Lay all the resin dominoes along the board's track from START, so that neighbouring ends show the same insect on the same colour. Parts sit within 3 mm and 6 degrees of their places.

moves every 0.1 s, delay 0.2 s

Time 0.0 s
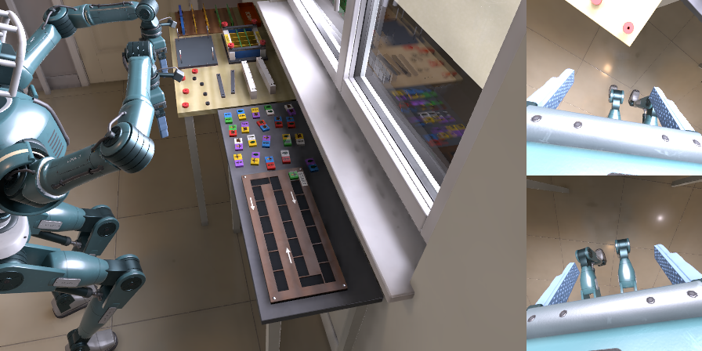C545 R424689490500600500552500415110e430645416 L405705592500600500552500415110e331662592

hold
B501499498
B505495494
B510491488
B515486483
B519481477
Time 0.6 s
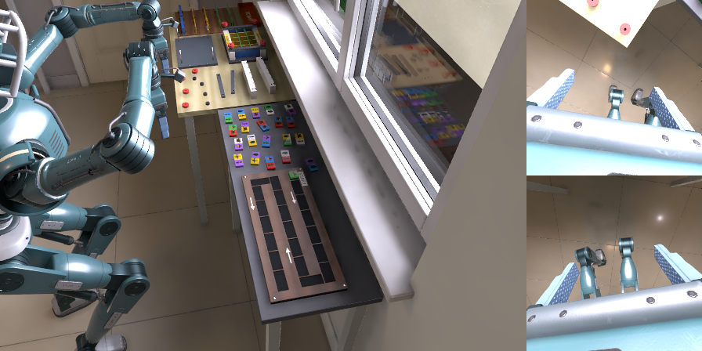C545 R425689489500600499551500414110e431645415 L407705591500600500552500414110e333662592

B523477471
B526474467
B530470462
B532467459
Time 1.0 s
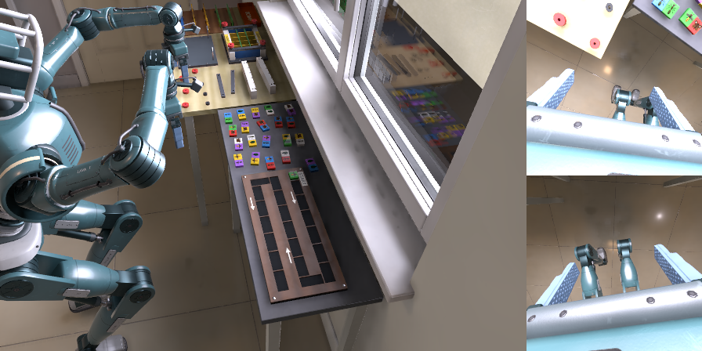C545 R439689478500600500544500410110e438645405 L429705581500600500545500411110e351662589

B534465456
B536463454
B537462453
B538460452
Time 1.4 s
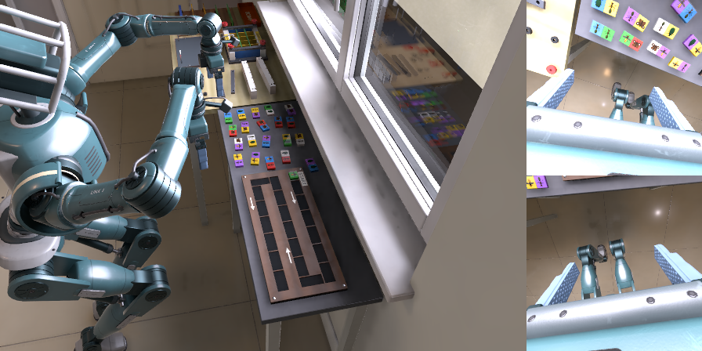C545 R460689457500600500533500405110e448645386 L463705561500600500533500406110e385662579

B538461452
B538461452
B536463453
B534464455
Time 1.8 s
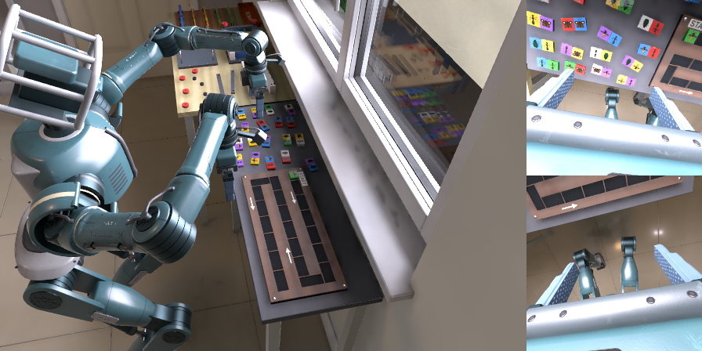C545 R480689431500600500519500402110e458645362 L498705533500600500519500402110e423662562

B533466458
B530469462
B527473467
B523477471
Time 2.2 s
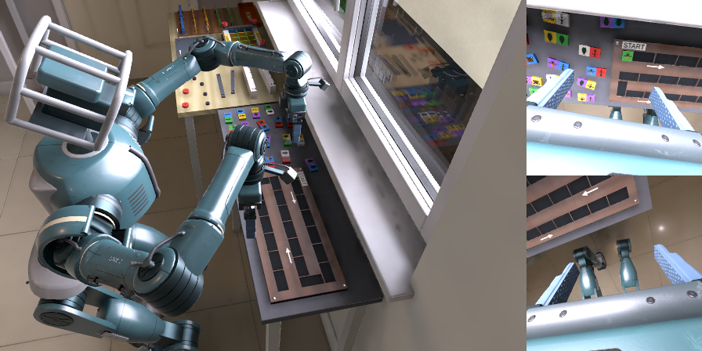C545 R494689404499600500505500400110e463645339 L525705503500600500506500400110e457662541

B519481475
B515485480
B511490487
B506495493
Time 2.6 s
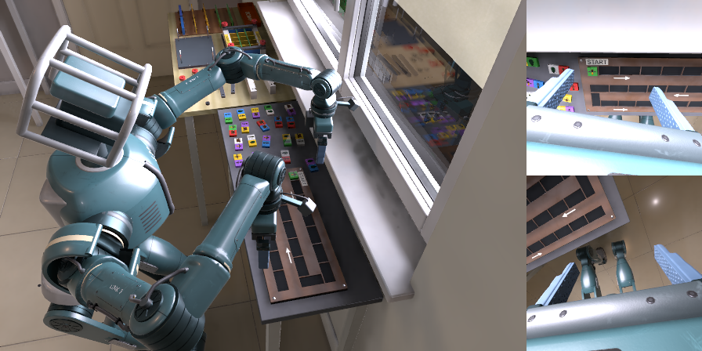C545 R501689387499600500497500400110e465645323 L541705482500600500497500400110e477662525

hold
hold
hold
hold
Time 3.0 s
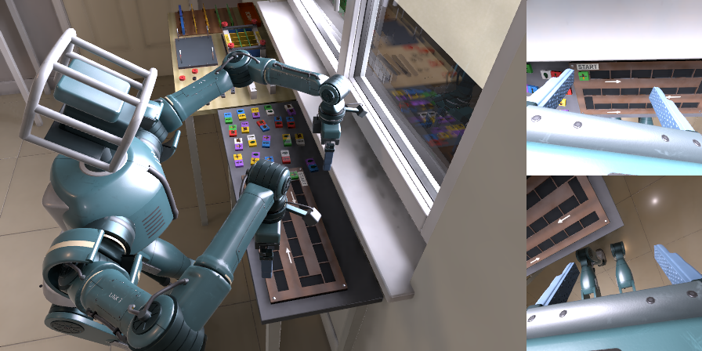C545 R502689383499600500495500400110e465645318 L544705478500600500495500400110e483662520

hold
R499501496 L497500503500502500460
R498503491 L493500508500504500460
R495507483 L487500515500507500460
R493510476 L480500522500511500460
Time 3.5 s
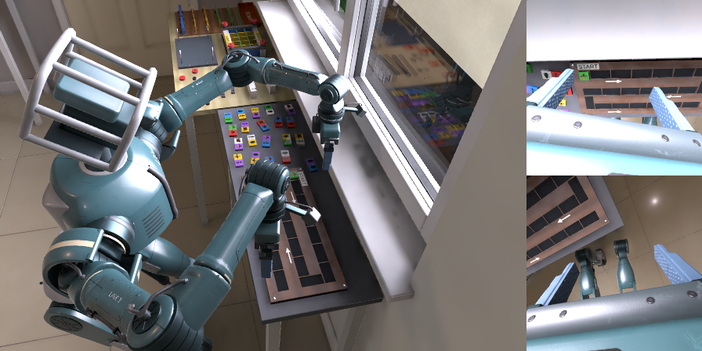C545 R502689382500600500495500400110e465645318 L543705478500600500494500400107e482662521

R491513468 L474500529500515500460
R490514462 L470501534500517500460
R489515460e473517472 L468502535500518501465
R489516460e471517474 L468502536500518501500
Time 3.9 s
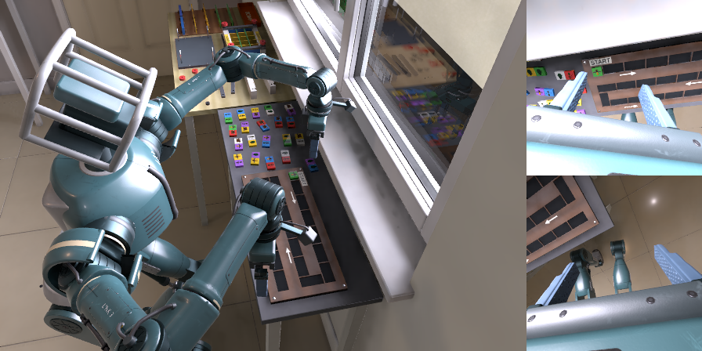C545 R499693372500600500495500400110e460650309 L535705488501600500479500402071e475664531

R489515460 L468501536500518500500
R490515461 L468502536500518500500
R491513467 L468502536500518501500
R493510475 L468503536500518501500
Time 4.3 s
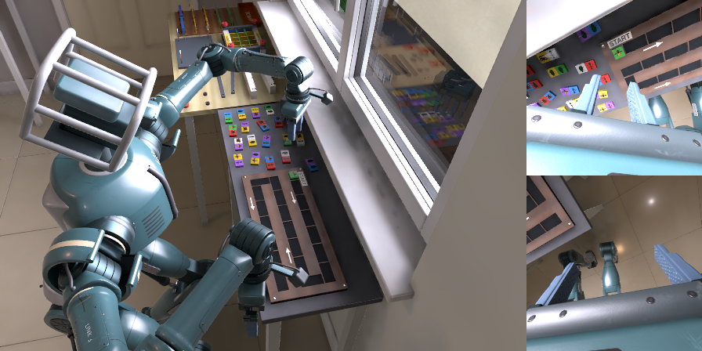C545 R495700355500600500495500400110e447658298 L521706503501600500453500412036e460668544

R496506484 L468503536500519500500
R498503492 L469503535500518500500
R499501497 L469504536501518501500
R500500499 L469505536501518501500
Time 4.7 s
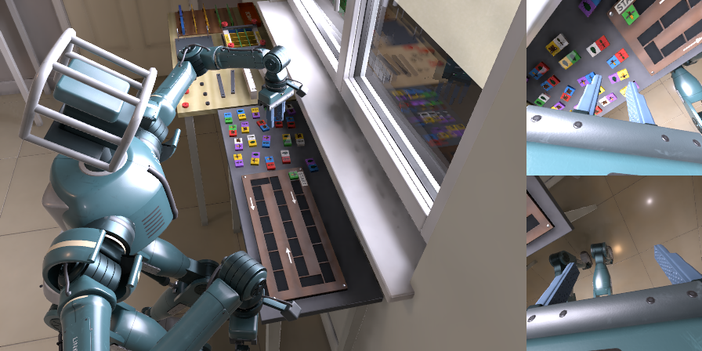C545 R492705343499600500495500400110e439665292 L507707519501600500431500428036e443675552

L468505536500518500500
L468506536500519500500
L469508535500519500500e464519500
L468510536500518501500
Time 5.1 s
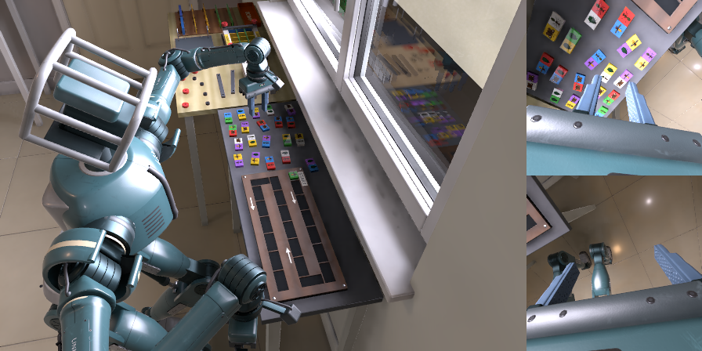C545 R491705342499600500495500400110e438666292 L494709534500600500414500449036e426681556

L469512535500518501500
L469515534501518500500e464503495
L475518528501514500500e464496494
L482518520501510500500e475490495
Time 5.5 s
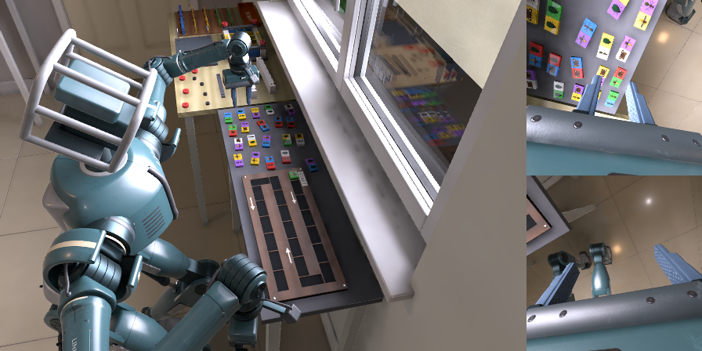C545 R491705343499600500495500400110e439666292 L480714550500600499403500474036e411689555

L491514511500506500500e485491497
L496509505e492496498
Le499498500
Re499499500
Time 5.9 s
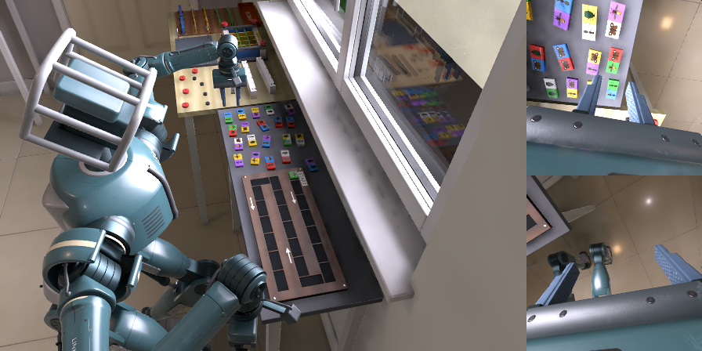C545 R491705343499600500495500400110e438666292 L472721559500600500400500490036e399686553

hold
hold
L500505500
L500509500
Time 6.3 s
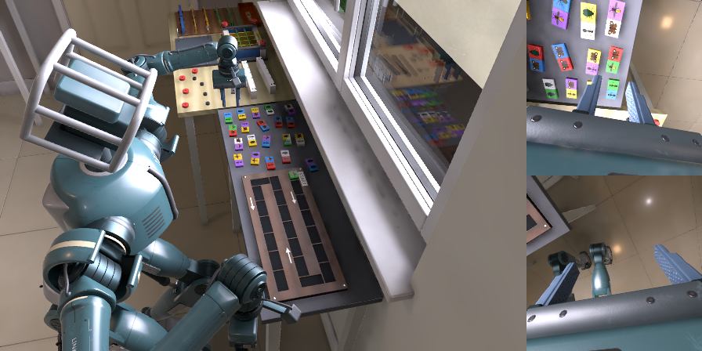C545 R492705343499600500495500400110e438665292 L471722559500600500400500490036e399685553

L500517500
L501524500e498502499
L501533500e498503499
L501536500e498502499
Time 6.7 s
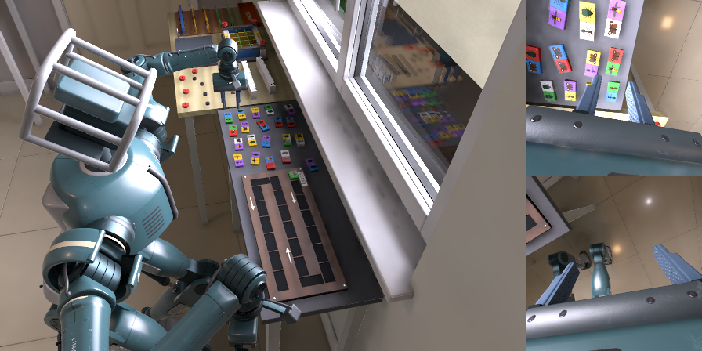C545 R491705343499600500495500400110e438665292 L472726559500600500400500490036e398685553

L500532500e497502499
L500525500e500499500
L500516500e500498500
L500508500
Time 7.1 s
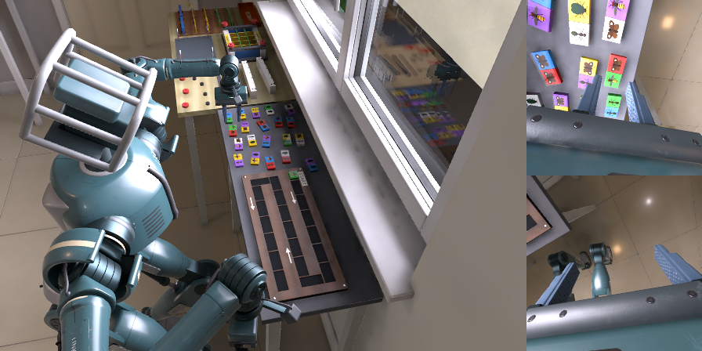C545 R492705343499600500495500400110e438665292 L472740559500600500400500490036e397686552

hold
hold
L500500500
hold
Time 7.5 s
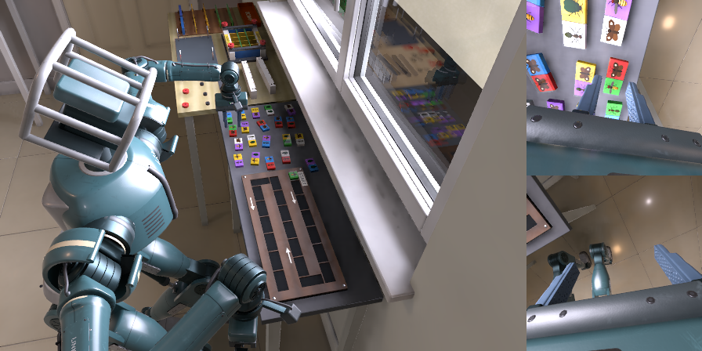C545 R492705343499600500495500400110e438665292 L472745559500600500400500490036e397685552

L499501500
L499504500
L499507500500501500500
L499510500
L500511500
L500508500
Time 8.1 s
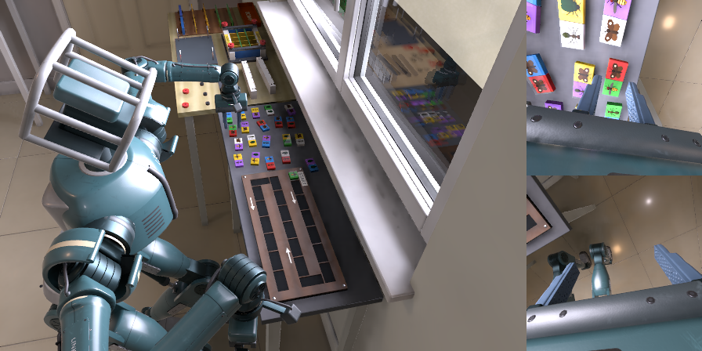C545 R491705343499600500495500400110e438665292 L472746559500600500400500491036e397685552

L500505500
hold
hold
L500500500500500500464
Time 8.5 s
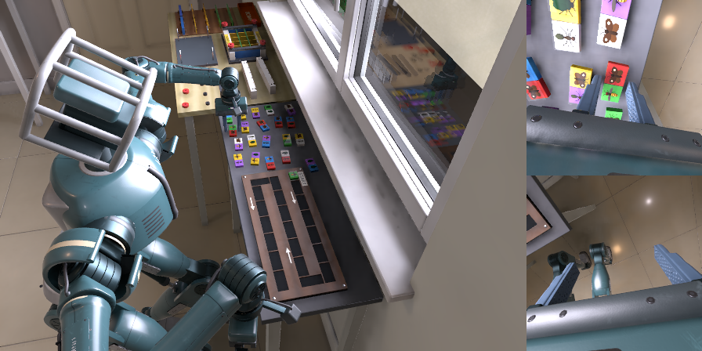C545 R491705343499600500495500400110e438665292 L472750559500600500400500491036e397685552

hold
hold
hold
hold
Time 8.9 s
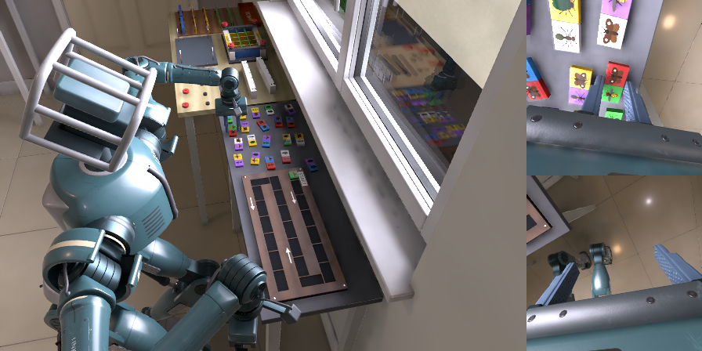C545 R491705343499600500495500400110e438665292 L472750559500600500400500491027e397685552

hold
L500495499
L502489498
L507482492
L513478483500499500500
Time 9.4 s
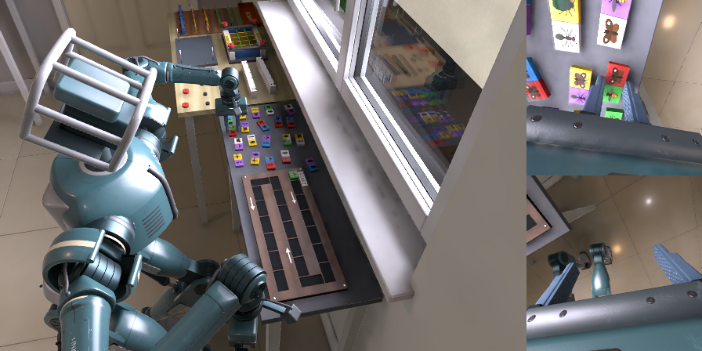C545 R492705343499600500495500400110e438665292 L472749559500600500400500491026e397685552

L521481472e520501505
L527488464500498500500e529502506
L531495459500498500500
L532499458500498500500
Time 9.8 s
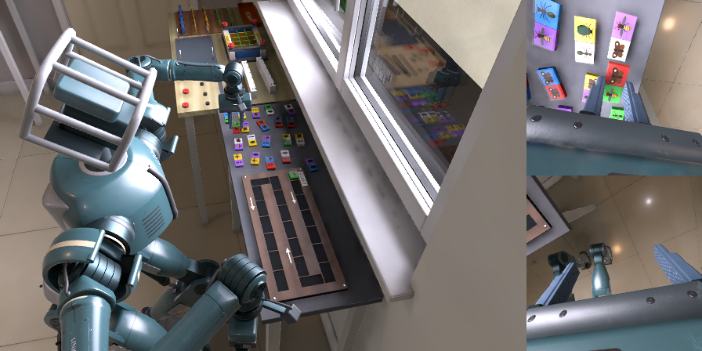C545 R491705342499600500495500400110e438665292 L477741552500600500400500490026e402685554

L532501458500498500500
L531500459
L531500458499498500500
L532500458
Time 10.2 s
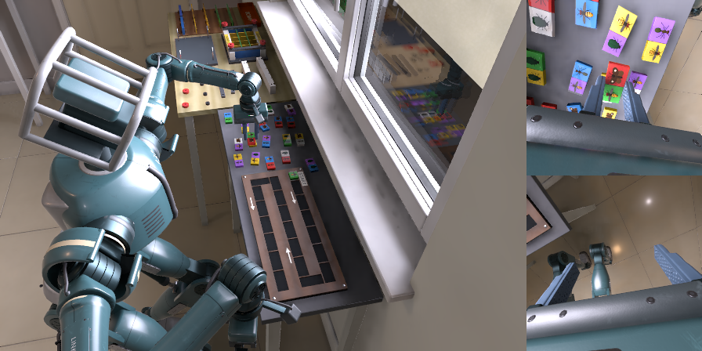C545 R492705343499600500495500400110e438665292 L491740534500600501401500487026e419683556

L532500459500498500500
L531500459500498499500
L532500458500498499500
L532500458
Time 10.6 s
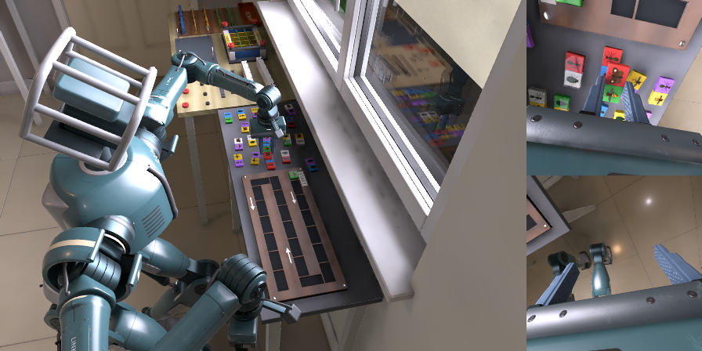C545 R492705343499600500495500400110e438665292 L505740516499600500401499484026e440681553

L532501459499498500500
L530502460e541496474
L525504466500499500500
L519506475
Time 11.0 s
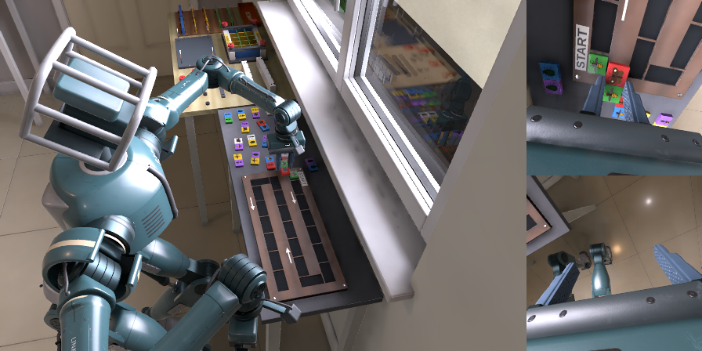C545 R492705343499600500495500400110e438665292 L519740498500600500402500481026e460681545

L511507485500499499500
L505506494
hold
hold
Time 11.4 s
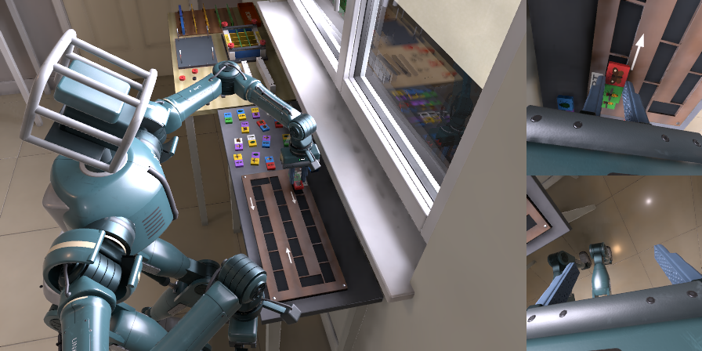C545 R492705343499600500495500400110e438665292 L527743486500600500402500480026e472680536

hold
L500500500
L500501500
L499504501
L498506501
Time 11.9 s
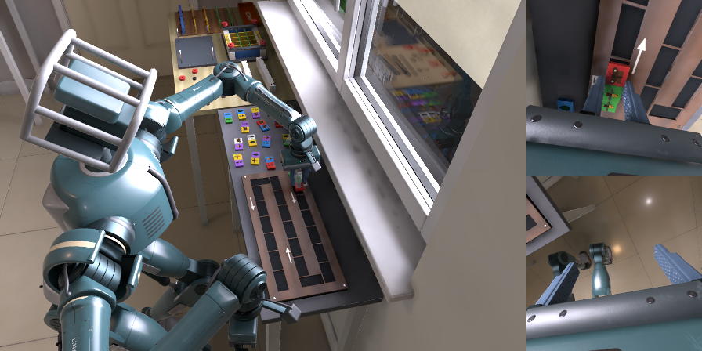C545 R491705343499600500495500400110e438665292 L527743486500600500402500480026e472681536

L499507500
L500508500
L500508500
L500506500
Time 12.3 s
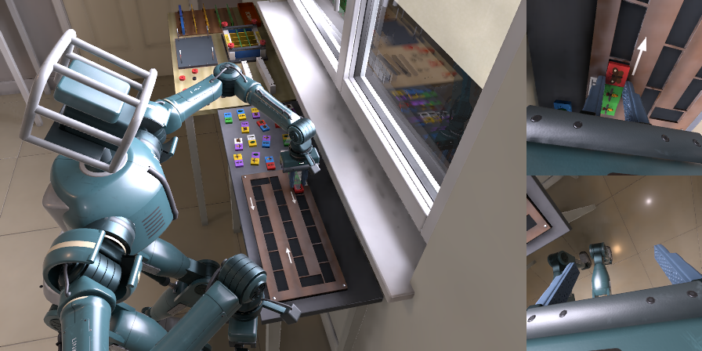C545 R491705343499600500495500400110e438665292 L527746486500600500402500480026e472681536

L500503500
L500501500
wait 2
L500501500500500500510
hold
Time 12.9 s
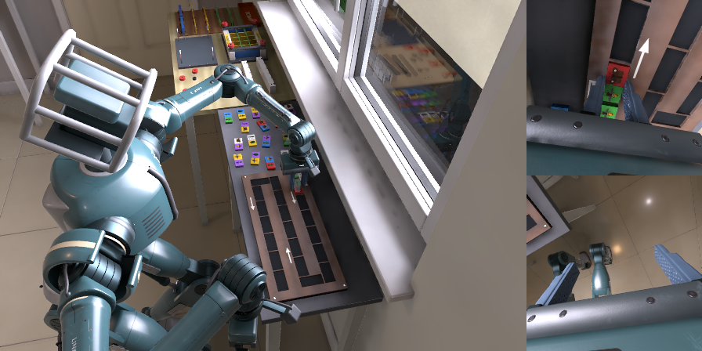C545 R491705343499600500495500400110e438665292 L527748486500600500402500480026e472682536

hold
hold
hold
L500499500
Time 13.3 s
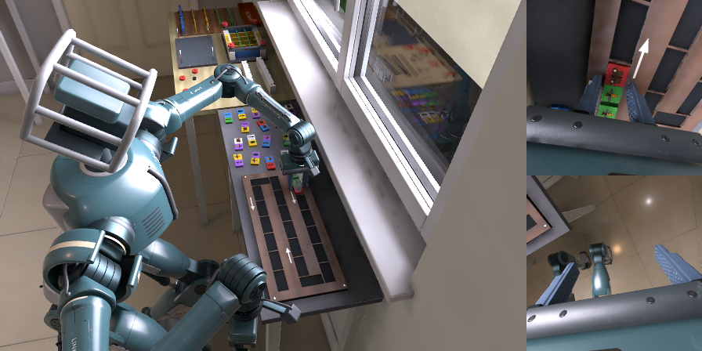C545 R491705342499600500495500400110e438665292 L527748486500600500402500480036e472683536

hold
L500497500
L500495501
L500494502
L497490508
L493484518500498501500
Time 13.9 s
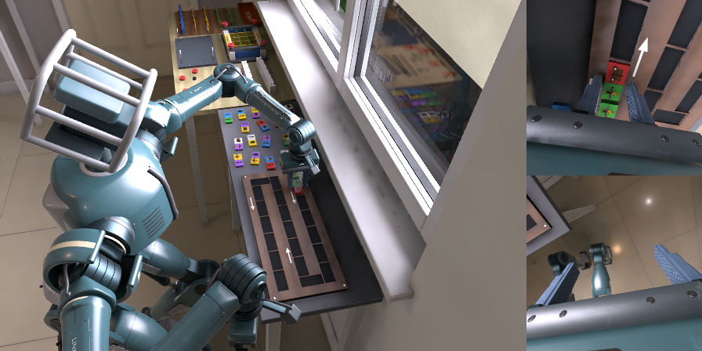C545 R491705343499600500495500400110e438665292 L527747486500600500402500480036e472682537

L489483531500497500500
L486489543500496500500
L484495550500495500500
L483499552500496500500e463499520
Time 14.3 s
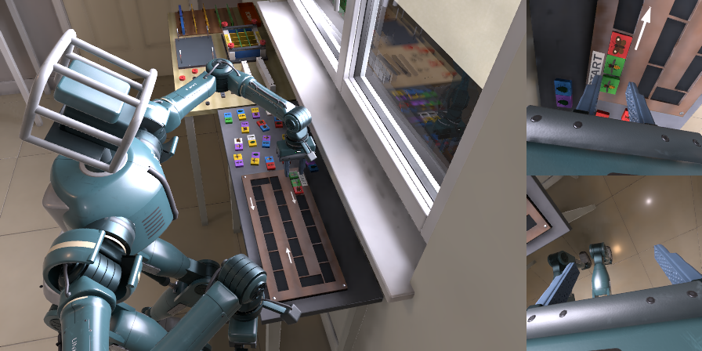C545 R492705342499600500495500400110e438665292 L523741496500600500403500477036e466681541

L482500553500496500500
L483500552500495500500
L483500551501495501500
L483500552501495500500
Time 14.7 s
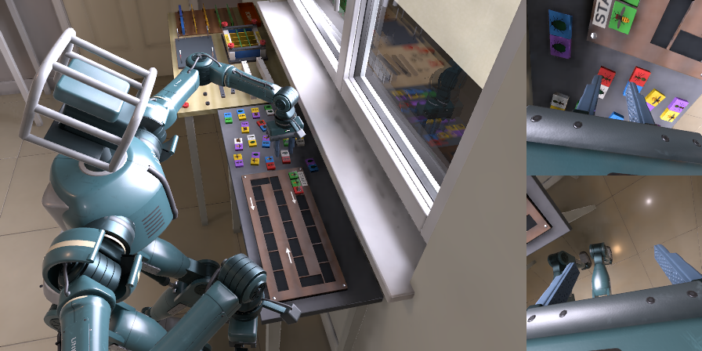C545 R491705343499600500495500400110e438665292 L516740519500600499405500470036e449681550

L483500552500495500500
L483500552500496500500
L483501552501496500500
L482502553501495500500
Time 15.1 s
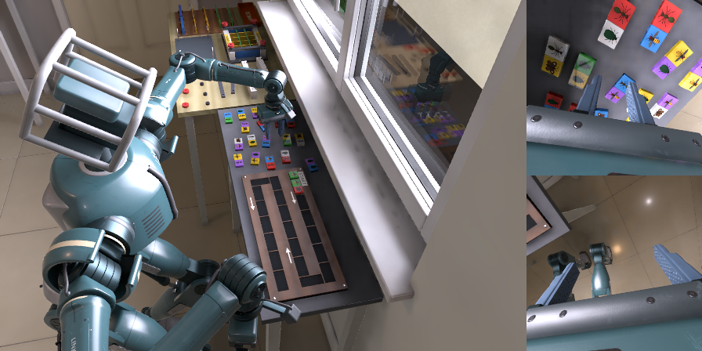C545 R491705343499600500495500400110e438665292 L508740541500600499407500463036e435682554

L484505546500496500500
L488510536500497500500
L493511523
L497509512501499500500
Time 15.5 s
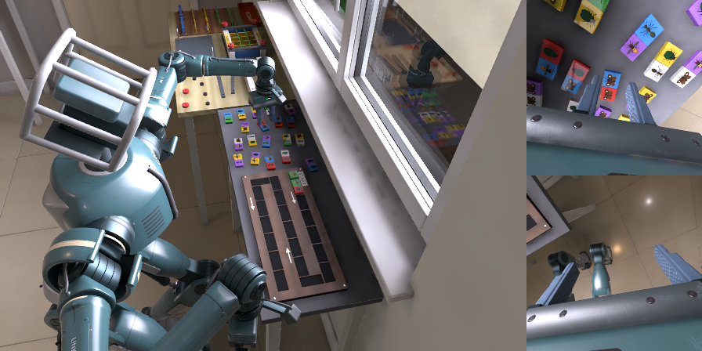C545 R491705343499600500495500400110e438665292 L501742562500600499409500458036e426683556

L499506503
hold
hold
hold
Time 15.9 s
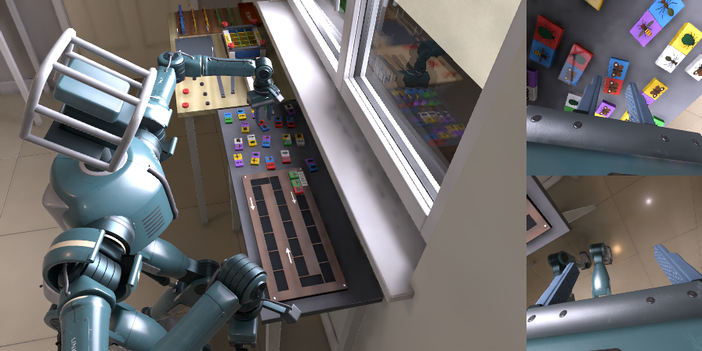C545 R491705343499600500495500400110e438665292 L500745567500600500410500457036e425683556

L500503499
L500507499
L500509499
L500509500
L500507500
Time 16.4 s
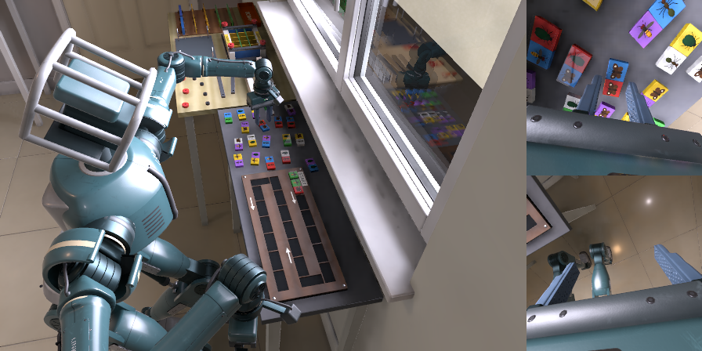C545 R491705343499600500495500400110e438665292 L500747566500600500410500457036e425683556

L500505500
hold
L500501500
L500500500500500500464
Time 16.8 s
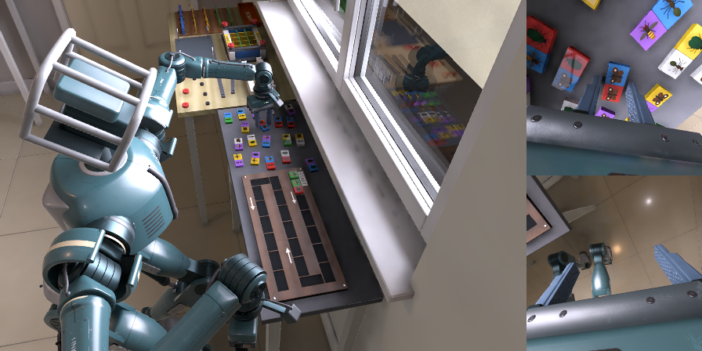C545 R491705343499600500495500400110e438665292 L500749566500600500410500457036e426683556

hold
hold
hold
hold
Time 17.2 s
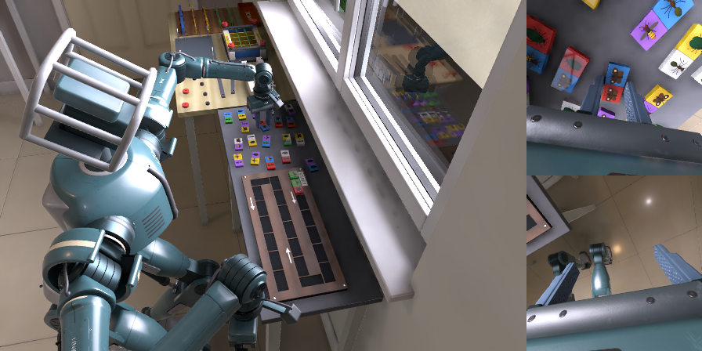C545 R491705343499600500495500400110e438665292 L500750566500600500410500457027e426683556

hold
L500495499
L501489497
L503482490
L506479481500501501500
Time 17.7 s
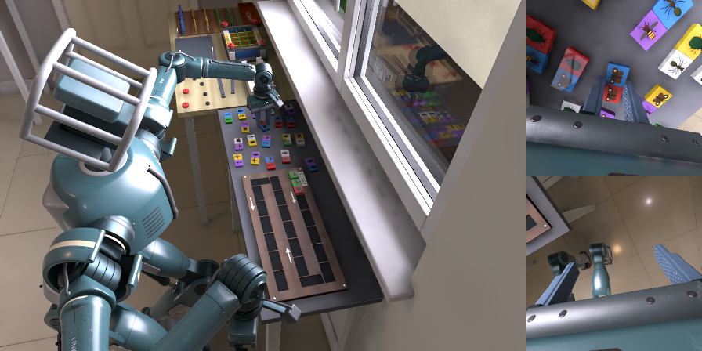C545 R492705343499600500495500400110e438665292 L500749566500600500410500457026e426683556

L510483468500503501500
L514489457500504500500
L515494452499504500500
L515498451499503500500
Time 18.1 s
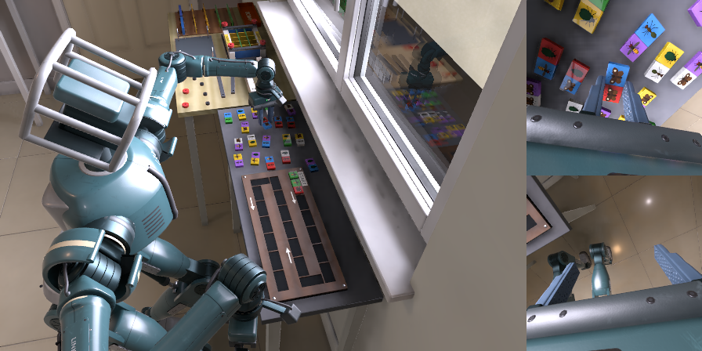C545 R491705343499600500495500400110e438665292 L502741558500600500409500458026e427683556

L515500452500503500500
Re500500500 L515500452500504500500e526495494
L515500451499504500500
L516499451499503500500
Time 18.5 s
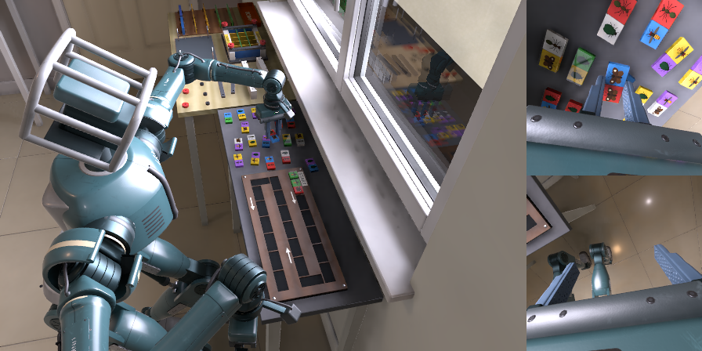C545 R491705343499600500495500400110e438665292 L509740537500600501407500463026e436683554

L515501451500503500500
L515501452500504500500
L515500452499504500500
L515500451499504500500e534495481
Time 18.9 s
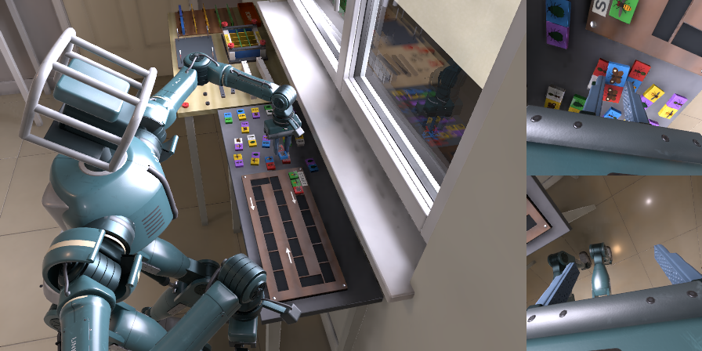C545 R492705343499600500495500400110e438665292 L516740516500600501405500468026e449681550

L516500451500504500500
L516500452500503500500
L515501452500503500500
L514502453499504499500
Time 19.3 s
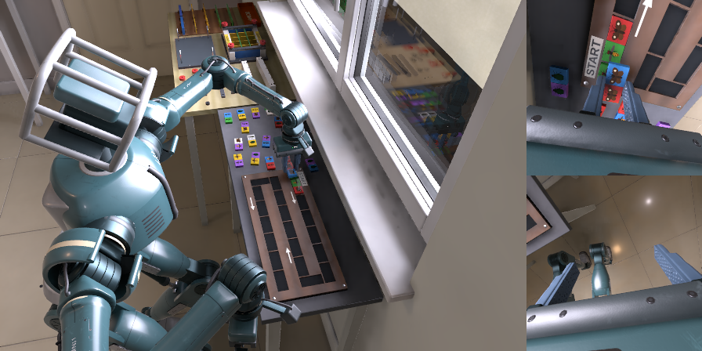C545 R491705343499600500495500400110e438665292 L523740495500600500403500474026e464679542

L512504460
L509506470500502500500
L506506482
L503505492
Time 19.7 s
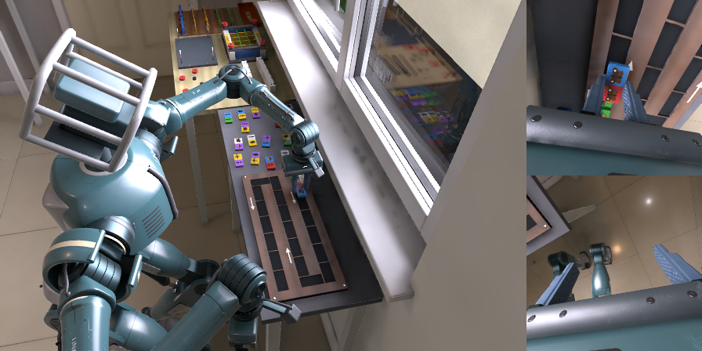C545 R492705342499600500495500400110e438665292 L529741475500600500402500478026e478680531

L501503498
hold
hold
hold
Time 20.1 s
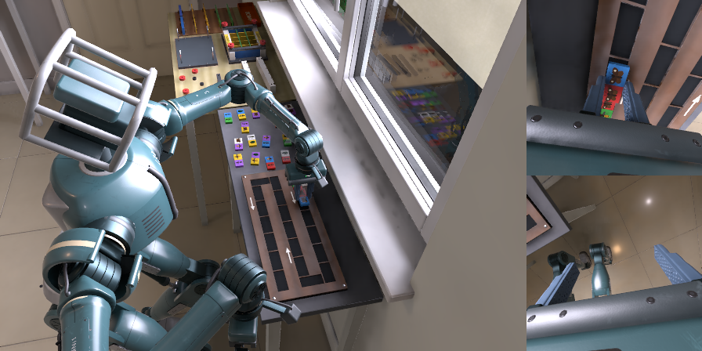C545 R491705343499600500495500400110e438665292 L530743470500600500402500479026e481681527

hold
hold
L500499501e499496501
hold
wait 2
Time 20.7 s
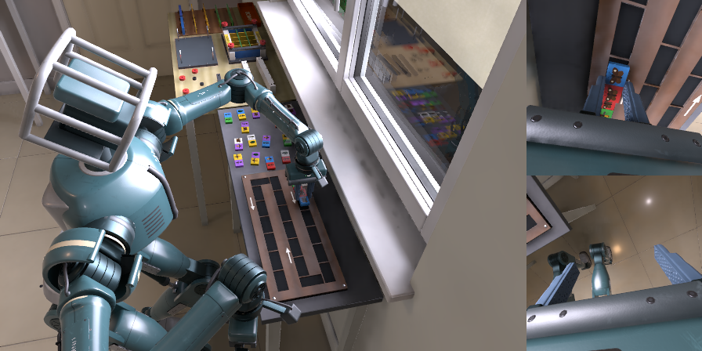C545 R492705343499600500495500400110e438665292 L530743470500600500402500479026e481681527

hold
L499504500500501500500
L499508499
L500509499
L501508499
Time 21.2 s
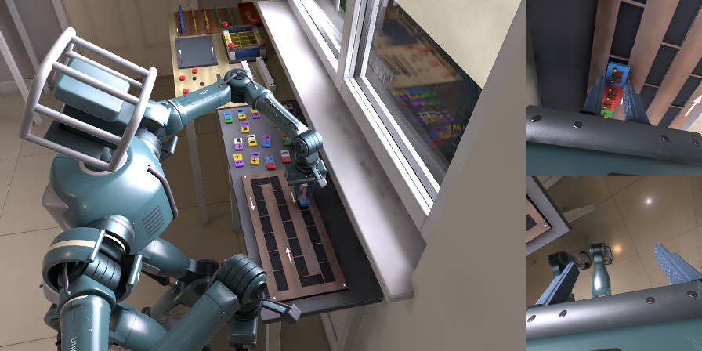C545 R491705343499600500495500400110e438665292 L530744470500600500402500480026e481681527

L500507500
L500506500
L500504500
hold
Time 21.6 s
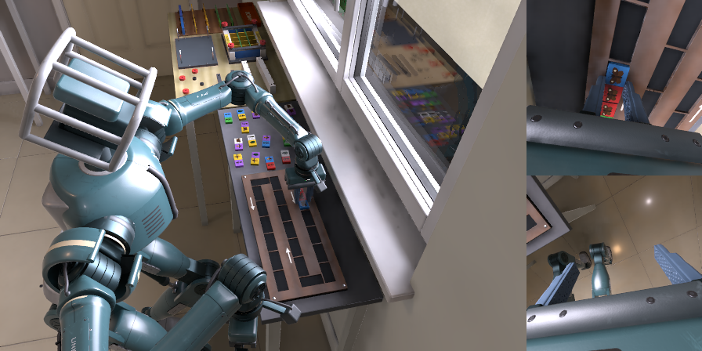C545 R491705343499600500495500400110e438665292 L530747470500600500402500480026e481682526

hold
L499501501500500500510
hold
L500501500
hold
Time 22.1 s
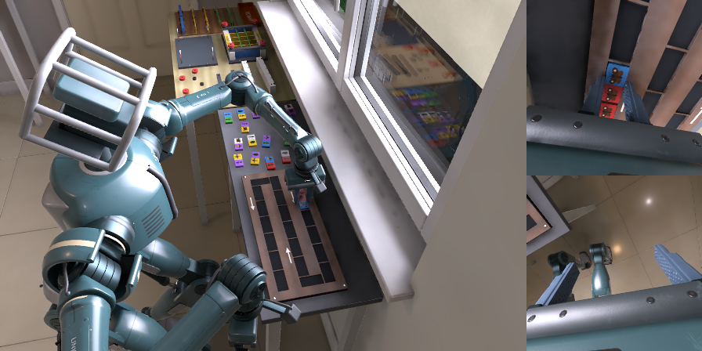C545 R491705343499600500495500400110e438665292 L530748470500600500402500480032e481683527

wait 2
L500499500
L500498500
L500496500
L500495501
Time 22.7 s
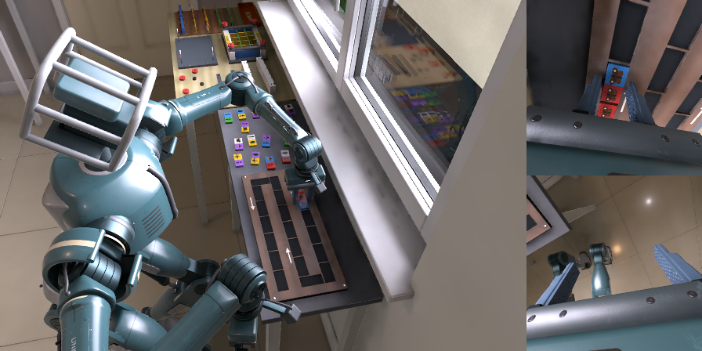C545 R491705343499600500495500400110e438665292 L530748470500600500402500480036e481683527

L500492504
L498487513
L496483524500501500500
L494486537
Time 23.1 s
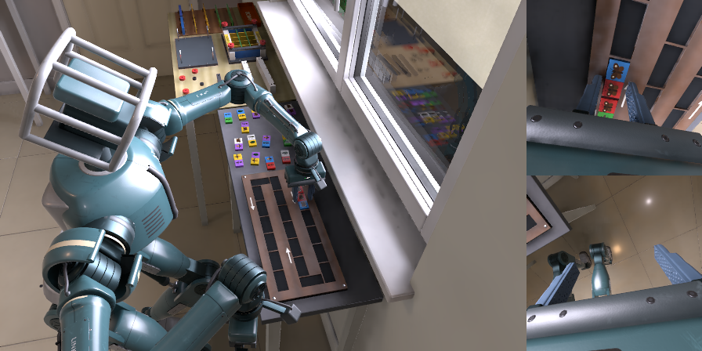C545 R492705342499600500495500400110e438665292 L530745472500600500402500480036e481682527

L493492546500502500500e473495526
L493497551
L492499552500502500500
L492500552
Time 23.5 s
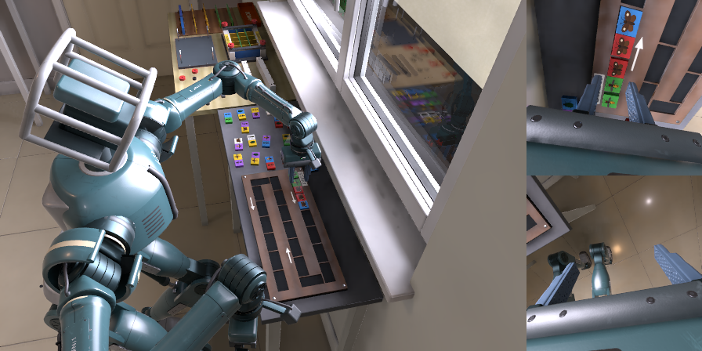C545 R491705343499600500495500400110e438665292 L527740489500600500402500483036e472680536

L492500552500502500500
L492500551
L492500551501501500500
L493500552501502500500
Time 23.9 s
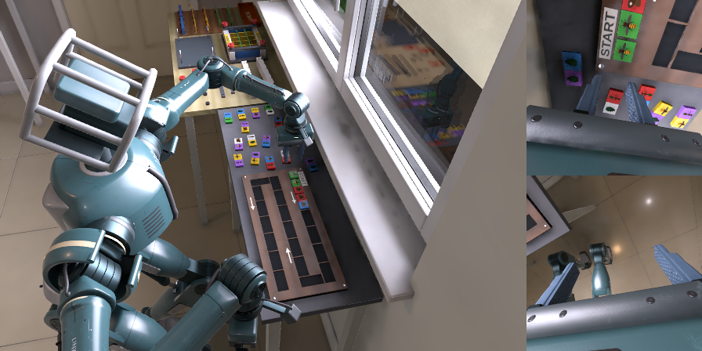C545 R491705343499600500495500400110e438665292 L524740511500600499401500485036e458681546

L493500551e479499508
L492500551500501500500e481498507
L492500552500502500500
L492500552
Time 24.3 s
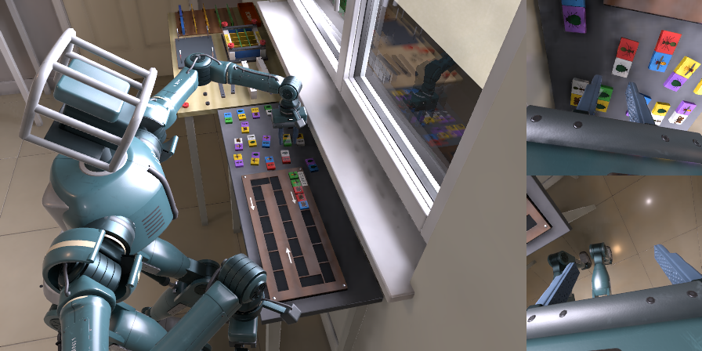C545 R492705343499600500495500400110e438665292 L521740531500600500401500487036e448681551

L493500552501502500500
L492502551
L492504550501501500500
L494507541500501500500
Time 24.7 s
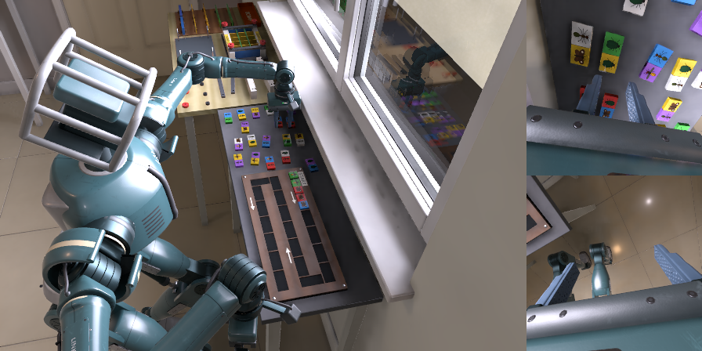C545 R491705343499600500495500400110e438665292 L517740556500600500400500490036e442682553

L496510530500501500500
L498510516501501500500
L499508506
hold
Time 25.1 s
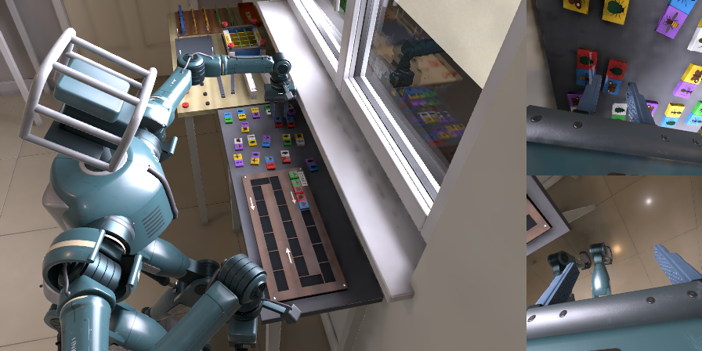C545 R492705343499600500495500400110e438665292 L514743572500600499400500491036e441682553

hold
L500500500
hold
L500501500
L500504499
L499507497
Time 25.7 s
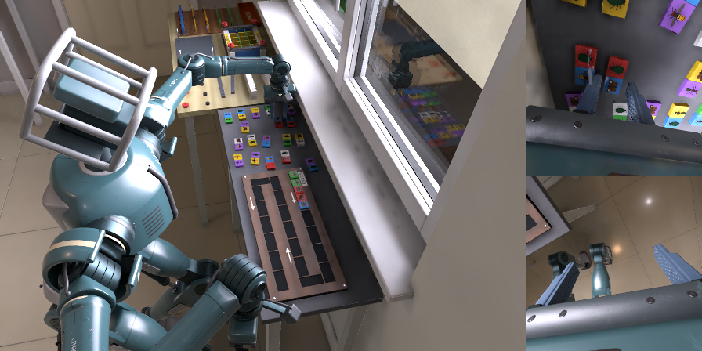C545 R491705343499600500495500400110e438665292 L514745573500600500400500492036e442683553

L499509498
L499509500
L500507500
L500505500
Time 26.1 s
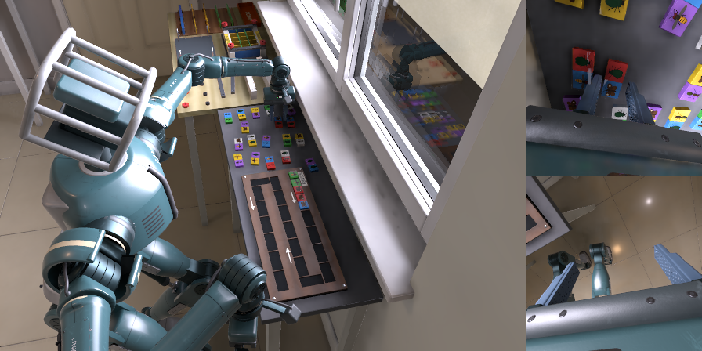C545 R491705343499600500495500400110e438665292 L514748572500600500400500492036e441683553

hold
hold
L500500500500500500464
hold
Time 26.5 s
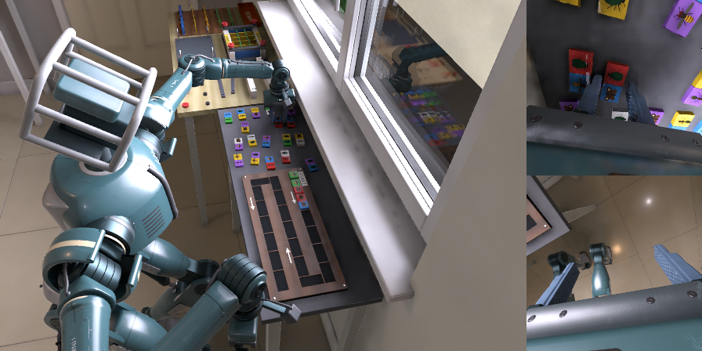C545 R491705343499600500495500400110e438665292 L514750572500600500400500492036e442684553

hold
hold
hold
hold
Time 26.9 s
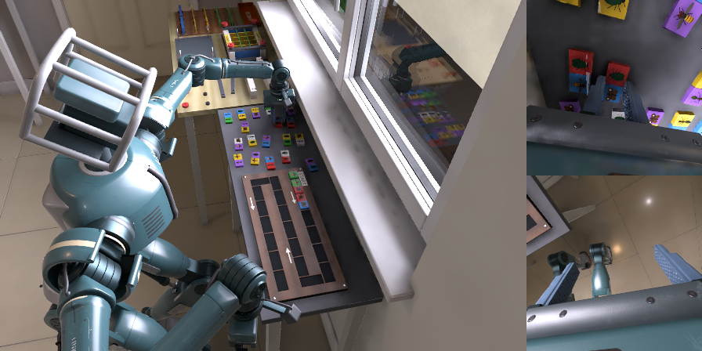C545 R491705343499600500495500400110e438665292 L514750572500600500400500492026e442684553

L501495499
L501489497
L502481489
L503478478
L506482463500499500500
L508488452
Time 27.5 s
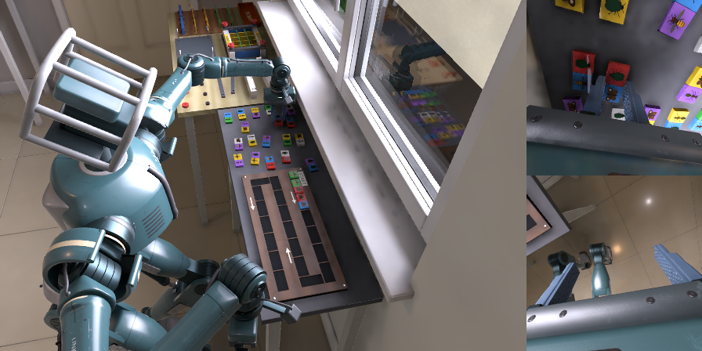C545 R492705343499600500495500400110e438665292 L514747571500600500400500492026e441683553

Re500501500 L509495447499499500500e507495498
L508499447499498500500
L509500447499498500500
L509500446
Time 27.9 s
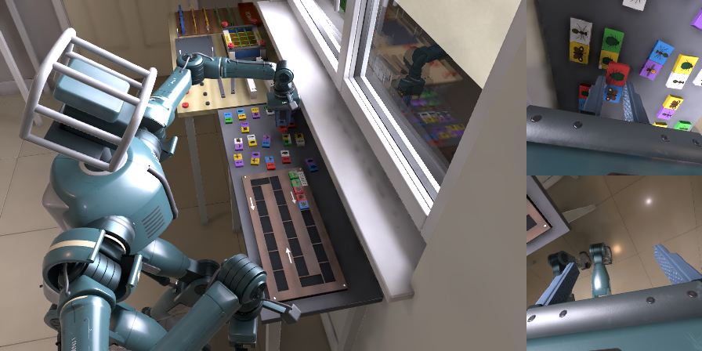C545 R491705343499600500495500400110e438665292 L517740551500600501400500490026e442682553

L509500446499498501500
L508500447
L508500447500498500500
L508500448e525496487
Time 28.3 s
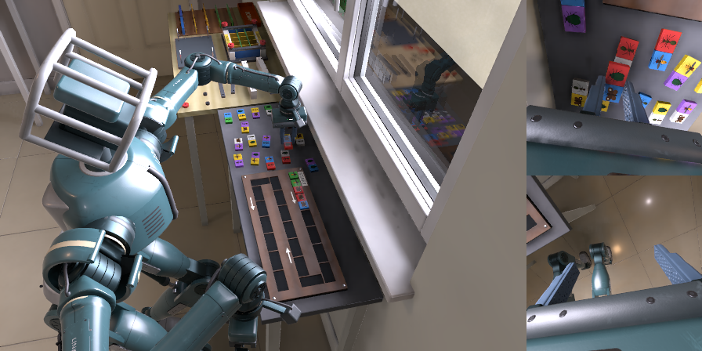C545 R492705343499600500495500400110e438665292 L521740531500600500401500488026e449681550

L509500448500499500500e528496484
L509500447499498500500e531497480
L509501446e532498477
L509500446500499500500
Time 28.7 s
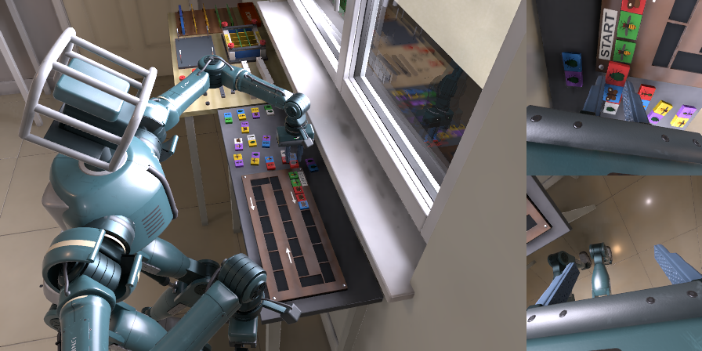C545 R492705343499600500495500400110e438665292 L525740505500600501401500485026e461680544

L508499447500498500500
L508500447
L509501447
L509502449500499500500e527500465
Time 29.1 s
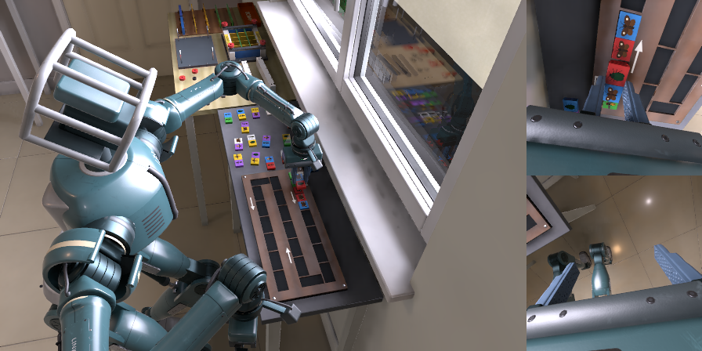C545 R491705343499600500495500400110e438665292 L529740482500600501402500483026e475679534

L507504457500498499500e520499471
L505506467e515502476
L503507480499499500500e508503486
L502506491
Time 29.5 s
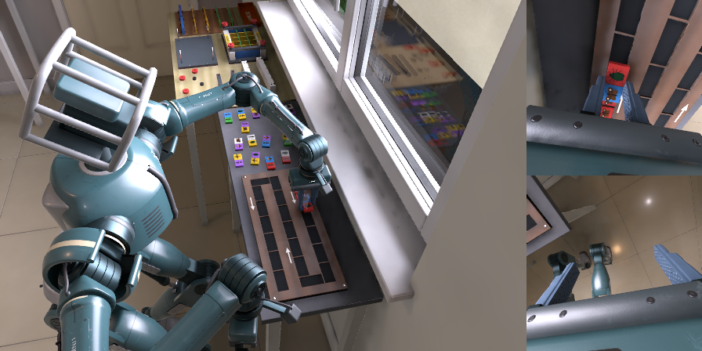C545 R492705342499600500495500400110e438665292 L532741460500600501402500481026e486679519

hold
L500501500
hold
hold
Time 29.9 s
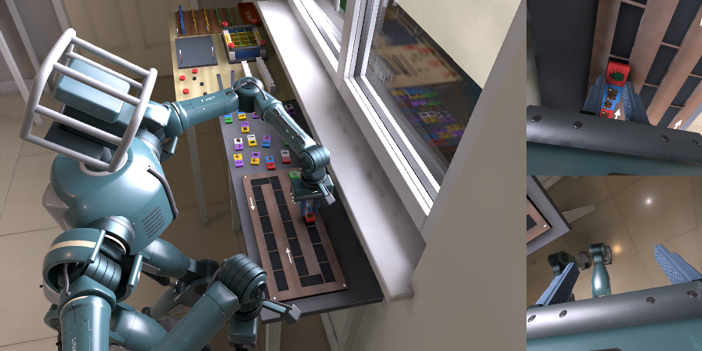C545 R491705343499600500495500400110e438665292 L533743455500600500402500480026e489681515

L500504500
L499507500
L499509500
L500508500
L501507500
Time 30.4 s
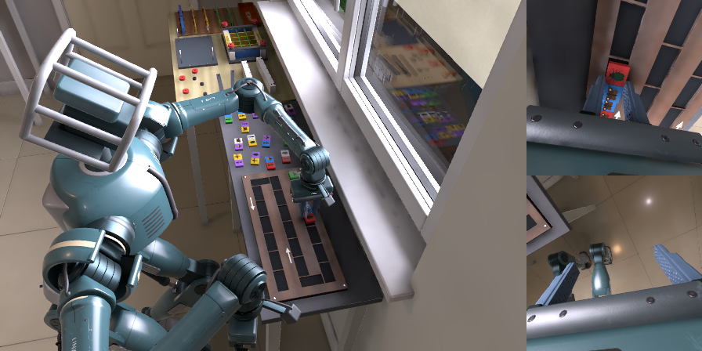C545 R492705343499600500495500400110e438665292 L533745455500600500402500480026e489681515

L500506500
L500504500
hold
hold
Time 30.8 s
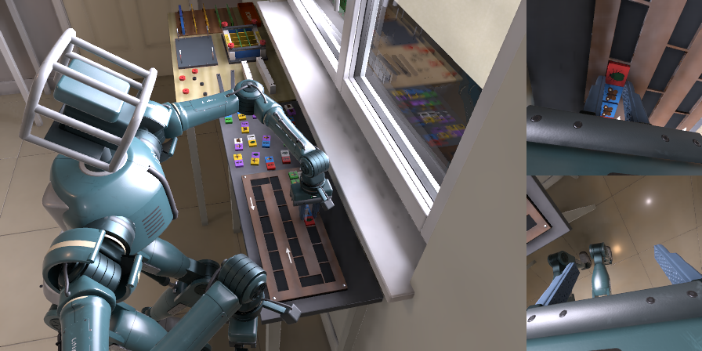C545 R491705343499600500495500400110e438665292 L533748455500600500402500480026e489683515

L500501500500500500511
hold
hold
hold
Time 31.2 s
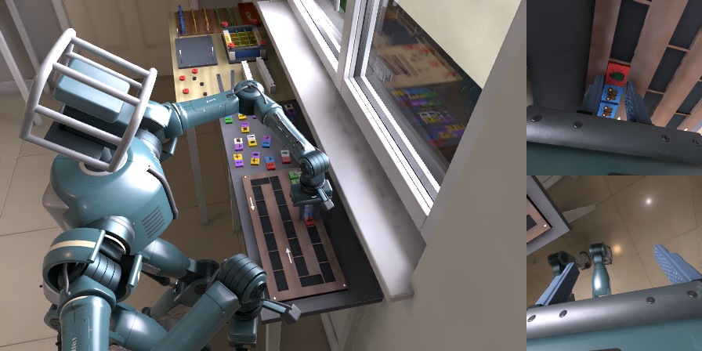C545 R491705343499600500495500400110e438665292 L533748455500600500402500480035e489683515

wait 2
L500499500
L500497500
L500495500
L499494501
L499490508499497500500
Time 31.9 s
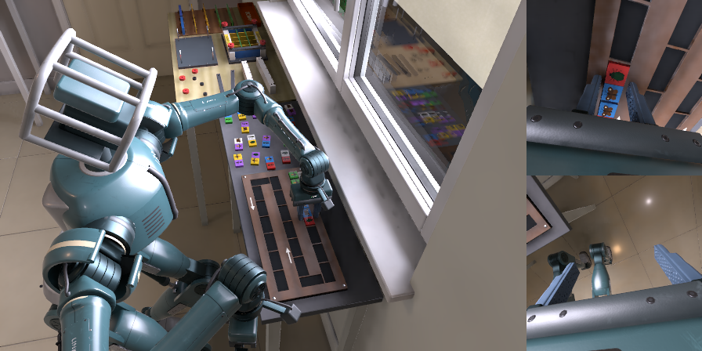C545 R492705343499600500495500400110e438665292 L533748455500600500402500480037e489683515

L498484519498493499500
L497483532496489499531
L495488543495484499500e474495536
L495495550494481498500e467496540
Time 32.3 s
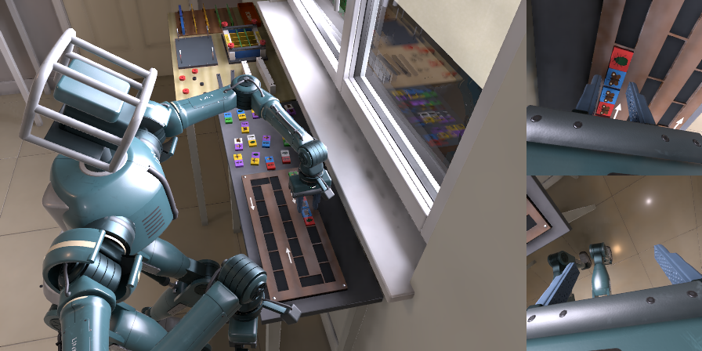C545 R492705342499600500495500400110e438665292 L532742460501600498404500473037e486681519

L495498553494481497500
L495500553495481497500
L495501553495481497500
L496500553495480496500
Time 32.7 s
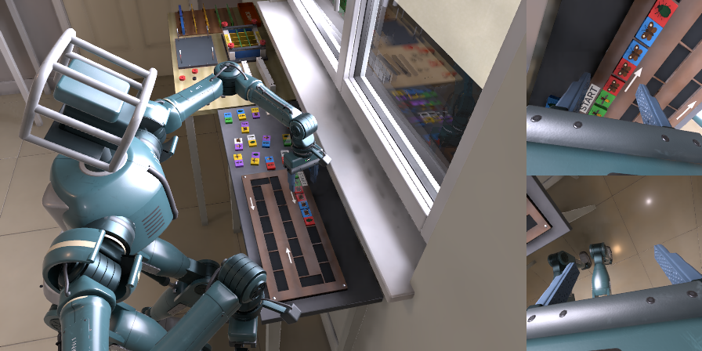C545 R491705343499600500495500400110e438665292 L530740482506599490415500448068e472680536

L496500553496480496500
L497500553496481496500
L498500553496481495500
L497500554497480495500
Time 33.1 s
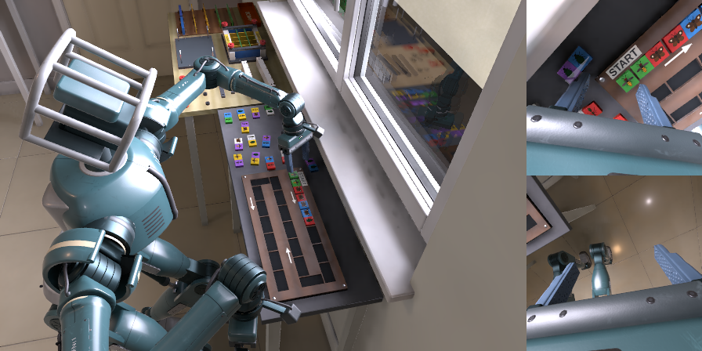C545 R491705343499600500495500400110e438665292 L528740505516598486434500425068e455682548

L497500552497481495500
L498500553498481494500
L499500553498481494500
L499500553498481494500
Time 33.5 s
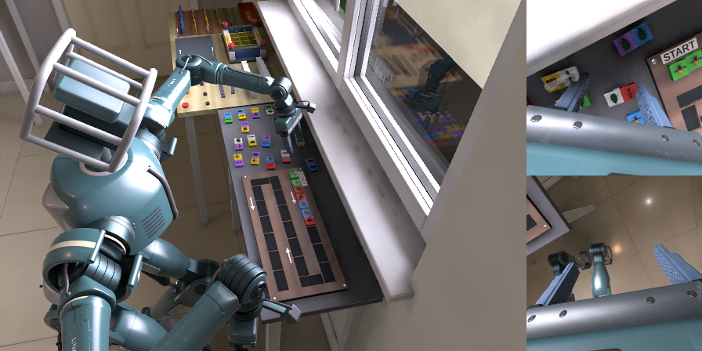C545 R491705343499600500495500400110e438665292 L527740528527595487458500409068e440683553

L499500553499481494500
L499501553500480494500
L499501554500480493500
L499504548500483494500
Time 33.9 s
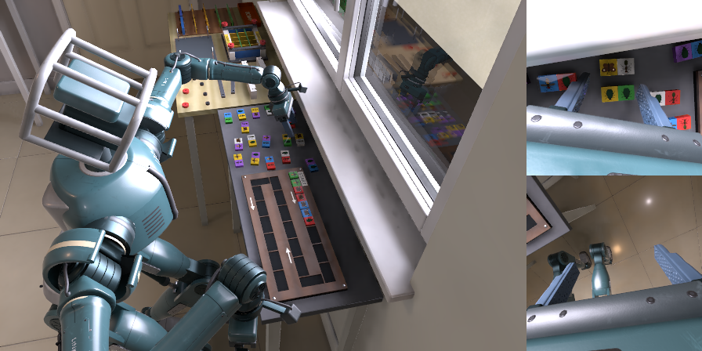C545 R491705343499600500495500400110e438665292 L527740548537593493482500402068e431683555

L500507538500487495500
L500509526501491497500
L500508513501495499500
L501505504
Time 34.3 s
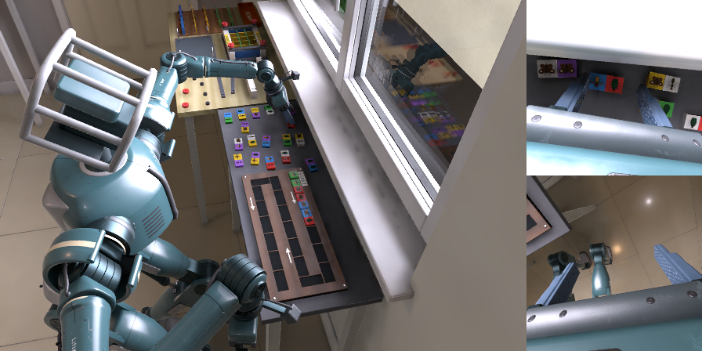C545 R492705343499600500495500400110e438665292 L526742570546589504509500400068e427683556

hold
hold
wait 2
L499504498
L497508496
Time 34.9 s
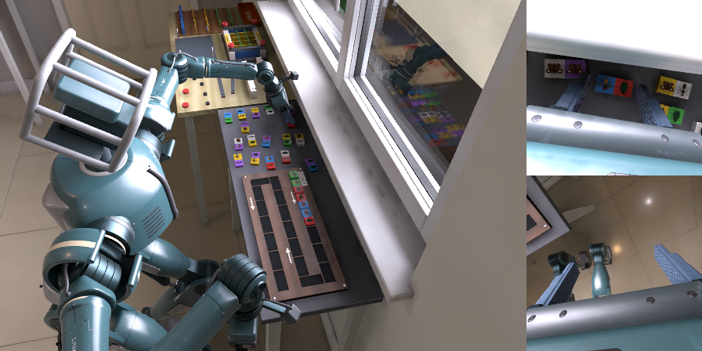C545 R491705343499600500495500400110e438665292 L526744572546588506512500401068e428683556

L498511497
L499511499
L500509500
L500506500
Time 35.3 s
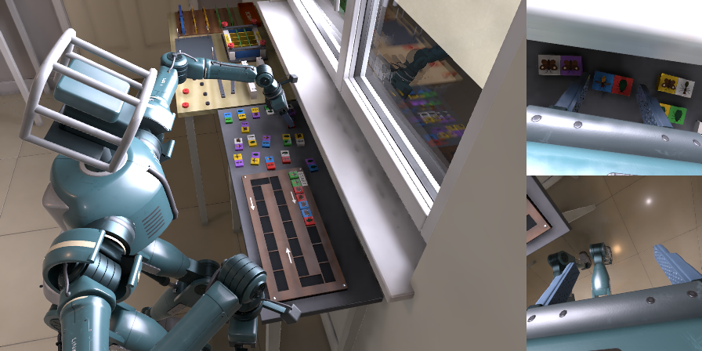C545 R491705343499600500495500400110e438665292 L526747571546588506512500401068e427683556

hold
hold
L500499500500500499472
hold
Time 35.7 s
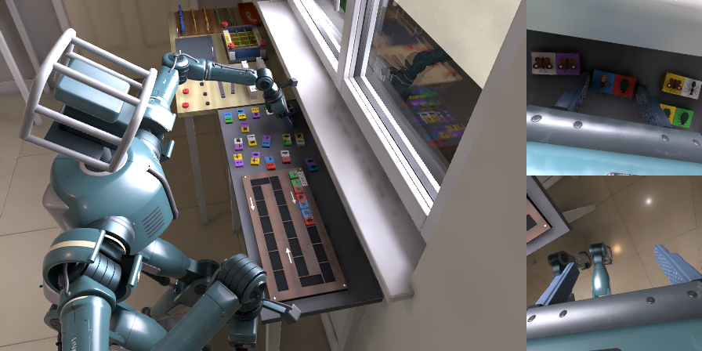C545 R492705343499600500495500400110e438665292 L526750571546588506512500401068e428684555

hold
hold
hold
hold
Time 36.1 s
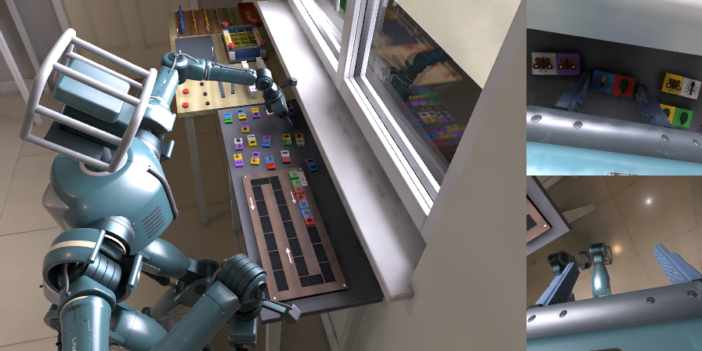C545 R491705343499600500495500400110e438665292 L526750571547588506511500401068e428684556

hold
hold
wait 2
L500496500
L499490500
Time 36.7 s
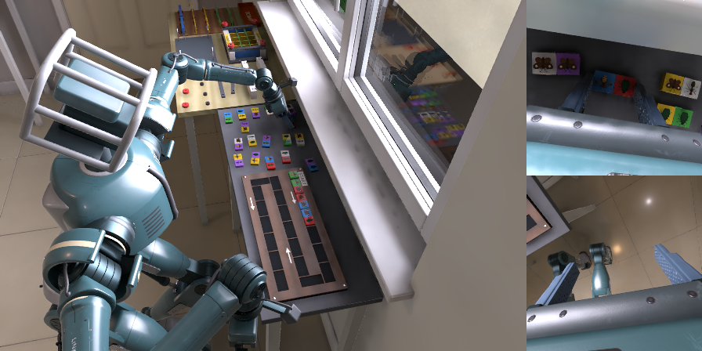C545 R491705343499600500495500400110e438665292 L526750571547588506512500401058e428684556

L494480496500499500500
L486476492500498500500
L474484484500496500500
L466497479499494500500
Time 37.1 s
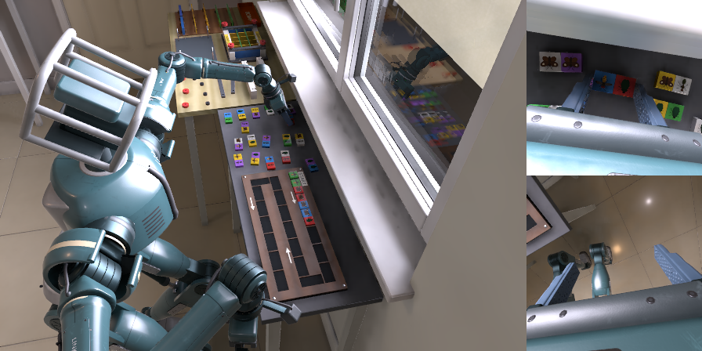C545 R492705343499600500495500400110e438665292 L524744570547588506513500401058e425683556

L471511483499495500500
L483520490
L493520495500499501500
L498513498
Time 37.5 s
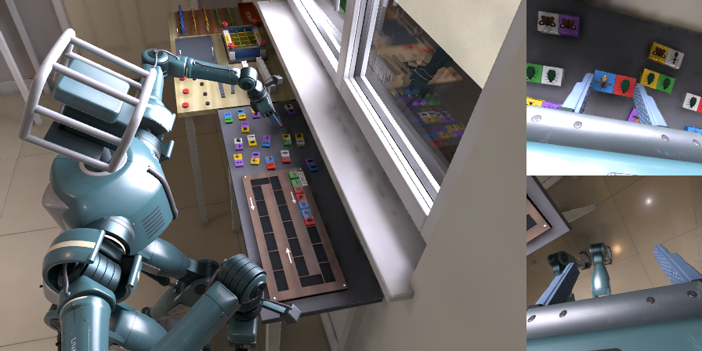C545 R491705342499600500495500400110e438665292 L513743564547588509519500402058e413680556

L500508499
L500505501
hold
hold
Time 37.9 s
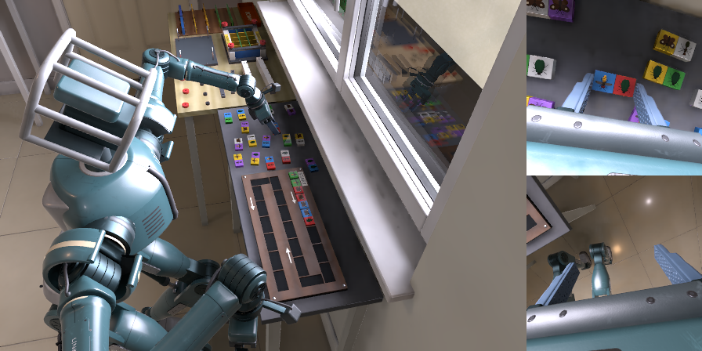C545 R492705343499600500495500400110e438665292 L511750562546588510520500402058e413680556

hold
hold
L499501500500500500511
hold
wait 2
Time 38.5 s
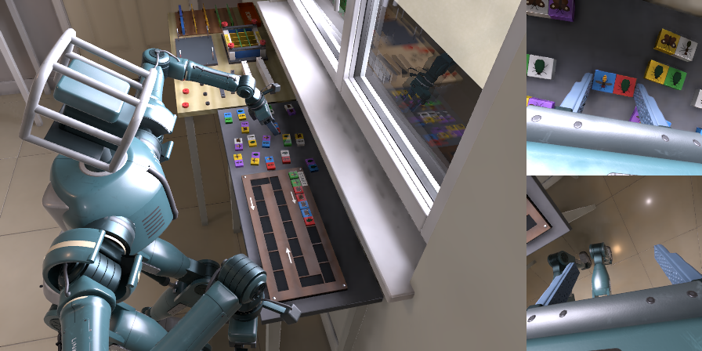C545 R491705343499600500495500400110e438665292 L511750562546588510520500402065e413680556

hold
L501499500
L501498500
L500497500
L500496500500501500500
L500494500499503501500
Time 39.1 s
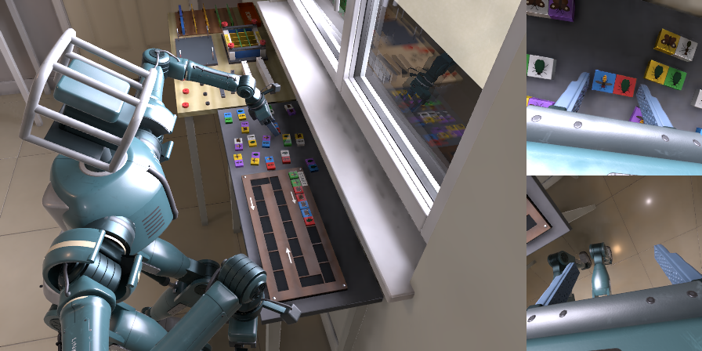C545 R491705343499600500495500400110e438665292 L511750562546588510520500402069e413680556

L500492500499509503500
L500491500500518506500
L501491500501527508467
L501493500501533510500
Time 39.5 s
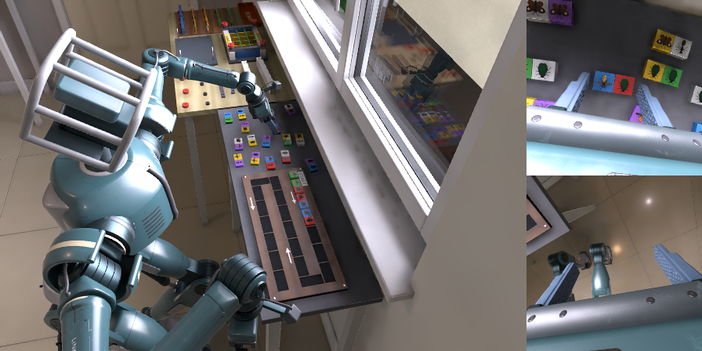C545 R491705343499600500495500400110e438665292 L511747562545589506514500401069e413680556

L500495500502537512500
L500498500504538512500
L500499500506538510500
L500500500507538509500
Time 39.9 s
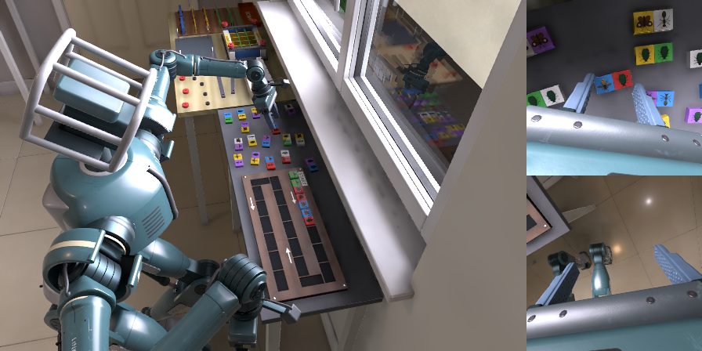C545 R491705343499600500495500400110e438665292 L511744562530595490468500405051e420681556

L500501500509538509500
L500501500510538507500
L500502500509535505500
L500502500508528504500
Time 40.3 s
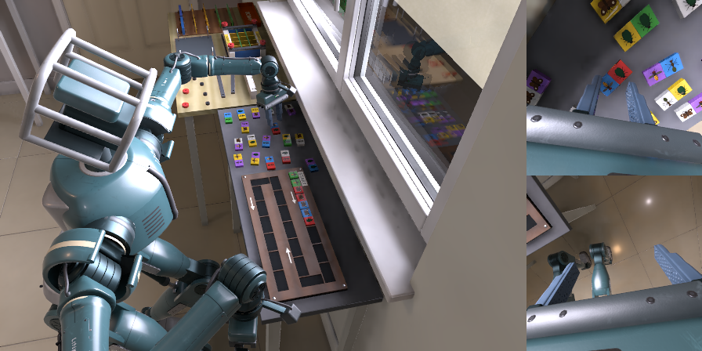C545 R491705343499600500495500400110e438665292 L511744562509599488422500437036e432684555

L500502500506519502500
L500502500504512501500
L500502501502505500500
hold
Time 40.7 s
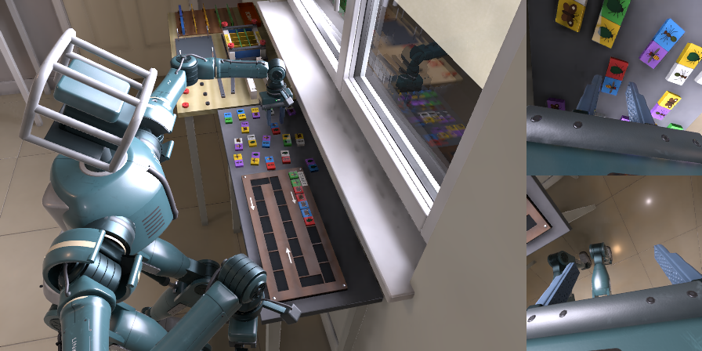C545 R492705343499600500495500400110e438665292 L511744562500600498403500475036e436684554

L500500500500500500500
hold
hold
L501504500
L501507499
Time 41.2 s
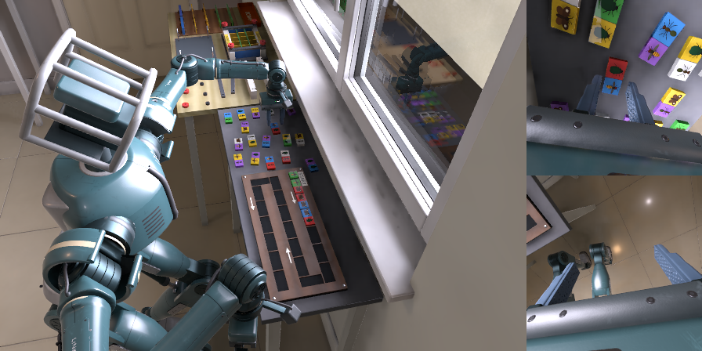C545 R492705343499600500495500400110e438665292 L511745562500600500402500480036e436684554

L500510499
L500509500
L500507500
L500505500
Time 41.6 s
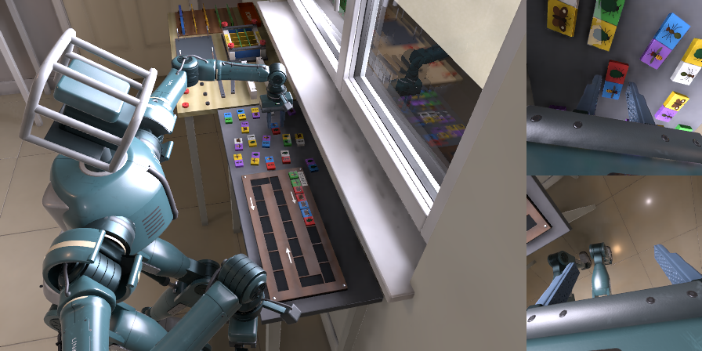C545 R491705343499600500495500400110e438665292 L511748562500600500402500480036e436685554

hold
hold
L500500500500500500464
hold
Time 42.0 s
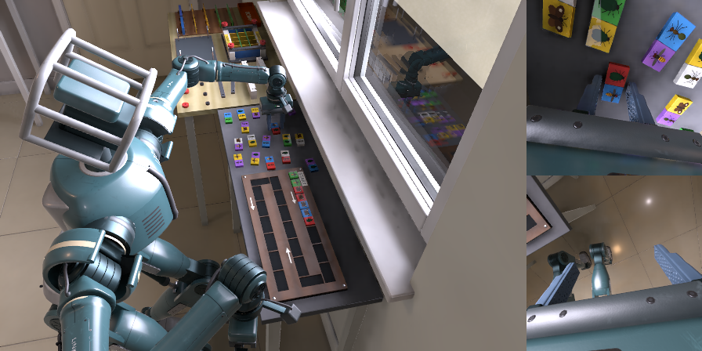C545 R491705343499600500495500400110e438665292 L511750562500600500402500480036e437685554

hold
hold
hold
hold
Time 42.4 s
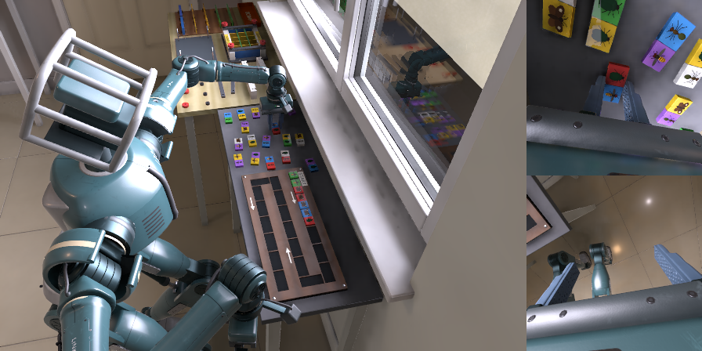C545 R491705343499600500495500400110e438665292 L511750562500600500402500480026e437685554

L500495500
L500489498500498500500
L502482489500492500500
L504479479500485500500
L508482466500476500500
L510489455500468500500
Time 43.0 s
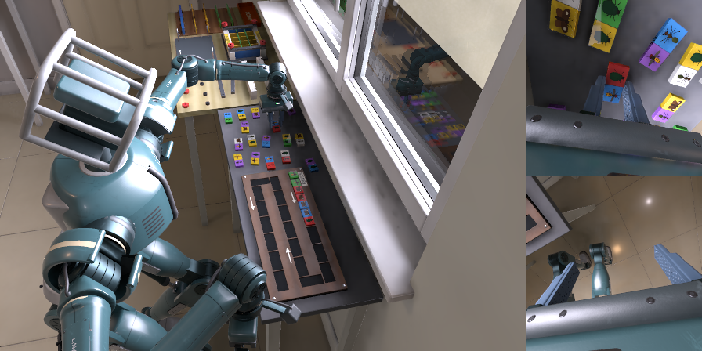C545 R491705343499600500495500400110e438665292 L511745560500600500403500475026e436685554

L510495449500463500500
L510499449499462500500
L510500449499462500500
L510500450500462501500
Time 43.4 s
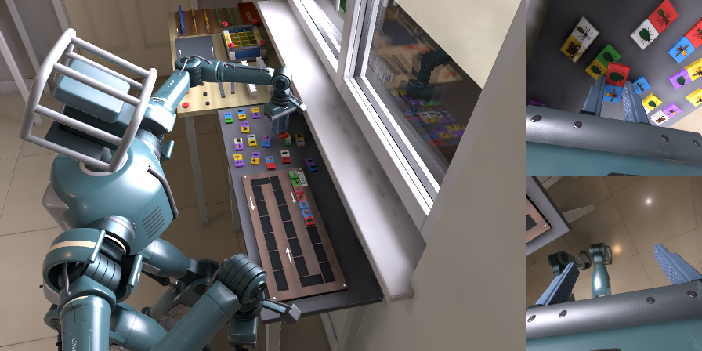C545 R492705342499600500495500400110e438665292 L515740542500600501423501436026e440685553

L510500449500462500500e526502490
L510500449499462500500e527502488
L511500448499461500500e529501486
L510501449500462500500e529504484
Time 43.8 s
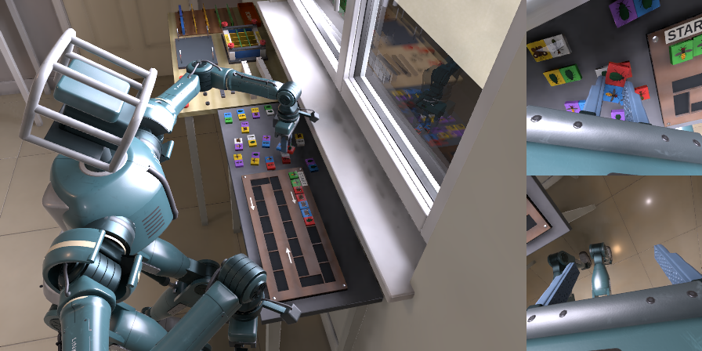C545 R492705343499600500495500400110e438665292 L520740520500600501469501405026e450687550

L511500449500462500500e530506481
L510500449499461500500e531505478
L511500450500461500500e532502475
L510500449500462500500
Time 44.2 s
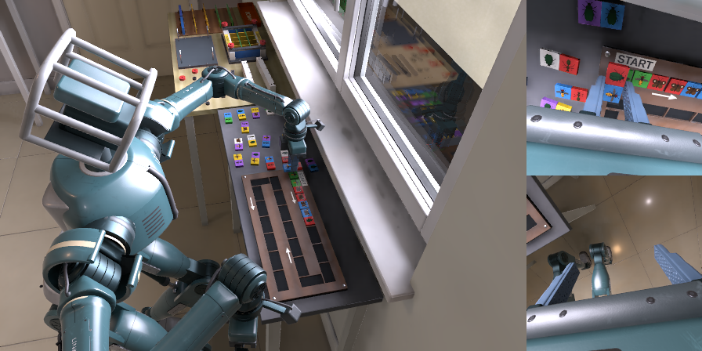C545 R492705343499600500495500400110e438665292 L524740498500600500525500403026e463688542

L510499450500463500500
L510500449500462500500
L511500450500462499500
L511500449500462499500
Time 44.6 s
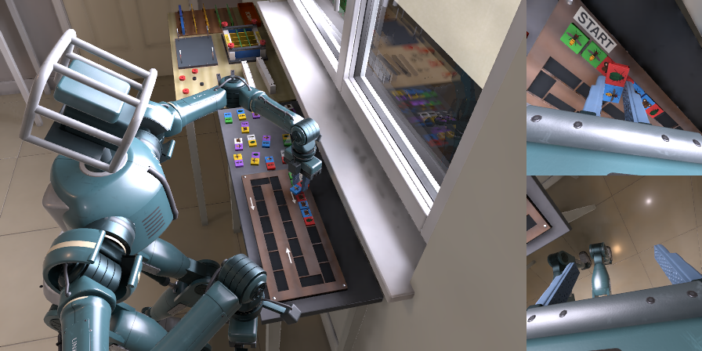C545 R491705343499600500495500400110e438665292 L529740476499600500574501432026e477690530

L510501449500462500500
L510502450500463500500e520500460
L508504458500469499500
L506506469499476499500
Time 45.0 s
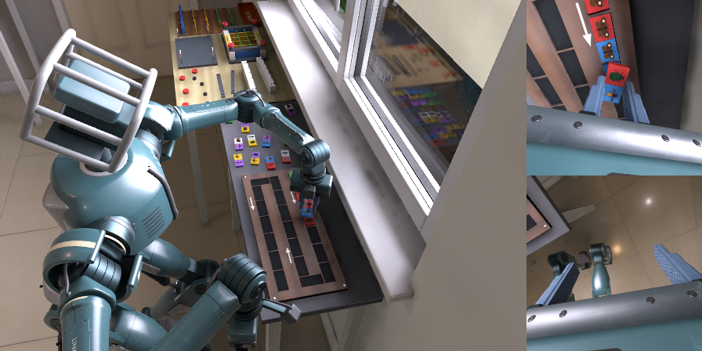C545 R491705343499600500495500400110e438665292 L533740454499600501598501482026e489692514

L504507483499486500500
L502505492500494500500
L500503498
hold
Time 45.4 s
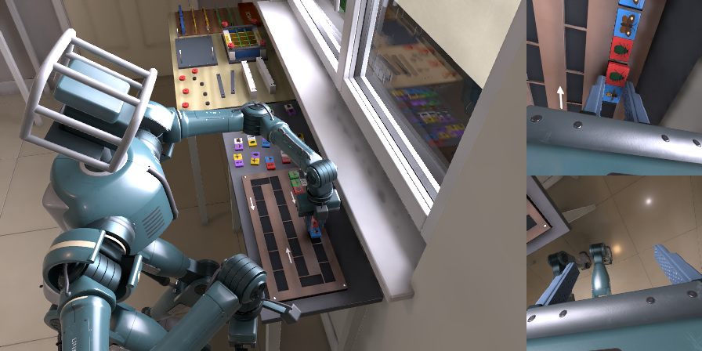C545 R492705343499600500495500400110e438665292 L536742440500600500599500517026e494693502

hold
L500500500
hold
L500503500
L500507499500499500500
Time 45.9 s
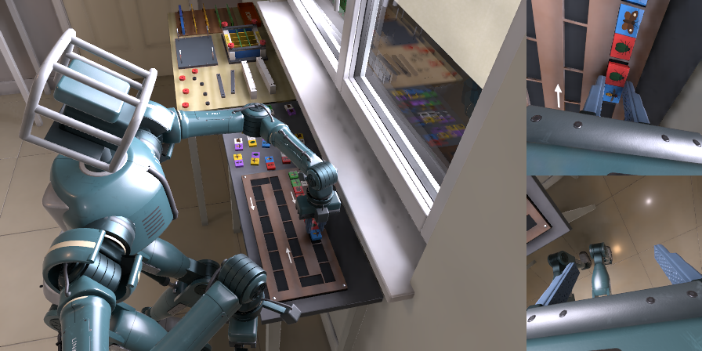C545 R491705343499600500495500400110e438665292 L536743439500600500598500520026e494693501

L500509499
L500508500
L500507501
L500506501
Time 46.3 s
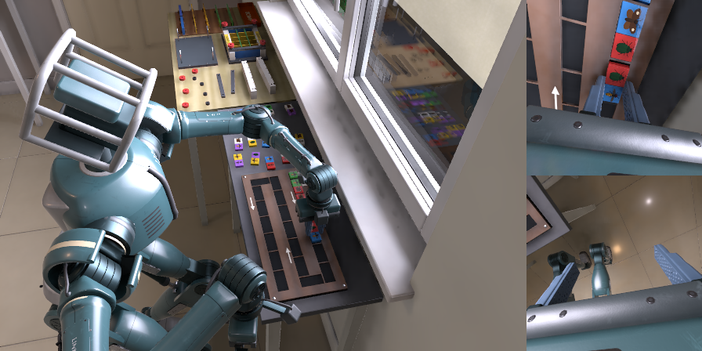C545 R492705343499600500495500400110e438665292 L536746439500600500598500521026e494694501

L500504500
hold
hold
L500501500500500500510
hold
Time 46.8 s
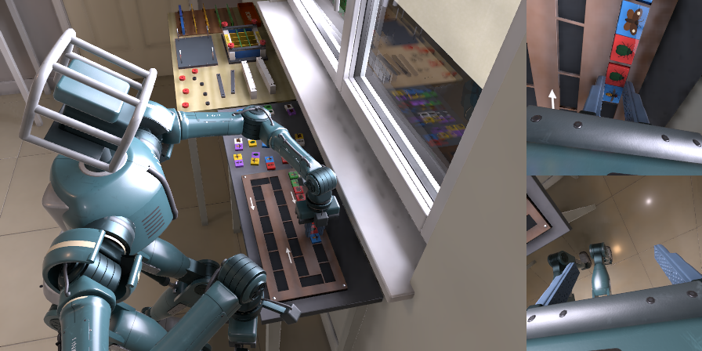C545 R491705343499600500495500400110e438665292 L536748439500600500598500521026e493695501

hold
hold
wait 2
L500498500
L500497500
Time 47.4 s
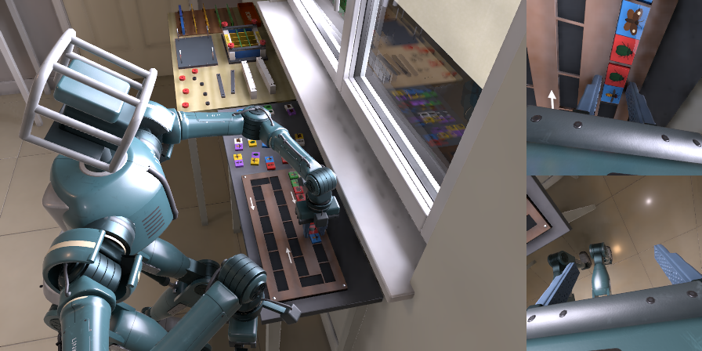C545 R491705343499600500495500400110e438665292 L536748439500600500598500521036e493696501

L500496500
L500494501
L497490508
L493484518500501500500
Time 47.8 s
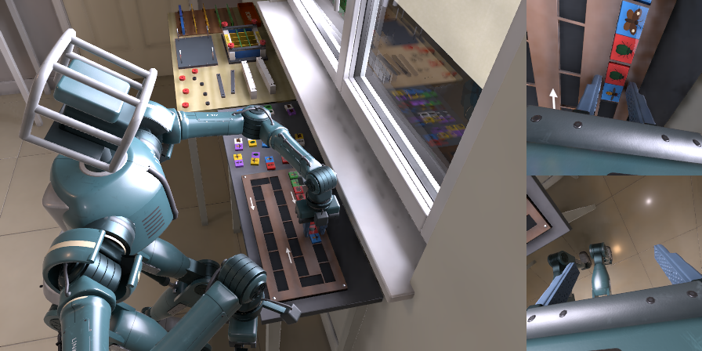C545 R492705343499600500495500400110e438665292 L536747439500600500598500521036e493695501

L488484530
L484489541
L481495547e477495545
L480498550
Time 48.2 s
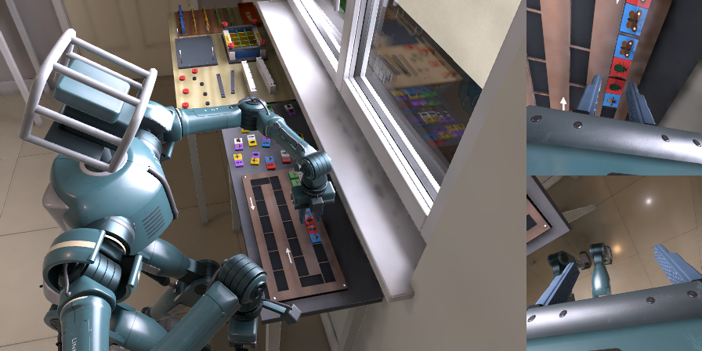C545 R491705342499600500495500400110e438665292 L532741449501600500598499520036e491693509

L481499549500501501500
L481500550
L481500550
L480500550500501500500
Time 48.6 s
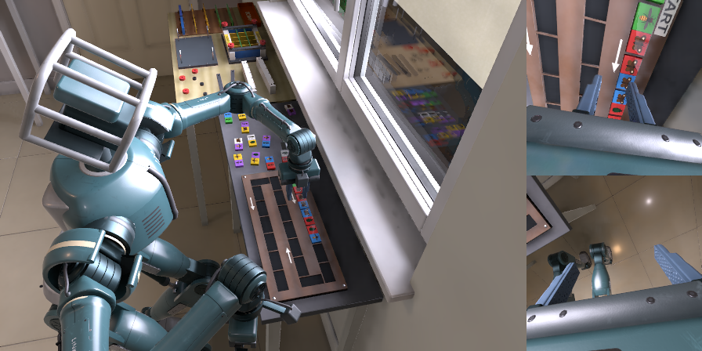C545 R492705343499600500495500400110e438665292 L524740470500600500598500519036e480692528

L480500549
L480500549
L481501549
L481503550
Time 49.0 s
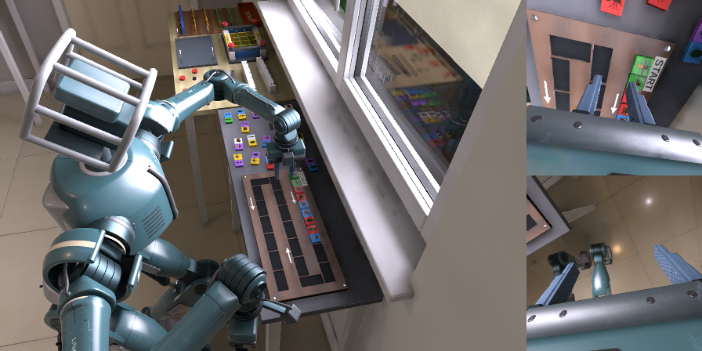C545 R491705343499600500495500400110e438665292 L516740489500600500598500518036e463690543

L483506544
L487509534500501500500
L491511523
L496509510
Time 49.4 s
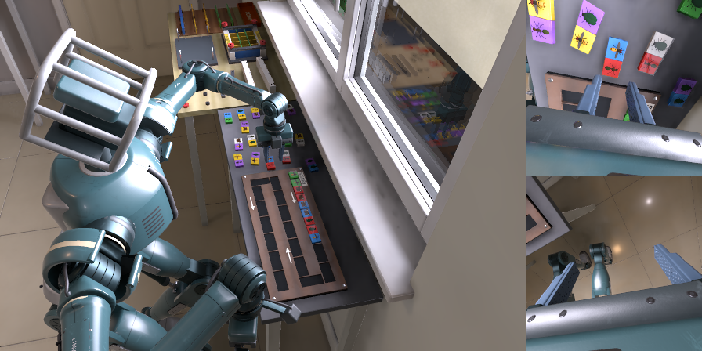C545 R491705343499600500495500400110e438665292 L508742512500600499598500518036e445687552

L499506503
hold
hold
L500500500
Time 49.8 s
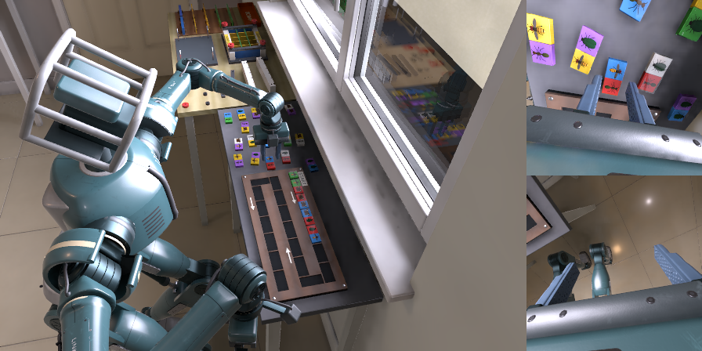C545 R492705342499600500495500400110e438665292 L506745516500600499599500517036e440687553

hold
L500502500
L499505499
L499509499
L500510499
L500509500
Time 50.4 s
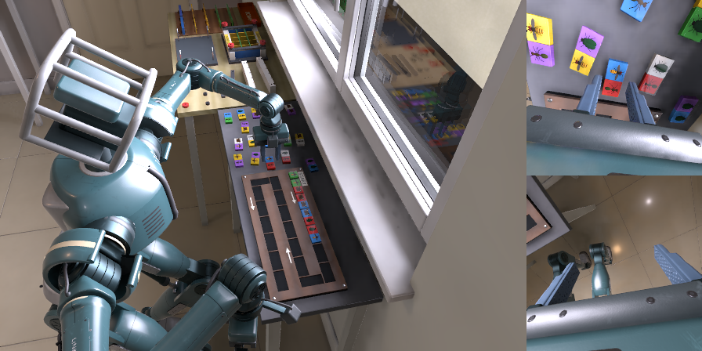C545 R491705343499600500495500400110e438665292 L506746516500600500599500517036e440687553

L500506500
L500503500
hold
hold
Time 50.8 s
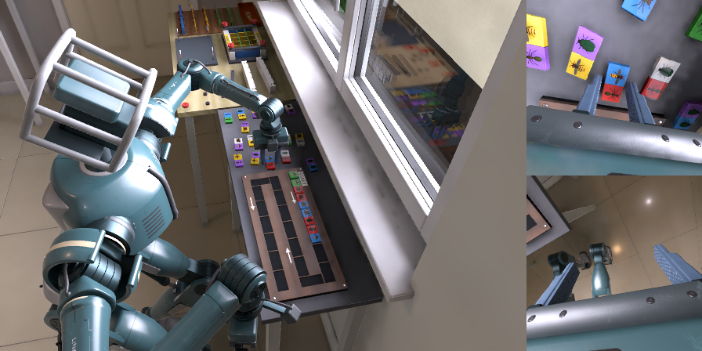C545 R491705343499600500495500400110e438665292 L506750516500600500599500517036e440688553

L500500500500500500464
hold
hold
hold
hold
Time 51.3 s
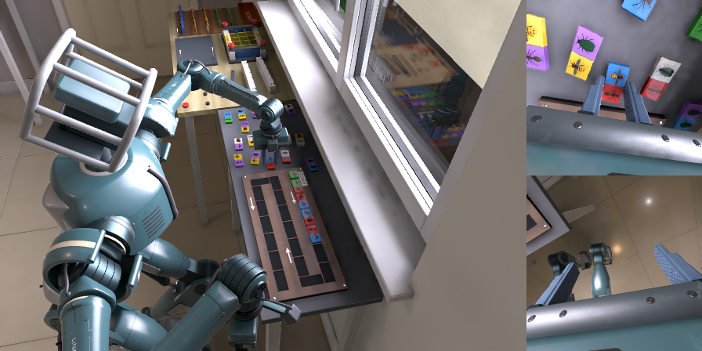C545 R491705343499600500495500400110e438665292 L506750516500600500599500517027e440688553

hold
L500495499
L501488497
L504481489
L508478478e519499494
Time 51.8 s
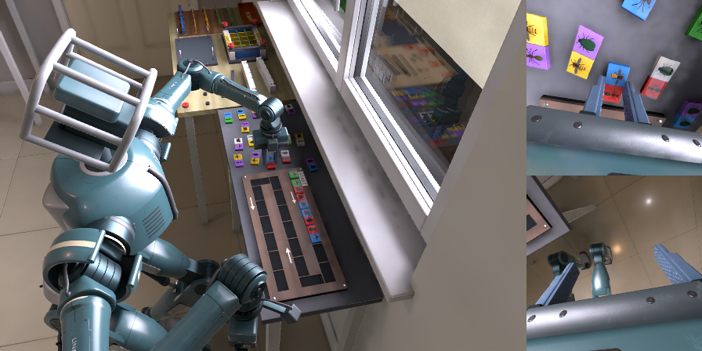C545 R492705343499600500495500400110e438665292 L506749515500600500599500517026e440688553

L513482464e531500489
L517489453
L519496449
L519499448500499500500
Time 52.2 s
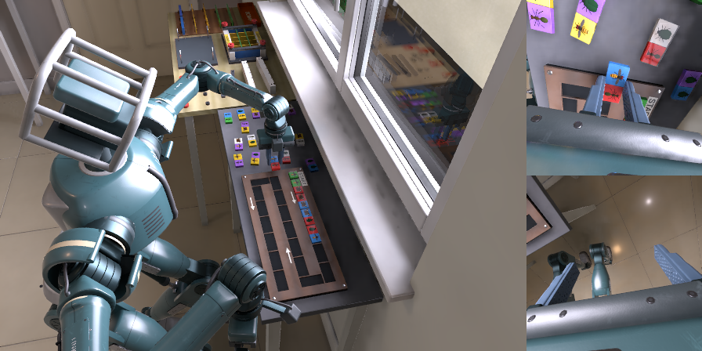C545 R491705343499600500495500400110e438665292 L510740503500600500599500517026e448687551

L519500447
L519500448
L519500448e538502465
L519500448500499500500
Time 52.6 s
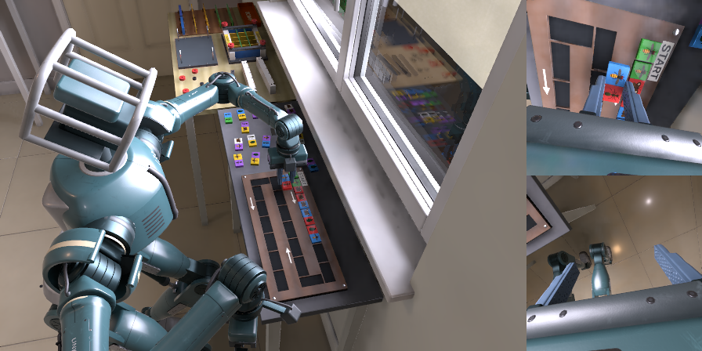C545 R492705343499600500495500400110e438665292 L518740481500600500598500518026e467691540

L520500447
L519500448
L519500448
L519500448
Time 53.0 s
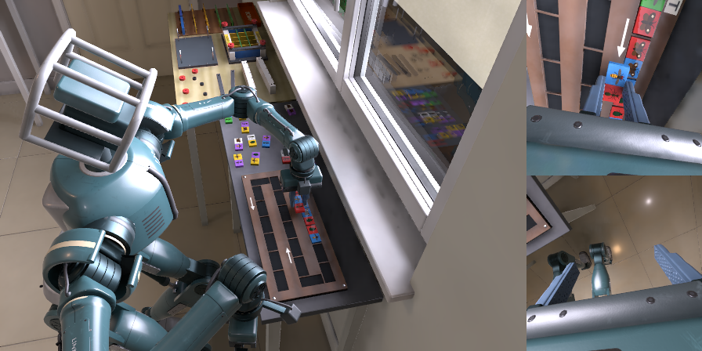C545 R491705343499600500495500400110e438665292 L527740458499600500598501519026e483692522

L519501449499499499500e519496452
L518502450
L516504458
L512506468
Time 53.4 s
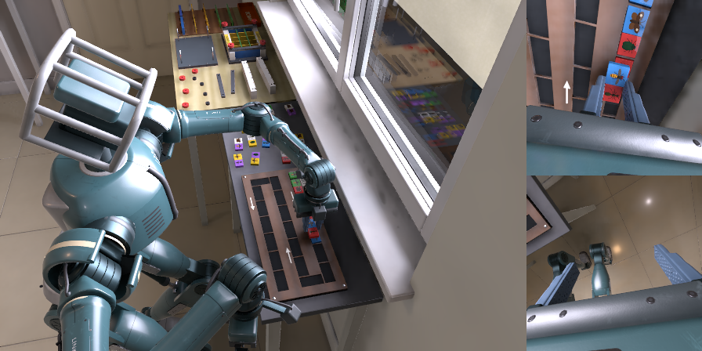C545 R492705343499600500495500400110e438665292 L535740435500600500598500520026e494692501

L508507481
L503506492
hold
L500501500
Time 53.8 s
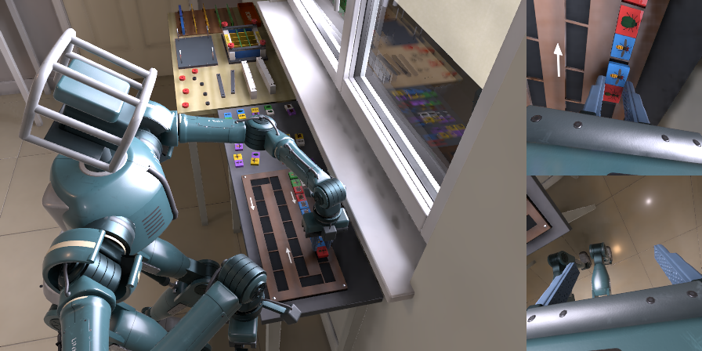C545 R492705342499600500495500400110e438665292 L539743423500600500598500520026e497692486

hold
hold
L500504500
L500508500500499500500
L500509500
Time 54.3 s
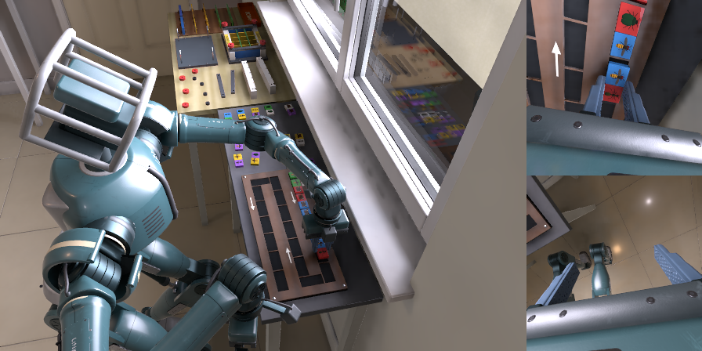C545 R491705343499600500495500400110e438665292 L539743423500600500598500520026e497693486

L500508500
L500507500
L500506500
hold
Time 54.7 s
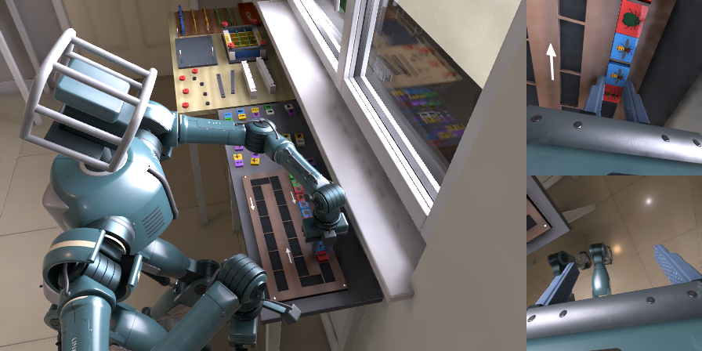C545 R491705343499600500495500400110e438665292 L540747423500600500598500521026e497695485

L500501500
hold
hold
L500501500500500500510
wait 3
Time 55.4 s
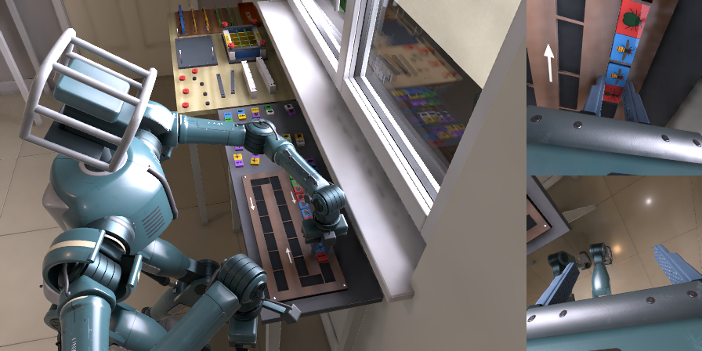C545 R491705343499600500495500400110e438665292 L540748423500600500598500521028e497695485

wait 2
L500499500
L500497500
L500495500
L500494501
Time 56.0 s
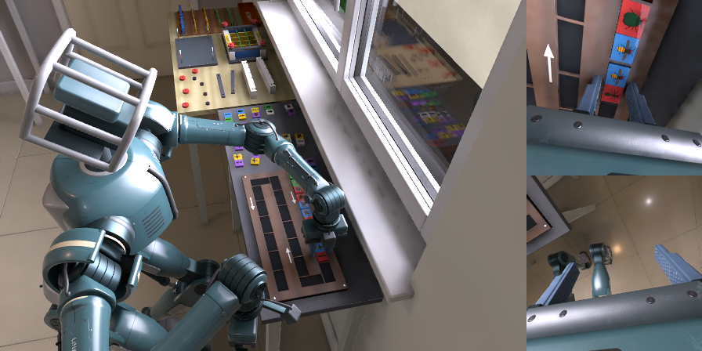C545 R492705343499600500495500400110e438665292 L539748423500600500598500521036e497695485

L499490508
L497484518500501500500
L494484530e497490530
L492488542500501500500
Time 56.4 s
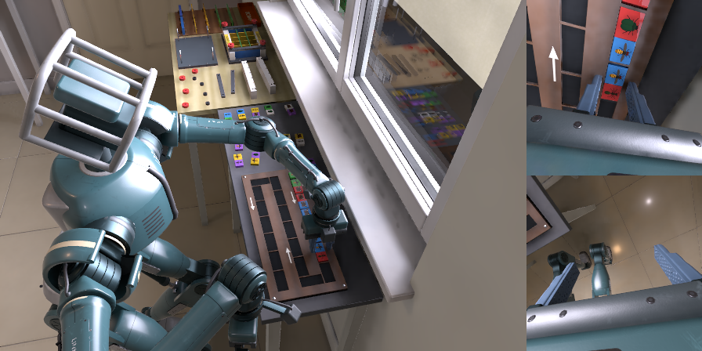C545 R492705342499600500495500400110e438665292 L539744425500600500598500520036e497694487

L490494549500502501500
L490498551
L490500551501501500500
L490500550501502500500
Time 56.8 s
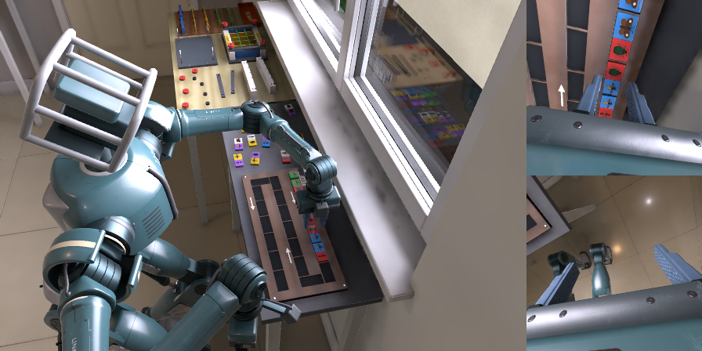C545 R491705343499600500495500400110e438665292 L535740444500600499598500518036e493692503

L490500550
L490500551500501501500e474495539
L490500551500502501500
L490500551500502500500
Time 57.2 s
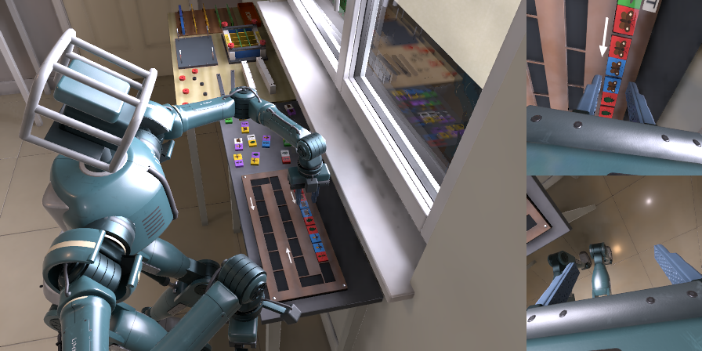C545 R492705343499600500495500400110e438665292 L531740466500600500599500516036e484692521

L490500550
L490500550500501500500
L490500551500502501500
L490500551
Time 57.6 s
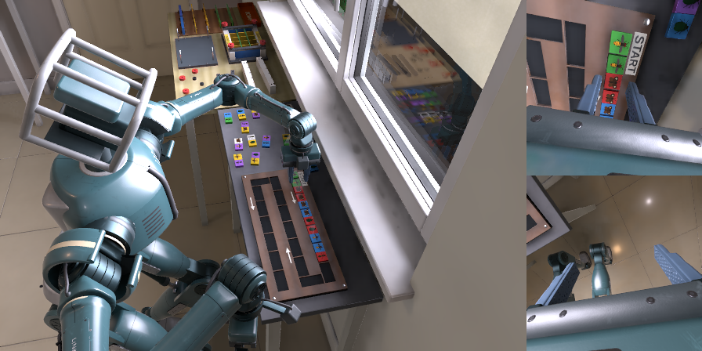C545 R492705343499600500495500400110e438665292 L527740488501600500599500514036e471691536

L490501551501501500500
L490503550501502500500
L491506545
L493509535500501500500
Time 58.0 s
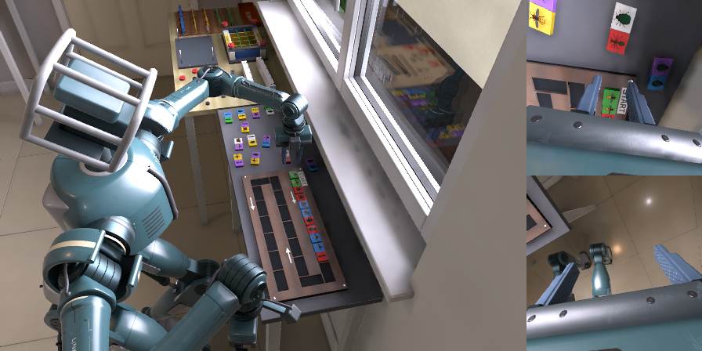C545 R491705343499600500495500400110e438665292 L522740510500600500599500511036e458689546

L496511523
L498509511
L500506503
hold
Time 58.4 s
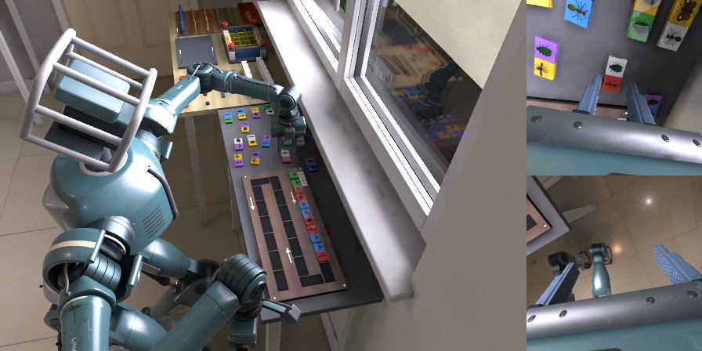C545 R491705343499600500495500400110e438665292 L519744523500600500600500510036e449689550

hold
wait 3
L500500499
hold
hold
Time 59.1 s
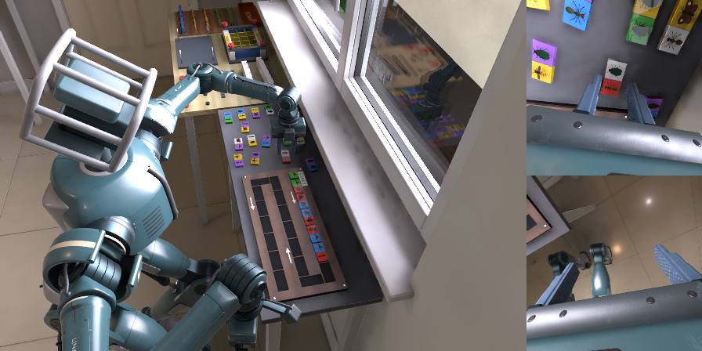C545 R491705343499600500495500400110e438665292 L520745524500600500600500510036e449689550

hold
L499504500
L498507500
L499510500
L500510500
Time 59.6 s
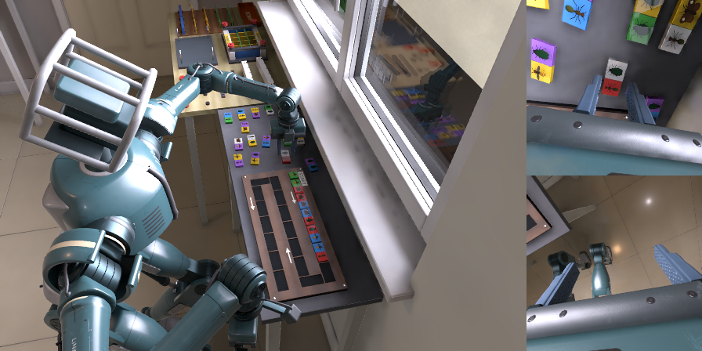C545 R491705343499600500495500400110e438665292 L519746523500600500600500510036e449689550

L500508500500501500500
L500504500
Le501496500
hold
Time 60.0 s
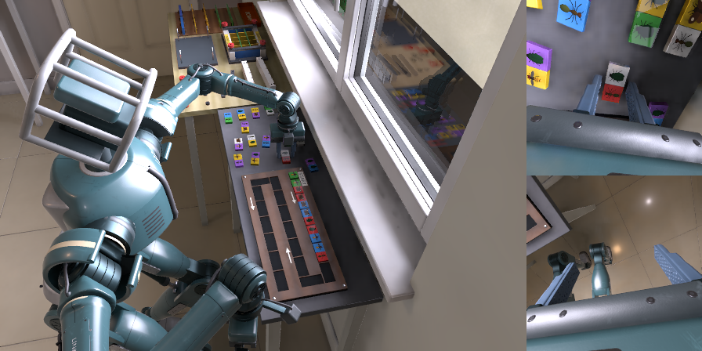C545 R492705343499600500495500400110e438665292 L519750523500600500600500509036e449690550

L500500500
L499501500500500500464
hold
hold
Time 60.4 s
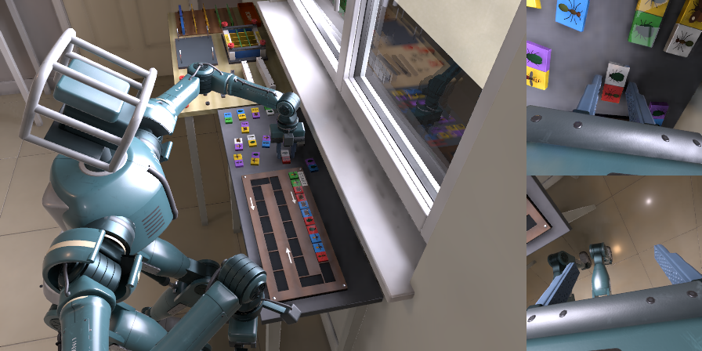C545 R492705343499600500495500400110e438665292 L519750523500600500600500509036e449689550

hold
hold
hold
L501495499
L501489497500502500500
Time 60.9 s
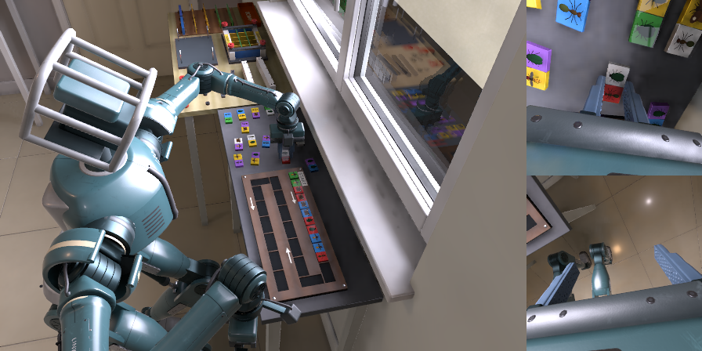C545 R491705343499600500495500400110e438665292 L519750523500600500600500509026e449689550

L502481489500508500500
L504478478500516500500
L508482464500527500500
L510489453500535500500
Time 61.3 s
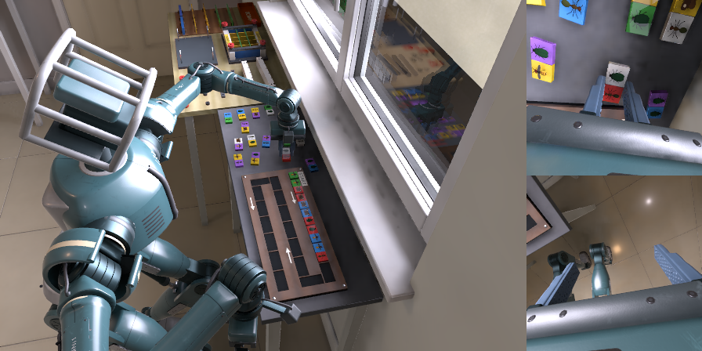C545 R491705343499600500495500400110e438665292 L520744520500600500600500501026e450688550

L511495448500539500500
L511498447500539500500
L510500447500539500500e533503476
L510500447499540500500e532501474
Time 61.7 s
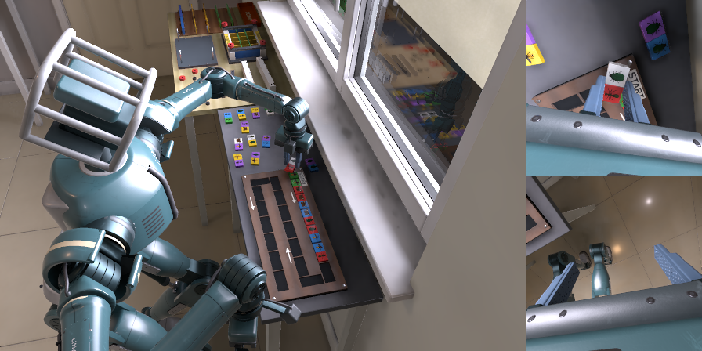C545 R491705343499600500495500400110e438665292 L524740500500600500587500450026e460689544

L511500447499540500500e532501471
L511500447500540500500e532502467
L510500447500540500500e530501465
L510500448499539500500e527500464
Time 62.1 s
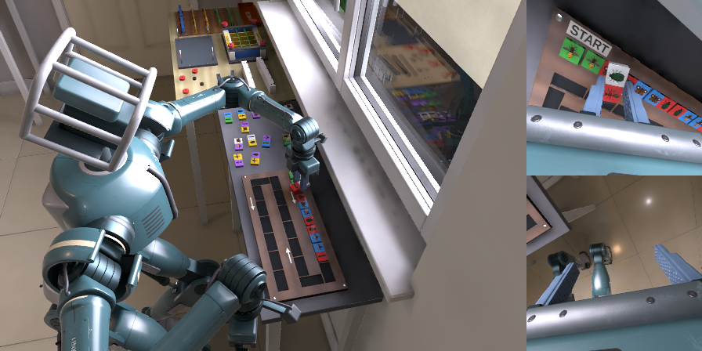C545 R491705343499600500495500400110e438665292 L529740477500600500544500410026e475690533

L511500447499540500500e526499460
L511500447500540499500
L511500447500540499500
L511500448499539499500
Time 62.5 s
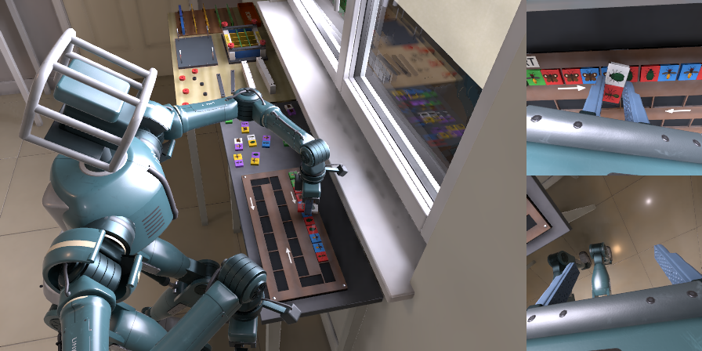C545 R492705343499600500495500400110e438665292 L533740454499600500485500401026e487690517

L511500448499540500500
L510500448500540500500
L510501447500540499500
L510502449499538499500
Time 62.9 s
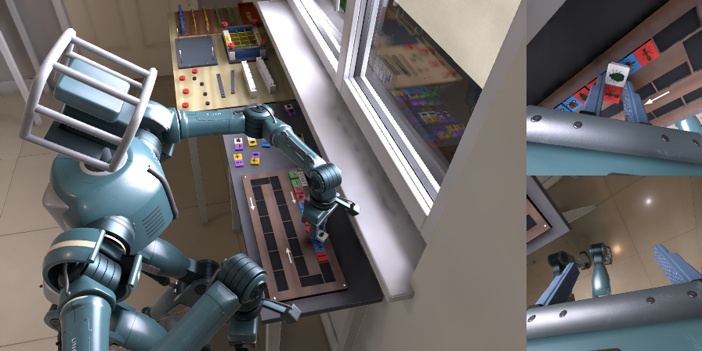C545 R492705343499600500495500400110e438665292 L538740431499600500432499427026e495690496

L509504457499533499500
L507506468500525499500e498497463
L505506481500515499500e498497477
L502505491499507500500
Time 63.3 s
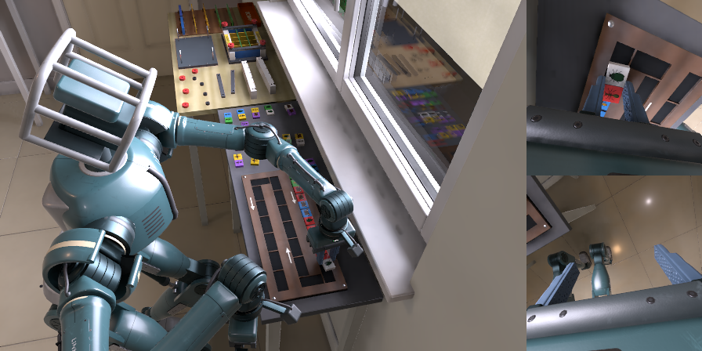C545 R491705342499600500495500400110e438665292 L542741411500600500405500470026e497689474

L501504498
L500502500500500500500
hold
hold
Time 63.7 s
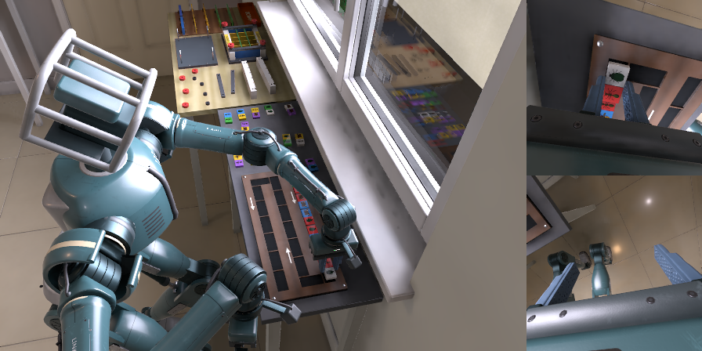C545 R492705343499600500495500400110e438665292 L543743407500600500402500480026e497689467

hold
hold
L500503500
L500506501
L500509501
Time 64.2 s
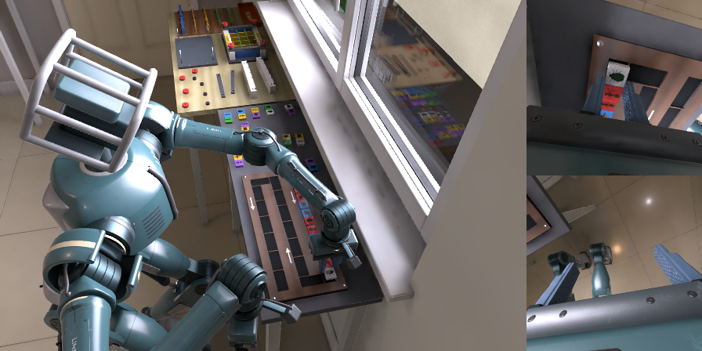C545 R492705343499600500495500400110e438665292 L543743407500600500402500480026e497689467

L500508500
L500507500
L500506500
hold
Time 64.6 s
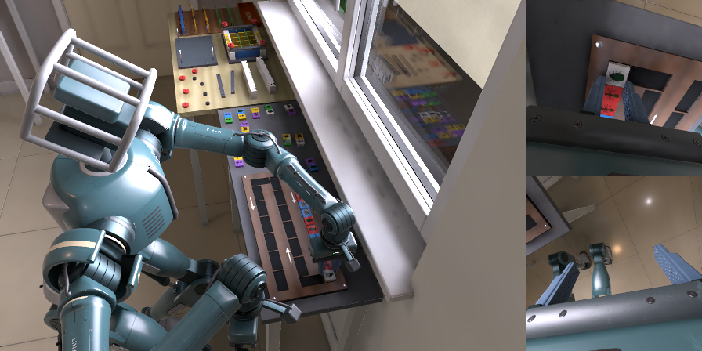C545 R492705343499600500495500400110e438665292 L543747407500600500402500480026e497691467

hold
hold
L500501500500500500510
hold
hold
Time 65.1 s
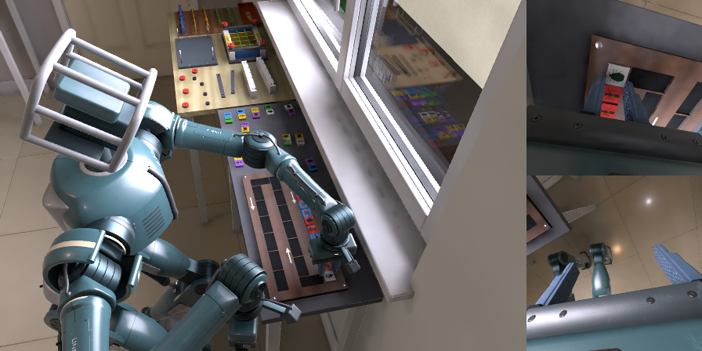C545 R491705343499600500495500400110e438665292 L543748408500600500402500480026e497692467

L500500500
hold
L500499500
L500498500
L500497500
L500496500
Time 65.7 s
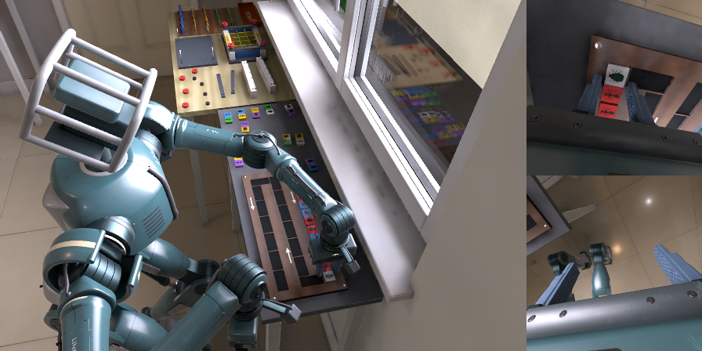C545 R491705343499600500495500400110e438665292 L543748407500600500402500480036e497692467

L500494501
L498490508
L496484519
L494483532
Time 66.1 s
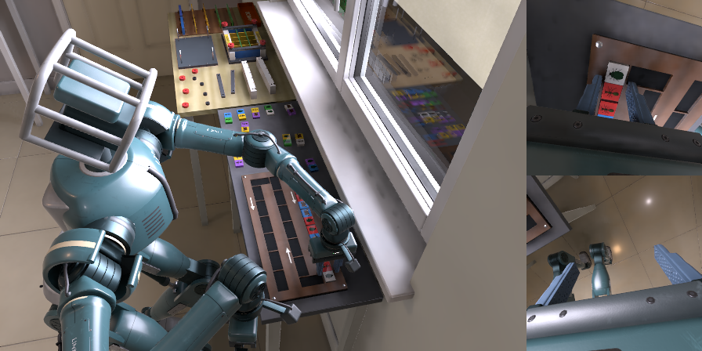C545 R491705343499600500495500400110e438665292 L543746408500600500402500480036e497691467

L492489543
L490495550e497497553
L489498553
L489499552
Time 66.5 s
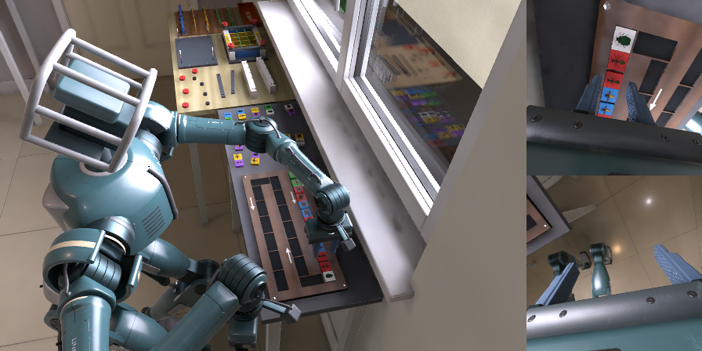C545 R491705343499600500495500400110e438665292 L540740420501600500402501480036e498689483

L489501552500499501500
L489501553
L490500553
L490500552e477497542
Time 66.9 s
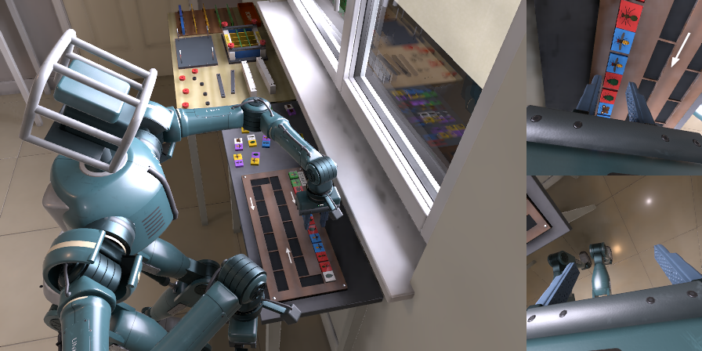C545 R491705342499600500495500400110e438665292 L535740443500600500402500479036e493689505

L490500551e476495538
L490500552
L489501553501499500500
L489501553
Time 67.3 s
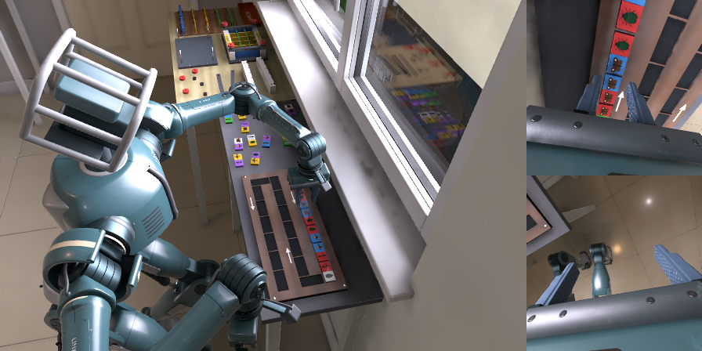C545 R492705343499600500495500400110e438665292 L531740466500600499402500479036e483689524

L490499552
L490499552
L490500552
L490501551
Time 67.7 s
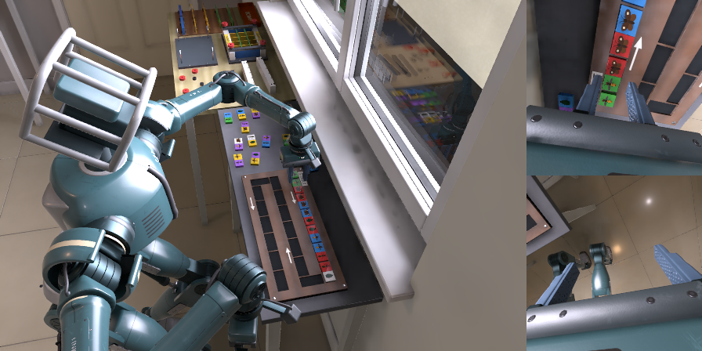C545 R491705343499600500495500400110e438665292 L526740488500600500402500478036e469688538

L490500552500499500500
L490499553
L490500552
L489500552
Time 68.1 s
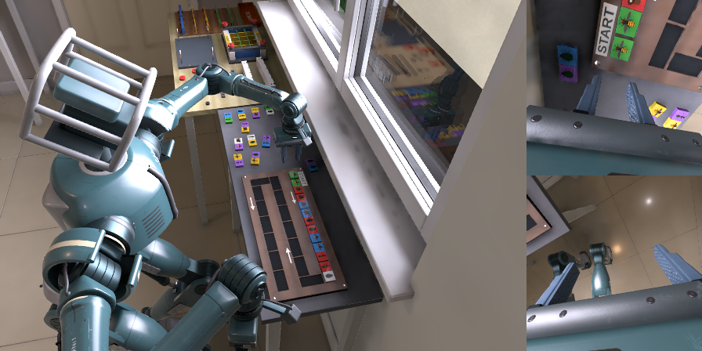C545 R492705343499600500495500400110e438665292 L522740511500600500403500478036e455687547

L490500552
L490500553
L490500553
L490500552501499500500
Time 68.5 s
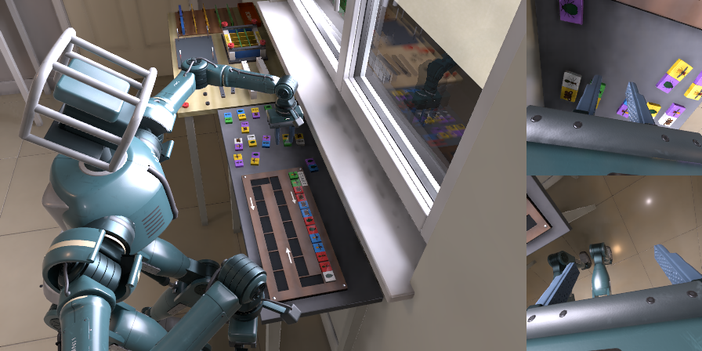C545 R491705343499600500495500400110e438665292 L517740534500600500403500477036e444685552

L490500552
L489500552
L489500551
L490501552
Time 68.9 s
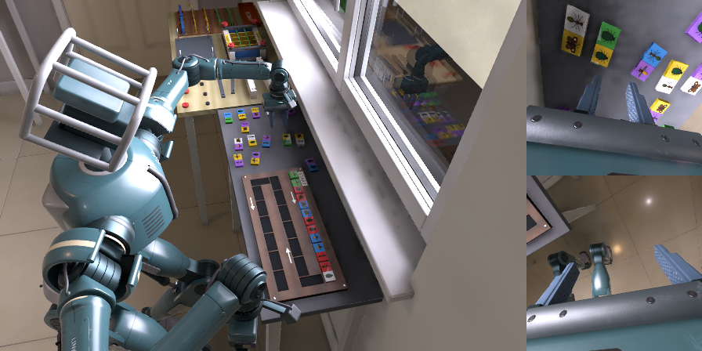C545 R491705343499600500495500400110e438665292 L513740554500600500403500477036e437684554

L490502552500499500500
L491505546
L493510536
L496511523
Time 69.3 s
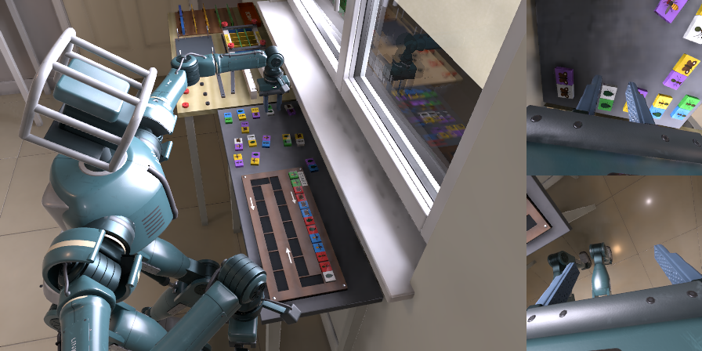C545 R491705343499600500495500400110e438665292 L508740580500600499403500476036e437684554

L498509511
L500506503
hold
hold
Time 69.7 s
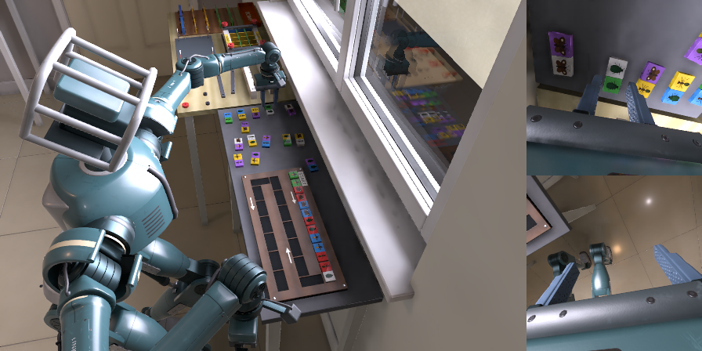C545 R492705343499600500495500400110e438665292 L506744590500600499403500476036e440686553

hold
L500503500
L500507499
L500509498
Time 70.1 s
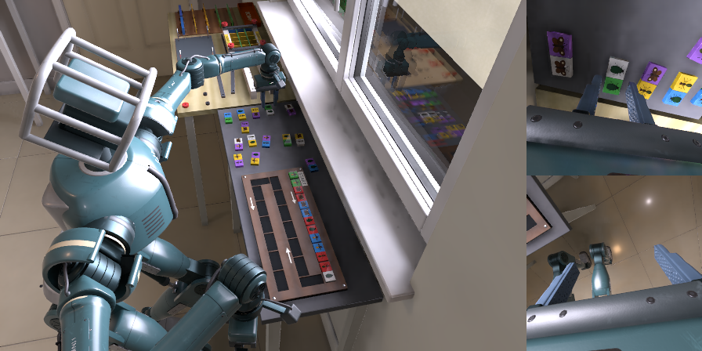C545 R491705343499600500495500400110e438665292 L506745591500600500403500476036e440686553

L500509499
L500507500
L501505500
hold
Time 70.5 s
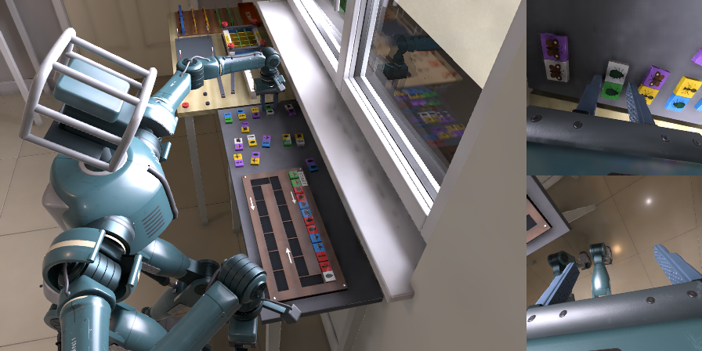C545 R491705343499600500495500400110e438665292 L505749590500600500403500476036e440687553

hold
L499500500500500500464
hold
hold
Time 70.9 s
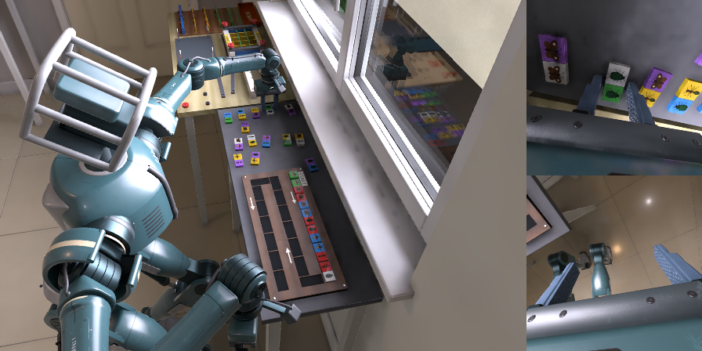C545 R491705343499600500495500400110e438665292 L506750590500600500403500476036e441687553

hold
hold
hold
L501494499
L501488497
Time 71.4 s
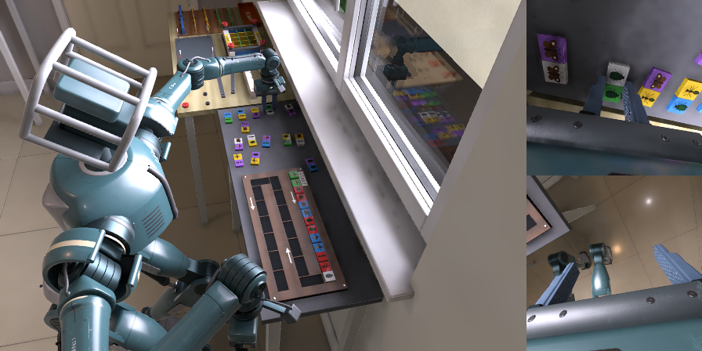C545 R491705343499600500495500400110e438665292 L506750590500600500403500476026e440687553

L502482488500497500500
L503479477500494500500
L505482464500492500500
L506489452500489500500
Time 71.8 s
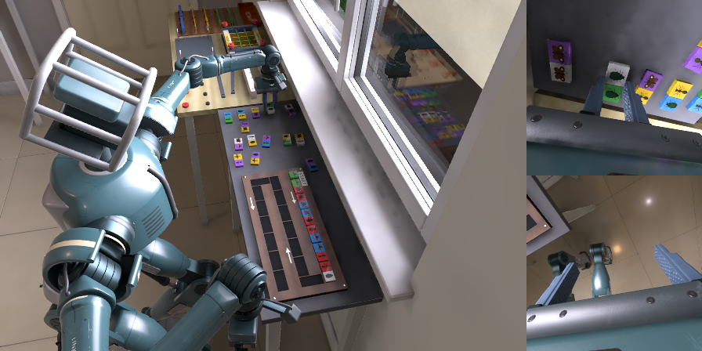C545 R491705343499600500495500400110e438665292 L506744586500600500404500473026e439686553

L507496447500488500500
L507499445499488500500
L507500445499487500500
L507501446499487501500
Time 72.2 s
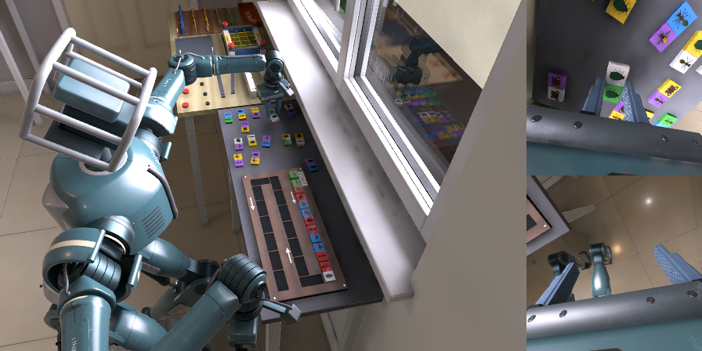C545 R491705343499600500495500400110e438665292 L509740566501600501409501458026e434684555

L507501446499487501500
L508500445499487500500
L507500446499487500500
L507500445499487500500e522503494
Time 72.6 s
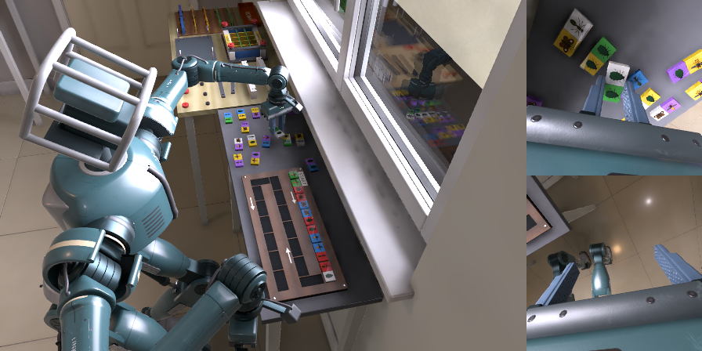C545 R492705343499600500495500400110e438665292 L512740543500600500419500441026e437685554

L508500446500487500500
L508500447500488500500
L507501446499488500500
L507500446499487500500
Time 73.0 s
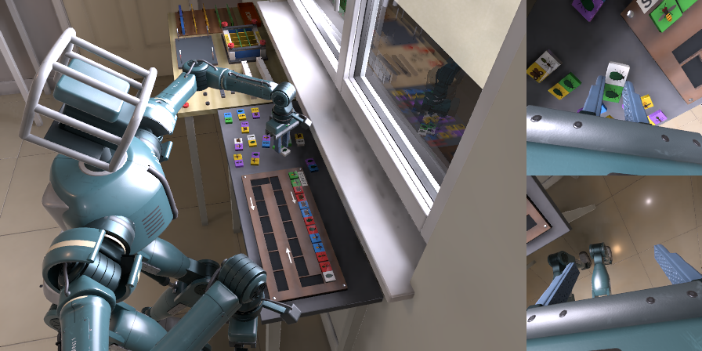C545 R491705343499600500495500400110e438665292 L515740519500600500432500427026e446687551

L507500446500487500500
L507500446500487500500
L507500446500487500500e534505476
L508500446500487500500e535504472
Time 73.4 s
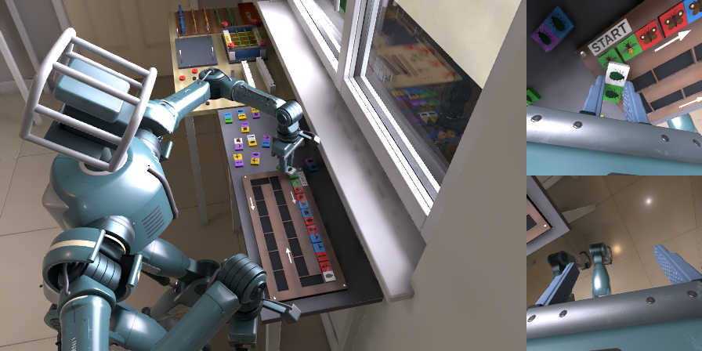C545 R491705343499600500495500400110e438665292 L518740499500600500444500417026e459691545

L508500447499487500500e533504470
L507500446499487500500
L507499447500488500500
L507500446500488500500
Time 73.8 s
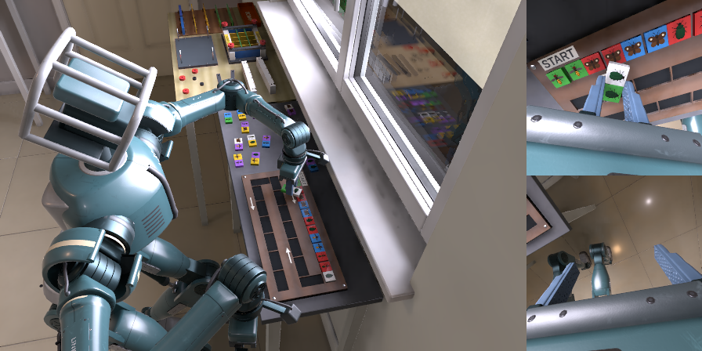C545 R492705343499600500495500400110e438665292 L522740472500600500464500407026e474693533

L507500446500487500500
L507500447500487499500
L508500446500487499500e521499455
L508500447499488500500e518497454
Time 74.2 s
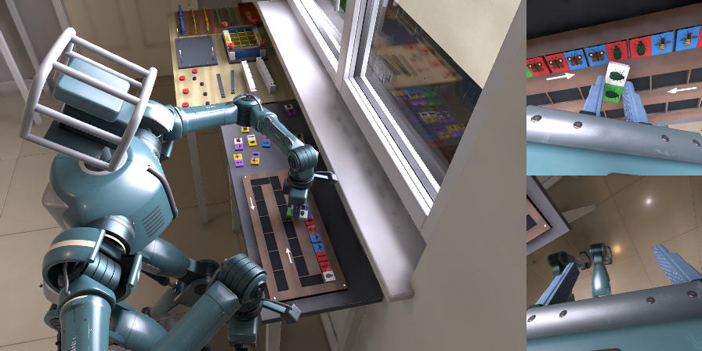C545 R491705343499600500495500400110e438665292 L525740449499600500482500402026e487695516

L507500446499488500500
L507500447500488499500
L507500447500488499500
L507501448499488500500
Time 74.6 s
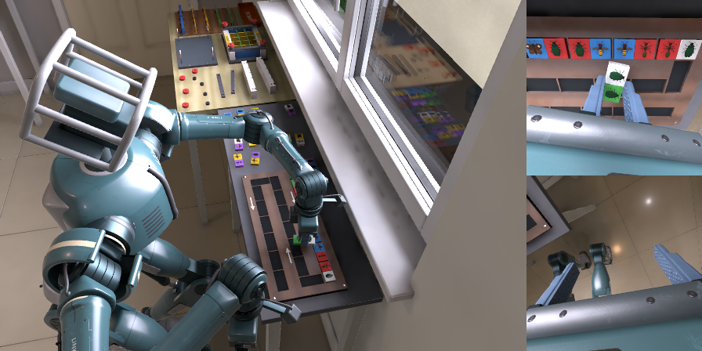C545 R492705343499600500495500400110e438665292 L528740425500600500501500400026e495695495

L506504455499489500500
L505506467500492499500
L503506481500496499500
L502506491
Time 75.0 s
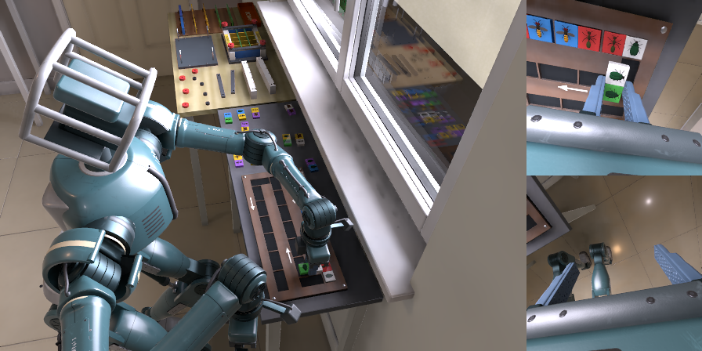C545 R492705342499600500495500400110e438665292 L531741405499600500517500402026e497694473

L501504498499499500500
L500501500
L500499500500500500500
L500500500
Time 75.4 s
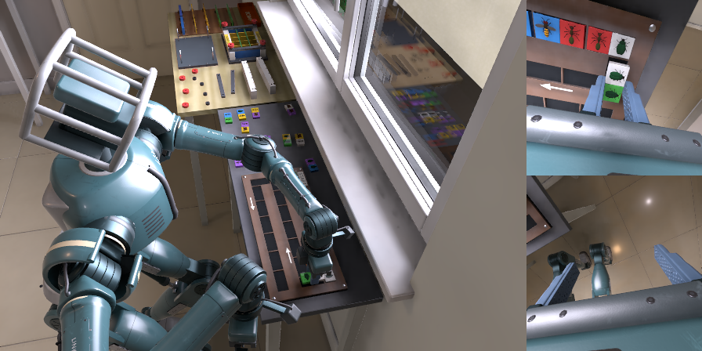C545 R492705343499600500495500400110e438665292 L532743401500600500520500402026e496695467

hold
L500504500
L500507500
L500508500
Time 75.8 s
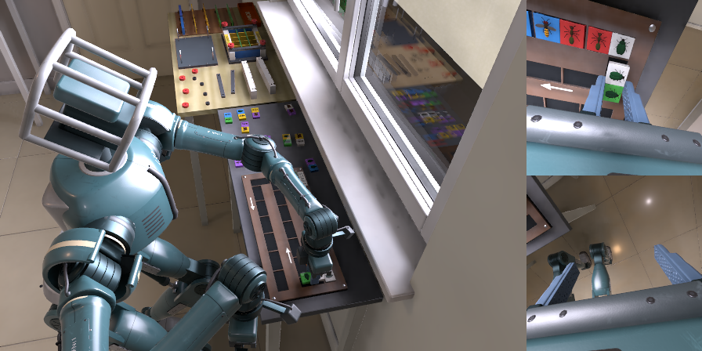C545 R491705343499600500495500400110e438665292 L532743401500600500520500402026e496695467

L500508500
L500507500
L500506500
L500504500
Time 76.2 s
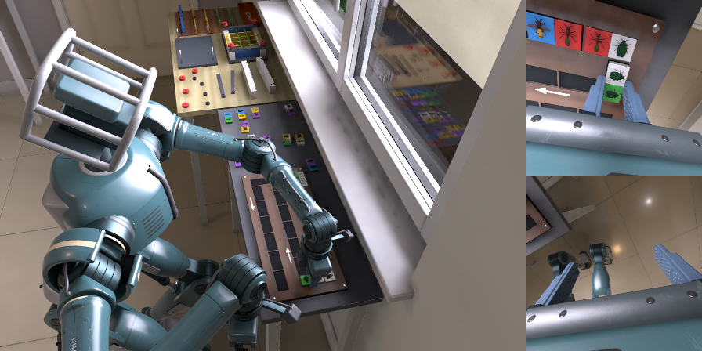C545 R491705343499600500495500400110e438665292 L532747401500600500520500402026e496697467

hold
hold
L500501500500500500511
hold
hold
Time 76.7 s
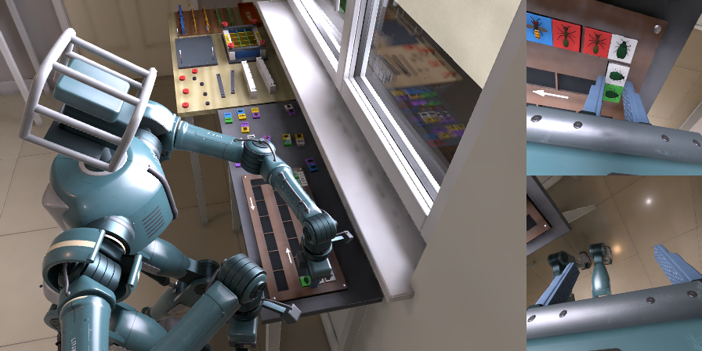C545 R491705343499600500495500400110e438665292 L532748401500600500520500402026e496698467

hold
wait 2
L500498500
L500497500e501495501
L500496501
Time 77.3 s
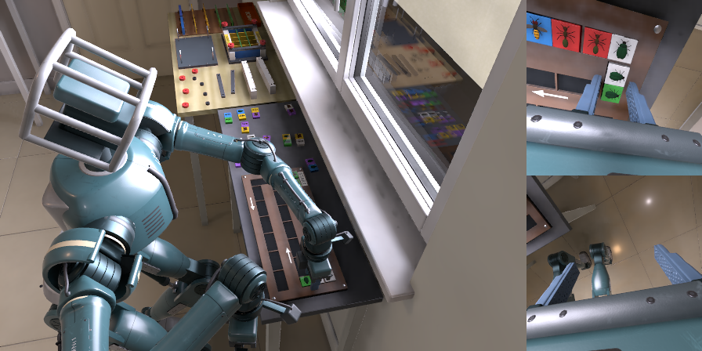C545 R491705343499600500495500400110e438665292 L532748401500600500520500402037e496698467

L500494502500501500500
L499489508500503500500
L498484520500507500500
L498484534500511500509
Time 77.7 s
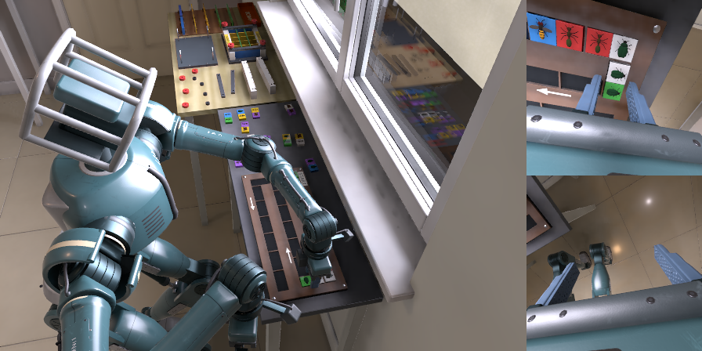C545 R492705343499600500495500400110e438665292 L532746402500600500519500402037e496696468

L497489546500515500500
L496495552500517501500
L495499554500518501500e493499552
L495500555500519500500
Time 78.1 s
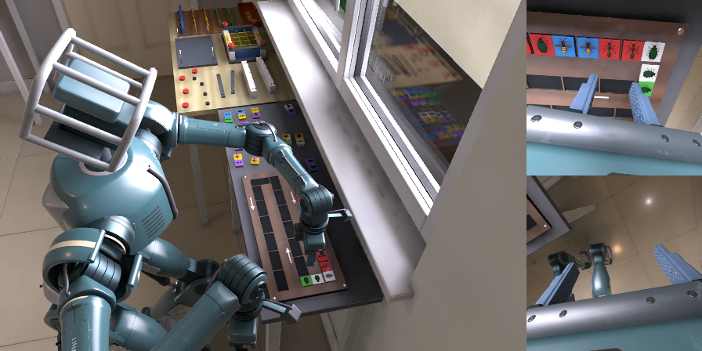C545 R492705343499600500495500400110e438665292 L530740418501600500501500400046e497695482

L495500555500518500500
L495501555501518501500
L496500555501518501500
L496500554500518500500
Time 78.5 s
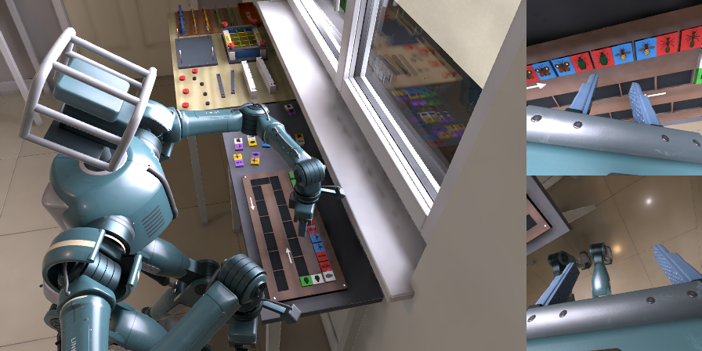C545 R491705343499600500495500400110e438665292 L528740442500600499473500404046e492695505

L496500554500518500500
L496500554500518500500e474492538
L496500554500518500500
L495500555501519500500
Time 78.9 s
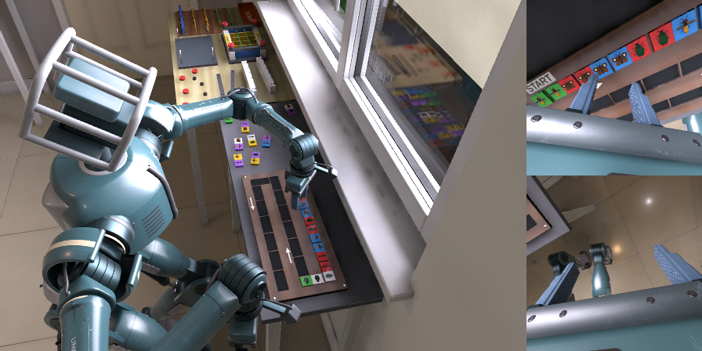C545 R491705343499600500495500400110e438665292 L526740465500600499448500414046e482694523

L495500555501519500500
L496500556501519501500
L496500554500518501500
L496500554500518500500
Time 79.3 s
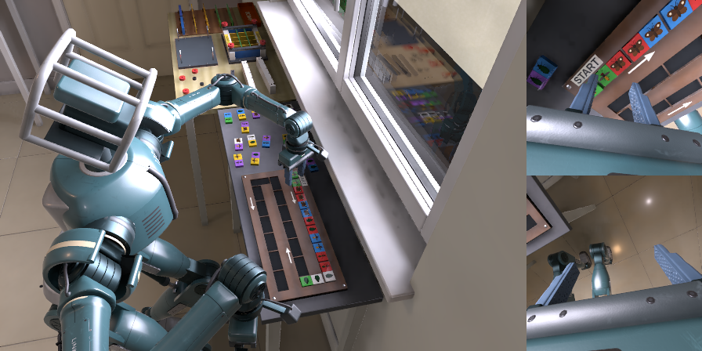C545 R491705343499600500495500400110e438665292 L524740489500600500427500432046e469692538

L496500555500518500500
L496500555500519500500
L496500554501519500500
L496500554501518499500
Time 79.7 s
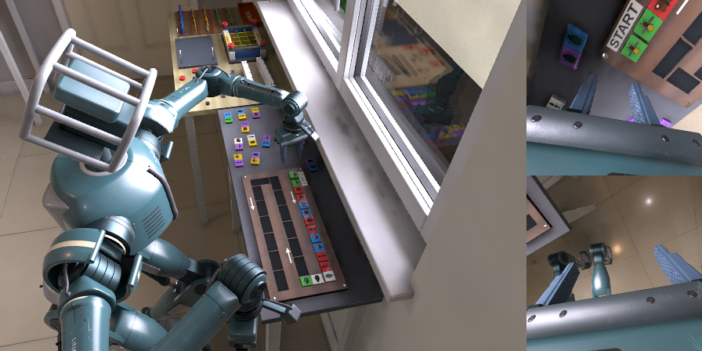C545 R491705343499600500495500400110e438665292 L522740513500600499411499454046e457690547

L496502555500518500500e482492508
L496506549500517500500
L497510538501514500500
L498511525501509500500
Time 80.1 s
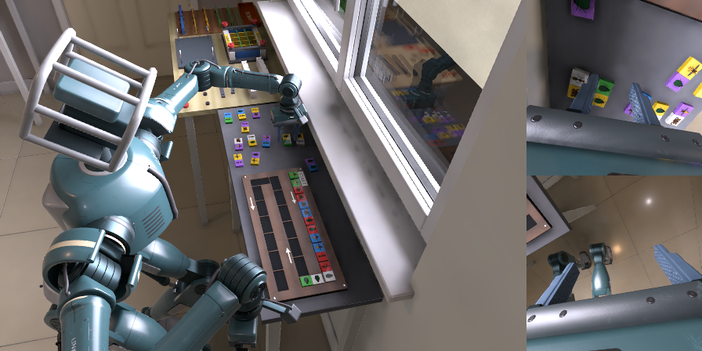C545 R491705343499600500495500400110e438665292 L520741537500600499402500479046e447687551

L499509512
L500506504500501500500
hold
hold
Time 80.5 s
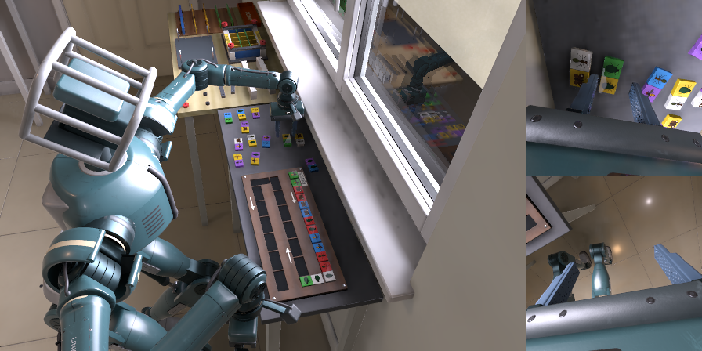C545 R491705343499600500495500400110e438665292 L520745546500600500400500490046e445687552

L500500499
hold
L499502499
L499505499
L499508499
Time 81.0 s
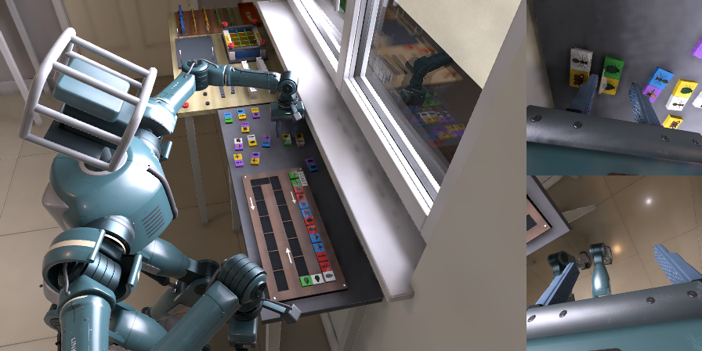C545 R491705343499600500495500400110e438665292 L520745546500600500400500491046e445687552

L499510499
L500509499
L500506500
L500503500
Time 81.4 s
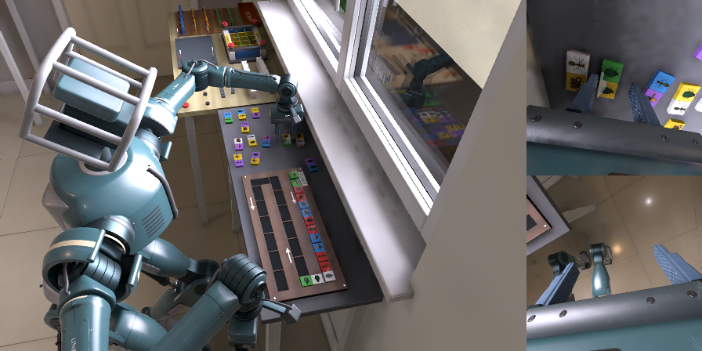C545 R491705343499600500495500400110e438665292 L519748545500600500400500491046e444688552

hold
hold
L500500500500500500460
L500500500500500500460
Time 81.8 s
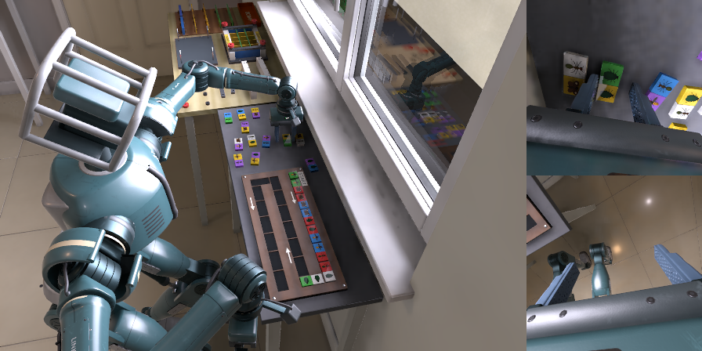C545 R491705343499600500495500400110e438665292 L519750545500600500400500491046e445688552

L500500500500500500460
hold
hold
hold
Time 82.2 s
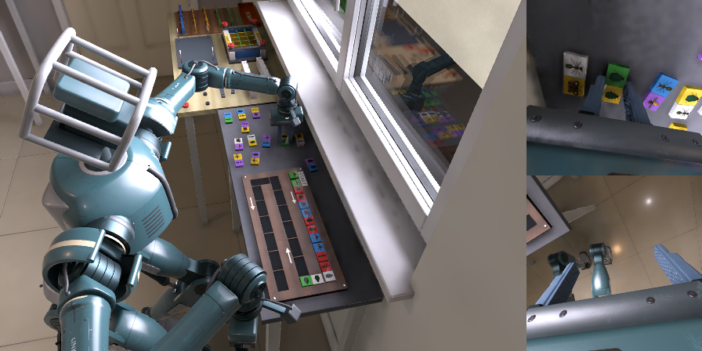C545 R491705343499600500495500400110e438665292 L519750545500600500400500491027e445688552

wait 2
L500495499
L500489497
L501481489
L501478477
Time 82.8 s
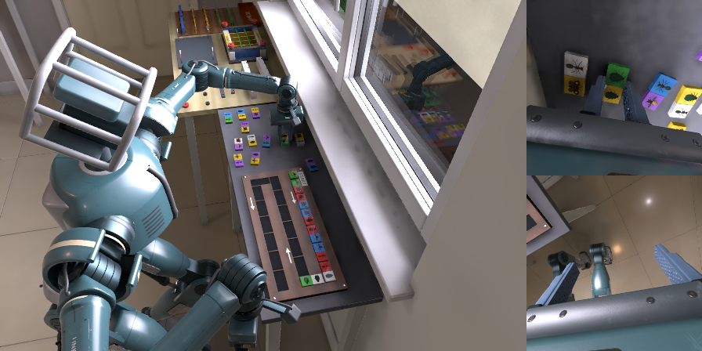C545 R492705343499600500495500400110e438665292 L519749545500600500400500491026e445688552

L502482462
L502489451500499500500
L502495446500498500500
L502499445
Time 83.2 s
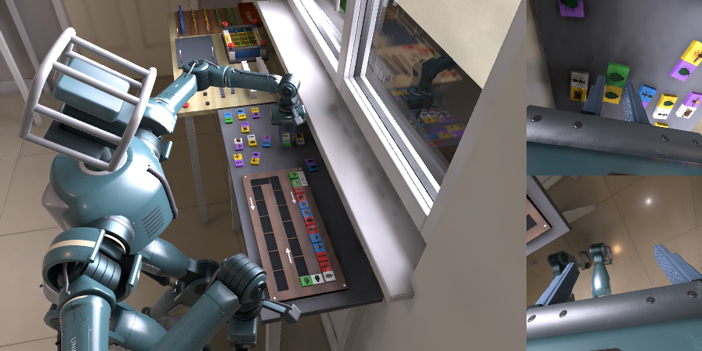C545 R491705343499600500495500400110e438665292 L520741533500600500400500490026e446687551

L503500445499499500500e523504489
L502500445e525503487
L502500444500499500500e528503484
L502500444500498500500
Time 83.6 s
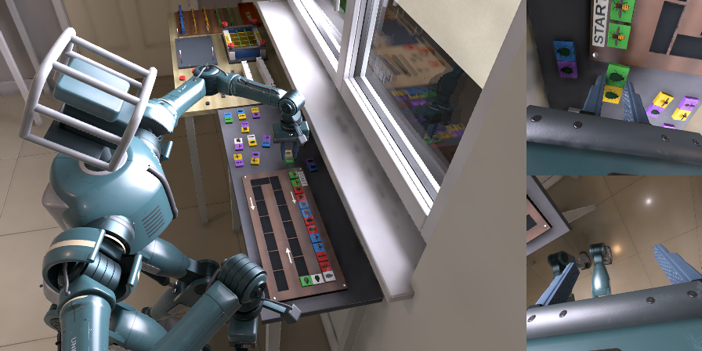C545 R492705343499600500495500400110e438665292 L521740509500600500401500488026e454689548

L503500445
L502500444499499500500
L502500446
L503500446500499500500
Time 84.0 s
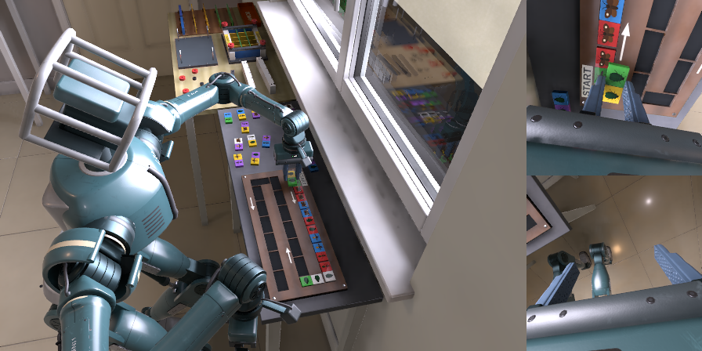C545 R491705343499600500495500400110e438665292 L522740484500600500401500486026e467691539

L503500445500498500500e530502465
L502500444e528501463
L502500446499499500500e526501460
L502500445500499500500
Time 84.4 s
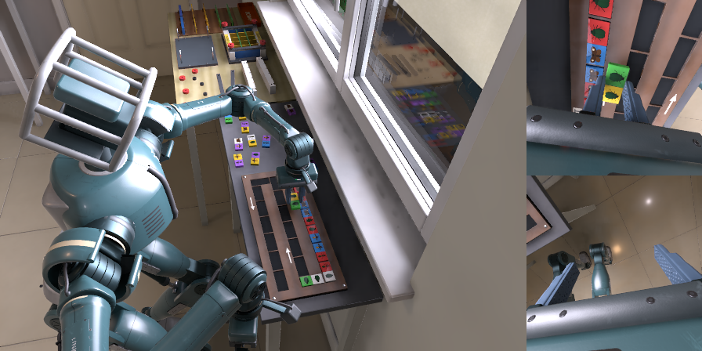C545 R492705343499600500495500400110e438665292 L523740464500600500401500484026e481693525

R500500500 L502499445500498500500
L502500445
L503501444499499500500
L503502447
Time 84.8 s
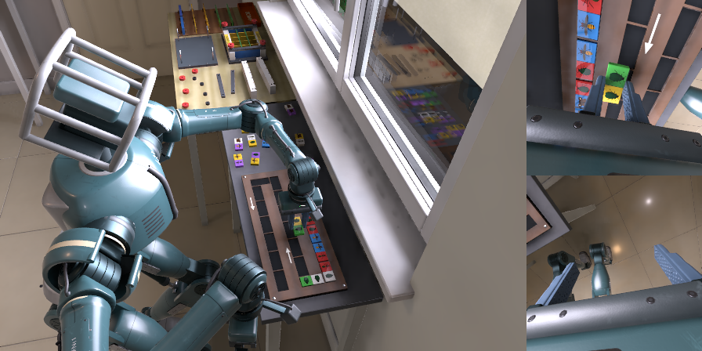C545 R491705343499600500495500400110e438665292 L524740437500600501402500482026e491694507

L502504455500499499500
L501506465500499499500
L501506480
L501506492
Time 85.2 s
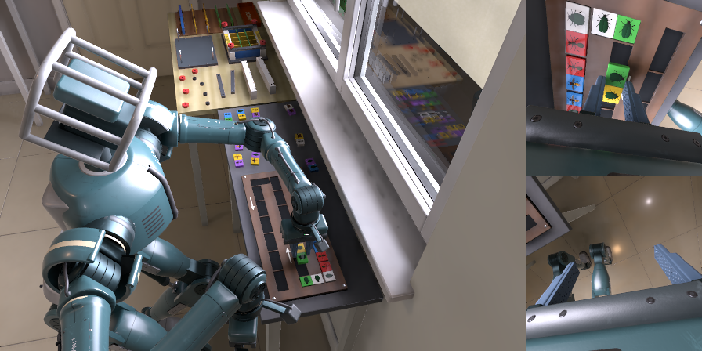C545 R491705342499600500495500400110e438665292 L525741415500600501402500481026e497694486

L500503498
L500501500
hold
hold
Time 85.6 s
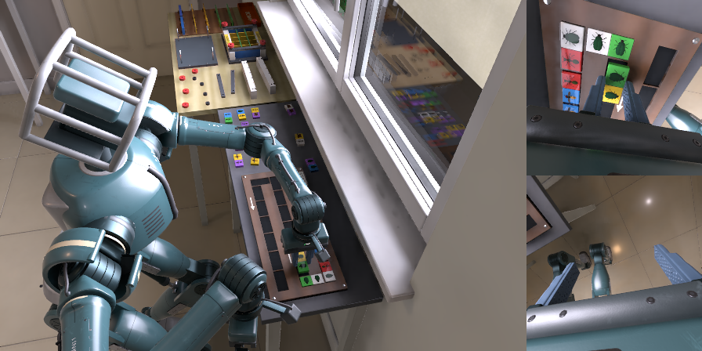C545 R491705343499600500495500400110e438665292 L525743412500600500402500480026e497695481

hold
hold
L500500501
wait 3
L500504500e500498501
L500507500500499500500
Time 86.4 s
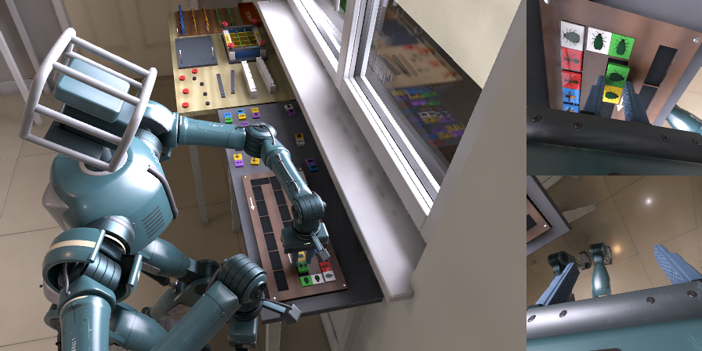C545 R491705343499600500495500400110e438665292 L525743412500600500402500480026e497695481

L501508500
L500509500
L500508500
L500506500
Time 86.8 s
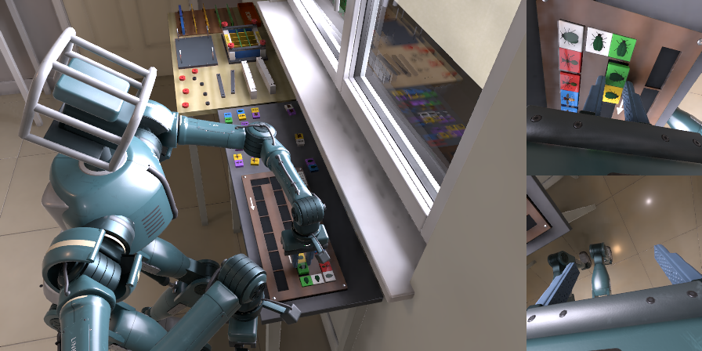C545 R491705343499600500495500400110e438665292 L525745412500600500402500479026e497696482

hold
hold
hold
L500501500500500500510
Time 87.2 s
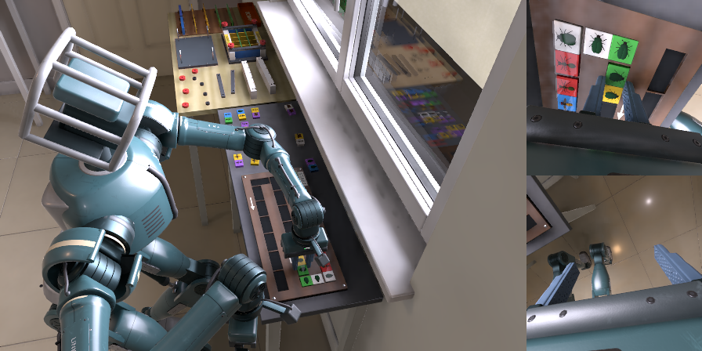C545 R491705343499600500495500400110e438665292 L526748412500600500402500479026e496697482

hold
hold
L500500500
hold
L500499500
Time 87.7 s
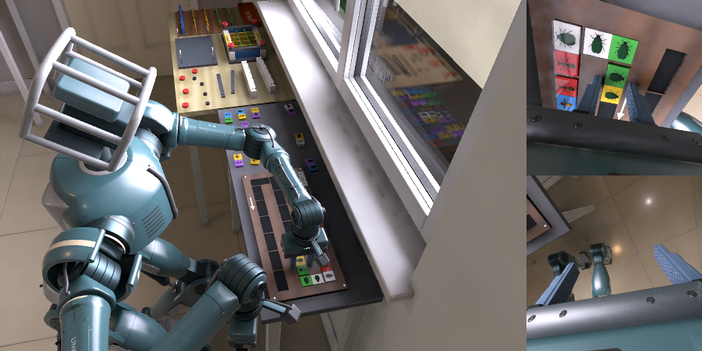C545 R491705343499600500495500400110e438665292 L526748412500600500402500479036e496697482

L500498500
L500497500
L500496500
L500494501
L498490508
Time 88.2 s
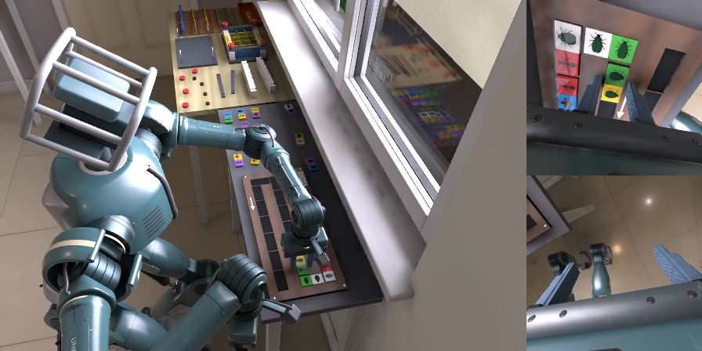C545 R491705343499600500495500400110e438665292 L525747412500600500402500479036e496697482

L495484518
L492484531
L489489542
L487495549
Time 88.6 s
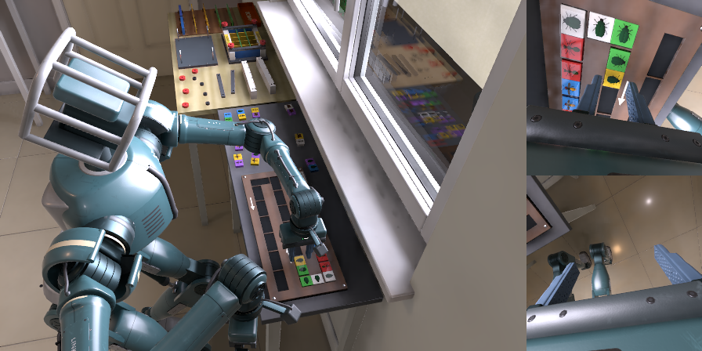C545 R491705343499600500495500400110e438665292 L524742417500600500402500480036e496695486

L486498550500501501500
L487500550e482498548
L487500551
L486500551
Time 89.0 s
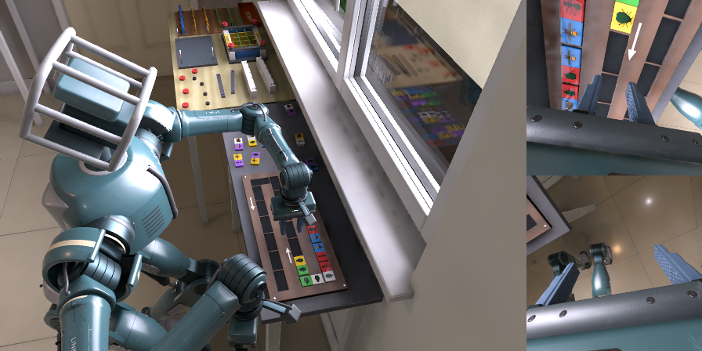C545 R491705343499600500495500400110e438665292 L518740438500600500402500480036e492695505

L486500550
L486500551
L487500551
L487500550500501500500
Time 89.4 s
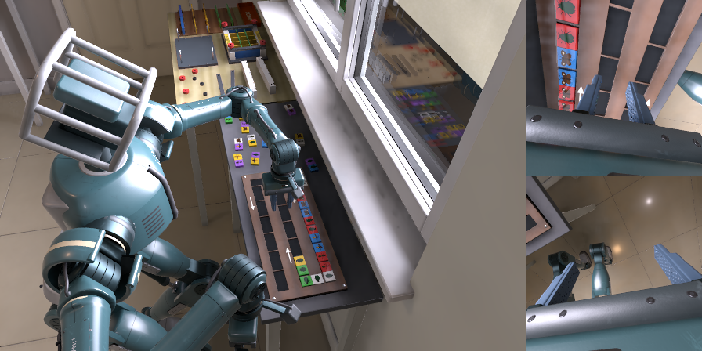C545 R491705343499600500495500400110e438665292 L512740460500600500402500480036e481694525

L487501550
L487500550
L487500550
L487500550
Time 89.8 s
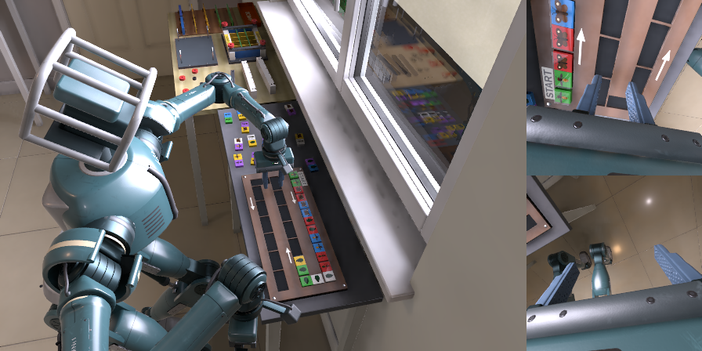C545 R491705343499600500495500400110e438665292 L507740482500600499402500481036e464692542

L487499550
L487500550
L487500551501500500500
L487500551
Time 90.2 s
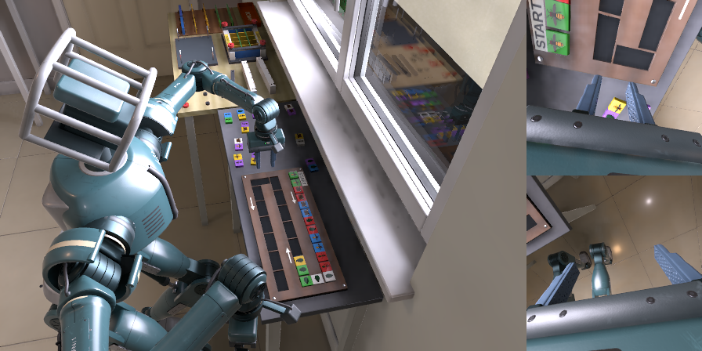C545 R491705343499600500495500400110e438665292 L501740504500600499402500481036e445688552

L487500551
L487501550500501500500
L486502550
L488505544
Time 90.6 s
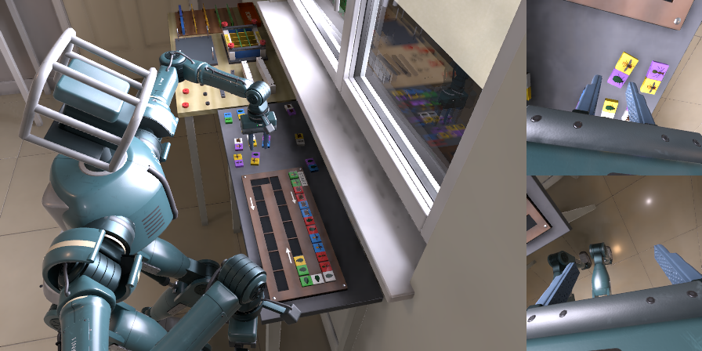C545 R491705343499600500495500400110e438665292 L495740526500600500402500481036e428682556

L491510535e486497500
L494511523e491501500
L498509510
L499506503
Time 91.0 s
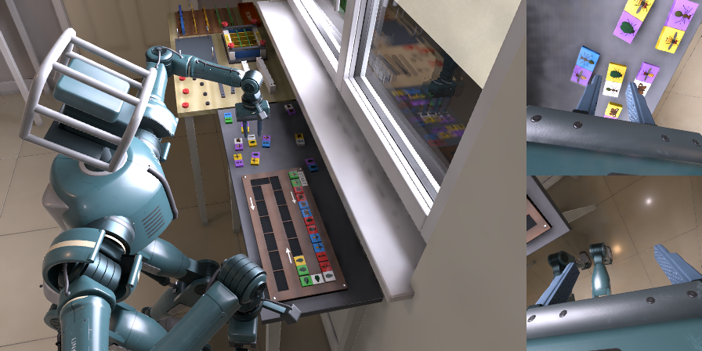C545 R491705343499600500495500400110e438665292 L490743544500600499402500482036e417678556

hold
hold
L500500500
hold
L500502500
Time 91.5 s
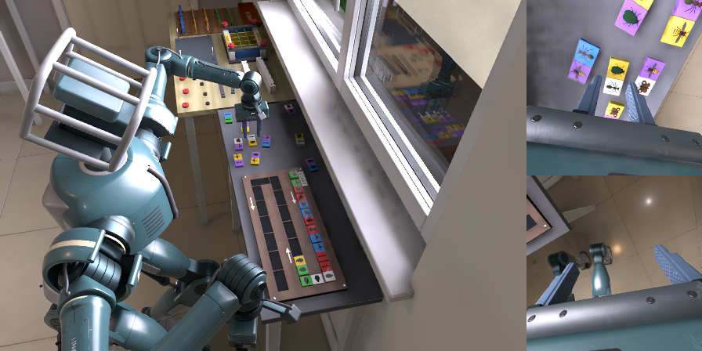C545 R491705343499600500495500400110e438665292 L490745545500600500402500482036e416678556

L499505499
L499507499
L499509499
L500508500
L500506500
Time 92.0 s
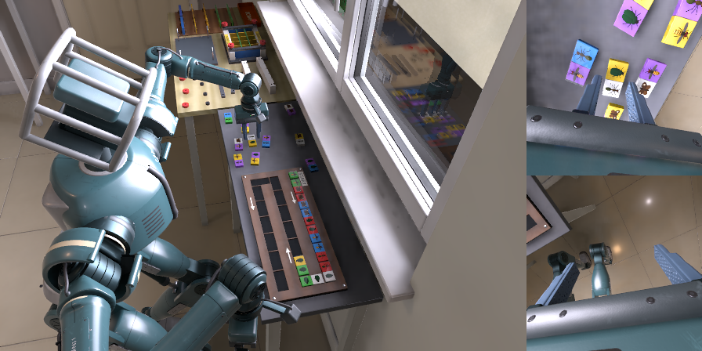C545 R491705343499600500495500400110e438665292 L490747545500600500402500482036e416678556

L500504500
hold
hold
L500500500500500500464
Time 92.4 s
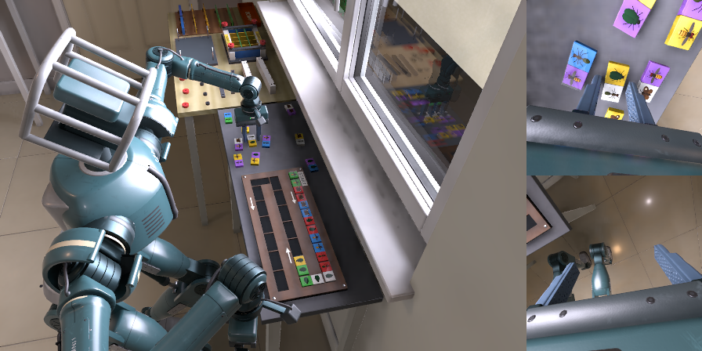C545 R491705343499600500495500400110e438665292 L490750545500600500402500482036e417679556

hold
hold
hold
hold
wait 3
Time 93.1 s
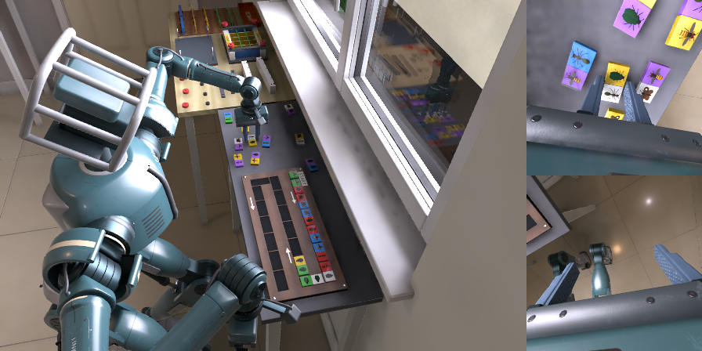C545 R491705343499600500495500400110e438665292 L490750545500600500402500482027e417679556

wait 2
L500494499
L501488497
L504482488
L507479478
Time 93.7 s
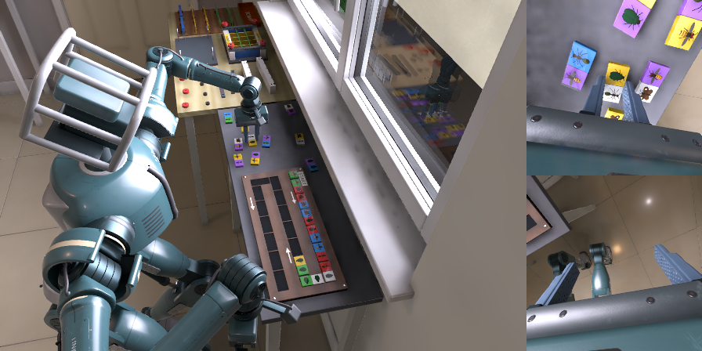C545 R491705343499600500495500400110e438665292 L490749545500600500402500482026e417678556

L510482464
L513489453
L514496448
L514499447
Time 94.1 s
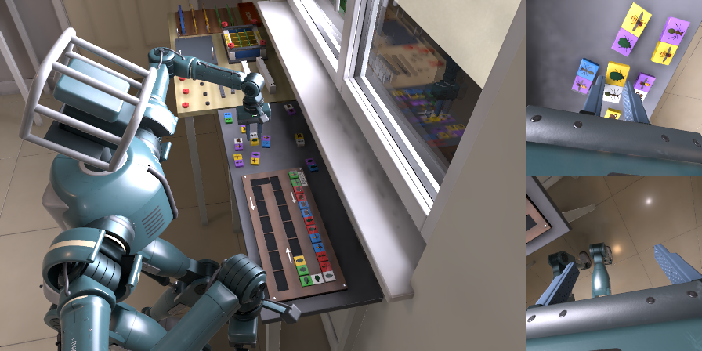C545 R491705343499600500495500400110e438665292 L492741535500600500402500482026e420679556

L514500447
L515500448500499500500
L515500446e547510486
L515500447e547509482
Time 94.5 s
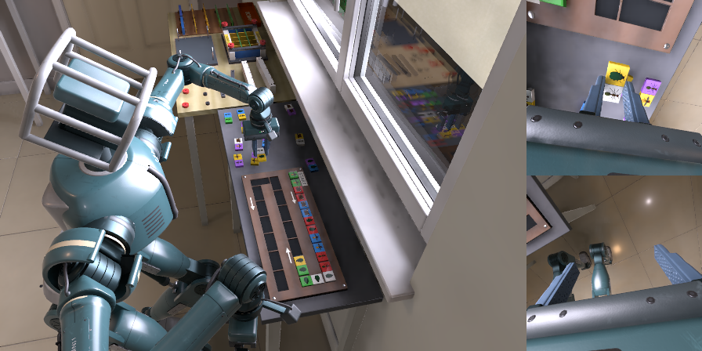C545 R491705343499600500495500400110e438665292 L498740513500600500402500482026e436685554

L515500447
L514501447
L515500447
L515500448499499500500
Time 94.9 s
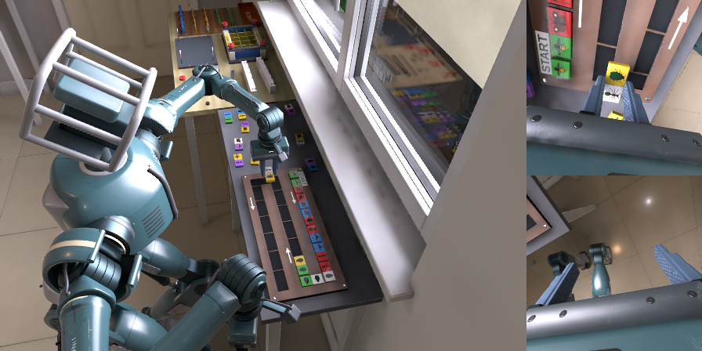C545 R491705343499600500495500400110e438665292 L505740489500600501402500481026e456690547

L514500447
L514500447
L515500447
L515500447e531499455
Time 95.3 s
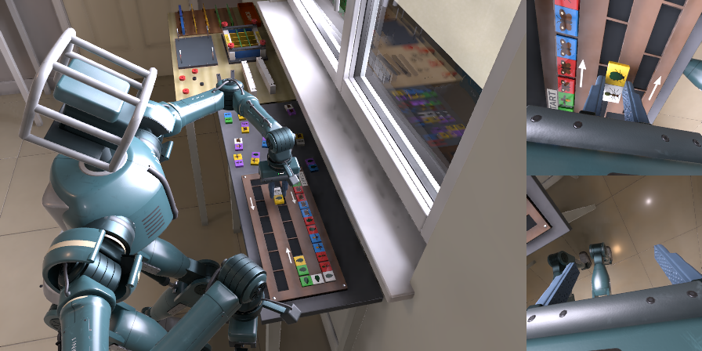C545 R491705343499600500495500400110e438665292 L511740467500600500402500480026e475694532

L514501447
L514502448
L512504456
L510505468
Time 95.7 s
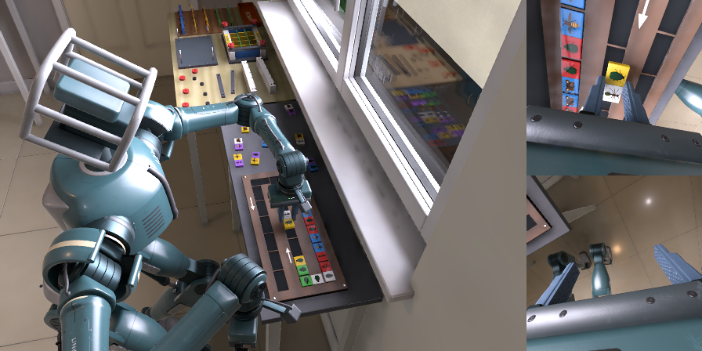C545 R491705343499600500495500400110e438665292 L518740443499600500402499480026e489695512

L506506481
L502506492
L501504498
hold
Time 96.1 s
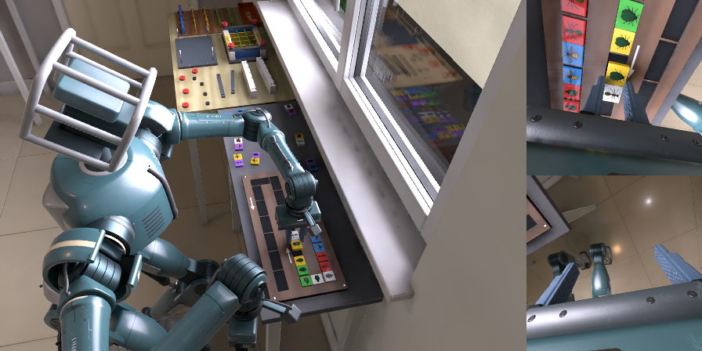C545 R491705343499600500495500400110e438665292 L522742429500600500402500480026e494696498

L500500500
hold
hold
L500503501500499500500
L500507500
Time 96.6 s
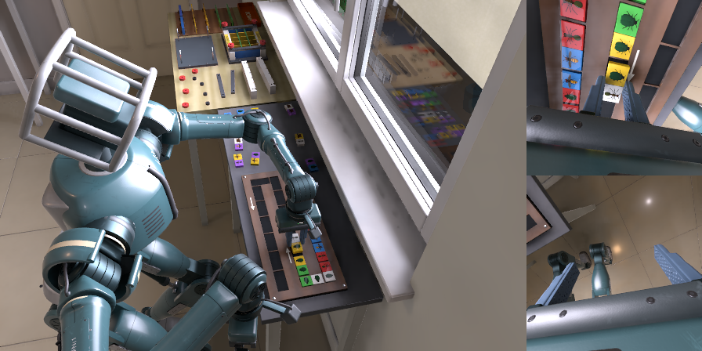C545 R491705343499600500495500400110e438665292 L522743428500600500402500480026e494696498

L500509500
L500508500
L500507500
L500506500
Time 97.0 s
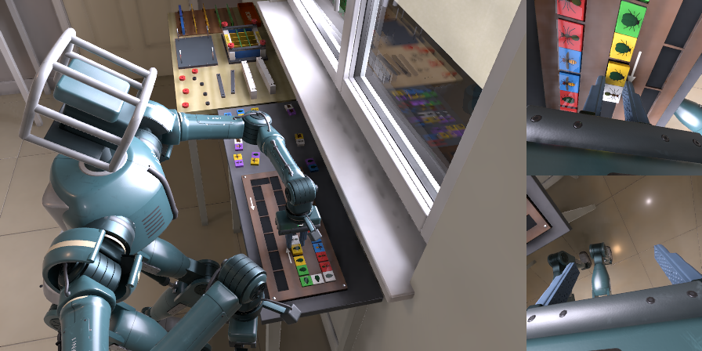C545 R491705343499600500495500400110e438665292 L522746428500600500402500480026e494697498

L500504500
hold
hold
L500501500500500500511
hold
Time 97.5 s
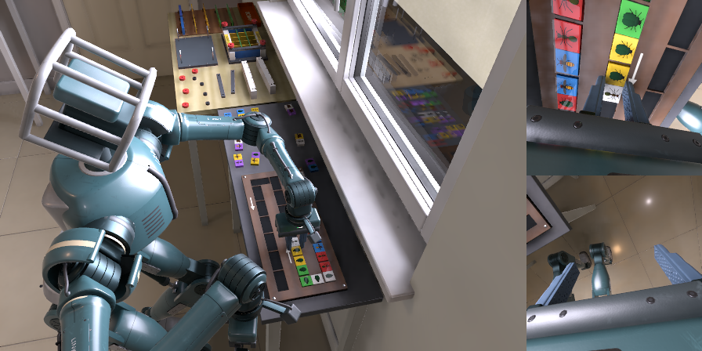C545 R491705343499600500495500400110e438665292 L522748428500600500402500480026e494699498

hold
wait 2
L500499500
L500498500
L500497500
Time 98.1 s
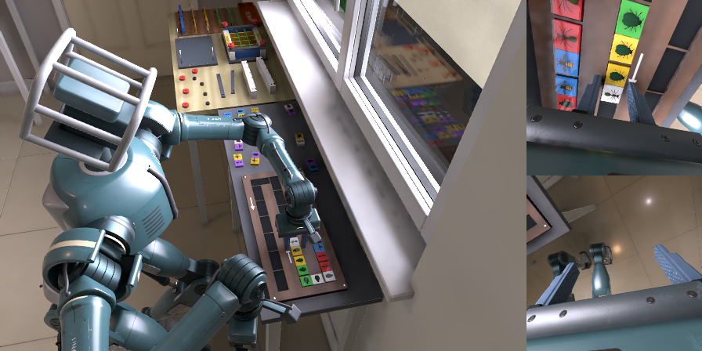C545 R491705343499600500495500400110e438665292 L522748428500600500402500480037e494699498

L500496501
L500494502
L501490508499497500500
L502484518498493499500
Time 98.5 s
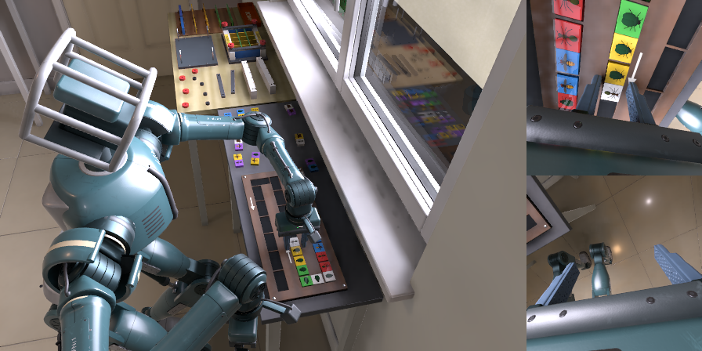C545 R491705343499600500495500400110e438665292 L522747428500600500402500480037e494698498

L502484530497489499531
L503489541495486499500
L504495548495484498500e478497547
L504498548495483498500
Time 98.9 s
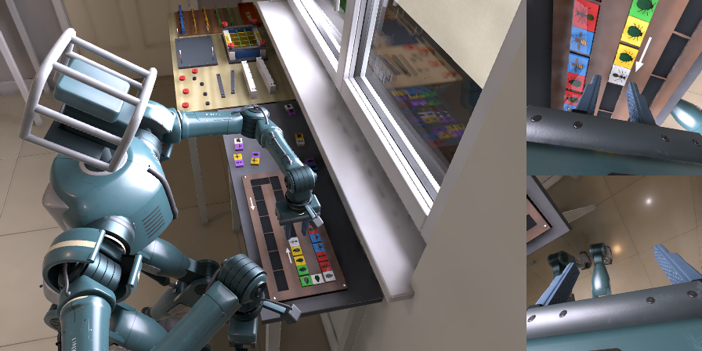C545 R491705343499600500495500400110e438665292 L523741436501600497404501470042e492696506

L503500547495483498500
L504501549495483497500
L504500548496483497500
L504500548496483497500
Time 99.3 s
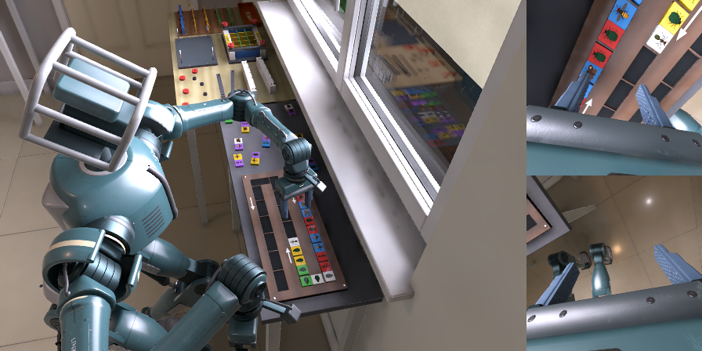C545 R491705342499600500495500400110e438665292 L524740456506599490415500447068e481696525

L504500549496483496500
L504500548496483496500
L505500548497483496500
L505500549497483495500
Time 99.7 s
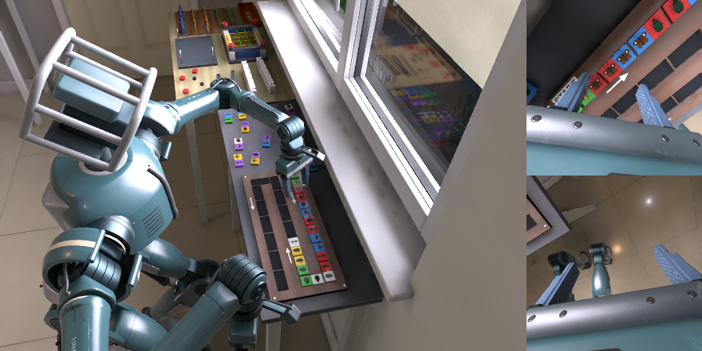C545 R491705343499600500495500400110e438665292 L526740478515598486431500428068e466695540

L505500549497483495500
L505500549498483495500
L505500548498483495500
L505500549498483495500
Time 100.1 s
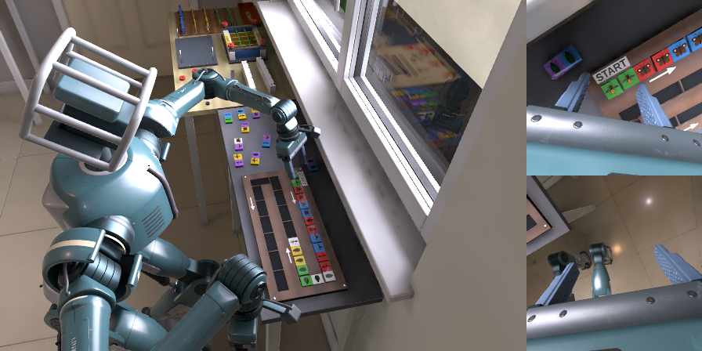C545 R491705343499600500495500400110e438665292 L528740499525596486452500412068e452692549

L505500549499483495500
L506500548499483494500
L506501548499483494500
L505502549500483494500
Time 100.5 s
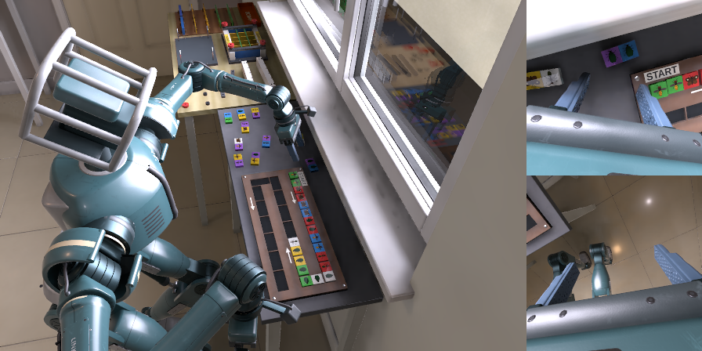C545 R491705343499600500495500400110e438665292 L530740520535593491476500403068e441688553

L505504543500485495500
L504507536500487496500
L503508524500491497500
L501507512
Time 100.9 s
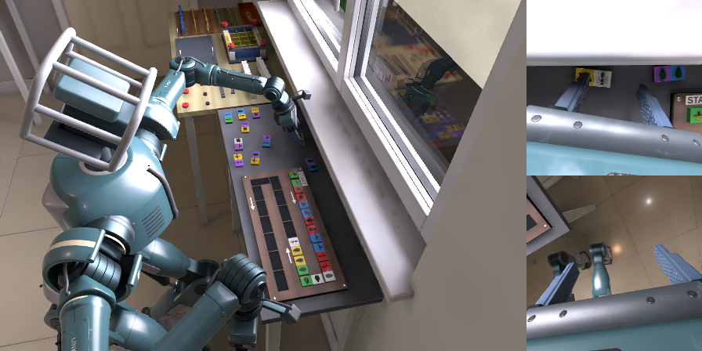C545 R491705343499600500495500400110e438665292 L532741540544590500500500400068e434686555

L500505504501499499500
L500503501
hold
hold
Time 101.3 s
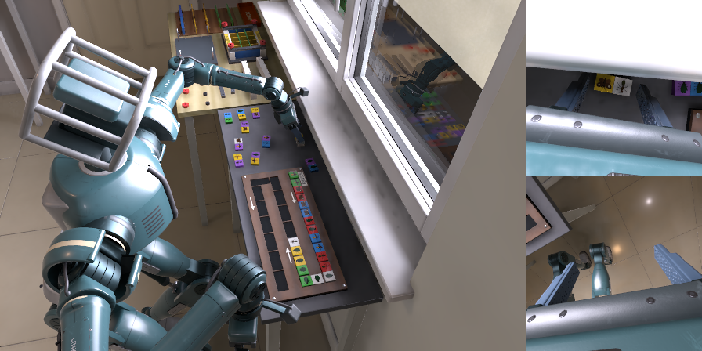C545 R491705343499600500495500400110e438665292 L533744547547588504508500400068e433686555

hold
hold
L500500499
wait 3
L500503499
L499507498
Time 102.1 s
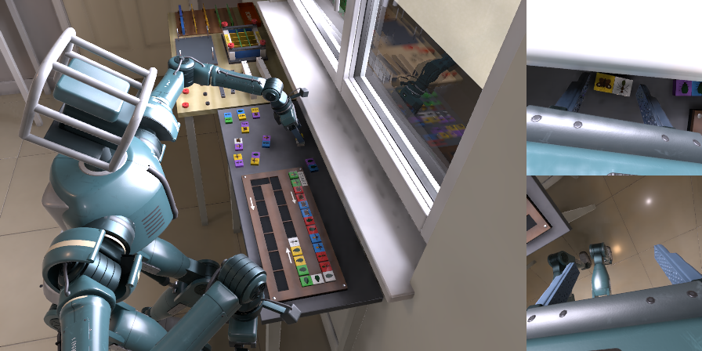C545 R491705343499600500495500400110e438665292 L533744547547588504508500400068e433686555

L499511498
L499512500
L500509500
L500505500
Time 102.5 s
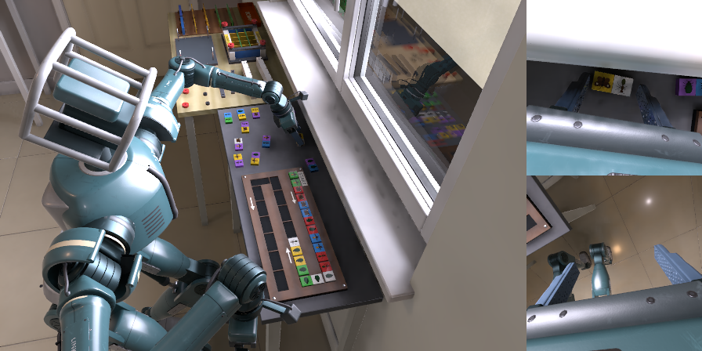C545 R491705343499600500495500400110e438665292 L533748546547588504508500400068e433686555

hold
hold
L500500500500500500472
hold
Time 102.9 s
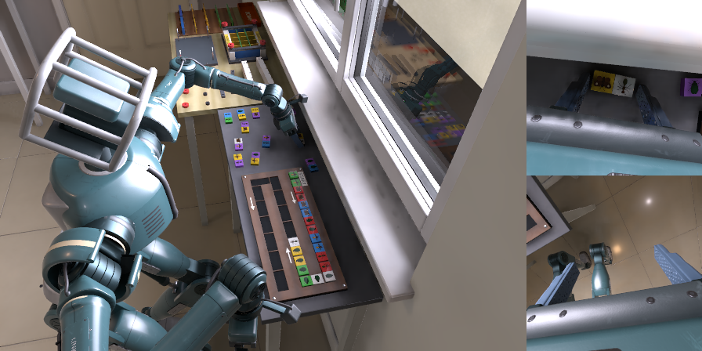C545 R491705343499600500495500400110e438665292 L533750546547588504508500400068e434687555

hold
hold
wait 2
L500496500
L499490498
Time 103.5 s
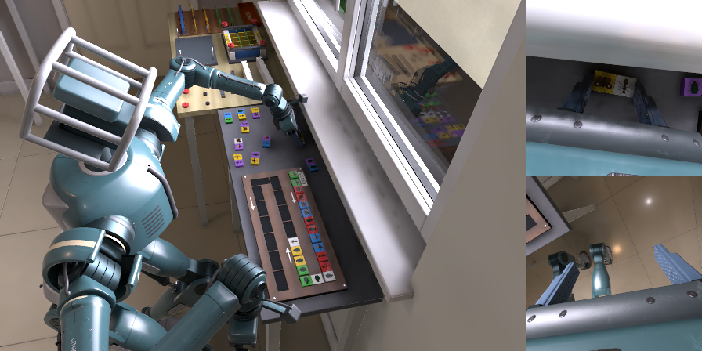C545 R491705343499600500495500400110e438665292 L533750546547588504508500400058e434687555

L497482493500499500500
L493478485500498500500
L488482474500496500500
L483490464500495500500
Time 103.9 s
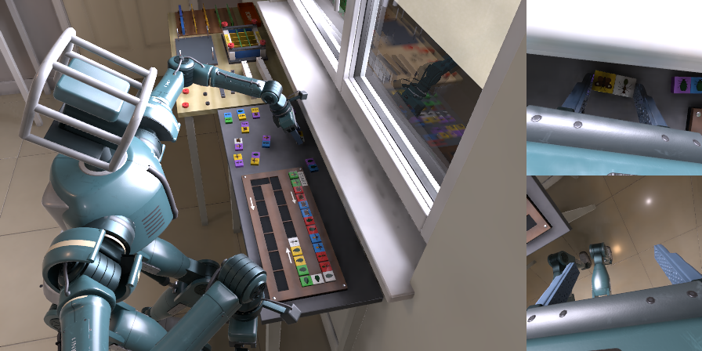C545 R491705343499600500495500400110e438665292 L532744544547588505510500400058e433686555

L481499460500495500500
L482508461499495501500
L487516471499496501500
L492519482
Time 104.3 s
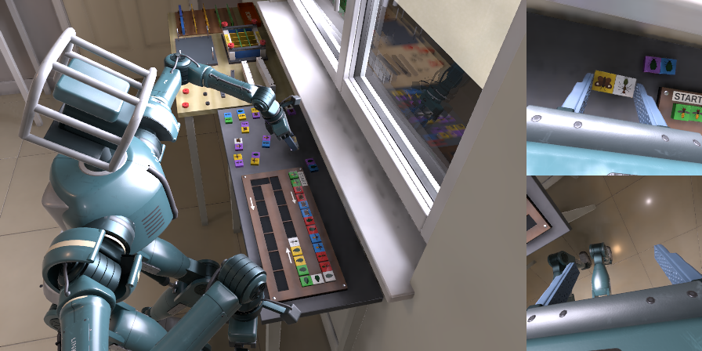C545 R491705343499600500495500400110e438665292 L525741529547588508517500401058e431684555

L496516491500499500500
L498511497
L500508500
L500505500
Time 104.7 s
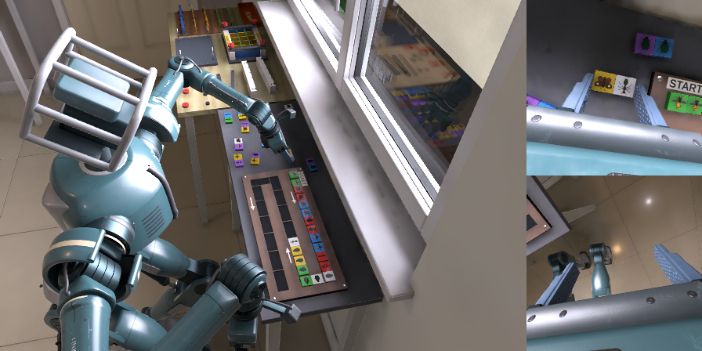C545 R491705343499600500495500400110e438665292 L522748522546588510520500402058e433686555

L500502500
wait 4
L500501501
hold
hold
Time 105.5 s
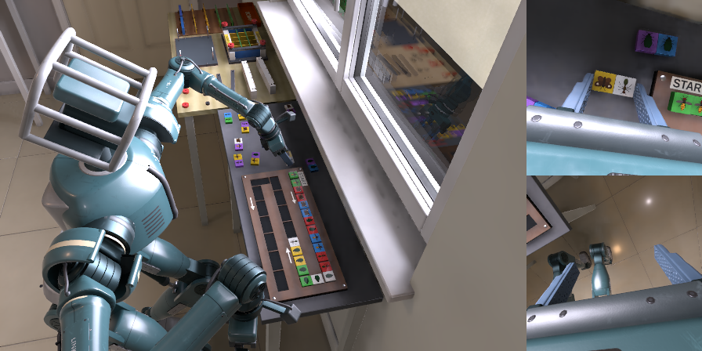C545 R491705343499600500495500400110e438665292 L522750522546588510520500402058e433687555

hold
L500501500500500500511
hold
hold
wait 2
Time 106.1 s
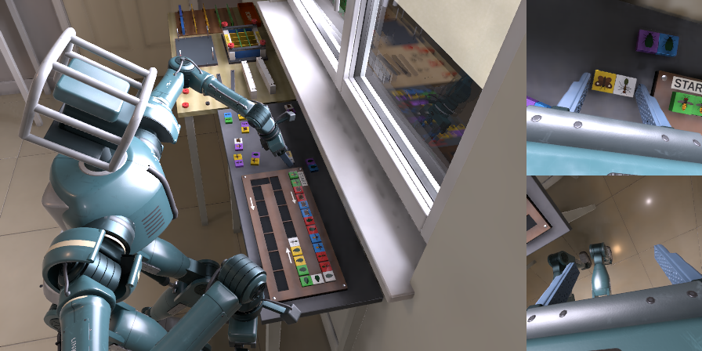C545 R491705343499600500495500400110e438665292 L521750522546588510520500402069e433686555

L500499500
L500498500
L500497500
L500496500500501500500
L500494500499503501500
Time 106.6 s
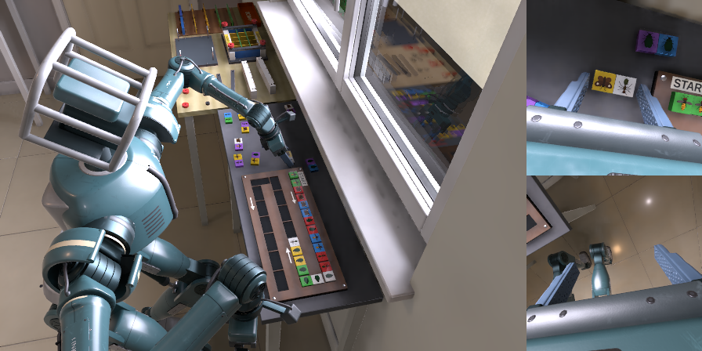C545 R491705343499600500495500400110e438665292 L521750522546588510520500402069e433686555

L500492500499509503500
L500491500500518506500
L500492500500526508467
L501493500501533510500
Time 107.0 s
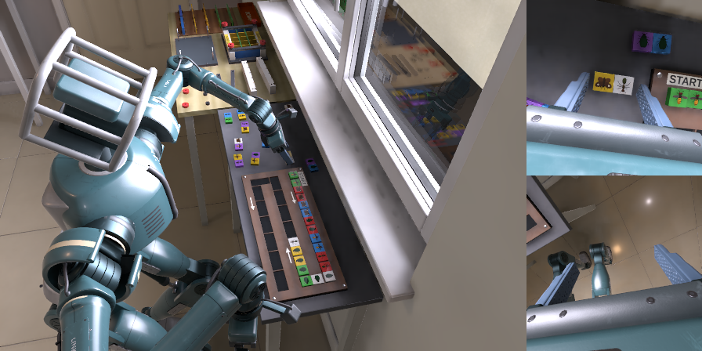C545 R491705343499600500495500400110e438665292 L521747522544590504510500401069e432685555

L500496500503537511500
L500498500504538511500
L500499500506538510500
L500500500507538510500
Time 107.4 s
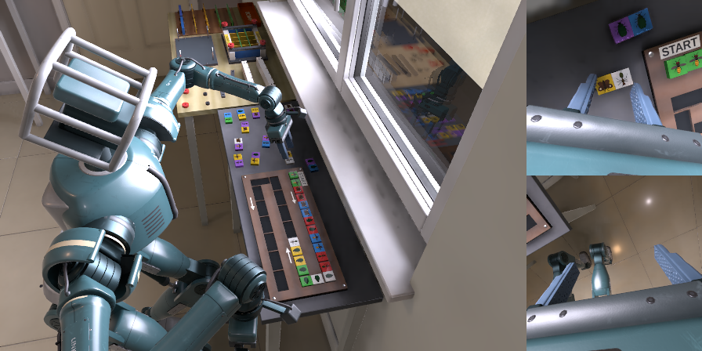C545 R491705343499600500495500400110e438665292 L521744522528595489461500408045e435686554

L500500500509538509500
L500501499510538507500
L500502500509534505500
L500503500508528503500
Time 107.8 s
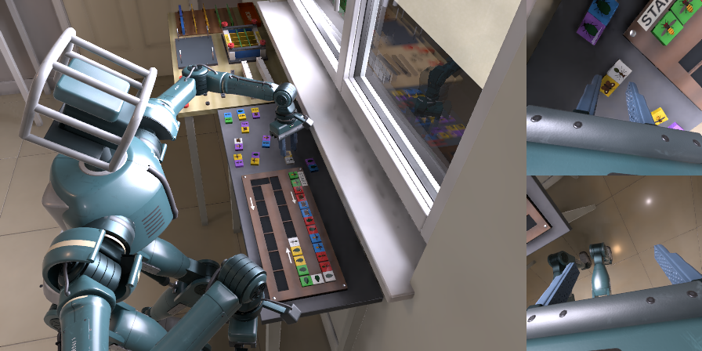C545 R492705343499600500495500400110e438665292 L521744522507599490418500443036e445691551

L500502500506520502500e508498497
L500502500504511501500
L500501500502505500500
L500501500
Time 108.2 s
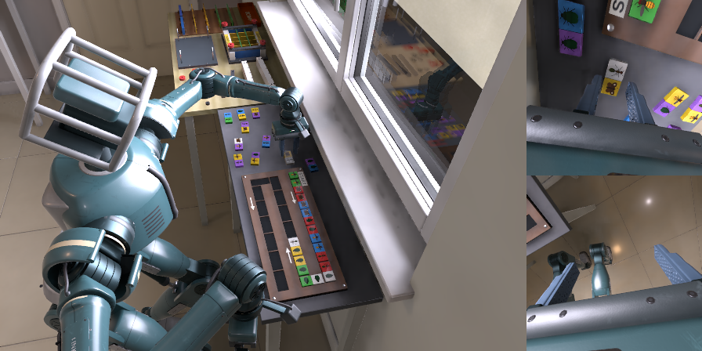C545 R491705343499600500495500400110e438665292 L521745522500600499403500477036e451693549

hold
hold
L501503501500500500500
L501507501
L500509500500501500500
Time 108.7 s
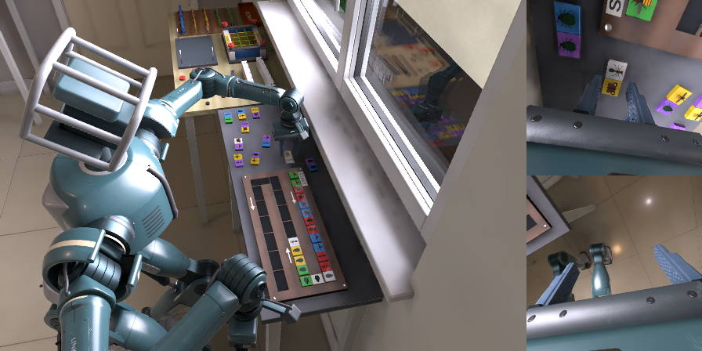C545 R491705343499600500495500400110e438665292 L521745522500600500402500480036e451693549

L500509500
L500508500
L500506500
hold
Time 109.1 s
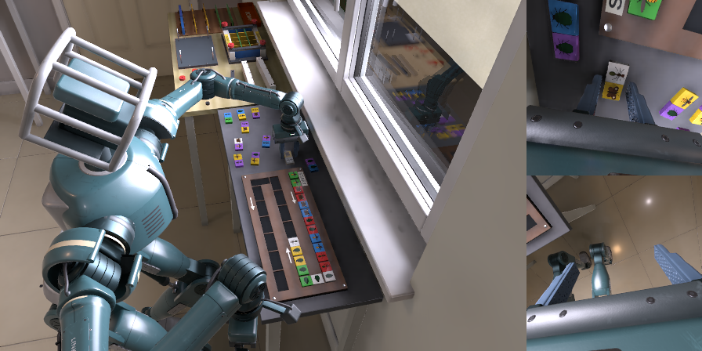C545 R491705343499600500495500400110e438665292 L522749522500600500402500481036e451694549

hold
L500500500500500500464
hold
hold
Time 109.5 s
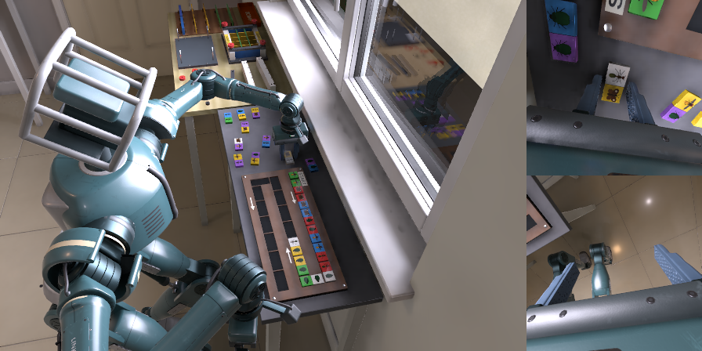C545 R491705343499600500495500400110e438665292 L522750522500600500402500481035e451694549

hold
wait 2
L500495499
L500489497
L500482490
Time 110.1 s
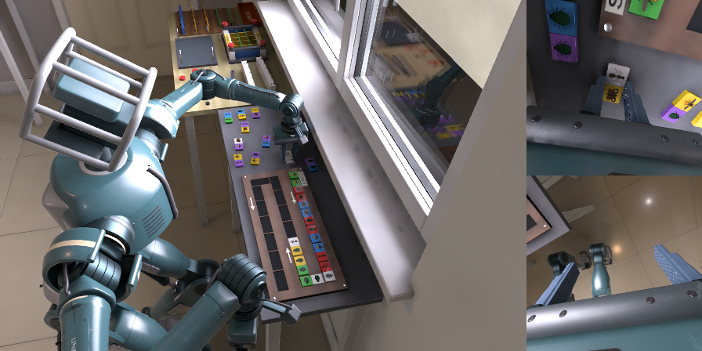C545 R491705343499600500495500400110e438665292 L522750522500600500402500481026e451694549

L499479480
L499482466
L499489455
L498495450
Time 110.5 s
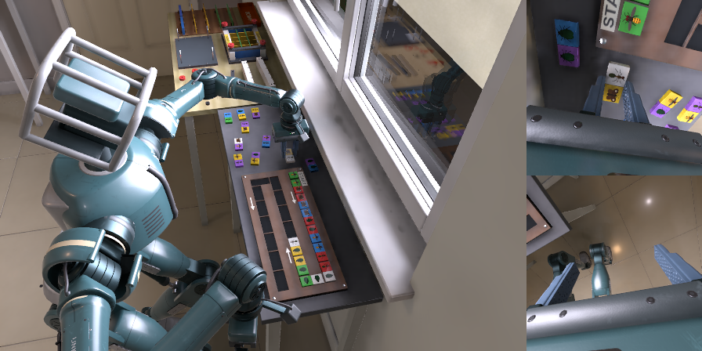C545 R491705343499600500495500400110e438665292 L521742516500600500402500481026e453693548

L498498449
L498500450499499500500
L498501449
L498500449e527505477
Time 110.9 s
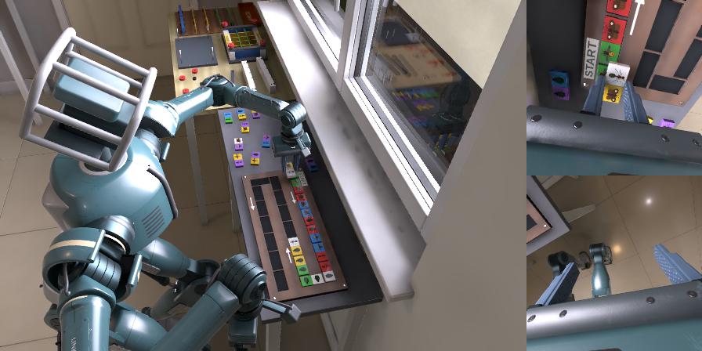C545 R491705343499600500495500400110e438665292 L521740497500600501402500481026e462696543

L498500448
L498500450
L498500449
L498500450
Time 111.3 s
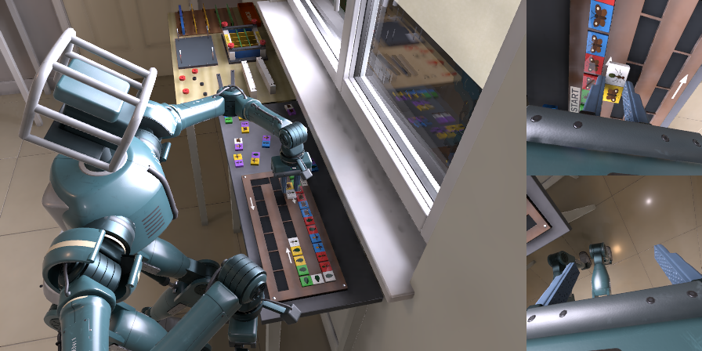C545 R491705343499600500495500400110e438665292 L520740472500600500402500480026e473699533

L498502451
L499505459
L499506469
L499506482
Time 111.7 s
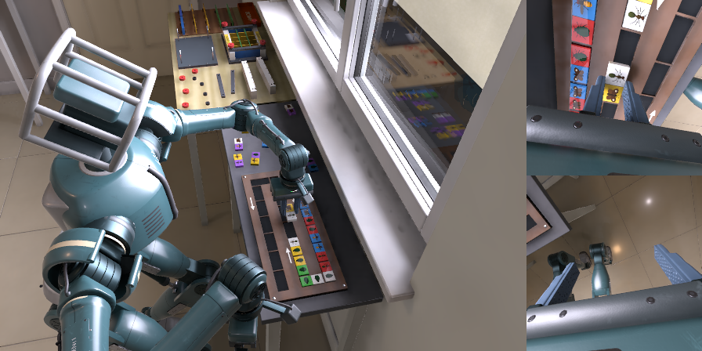C545 R491705343499600500495500400110e438665292 L519741451500600500402500480026e484702518

L499506492
L500504498
hold
hold
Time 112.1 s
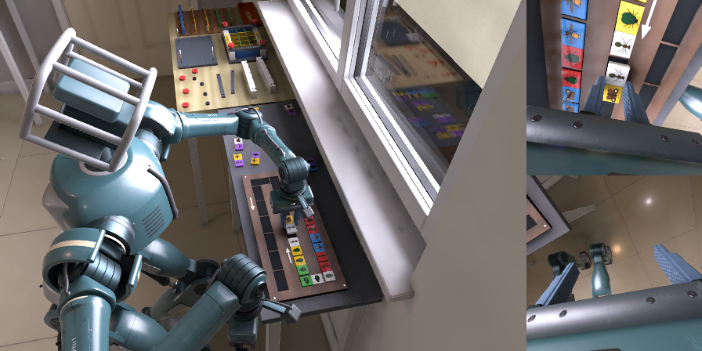C545 R491705343499600500495500400110e438665292 L519743444500600500402500480026e487704511

L500503499
L501506499
L501508500
L500508500
L500508500
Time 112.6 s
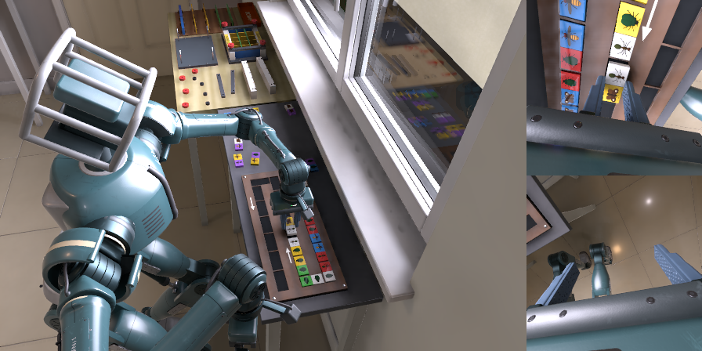C545 R491705343499600500495500400110e438665292 L519745444500600500402500480026e487705511

L500506500
L500504500
hold
hold
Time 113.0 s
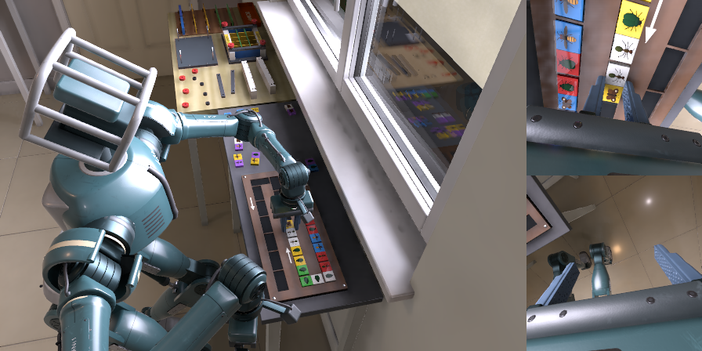C545 R491705343499600500495500400110e438665292 L519748444500600500402500480026e487706511

L500501500500500501510
hold
hold
hold
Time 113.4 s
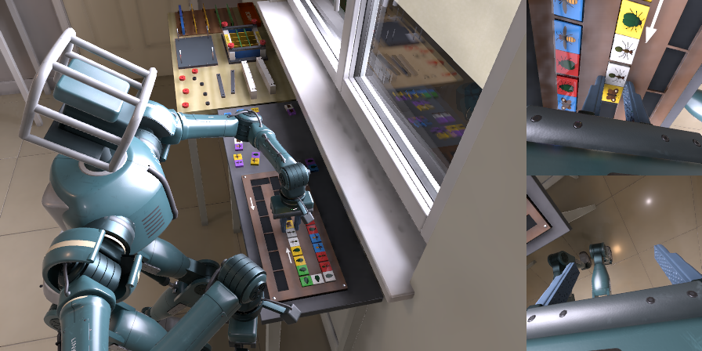C545 R491705343499600500495500400110e438665292 L519748444500600500402500480032e487706511

hold
L500499500
L500498500
L500497500
L500496501
L500494501
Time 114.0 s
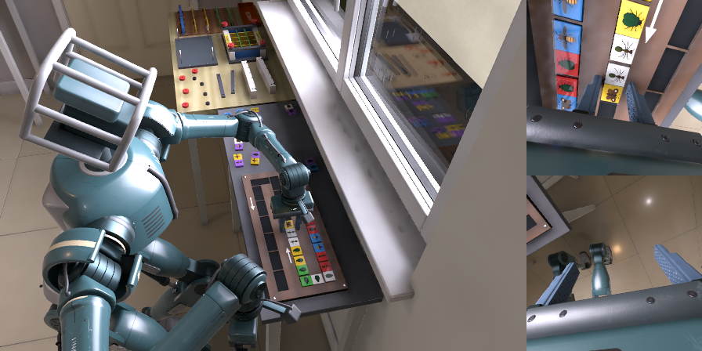C545 R491705343499600500495500400110e438665292 L519748444500600500402500480036e487706511

L498490507
L494485518
L491484531500501499500
L488488541
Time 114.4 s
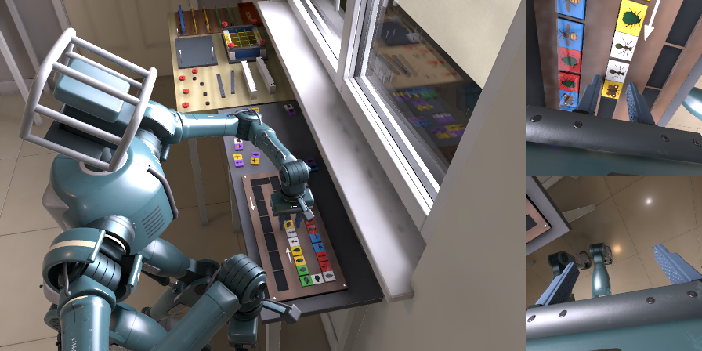C545 R492705342499600500495500400110e438665292 L519745445500600500402500480036e487705512

L486495547500501500500e473491541
L485498549500502501500
L485500550
L485500550500501501500
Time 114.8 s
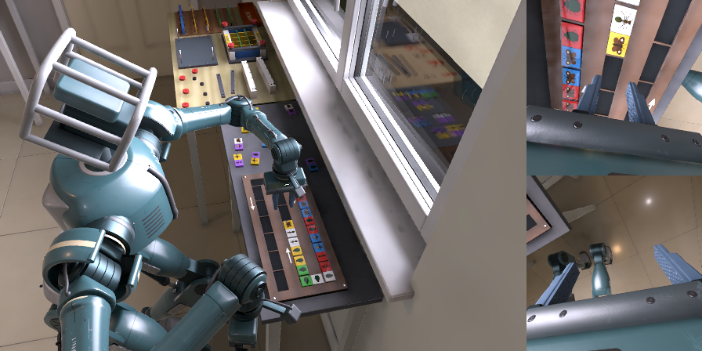C545 R492705343499600500495500400110e438665292 L514740461501600500402501481036e478701526

L486500549500502500500
L485500550
L485500549501501500500
L485500550501501500500
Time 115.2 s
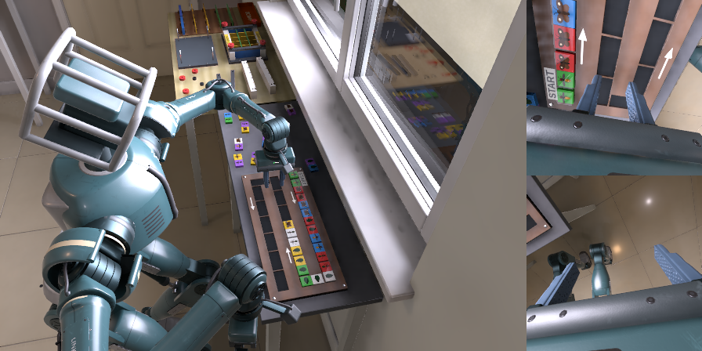C545 R491705343499600500495500400110e438665292 L507740483500600499401500484036e461697542

L485500550500502500500
L485500550
L486500550500501500500
L486500550501501501500
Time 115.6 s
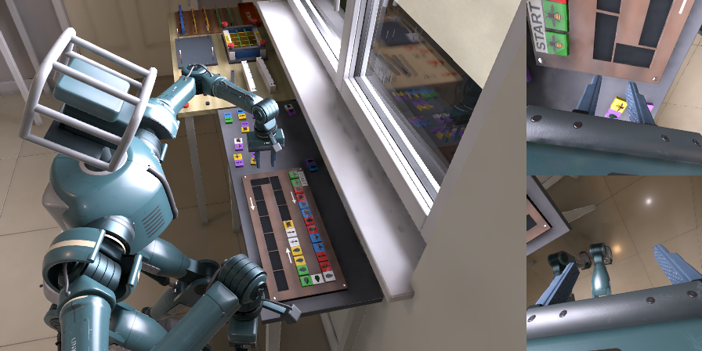C545 R491705343499600500495500400110e438665292 L501740505500600500401500486036e442689552

L486500549501502501500
L485500550500502500500
L485499550
L485500551500501500500e473487499
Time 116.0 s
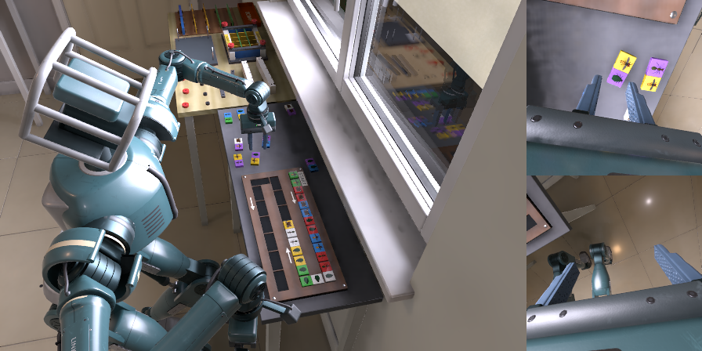C545 R491705343499600500495500400110e438665292 L494740526500600500401500488036e425680556

L486501550501502500500
L486502549
L486506544
L489510534500501500500
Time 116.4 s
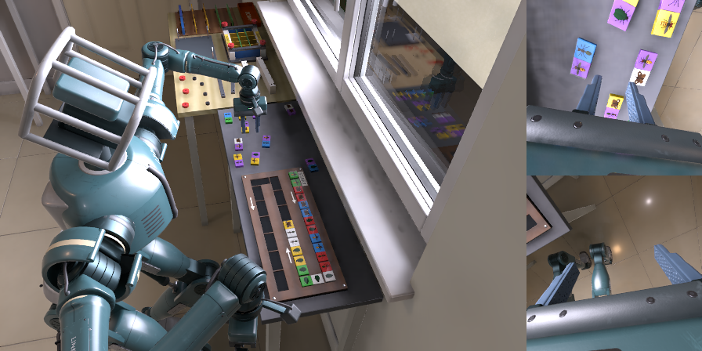C545 R491705343499600500495500400110e438665292 L489740546500600499401500490036e414674555

L493511523
L497509511
L499506503
hold
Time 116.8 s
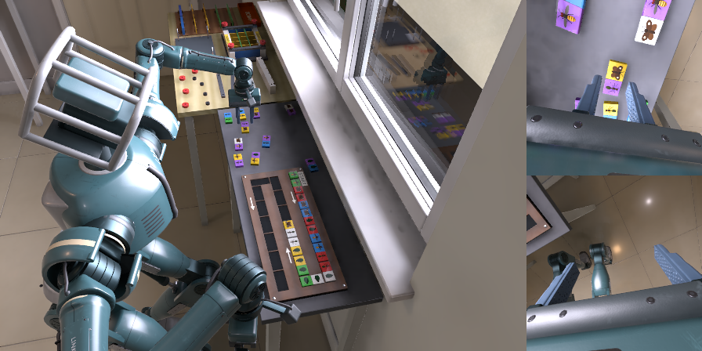C545 R491705343499600500495500400110e438665292 L483744563500600499400500492036e410671555

hold
hold
hold
hold
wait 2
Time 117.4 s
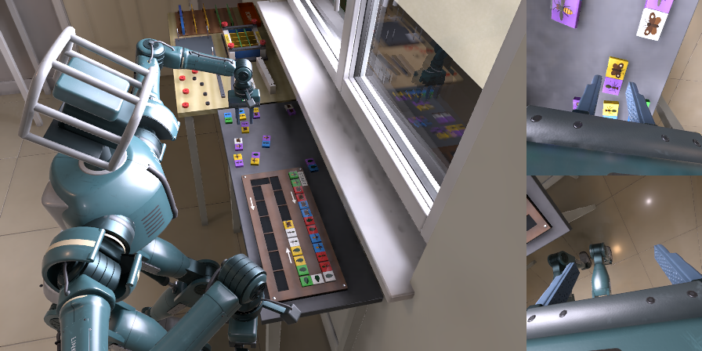C545 R491705343499600500495500400110e438665292 L483745564500600500400500492036e410671555

L501503498
L501506498
L500509499
L500510500
L500508500
L500504500
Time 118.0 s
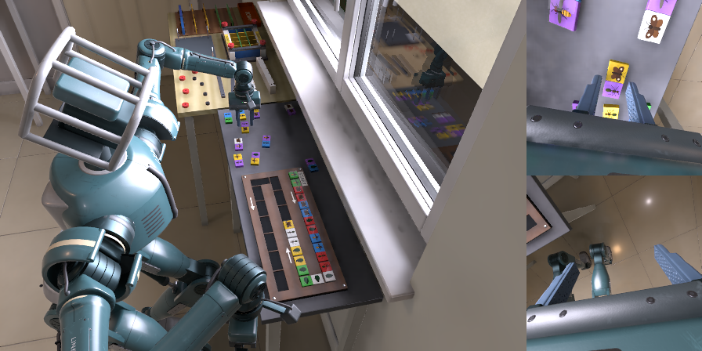C545 R491705343499600500495500400110e438665292 L483748564500600500400500492036e411672555

L500502500
hold
hold
L500500500500500500464
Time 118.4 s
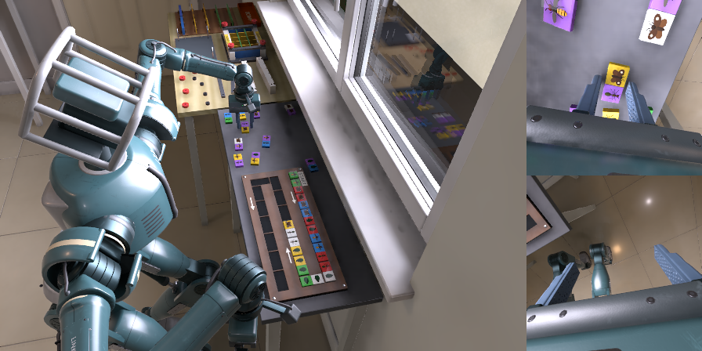C545 R491705343499600500495500400110e438665292 L483750564500600500400500492036e412672555

hold
hold
hold
hold
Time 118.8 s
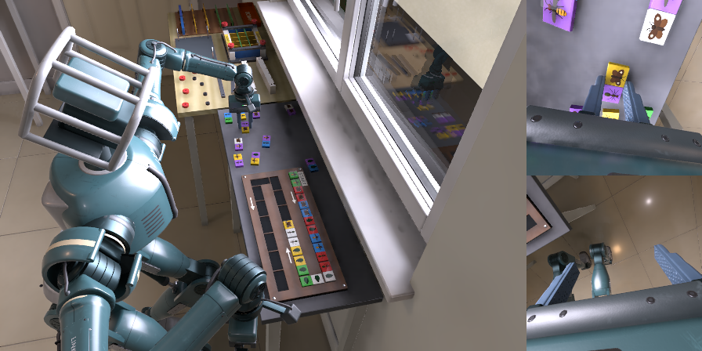C545 R491705343499600500495500400110e438665292 L483750564500600500400500492027e412672555

hold
L500494499
L501488497
L504481488
L507479478
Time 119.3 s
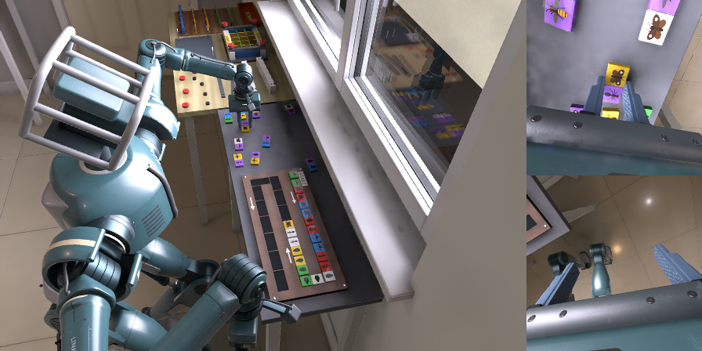C545 R491705343499600500495500400110e438665292 L483748563500600500400500492026e412672555

L511482465500499500500
L514490453500498500500
L516496448500498500500
L517499448
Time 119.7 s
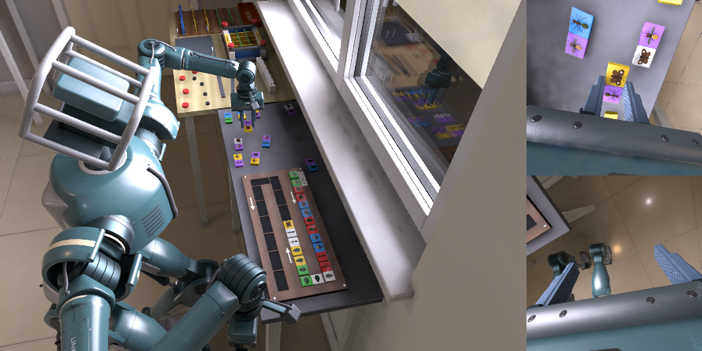C545 R491705343499600500495500400110e438665292 L487741551500600500400500490026e412672555

L517500448499498500500
L516500446
L516500447500498500500
L516500448500498500500
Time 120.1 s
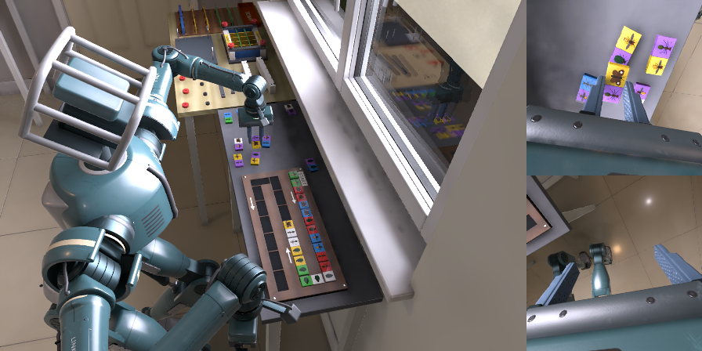C545 R491705343499600500495500400110e438665292 L494740529500600500401500488026e422678556

L517501447
L517500447500498500500
L517500447500498500500
L516500448499498500500e547519476
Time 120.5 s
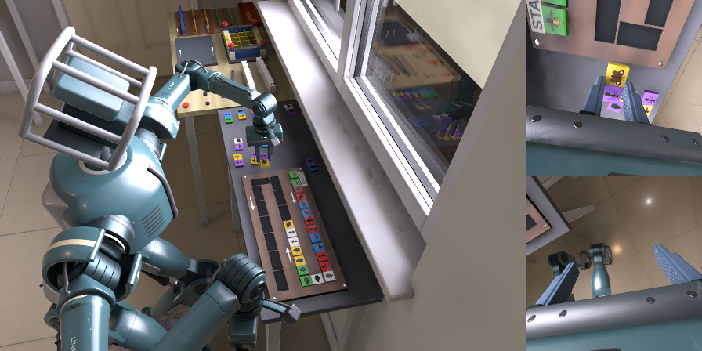C545 R491705343499600500495500400110e438665292 L501740506500600500401500486026e439688553

L516500447e546514473
L516500447500498500500
L516501448500498500500
L516502449
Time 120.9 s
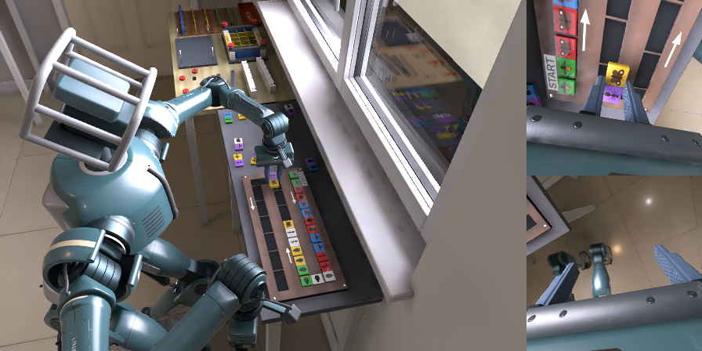C545 R491705343499600500495500400110e438665292 L509740483500600500401500483026e460697543

L514504456499499500500
L510506468
L506506482500499499500
L503506491
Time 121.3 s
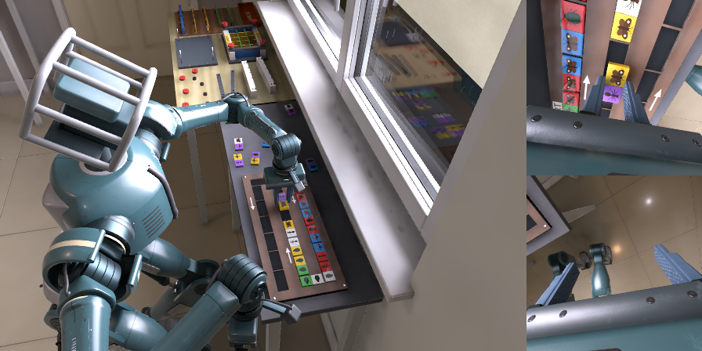C545 R492705342499600500495500400110e438665292 L515741463499600500402499481026e477702528

hold
hold
hold
hold
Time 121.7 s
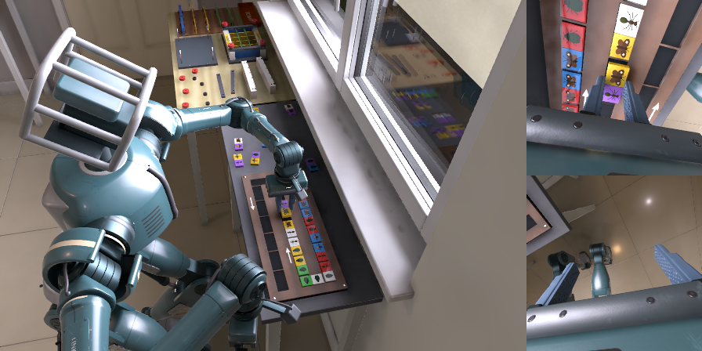C545 R491705343499600500495500400110e438665292 L516743459500600500402500480026e480703523

L500503500
L500507500
L500509500
L500508500
L500507500
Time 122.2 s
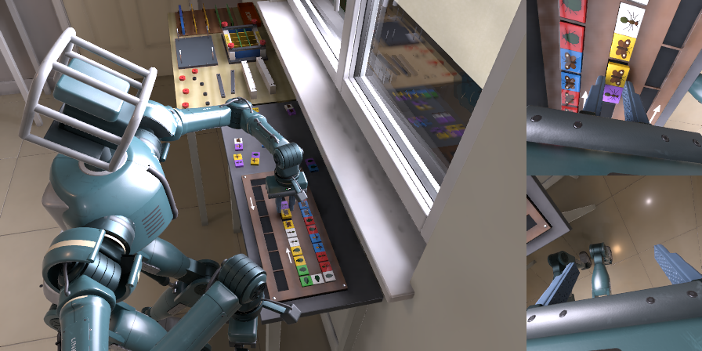C545 R491705343499600500495500400110e438665292 L516745459500600500402500480026e479704524

L500506500
L500504500
hold
hold
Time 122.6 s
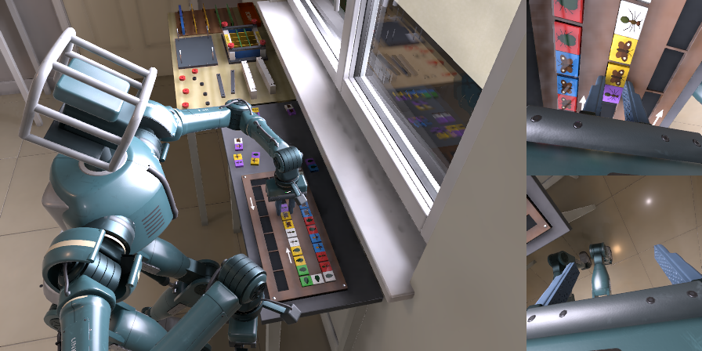C545 R491705343499600500495500400110e438665292 L516748459500600500402500480026e479705524

L500500500500500500510
hold
hold
hold
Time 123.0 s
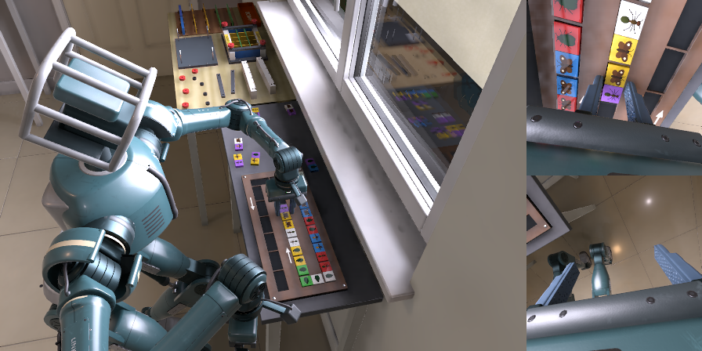C545 R491705343499600500495500400110e438665292 L516748459500600500402500480036e479705524

hold
L500499500
L500498500
L500497500
L500496501
L500494501
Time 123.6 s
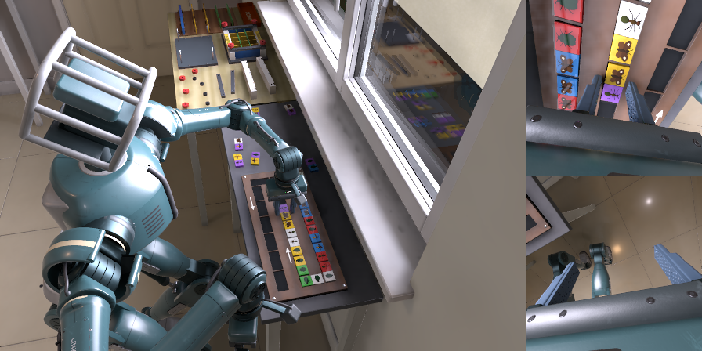C545 R491705343499600500495500400110e438665292 L516748459500600500402500480036e479705524

L496490507
L490485516
L483484527
L477489537
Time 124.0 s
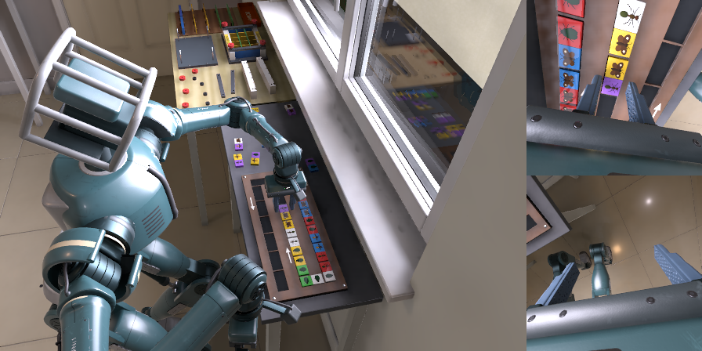C545 R492705342499600500495500400110e438665292 L515744461500600500402500480036e478704525

L473495543
L472498546500501501500
L472500545
L472500544
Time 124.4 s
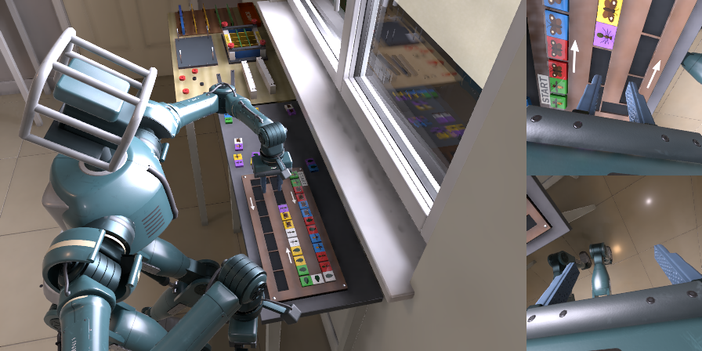C545 R491705343499600500495500400110e438665292 L505740478501600500402501480036e467700538

L472500545
L473500545
L472501545500501500500
L472502545
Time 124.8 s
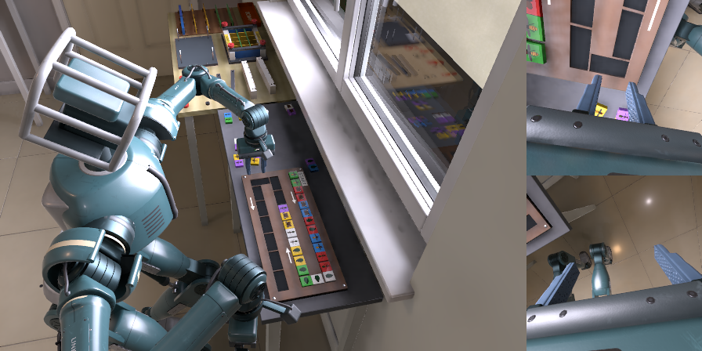C545 R491705343499600500495500400110e438665292 L492740497500600500402500481036e445692551

L476505540
L481509531e465479499
L487511521
L494509510
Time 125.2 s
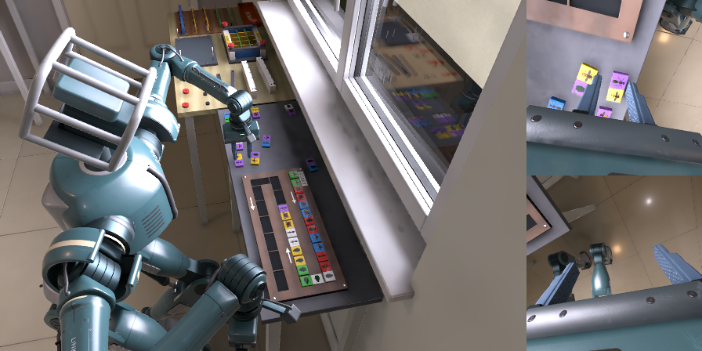C545 R491705343499600500495500400110e438665292 L481742515500600500402500482036e421677556

L498506503
hold
hold
hold
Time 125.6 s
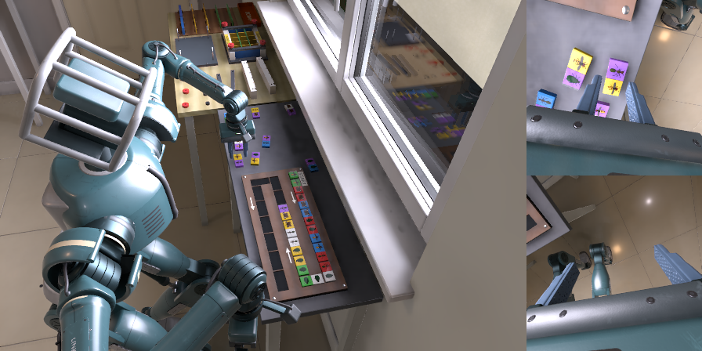C545 R491705343499600500495500400110e438665292 L479745519500600500402500482036e415673555

L500503500
L500507500
L500510500
L500510500
L500508500
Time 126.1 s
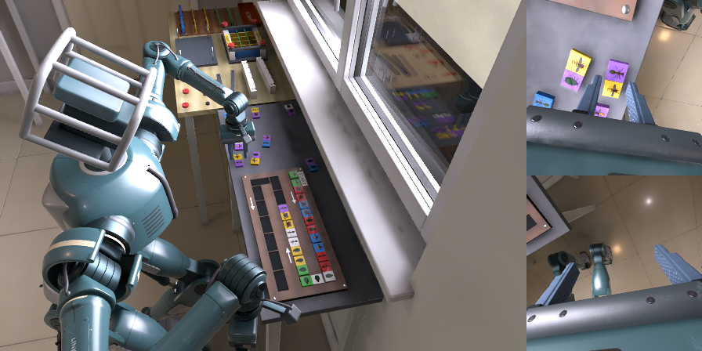C545 R491705343499600500495500400110e438665292 L479747519500600500402500482036e415674555

L500505500
hold
L500500500
L500500500500500500464
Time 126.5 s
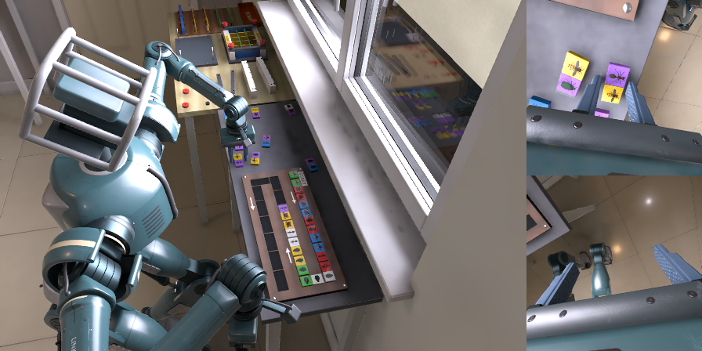C545 R491705343499600500495500400110e438665292 L479750519500600500402500482036e416674555

hold
hold
hold
hold
hold
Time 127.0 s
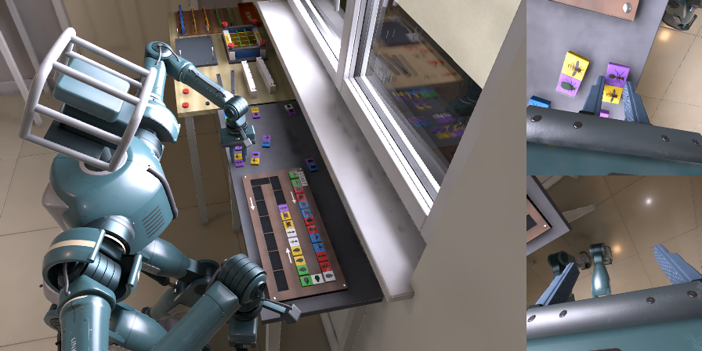C545 R491705343499600500495500400110e438665292 L479750519500600500402500482027e416674555

L500495500
L502489498
L506482492
L512479484
L520482474
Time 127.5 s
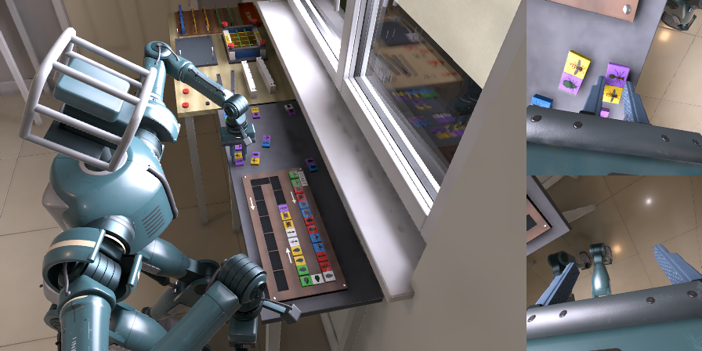C545 R491705343499600500495500400110e438665292 L479748518500600500402500482026e416674555

L527488466
L530495461
L531499460500499500500
L531500460
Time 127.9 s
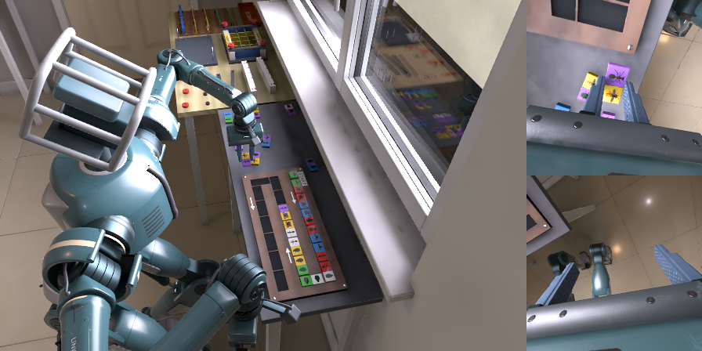C545 R491705343499600500495500400110e438665292 L487740508500600500402500482026e429682555

L530500460
L531501459e549519473
L530503461500499500500e544513472
L525505468
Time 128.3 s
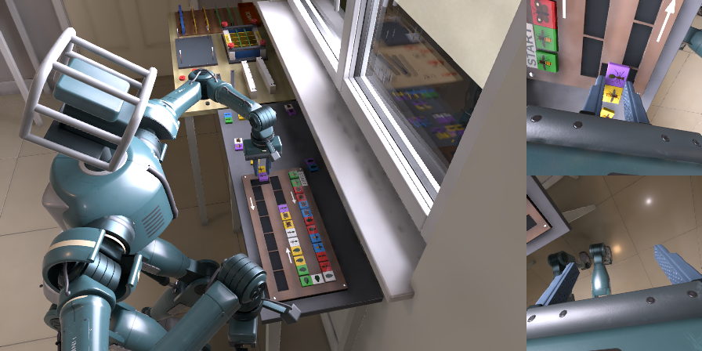C545 R491705343499600500495500400110e438665292 L501740491500600500402500481026e453695548

L519506475
L511506486
L505505494
L501503498
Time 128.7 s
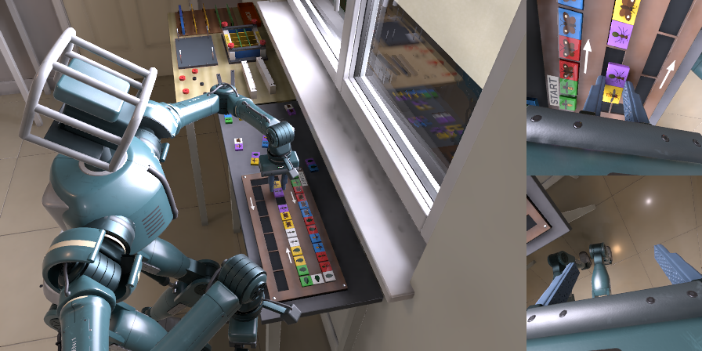C545 R491705343499600500495500400110e438665292 L512742476499600500402499480026e468700536

hold
hold
hold
hold
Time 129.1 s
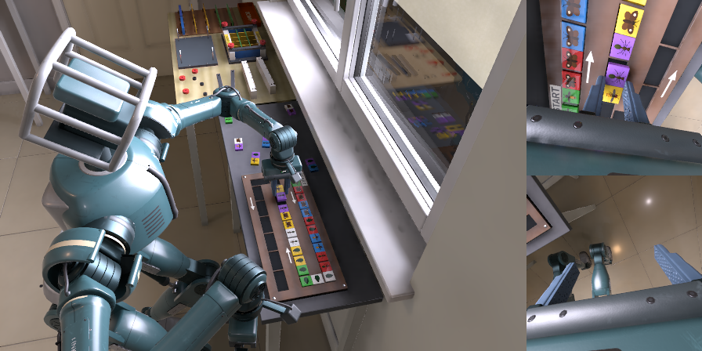C545 R491705343499600500495500400110e438665292 L513743475500600500402500480026e470701535

L500504501
L500508501
L500509500
L500508500
L500507500
L500506500
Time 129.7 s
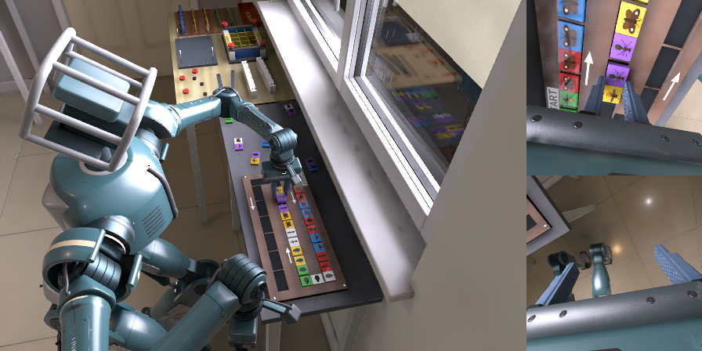C545 R491705343499600500495500400110e438665292 L513746475500600500402500480026e469702535

hold
L500501500
hold
hold
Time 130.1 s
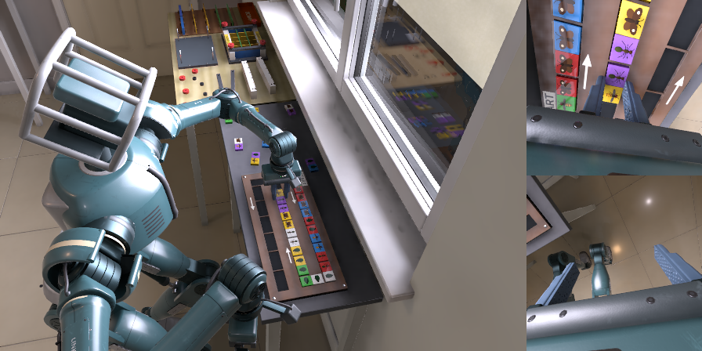C545 R491705343499600500495500400110e438665292 L513748475500600500402500480026e469703535

L500500500500500500510
hold
hold
hold
hold
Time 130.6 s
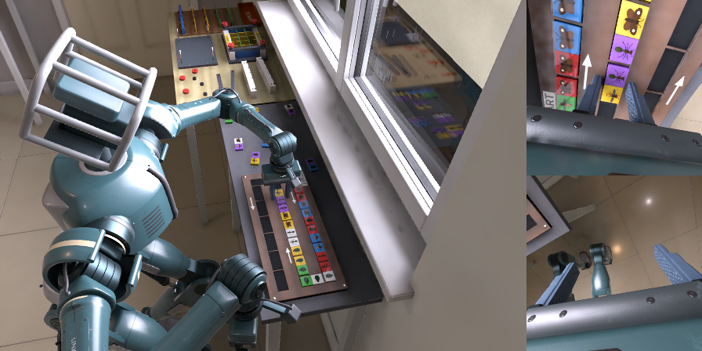C545 R491705343499600500495500400110e438665292 L513748475500600500402500480036e469703535

hold
L500499500
L500497500
L500496500
L500495501
L498491506
L494485514500502500500
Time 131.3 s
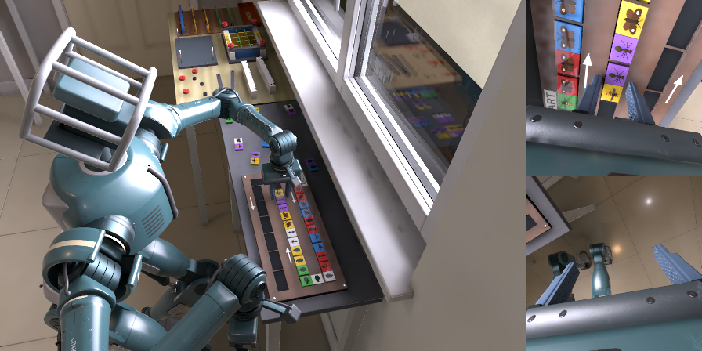C545 R491705343499600500495500400110e438665292 L513747475500600500402500480036e469703535

L490484524500504500500
L486487534500506500500
L483493540500507500500
L482498542500507500500
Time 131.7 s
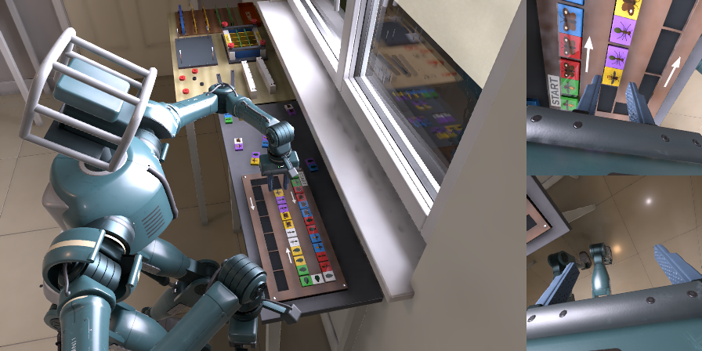C545 R491705343499600500495500400110e438665292 L510742481500600500401500483036e465699539

L482500543500507500500
L482500542500507500500
L482501542500507500500
L483503542500507500500
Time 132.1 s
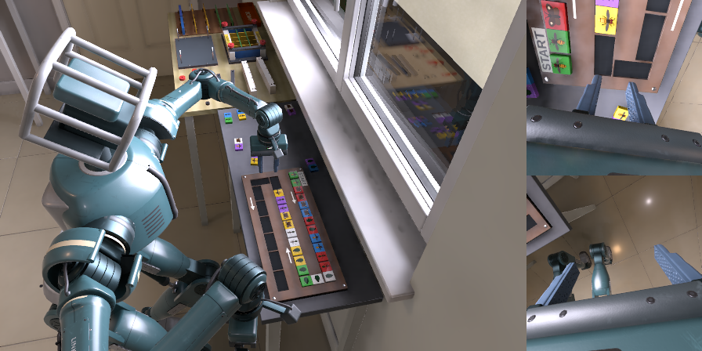C545 R491705343499600500495500400110e438665292 L503740499500600500400500493036e448693550

L485506537500506500500
L488510528500505500500
L492510518
L496508509501501500500
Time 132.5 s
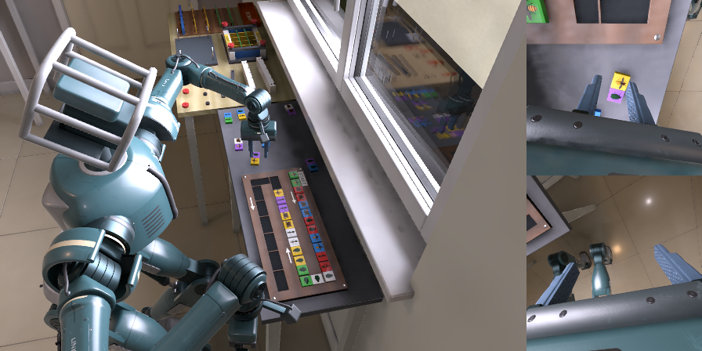C545 R491705343499600500495500400110e438665292 L495741516500600499400500504036e430683555

L499505503
hold
L500501500
hold
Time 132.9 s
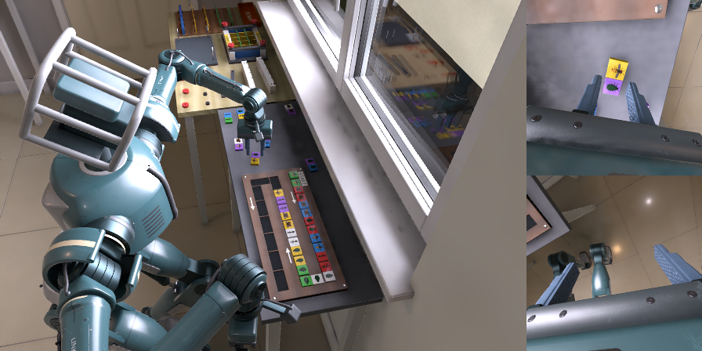C545 R491705343499600500495500400110e438665292 L493745521500600500400500506036e426681556

hold
L500503500
L500507500
L500510500
L500510500
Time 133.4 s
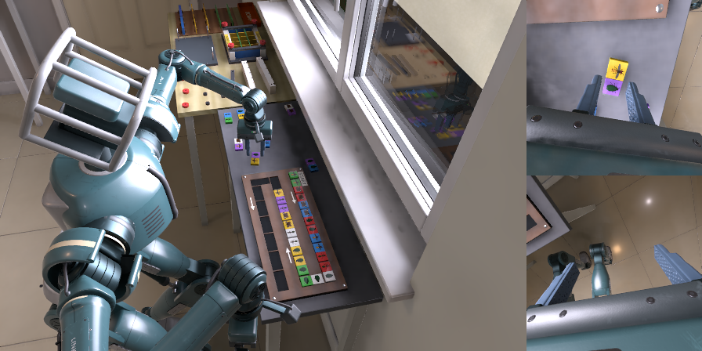C545 R491705343499600500495500400110e438665292 L493746521500600500400500506036e426681556

L500507500
L500504500
L500502500
hold
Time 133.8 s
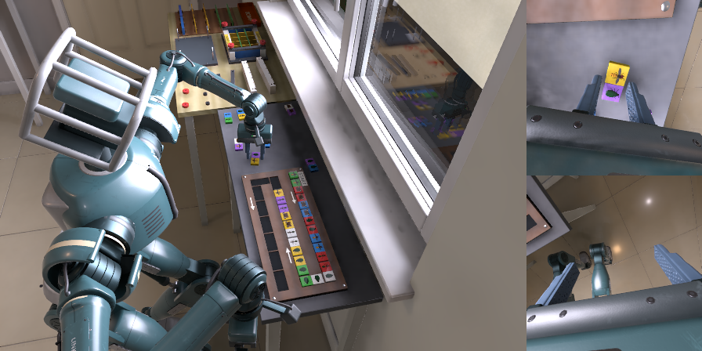C545 R491705343499600500495500400110e438665292 L493750521500600500400500506036e427682556

hold
L500500500500500500464
hold
hold
hold
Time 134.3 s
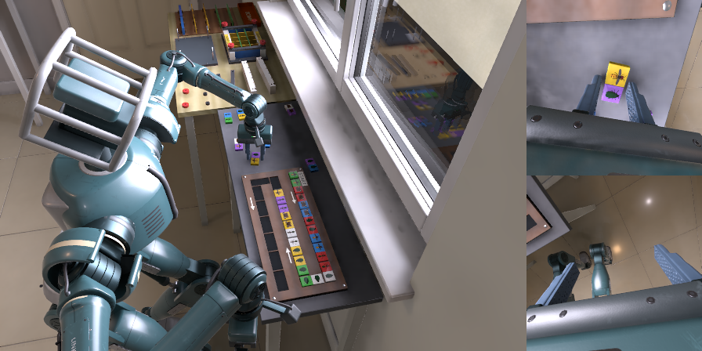C545 R491705343499600500495500400110e438665292 L493750521500600500400500506036e427682556

hold
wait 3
L500495499
L501489497
L505482491500498500500
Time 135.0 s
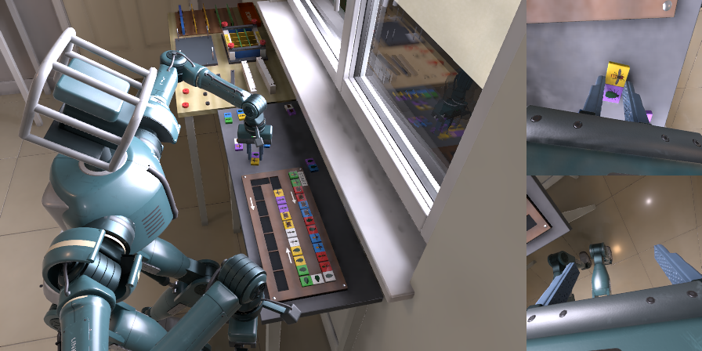C545 R491705343499600500495500400110e438665292 L493750521500600500400500506026e427682556

L510479482500495501500
L516482470500492501500
L522488460500490500500
L525495455500489500500e547521486
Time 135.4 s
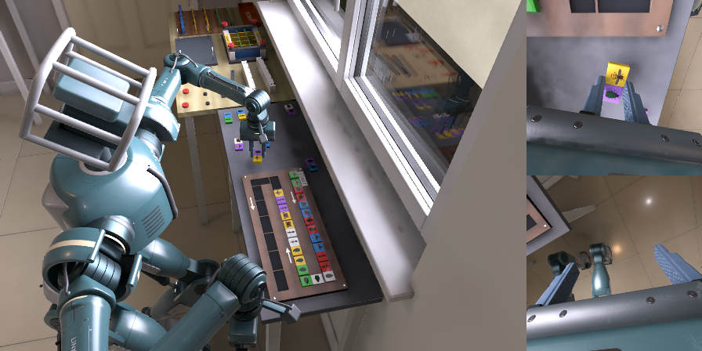C545 R491705343499600500495500400110e438665292 L496742516500600500400500501026e430684555

L524501455500489500500e546520482
L520504462500491500500
L515507471500493500500
L509507483499495499500
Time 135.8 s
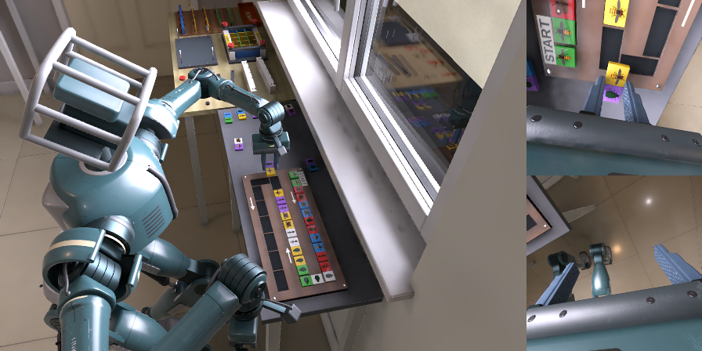C545 R492705343499600500495500400110e438665292 L506741497500600500401500486026e450693549

L504505493
L501503498
hold
hold
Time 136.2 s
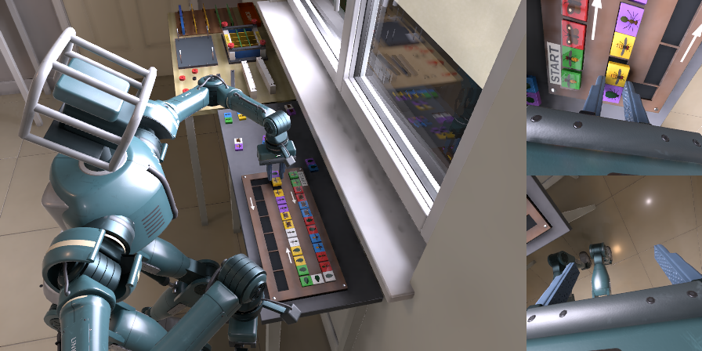C545 R491705343499600500495500400110e438665292 L510743491500600500402500480026e457697545

hold
L500504501
L500508501
L500509500
L500508500
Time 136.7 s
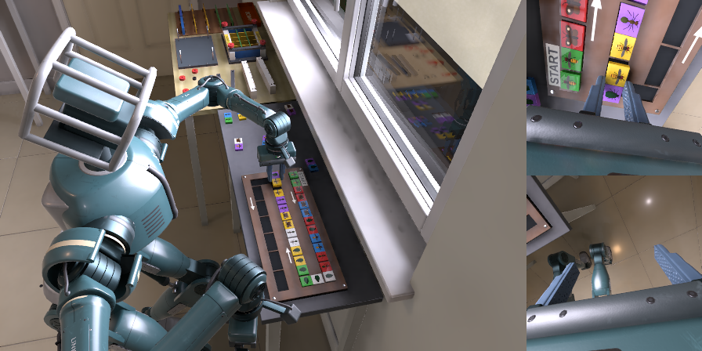C545 R491705343499600500495500400110e438665292 L510744491500600499402500480026e457698545

L500507500
L500506500
hold
L500501500
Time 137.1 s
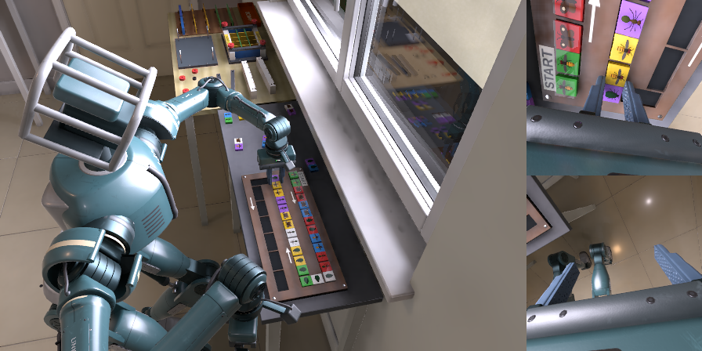C545 R491705343499600500495500400110e438665292 L510748491500600499402500480026e457699545

hold
hold
L500501500500500500511
hold
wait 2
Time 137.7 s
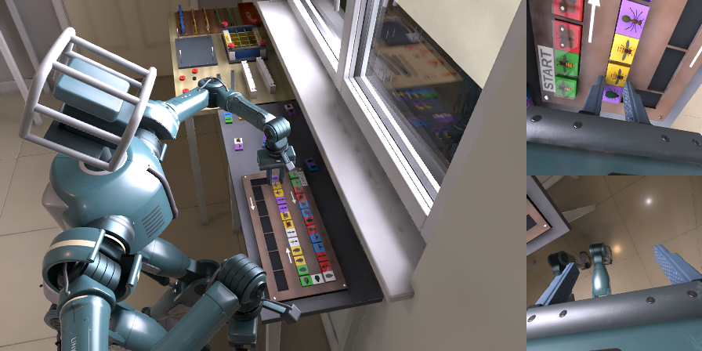C545 R491705343499600500495500400110e438665292 L510748491500600500402500480032e457699545

hold
L500499500
L500498500
L500497500
L500496500
L501495501500499500500
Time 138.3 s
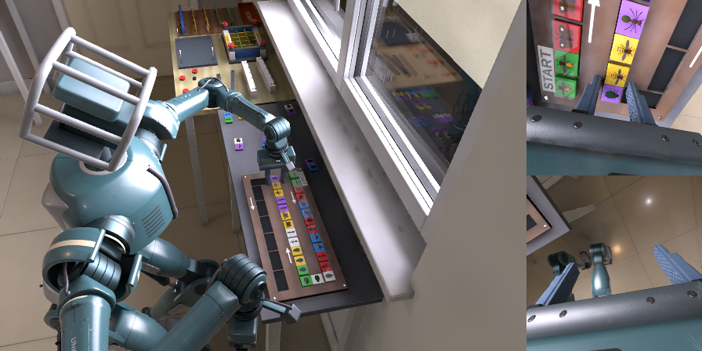C545 R491705343499600500495500400110e438665292 L510748491500600500402500480037e457699545

L505491503498493500500
L510486507495485499500
L516485511493477497531
L520489514492471496500
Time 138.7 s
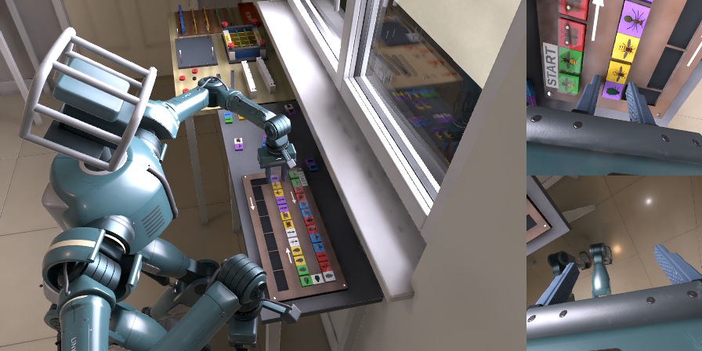C545 R491705343499600500495500400110e438665292 L511746491500600499403500476037e457698545

L522493516491467495500
L523496516491466493500
L523498517493466492500
L523500516494466491500
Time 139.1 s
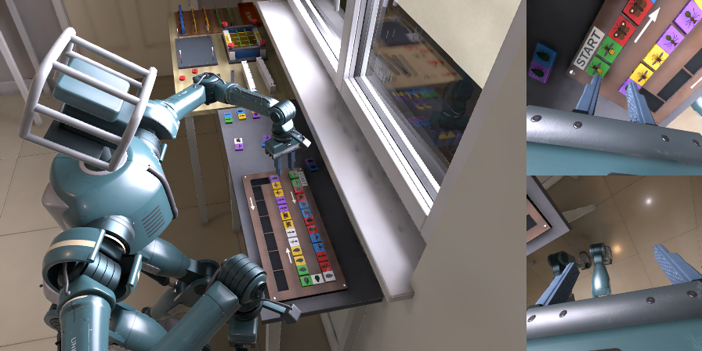C545 R491705343499600500495500400110e438665292 L518741497509599488421500439037e453696547

L523501516495466490500
L523501516496467490500
L523501516497466490500
L523502516499466489500e503500499
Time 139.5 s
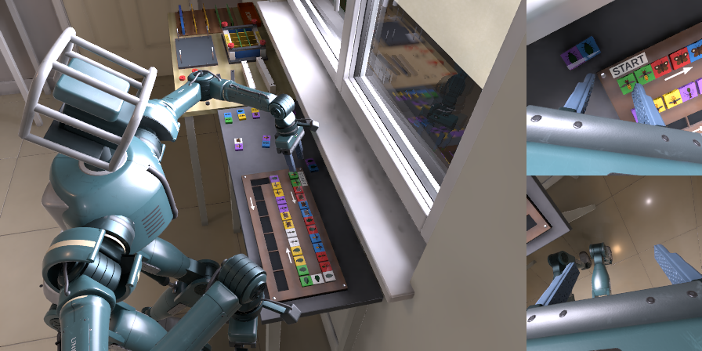C545 R491705343499600500495500400110e438665292 L527740503526596487456500410055e449695549

L520505514500469490500e506503497
L517506512501474491500
L511508508501482494500
L506507504501491497500
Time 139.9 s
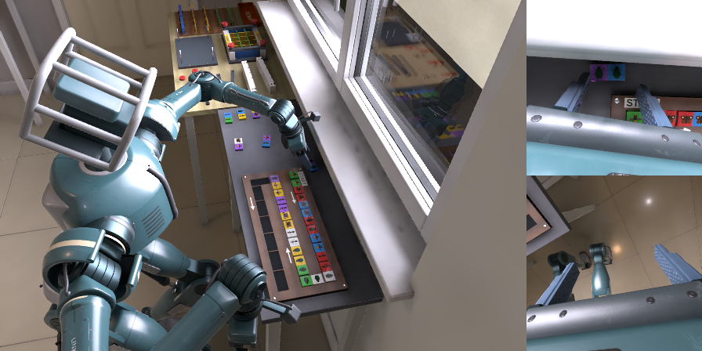C545 R491705342499600500495500400110e438665292 L538741511545589504510500400068e450696549

L502505502500497499500
L500502501500499500500
hold
hold
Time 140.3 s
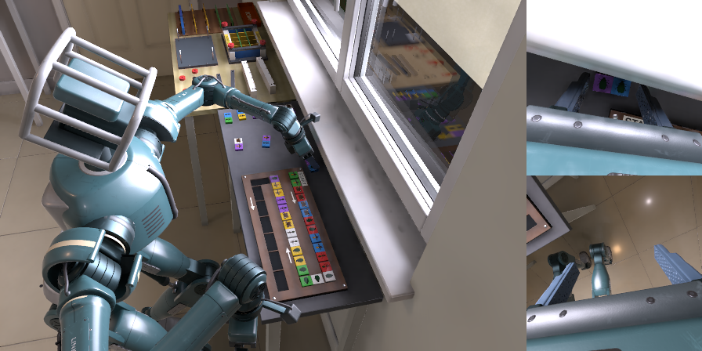C545 R491705343499600500495500400110e438665292 L542744513548587513527500404068e452699547

hold
L499504499
L498508498
L498511498
L499511499
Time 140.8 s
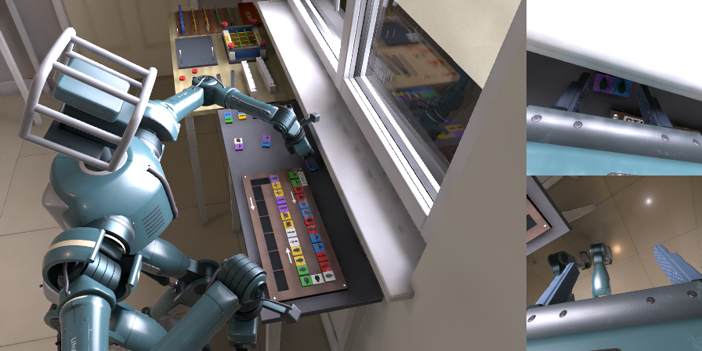C545 R491705343499600500495500400110e438665292 L541745513548587514527500404068e452699547

L500508500
L500505501
hold
hold
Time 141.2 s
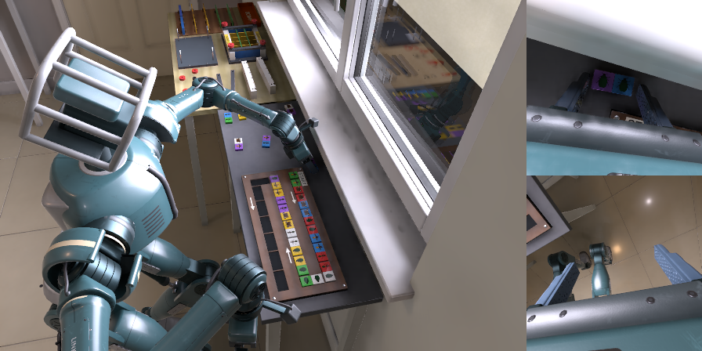C545 R491705343499600500495500400110e438665292 L541749513548587513527500404068e451700547

L501500500500500500472
hold
hold
hold
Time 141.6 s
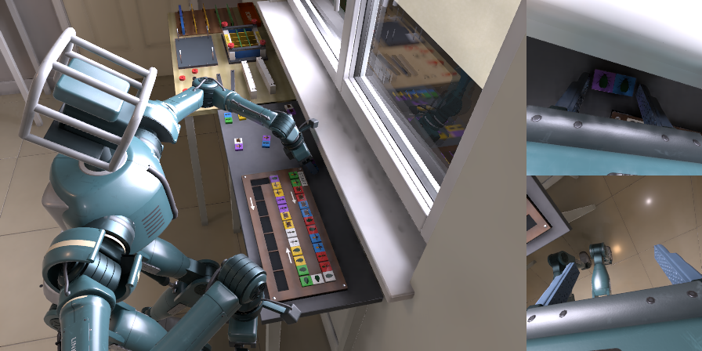C545 R491705343499600500495500400110e438665292 L541750513548587513527500404066e451700547

hold
hold
L499495500
L498490500
L494484502500501500500
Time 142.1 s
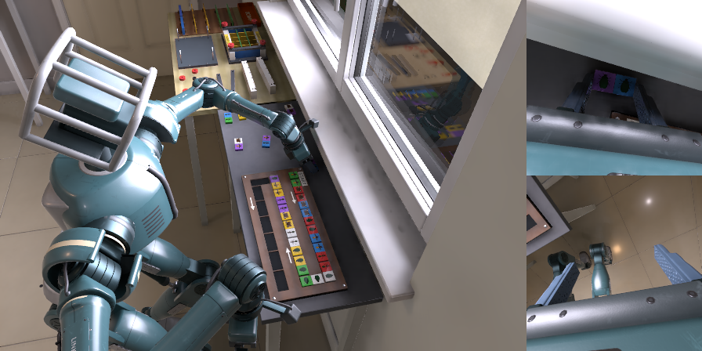C545 R491705343499600500495500400110e438665292 L541750513548587513527500404058e452701547

L487480504
L476482508500502500500
L467489511500503500500
L463499512500504500500
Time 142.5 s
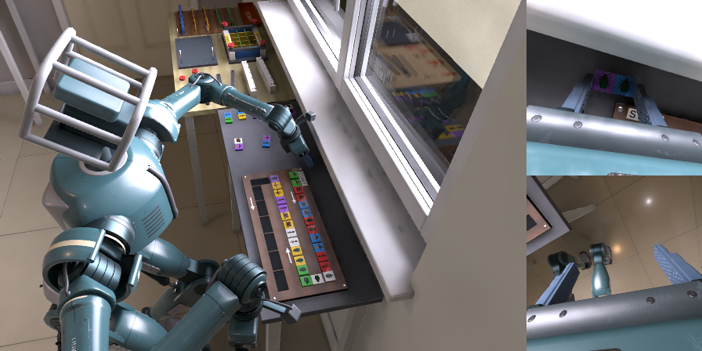C545 R491705343499600500495500400110e438665292 L537742514548587513526500403058e449697549

L464507512500503500500
L473515508500502501500
L484519505500502501500
L493516502
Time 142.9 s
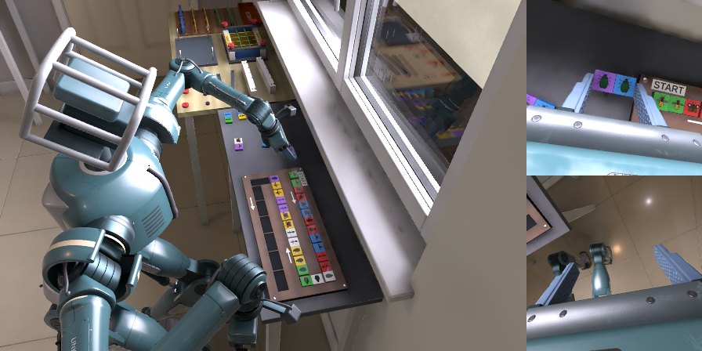C545 R491705343499600500495500400110e438665292 L522743519549586511521500402058e434687555

L498510501
L500507500
L501505500
hold
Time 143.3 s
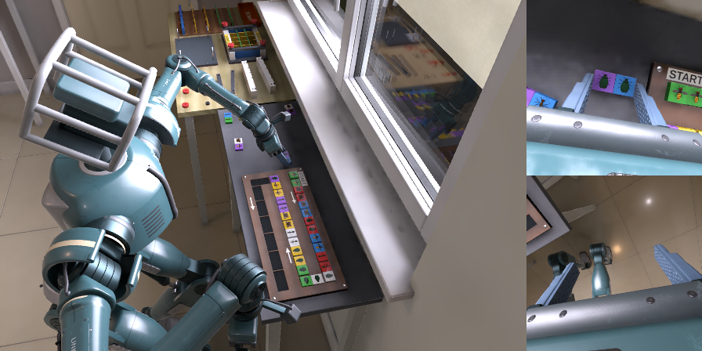C545 R491705343499600500495500400110e438665292 L519749520549587510520500402058e430685555

L500501500
hold
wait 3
L500500500500500500511
hold
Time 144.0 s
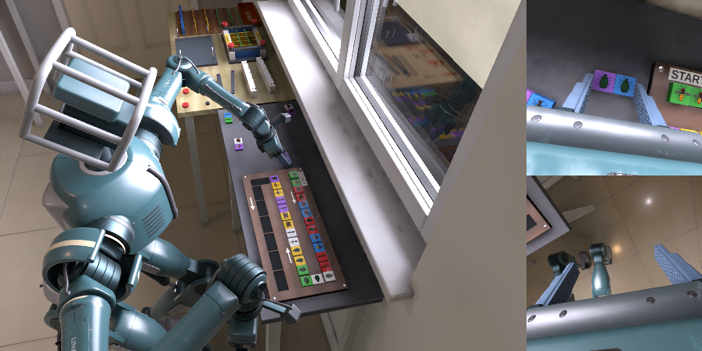C545 R491705343499600500495500400110e438665292 L519750520549587510520500402058e431686555

hold
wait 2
L500499500
L500498500
L500497501
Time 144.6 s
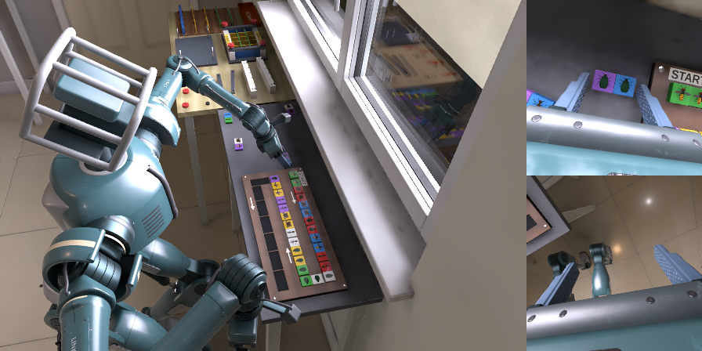C545 R491705343499600500495500400110e438665292 L519750520549587510520500402069e431686555

L500496501500499500500
L500494500499497501500
L500492499499490503500
L501490499498482505500
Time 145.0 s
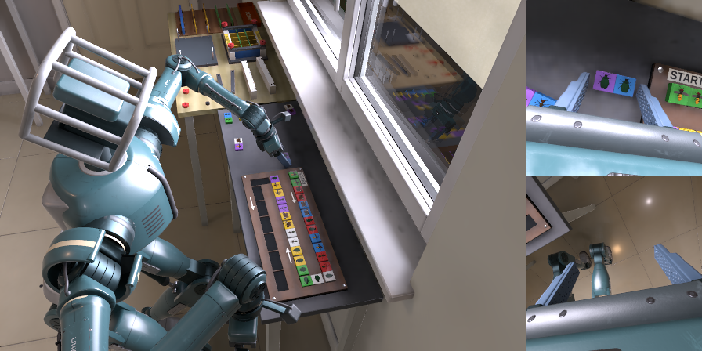C545 R491705343499600500495500400110e438665292 L519748520548587511521500402069e431685555

L501491500497473508467
L500493501495467510500
L500496500493464510500
L500498500492462509500e528513489
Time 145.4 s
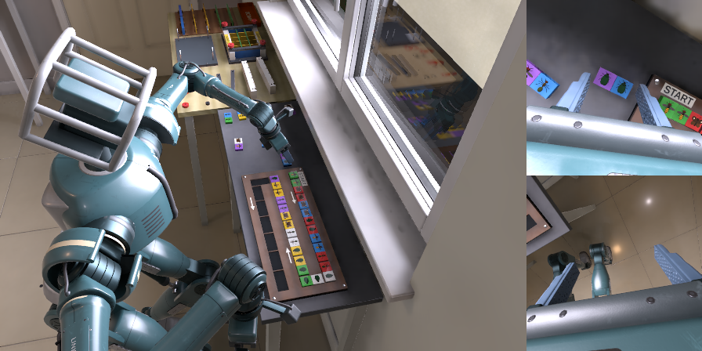C545 R491705343499600500495500400110e438665292 L519745520535591520550499413062e437690554

L500499500491462508500
L500500500489462507500
L500501500488463505500
L500501500488463503500
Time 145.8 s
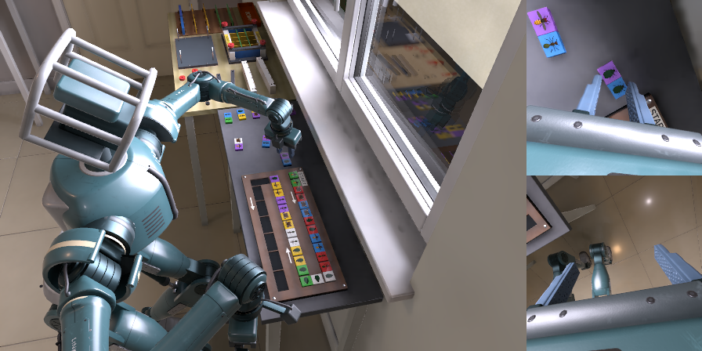C545 R491705342499600500495500400110e438665292 L519743520511597520589500454036e448696549

L500501500489466501500
L500502500491472500500
L500502500494480500500
L500502500496488499500
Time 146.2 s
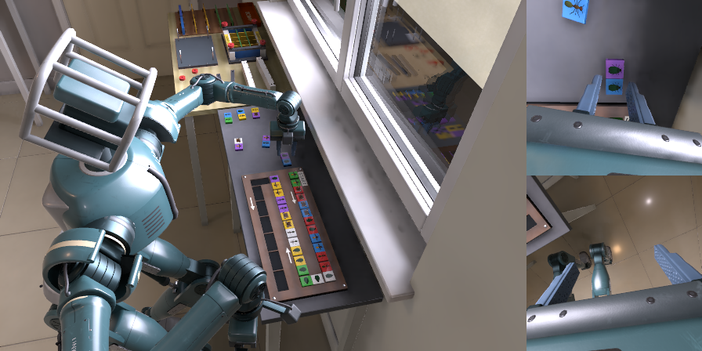C545 R491705343499600500495500400110e438665292 L519744520500600505600500505036e451698548

L500502500498495499500
L500501500500499500500
L500500500
hold
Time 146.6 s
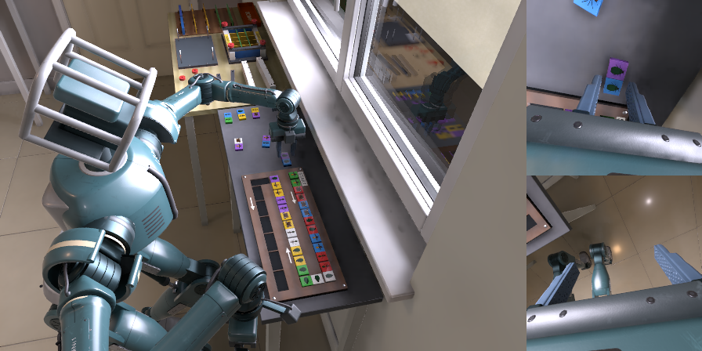C545 R491705343499600500495500400110e438665292 L519745520500600500598500520036e449698548

hold
L501503501
L501507501
L500510500
L500511500
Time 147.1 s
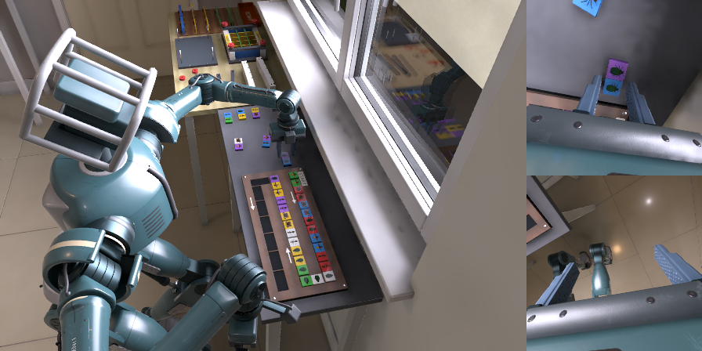C545 R491705343499600500495500400110e438665292 L519746520500600500598500520036e450699548

L500508500
L500505500
L500502500
hold
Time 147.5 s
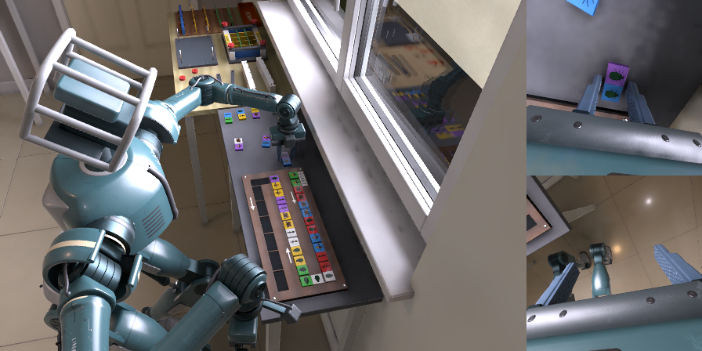C545 R491705343499600500495500400110e438665292 L519749520500600500598500520036e449700548

L500500500500500500464
hold
hold
hold
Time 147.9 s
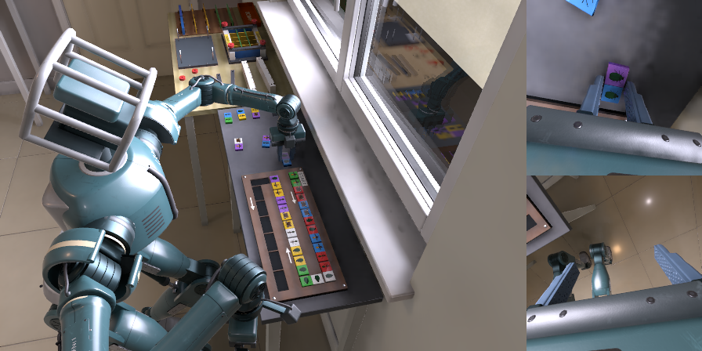C545 R491705343499600500495500400110e438665292 L519750520500600500598500520031e449700548

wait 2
L499495499500501500500
L498490498500503500500
L495484493500511500500
L490480487500521500500
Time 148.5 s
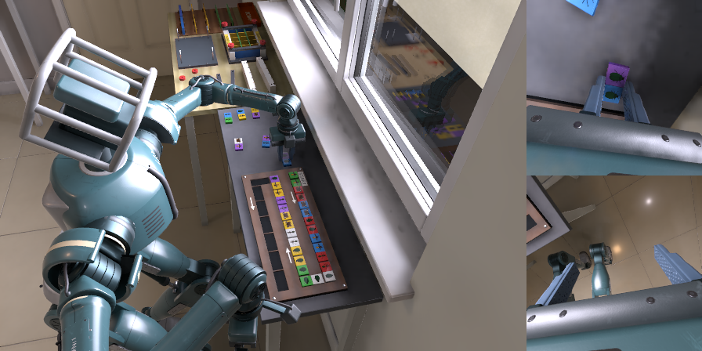C545 R491705343499600500495500400110e438665292 L519749520500600500598500519026e449700548

L486483481500530500500
L483488477499536500500
L481493476499538501500e497495502
L481497476500539500500e497495502
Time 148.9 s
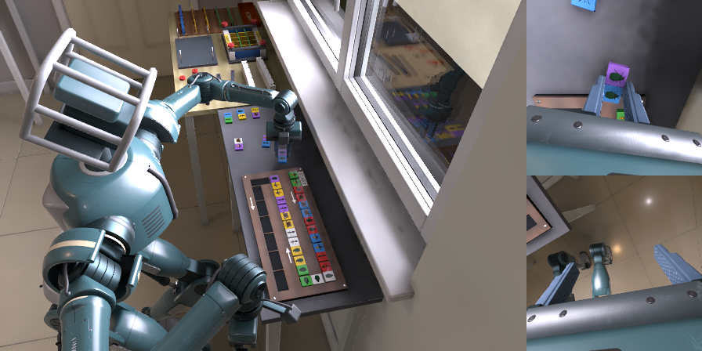C545 R491705343499600500495500400110e438665292 L515742515500600500600500491026e449697549

L481500476500539500500
L481501476500539501500
L482501476500538501500
L482503477499537500500
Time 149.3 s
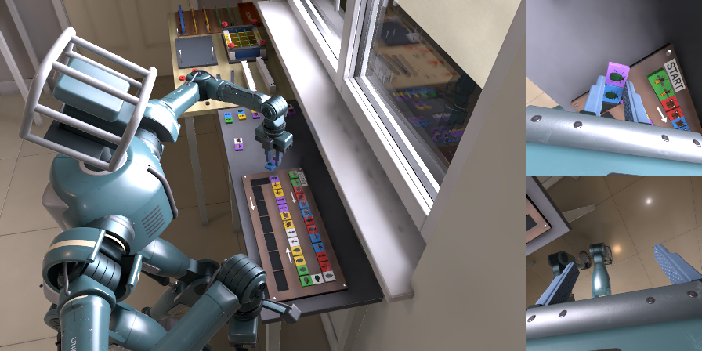C545 R491705343499600500495500400110e438665292 L507740504501600500578500437026e447696550

L484505480499532500500
L488505485500525500500
L493505490500516500500
L496505495500507501500
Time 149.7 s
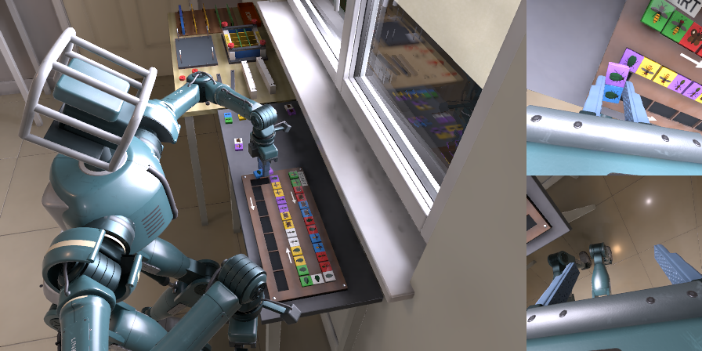C545 R491705343499600500495500400110e438665292 L499741495500600500535500406026e448697549

hold
L500501500500500500500
hold
hold
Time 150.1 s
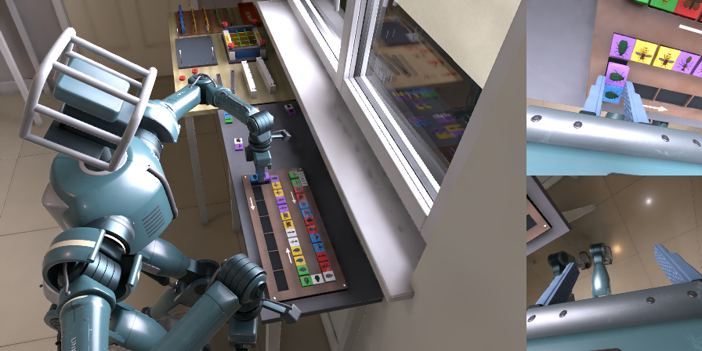C545 R491705343499600500495500400110e438665292 L497743492500600500520500402026e449698549

L500504500
L500507500
L501509500
L501508500
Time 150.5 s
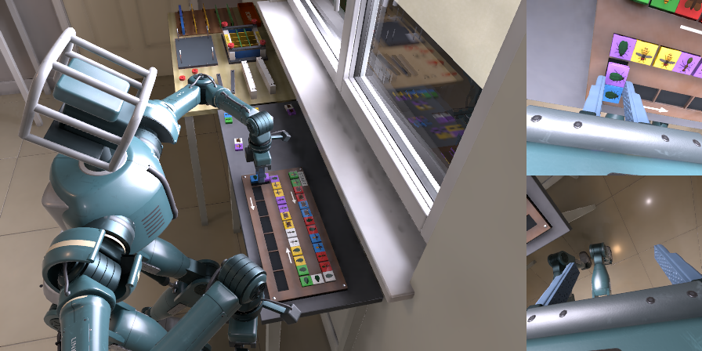C545 R491705343499600500495500400110e438665292 L497744492500600500520500402026e449698549

L500507500
L499506500
L500504500
hold
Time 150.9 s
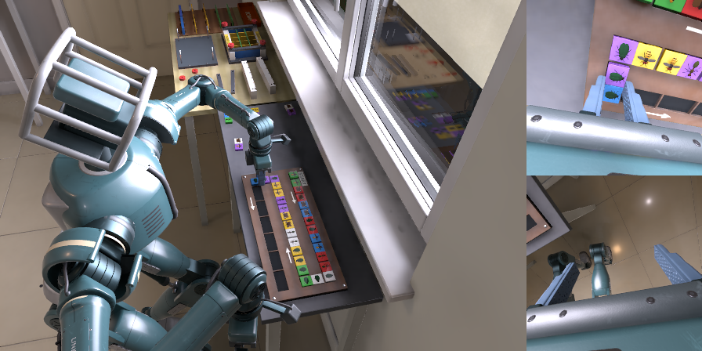C545 R491705343499600500495500400110e438665292 L497748492500600500520500402026e448699549

hold
hold
L500501500500500500510
hold
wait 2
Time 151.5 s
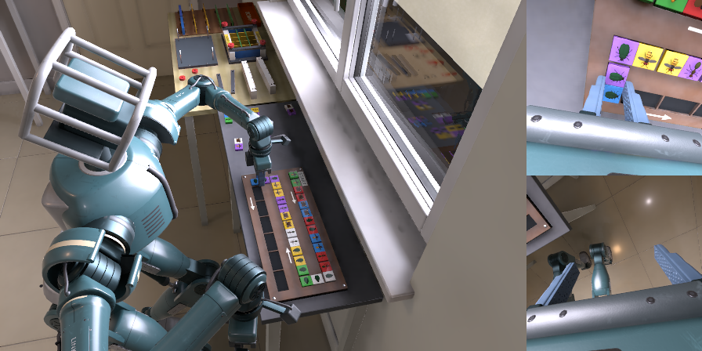C545 R491705343499600500495500400110e438665292 L498748492500600500521500402030e448700549

hold
L500499500
L500498500
L500497500
L500496501
L500494502500501500500
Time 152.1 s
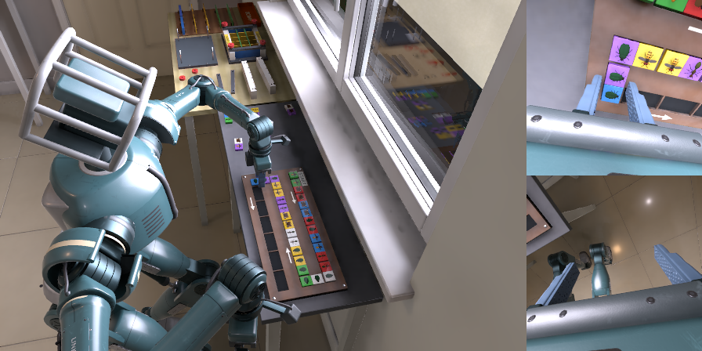C545 R491705343499600500495500400110e438665292 L497748492500600500520500402036e448699549

L498490508500504500500
L496484518500509500500
L494484531500515500500
L492489542500520500500
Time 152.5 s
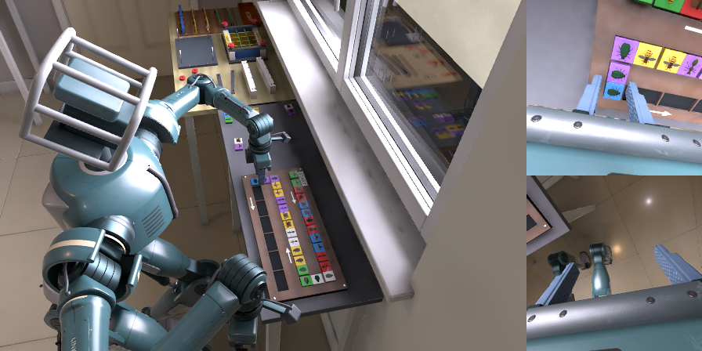C545 R492705343499600500495500400110e438665292 L497745494500600500518500402036e447698549

L490494550500524500500
L489498552500525500500
L489500551500526501500
L490500552500526501500
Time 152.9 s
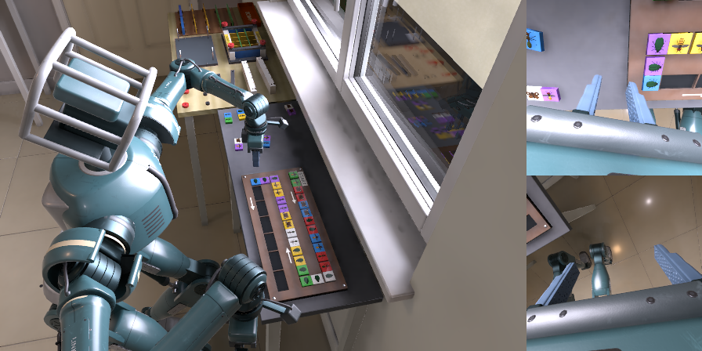C545 R491705343499600500495500400110e438665292 L494740511501600500490500401036e432685555

L490500552500526500500e473476498
L489500551500525500500e477481497
L489499552500526500500e480486497
L490500552501526500500
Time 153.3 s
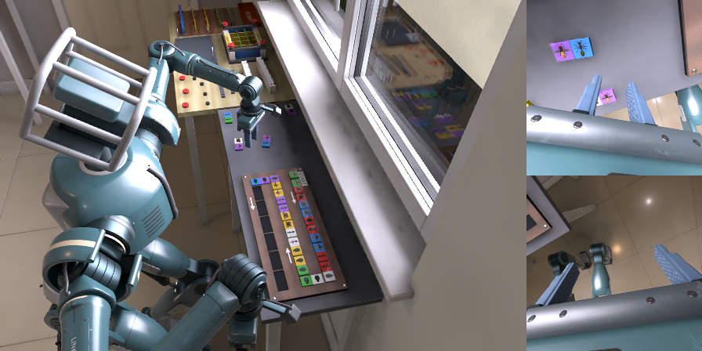C545 R491705343499600500495500400110e438665292 L489740533500600499454499411036e418672555

L490500552501526499500
L489500551500525500500
L490500552500526500500
L490503551501526500500
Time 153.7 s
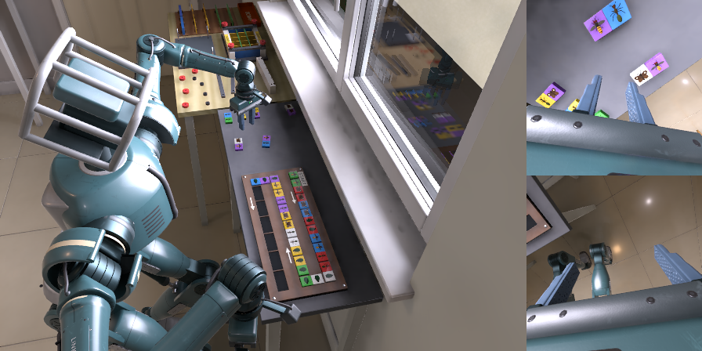C545 R491705343499600500495500400110e438665292 L484740556500600500424500435036e411667554

L491506546501523500500
L493509536501518500500
L495511523500512500500
L498509511500506500500
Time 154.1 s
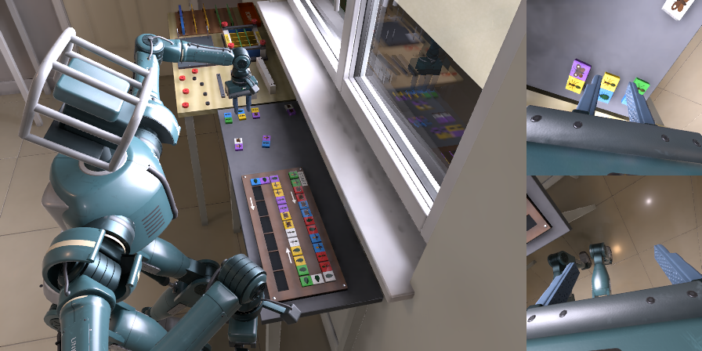C545 R491705343499600500495500400110e438665292 L480741577500600500406500466036e411667554

L500506503501502500500
hold
hold
hold
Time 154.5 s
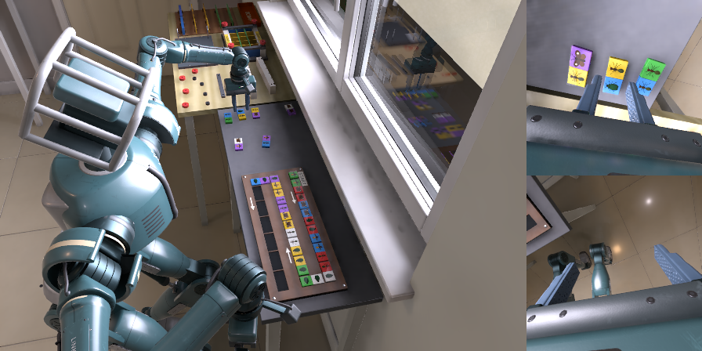C545 R491705343499600500495500400110e438665292 L479745584500600500403500477036e413669554

L500503499
L500507499
L500510499
L500510500
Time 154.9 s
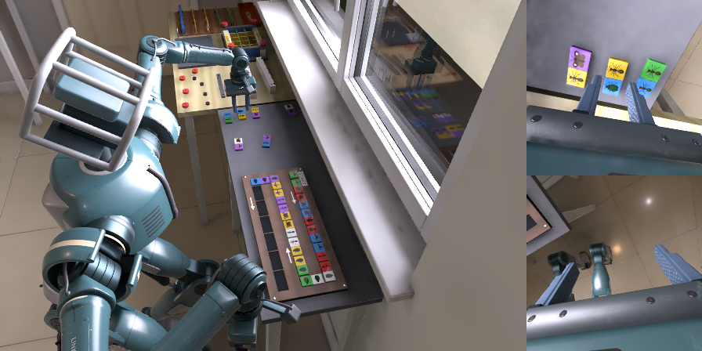C545 R491705343499600500495500400110e438665292 L479746583500600500403500477036e412669554

L500508500
L500505500
hold
hold
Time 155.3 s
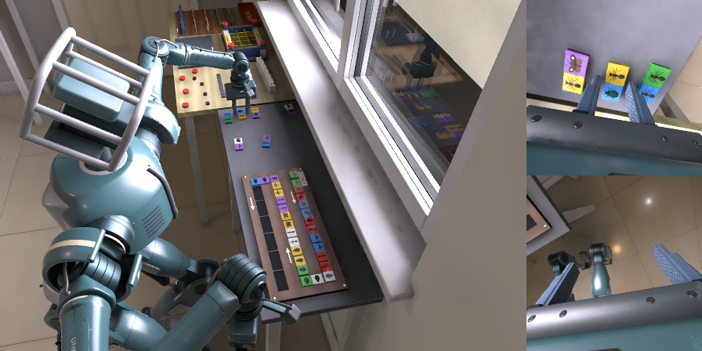C545 R491705343499600500495500400110e438665292 L479750583500600500403500477036e413670555

L500500500500500500464
hold
hold
hold
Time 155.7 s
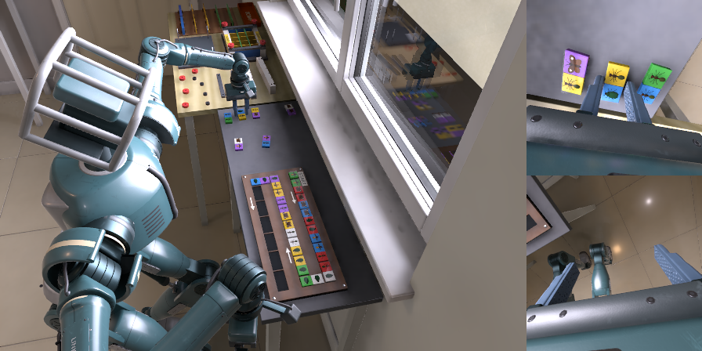C545 R491705343499600500495500400110e438665292 L479750583500600500403500477027e414670555

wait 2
L500495499
L500489497
L502482489
L504478479
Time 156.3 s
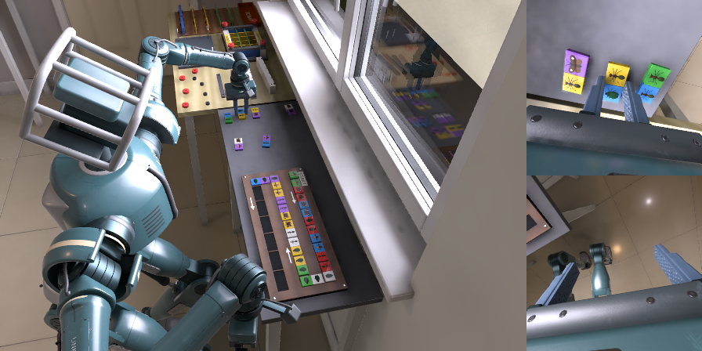C545 R491705343499600500495500400110e438665292 L479749583500600500403500477026e413670555

L506482465
L507488454
L509495448499501500500
L508498447
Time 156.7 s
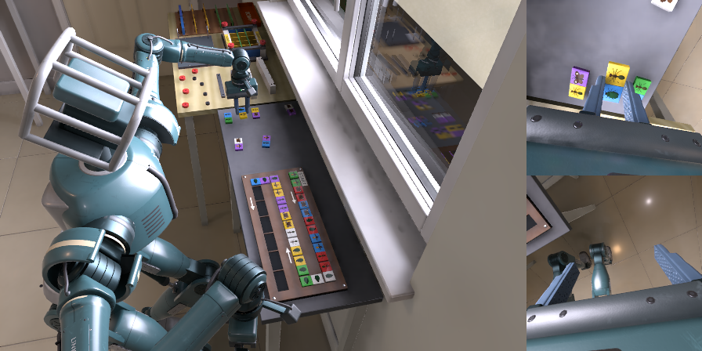C545 R491705343499600500495500400110e438665292 L481741572500600501403500477026e410667554

L508500446
L508500448
L509501448
L509501448
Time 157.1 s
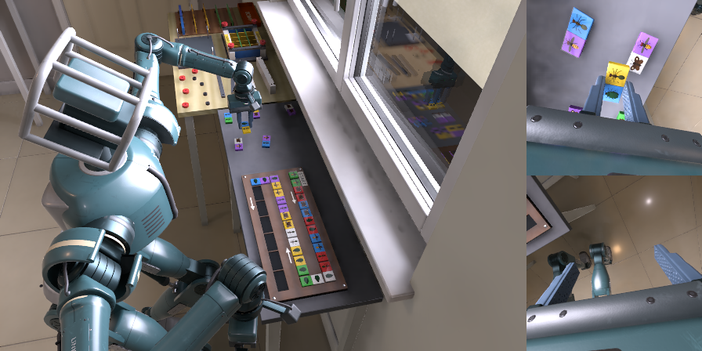C545 R491705343499600500495500400110e438665292 L484740549500600500402500478026e411666554

L508500447
L508500447500501500500
L509500448
L509500448
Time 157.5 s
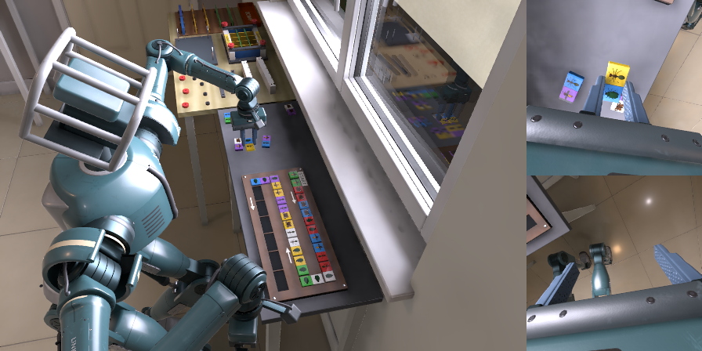C545 R491705343499600500495500400110e438665292 L488740526500600500402500478026e418672555

L508500448499500500500
L508501448e544533489
L509501447e548535483
L509502449500501500500e548532478
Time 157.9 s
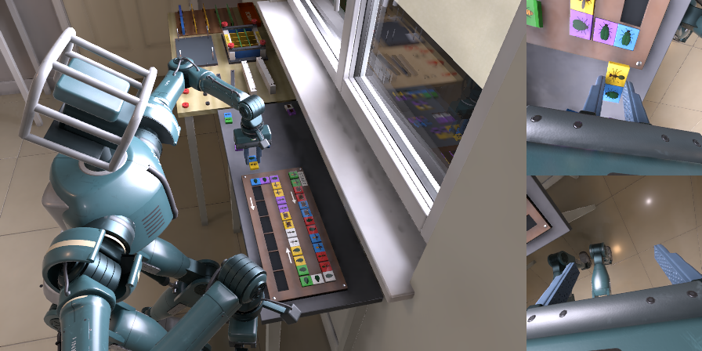C545 R491705343499600500495500400110e438665292 L491740506500600500402500479026e434687555

L506505457
L505507467
L503507481
L501506493
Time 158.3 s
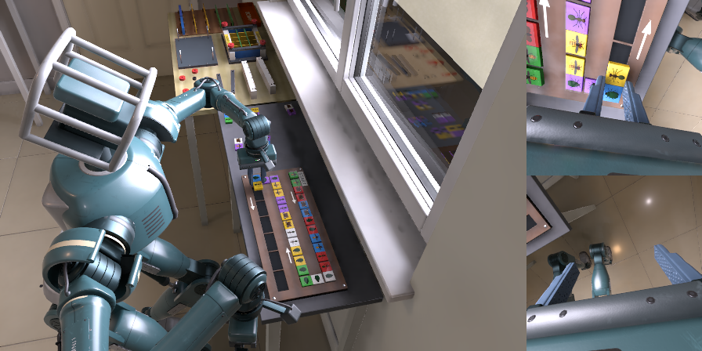C545 R492705342499600500495500400110e438665292 L495741483500600500402500480026e454700546

L500503498
hold
L500500500
hold
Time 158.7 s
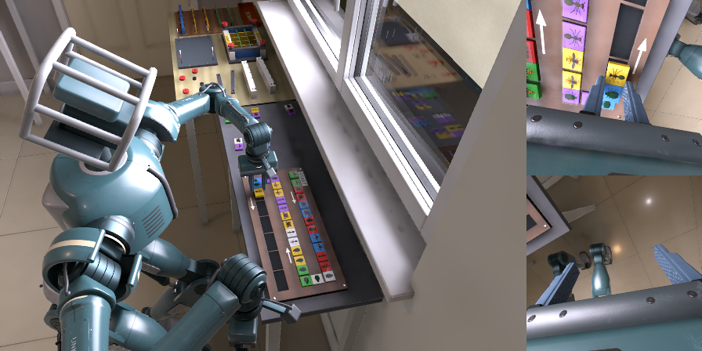C545 R491705343499600500495500400110e438665292 L496743479500600500402500479026e458703543

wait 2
L500503501
L500507501
L500508501
L500508501
L500508500
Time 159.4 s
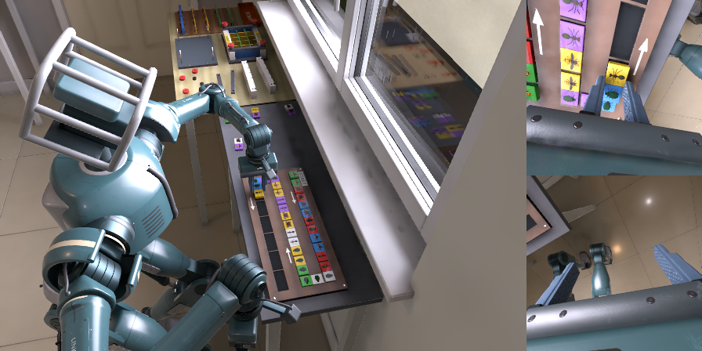C545 R491705343499600500495500400110e438665292 L496745480500600500402500480026e457704543

L500506500
L500503500
hold
hold
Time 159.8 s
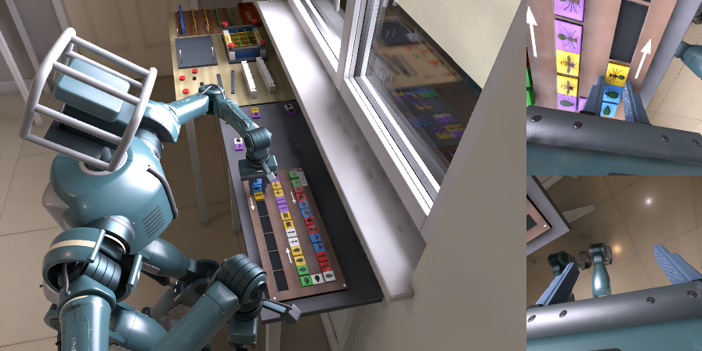C545 R491705343499600500495500400110e438665292 L496748480500600500402500480026e456704543

L500501500500500500510
hold
hold
hold
hold
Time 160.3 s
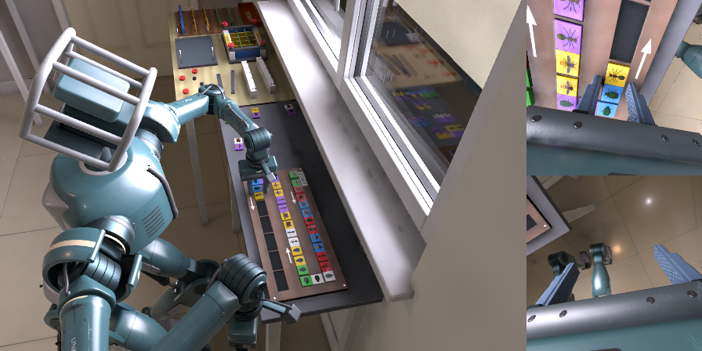C545 R491705343499600500495500400110e438665292 L496748480500600500402500480036e456705543

L500499500
L500498500
L500497500
L500496500
L500494501
L500490508
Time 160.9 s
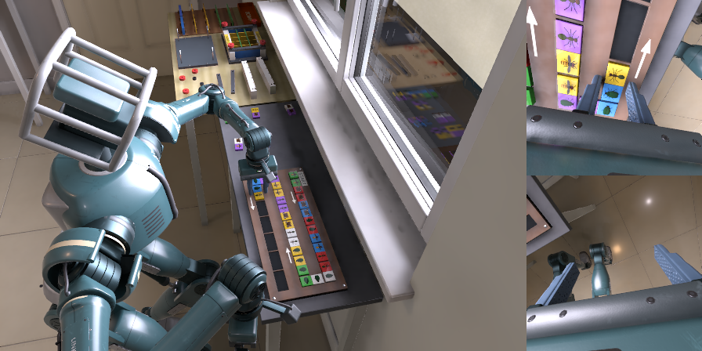C545 R491705343499600500495500400110e438665292 L496748480500600500402500480036e457704543

L499484520500501500500
L499484533
L499489544
L499495551500501501500
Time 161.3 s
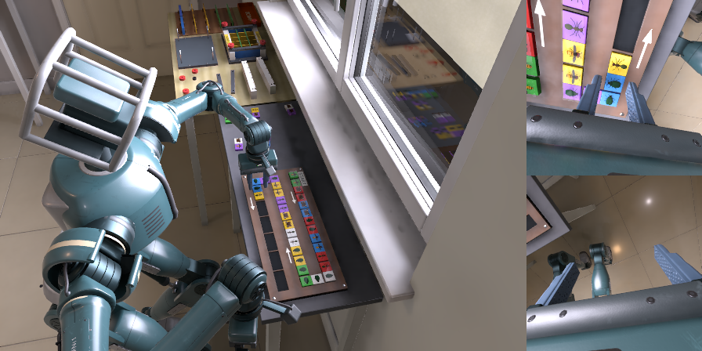C545 R492705343499600500495500400110e438665292 L496743484500600500402500480036e454701546

L498498554
L499499553500501500500
L499500553
L499500554
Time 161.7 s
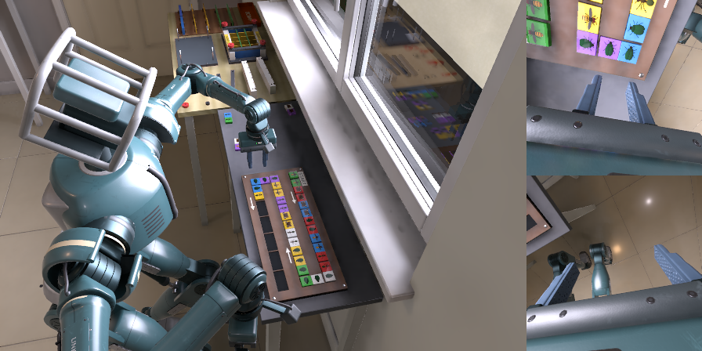C545 R491705343499600500495500400110e438665292 L495740505500600500402499481036e438690554

L498500554500501500500
L498500554
L499500553501501500500
L499500554
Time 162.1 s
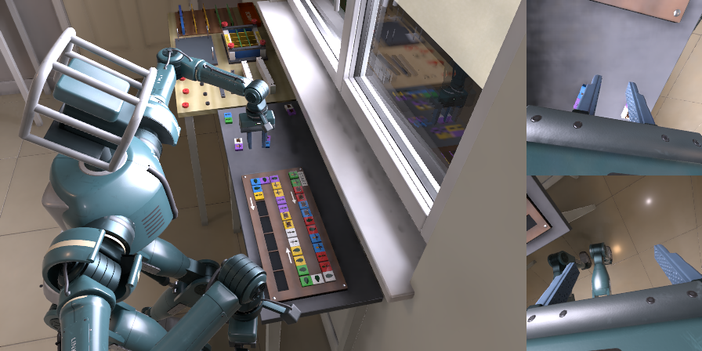C545 R491705343499600500495500400110e438665292 L494740528500600499402500482036e424678556

L498500553
L498500553500501500500
L499500554
L499501554501501500500
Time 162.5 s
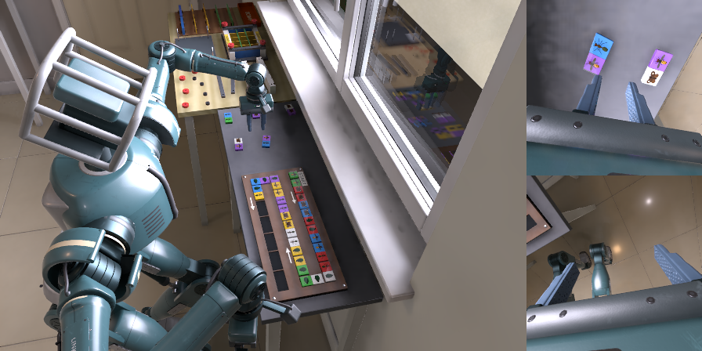C545 R491705343499600500495500400110e438665292 L493740551500600500401500483036e419673555

L499502553
L499505546501501499500
L499510537
L500512524
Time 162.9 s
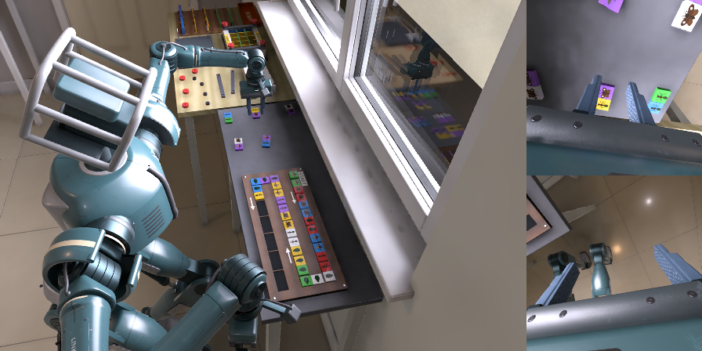C545 R491705343499600500495500400110e438665292 L493740575500600499401499484036e421675556

L500510512
L500506503
L500502500
hold
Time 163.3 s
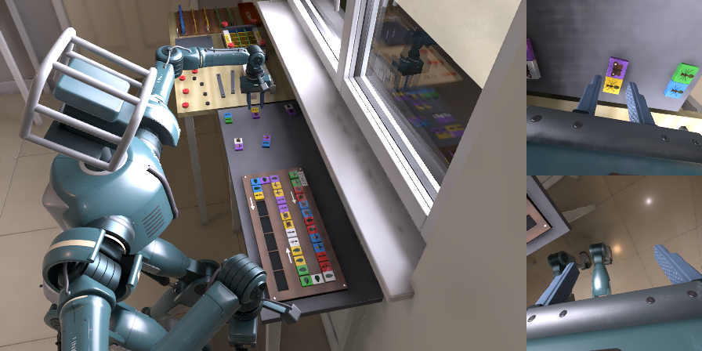C545 R492705343499600500495500400110e438665292 L492745586500600500401500485036e424678556

hold
L500503499
L500507498
L500510498
L500510499
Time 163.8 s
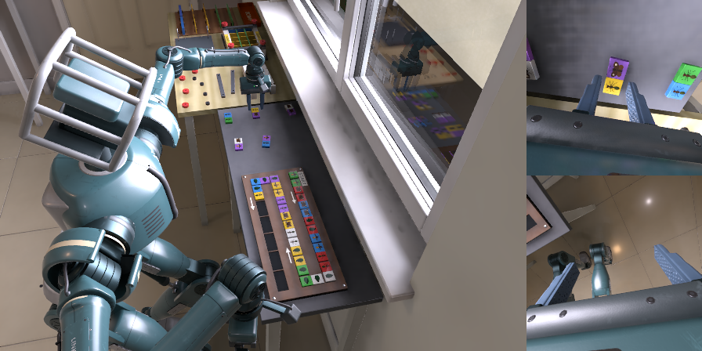C545 R491705343499600500495500400110e438665292 L492746586500600500401500485036e424678556

L500507500
L500505501
hold
L500501500
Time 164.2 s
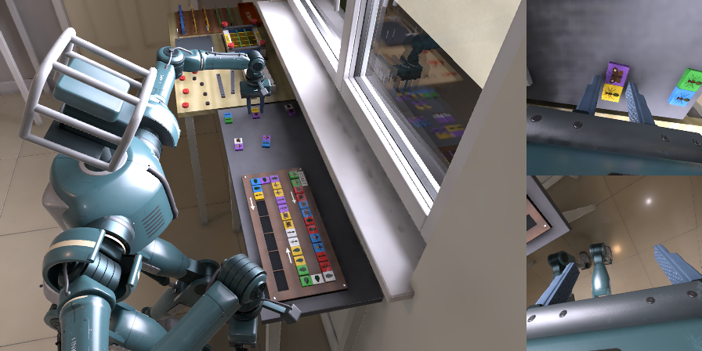C545 R491705343499600500495500400110e438665292 L492750585500600500401500485036e425679556

L500500500500500501464
hold
hold
hold
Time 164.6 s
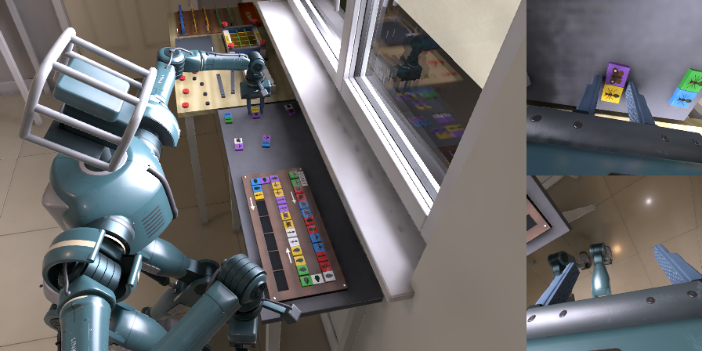C545 R491705343499600500495500400110e438665292 L492750586500600500401500485034e425679556

hold
hold
L501495499
L501488496
L500481488
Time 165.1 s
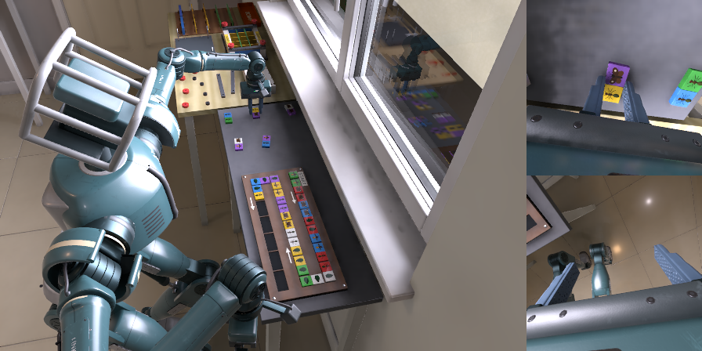C545 R491705343499600500495500400110e438665292 L492750586500600500401500485026e425679556

L500478478
L502482463e488492500
L503489451
L503495445499499500500
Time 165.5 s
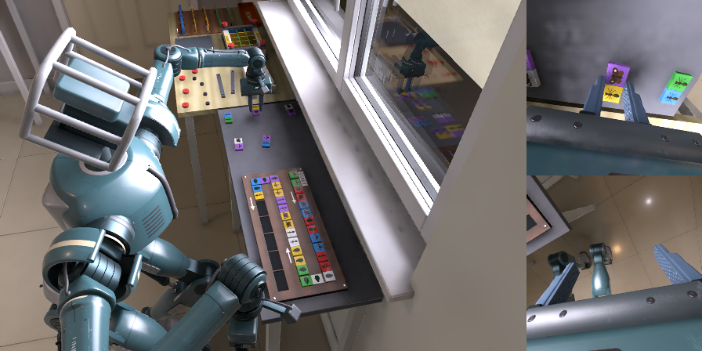C545 R491705343499600500495500400110e438665292 L493743580500600500401500485026e423676556

L502498445
L502500444499499500500
L503501444
L503501444
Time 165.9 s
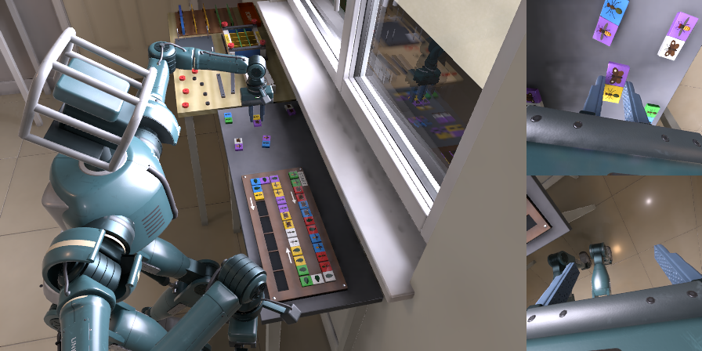C545 R491705343499600500495500400110e438665292 L494740558500600500401500484026e420674555

L503500445499499500500
L503500444
L502500445500499500500
L502501445
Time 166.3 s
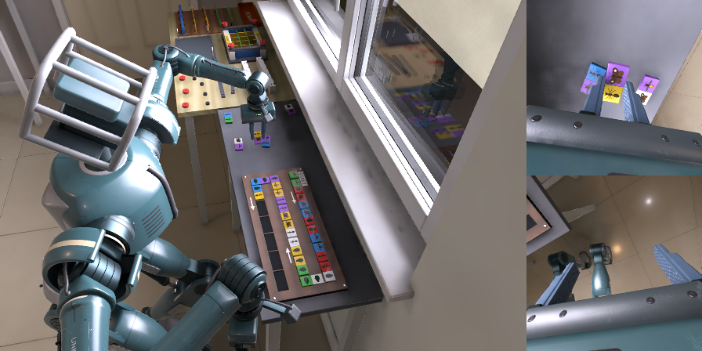C545 R491705343499600500495500400110e438665292 L495740534500600500401500483026e423677556

L503500445
L504500445499499500500
L503500445
L502500444e544527480
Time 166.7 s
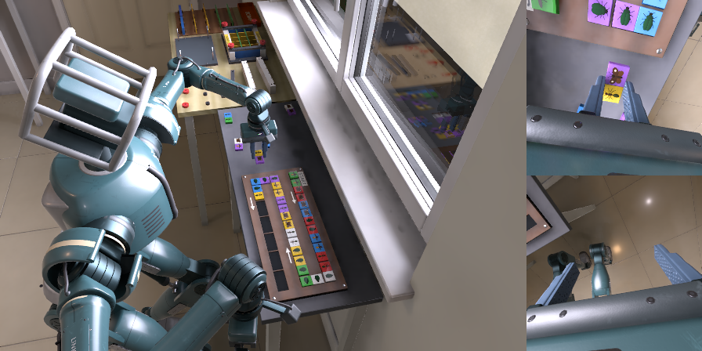C545 R491705343499600500495500400110e438665292 L496740510500600500402500482026e436688554

L503500445500499500500
L503501444
L502502446e544514467
L502504455499499500500e535503472
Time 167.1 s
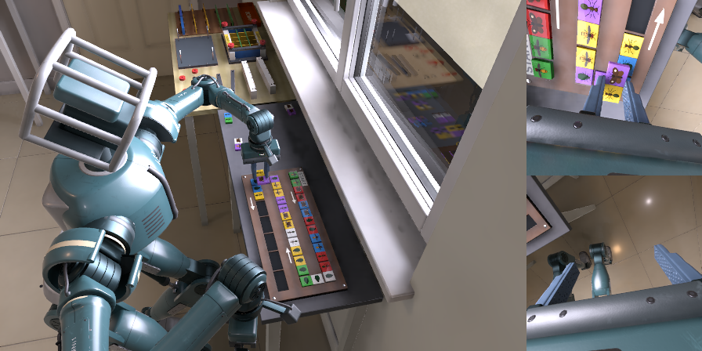C545 R491705343499600500495500400110e438665292 L498740486500600500402500481026e454700546

L502506466499499500500e525497480
L501508480e514498488
L500506492
L500504497
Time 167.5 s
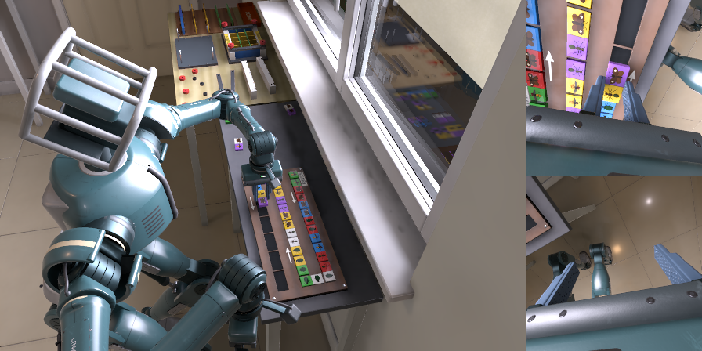C545 R491705343499600500495500400110e438665292 L499742466500600500402500480026e470703534

L500501499
hold
hold
L500503501
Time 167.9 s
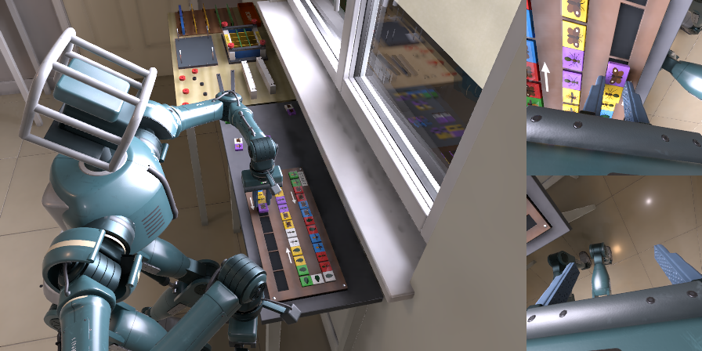C545 R491705343499600500495500400110e438665292 L499743464500600500402500480026e471704533

L500507501
L500509500
L500508500
L500507500
L500506500
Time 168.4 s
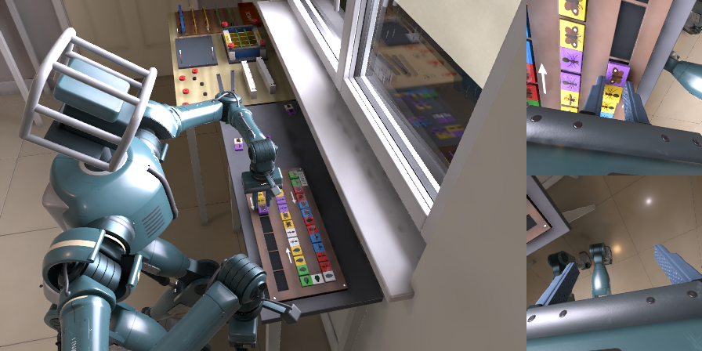C545 R491705343499600500495500400110e438665292 L499746464500600500402500480026e471705533

hold
hold
hold
L500501500500500500511
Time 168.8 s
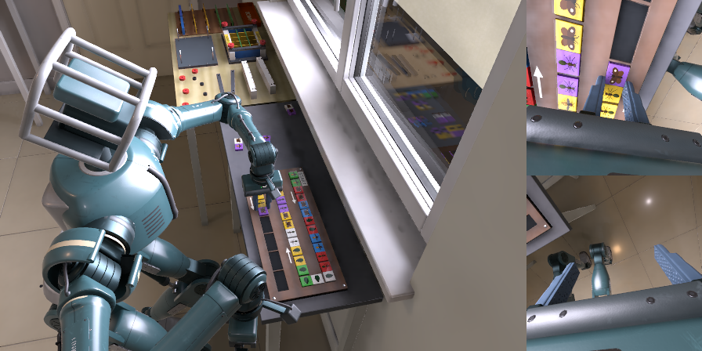C545 R491705343499600500495500400110e438665292 L499748464500600500402500480026e470706533

hold
hold
hold
L500499500
hold
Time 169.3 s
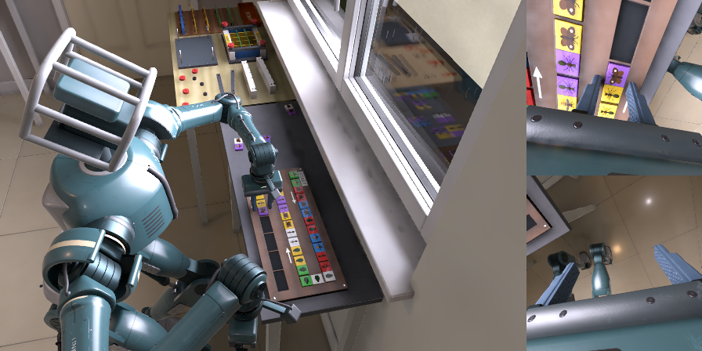C545 R491705343499600500495500400110e438665292 L499748464500600500402500480037e470706533

L500498500
L500497500
L500496501
L500494501
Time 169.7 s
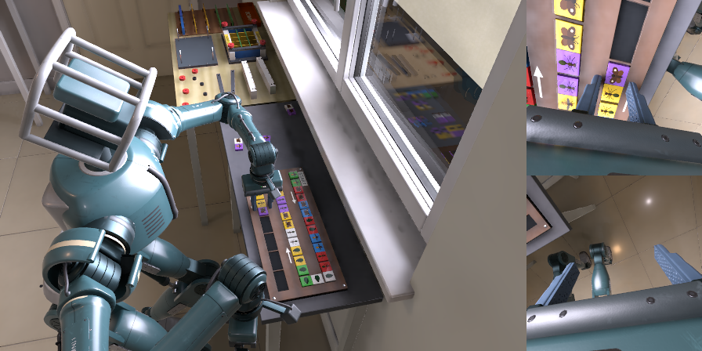C545 R491705343499600500495500400110e438665292 L499748464500600500402500480037e470706533

L502490508499497500500
L504484519498492499500
L507484532496488499531
L510489543494484498500
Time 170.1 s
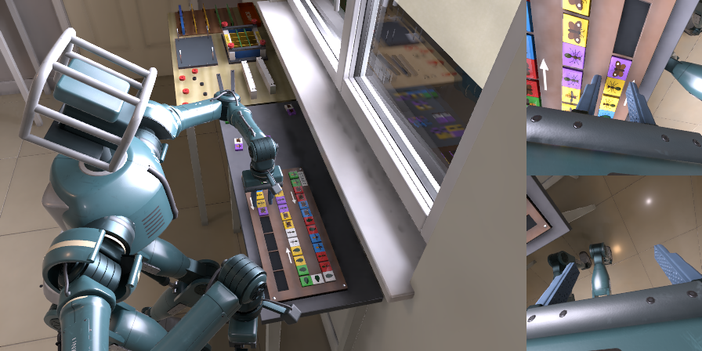C545 R492705342499600500495500400110e438665292 L499744467500600499403500476037e470704534

L511495550494481498500
L511498552494480497500
L512500552494480496500
L512500553495481496500
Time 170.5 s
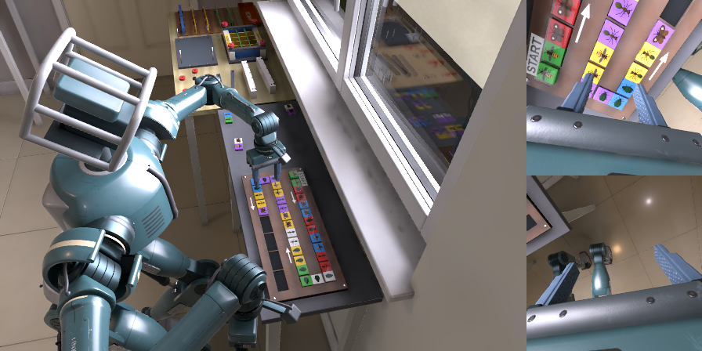C545 R491705343499600500495500400110e438665292 L503740483504600492410500456059e455697546

L511500553495481496500
L511500552495480495500
L511500553496480494500
L512500552496481494500
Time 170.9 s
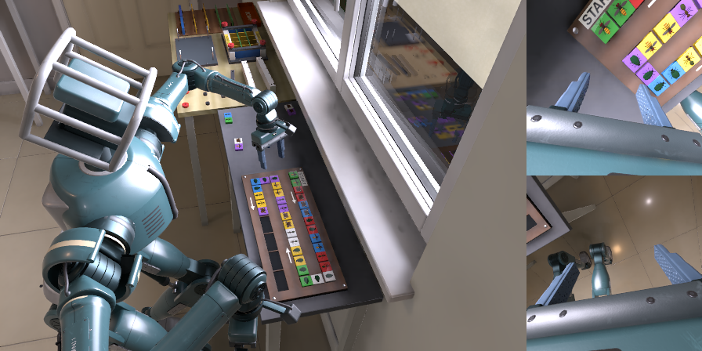C545 R491705343499600500495500400110e438665292 L508740509514598485429500429068e437688554

L512500552496480494500
L511500552497480494500
L511500552498480494500
L511500552498480494500
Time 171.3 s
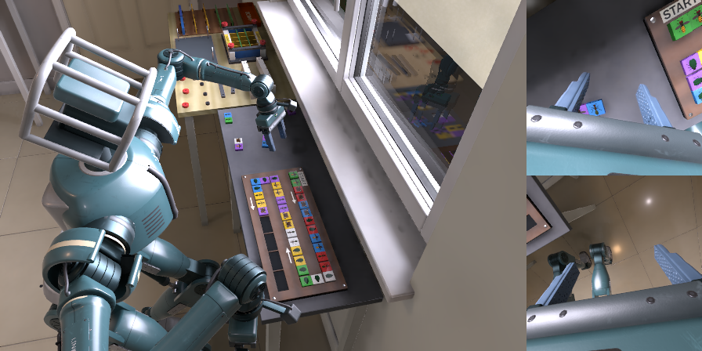C545 R491705343499600500495500400110e438665292 L513740532527595485454500411068e426680556

L511500552498480493500
L511500553499480493500
L512500553500480493500
L512500552500481493500
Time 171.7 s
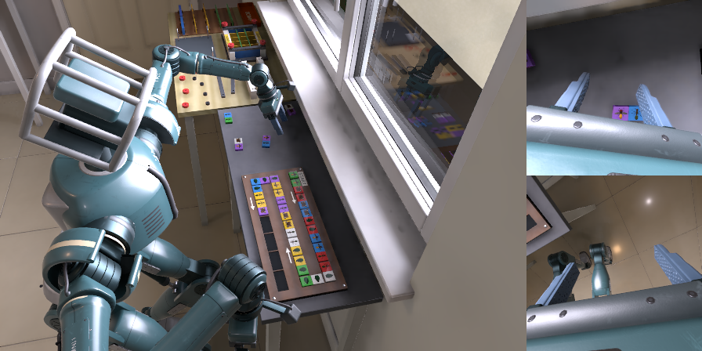C545 R491705343499600500495500400110e438665292 L518740554540591492482499402068e422677556

L511501552501481493500
L511502552501480493500
L511504546501482493500
L509506537502486495500
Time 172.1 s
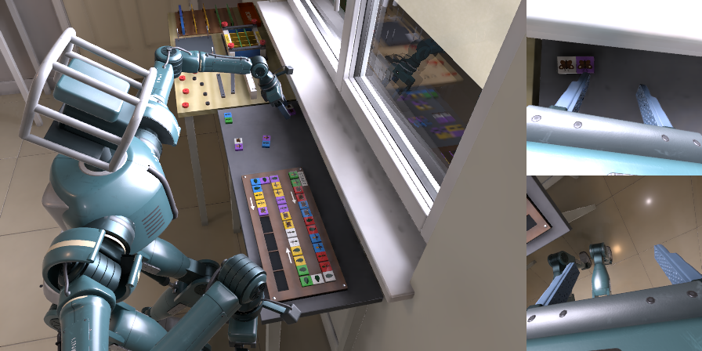C545 R491705343499600500495500400110e438665292 L523740577549587505511500401068e424678556

L506508525502490497500
L503508512501495498500
L501506504
hold
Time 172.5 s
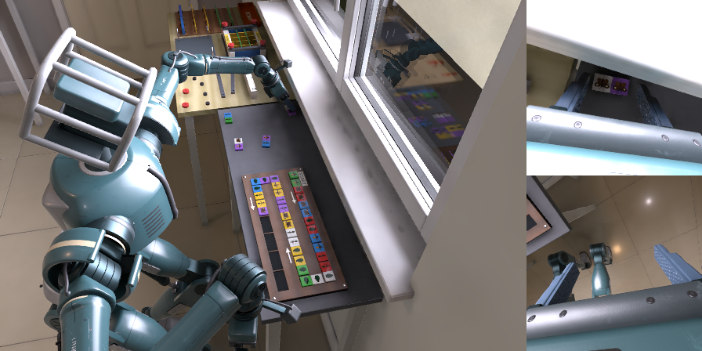C545 R491705343499600500495500400110e438665292 L526743592553583516530500405068e428682556

L500500500
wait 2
L500503498
L500507497
L500511498
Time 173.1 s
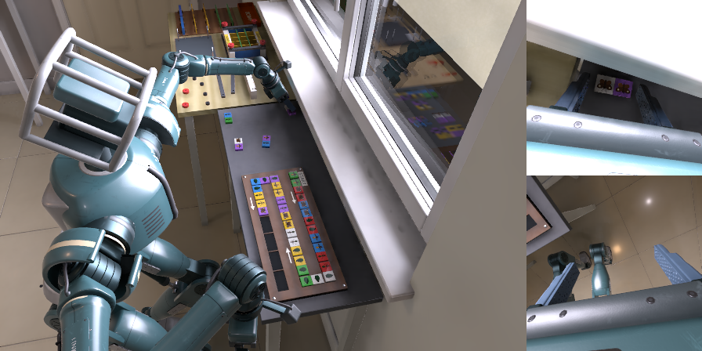C545 R491705343499600500495500400110e438665292 L526744592553583517530500405068e428683555

L500512499
L499510500
L499506500
hold
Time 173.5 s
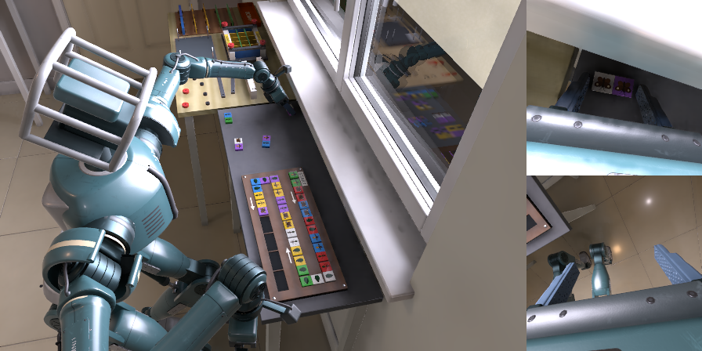C545 R491705343499600500495500400110e438665292 L526749591553583517530500405068e429684555

hold
L500500500500499500472
hold
hold
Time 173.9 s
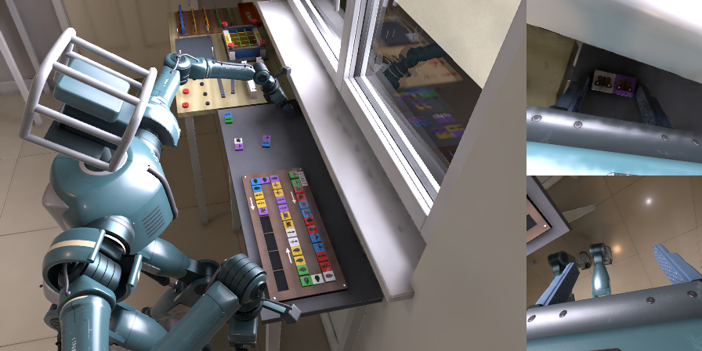C545 R491705343499600500495500400110e438665292 L526750591553583517530500405068e429684555

hold
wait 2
L500495500
L499489498
L496482492500501500500
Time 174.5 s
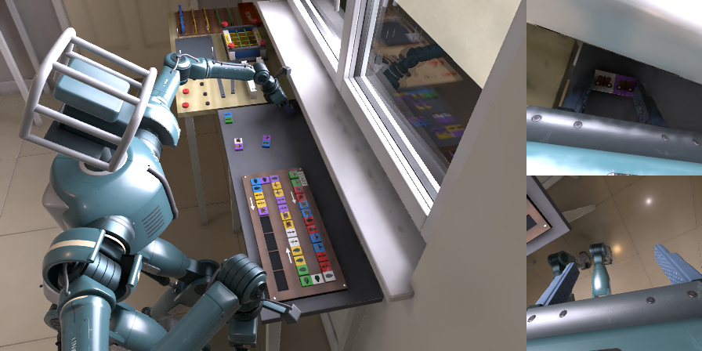C545 R491705343499600500495500400110e438665292 L526750591553583517531500405058e429684555

L492480483500502500500
L485482472500504500500e477480501
L480489462499505500500e472478499
L478499459499505500500e475480498
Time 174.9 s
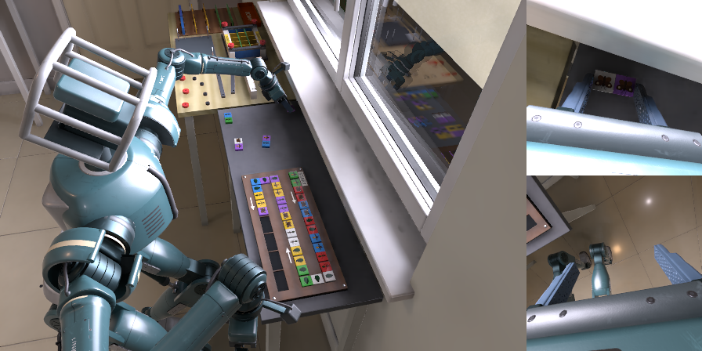C545 R491705343499600500495500400110e438665292 L523742586554583517529500404058e425680556

L479508459499505500500
L484515468499504500500
L490519480500503501500
L495517491
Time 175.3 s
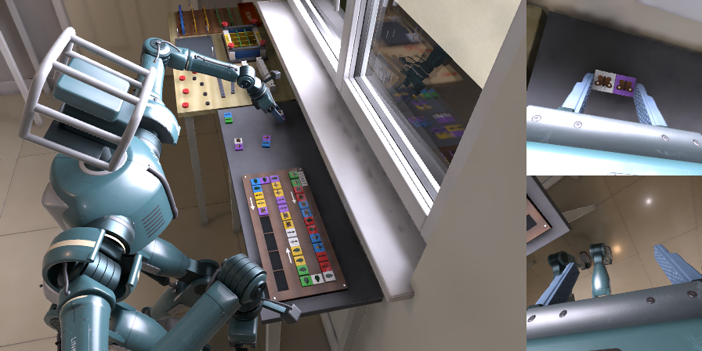C545 R491705343499600500495500400110e438665292 L514743569555583512522500402058e415671555

L498512497
L500508499
L500505500
hold
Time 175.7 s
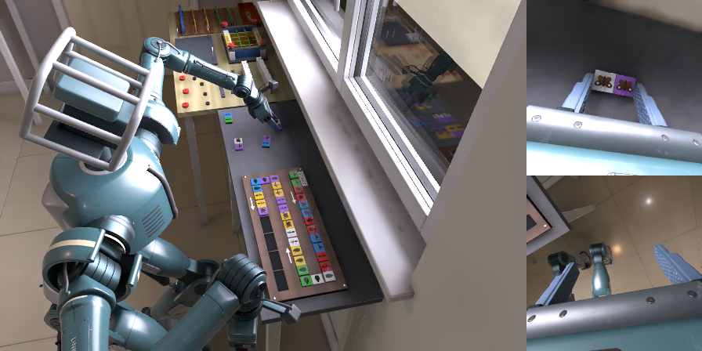C545 R491705343499600500495500400110e438665292 L512749566555583511520500402058e415670555

hold
L500500500
hold
L500500500500500500511
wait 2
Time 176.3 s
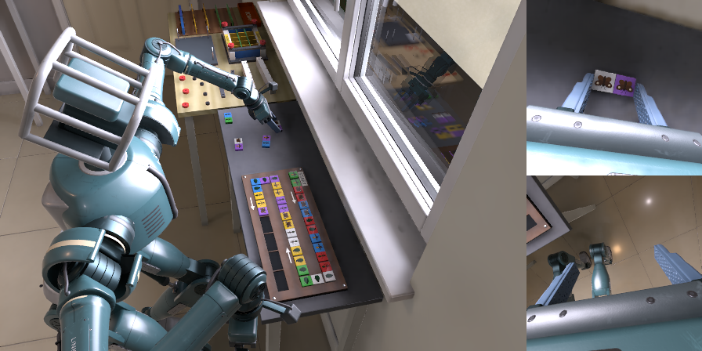C545 R491705343499600500495500400110e438665292 L513750565555583511520500402058e415671555

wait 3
L500499500
L500498500
L500497500
L500495500500498500500
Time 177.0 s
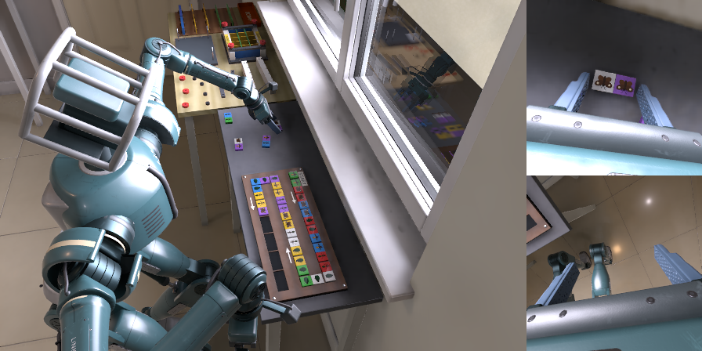C545 R491705343499600500495500400110e438665292 L512750566554583511520500402069e415671555

L501494500499494502500
L501492500498486505500
L500492500497478508467
L500493500495470510500
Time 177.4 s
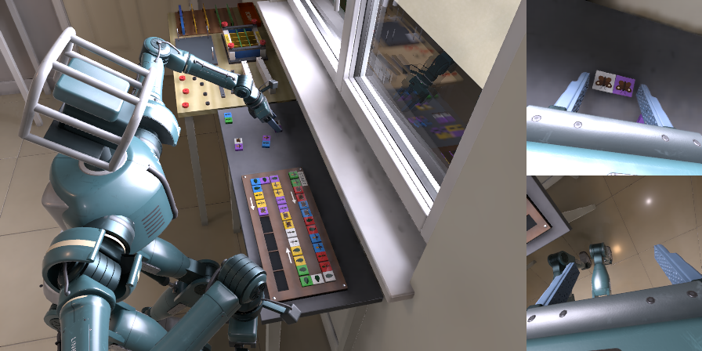C545 R491705343499600500495500400110e438665292 L513748566553584513524500403069e415671555

L500495500493465511500
L500497500491462511500
L500498500490462510500
L500500500488462509500
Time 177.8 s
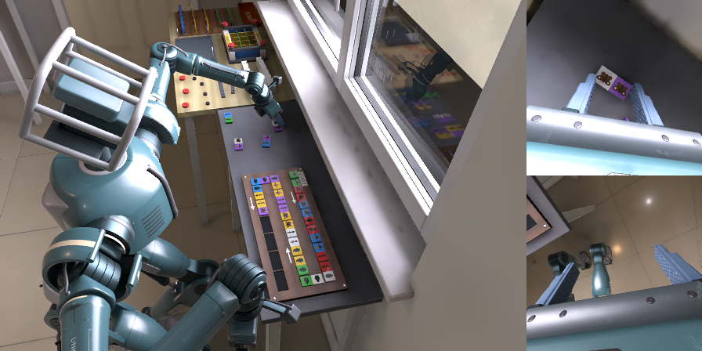C545 R491705343499600500495500400110e438665292 L513745565533591524562499421047e422676556

L499501500487462507500
L499501500487462505500
L500501500487464503500
L500502500489469501500
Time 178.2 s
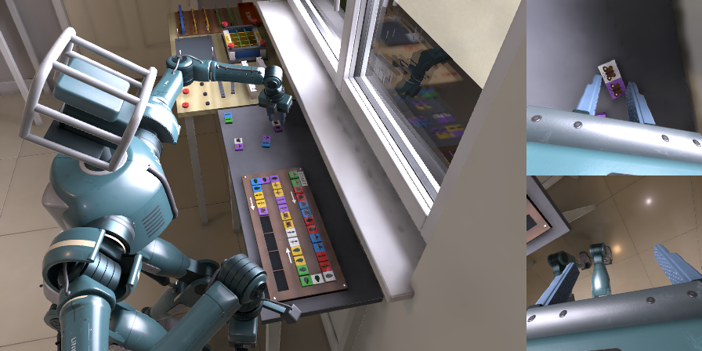C545 R492705343499600500495500400110e438665292 L513744565507598518595499467036e433686555

L500502500491477500500
L500502500494485499500
L500502500497492499500
hold
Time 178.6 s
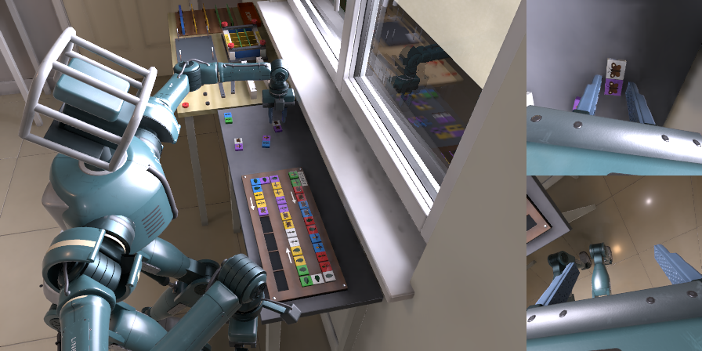C545 R491705343499600500495500400110e438665292 L513745565499600502599500513036e438689553

L500500500500499500500
hold
hold
L500504500
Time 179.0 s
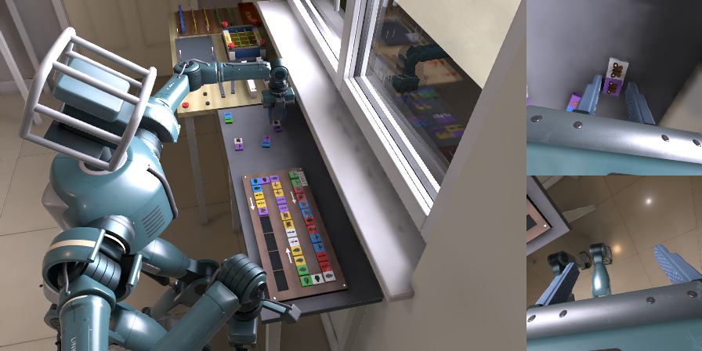C545 R491705343499600500495500400110e438665292 L513745565500600500598500521036e438689553

L501507500
L501509500
L500509500
L500507500
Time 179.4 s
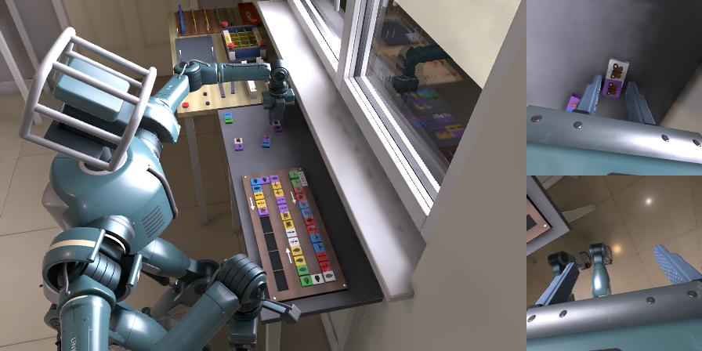C545 R491705343499600500495500400110e438665292 L513747565500600500598500521036e438690553

L500505500
hold
hold
L500500500500500500464
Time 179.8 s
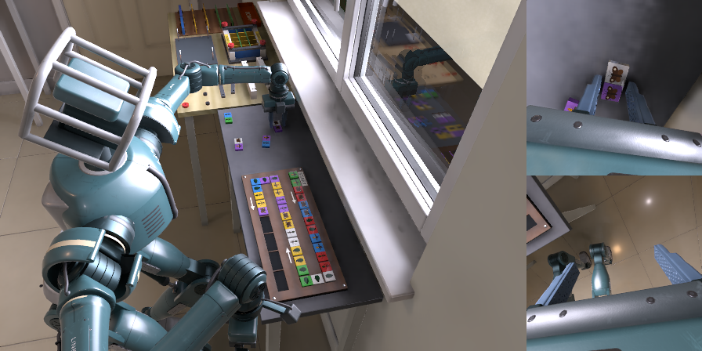C545 R491705343499600500495500400110e438665292 L513750565500600500598500521036e439691553

hold
hold
hold
hold
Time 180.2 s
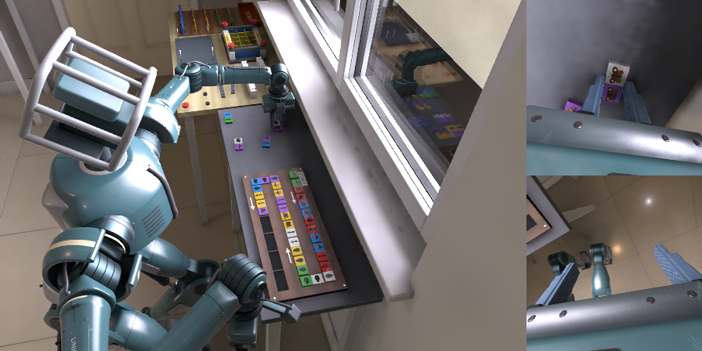C545 R491705343499600500495500400110e438665292 L513750565500600500598500521027e439691553

hold
L500495500500501500500
L499489497500503500500
L498481488500509500500
L498478477500517500500
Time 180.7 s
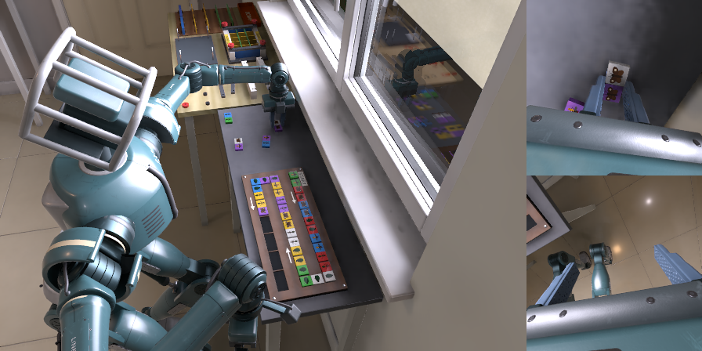C545 R492705343499600500495500400110e438665292 L513749565500600500598500519026e439690553

L497482463500528500500
L496489452500537500500
L495495448500540501500
L495499446499541501500
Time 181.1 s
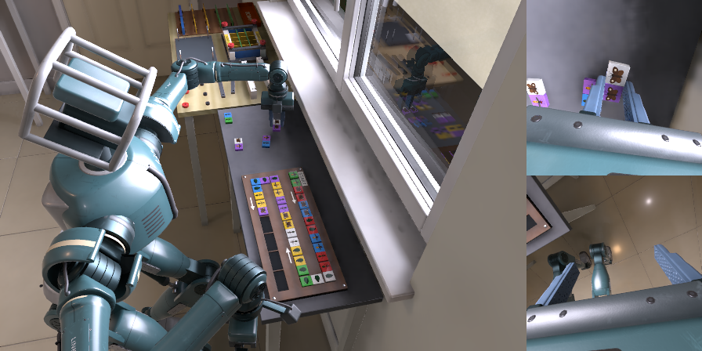C545 R491705343499600500495500400110e438665292 L512741553501600500599500487026e436688554

L495501447499541500500
L495501447499541500500
L495500447499540501500e514508496
L495500446499541501500e519508494
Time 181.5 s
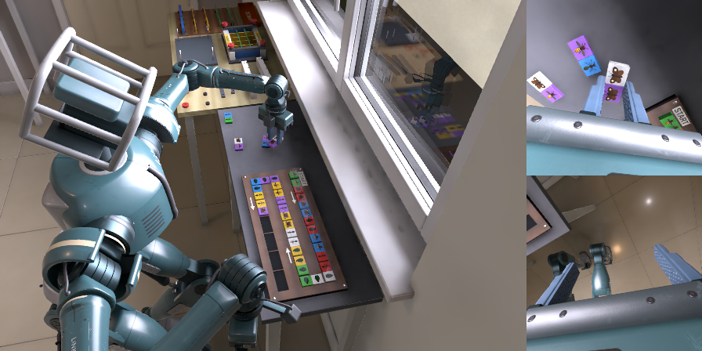C545 R491705343499600500495500400110e438665292 L510740533500600500578500438026e437689554

L495499448500540500500
L495500447500541500500
L495500447499541500500
L495500446499541500500
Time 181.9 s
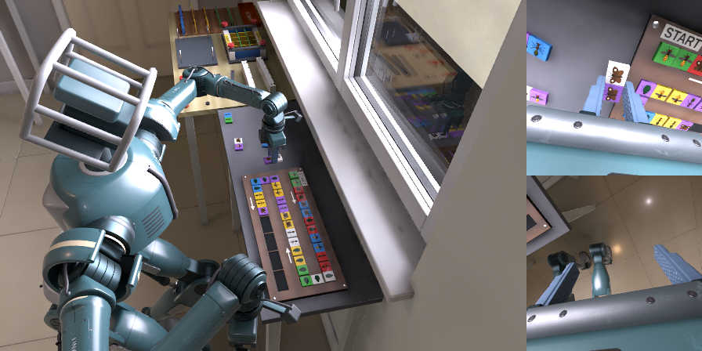C545 R491705343499600500495500400110e438665292 L507740507500600500521500402026e445693551

L495500447500540500500
L495500447500541500500
L495500447499541500500
L495500447499541500500e535502471
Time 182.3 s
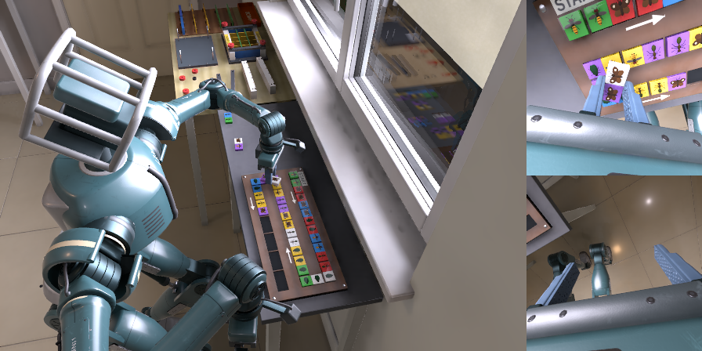C545 R491705343499600500495500400110e438665292 L505740484500600500460500408026e458700544

L495501447500541500500e535497469
L495502448500540500500e534492468
L496504457499533500500e527493470
L497506468499525500500
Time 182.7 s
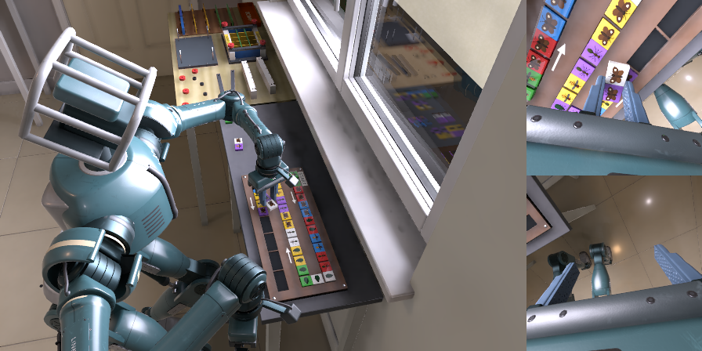C545 R491705343499600500495500400110e438665292 L503740461500600500414500449026e474702531

L498507481499515500500
L499506491500506500500
L500503497500502500500
hold
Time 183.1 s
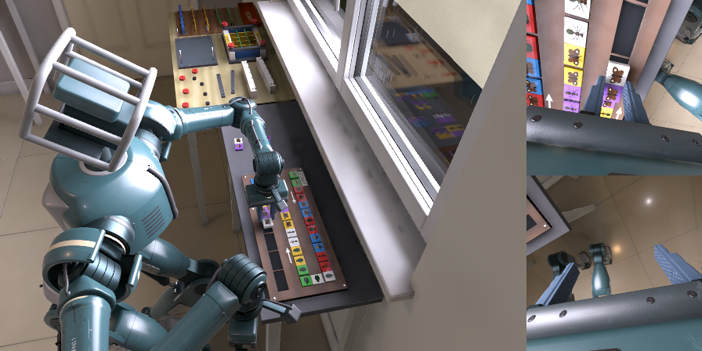C545 R491705343499600500495500400110e438665292 L502743449500600500402500479026e482701521

hold
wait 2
L500504501
L500507501
L500508501
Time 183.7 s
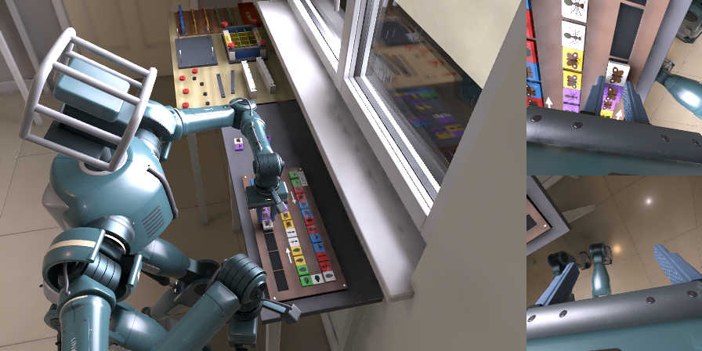C545 R491705343499600500495500400110e438665292 L502743448500600500402500480026e483702520

L500508500
L500508500
L500506500
L500503500
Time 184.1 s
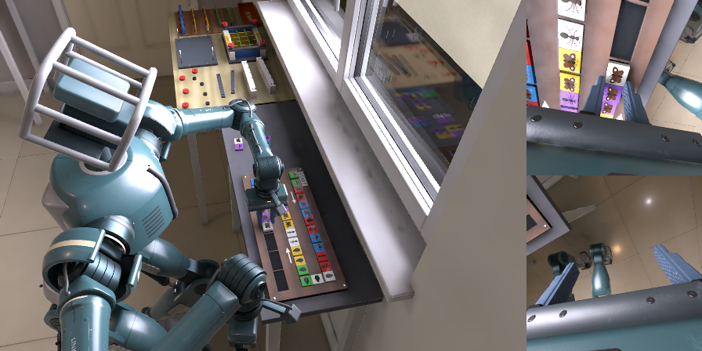C545 R491705343499600500495500400110e438665292 L502747449500600500402500480026e482703520

hold
hold
L500501500500500500510
hold
hold
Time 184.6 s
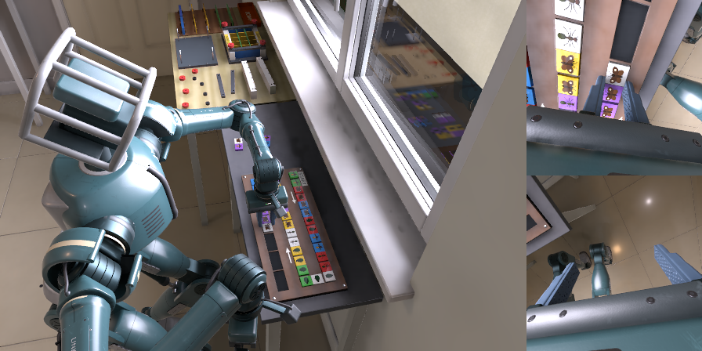C545 R491705343499600500495500400110e438665292 L502748448500600500402500480026e482704520

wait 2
L500499500
L500498500
L500497500
L500496501
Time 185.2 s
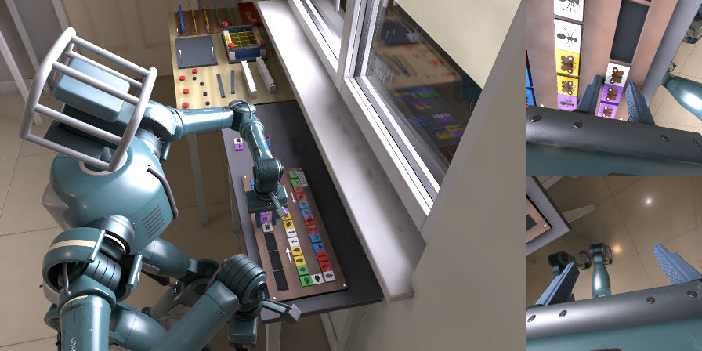C545 R491705343499600500495500400110e438665292 L502748448500600500402500480036e482704520

L499494501
L498490508
L496484518
L492484531500501500500
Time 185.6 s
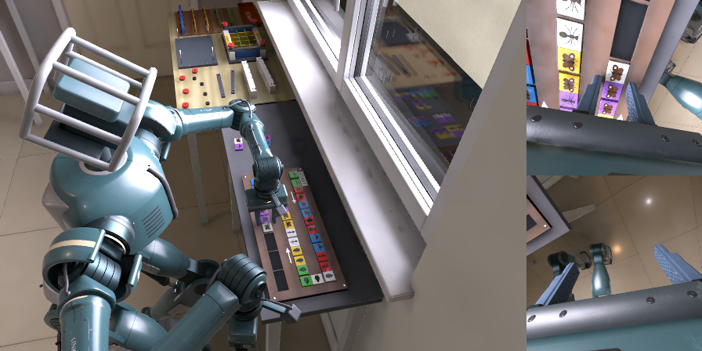C545 R491705343499600500495500400110e438665292 L502747449500600500402500480036e482703521

L489489542
L487495550500502501500
L486498552
L486500552500502500500
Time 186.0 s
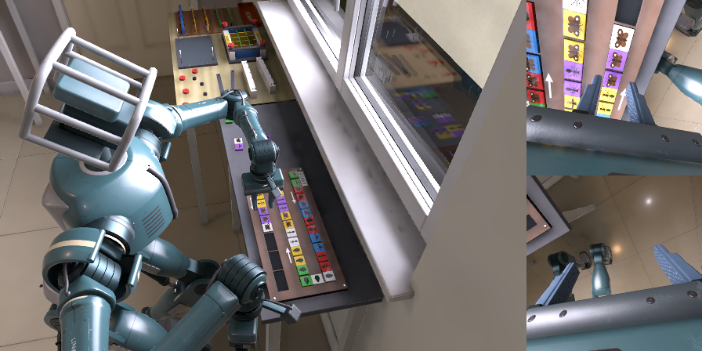C545 R491705342499600500495500400110e438665292 L499741461501600500402501481036e474699531

L486500552
L487500551500501500500
L487500551501501500500
L487500552501502500500
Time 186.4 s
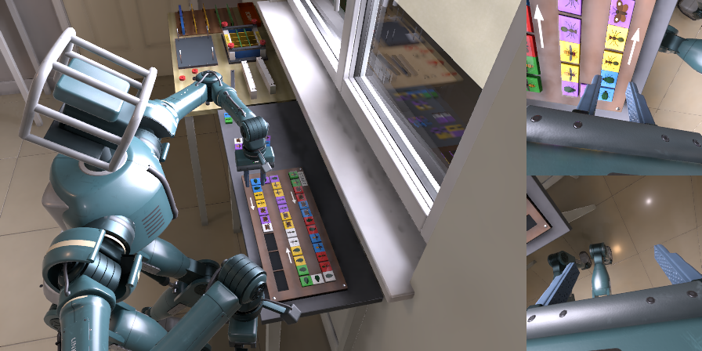C545 R491705343499600500495500400110e438665292 L493740481500600499401500483036e453693548

L487500552
L487500551500501501500
L487500551500502500500
L486501552e458481498
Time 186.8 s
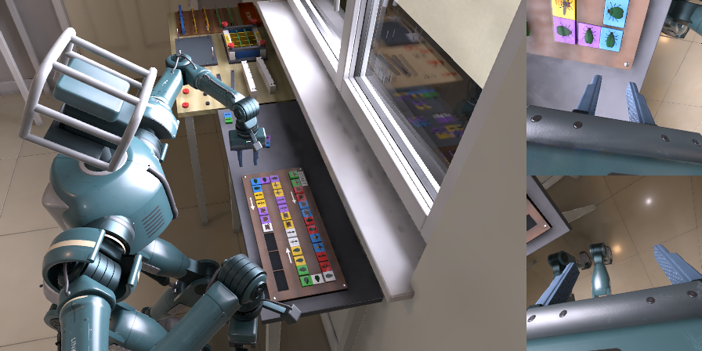C545 R491705343499600500495500400110e438665292 L487740506500600500401500486036e429683555

L486502552501501500500
L488505546501502500500
L491509535
L494511523
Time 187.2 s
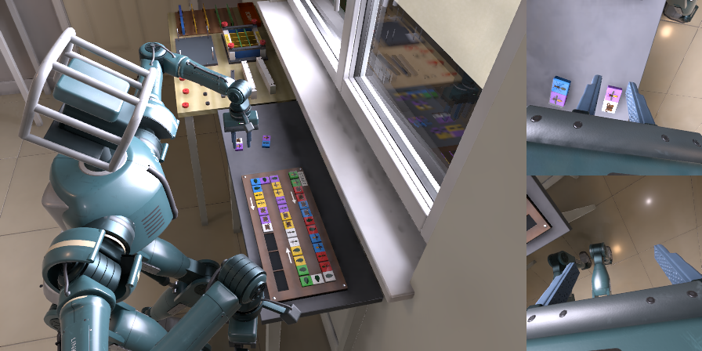C545 R491705343499600500495500400110e438665292 L481741529500600500401500487036e411674555

L497509512
L499506504
L500502500500500500500
hold
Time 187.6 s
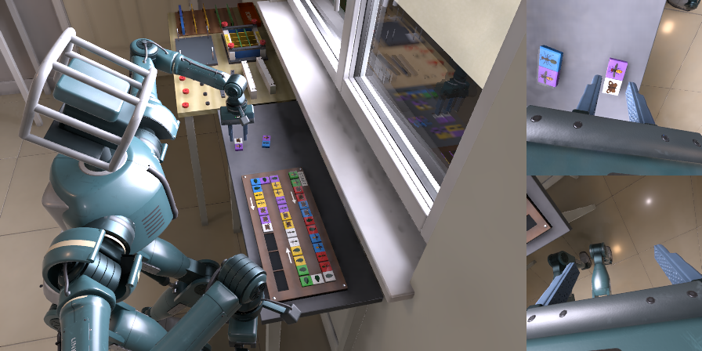C545 R491705343499600500495500400110e438665292 L478745540500600500401500489036e406671554

L500500500
hold
L500502500
L500505500
L501508500
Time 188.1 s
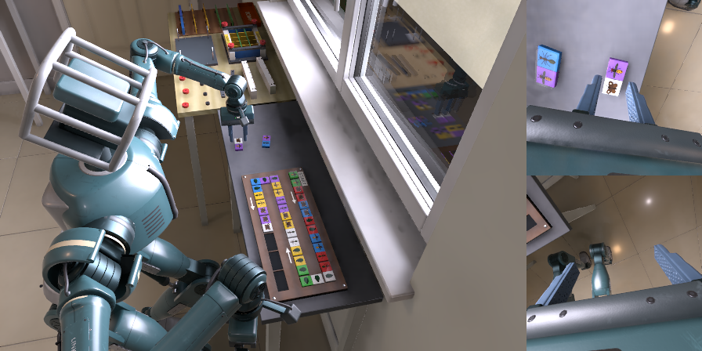C545 R491705343499600500495500400110e438665292 L478745540500600500401500489036e406671554

L501510500
L500509500
L500506500
L500503500
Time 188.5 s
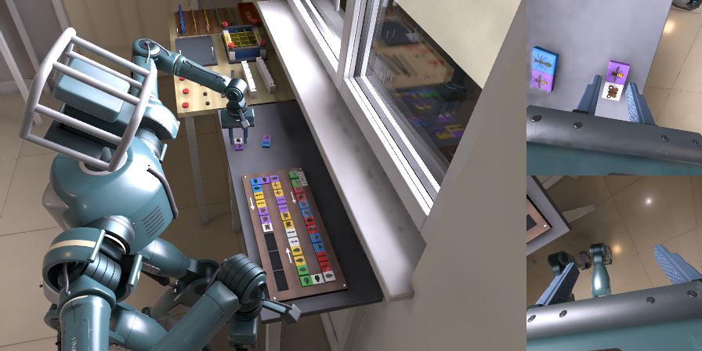C545 R491705343499600500495500400110e438665292 L478749540500600500401500489036e407671554

hold
hold
L500500500500500500464
hold
hold
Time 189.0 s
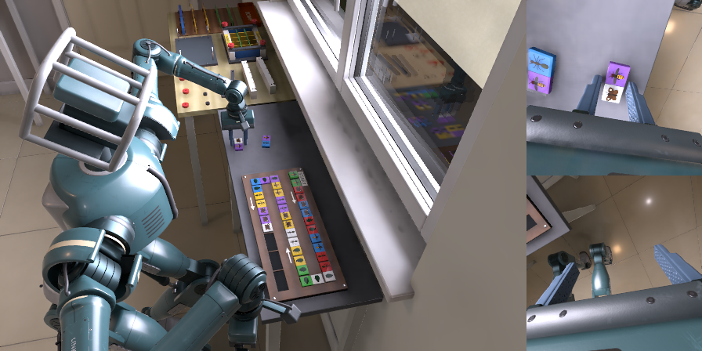C545 R491705343499600500495500400110e438665292 L478750540500600500401500489036e408671554

hold
hold
hold
L500495499
L501489496
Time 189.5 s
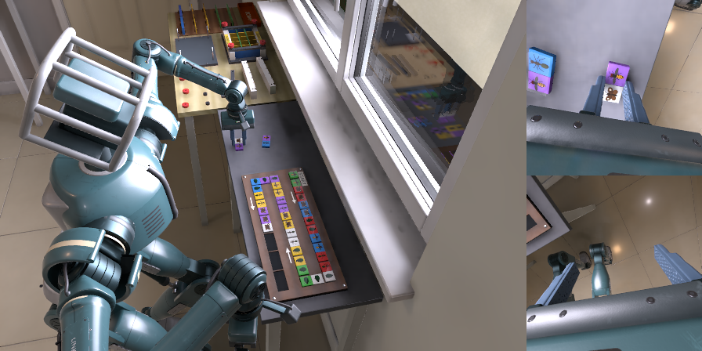C545 R491705343499600500495500400110e438665292 L478750540500600500401500489026e408671554

L503482488
L505478478
L509481463500499500500
L512489452
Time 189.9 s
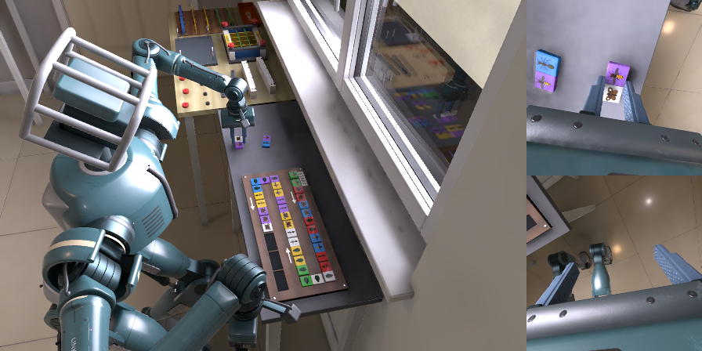C545 R491705343499600500495500400110e438665292 L479746538500600500401500489026e407671554

L514496448500499501500
L514499447499498500500
L513500446499498500500
L513500446
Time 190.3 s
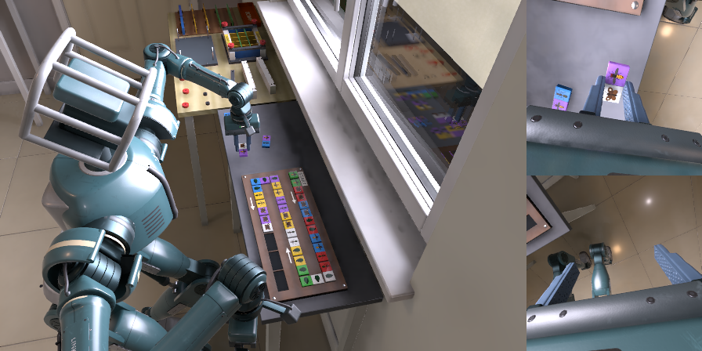C545 R491705343499600500495500400110e438665292 L483740519500600501401500488026e418677556

L514500446500499500500e557524487
L514501446500498500500e558522481
L514500446e557522475
L513500445499499500500
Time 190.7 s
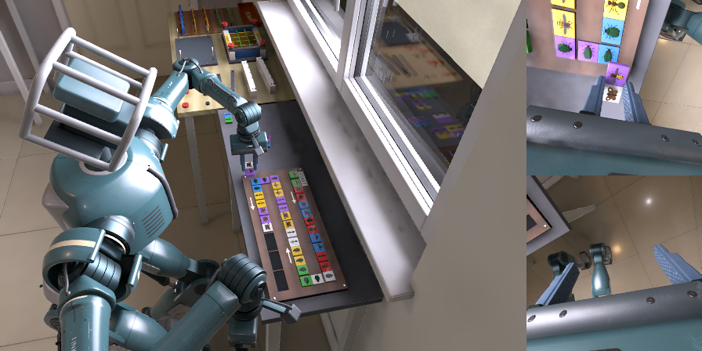C545 R491705343499600500495500400110e438665292 L489740495500600500401500486026e441688553

L513500446499498500500
L514500446
L514500445500499500500
L513501445500499500500
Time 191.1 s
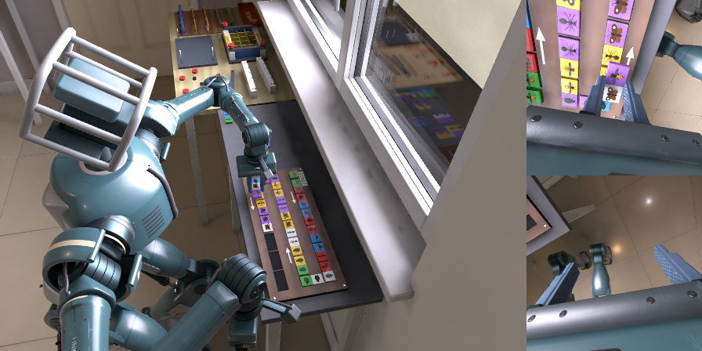C545 R491705343499600500495500400110e438665292 L495740472500600500401500483026e465697540

L513501446e536498454
L513501448499498499500e531490456
L511503456e523493461
L508506467e514501470
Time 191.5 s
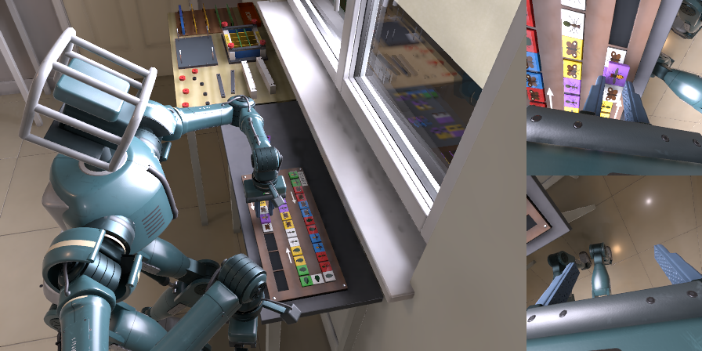C545 R491705343499600500495500400110e438665292 L501740448499600501402499481026e483700520

L505506480
L503506491
hold
L500501500
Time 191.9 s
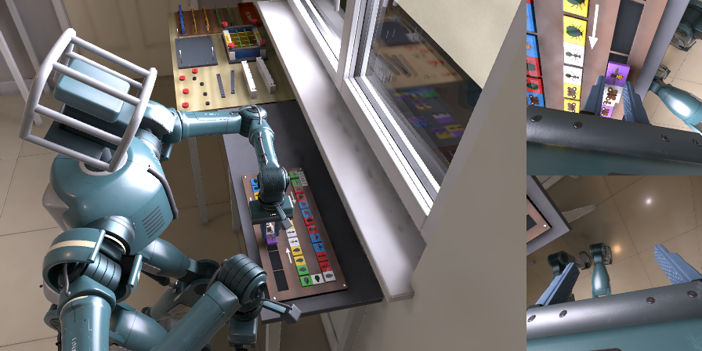C545 R491705342499600500495500400110e438665292 L505742433500600500402500480026e491699507

hold
L500500500
hold
L499503500
L499506500
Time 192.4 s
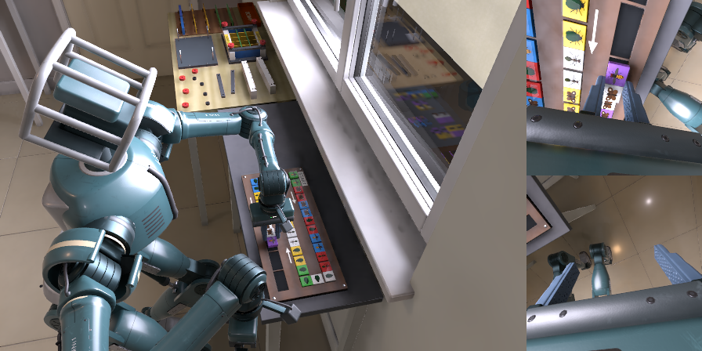C545 R491705343499600500495500400110e438665292 L505743433500600500402500480026e491700506

L500508501
L500508501
L500508500
L500507500
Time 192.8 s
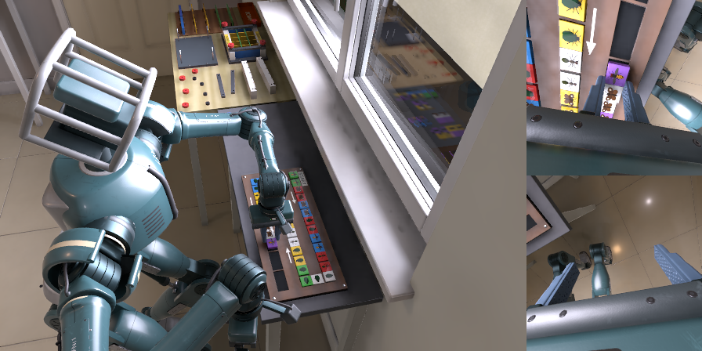C545 R491705343499600500495500400110e438665292 L505746433500600500402500480026e490701506

hold
L500501500500499500500
hold
hold
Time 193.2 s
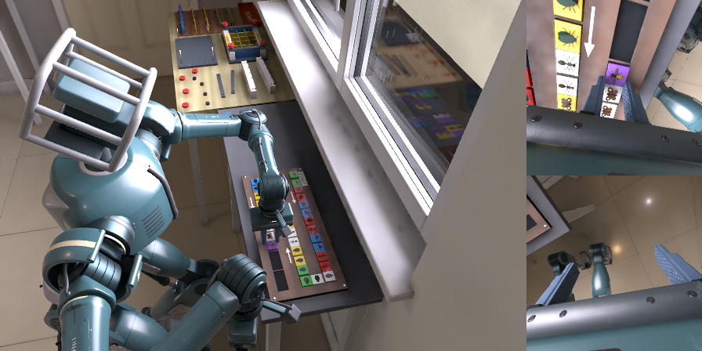C545 R491705343499600500495500400110e438665292 L505748433500600500402500480026e490702506

L500500500500500500510
hold
hold
hold
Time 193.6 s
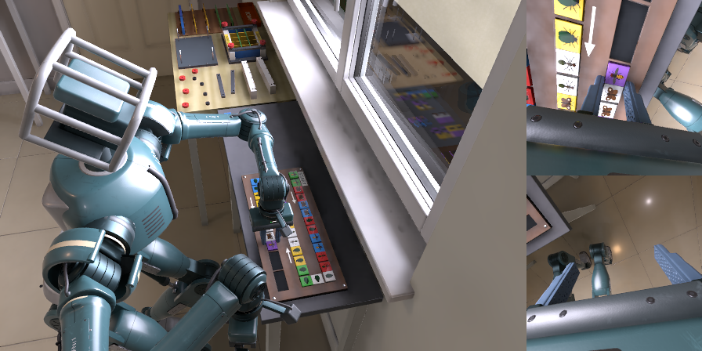C545 R491705343499600500495500400110e438665292 L505748433500600500402500479034e490702506

hold
L500499500
hold
L500498500
L500497500
L500495501
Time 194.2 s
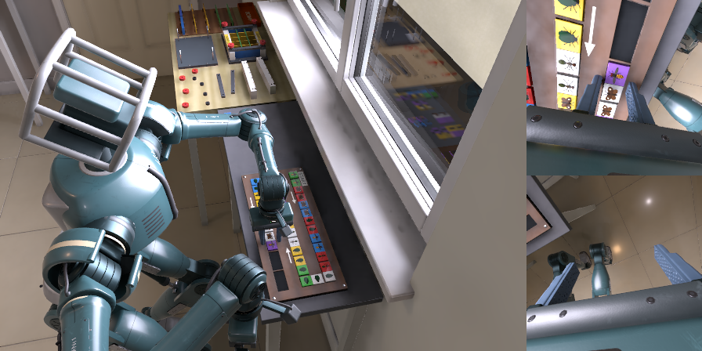C545 R491705343499600500495500400110e438665292 L505748433500600500402500479036e490702506

L500493504
L500488513500501500500
L500484524500502500500
L499486536500503500500
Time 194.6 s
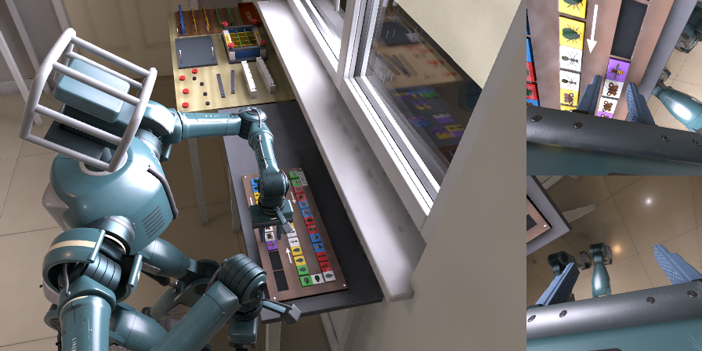C545 R491705342499600500495500400110e438665292 L505745434500600500402500479036e490701507

L499492546500503501500
L499496550500503501500
L499499551501504500500
L499500550501504500500
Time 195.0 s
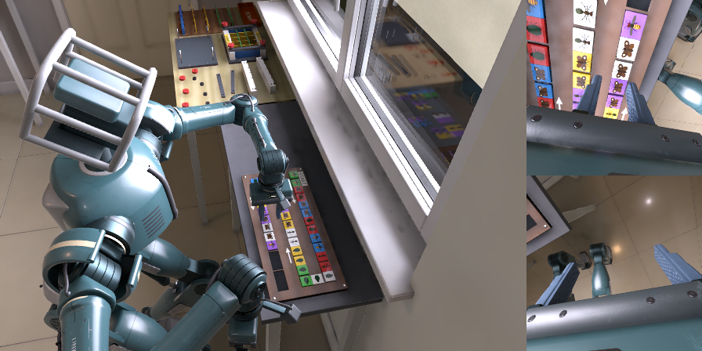C545 R491705343499600500495500400110e438665292 L505740451500600499401500483036e484698520

L499501550500503500500
L499500550500503500500
L499500550501503500500
L499500551501504500500e463488525
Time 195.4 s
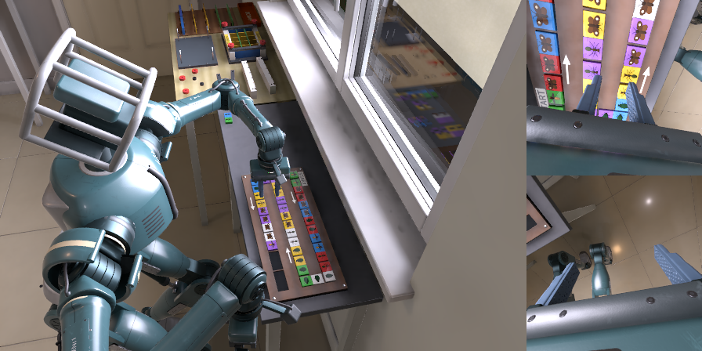C545 R491705343499600500495500400110e438665292 L504740473500600499401500489036e470695537

L499500551500504500500e462485523
L499500550500503500500
L500500550500503500500
L499500550500503500500
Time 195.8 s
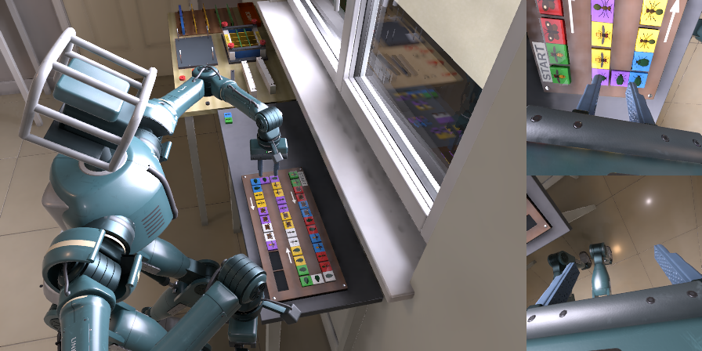C545 R491705343499600500495500400110e438665292 L504740495500600500400500494036e453690548

L499500550500503500500
L499500550501504500500
L500500551501504500500
L500502550500504500500
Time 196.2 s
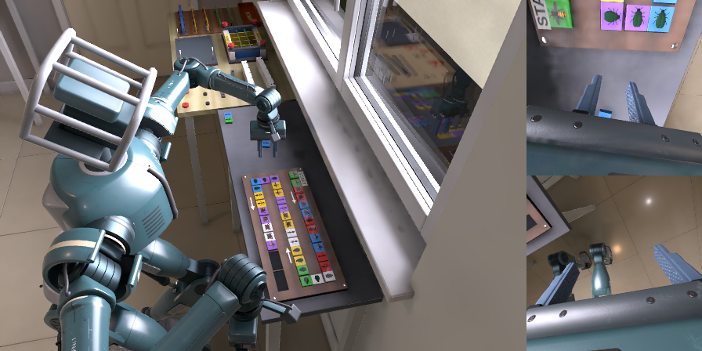C545 R491705343499600500495500400110e438665292 L503740517500600499400500499036e439686554

L499504549500503500500
L499508539501503500500
L499511529
L499510517
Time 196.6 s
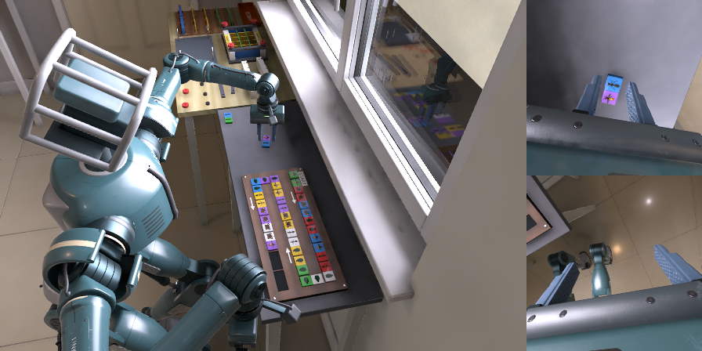C545 R491705343499600500495500400110e438665292 L503741538500600499400500504036e430683555

L500507507
L501504501
hold
hold
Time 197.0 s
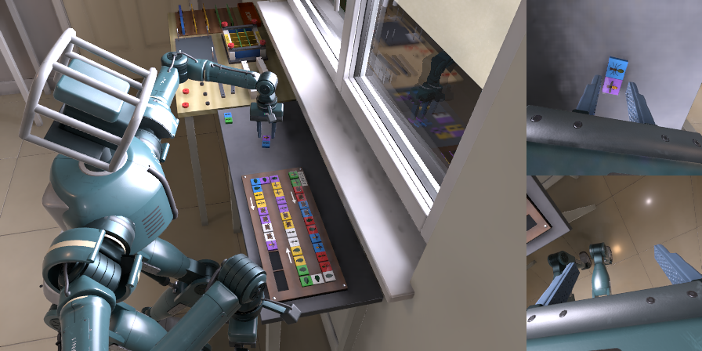C545 R491705343499600500495500400110e438665292 L503745544500600500400500505036e428683555

hold
L499503499
L499506499
L499508500
L500509500
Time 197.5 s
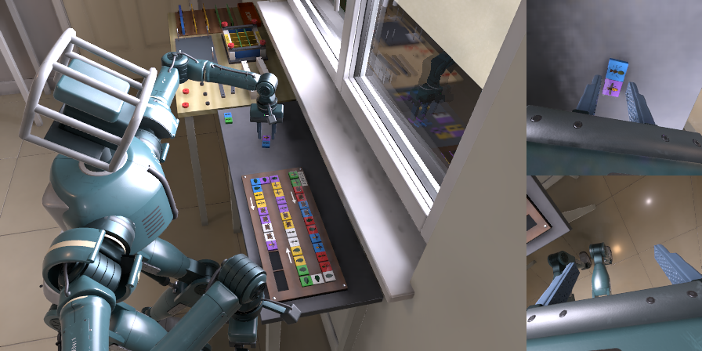C545 R491705343499600500495500400110e438665292 L503746544500600500400500505036e429683555

L500508500
L500505500
hold
hold
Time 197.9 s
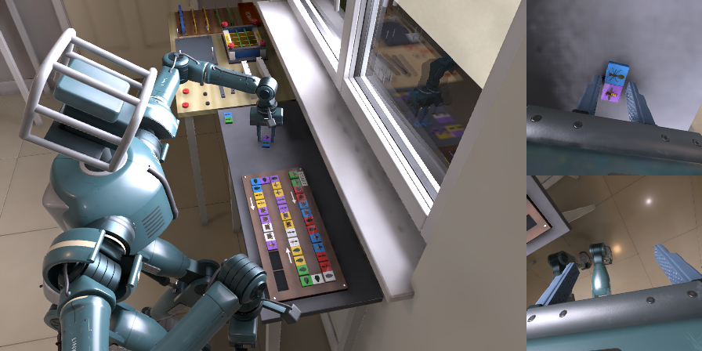C545 R491705343499600500495500400110e438665292 L502750544500600500400500505036e429683555

L500500500500500500464
hold
hold
hold
hold
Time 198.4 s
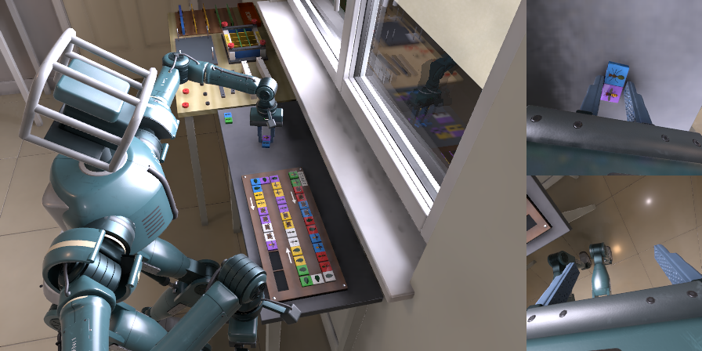C545 R491705343499600500495500400110e438665292 L502750544500600500400500505027e429683555

hold
L500495499
L500489497
L501482489
L501479478500499500500
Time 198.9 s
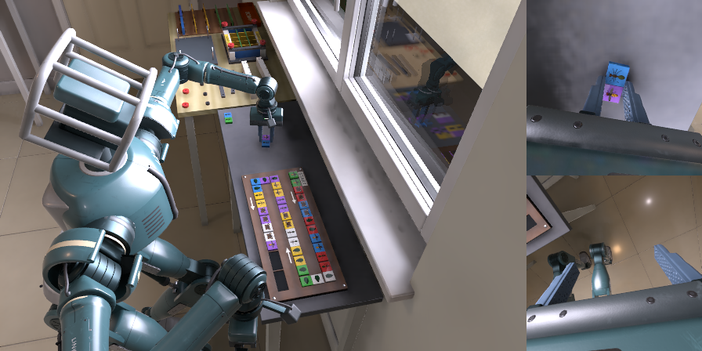C545 R491705343499600500495500400110e438665292 L502749544500600500400500505026e429683555

L502482464500498500500
L502489453500497500500
L502495448499497500500
L502499448499497500500
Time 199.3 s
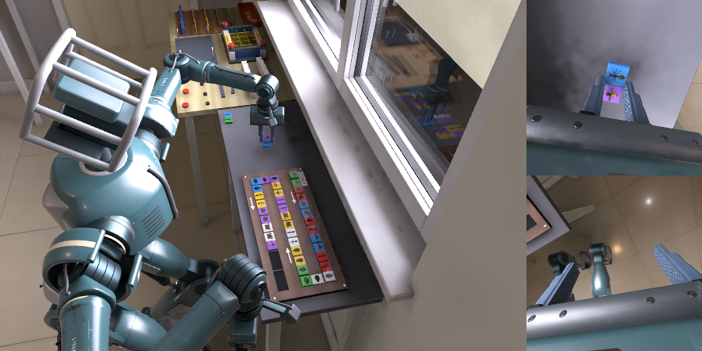C545 R491705343499600500495500400110e438665292 L503741532500600500400500503026e430683555

L502500448500497500500e528508493
L503500448500497500500e532508490
L503500448499497501500e534509488
L502501447499497501500e537510484
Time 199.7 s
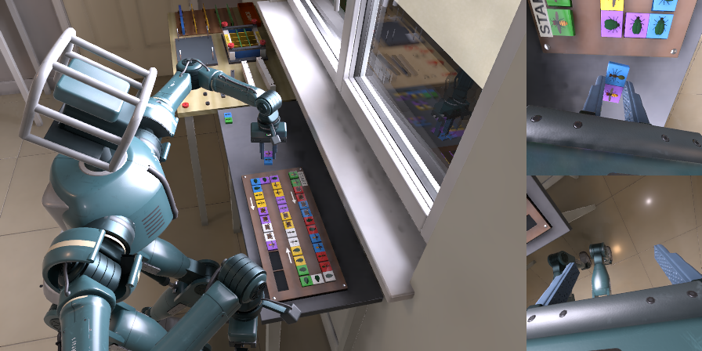C545 R492705343499600500495500400110e438665292 L504740509500600501400500499026e441687553

L502500448500497500500
L502500447500497500500
L502500448500497500500
L502500448500497500500
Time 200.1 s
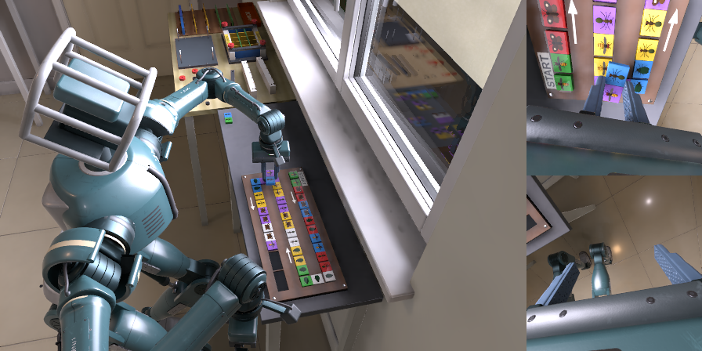C545 R491705343499600500495500400110e438665292 L505740486500600500400500494026e457691546

L502500448499496500500
L503500448499496500500
L503500447500497500500e534503460
L502500448500497500500
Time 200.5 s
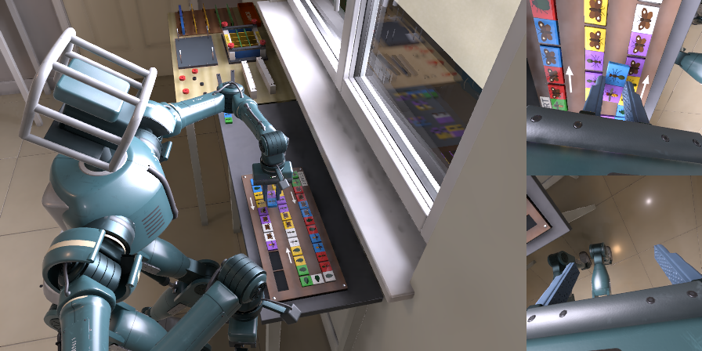C545 R491705343499600500495500400110e438665292 L506740463500600500401500489026e473696533

L502500448499497500500
L502500447499497499500
L502500448500497499500
L502501449500497500500
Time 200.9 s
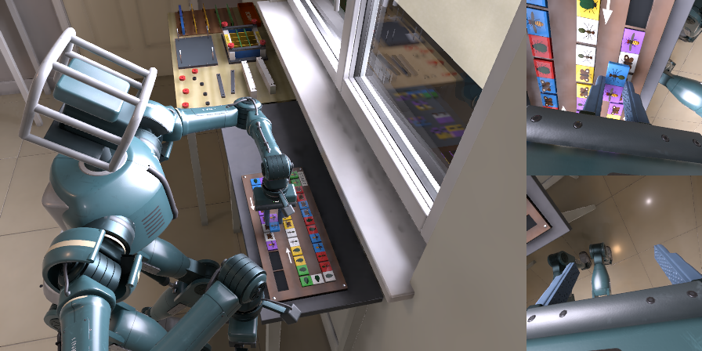C545 R491705343499600500495500400110e438665292 L507740441500600500401500484026e487697515

L502504457
L502506467499498500500
L501507481
L500506492
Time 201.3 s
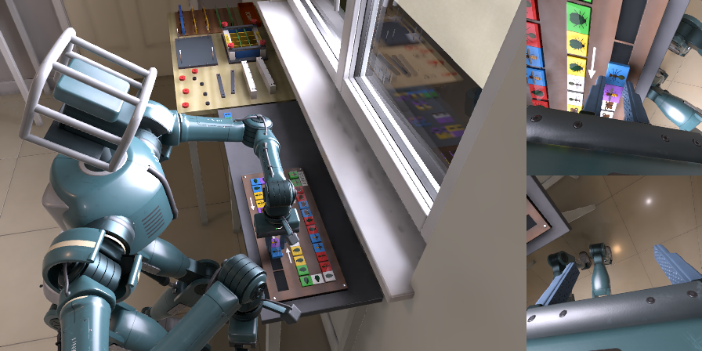C545 R491705342499600500495500400110e438665292 L508741420500600500402500481026e494699495

hold
hold
hold
L500503500
L500506500
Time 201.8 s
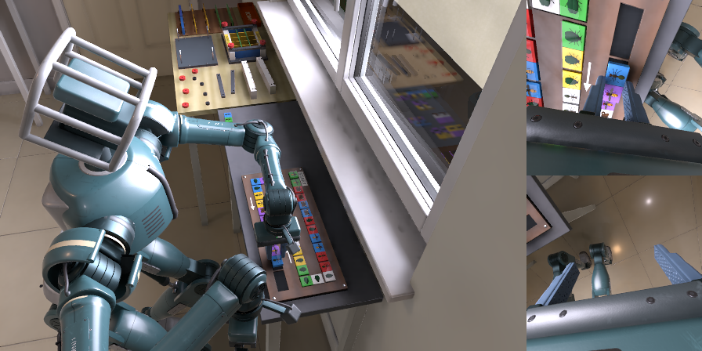C545 R491705343499600500495500400110e438665292 L508743417500600500402500480026e495700490

L500507500
L500507501
L500508501
L500507500
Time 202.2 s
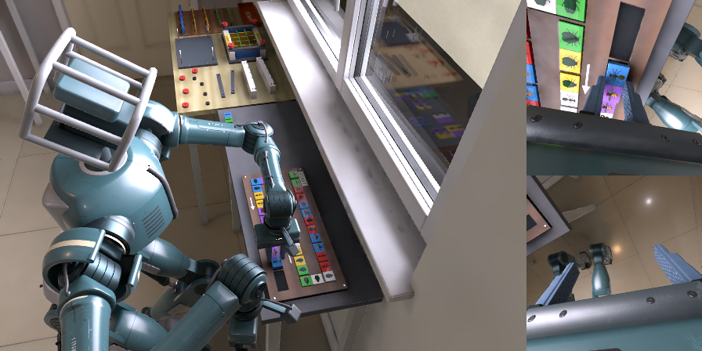C545 R491705343499600500495500400110e438665292 L508745417500600500402500480026e495701490

hold
L499501500
hold
hold
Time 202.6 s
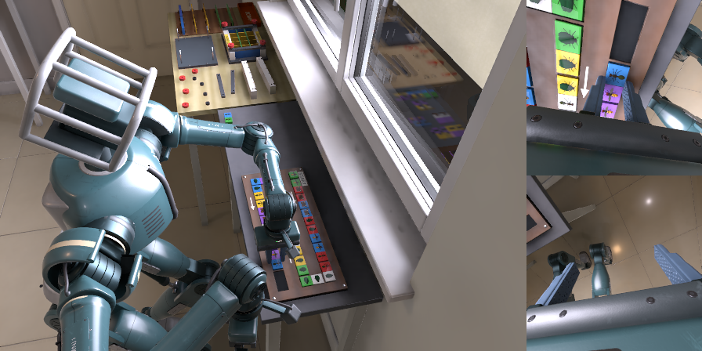C545 R491705343499600500495500400110e438665292 L508748417500600500402500480026e494702491

L500500500500500500510
hold
hold
hold
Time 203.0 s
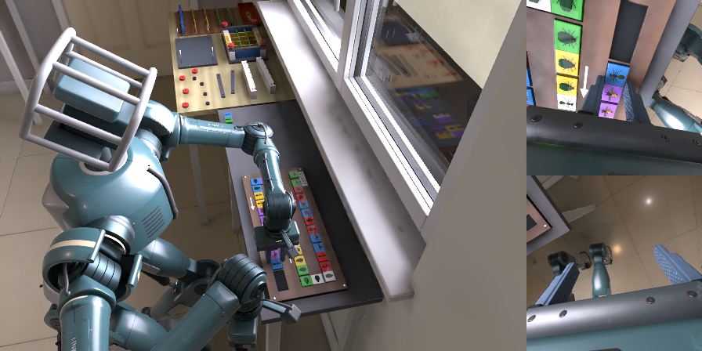C545 R491705343499600500495500400110e438665292 L508748417500600500402500480033e494702491

hold
L500499500
hold
L500498500
L500497500
L500495501
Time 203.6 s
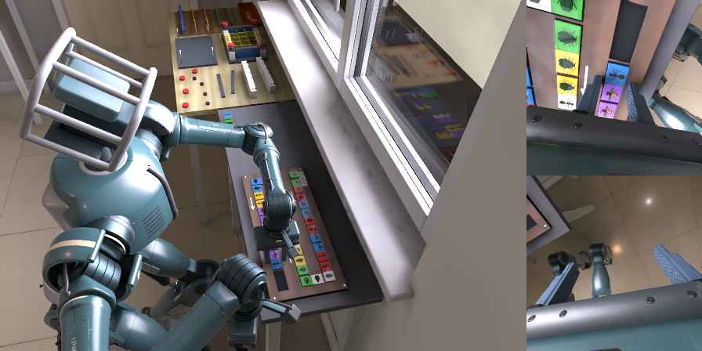C545 R491705343499600500495500400110e438665292 L508748417500600500402500480036e494702491

L499492504
L497487514
L494484526
L490487538e492492537
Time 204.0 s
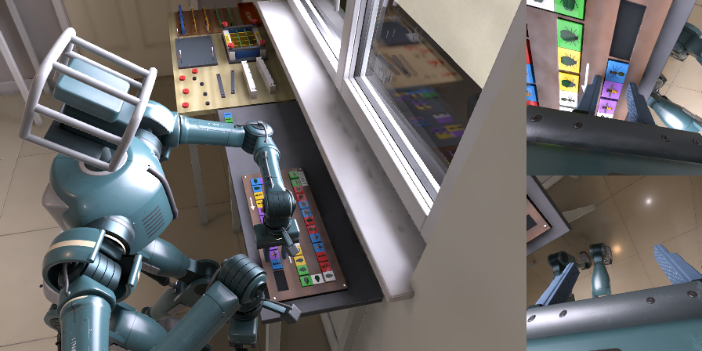C545 R491705343499600500495500400110e438665292 L508745418500600500402500480036e494701491

L487493548
L486498552
L487500553501501500500
L487500552
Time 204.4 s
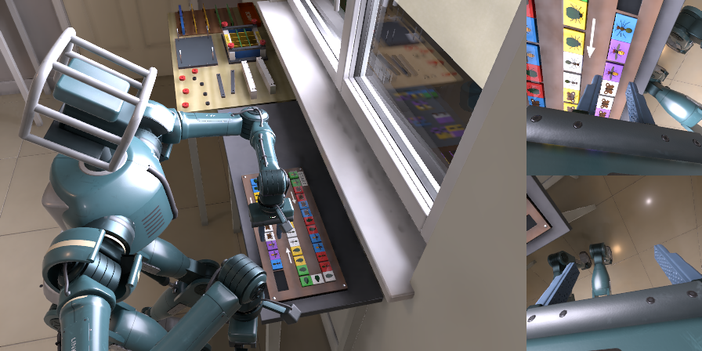C545 R491705343499600500495500400110e438665292 L504740433500600499402500480036e491698506

L486500553
L486500553
L487500552500501501500
L487500551
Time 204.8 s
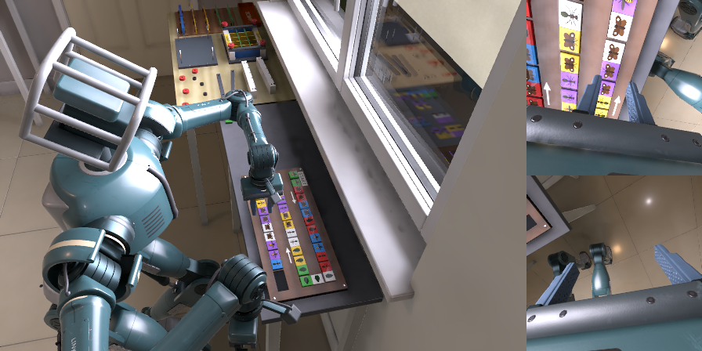C545 R491705343499600500495500400110e438665292 L498740456501600500402501480036e478697528

L486500552
L486500553
L487500552
L487500553
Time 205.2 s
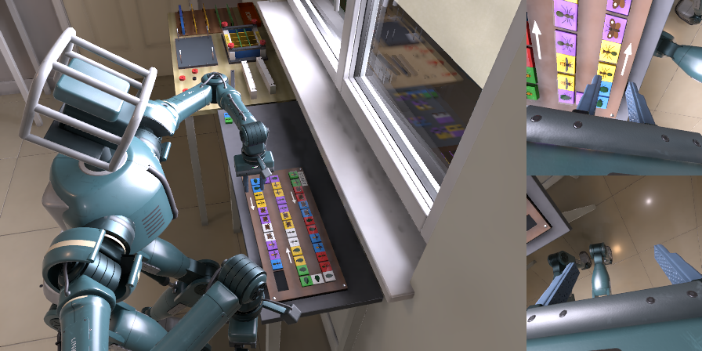C545 R491705343499600500495500400110e438665292 L492740479500600499402500481036e457693546

L487500553
L487500553
L487500553501501500500
L486500553e454480500
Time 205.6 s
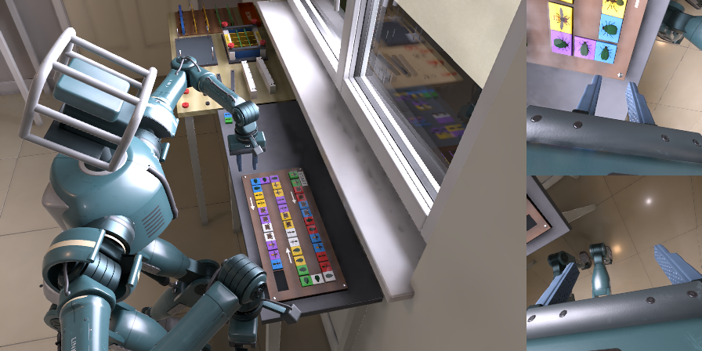C545 R491705343499600500495500400110e438665292 L487740498500600499402500481036e433684555

L486500553e458484497
L487500552e461487496
L487500553e469488494
L487500553500501500500e474491494
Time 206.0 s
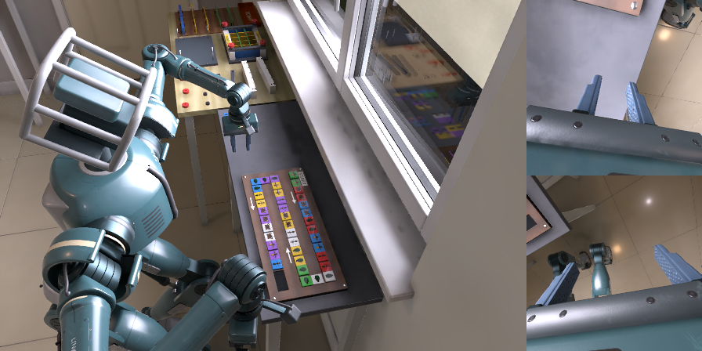C545 R491705343499600500495500400110e438665292 L480740524500600500402500482036e412675555

L487500552
L487499552
L486500552
L486502552
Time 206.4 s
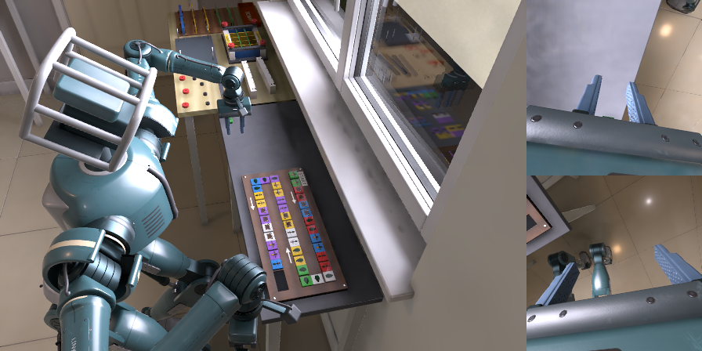C545 R491705343499600500495500400110e438665292 L475740547500600499401500483036e401671553

L487504551
L490507542501501500500
L493510531
L496510517
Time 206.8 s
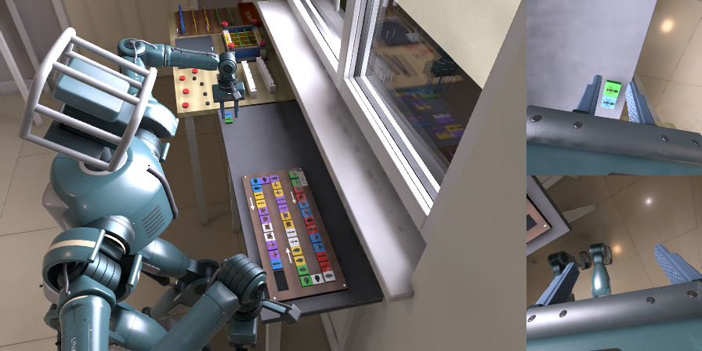C545 R491705343499600500495500400110e438665292 L469741567500600499401500483036e397670551

L498508506
L499504501
L500502500
hold
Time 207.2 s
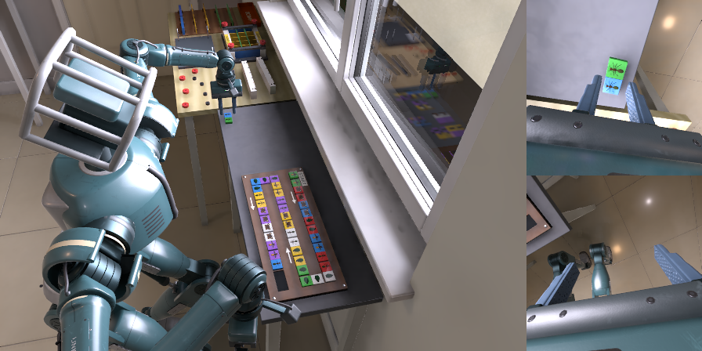C545 R491705343499600500495500400110e438665292 L466745578500600500401500484036e399670552

hold
L501503500
L501506500
L500509500
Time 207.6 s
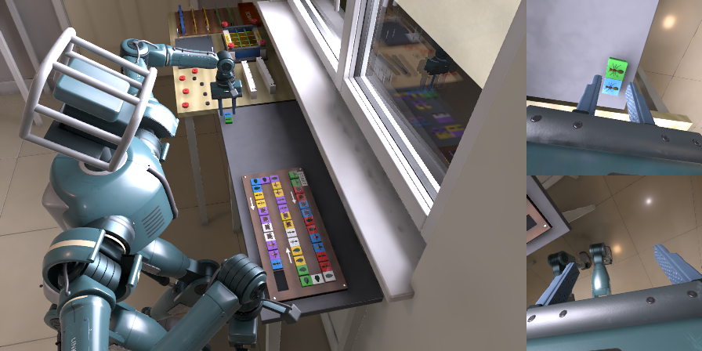C545 R491705343499600500495500400110e438665292 L466745578500600500401500484036e399670552

L500510499
L500508500
L500505500
hold
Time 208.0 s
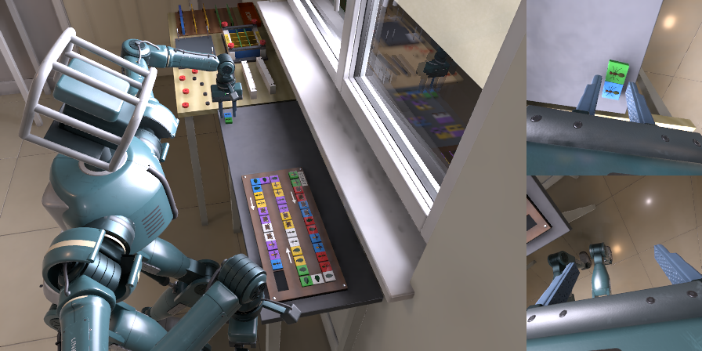C545 R491705343499600500495500400110e438665292 L466749578500600500401500484036e400671552

hold
L500500500500500500464
hold
hold
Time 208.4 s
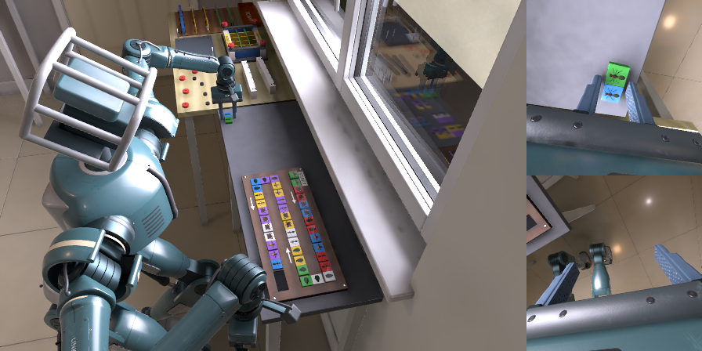C545 R491705343499600500495500400110e438665292 L466750578500600500401500484036e400671552

hold
hold
hold
L500495499e498503500
L501489497
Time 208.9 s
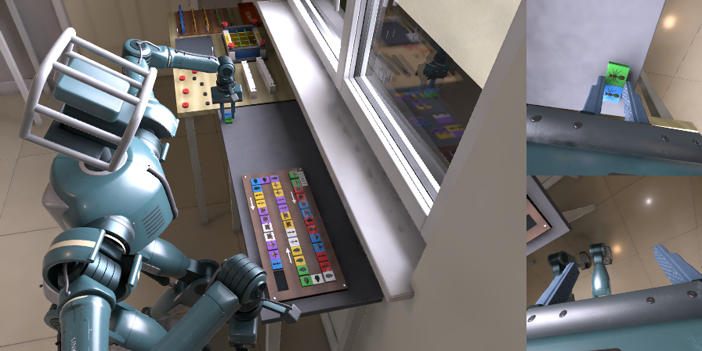C545 R491705343499600500495500400110e438665292 L466750578500600500401500484026e400671552

L503482488
L506478477
L509482464
L512489453
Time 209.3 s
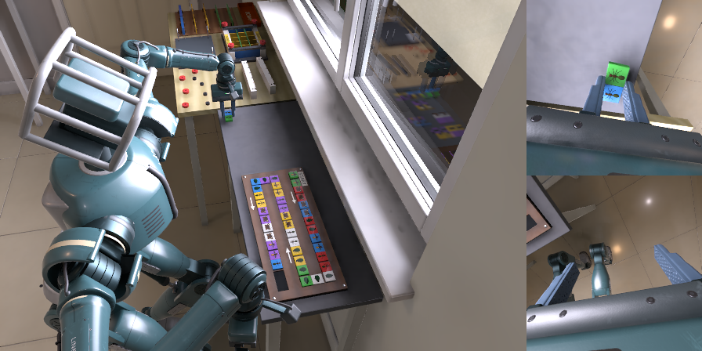C545 R491705343499600500495500400110e438665292 L467747577500600500401500484026e398671552

L513495447
L514498445
L514500446499499500500e513508505
L513501447
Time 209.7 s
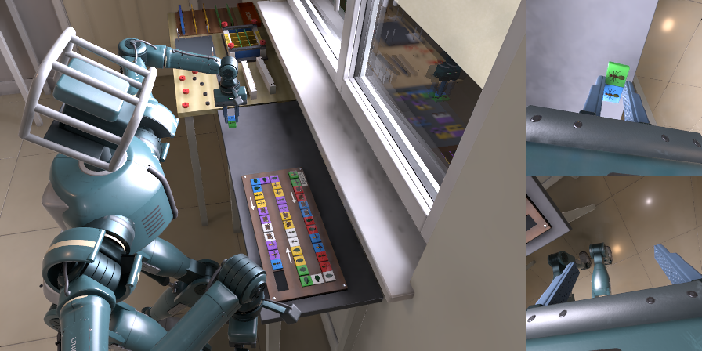C545 R491705343499600500495500400110e438665292 L472740557500600501401500484026e398670552

L513500447
L513500446
L514500445
L514500446
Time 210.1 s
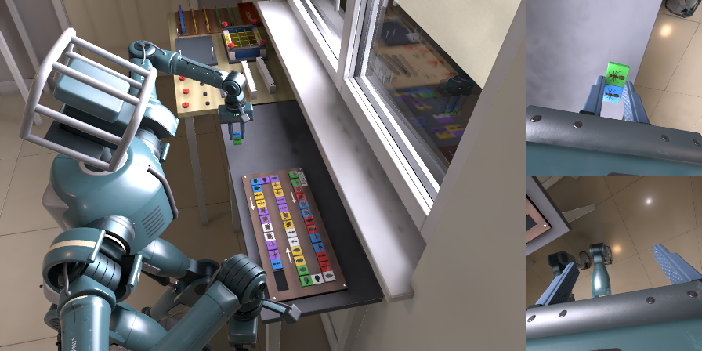C545 R491705343499600500495500400110e438665292 L478740534500600500401500483026e406673554

L513500447499499500500
L513501447
L514501446
L514500446e558522486
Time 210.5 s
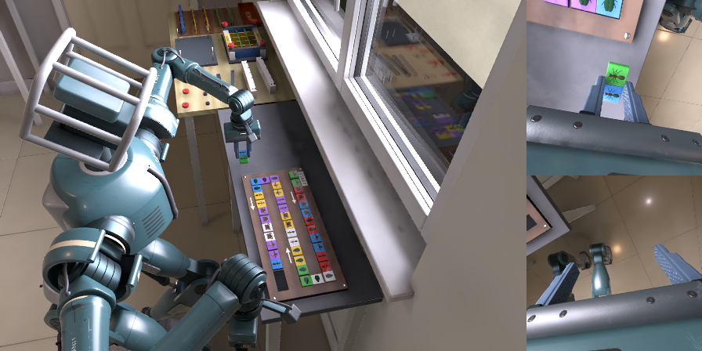C545 R491705343499600500495500400110e438665292 L484740510500600500402500483026e424680556

L514500446e558520480
L513500447500499500500e558518473
L513500446e556517468
L514500446e553514463
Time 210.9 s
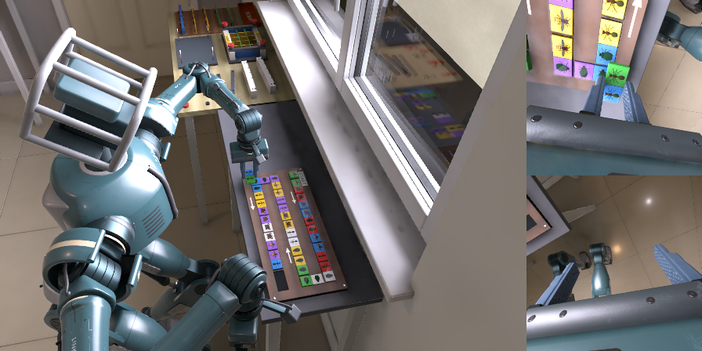C545 R491705343499600500495500400110e438665292 L490740487500600500402500482026e449690550

L514500446
L513500446
L513500446
L513500446
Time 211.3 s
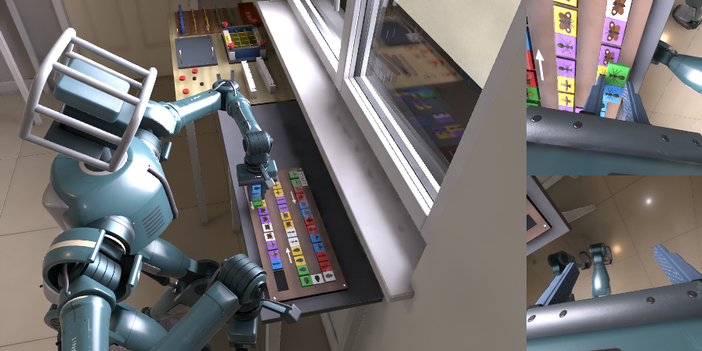C545 R491705343499600500495500400110e438665292 L496740464499600500402499481026e472696534

L514500446499499499500
L514500447
L513500447
L513500447
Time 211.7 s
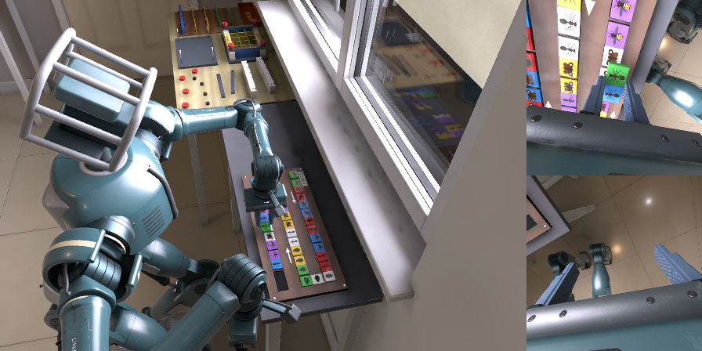C545 R492705343499600500495500400110e438665292 L502740440500600500402500481026e488699513

L514500447
L514501448
L512503455e505493456
L509505467
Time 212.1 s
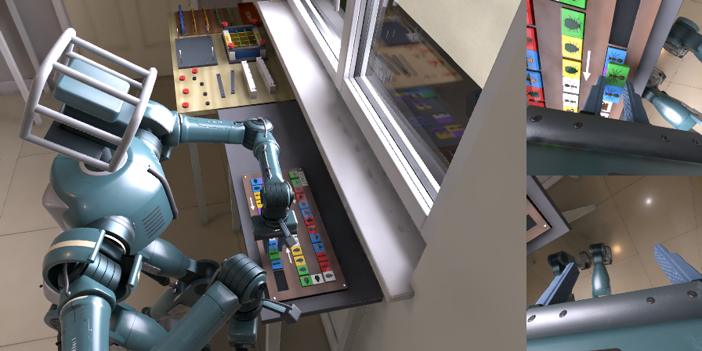C545 R491705343499600500495500400110e438665292 L507740417500600500402500480026e495699490

L506506480
L503506491500499500500
L501504498500499500500
hold
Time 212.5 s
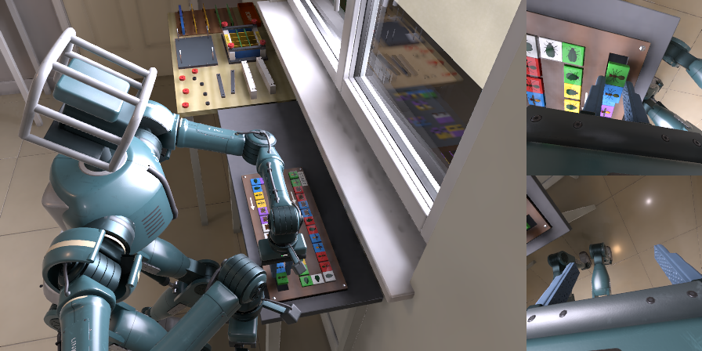C545 R491705343499600500495500400110e438665292 L511742402500600500402500480026e496698475

L500500500
hold
L500500500
L500503501
L500506501
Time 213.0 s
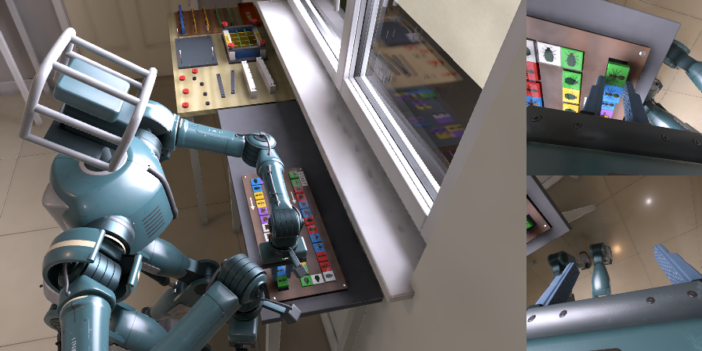C545 R491705343499600500495500400110e438665292 L511743401500600500402500479026e496698474

L499508500
L500508500
L500507500
L500506500
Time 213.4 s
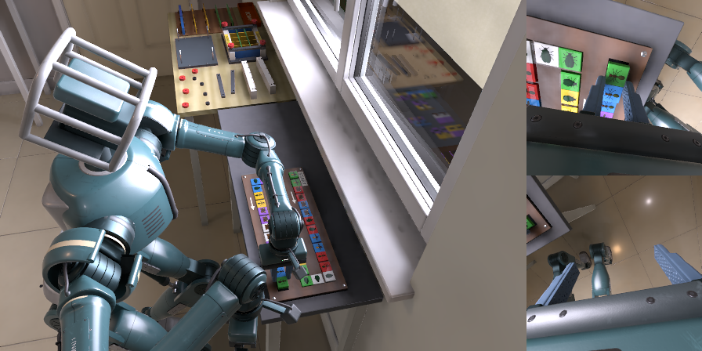C545 R491705343499600500495500400110e438665292 L511745401500600500402500479026e496699475

hold
L500501500
hold
hold
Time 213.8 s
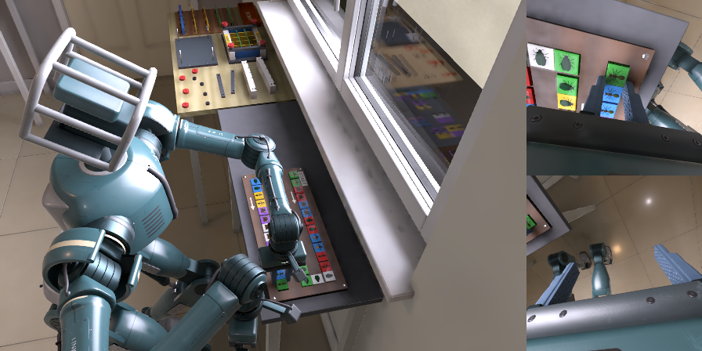C545 R491705343499600500495500400110e438665292 L511748401500600500402500479026e496700475

L500500500500500500511
hold
hold
hold
hold
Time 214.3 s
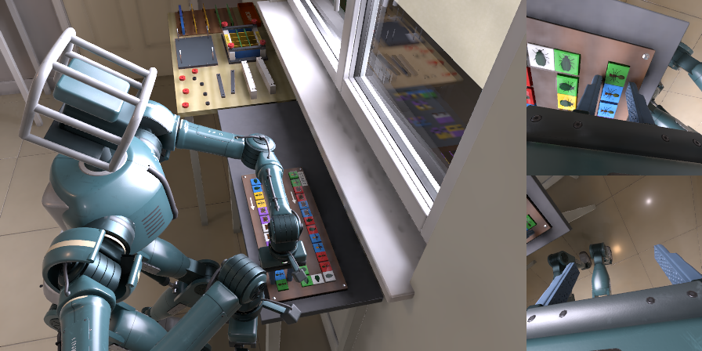C545 R491705343499600500495500400110e438665292 L511748401500600500402500479037e496701475

L500499500
L500498500
L500497500
L500496500
L500494501
L499487503
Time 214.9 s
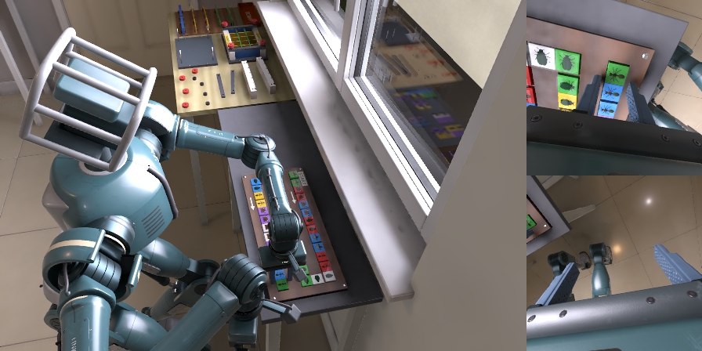C545 R491705343499600500495500400110e438665292 L511747401500600500402500479037e496700475

L498476507
L497466515500500500540
L496461525500500500540e504472525
L494460532500500500540e503461534
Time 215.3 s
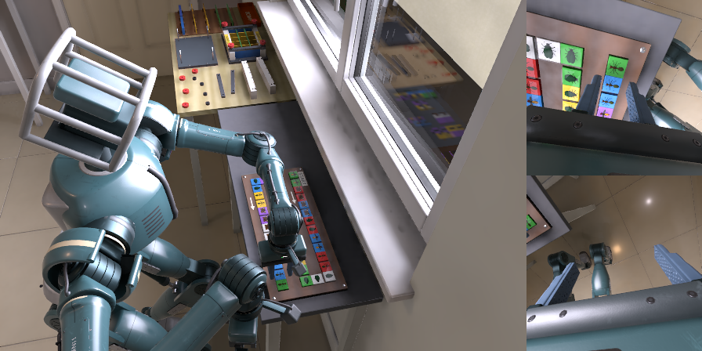C545 R491705343499600500495500400110e438665292 L511741403500600500402500479037e496698476

L493462536500500500540e500461536
L492466539500500501540e495465538
L491468542501500501540e491471541
L492473540501500501534e489477537
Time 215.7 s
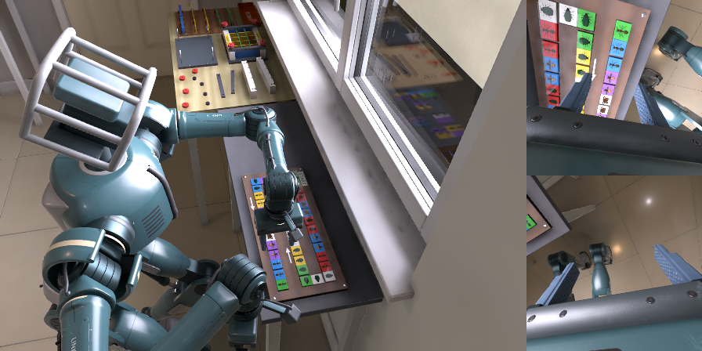C545 R491705343499600500495500400110e438665292 L508724415501600499402501480067e497684489

L494480532e488478531
L495486523
L497492513500500500500
L499496506
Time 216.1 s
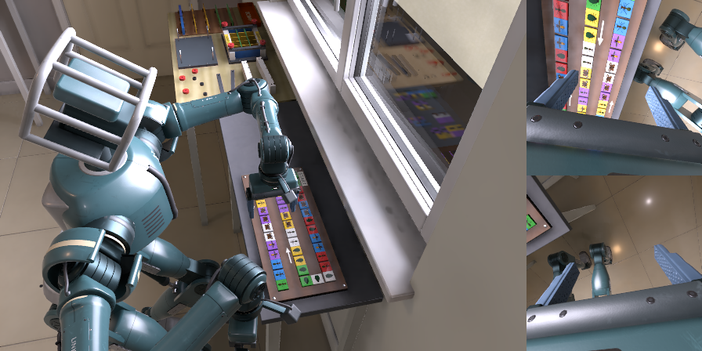C545 R491705343499600500495500400110e438665292 L505713432500600500402500479103e493672505

L500499502
hold
hold
hold
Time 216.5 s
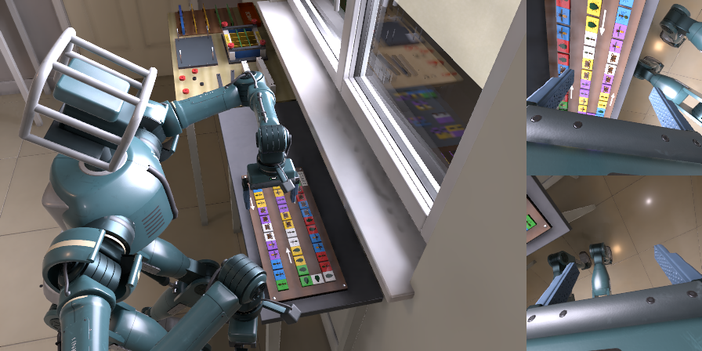C545 R491705343499600500495500400110e438665292 L504710436500600500402500480110e491671508

hold
hold
hold
hold
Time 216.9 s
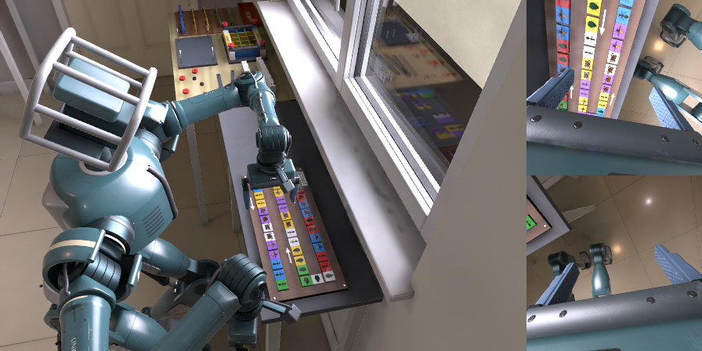C545 R491705343499600500495500400110e438665292 L504710436500600500402500480110e491671508

hold
hold
hold
hold
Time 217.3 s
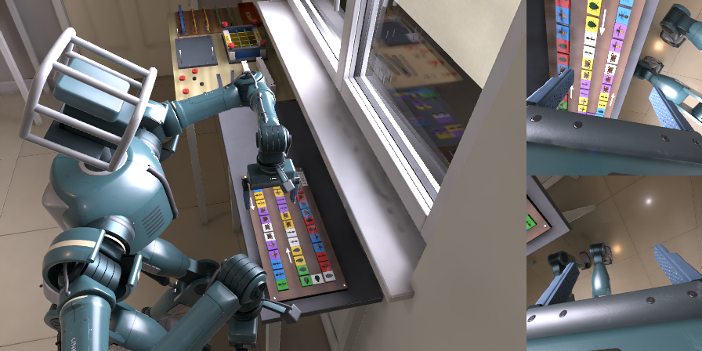C545 R491705343499600500495500400110e438665292 L504710436500600500402500479110e491671508

done
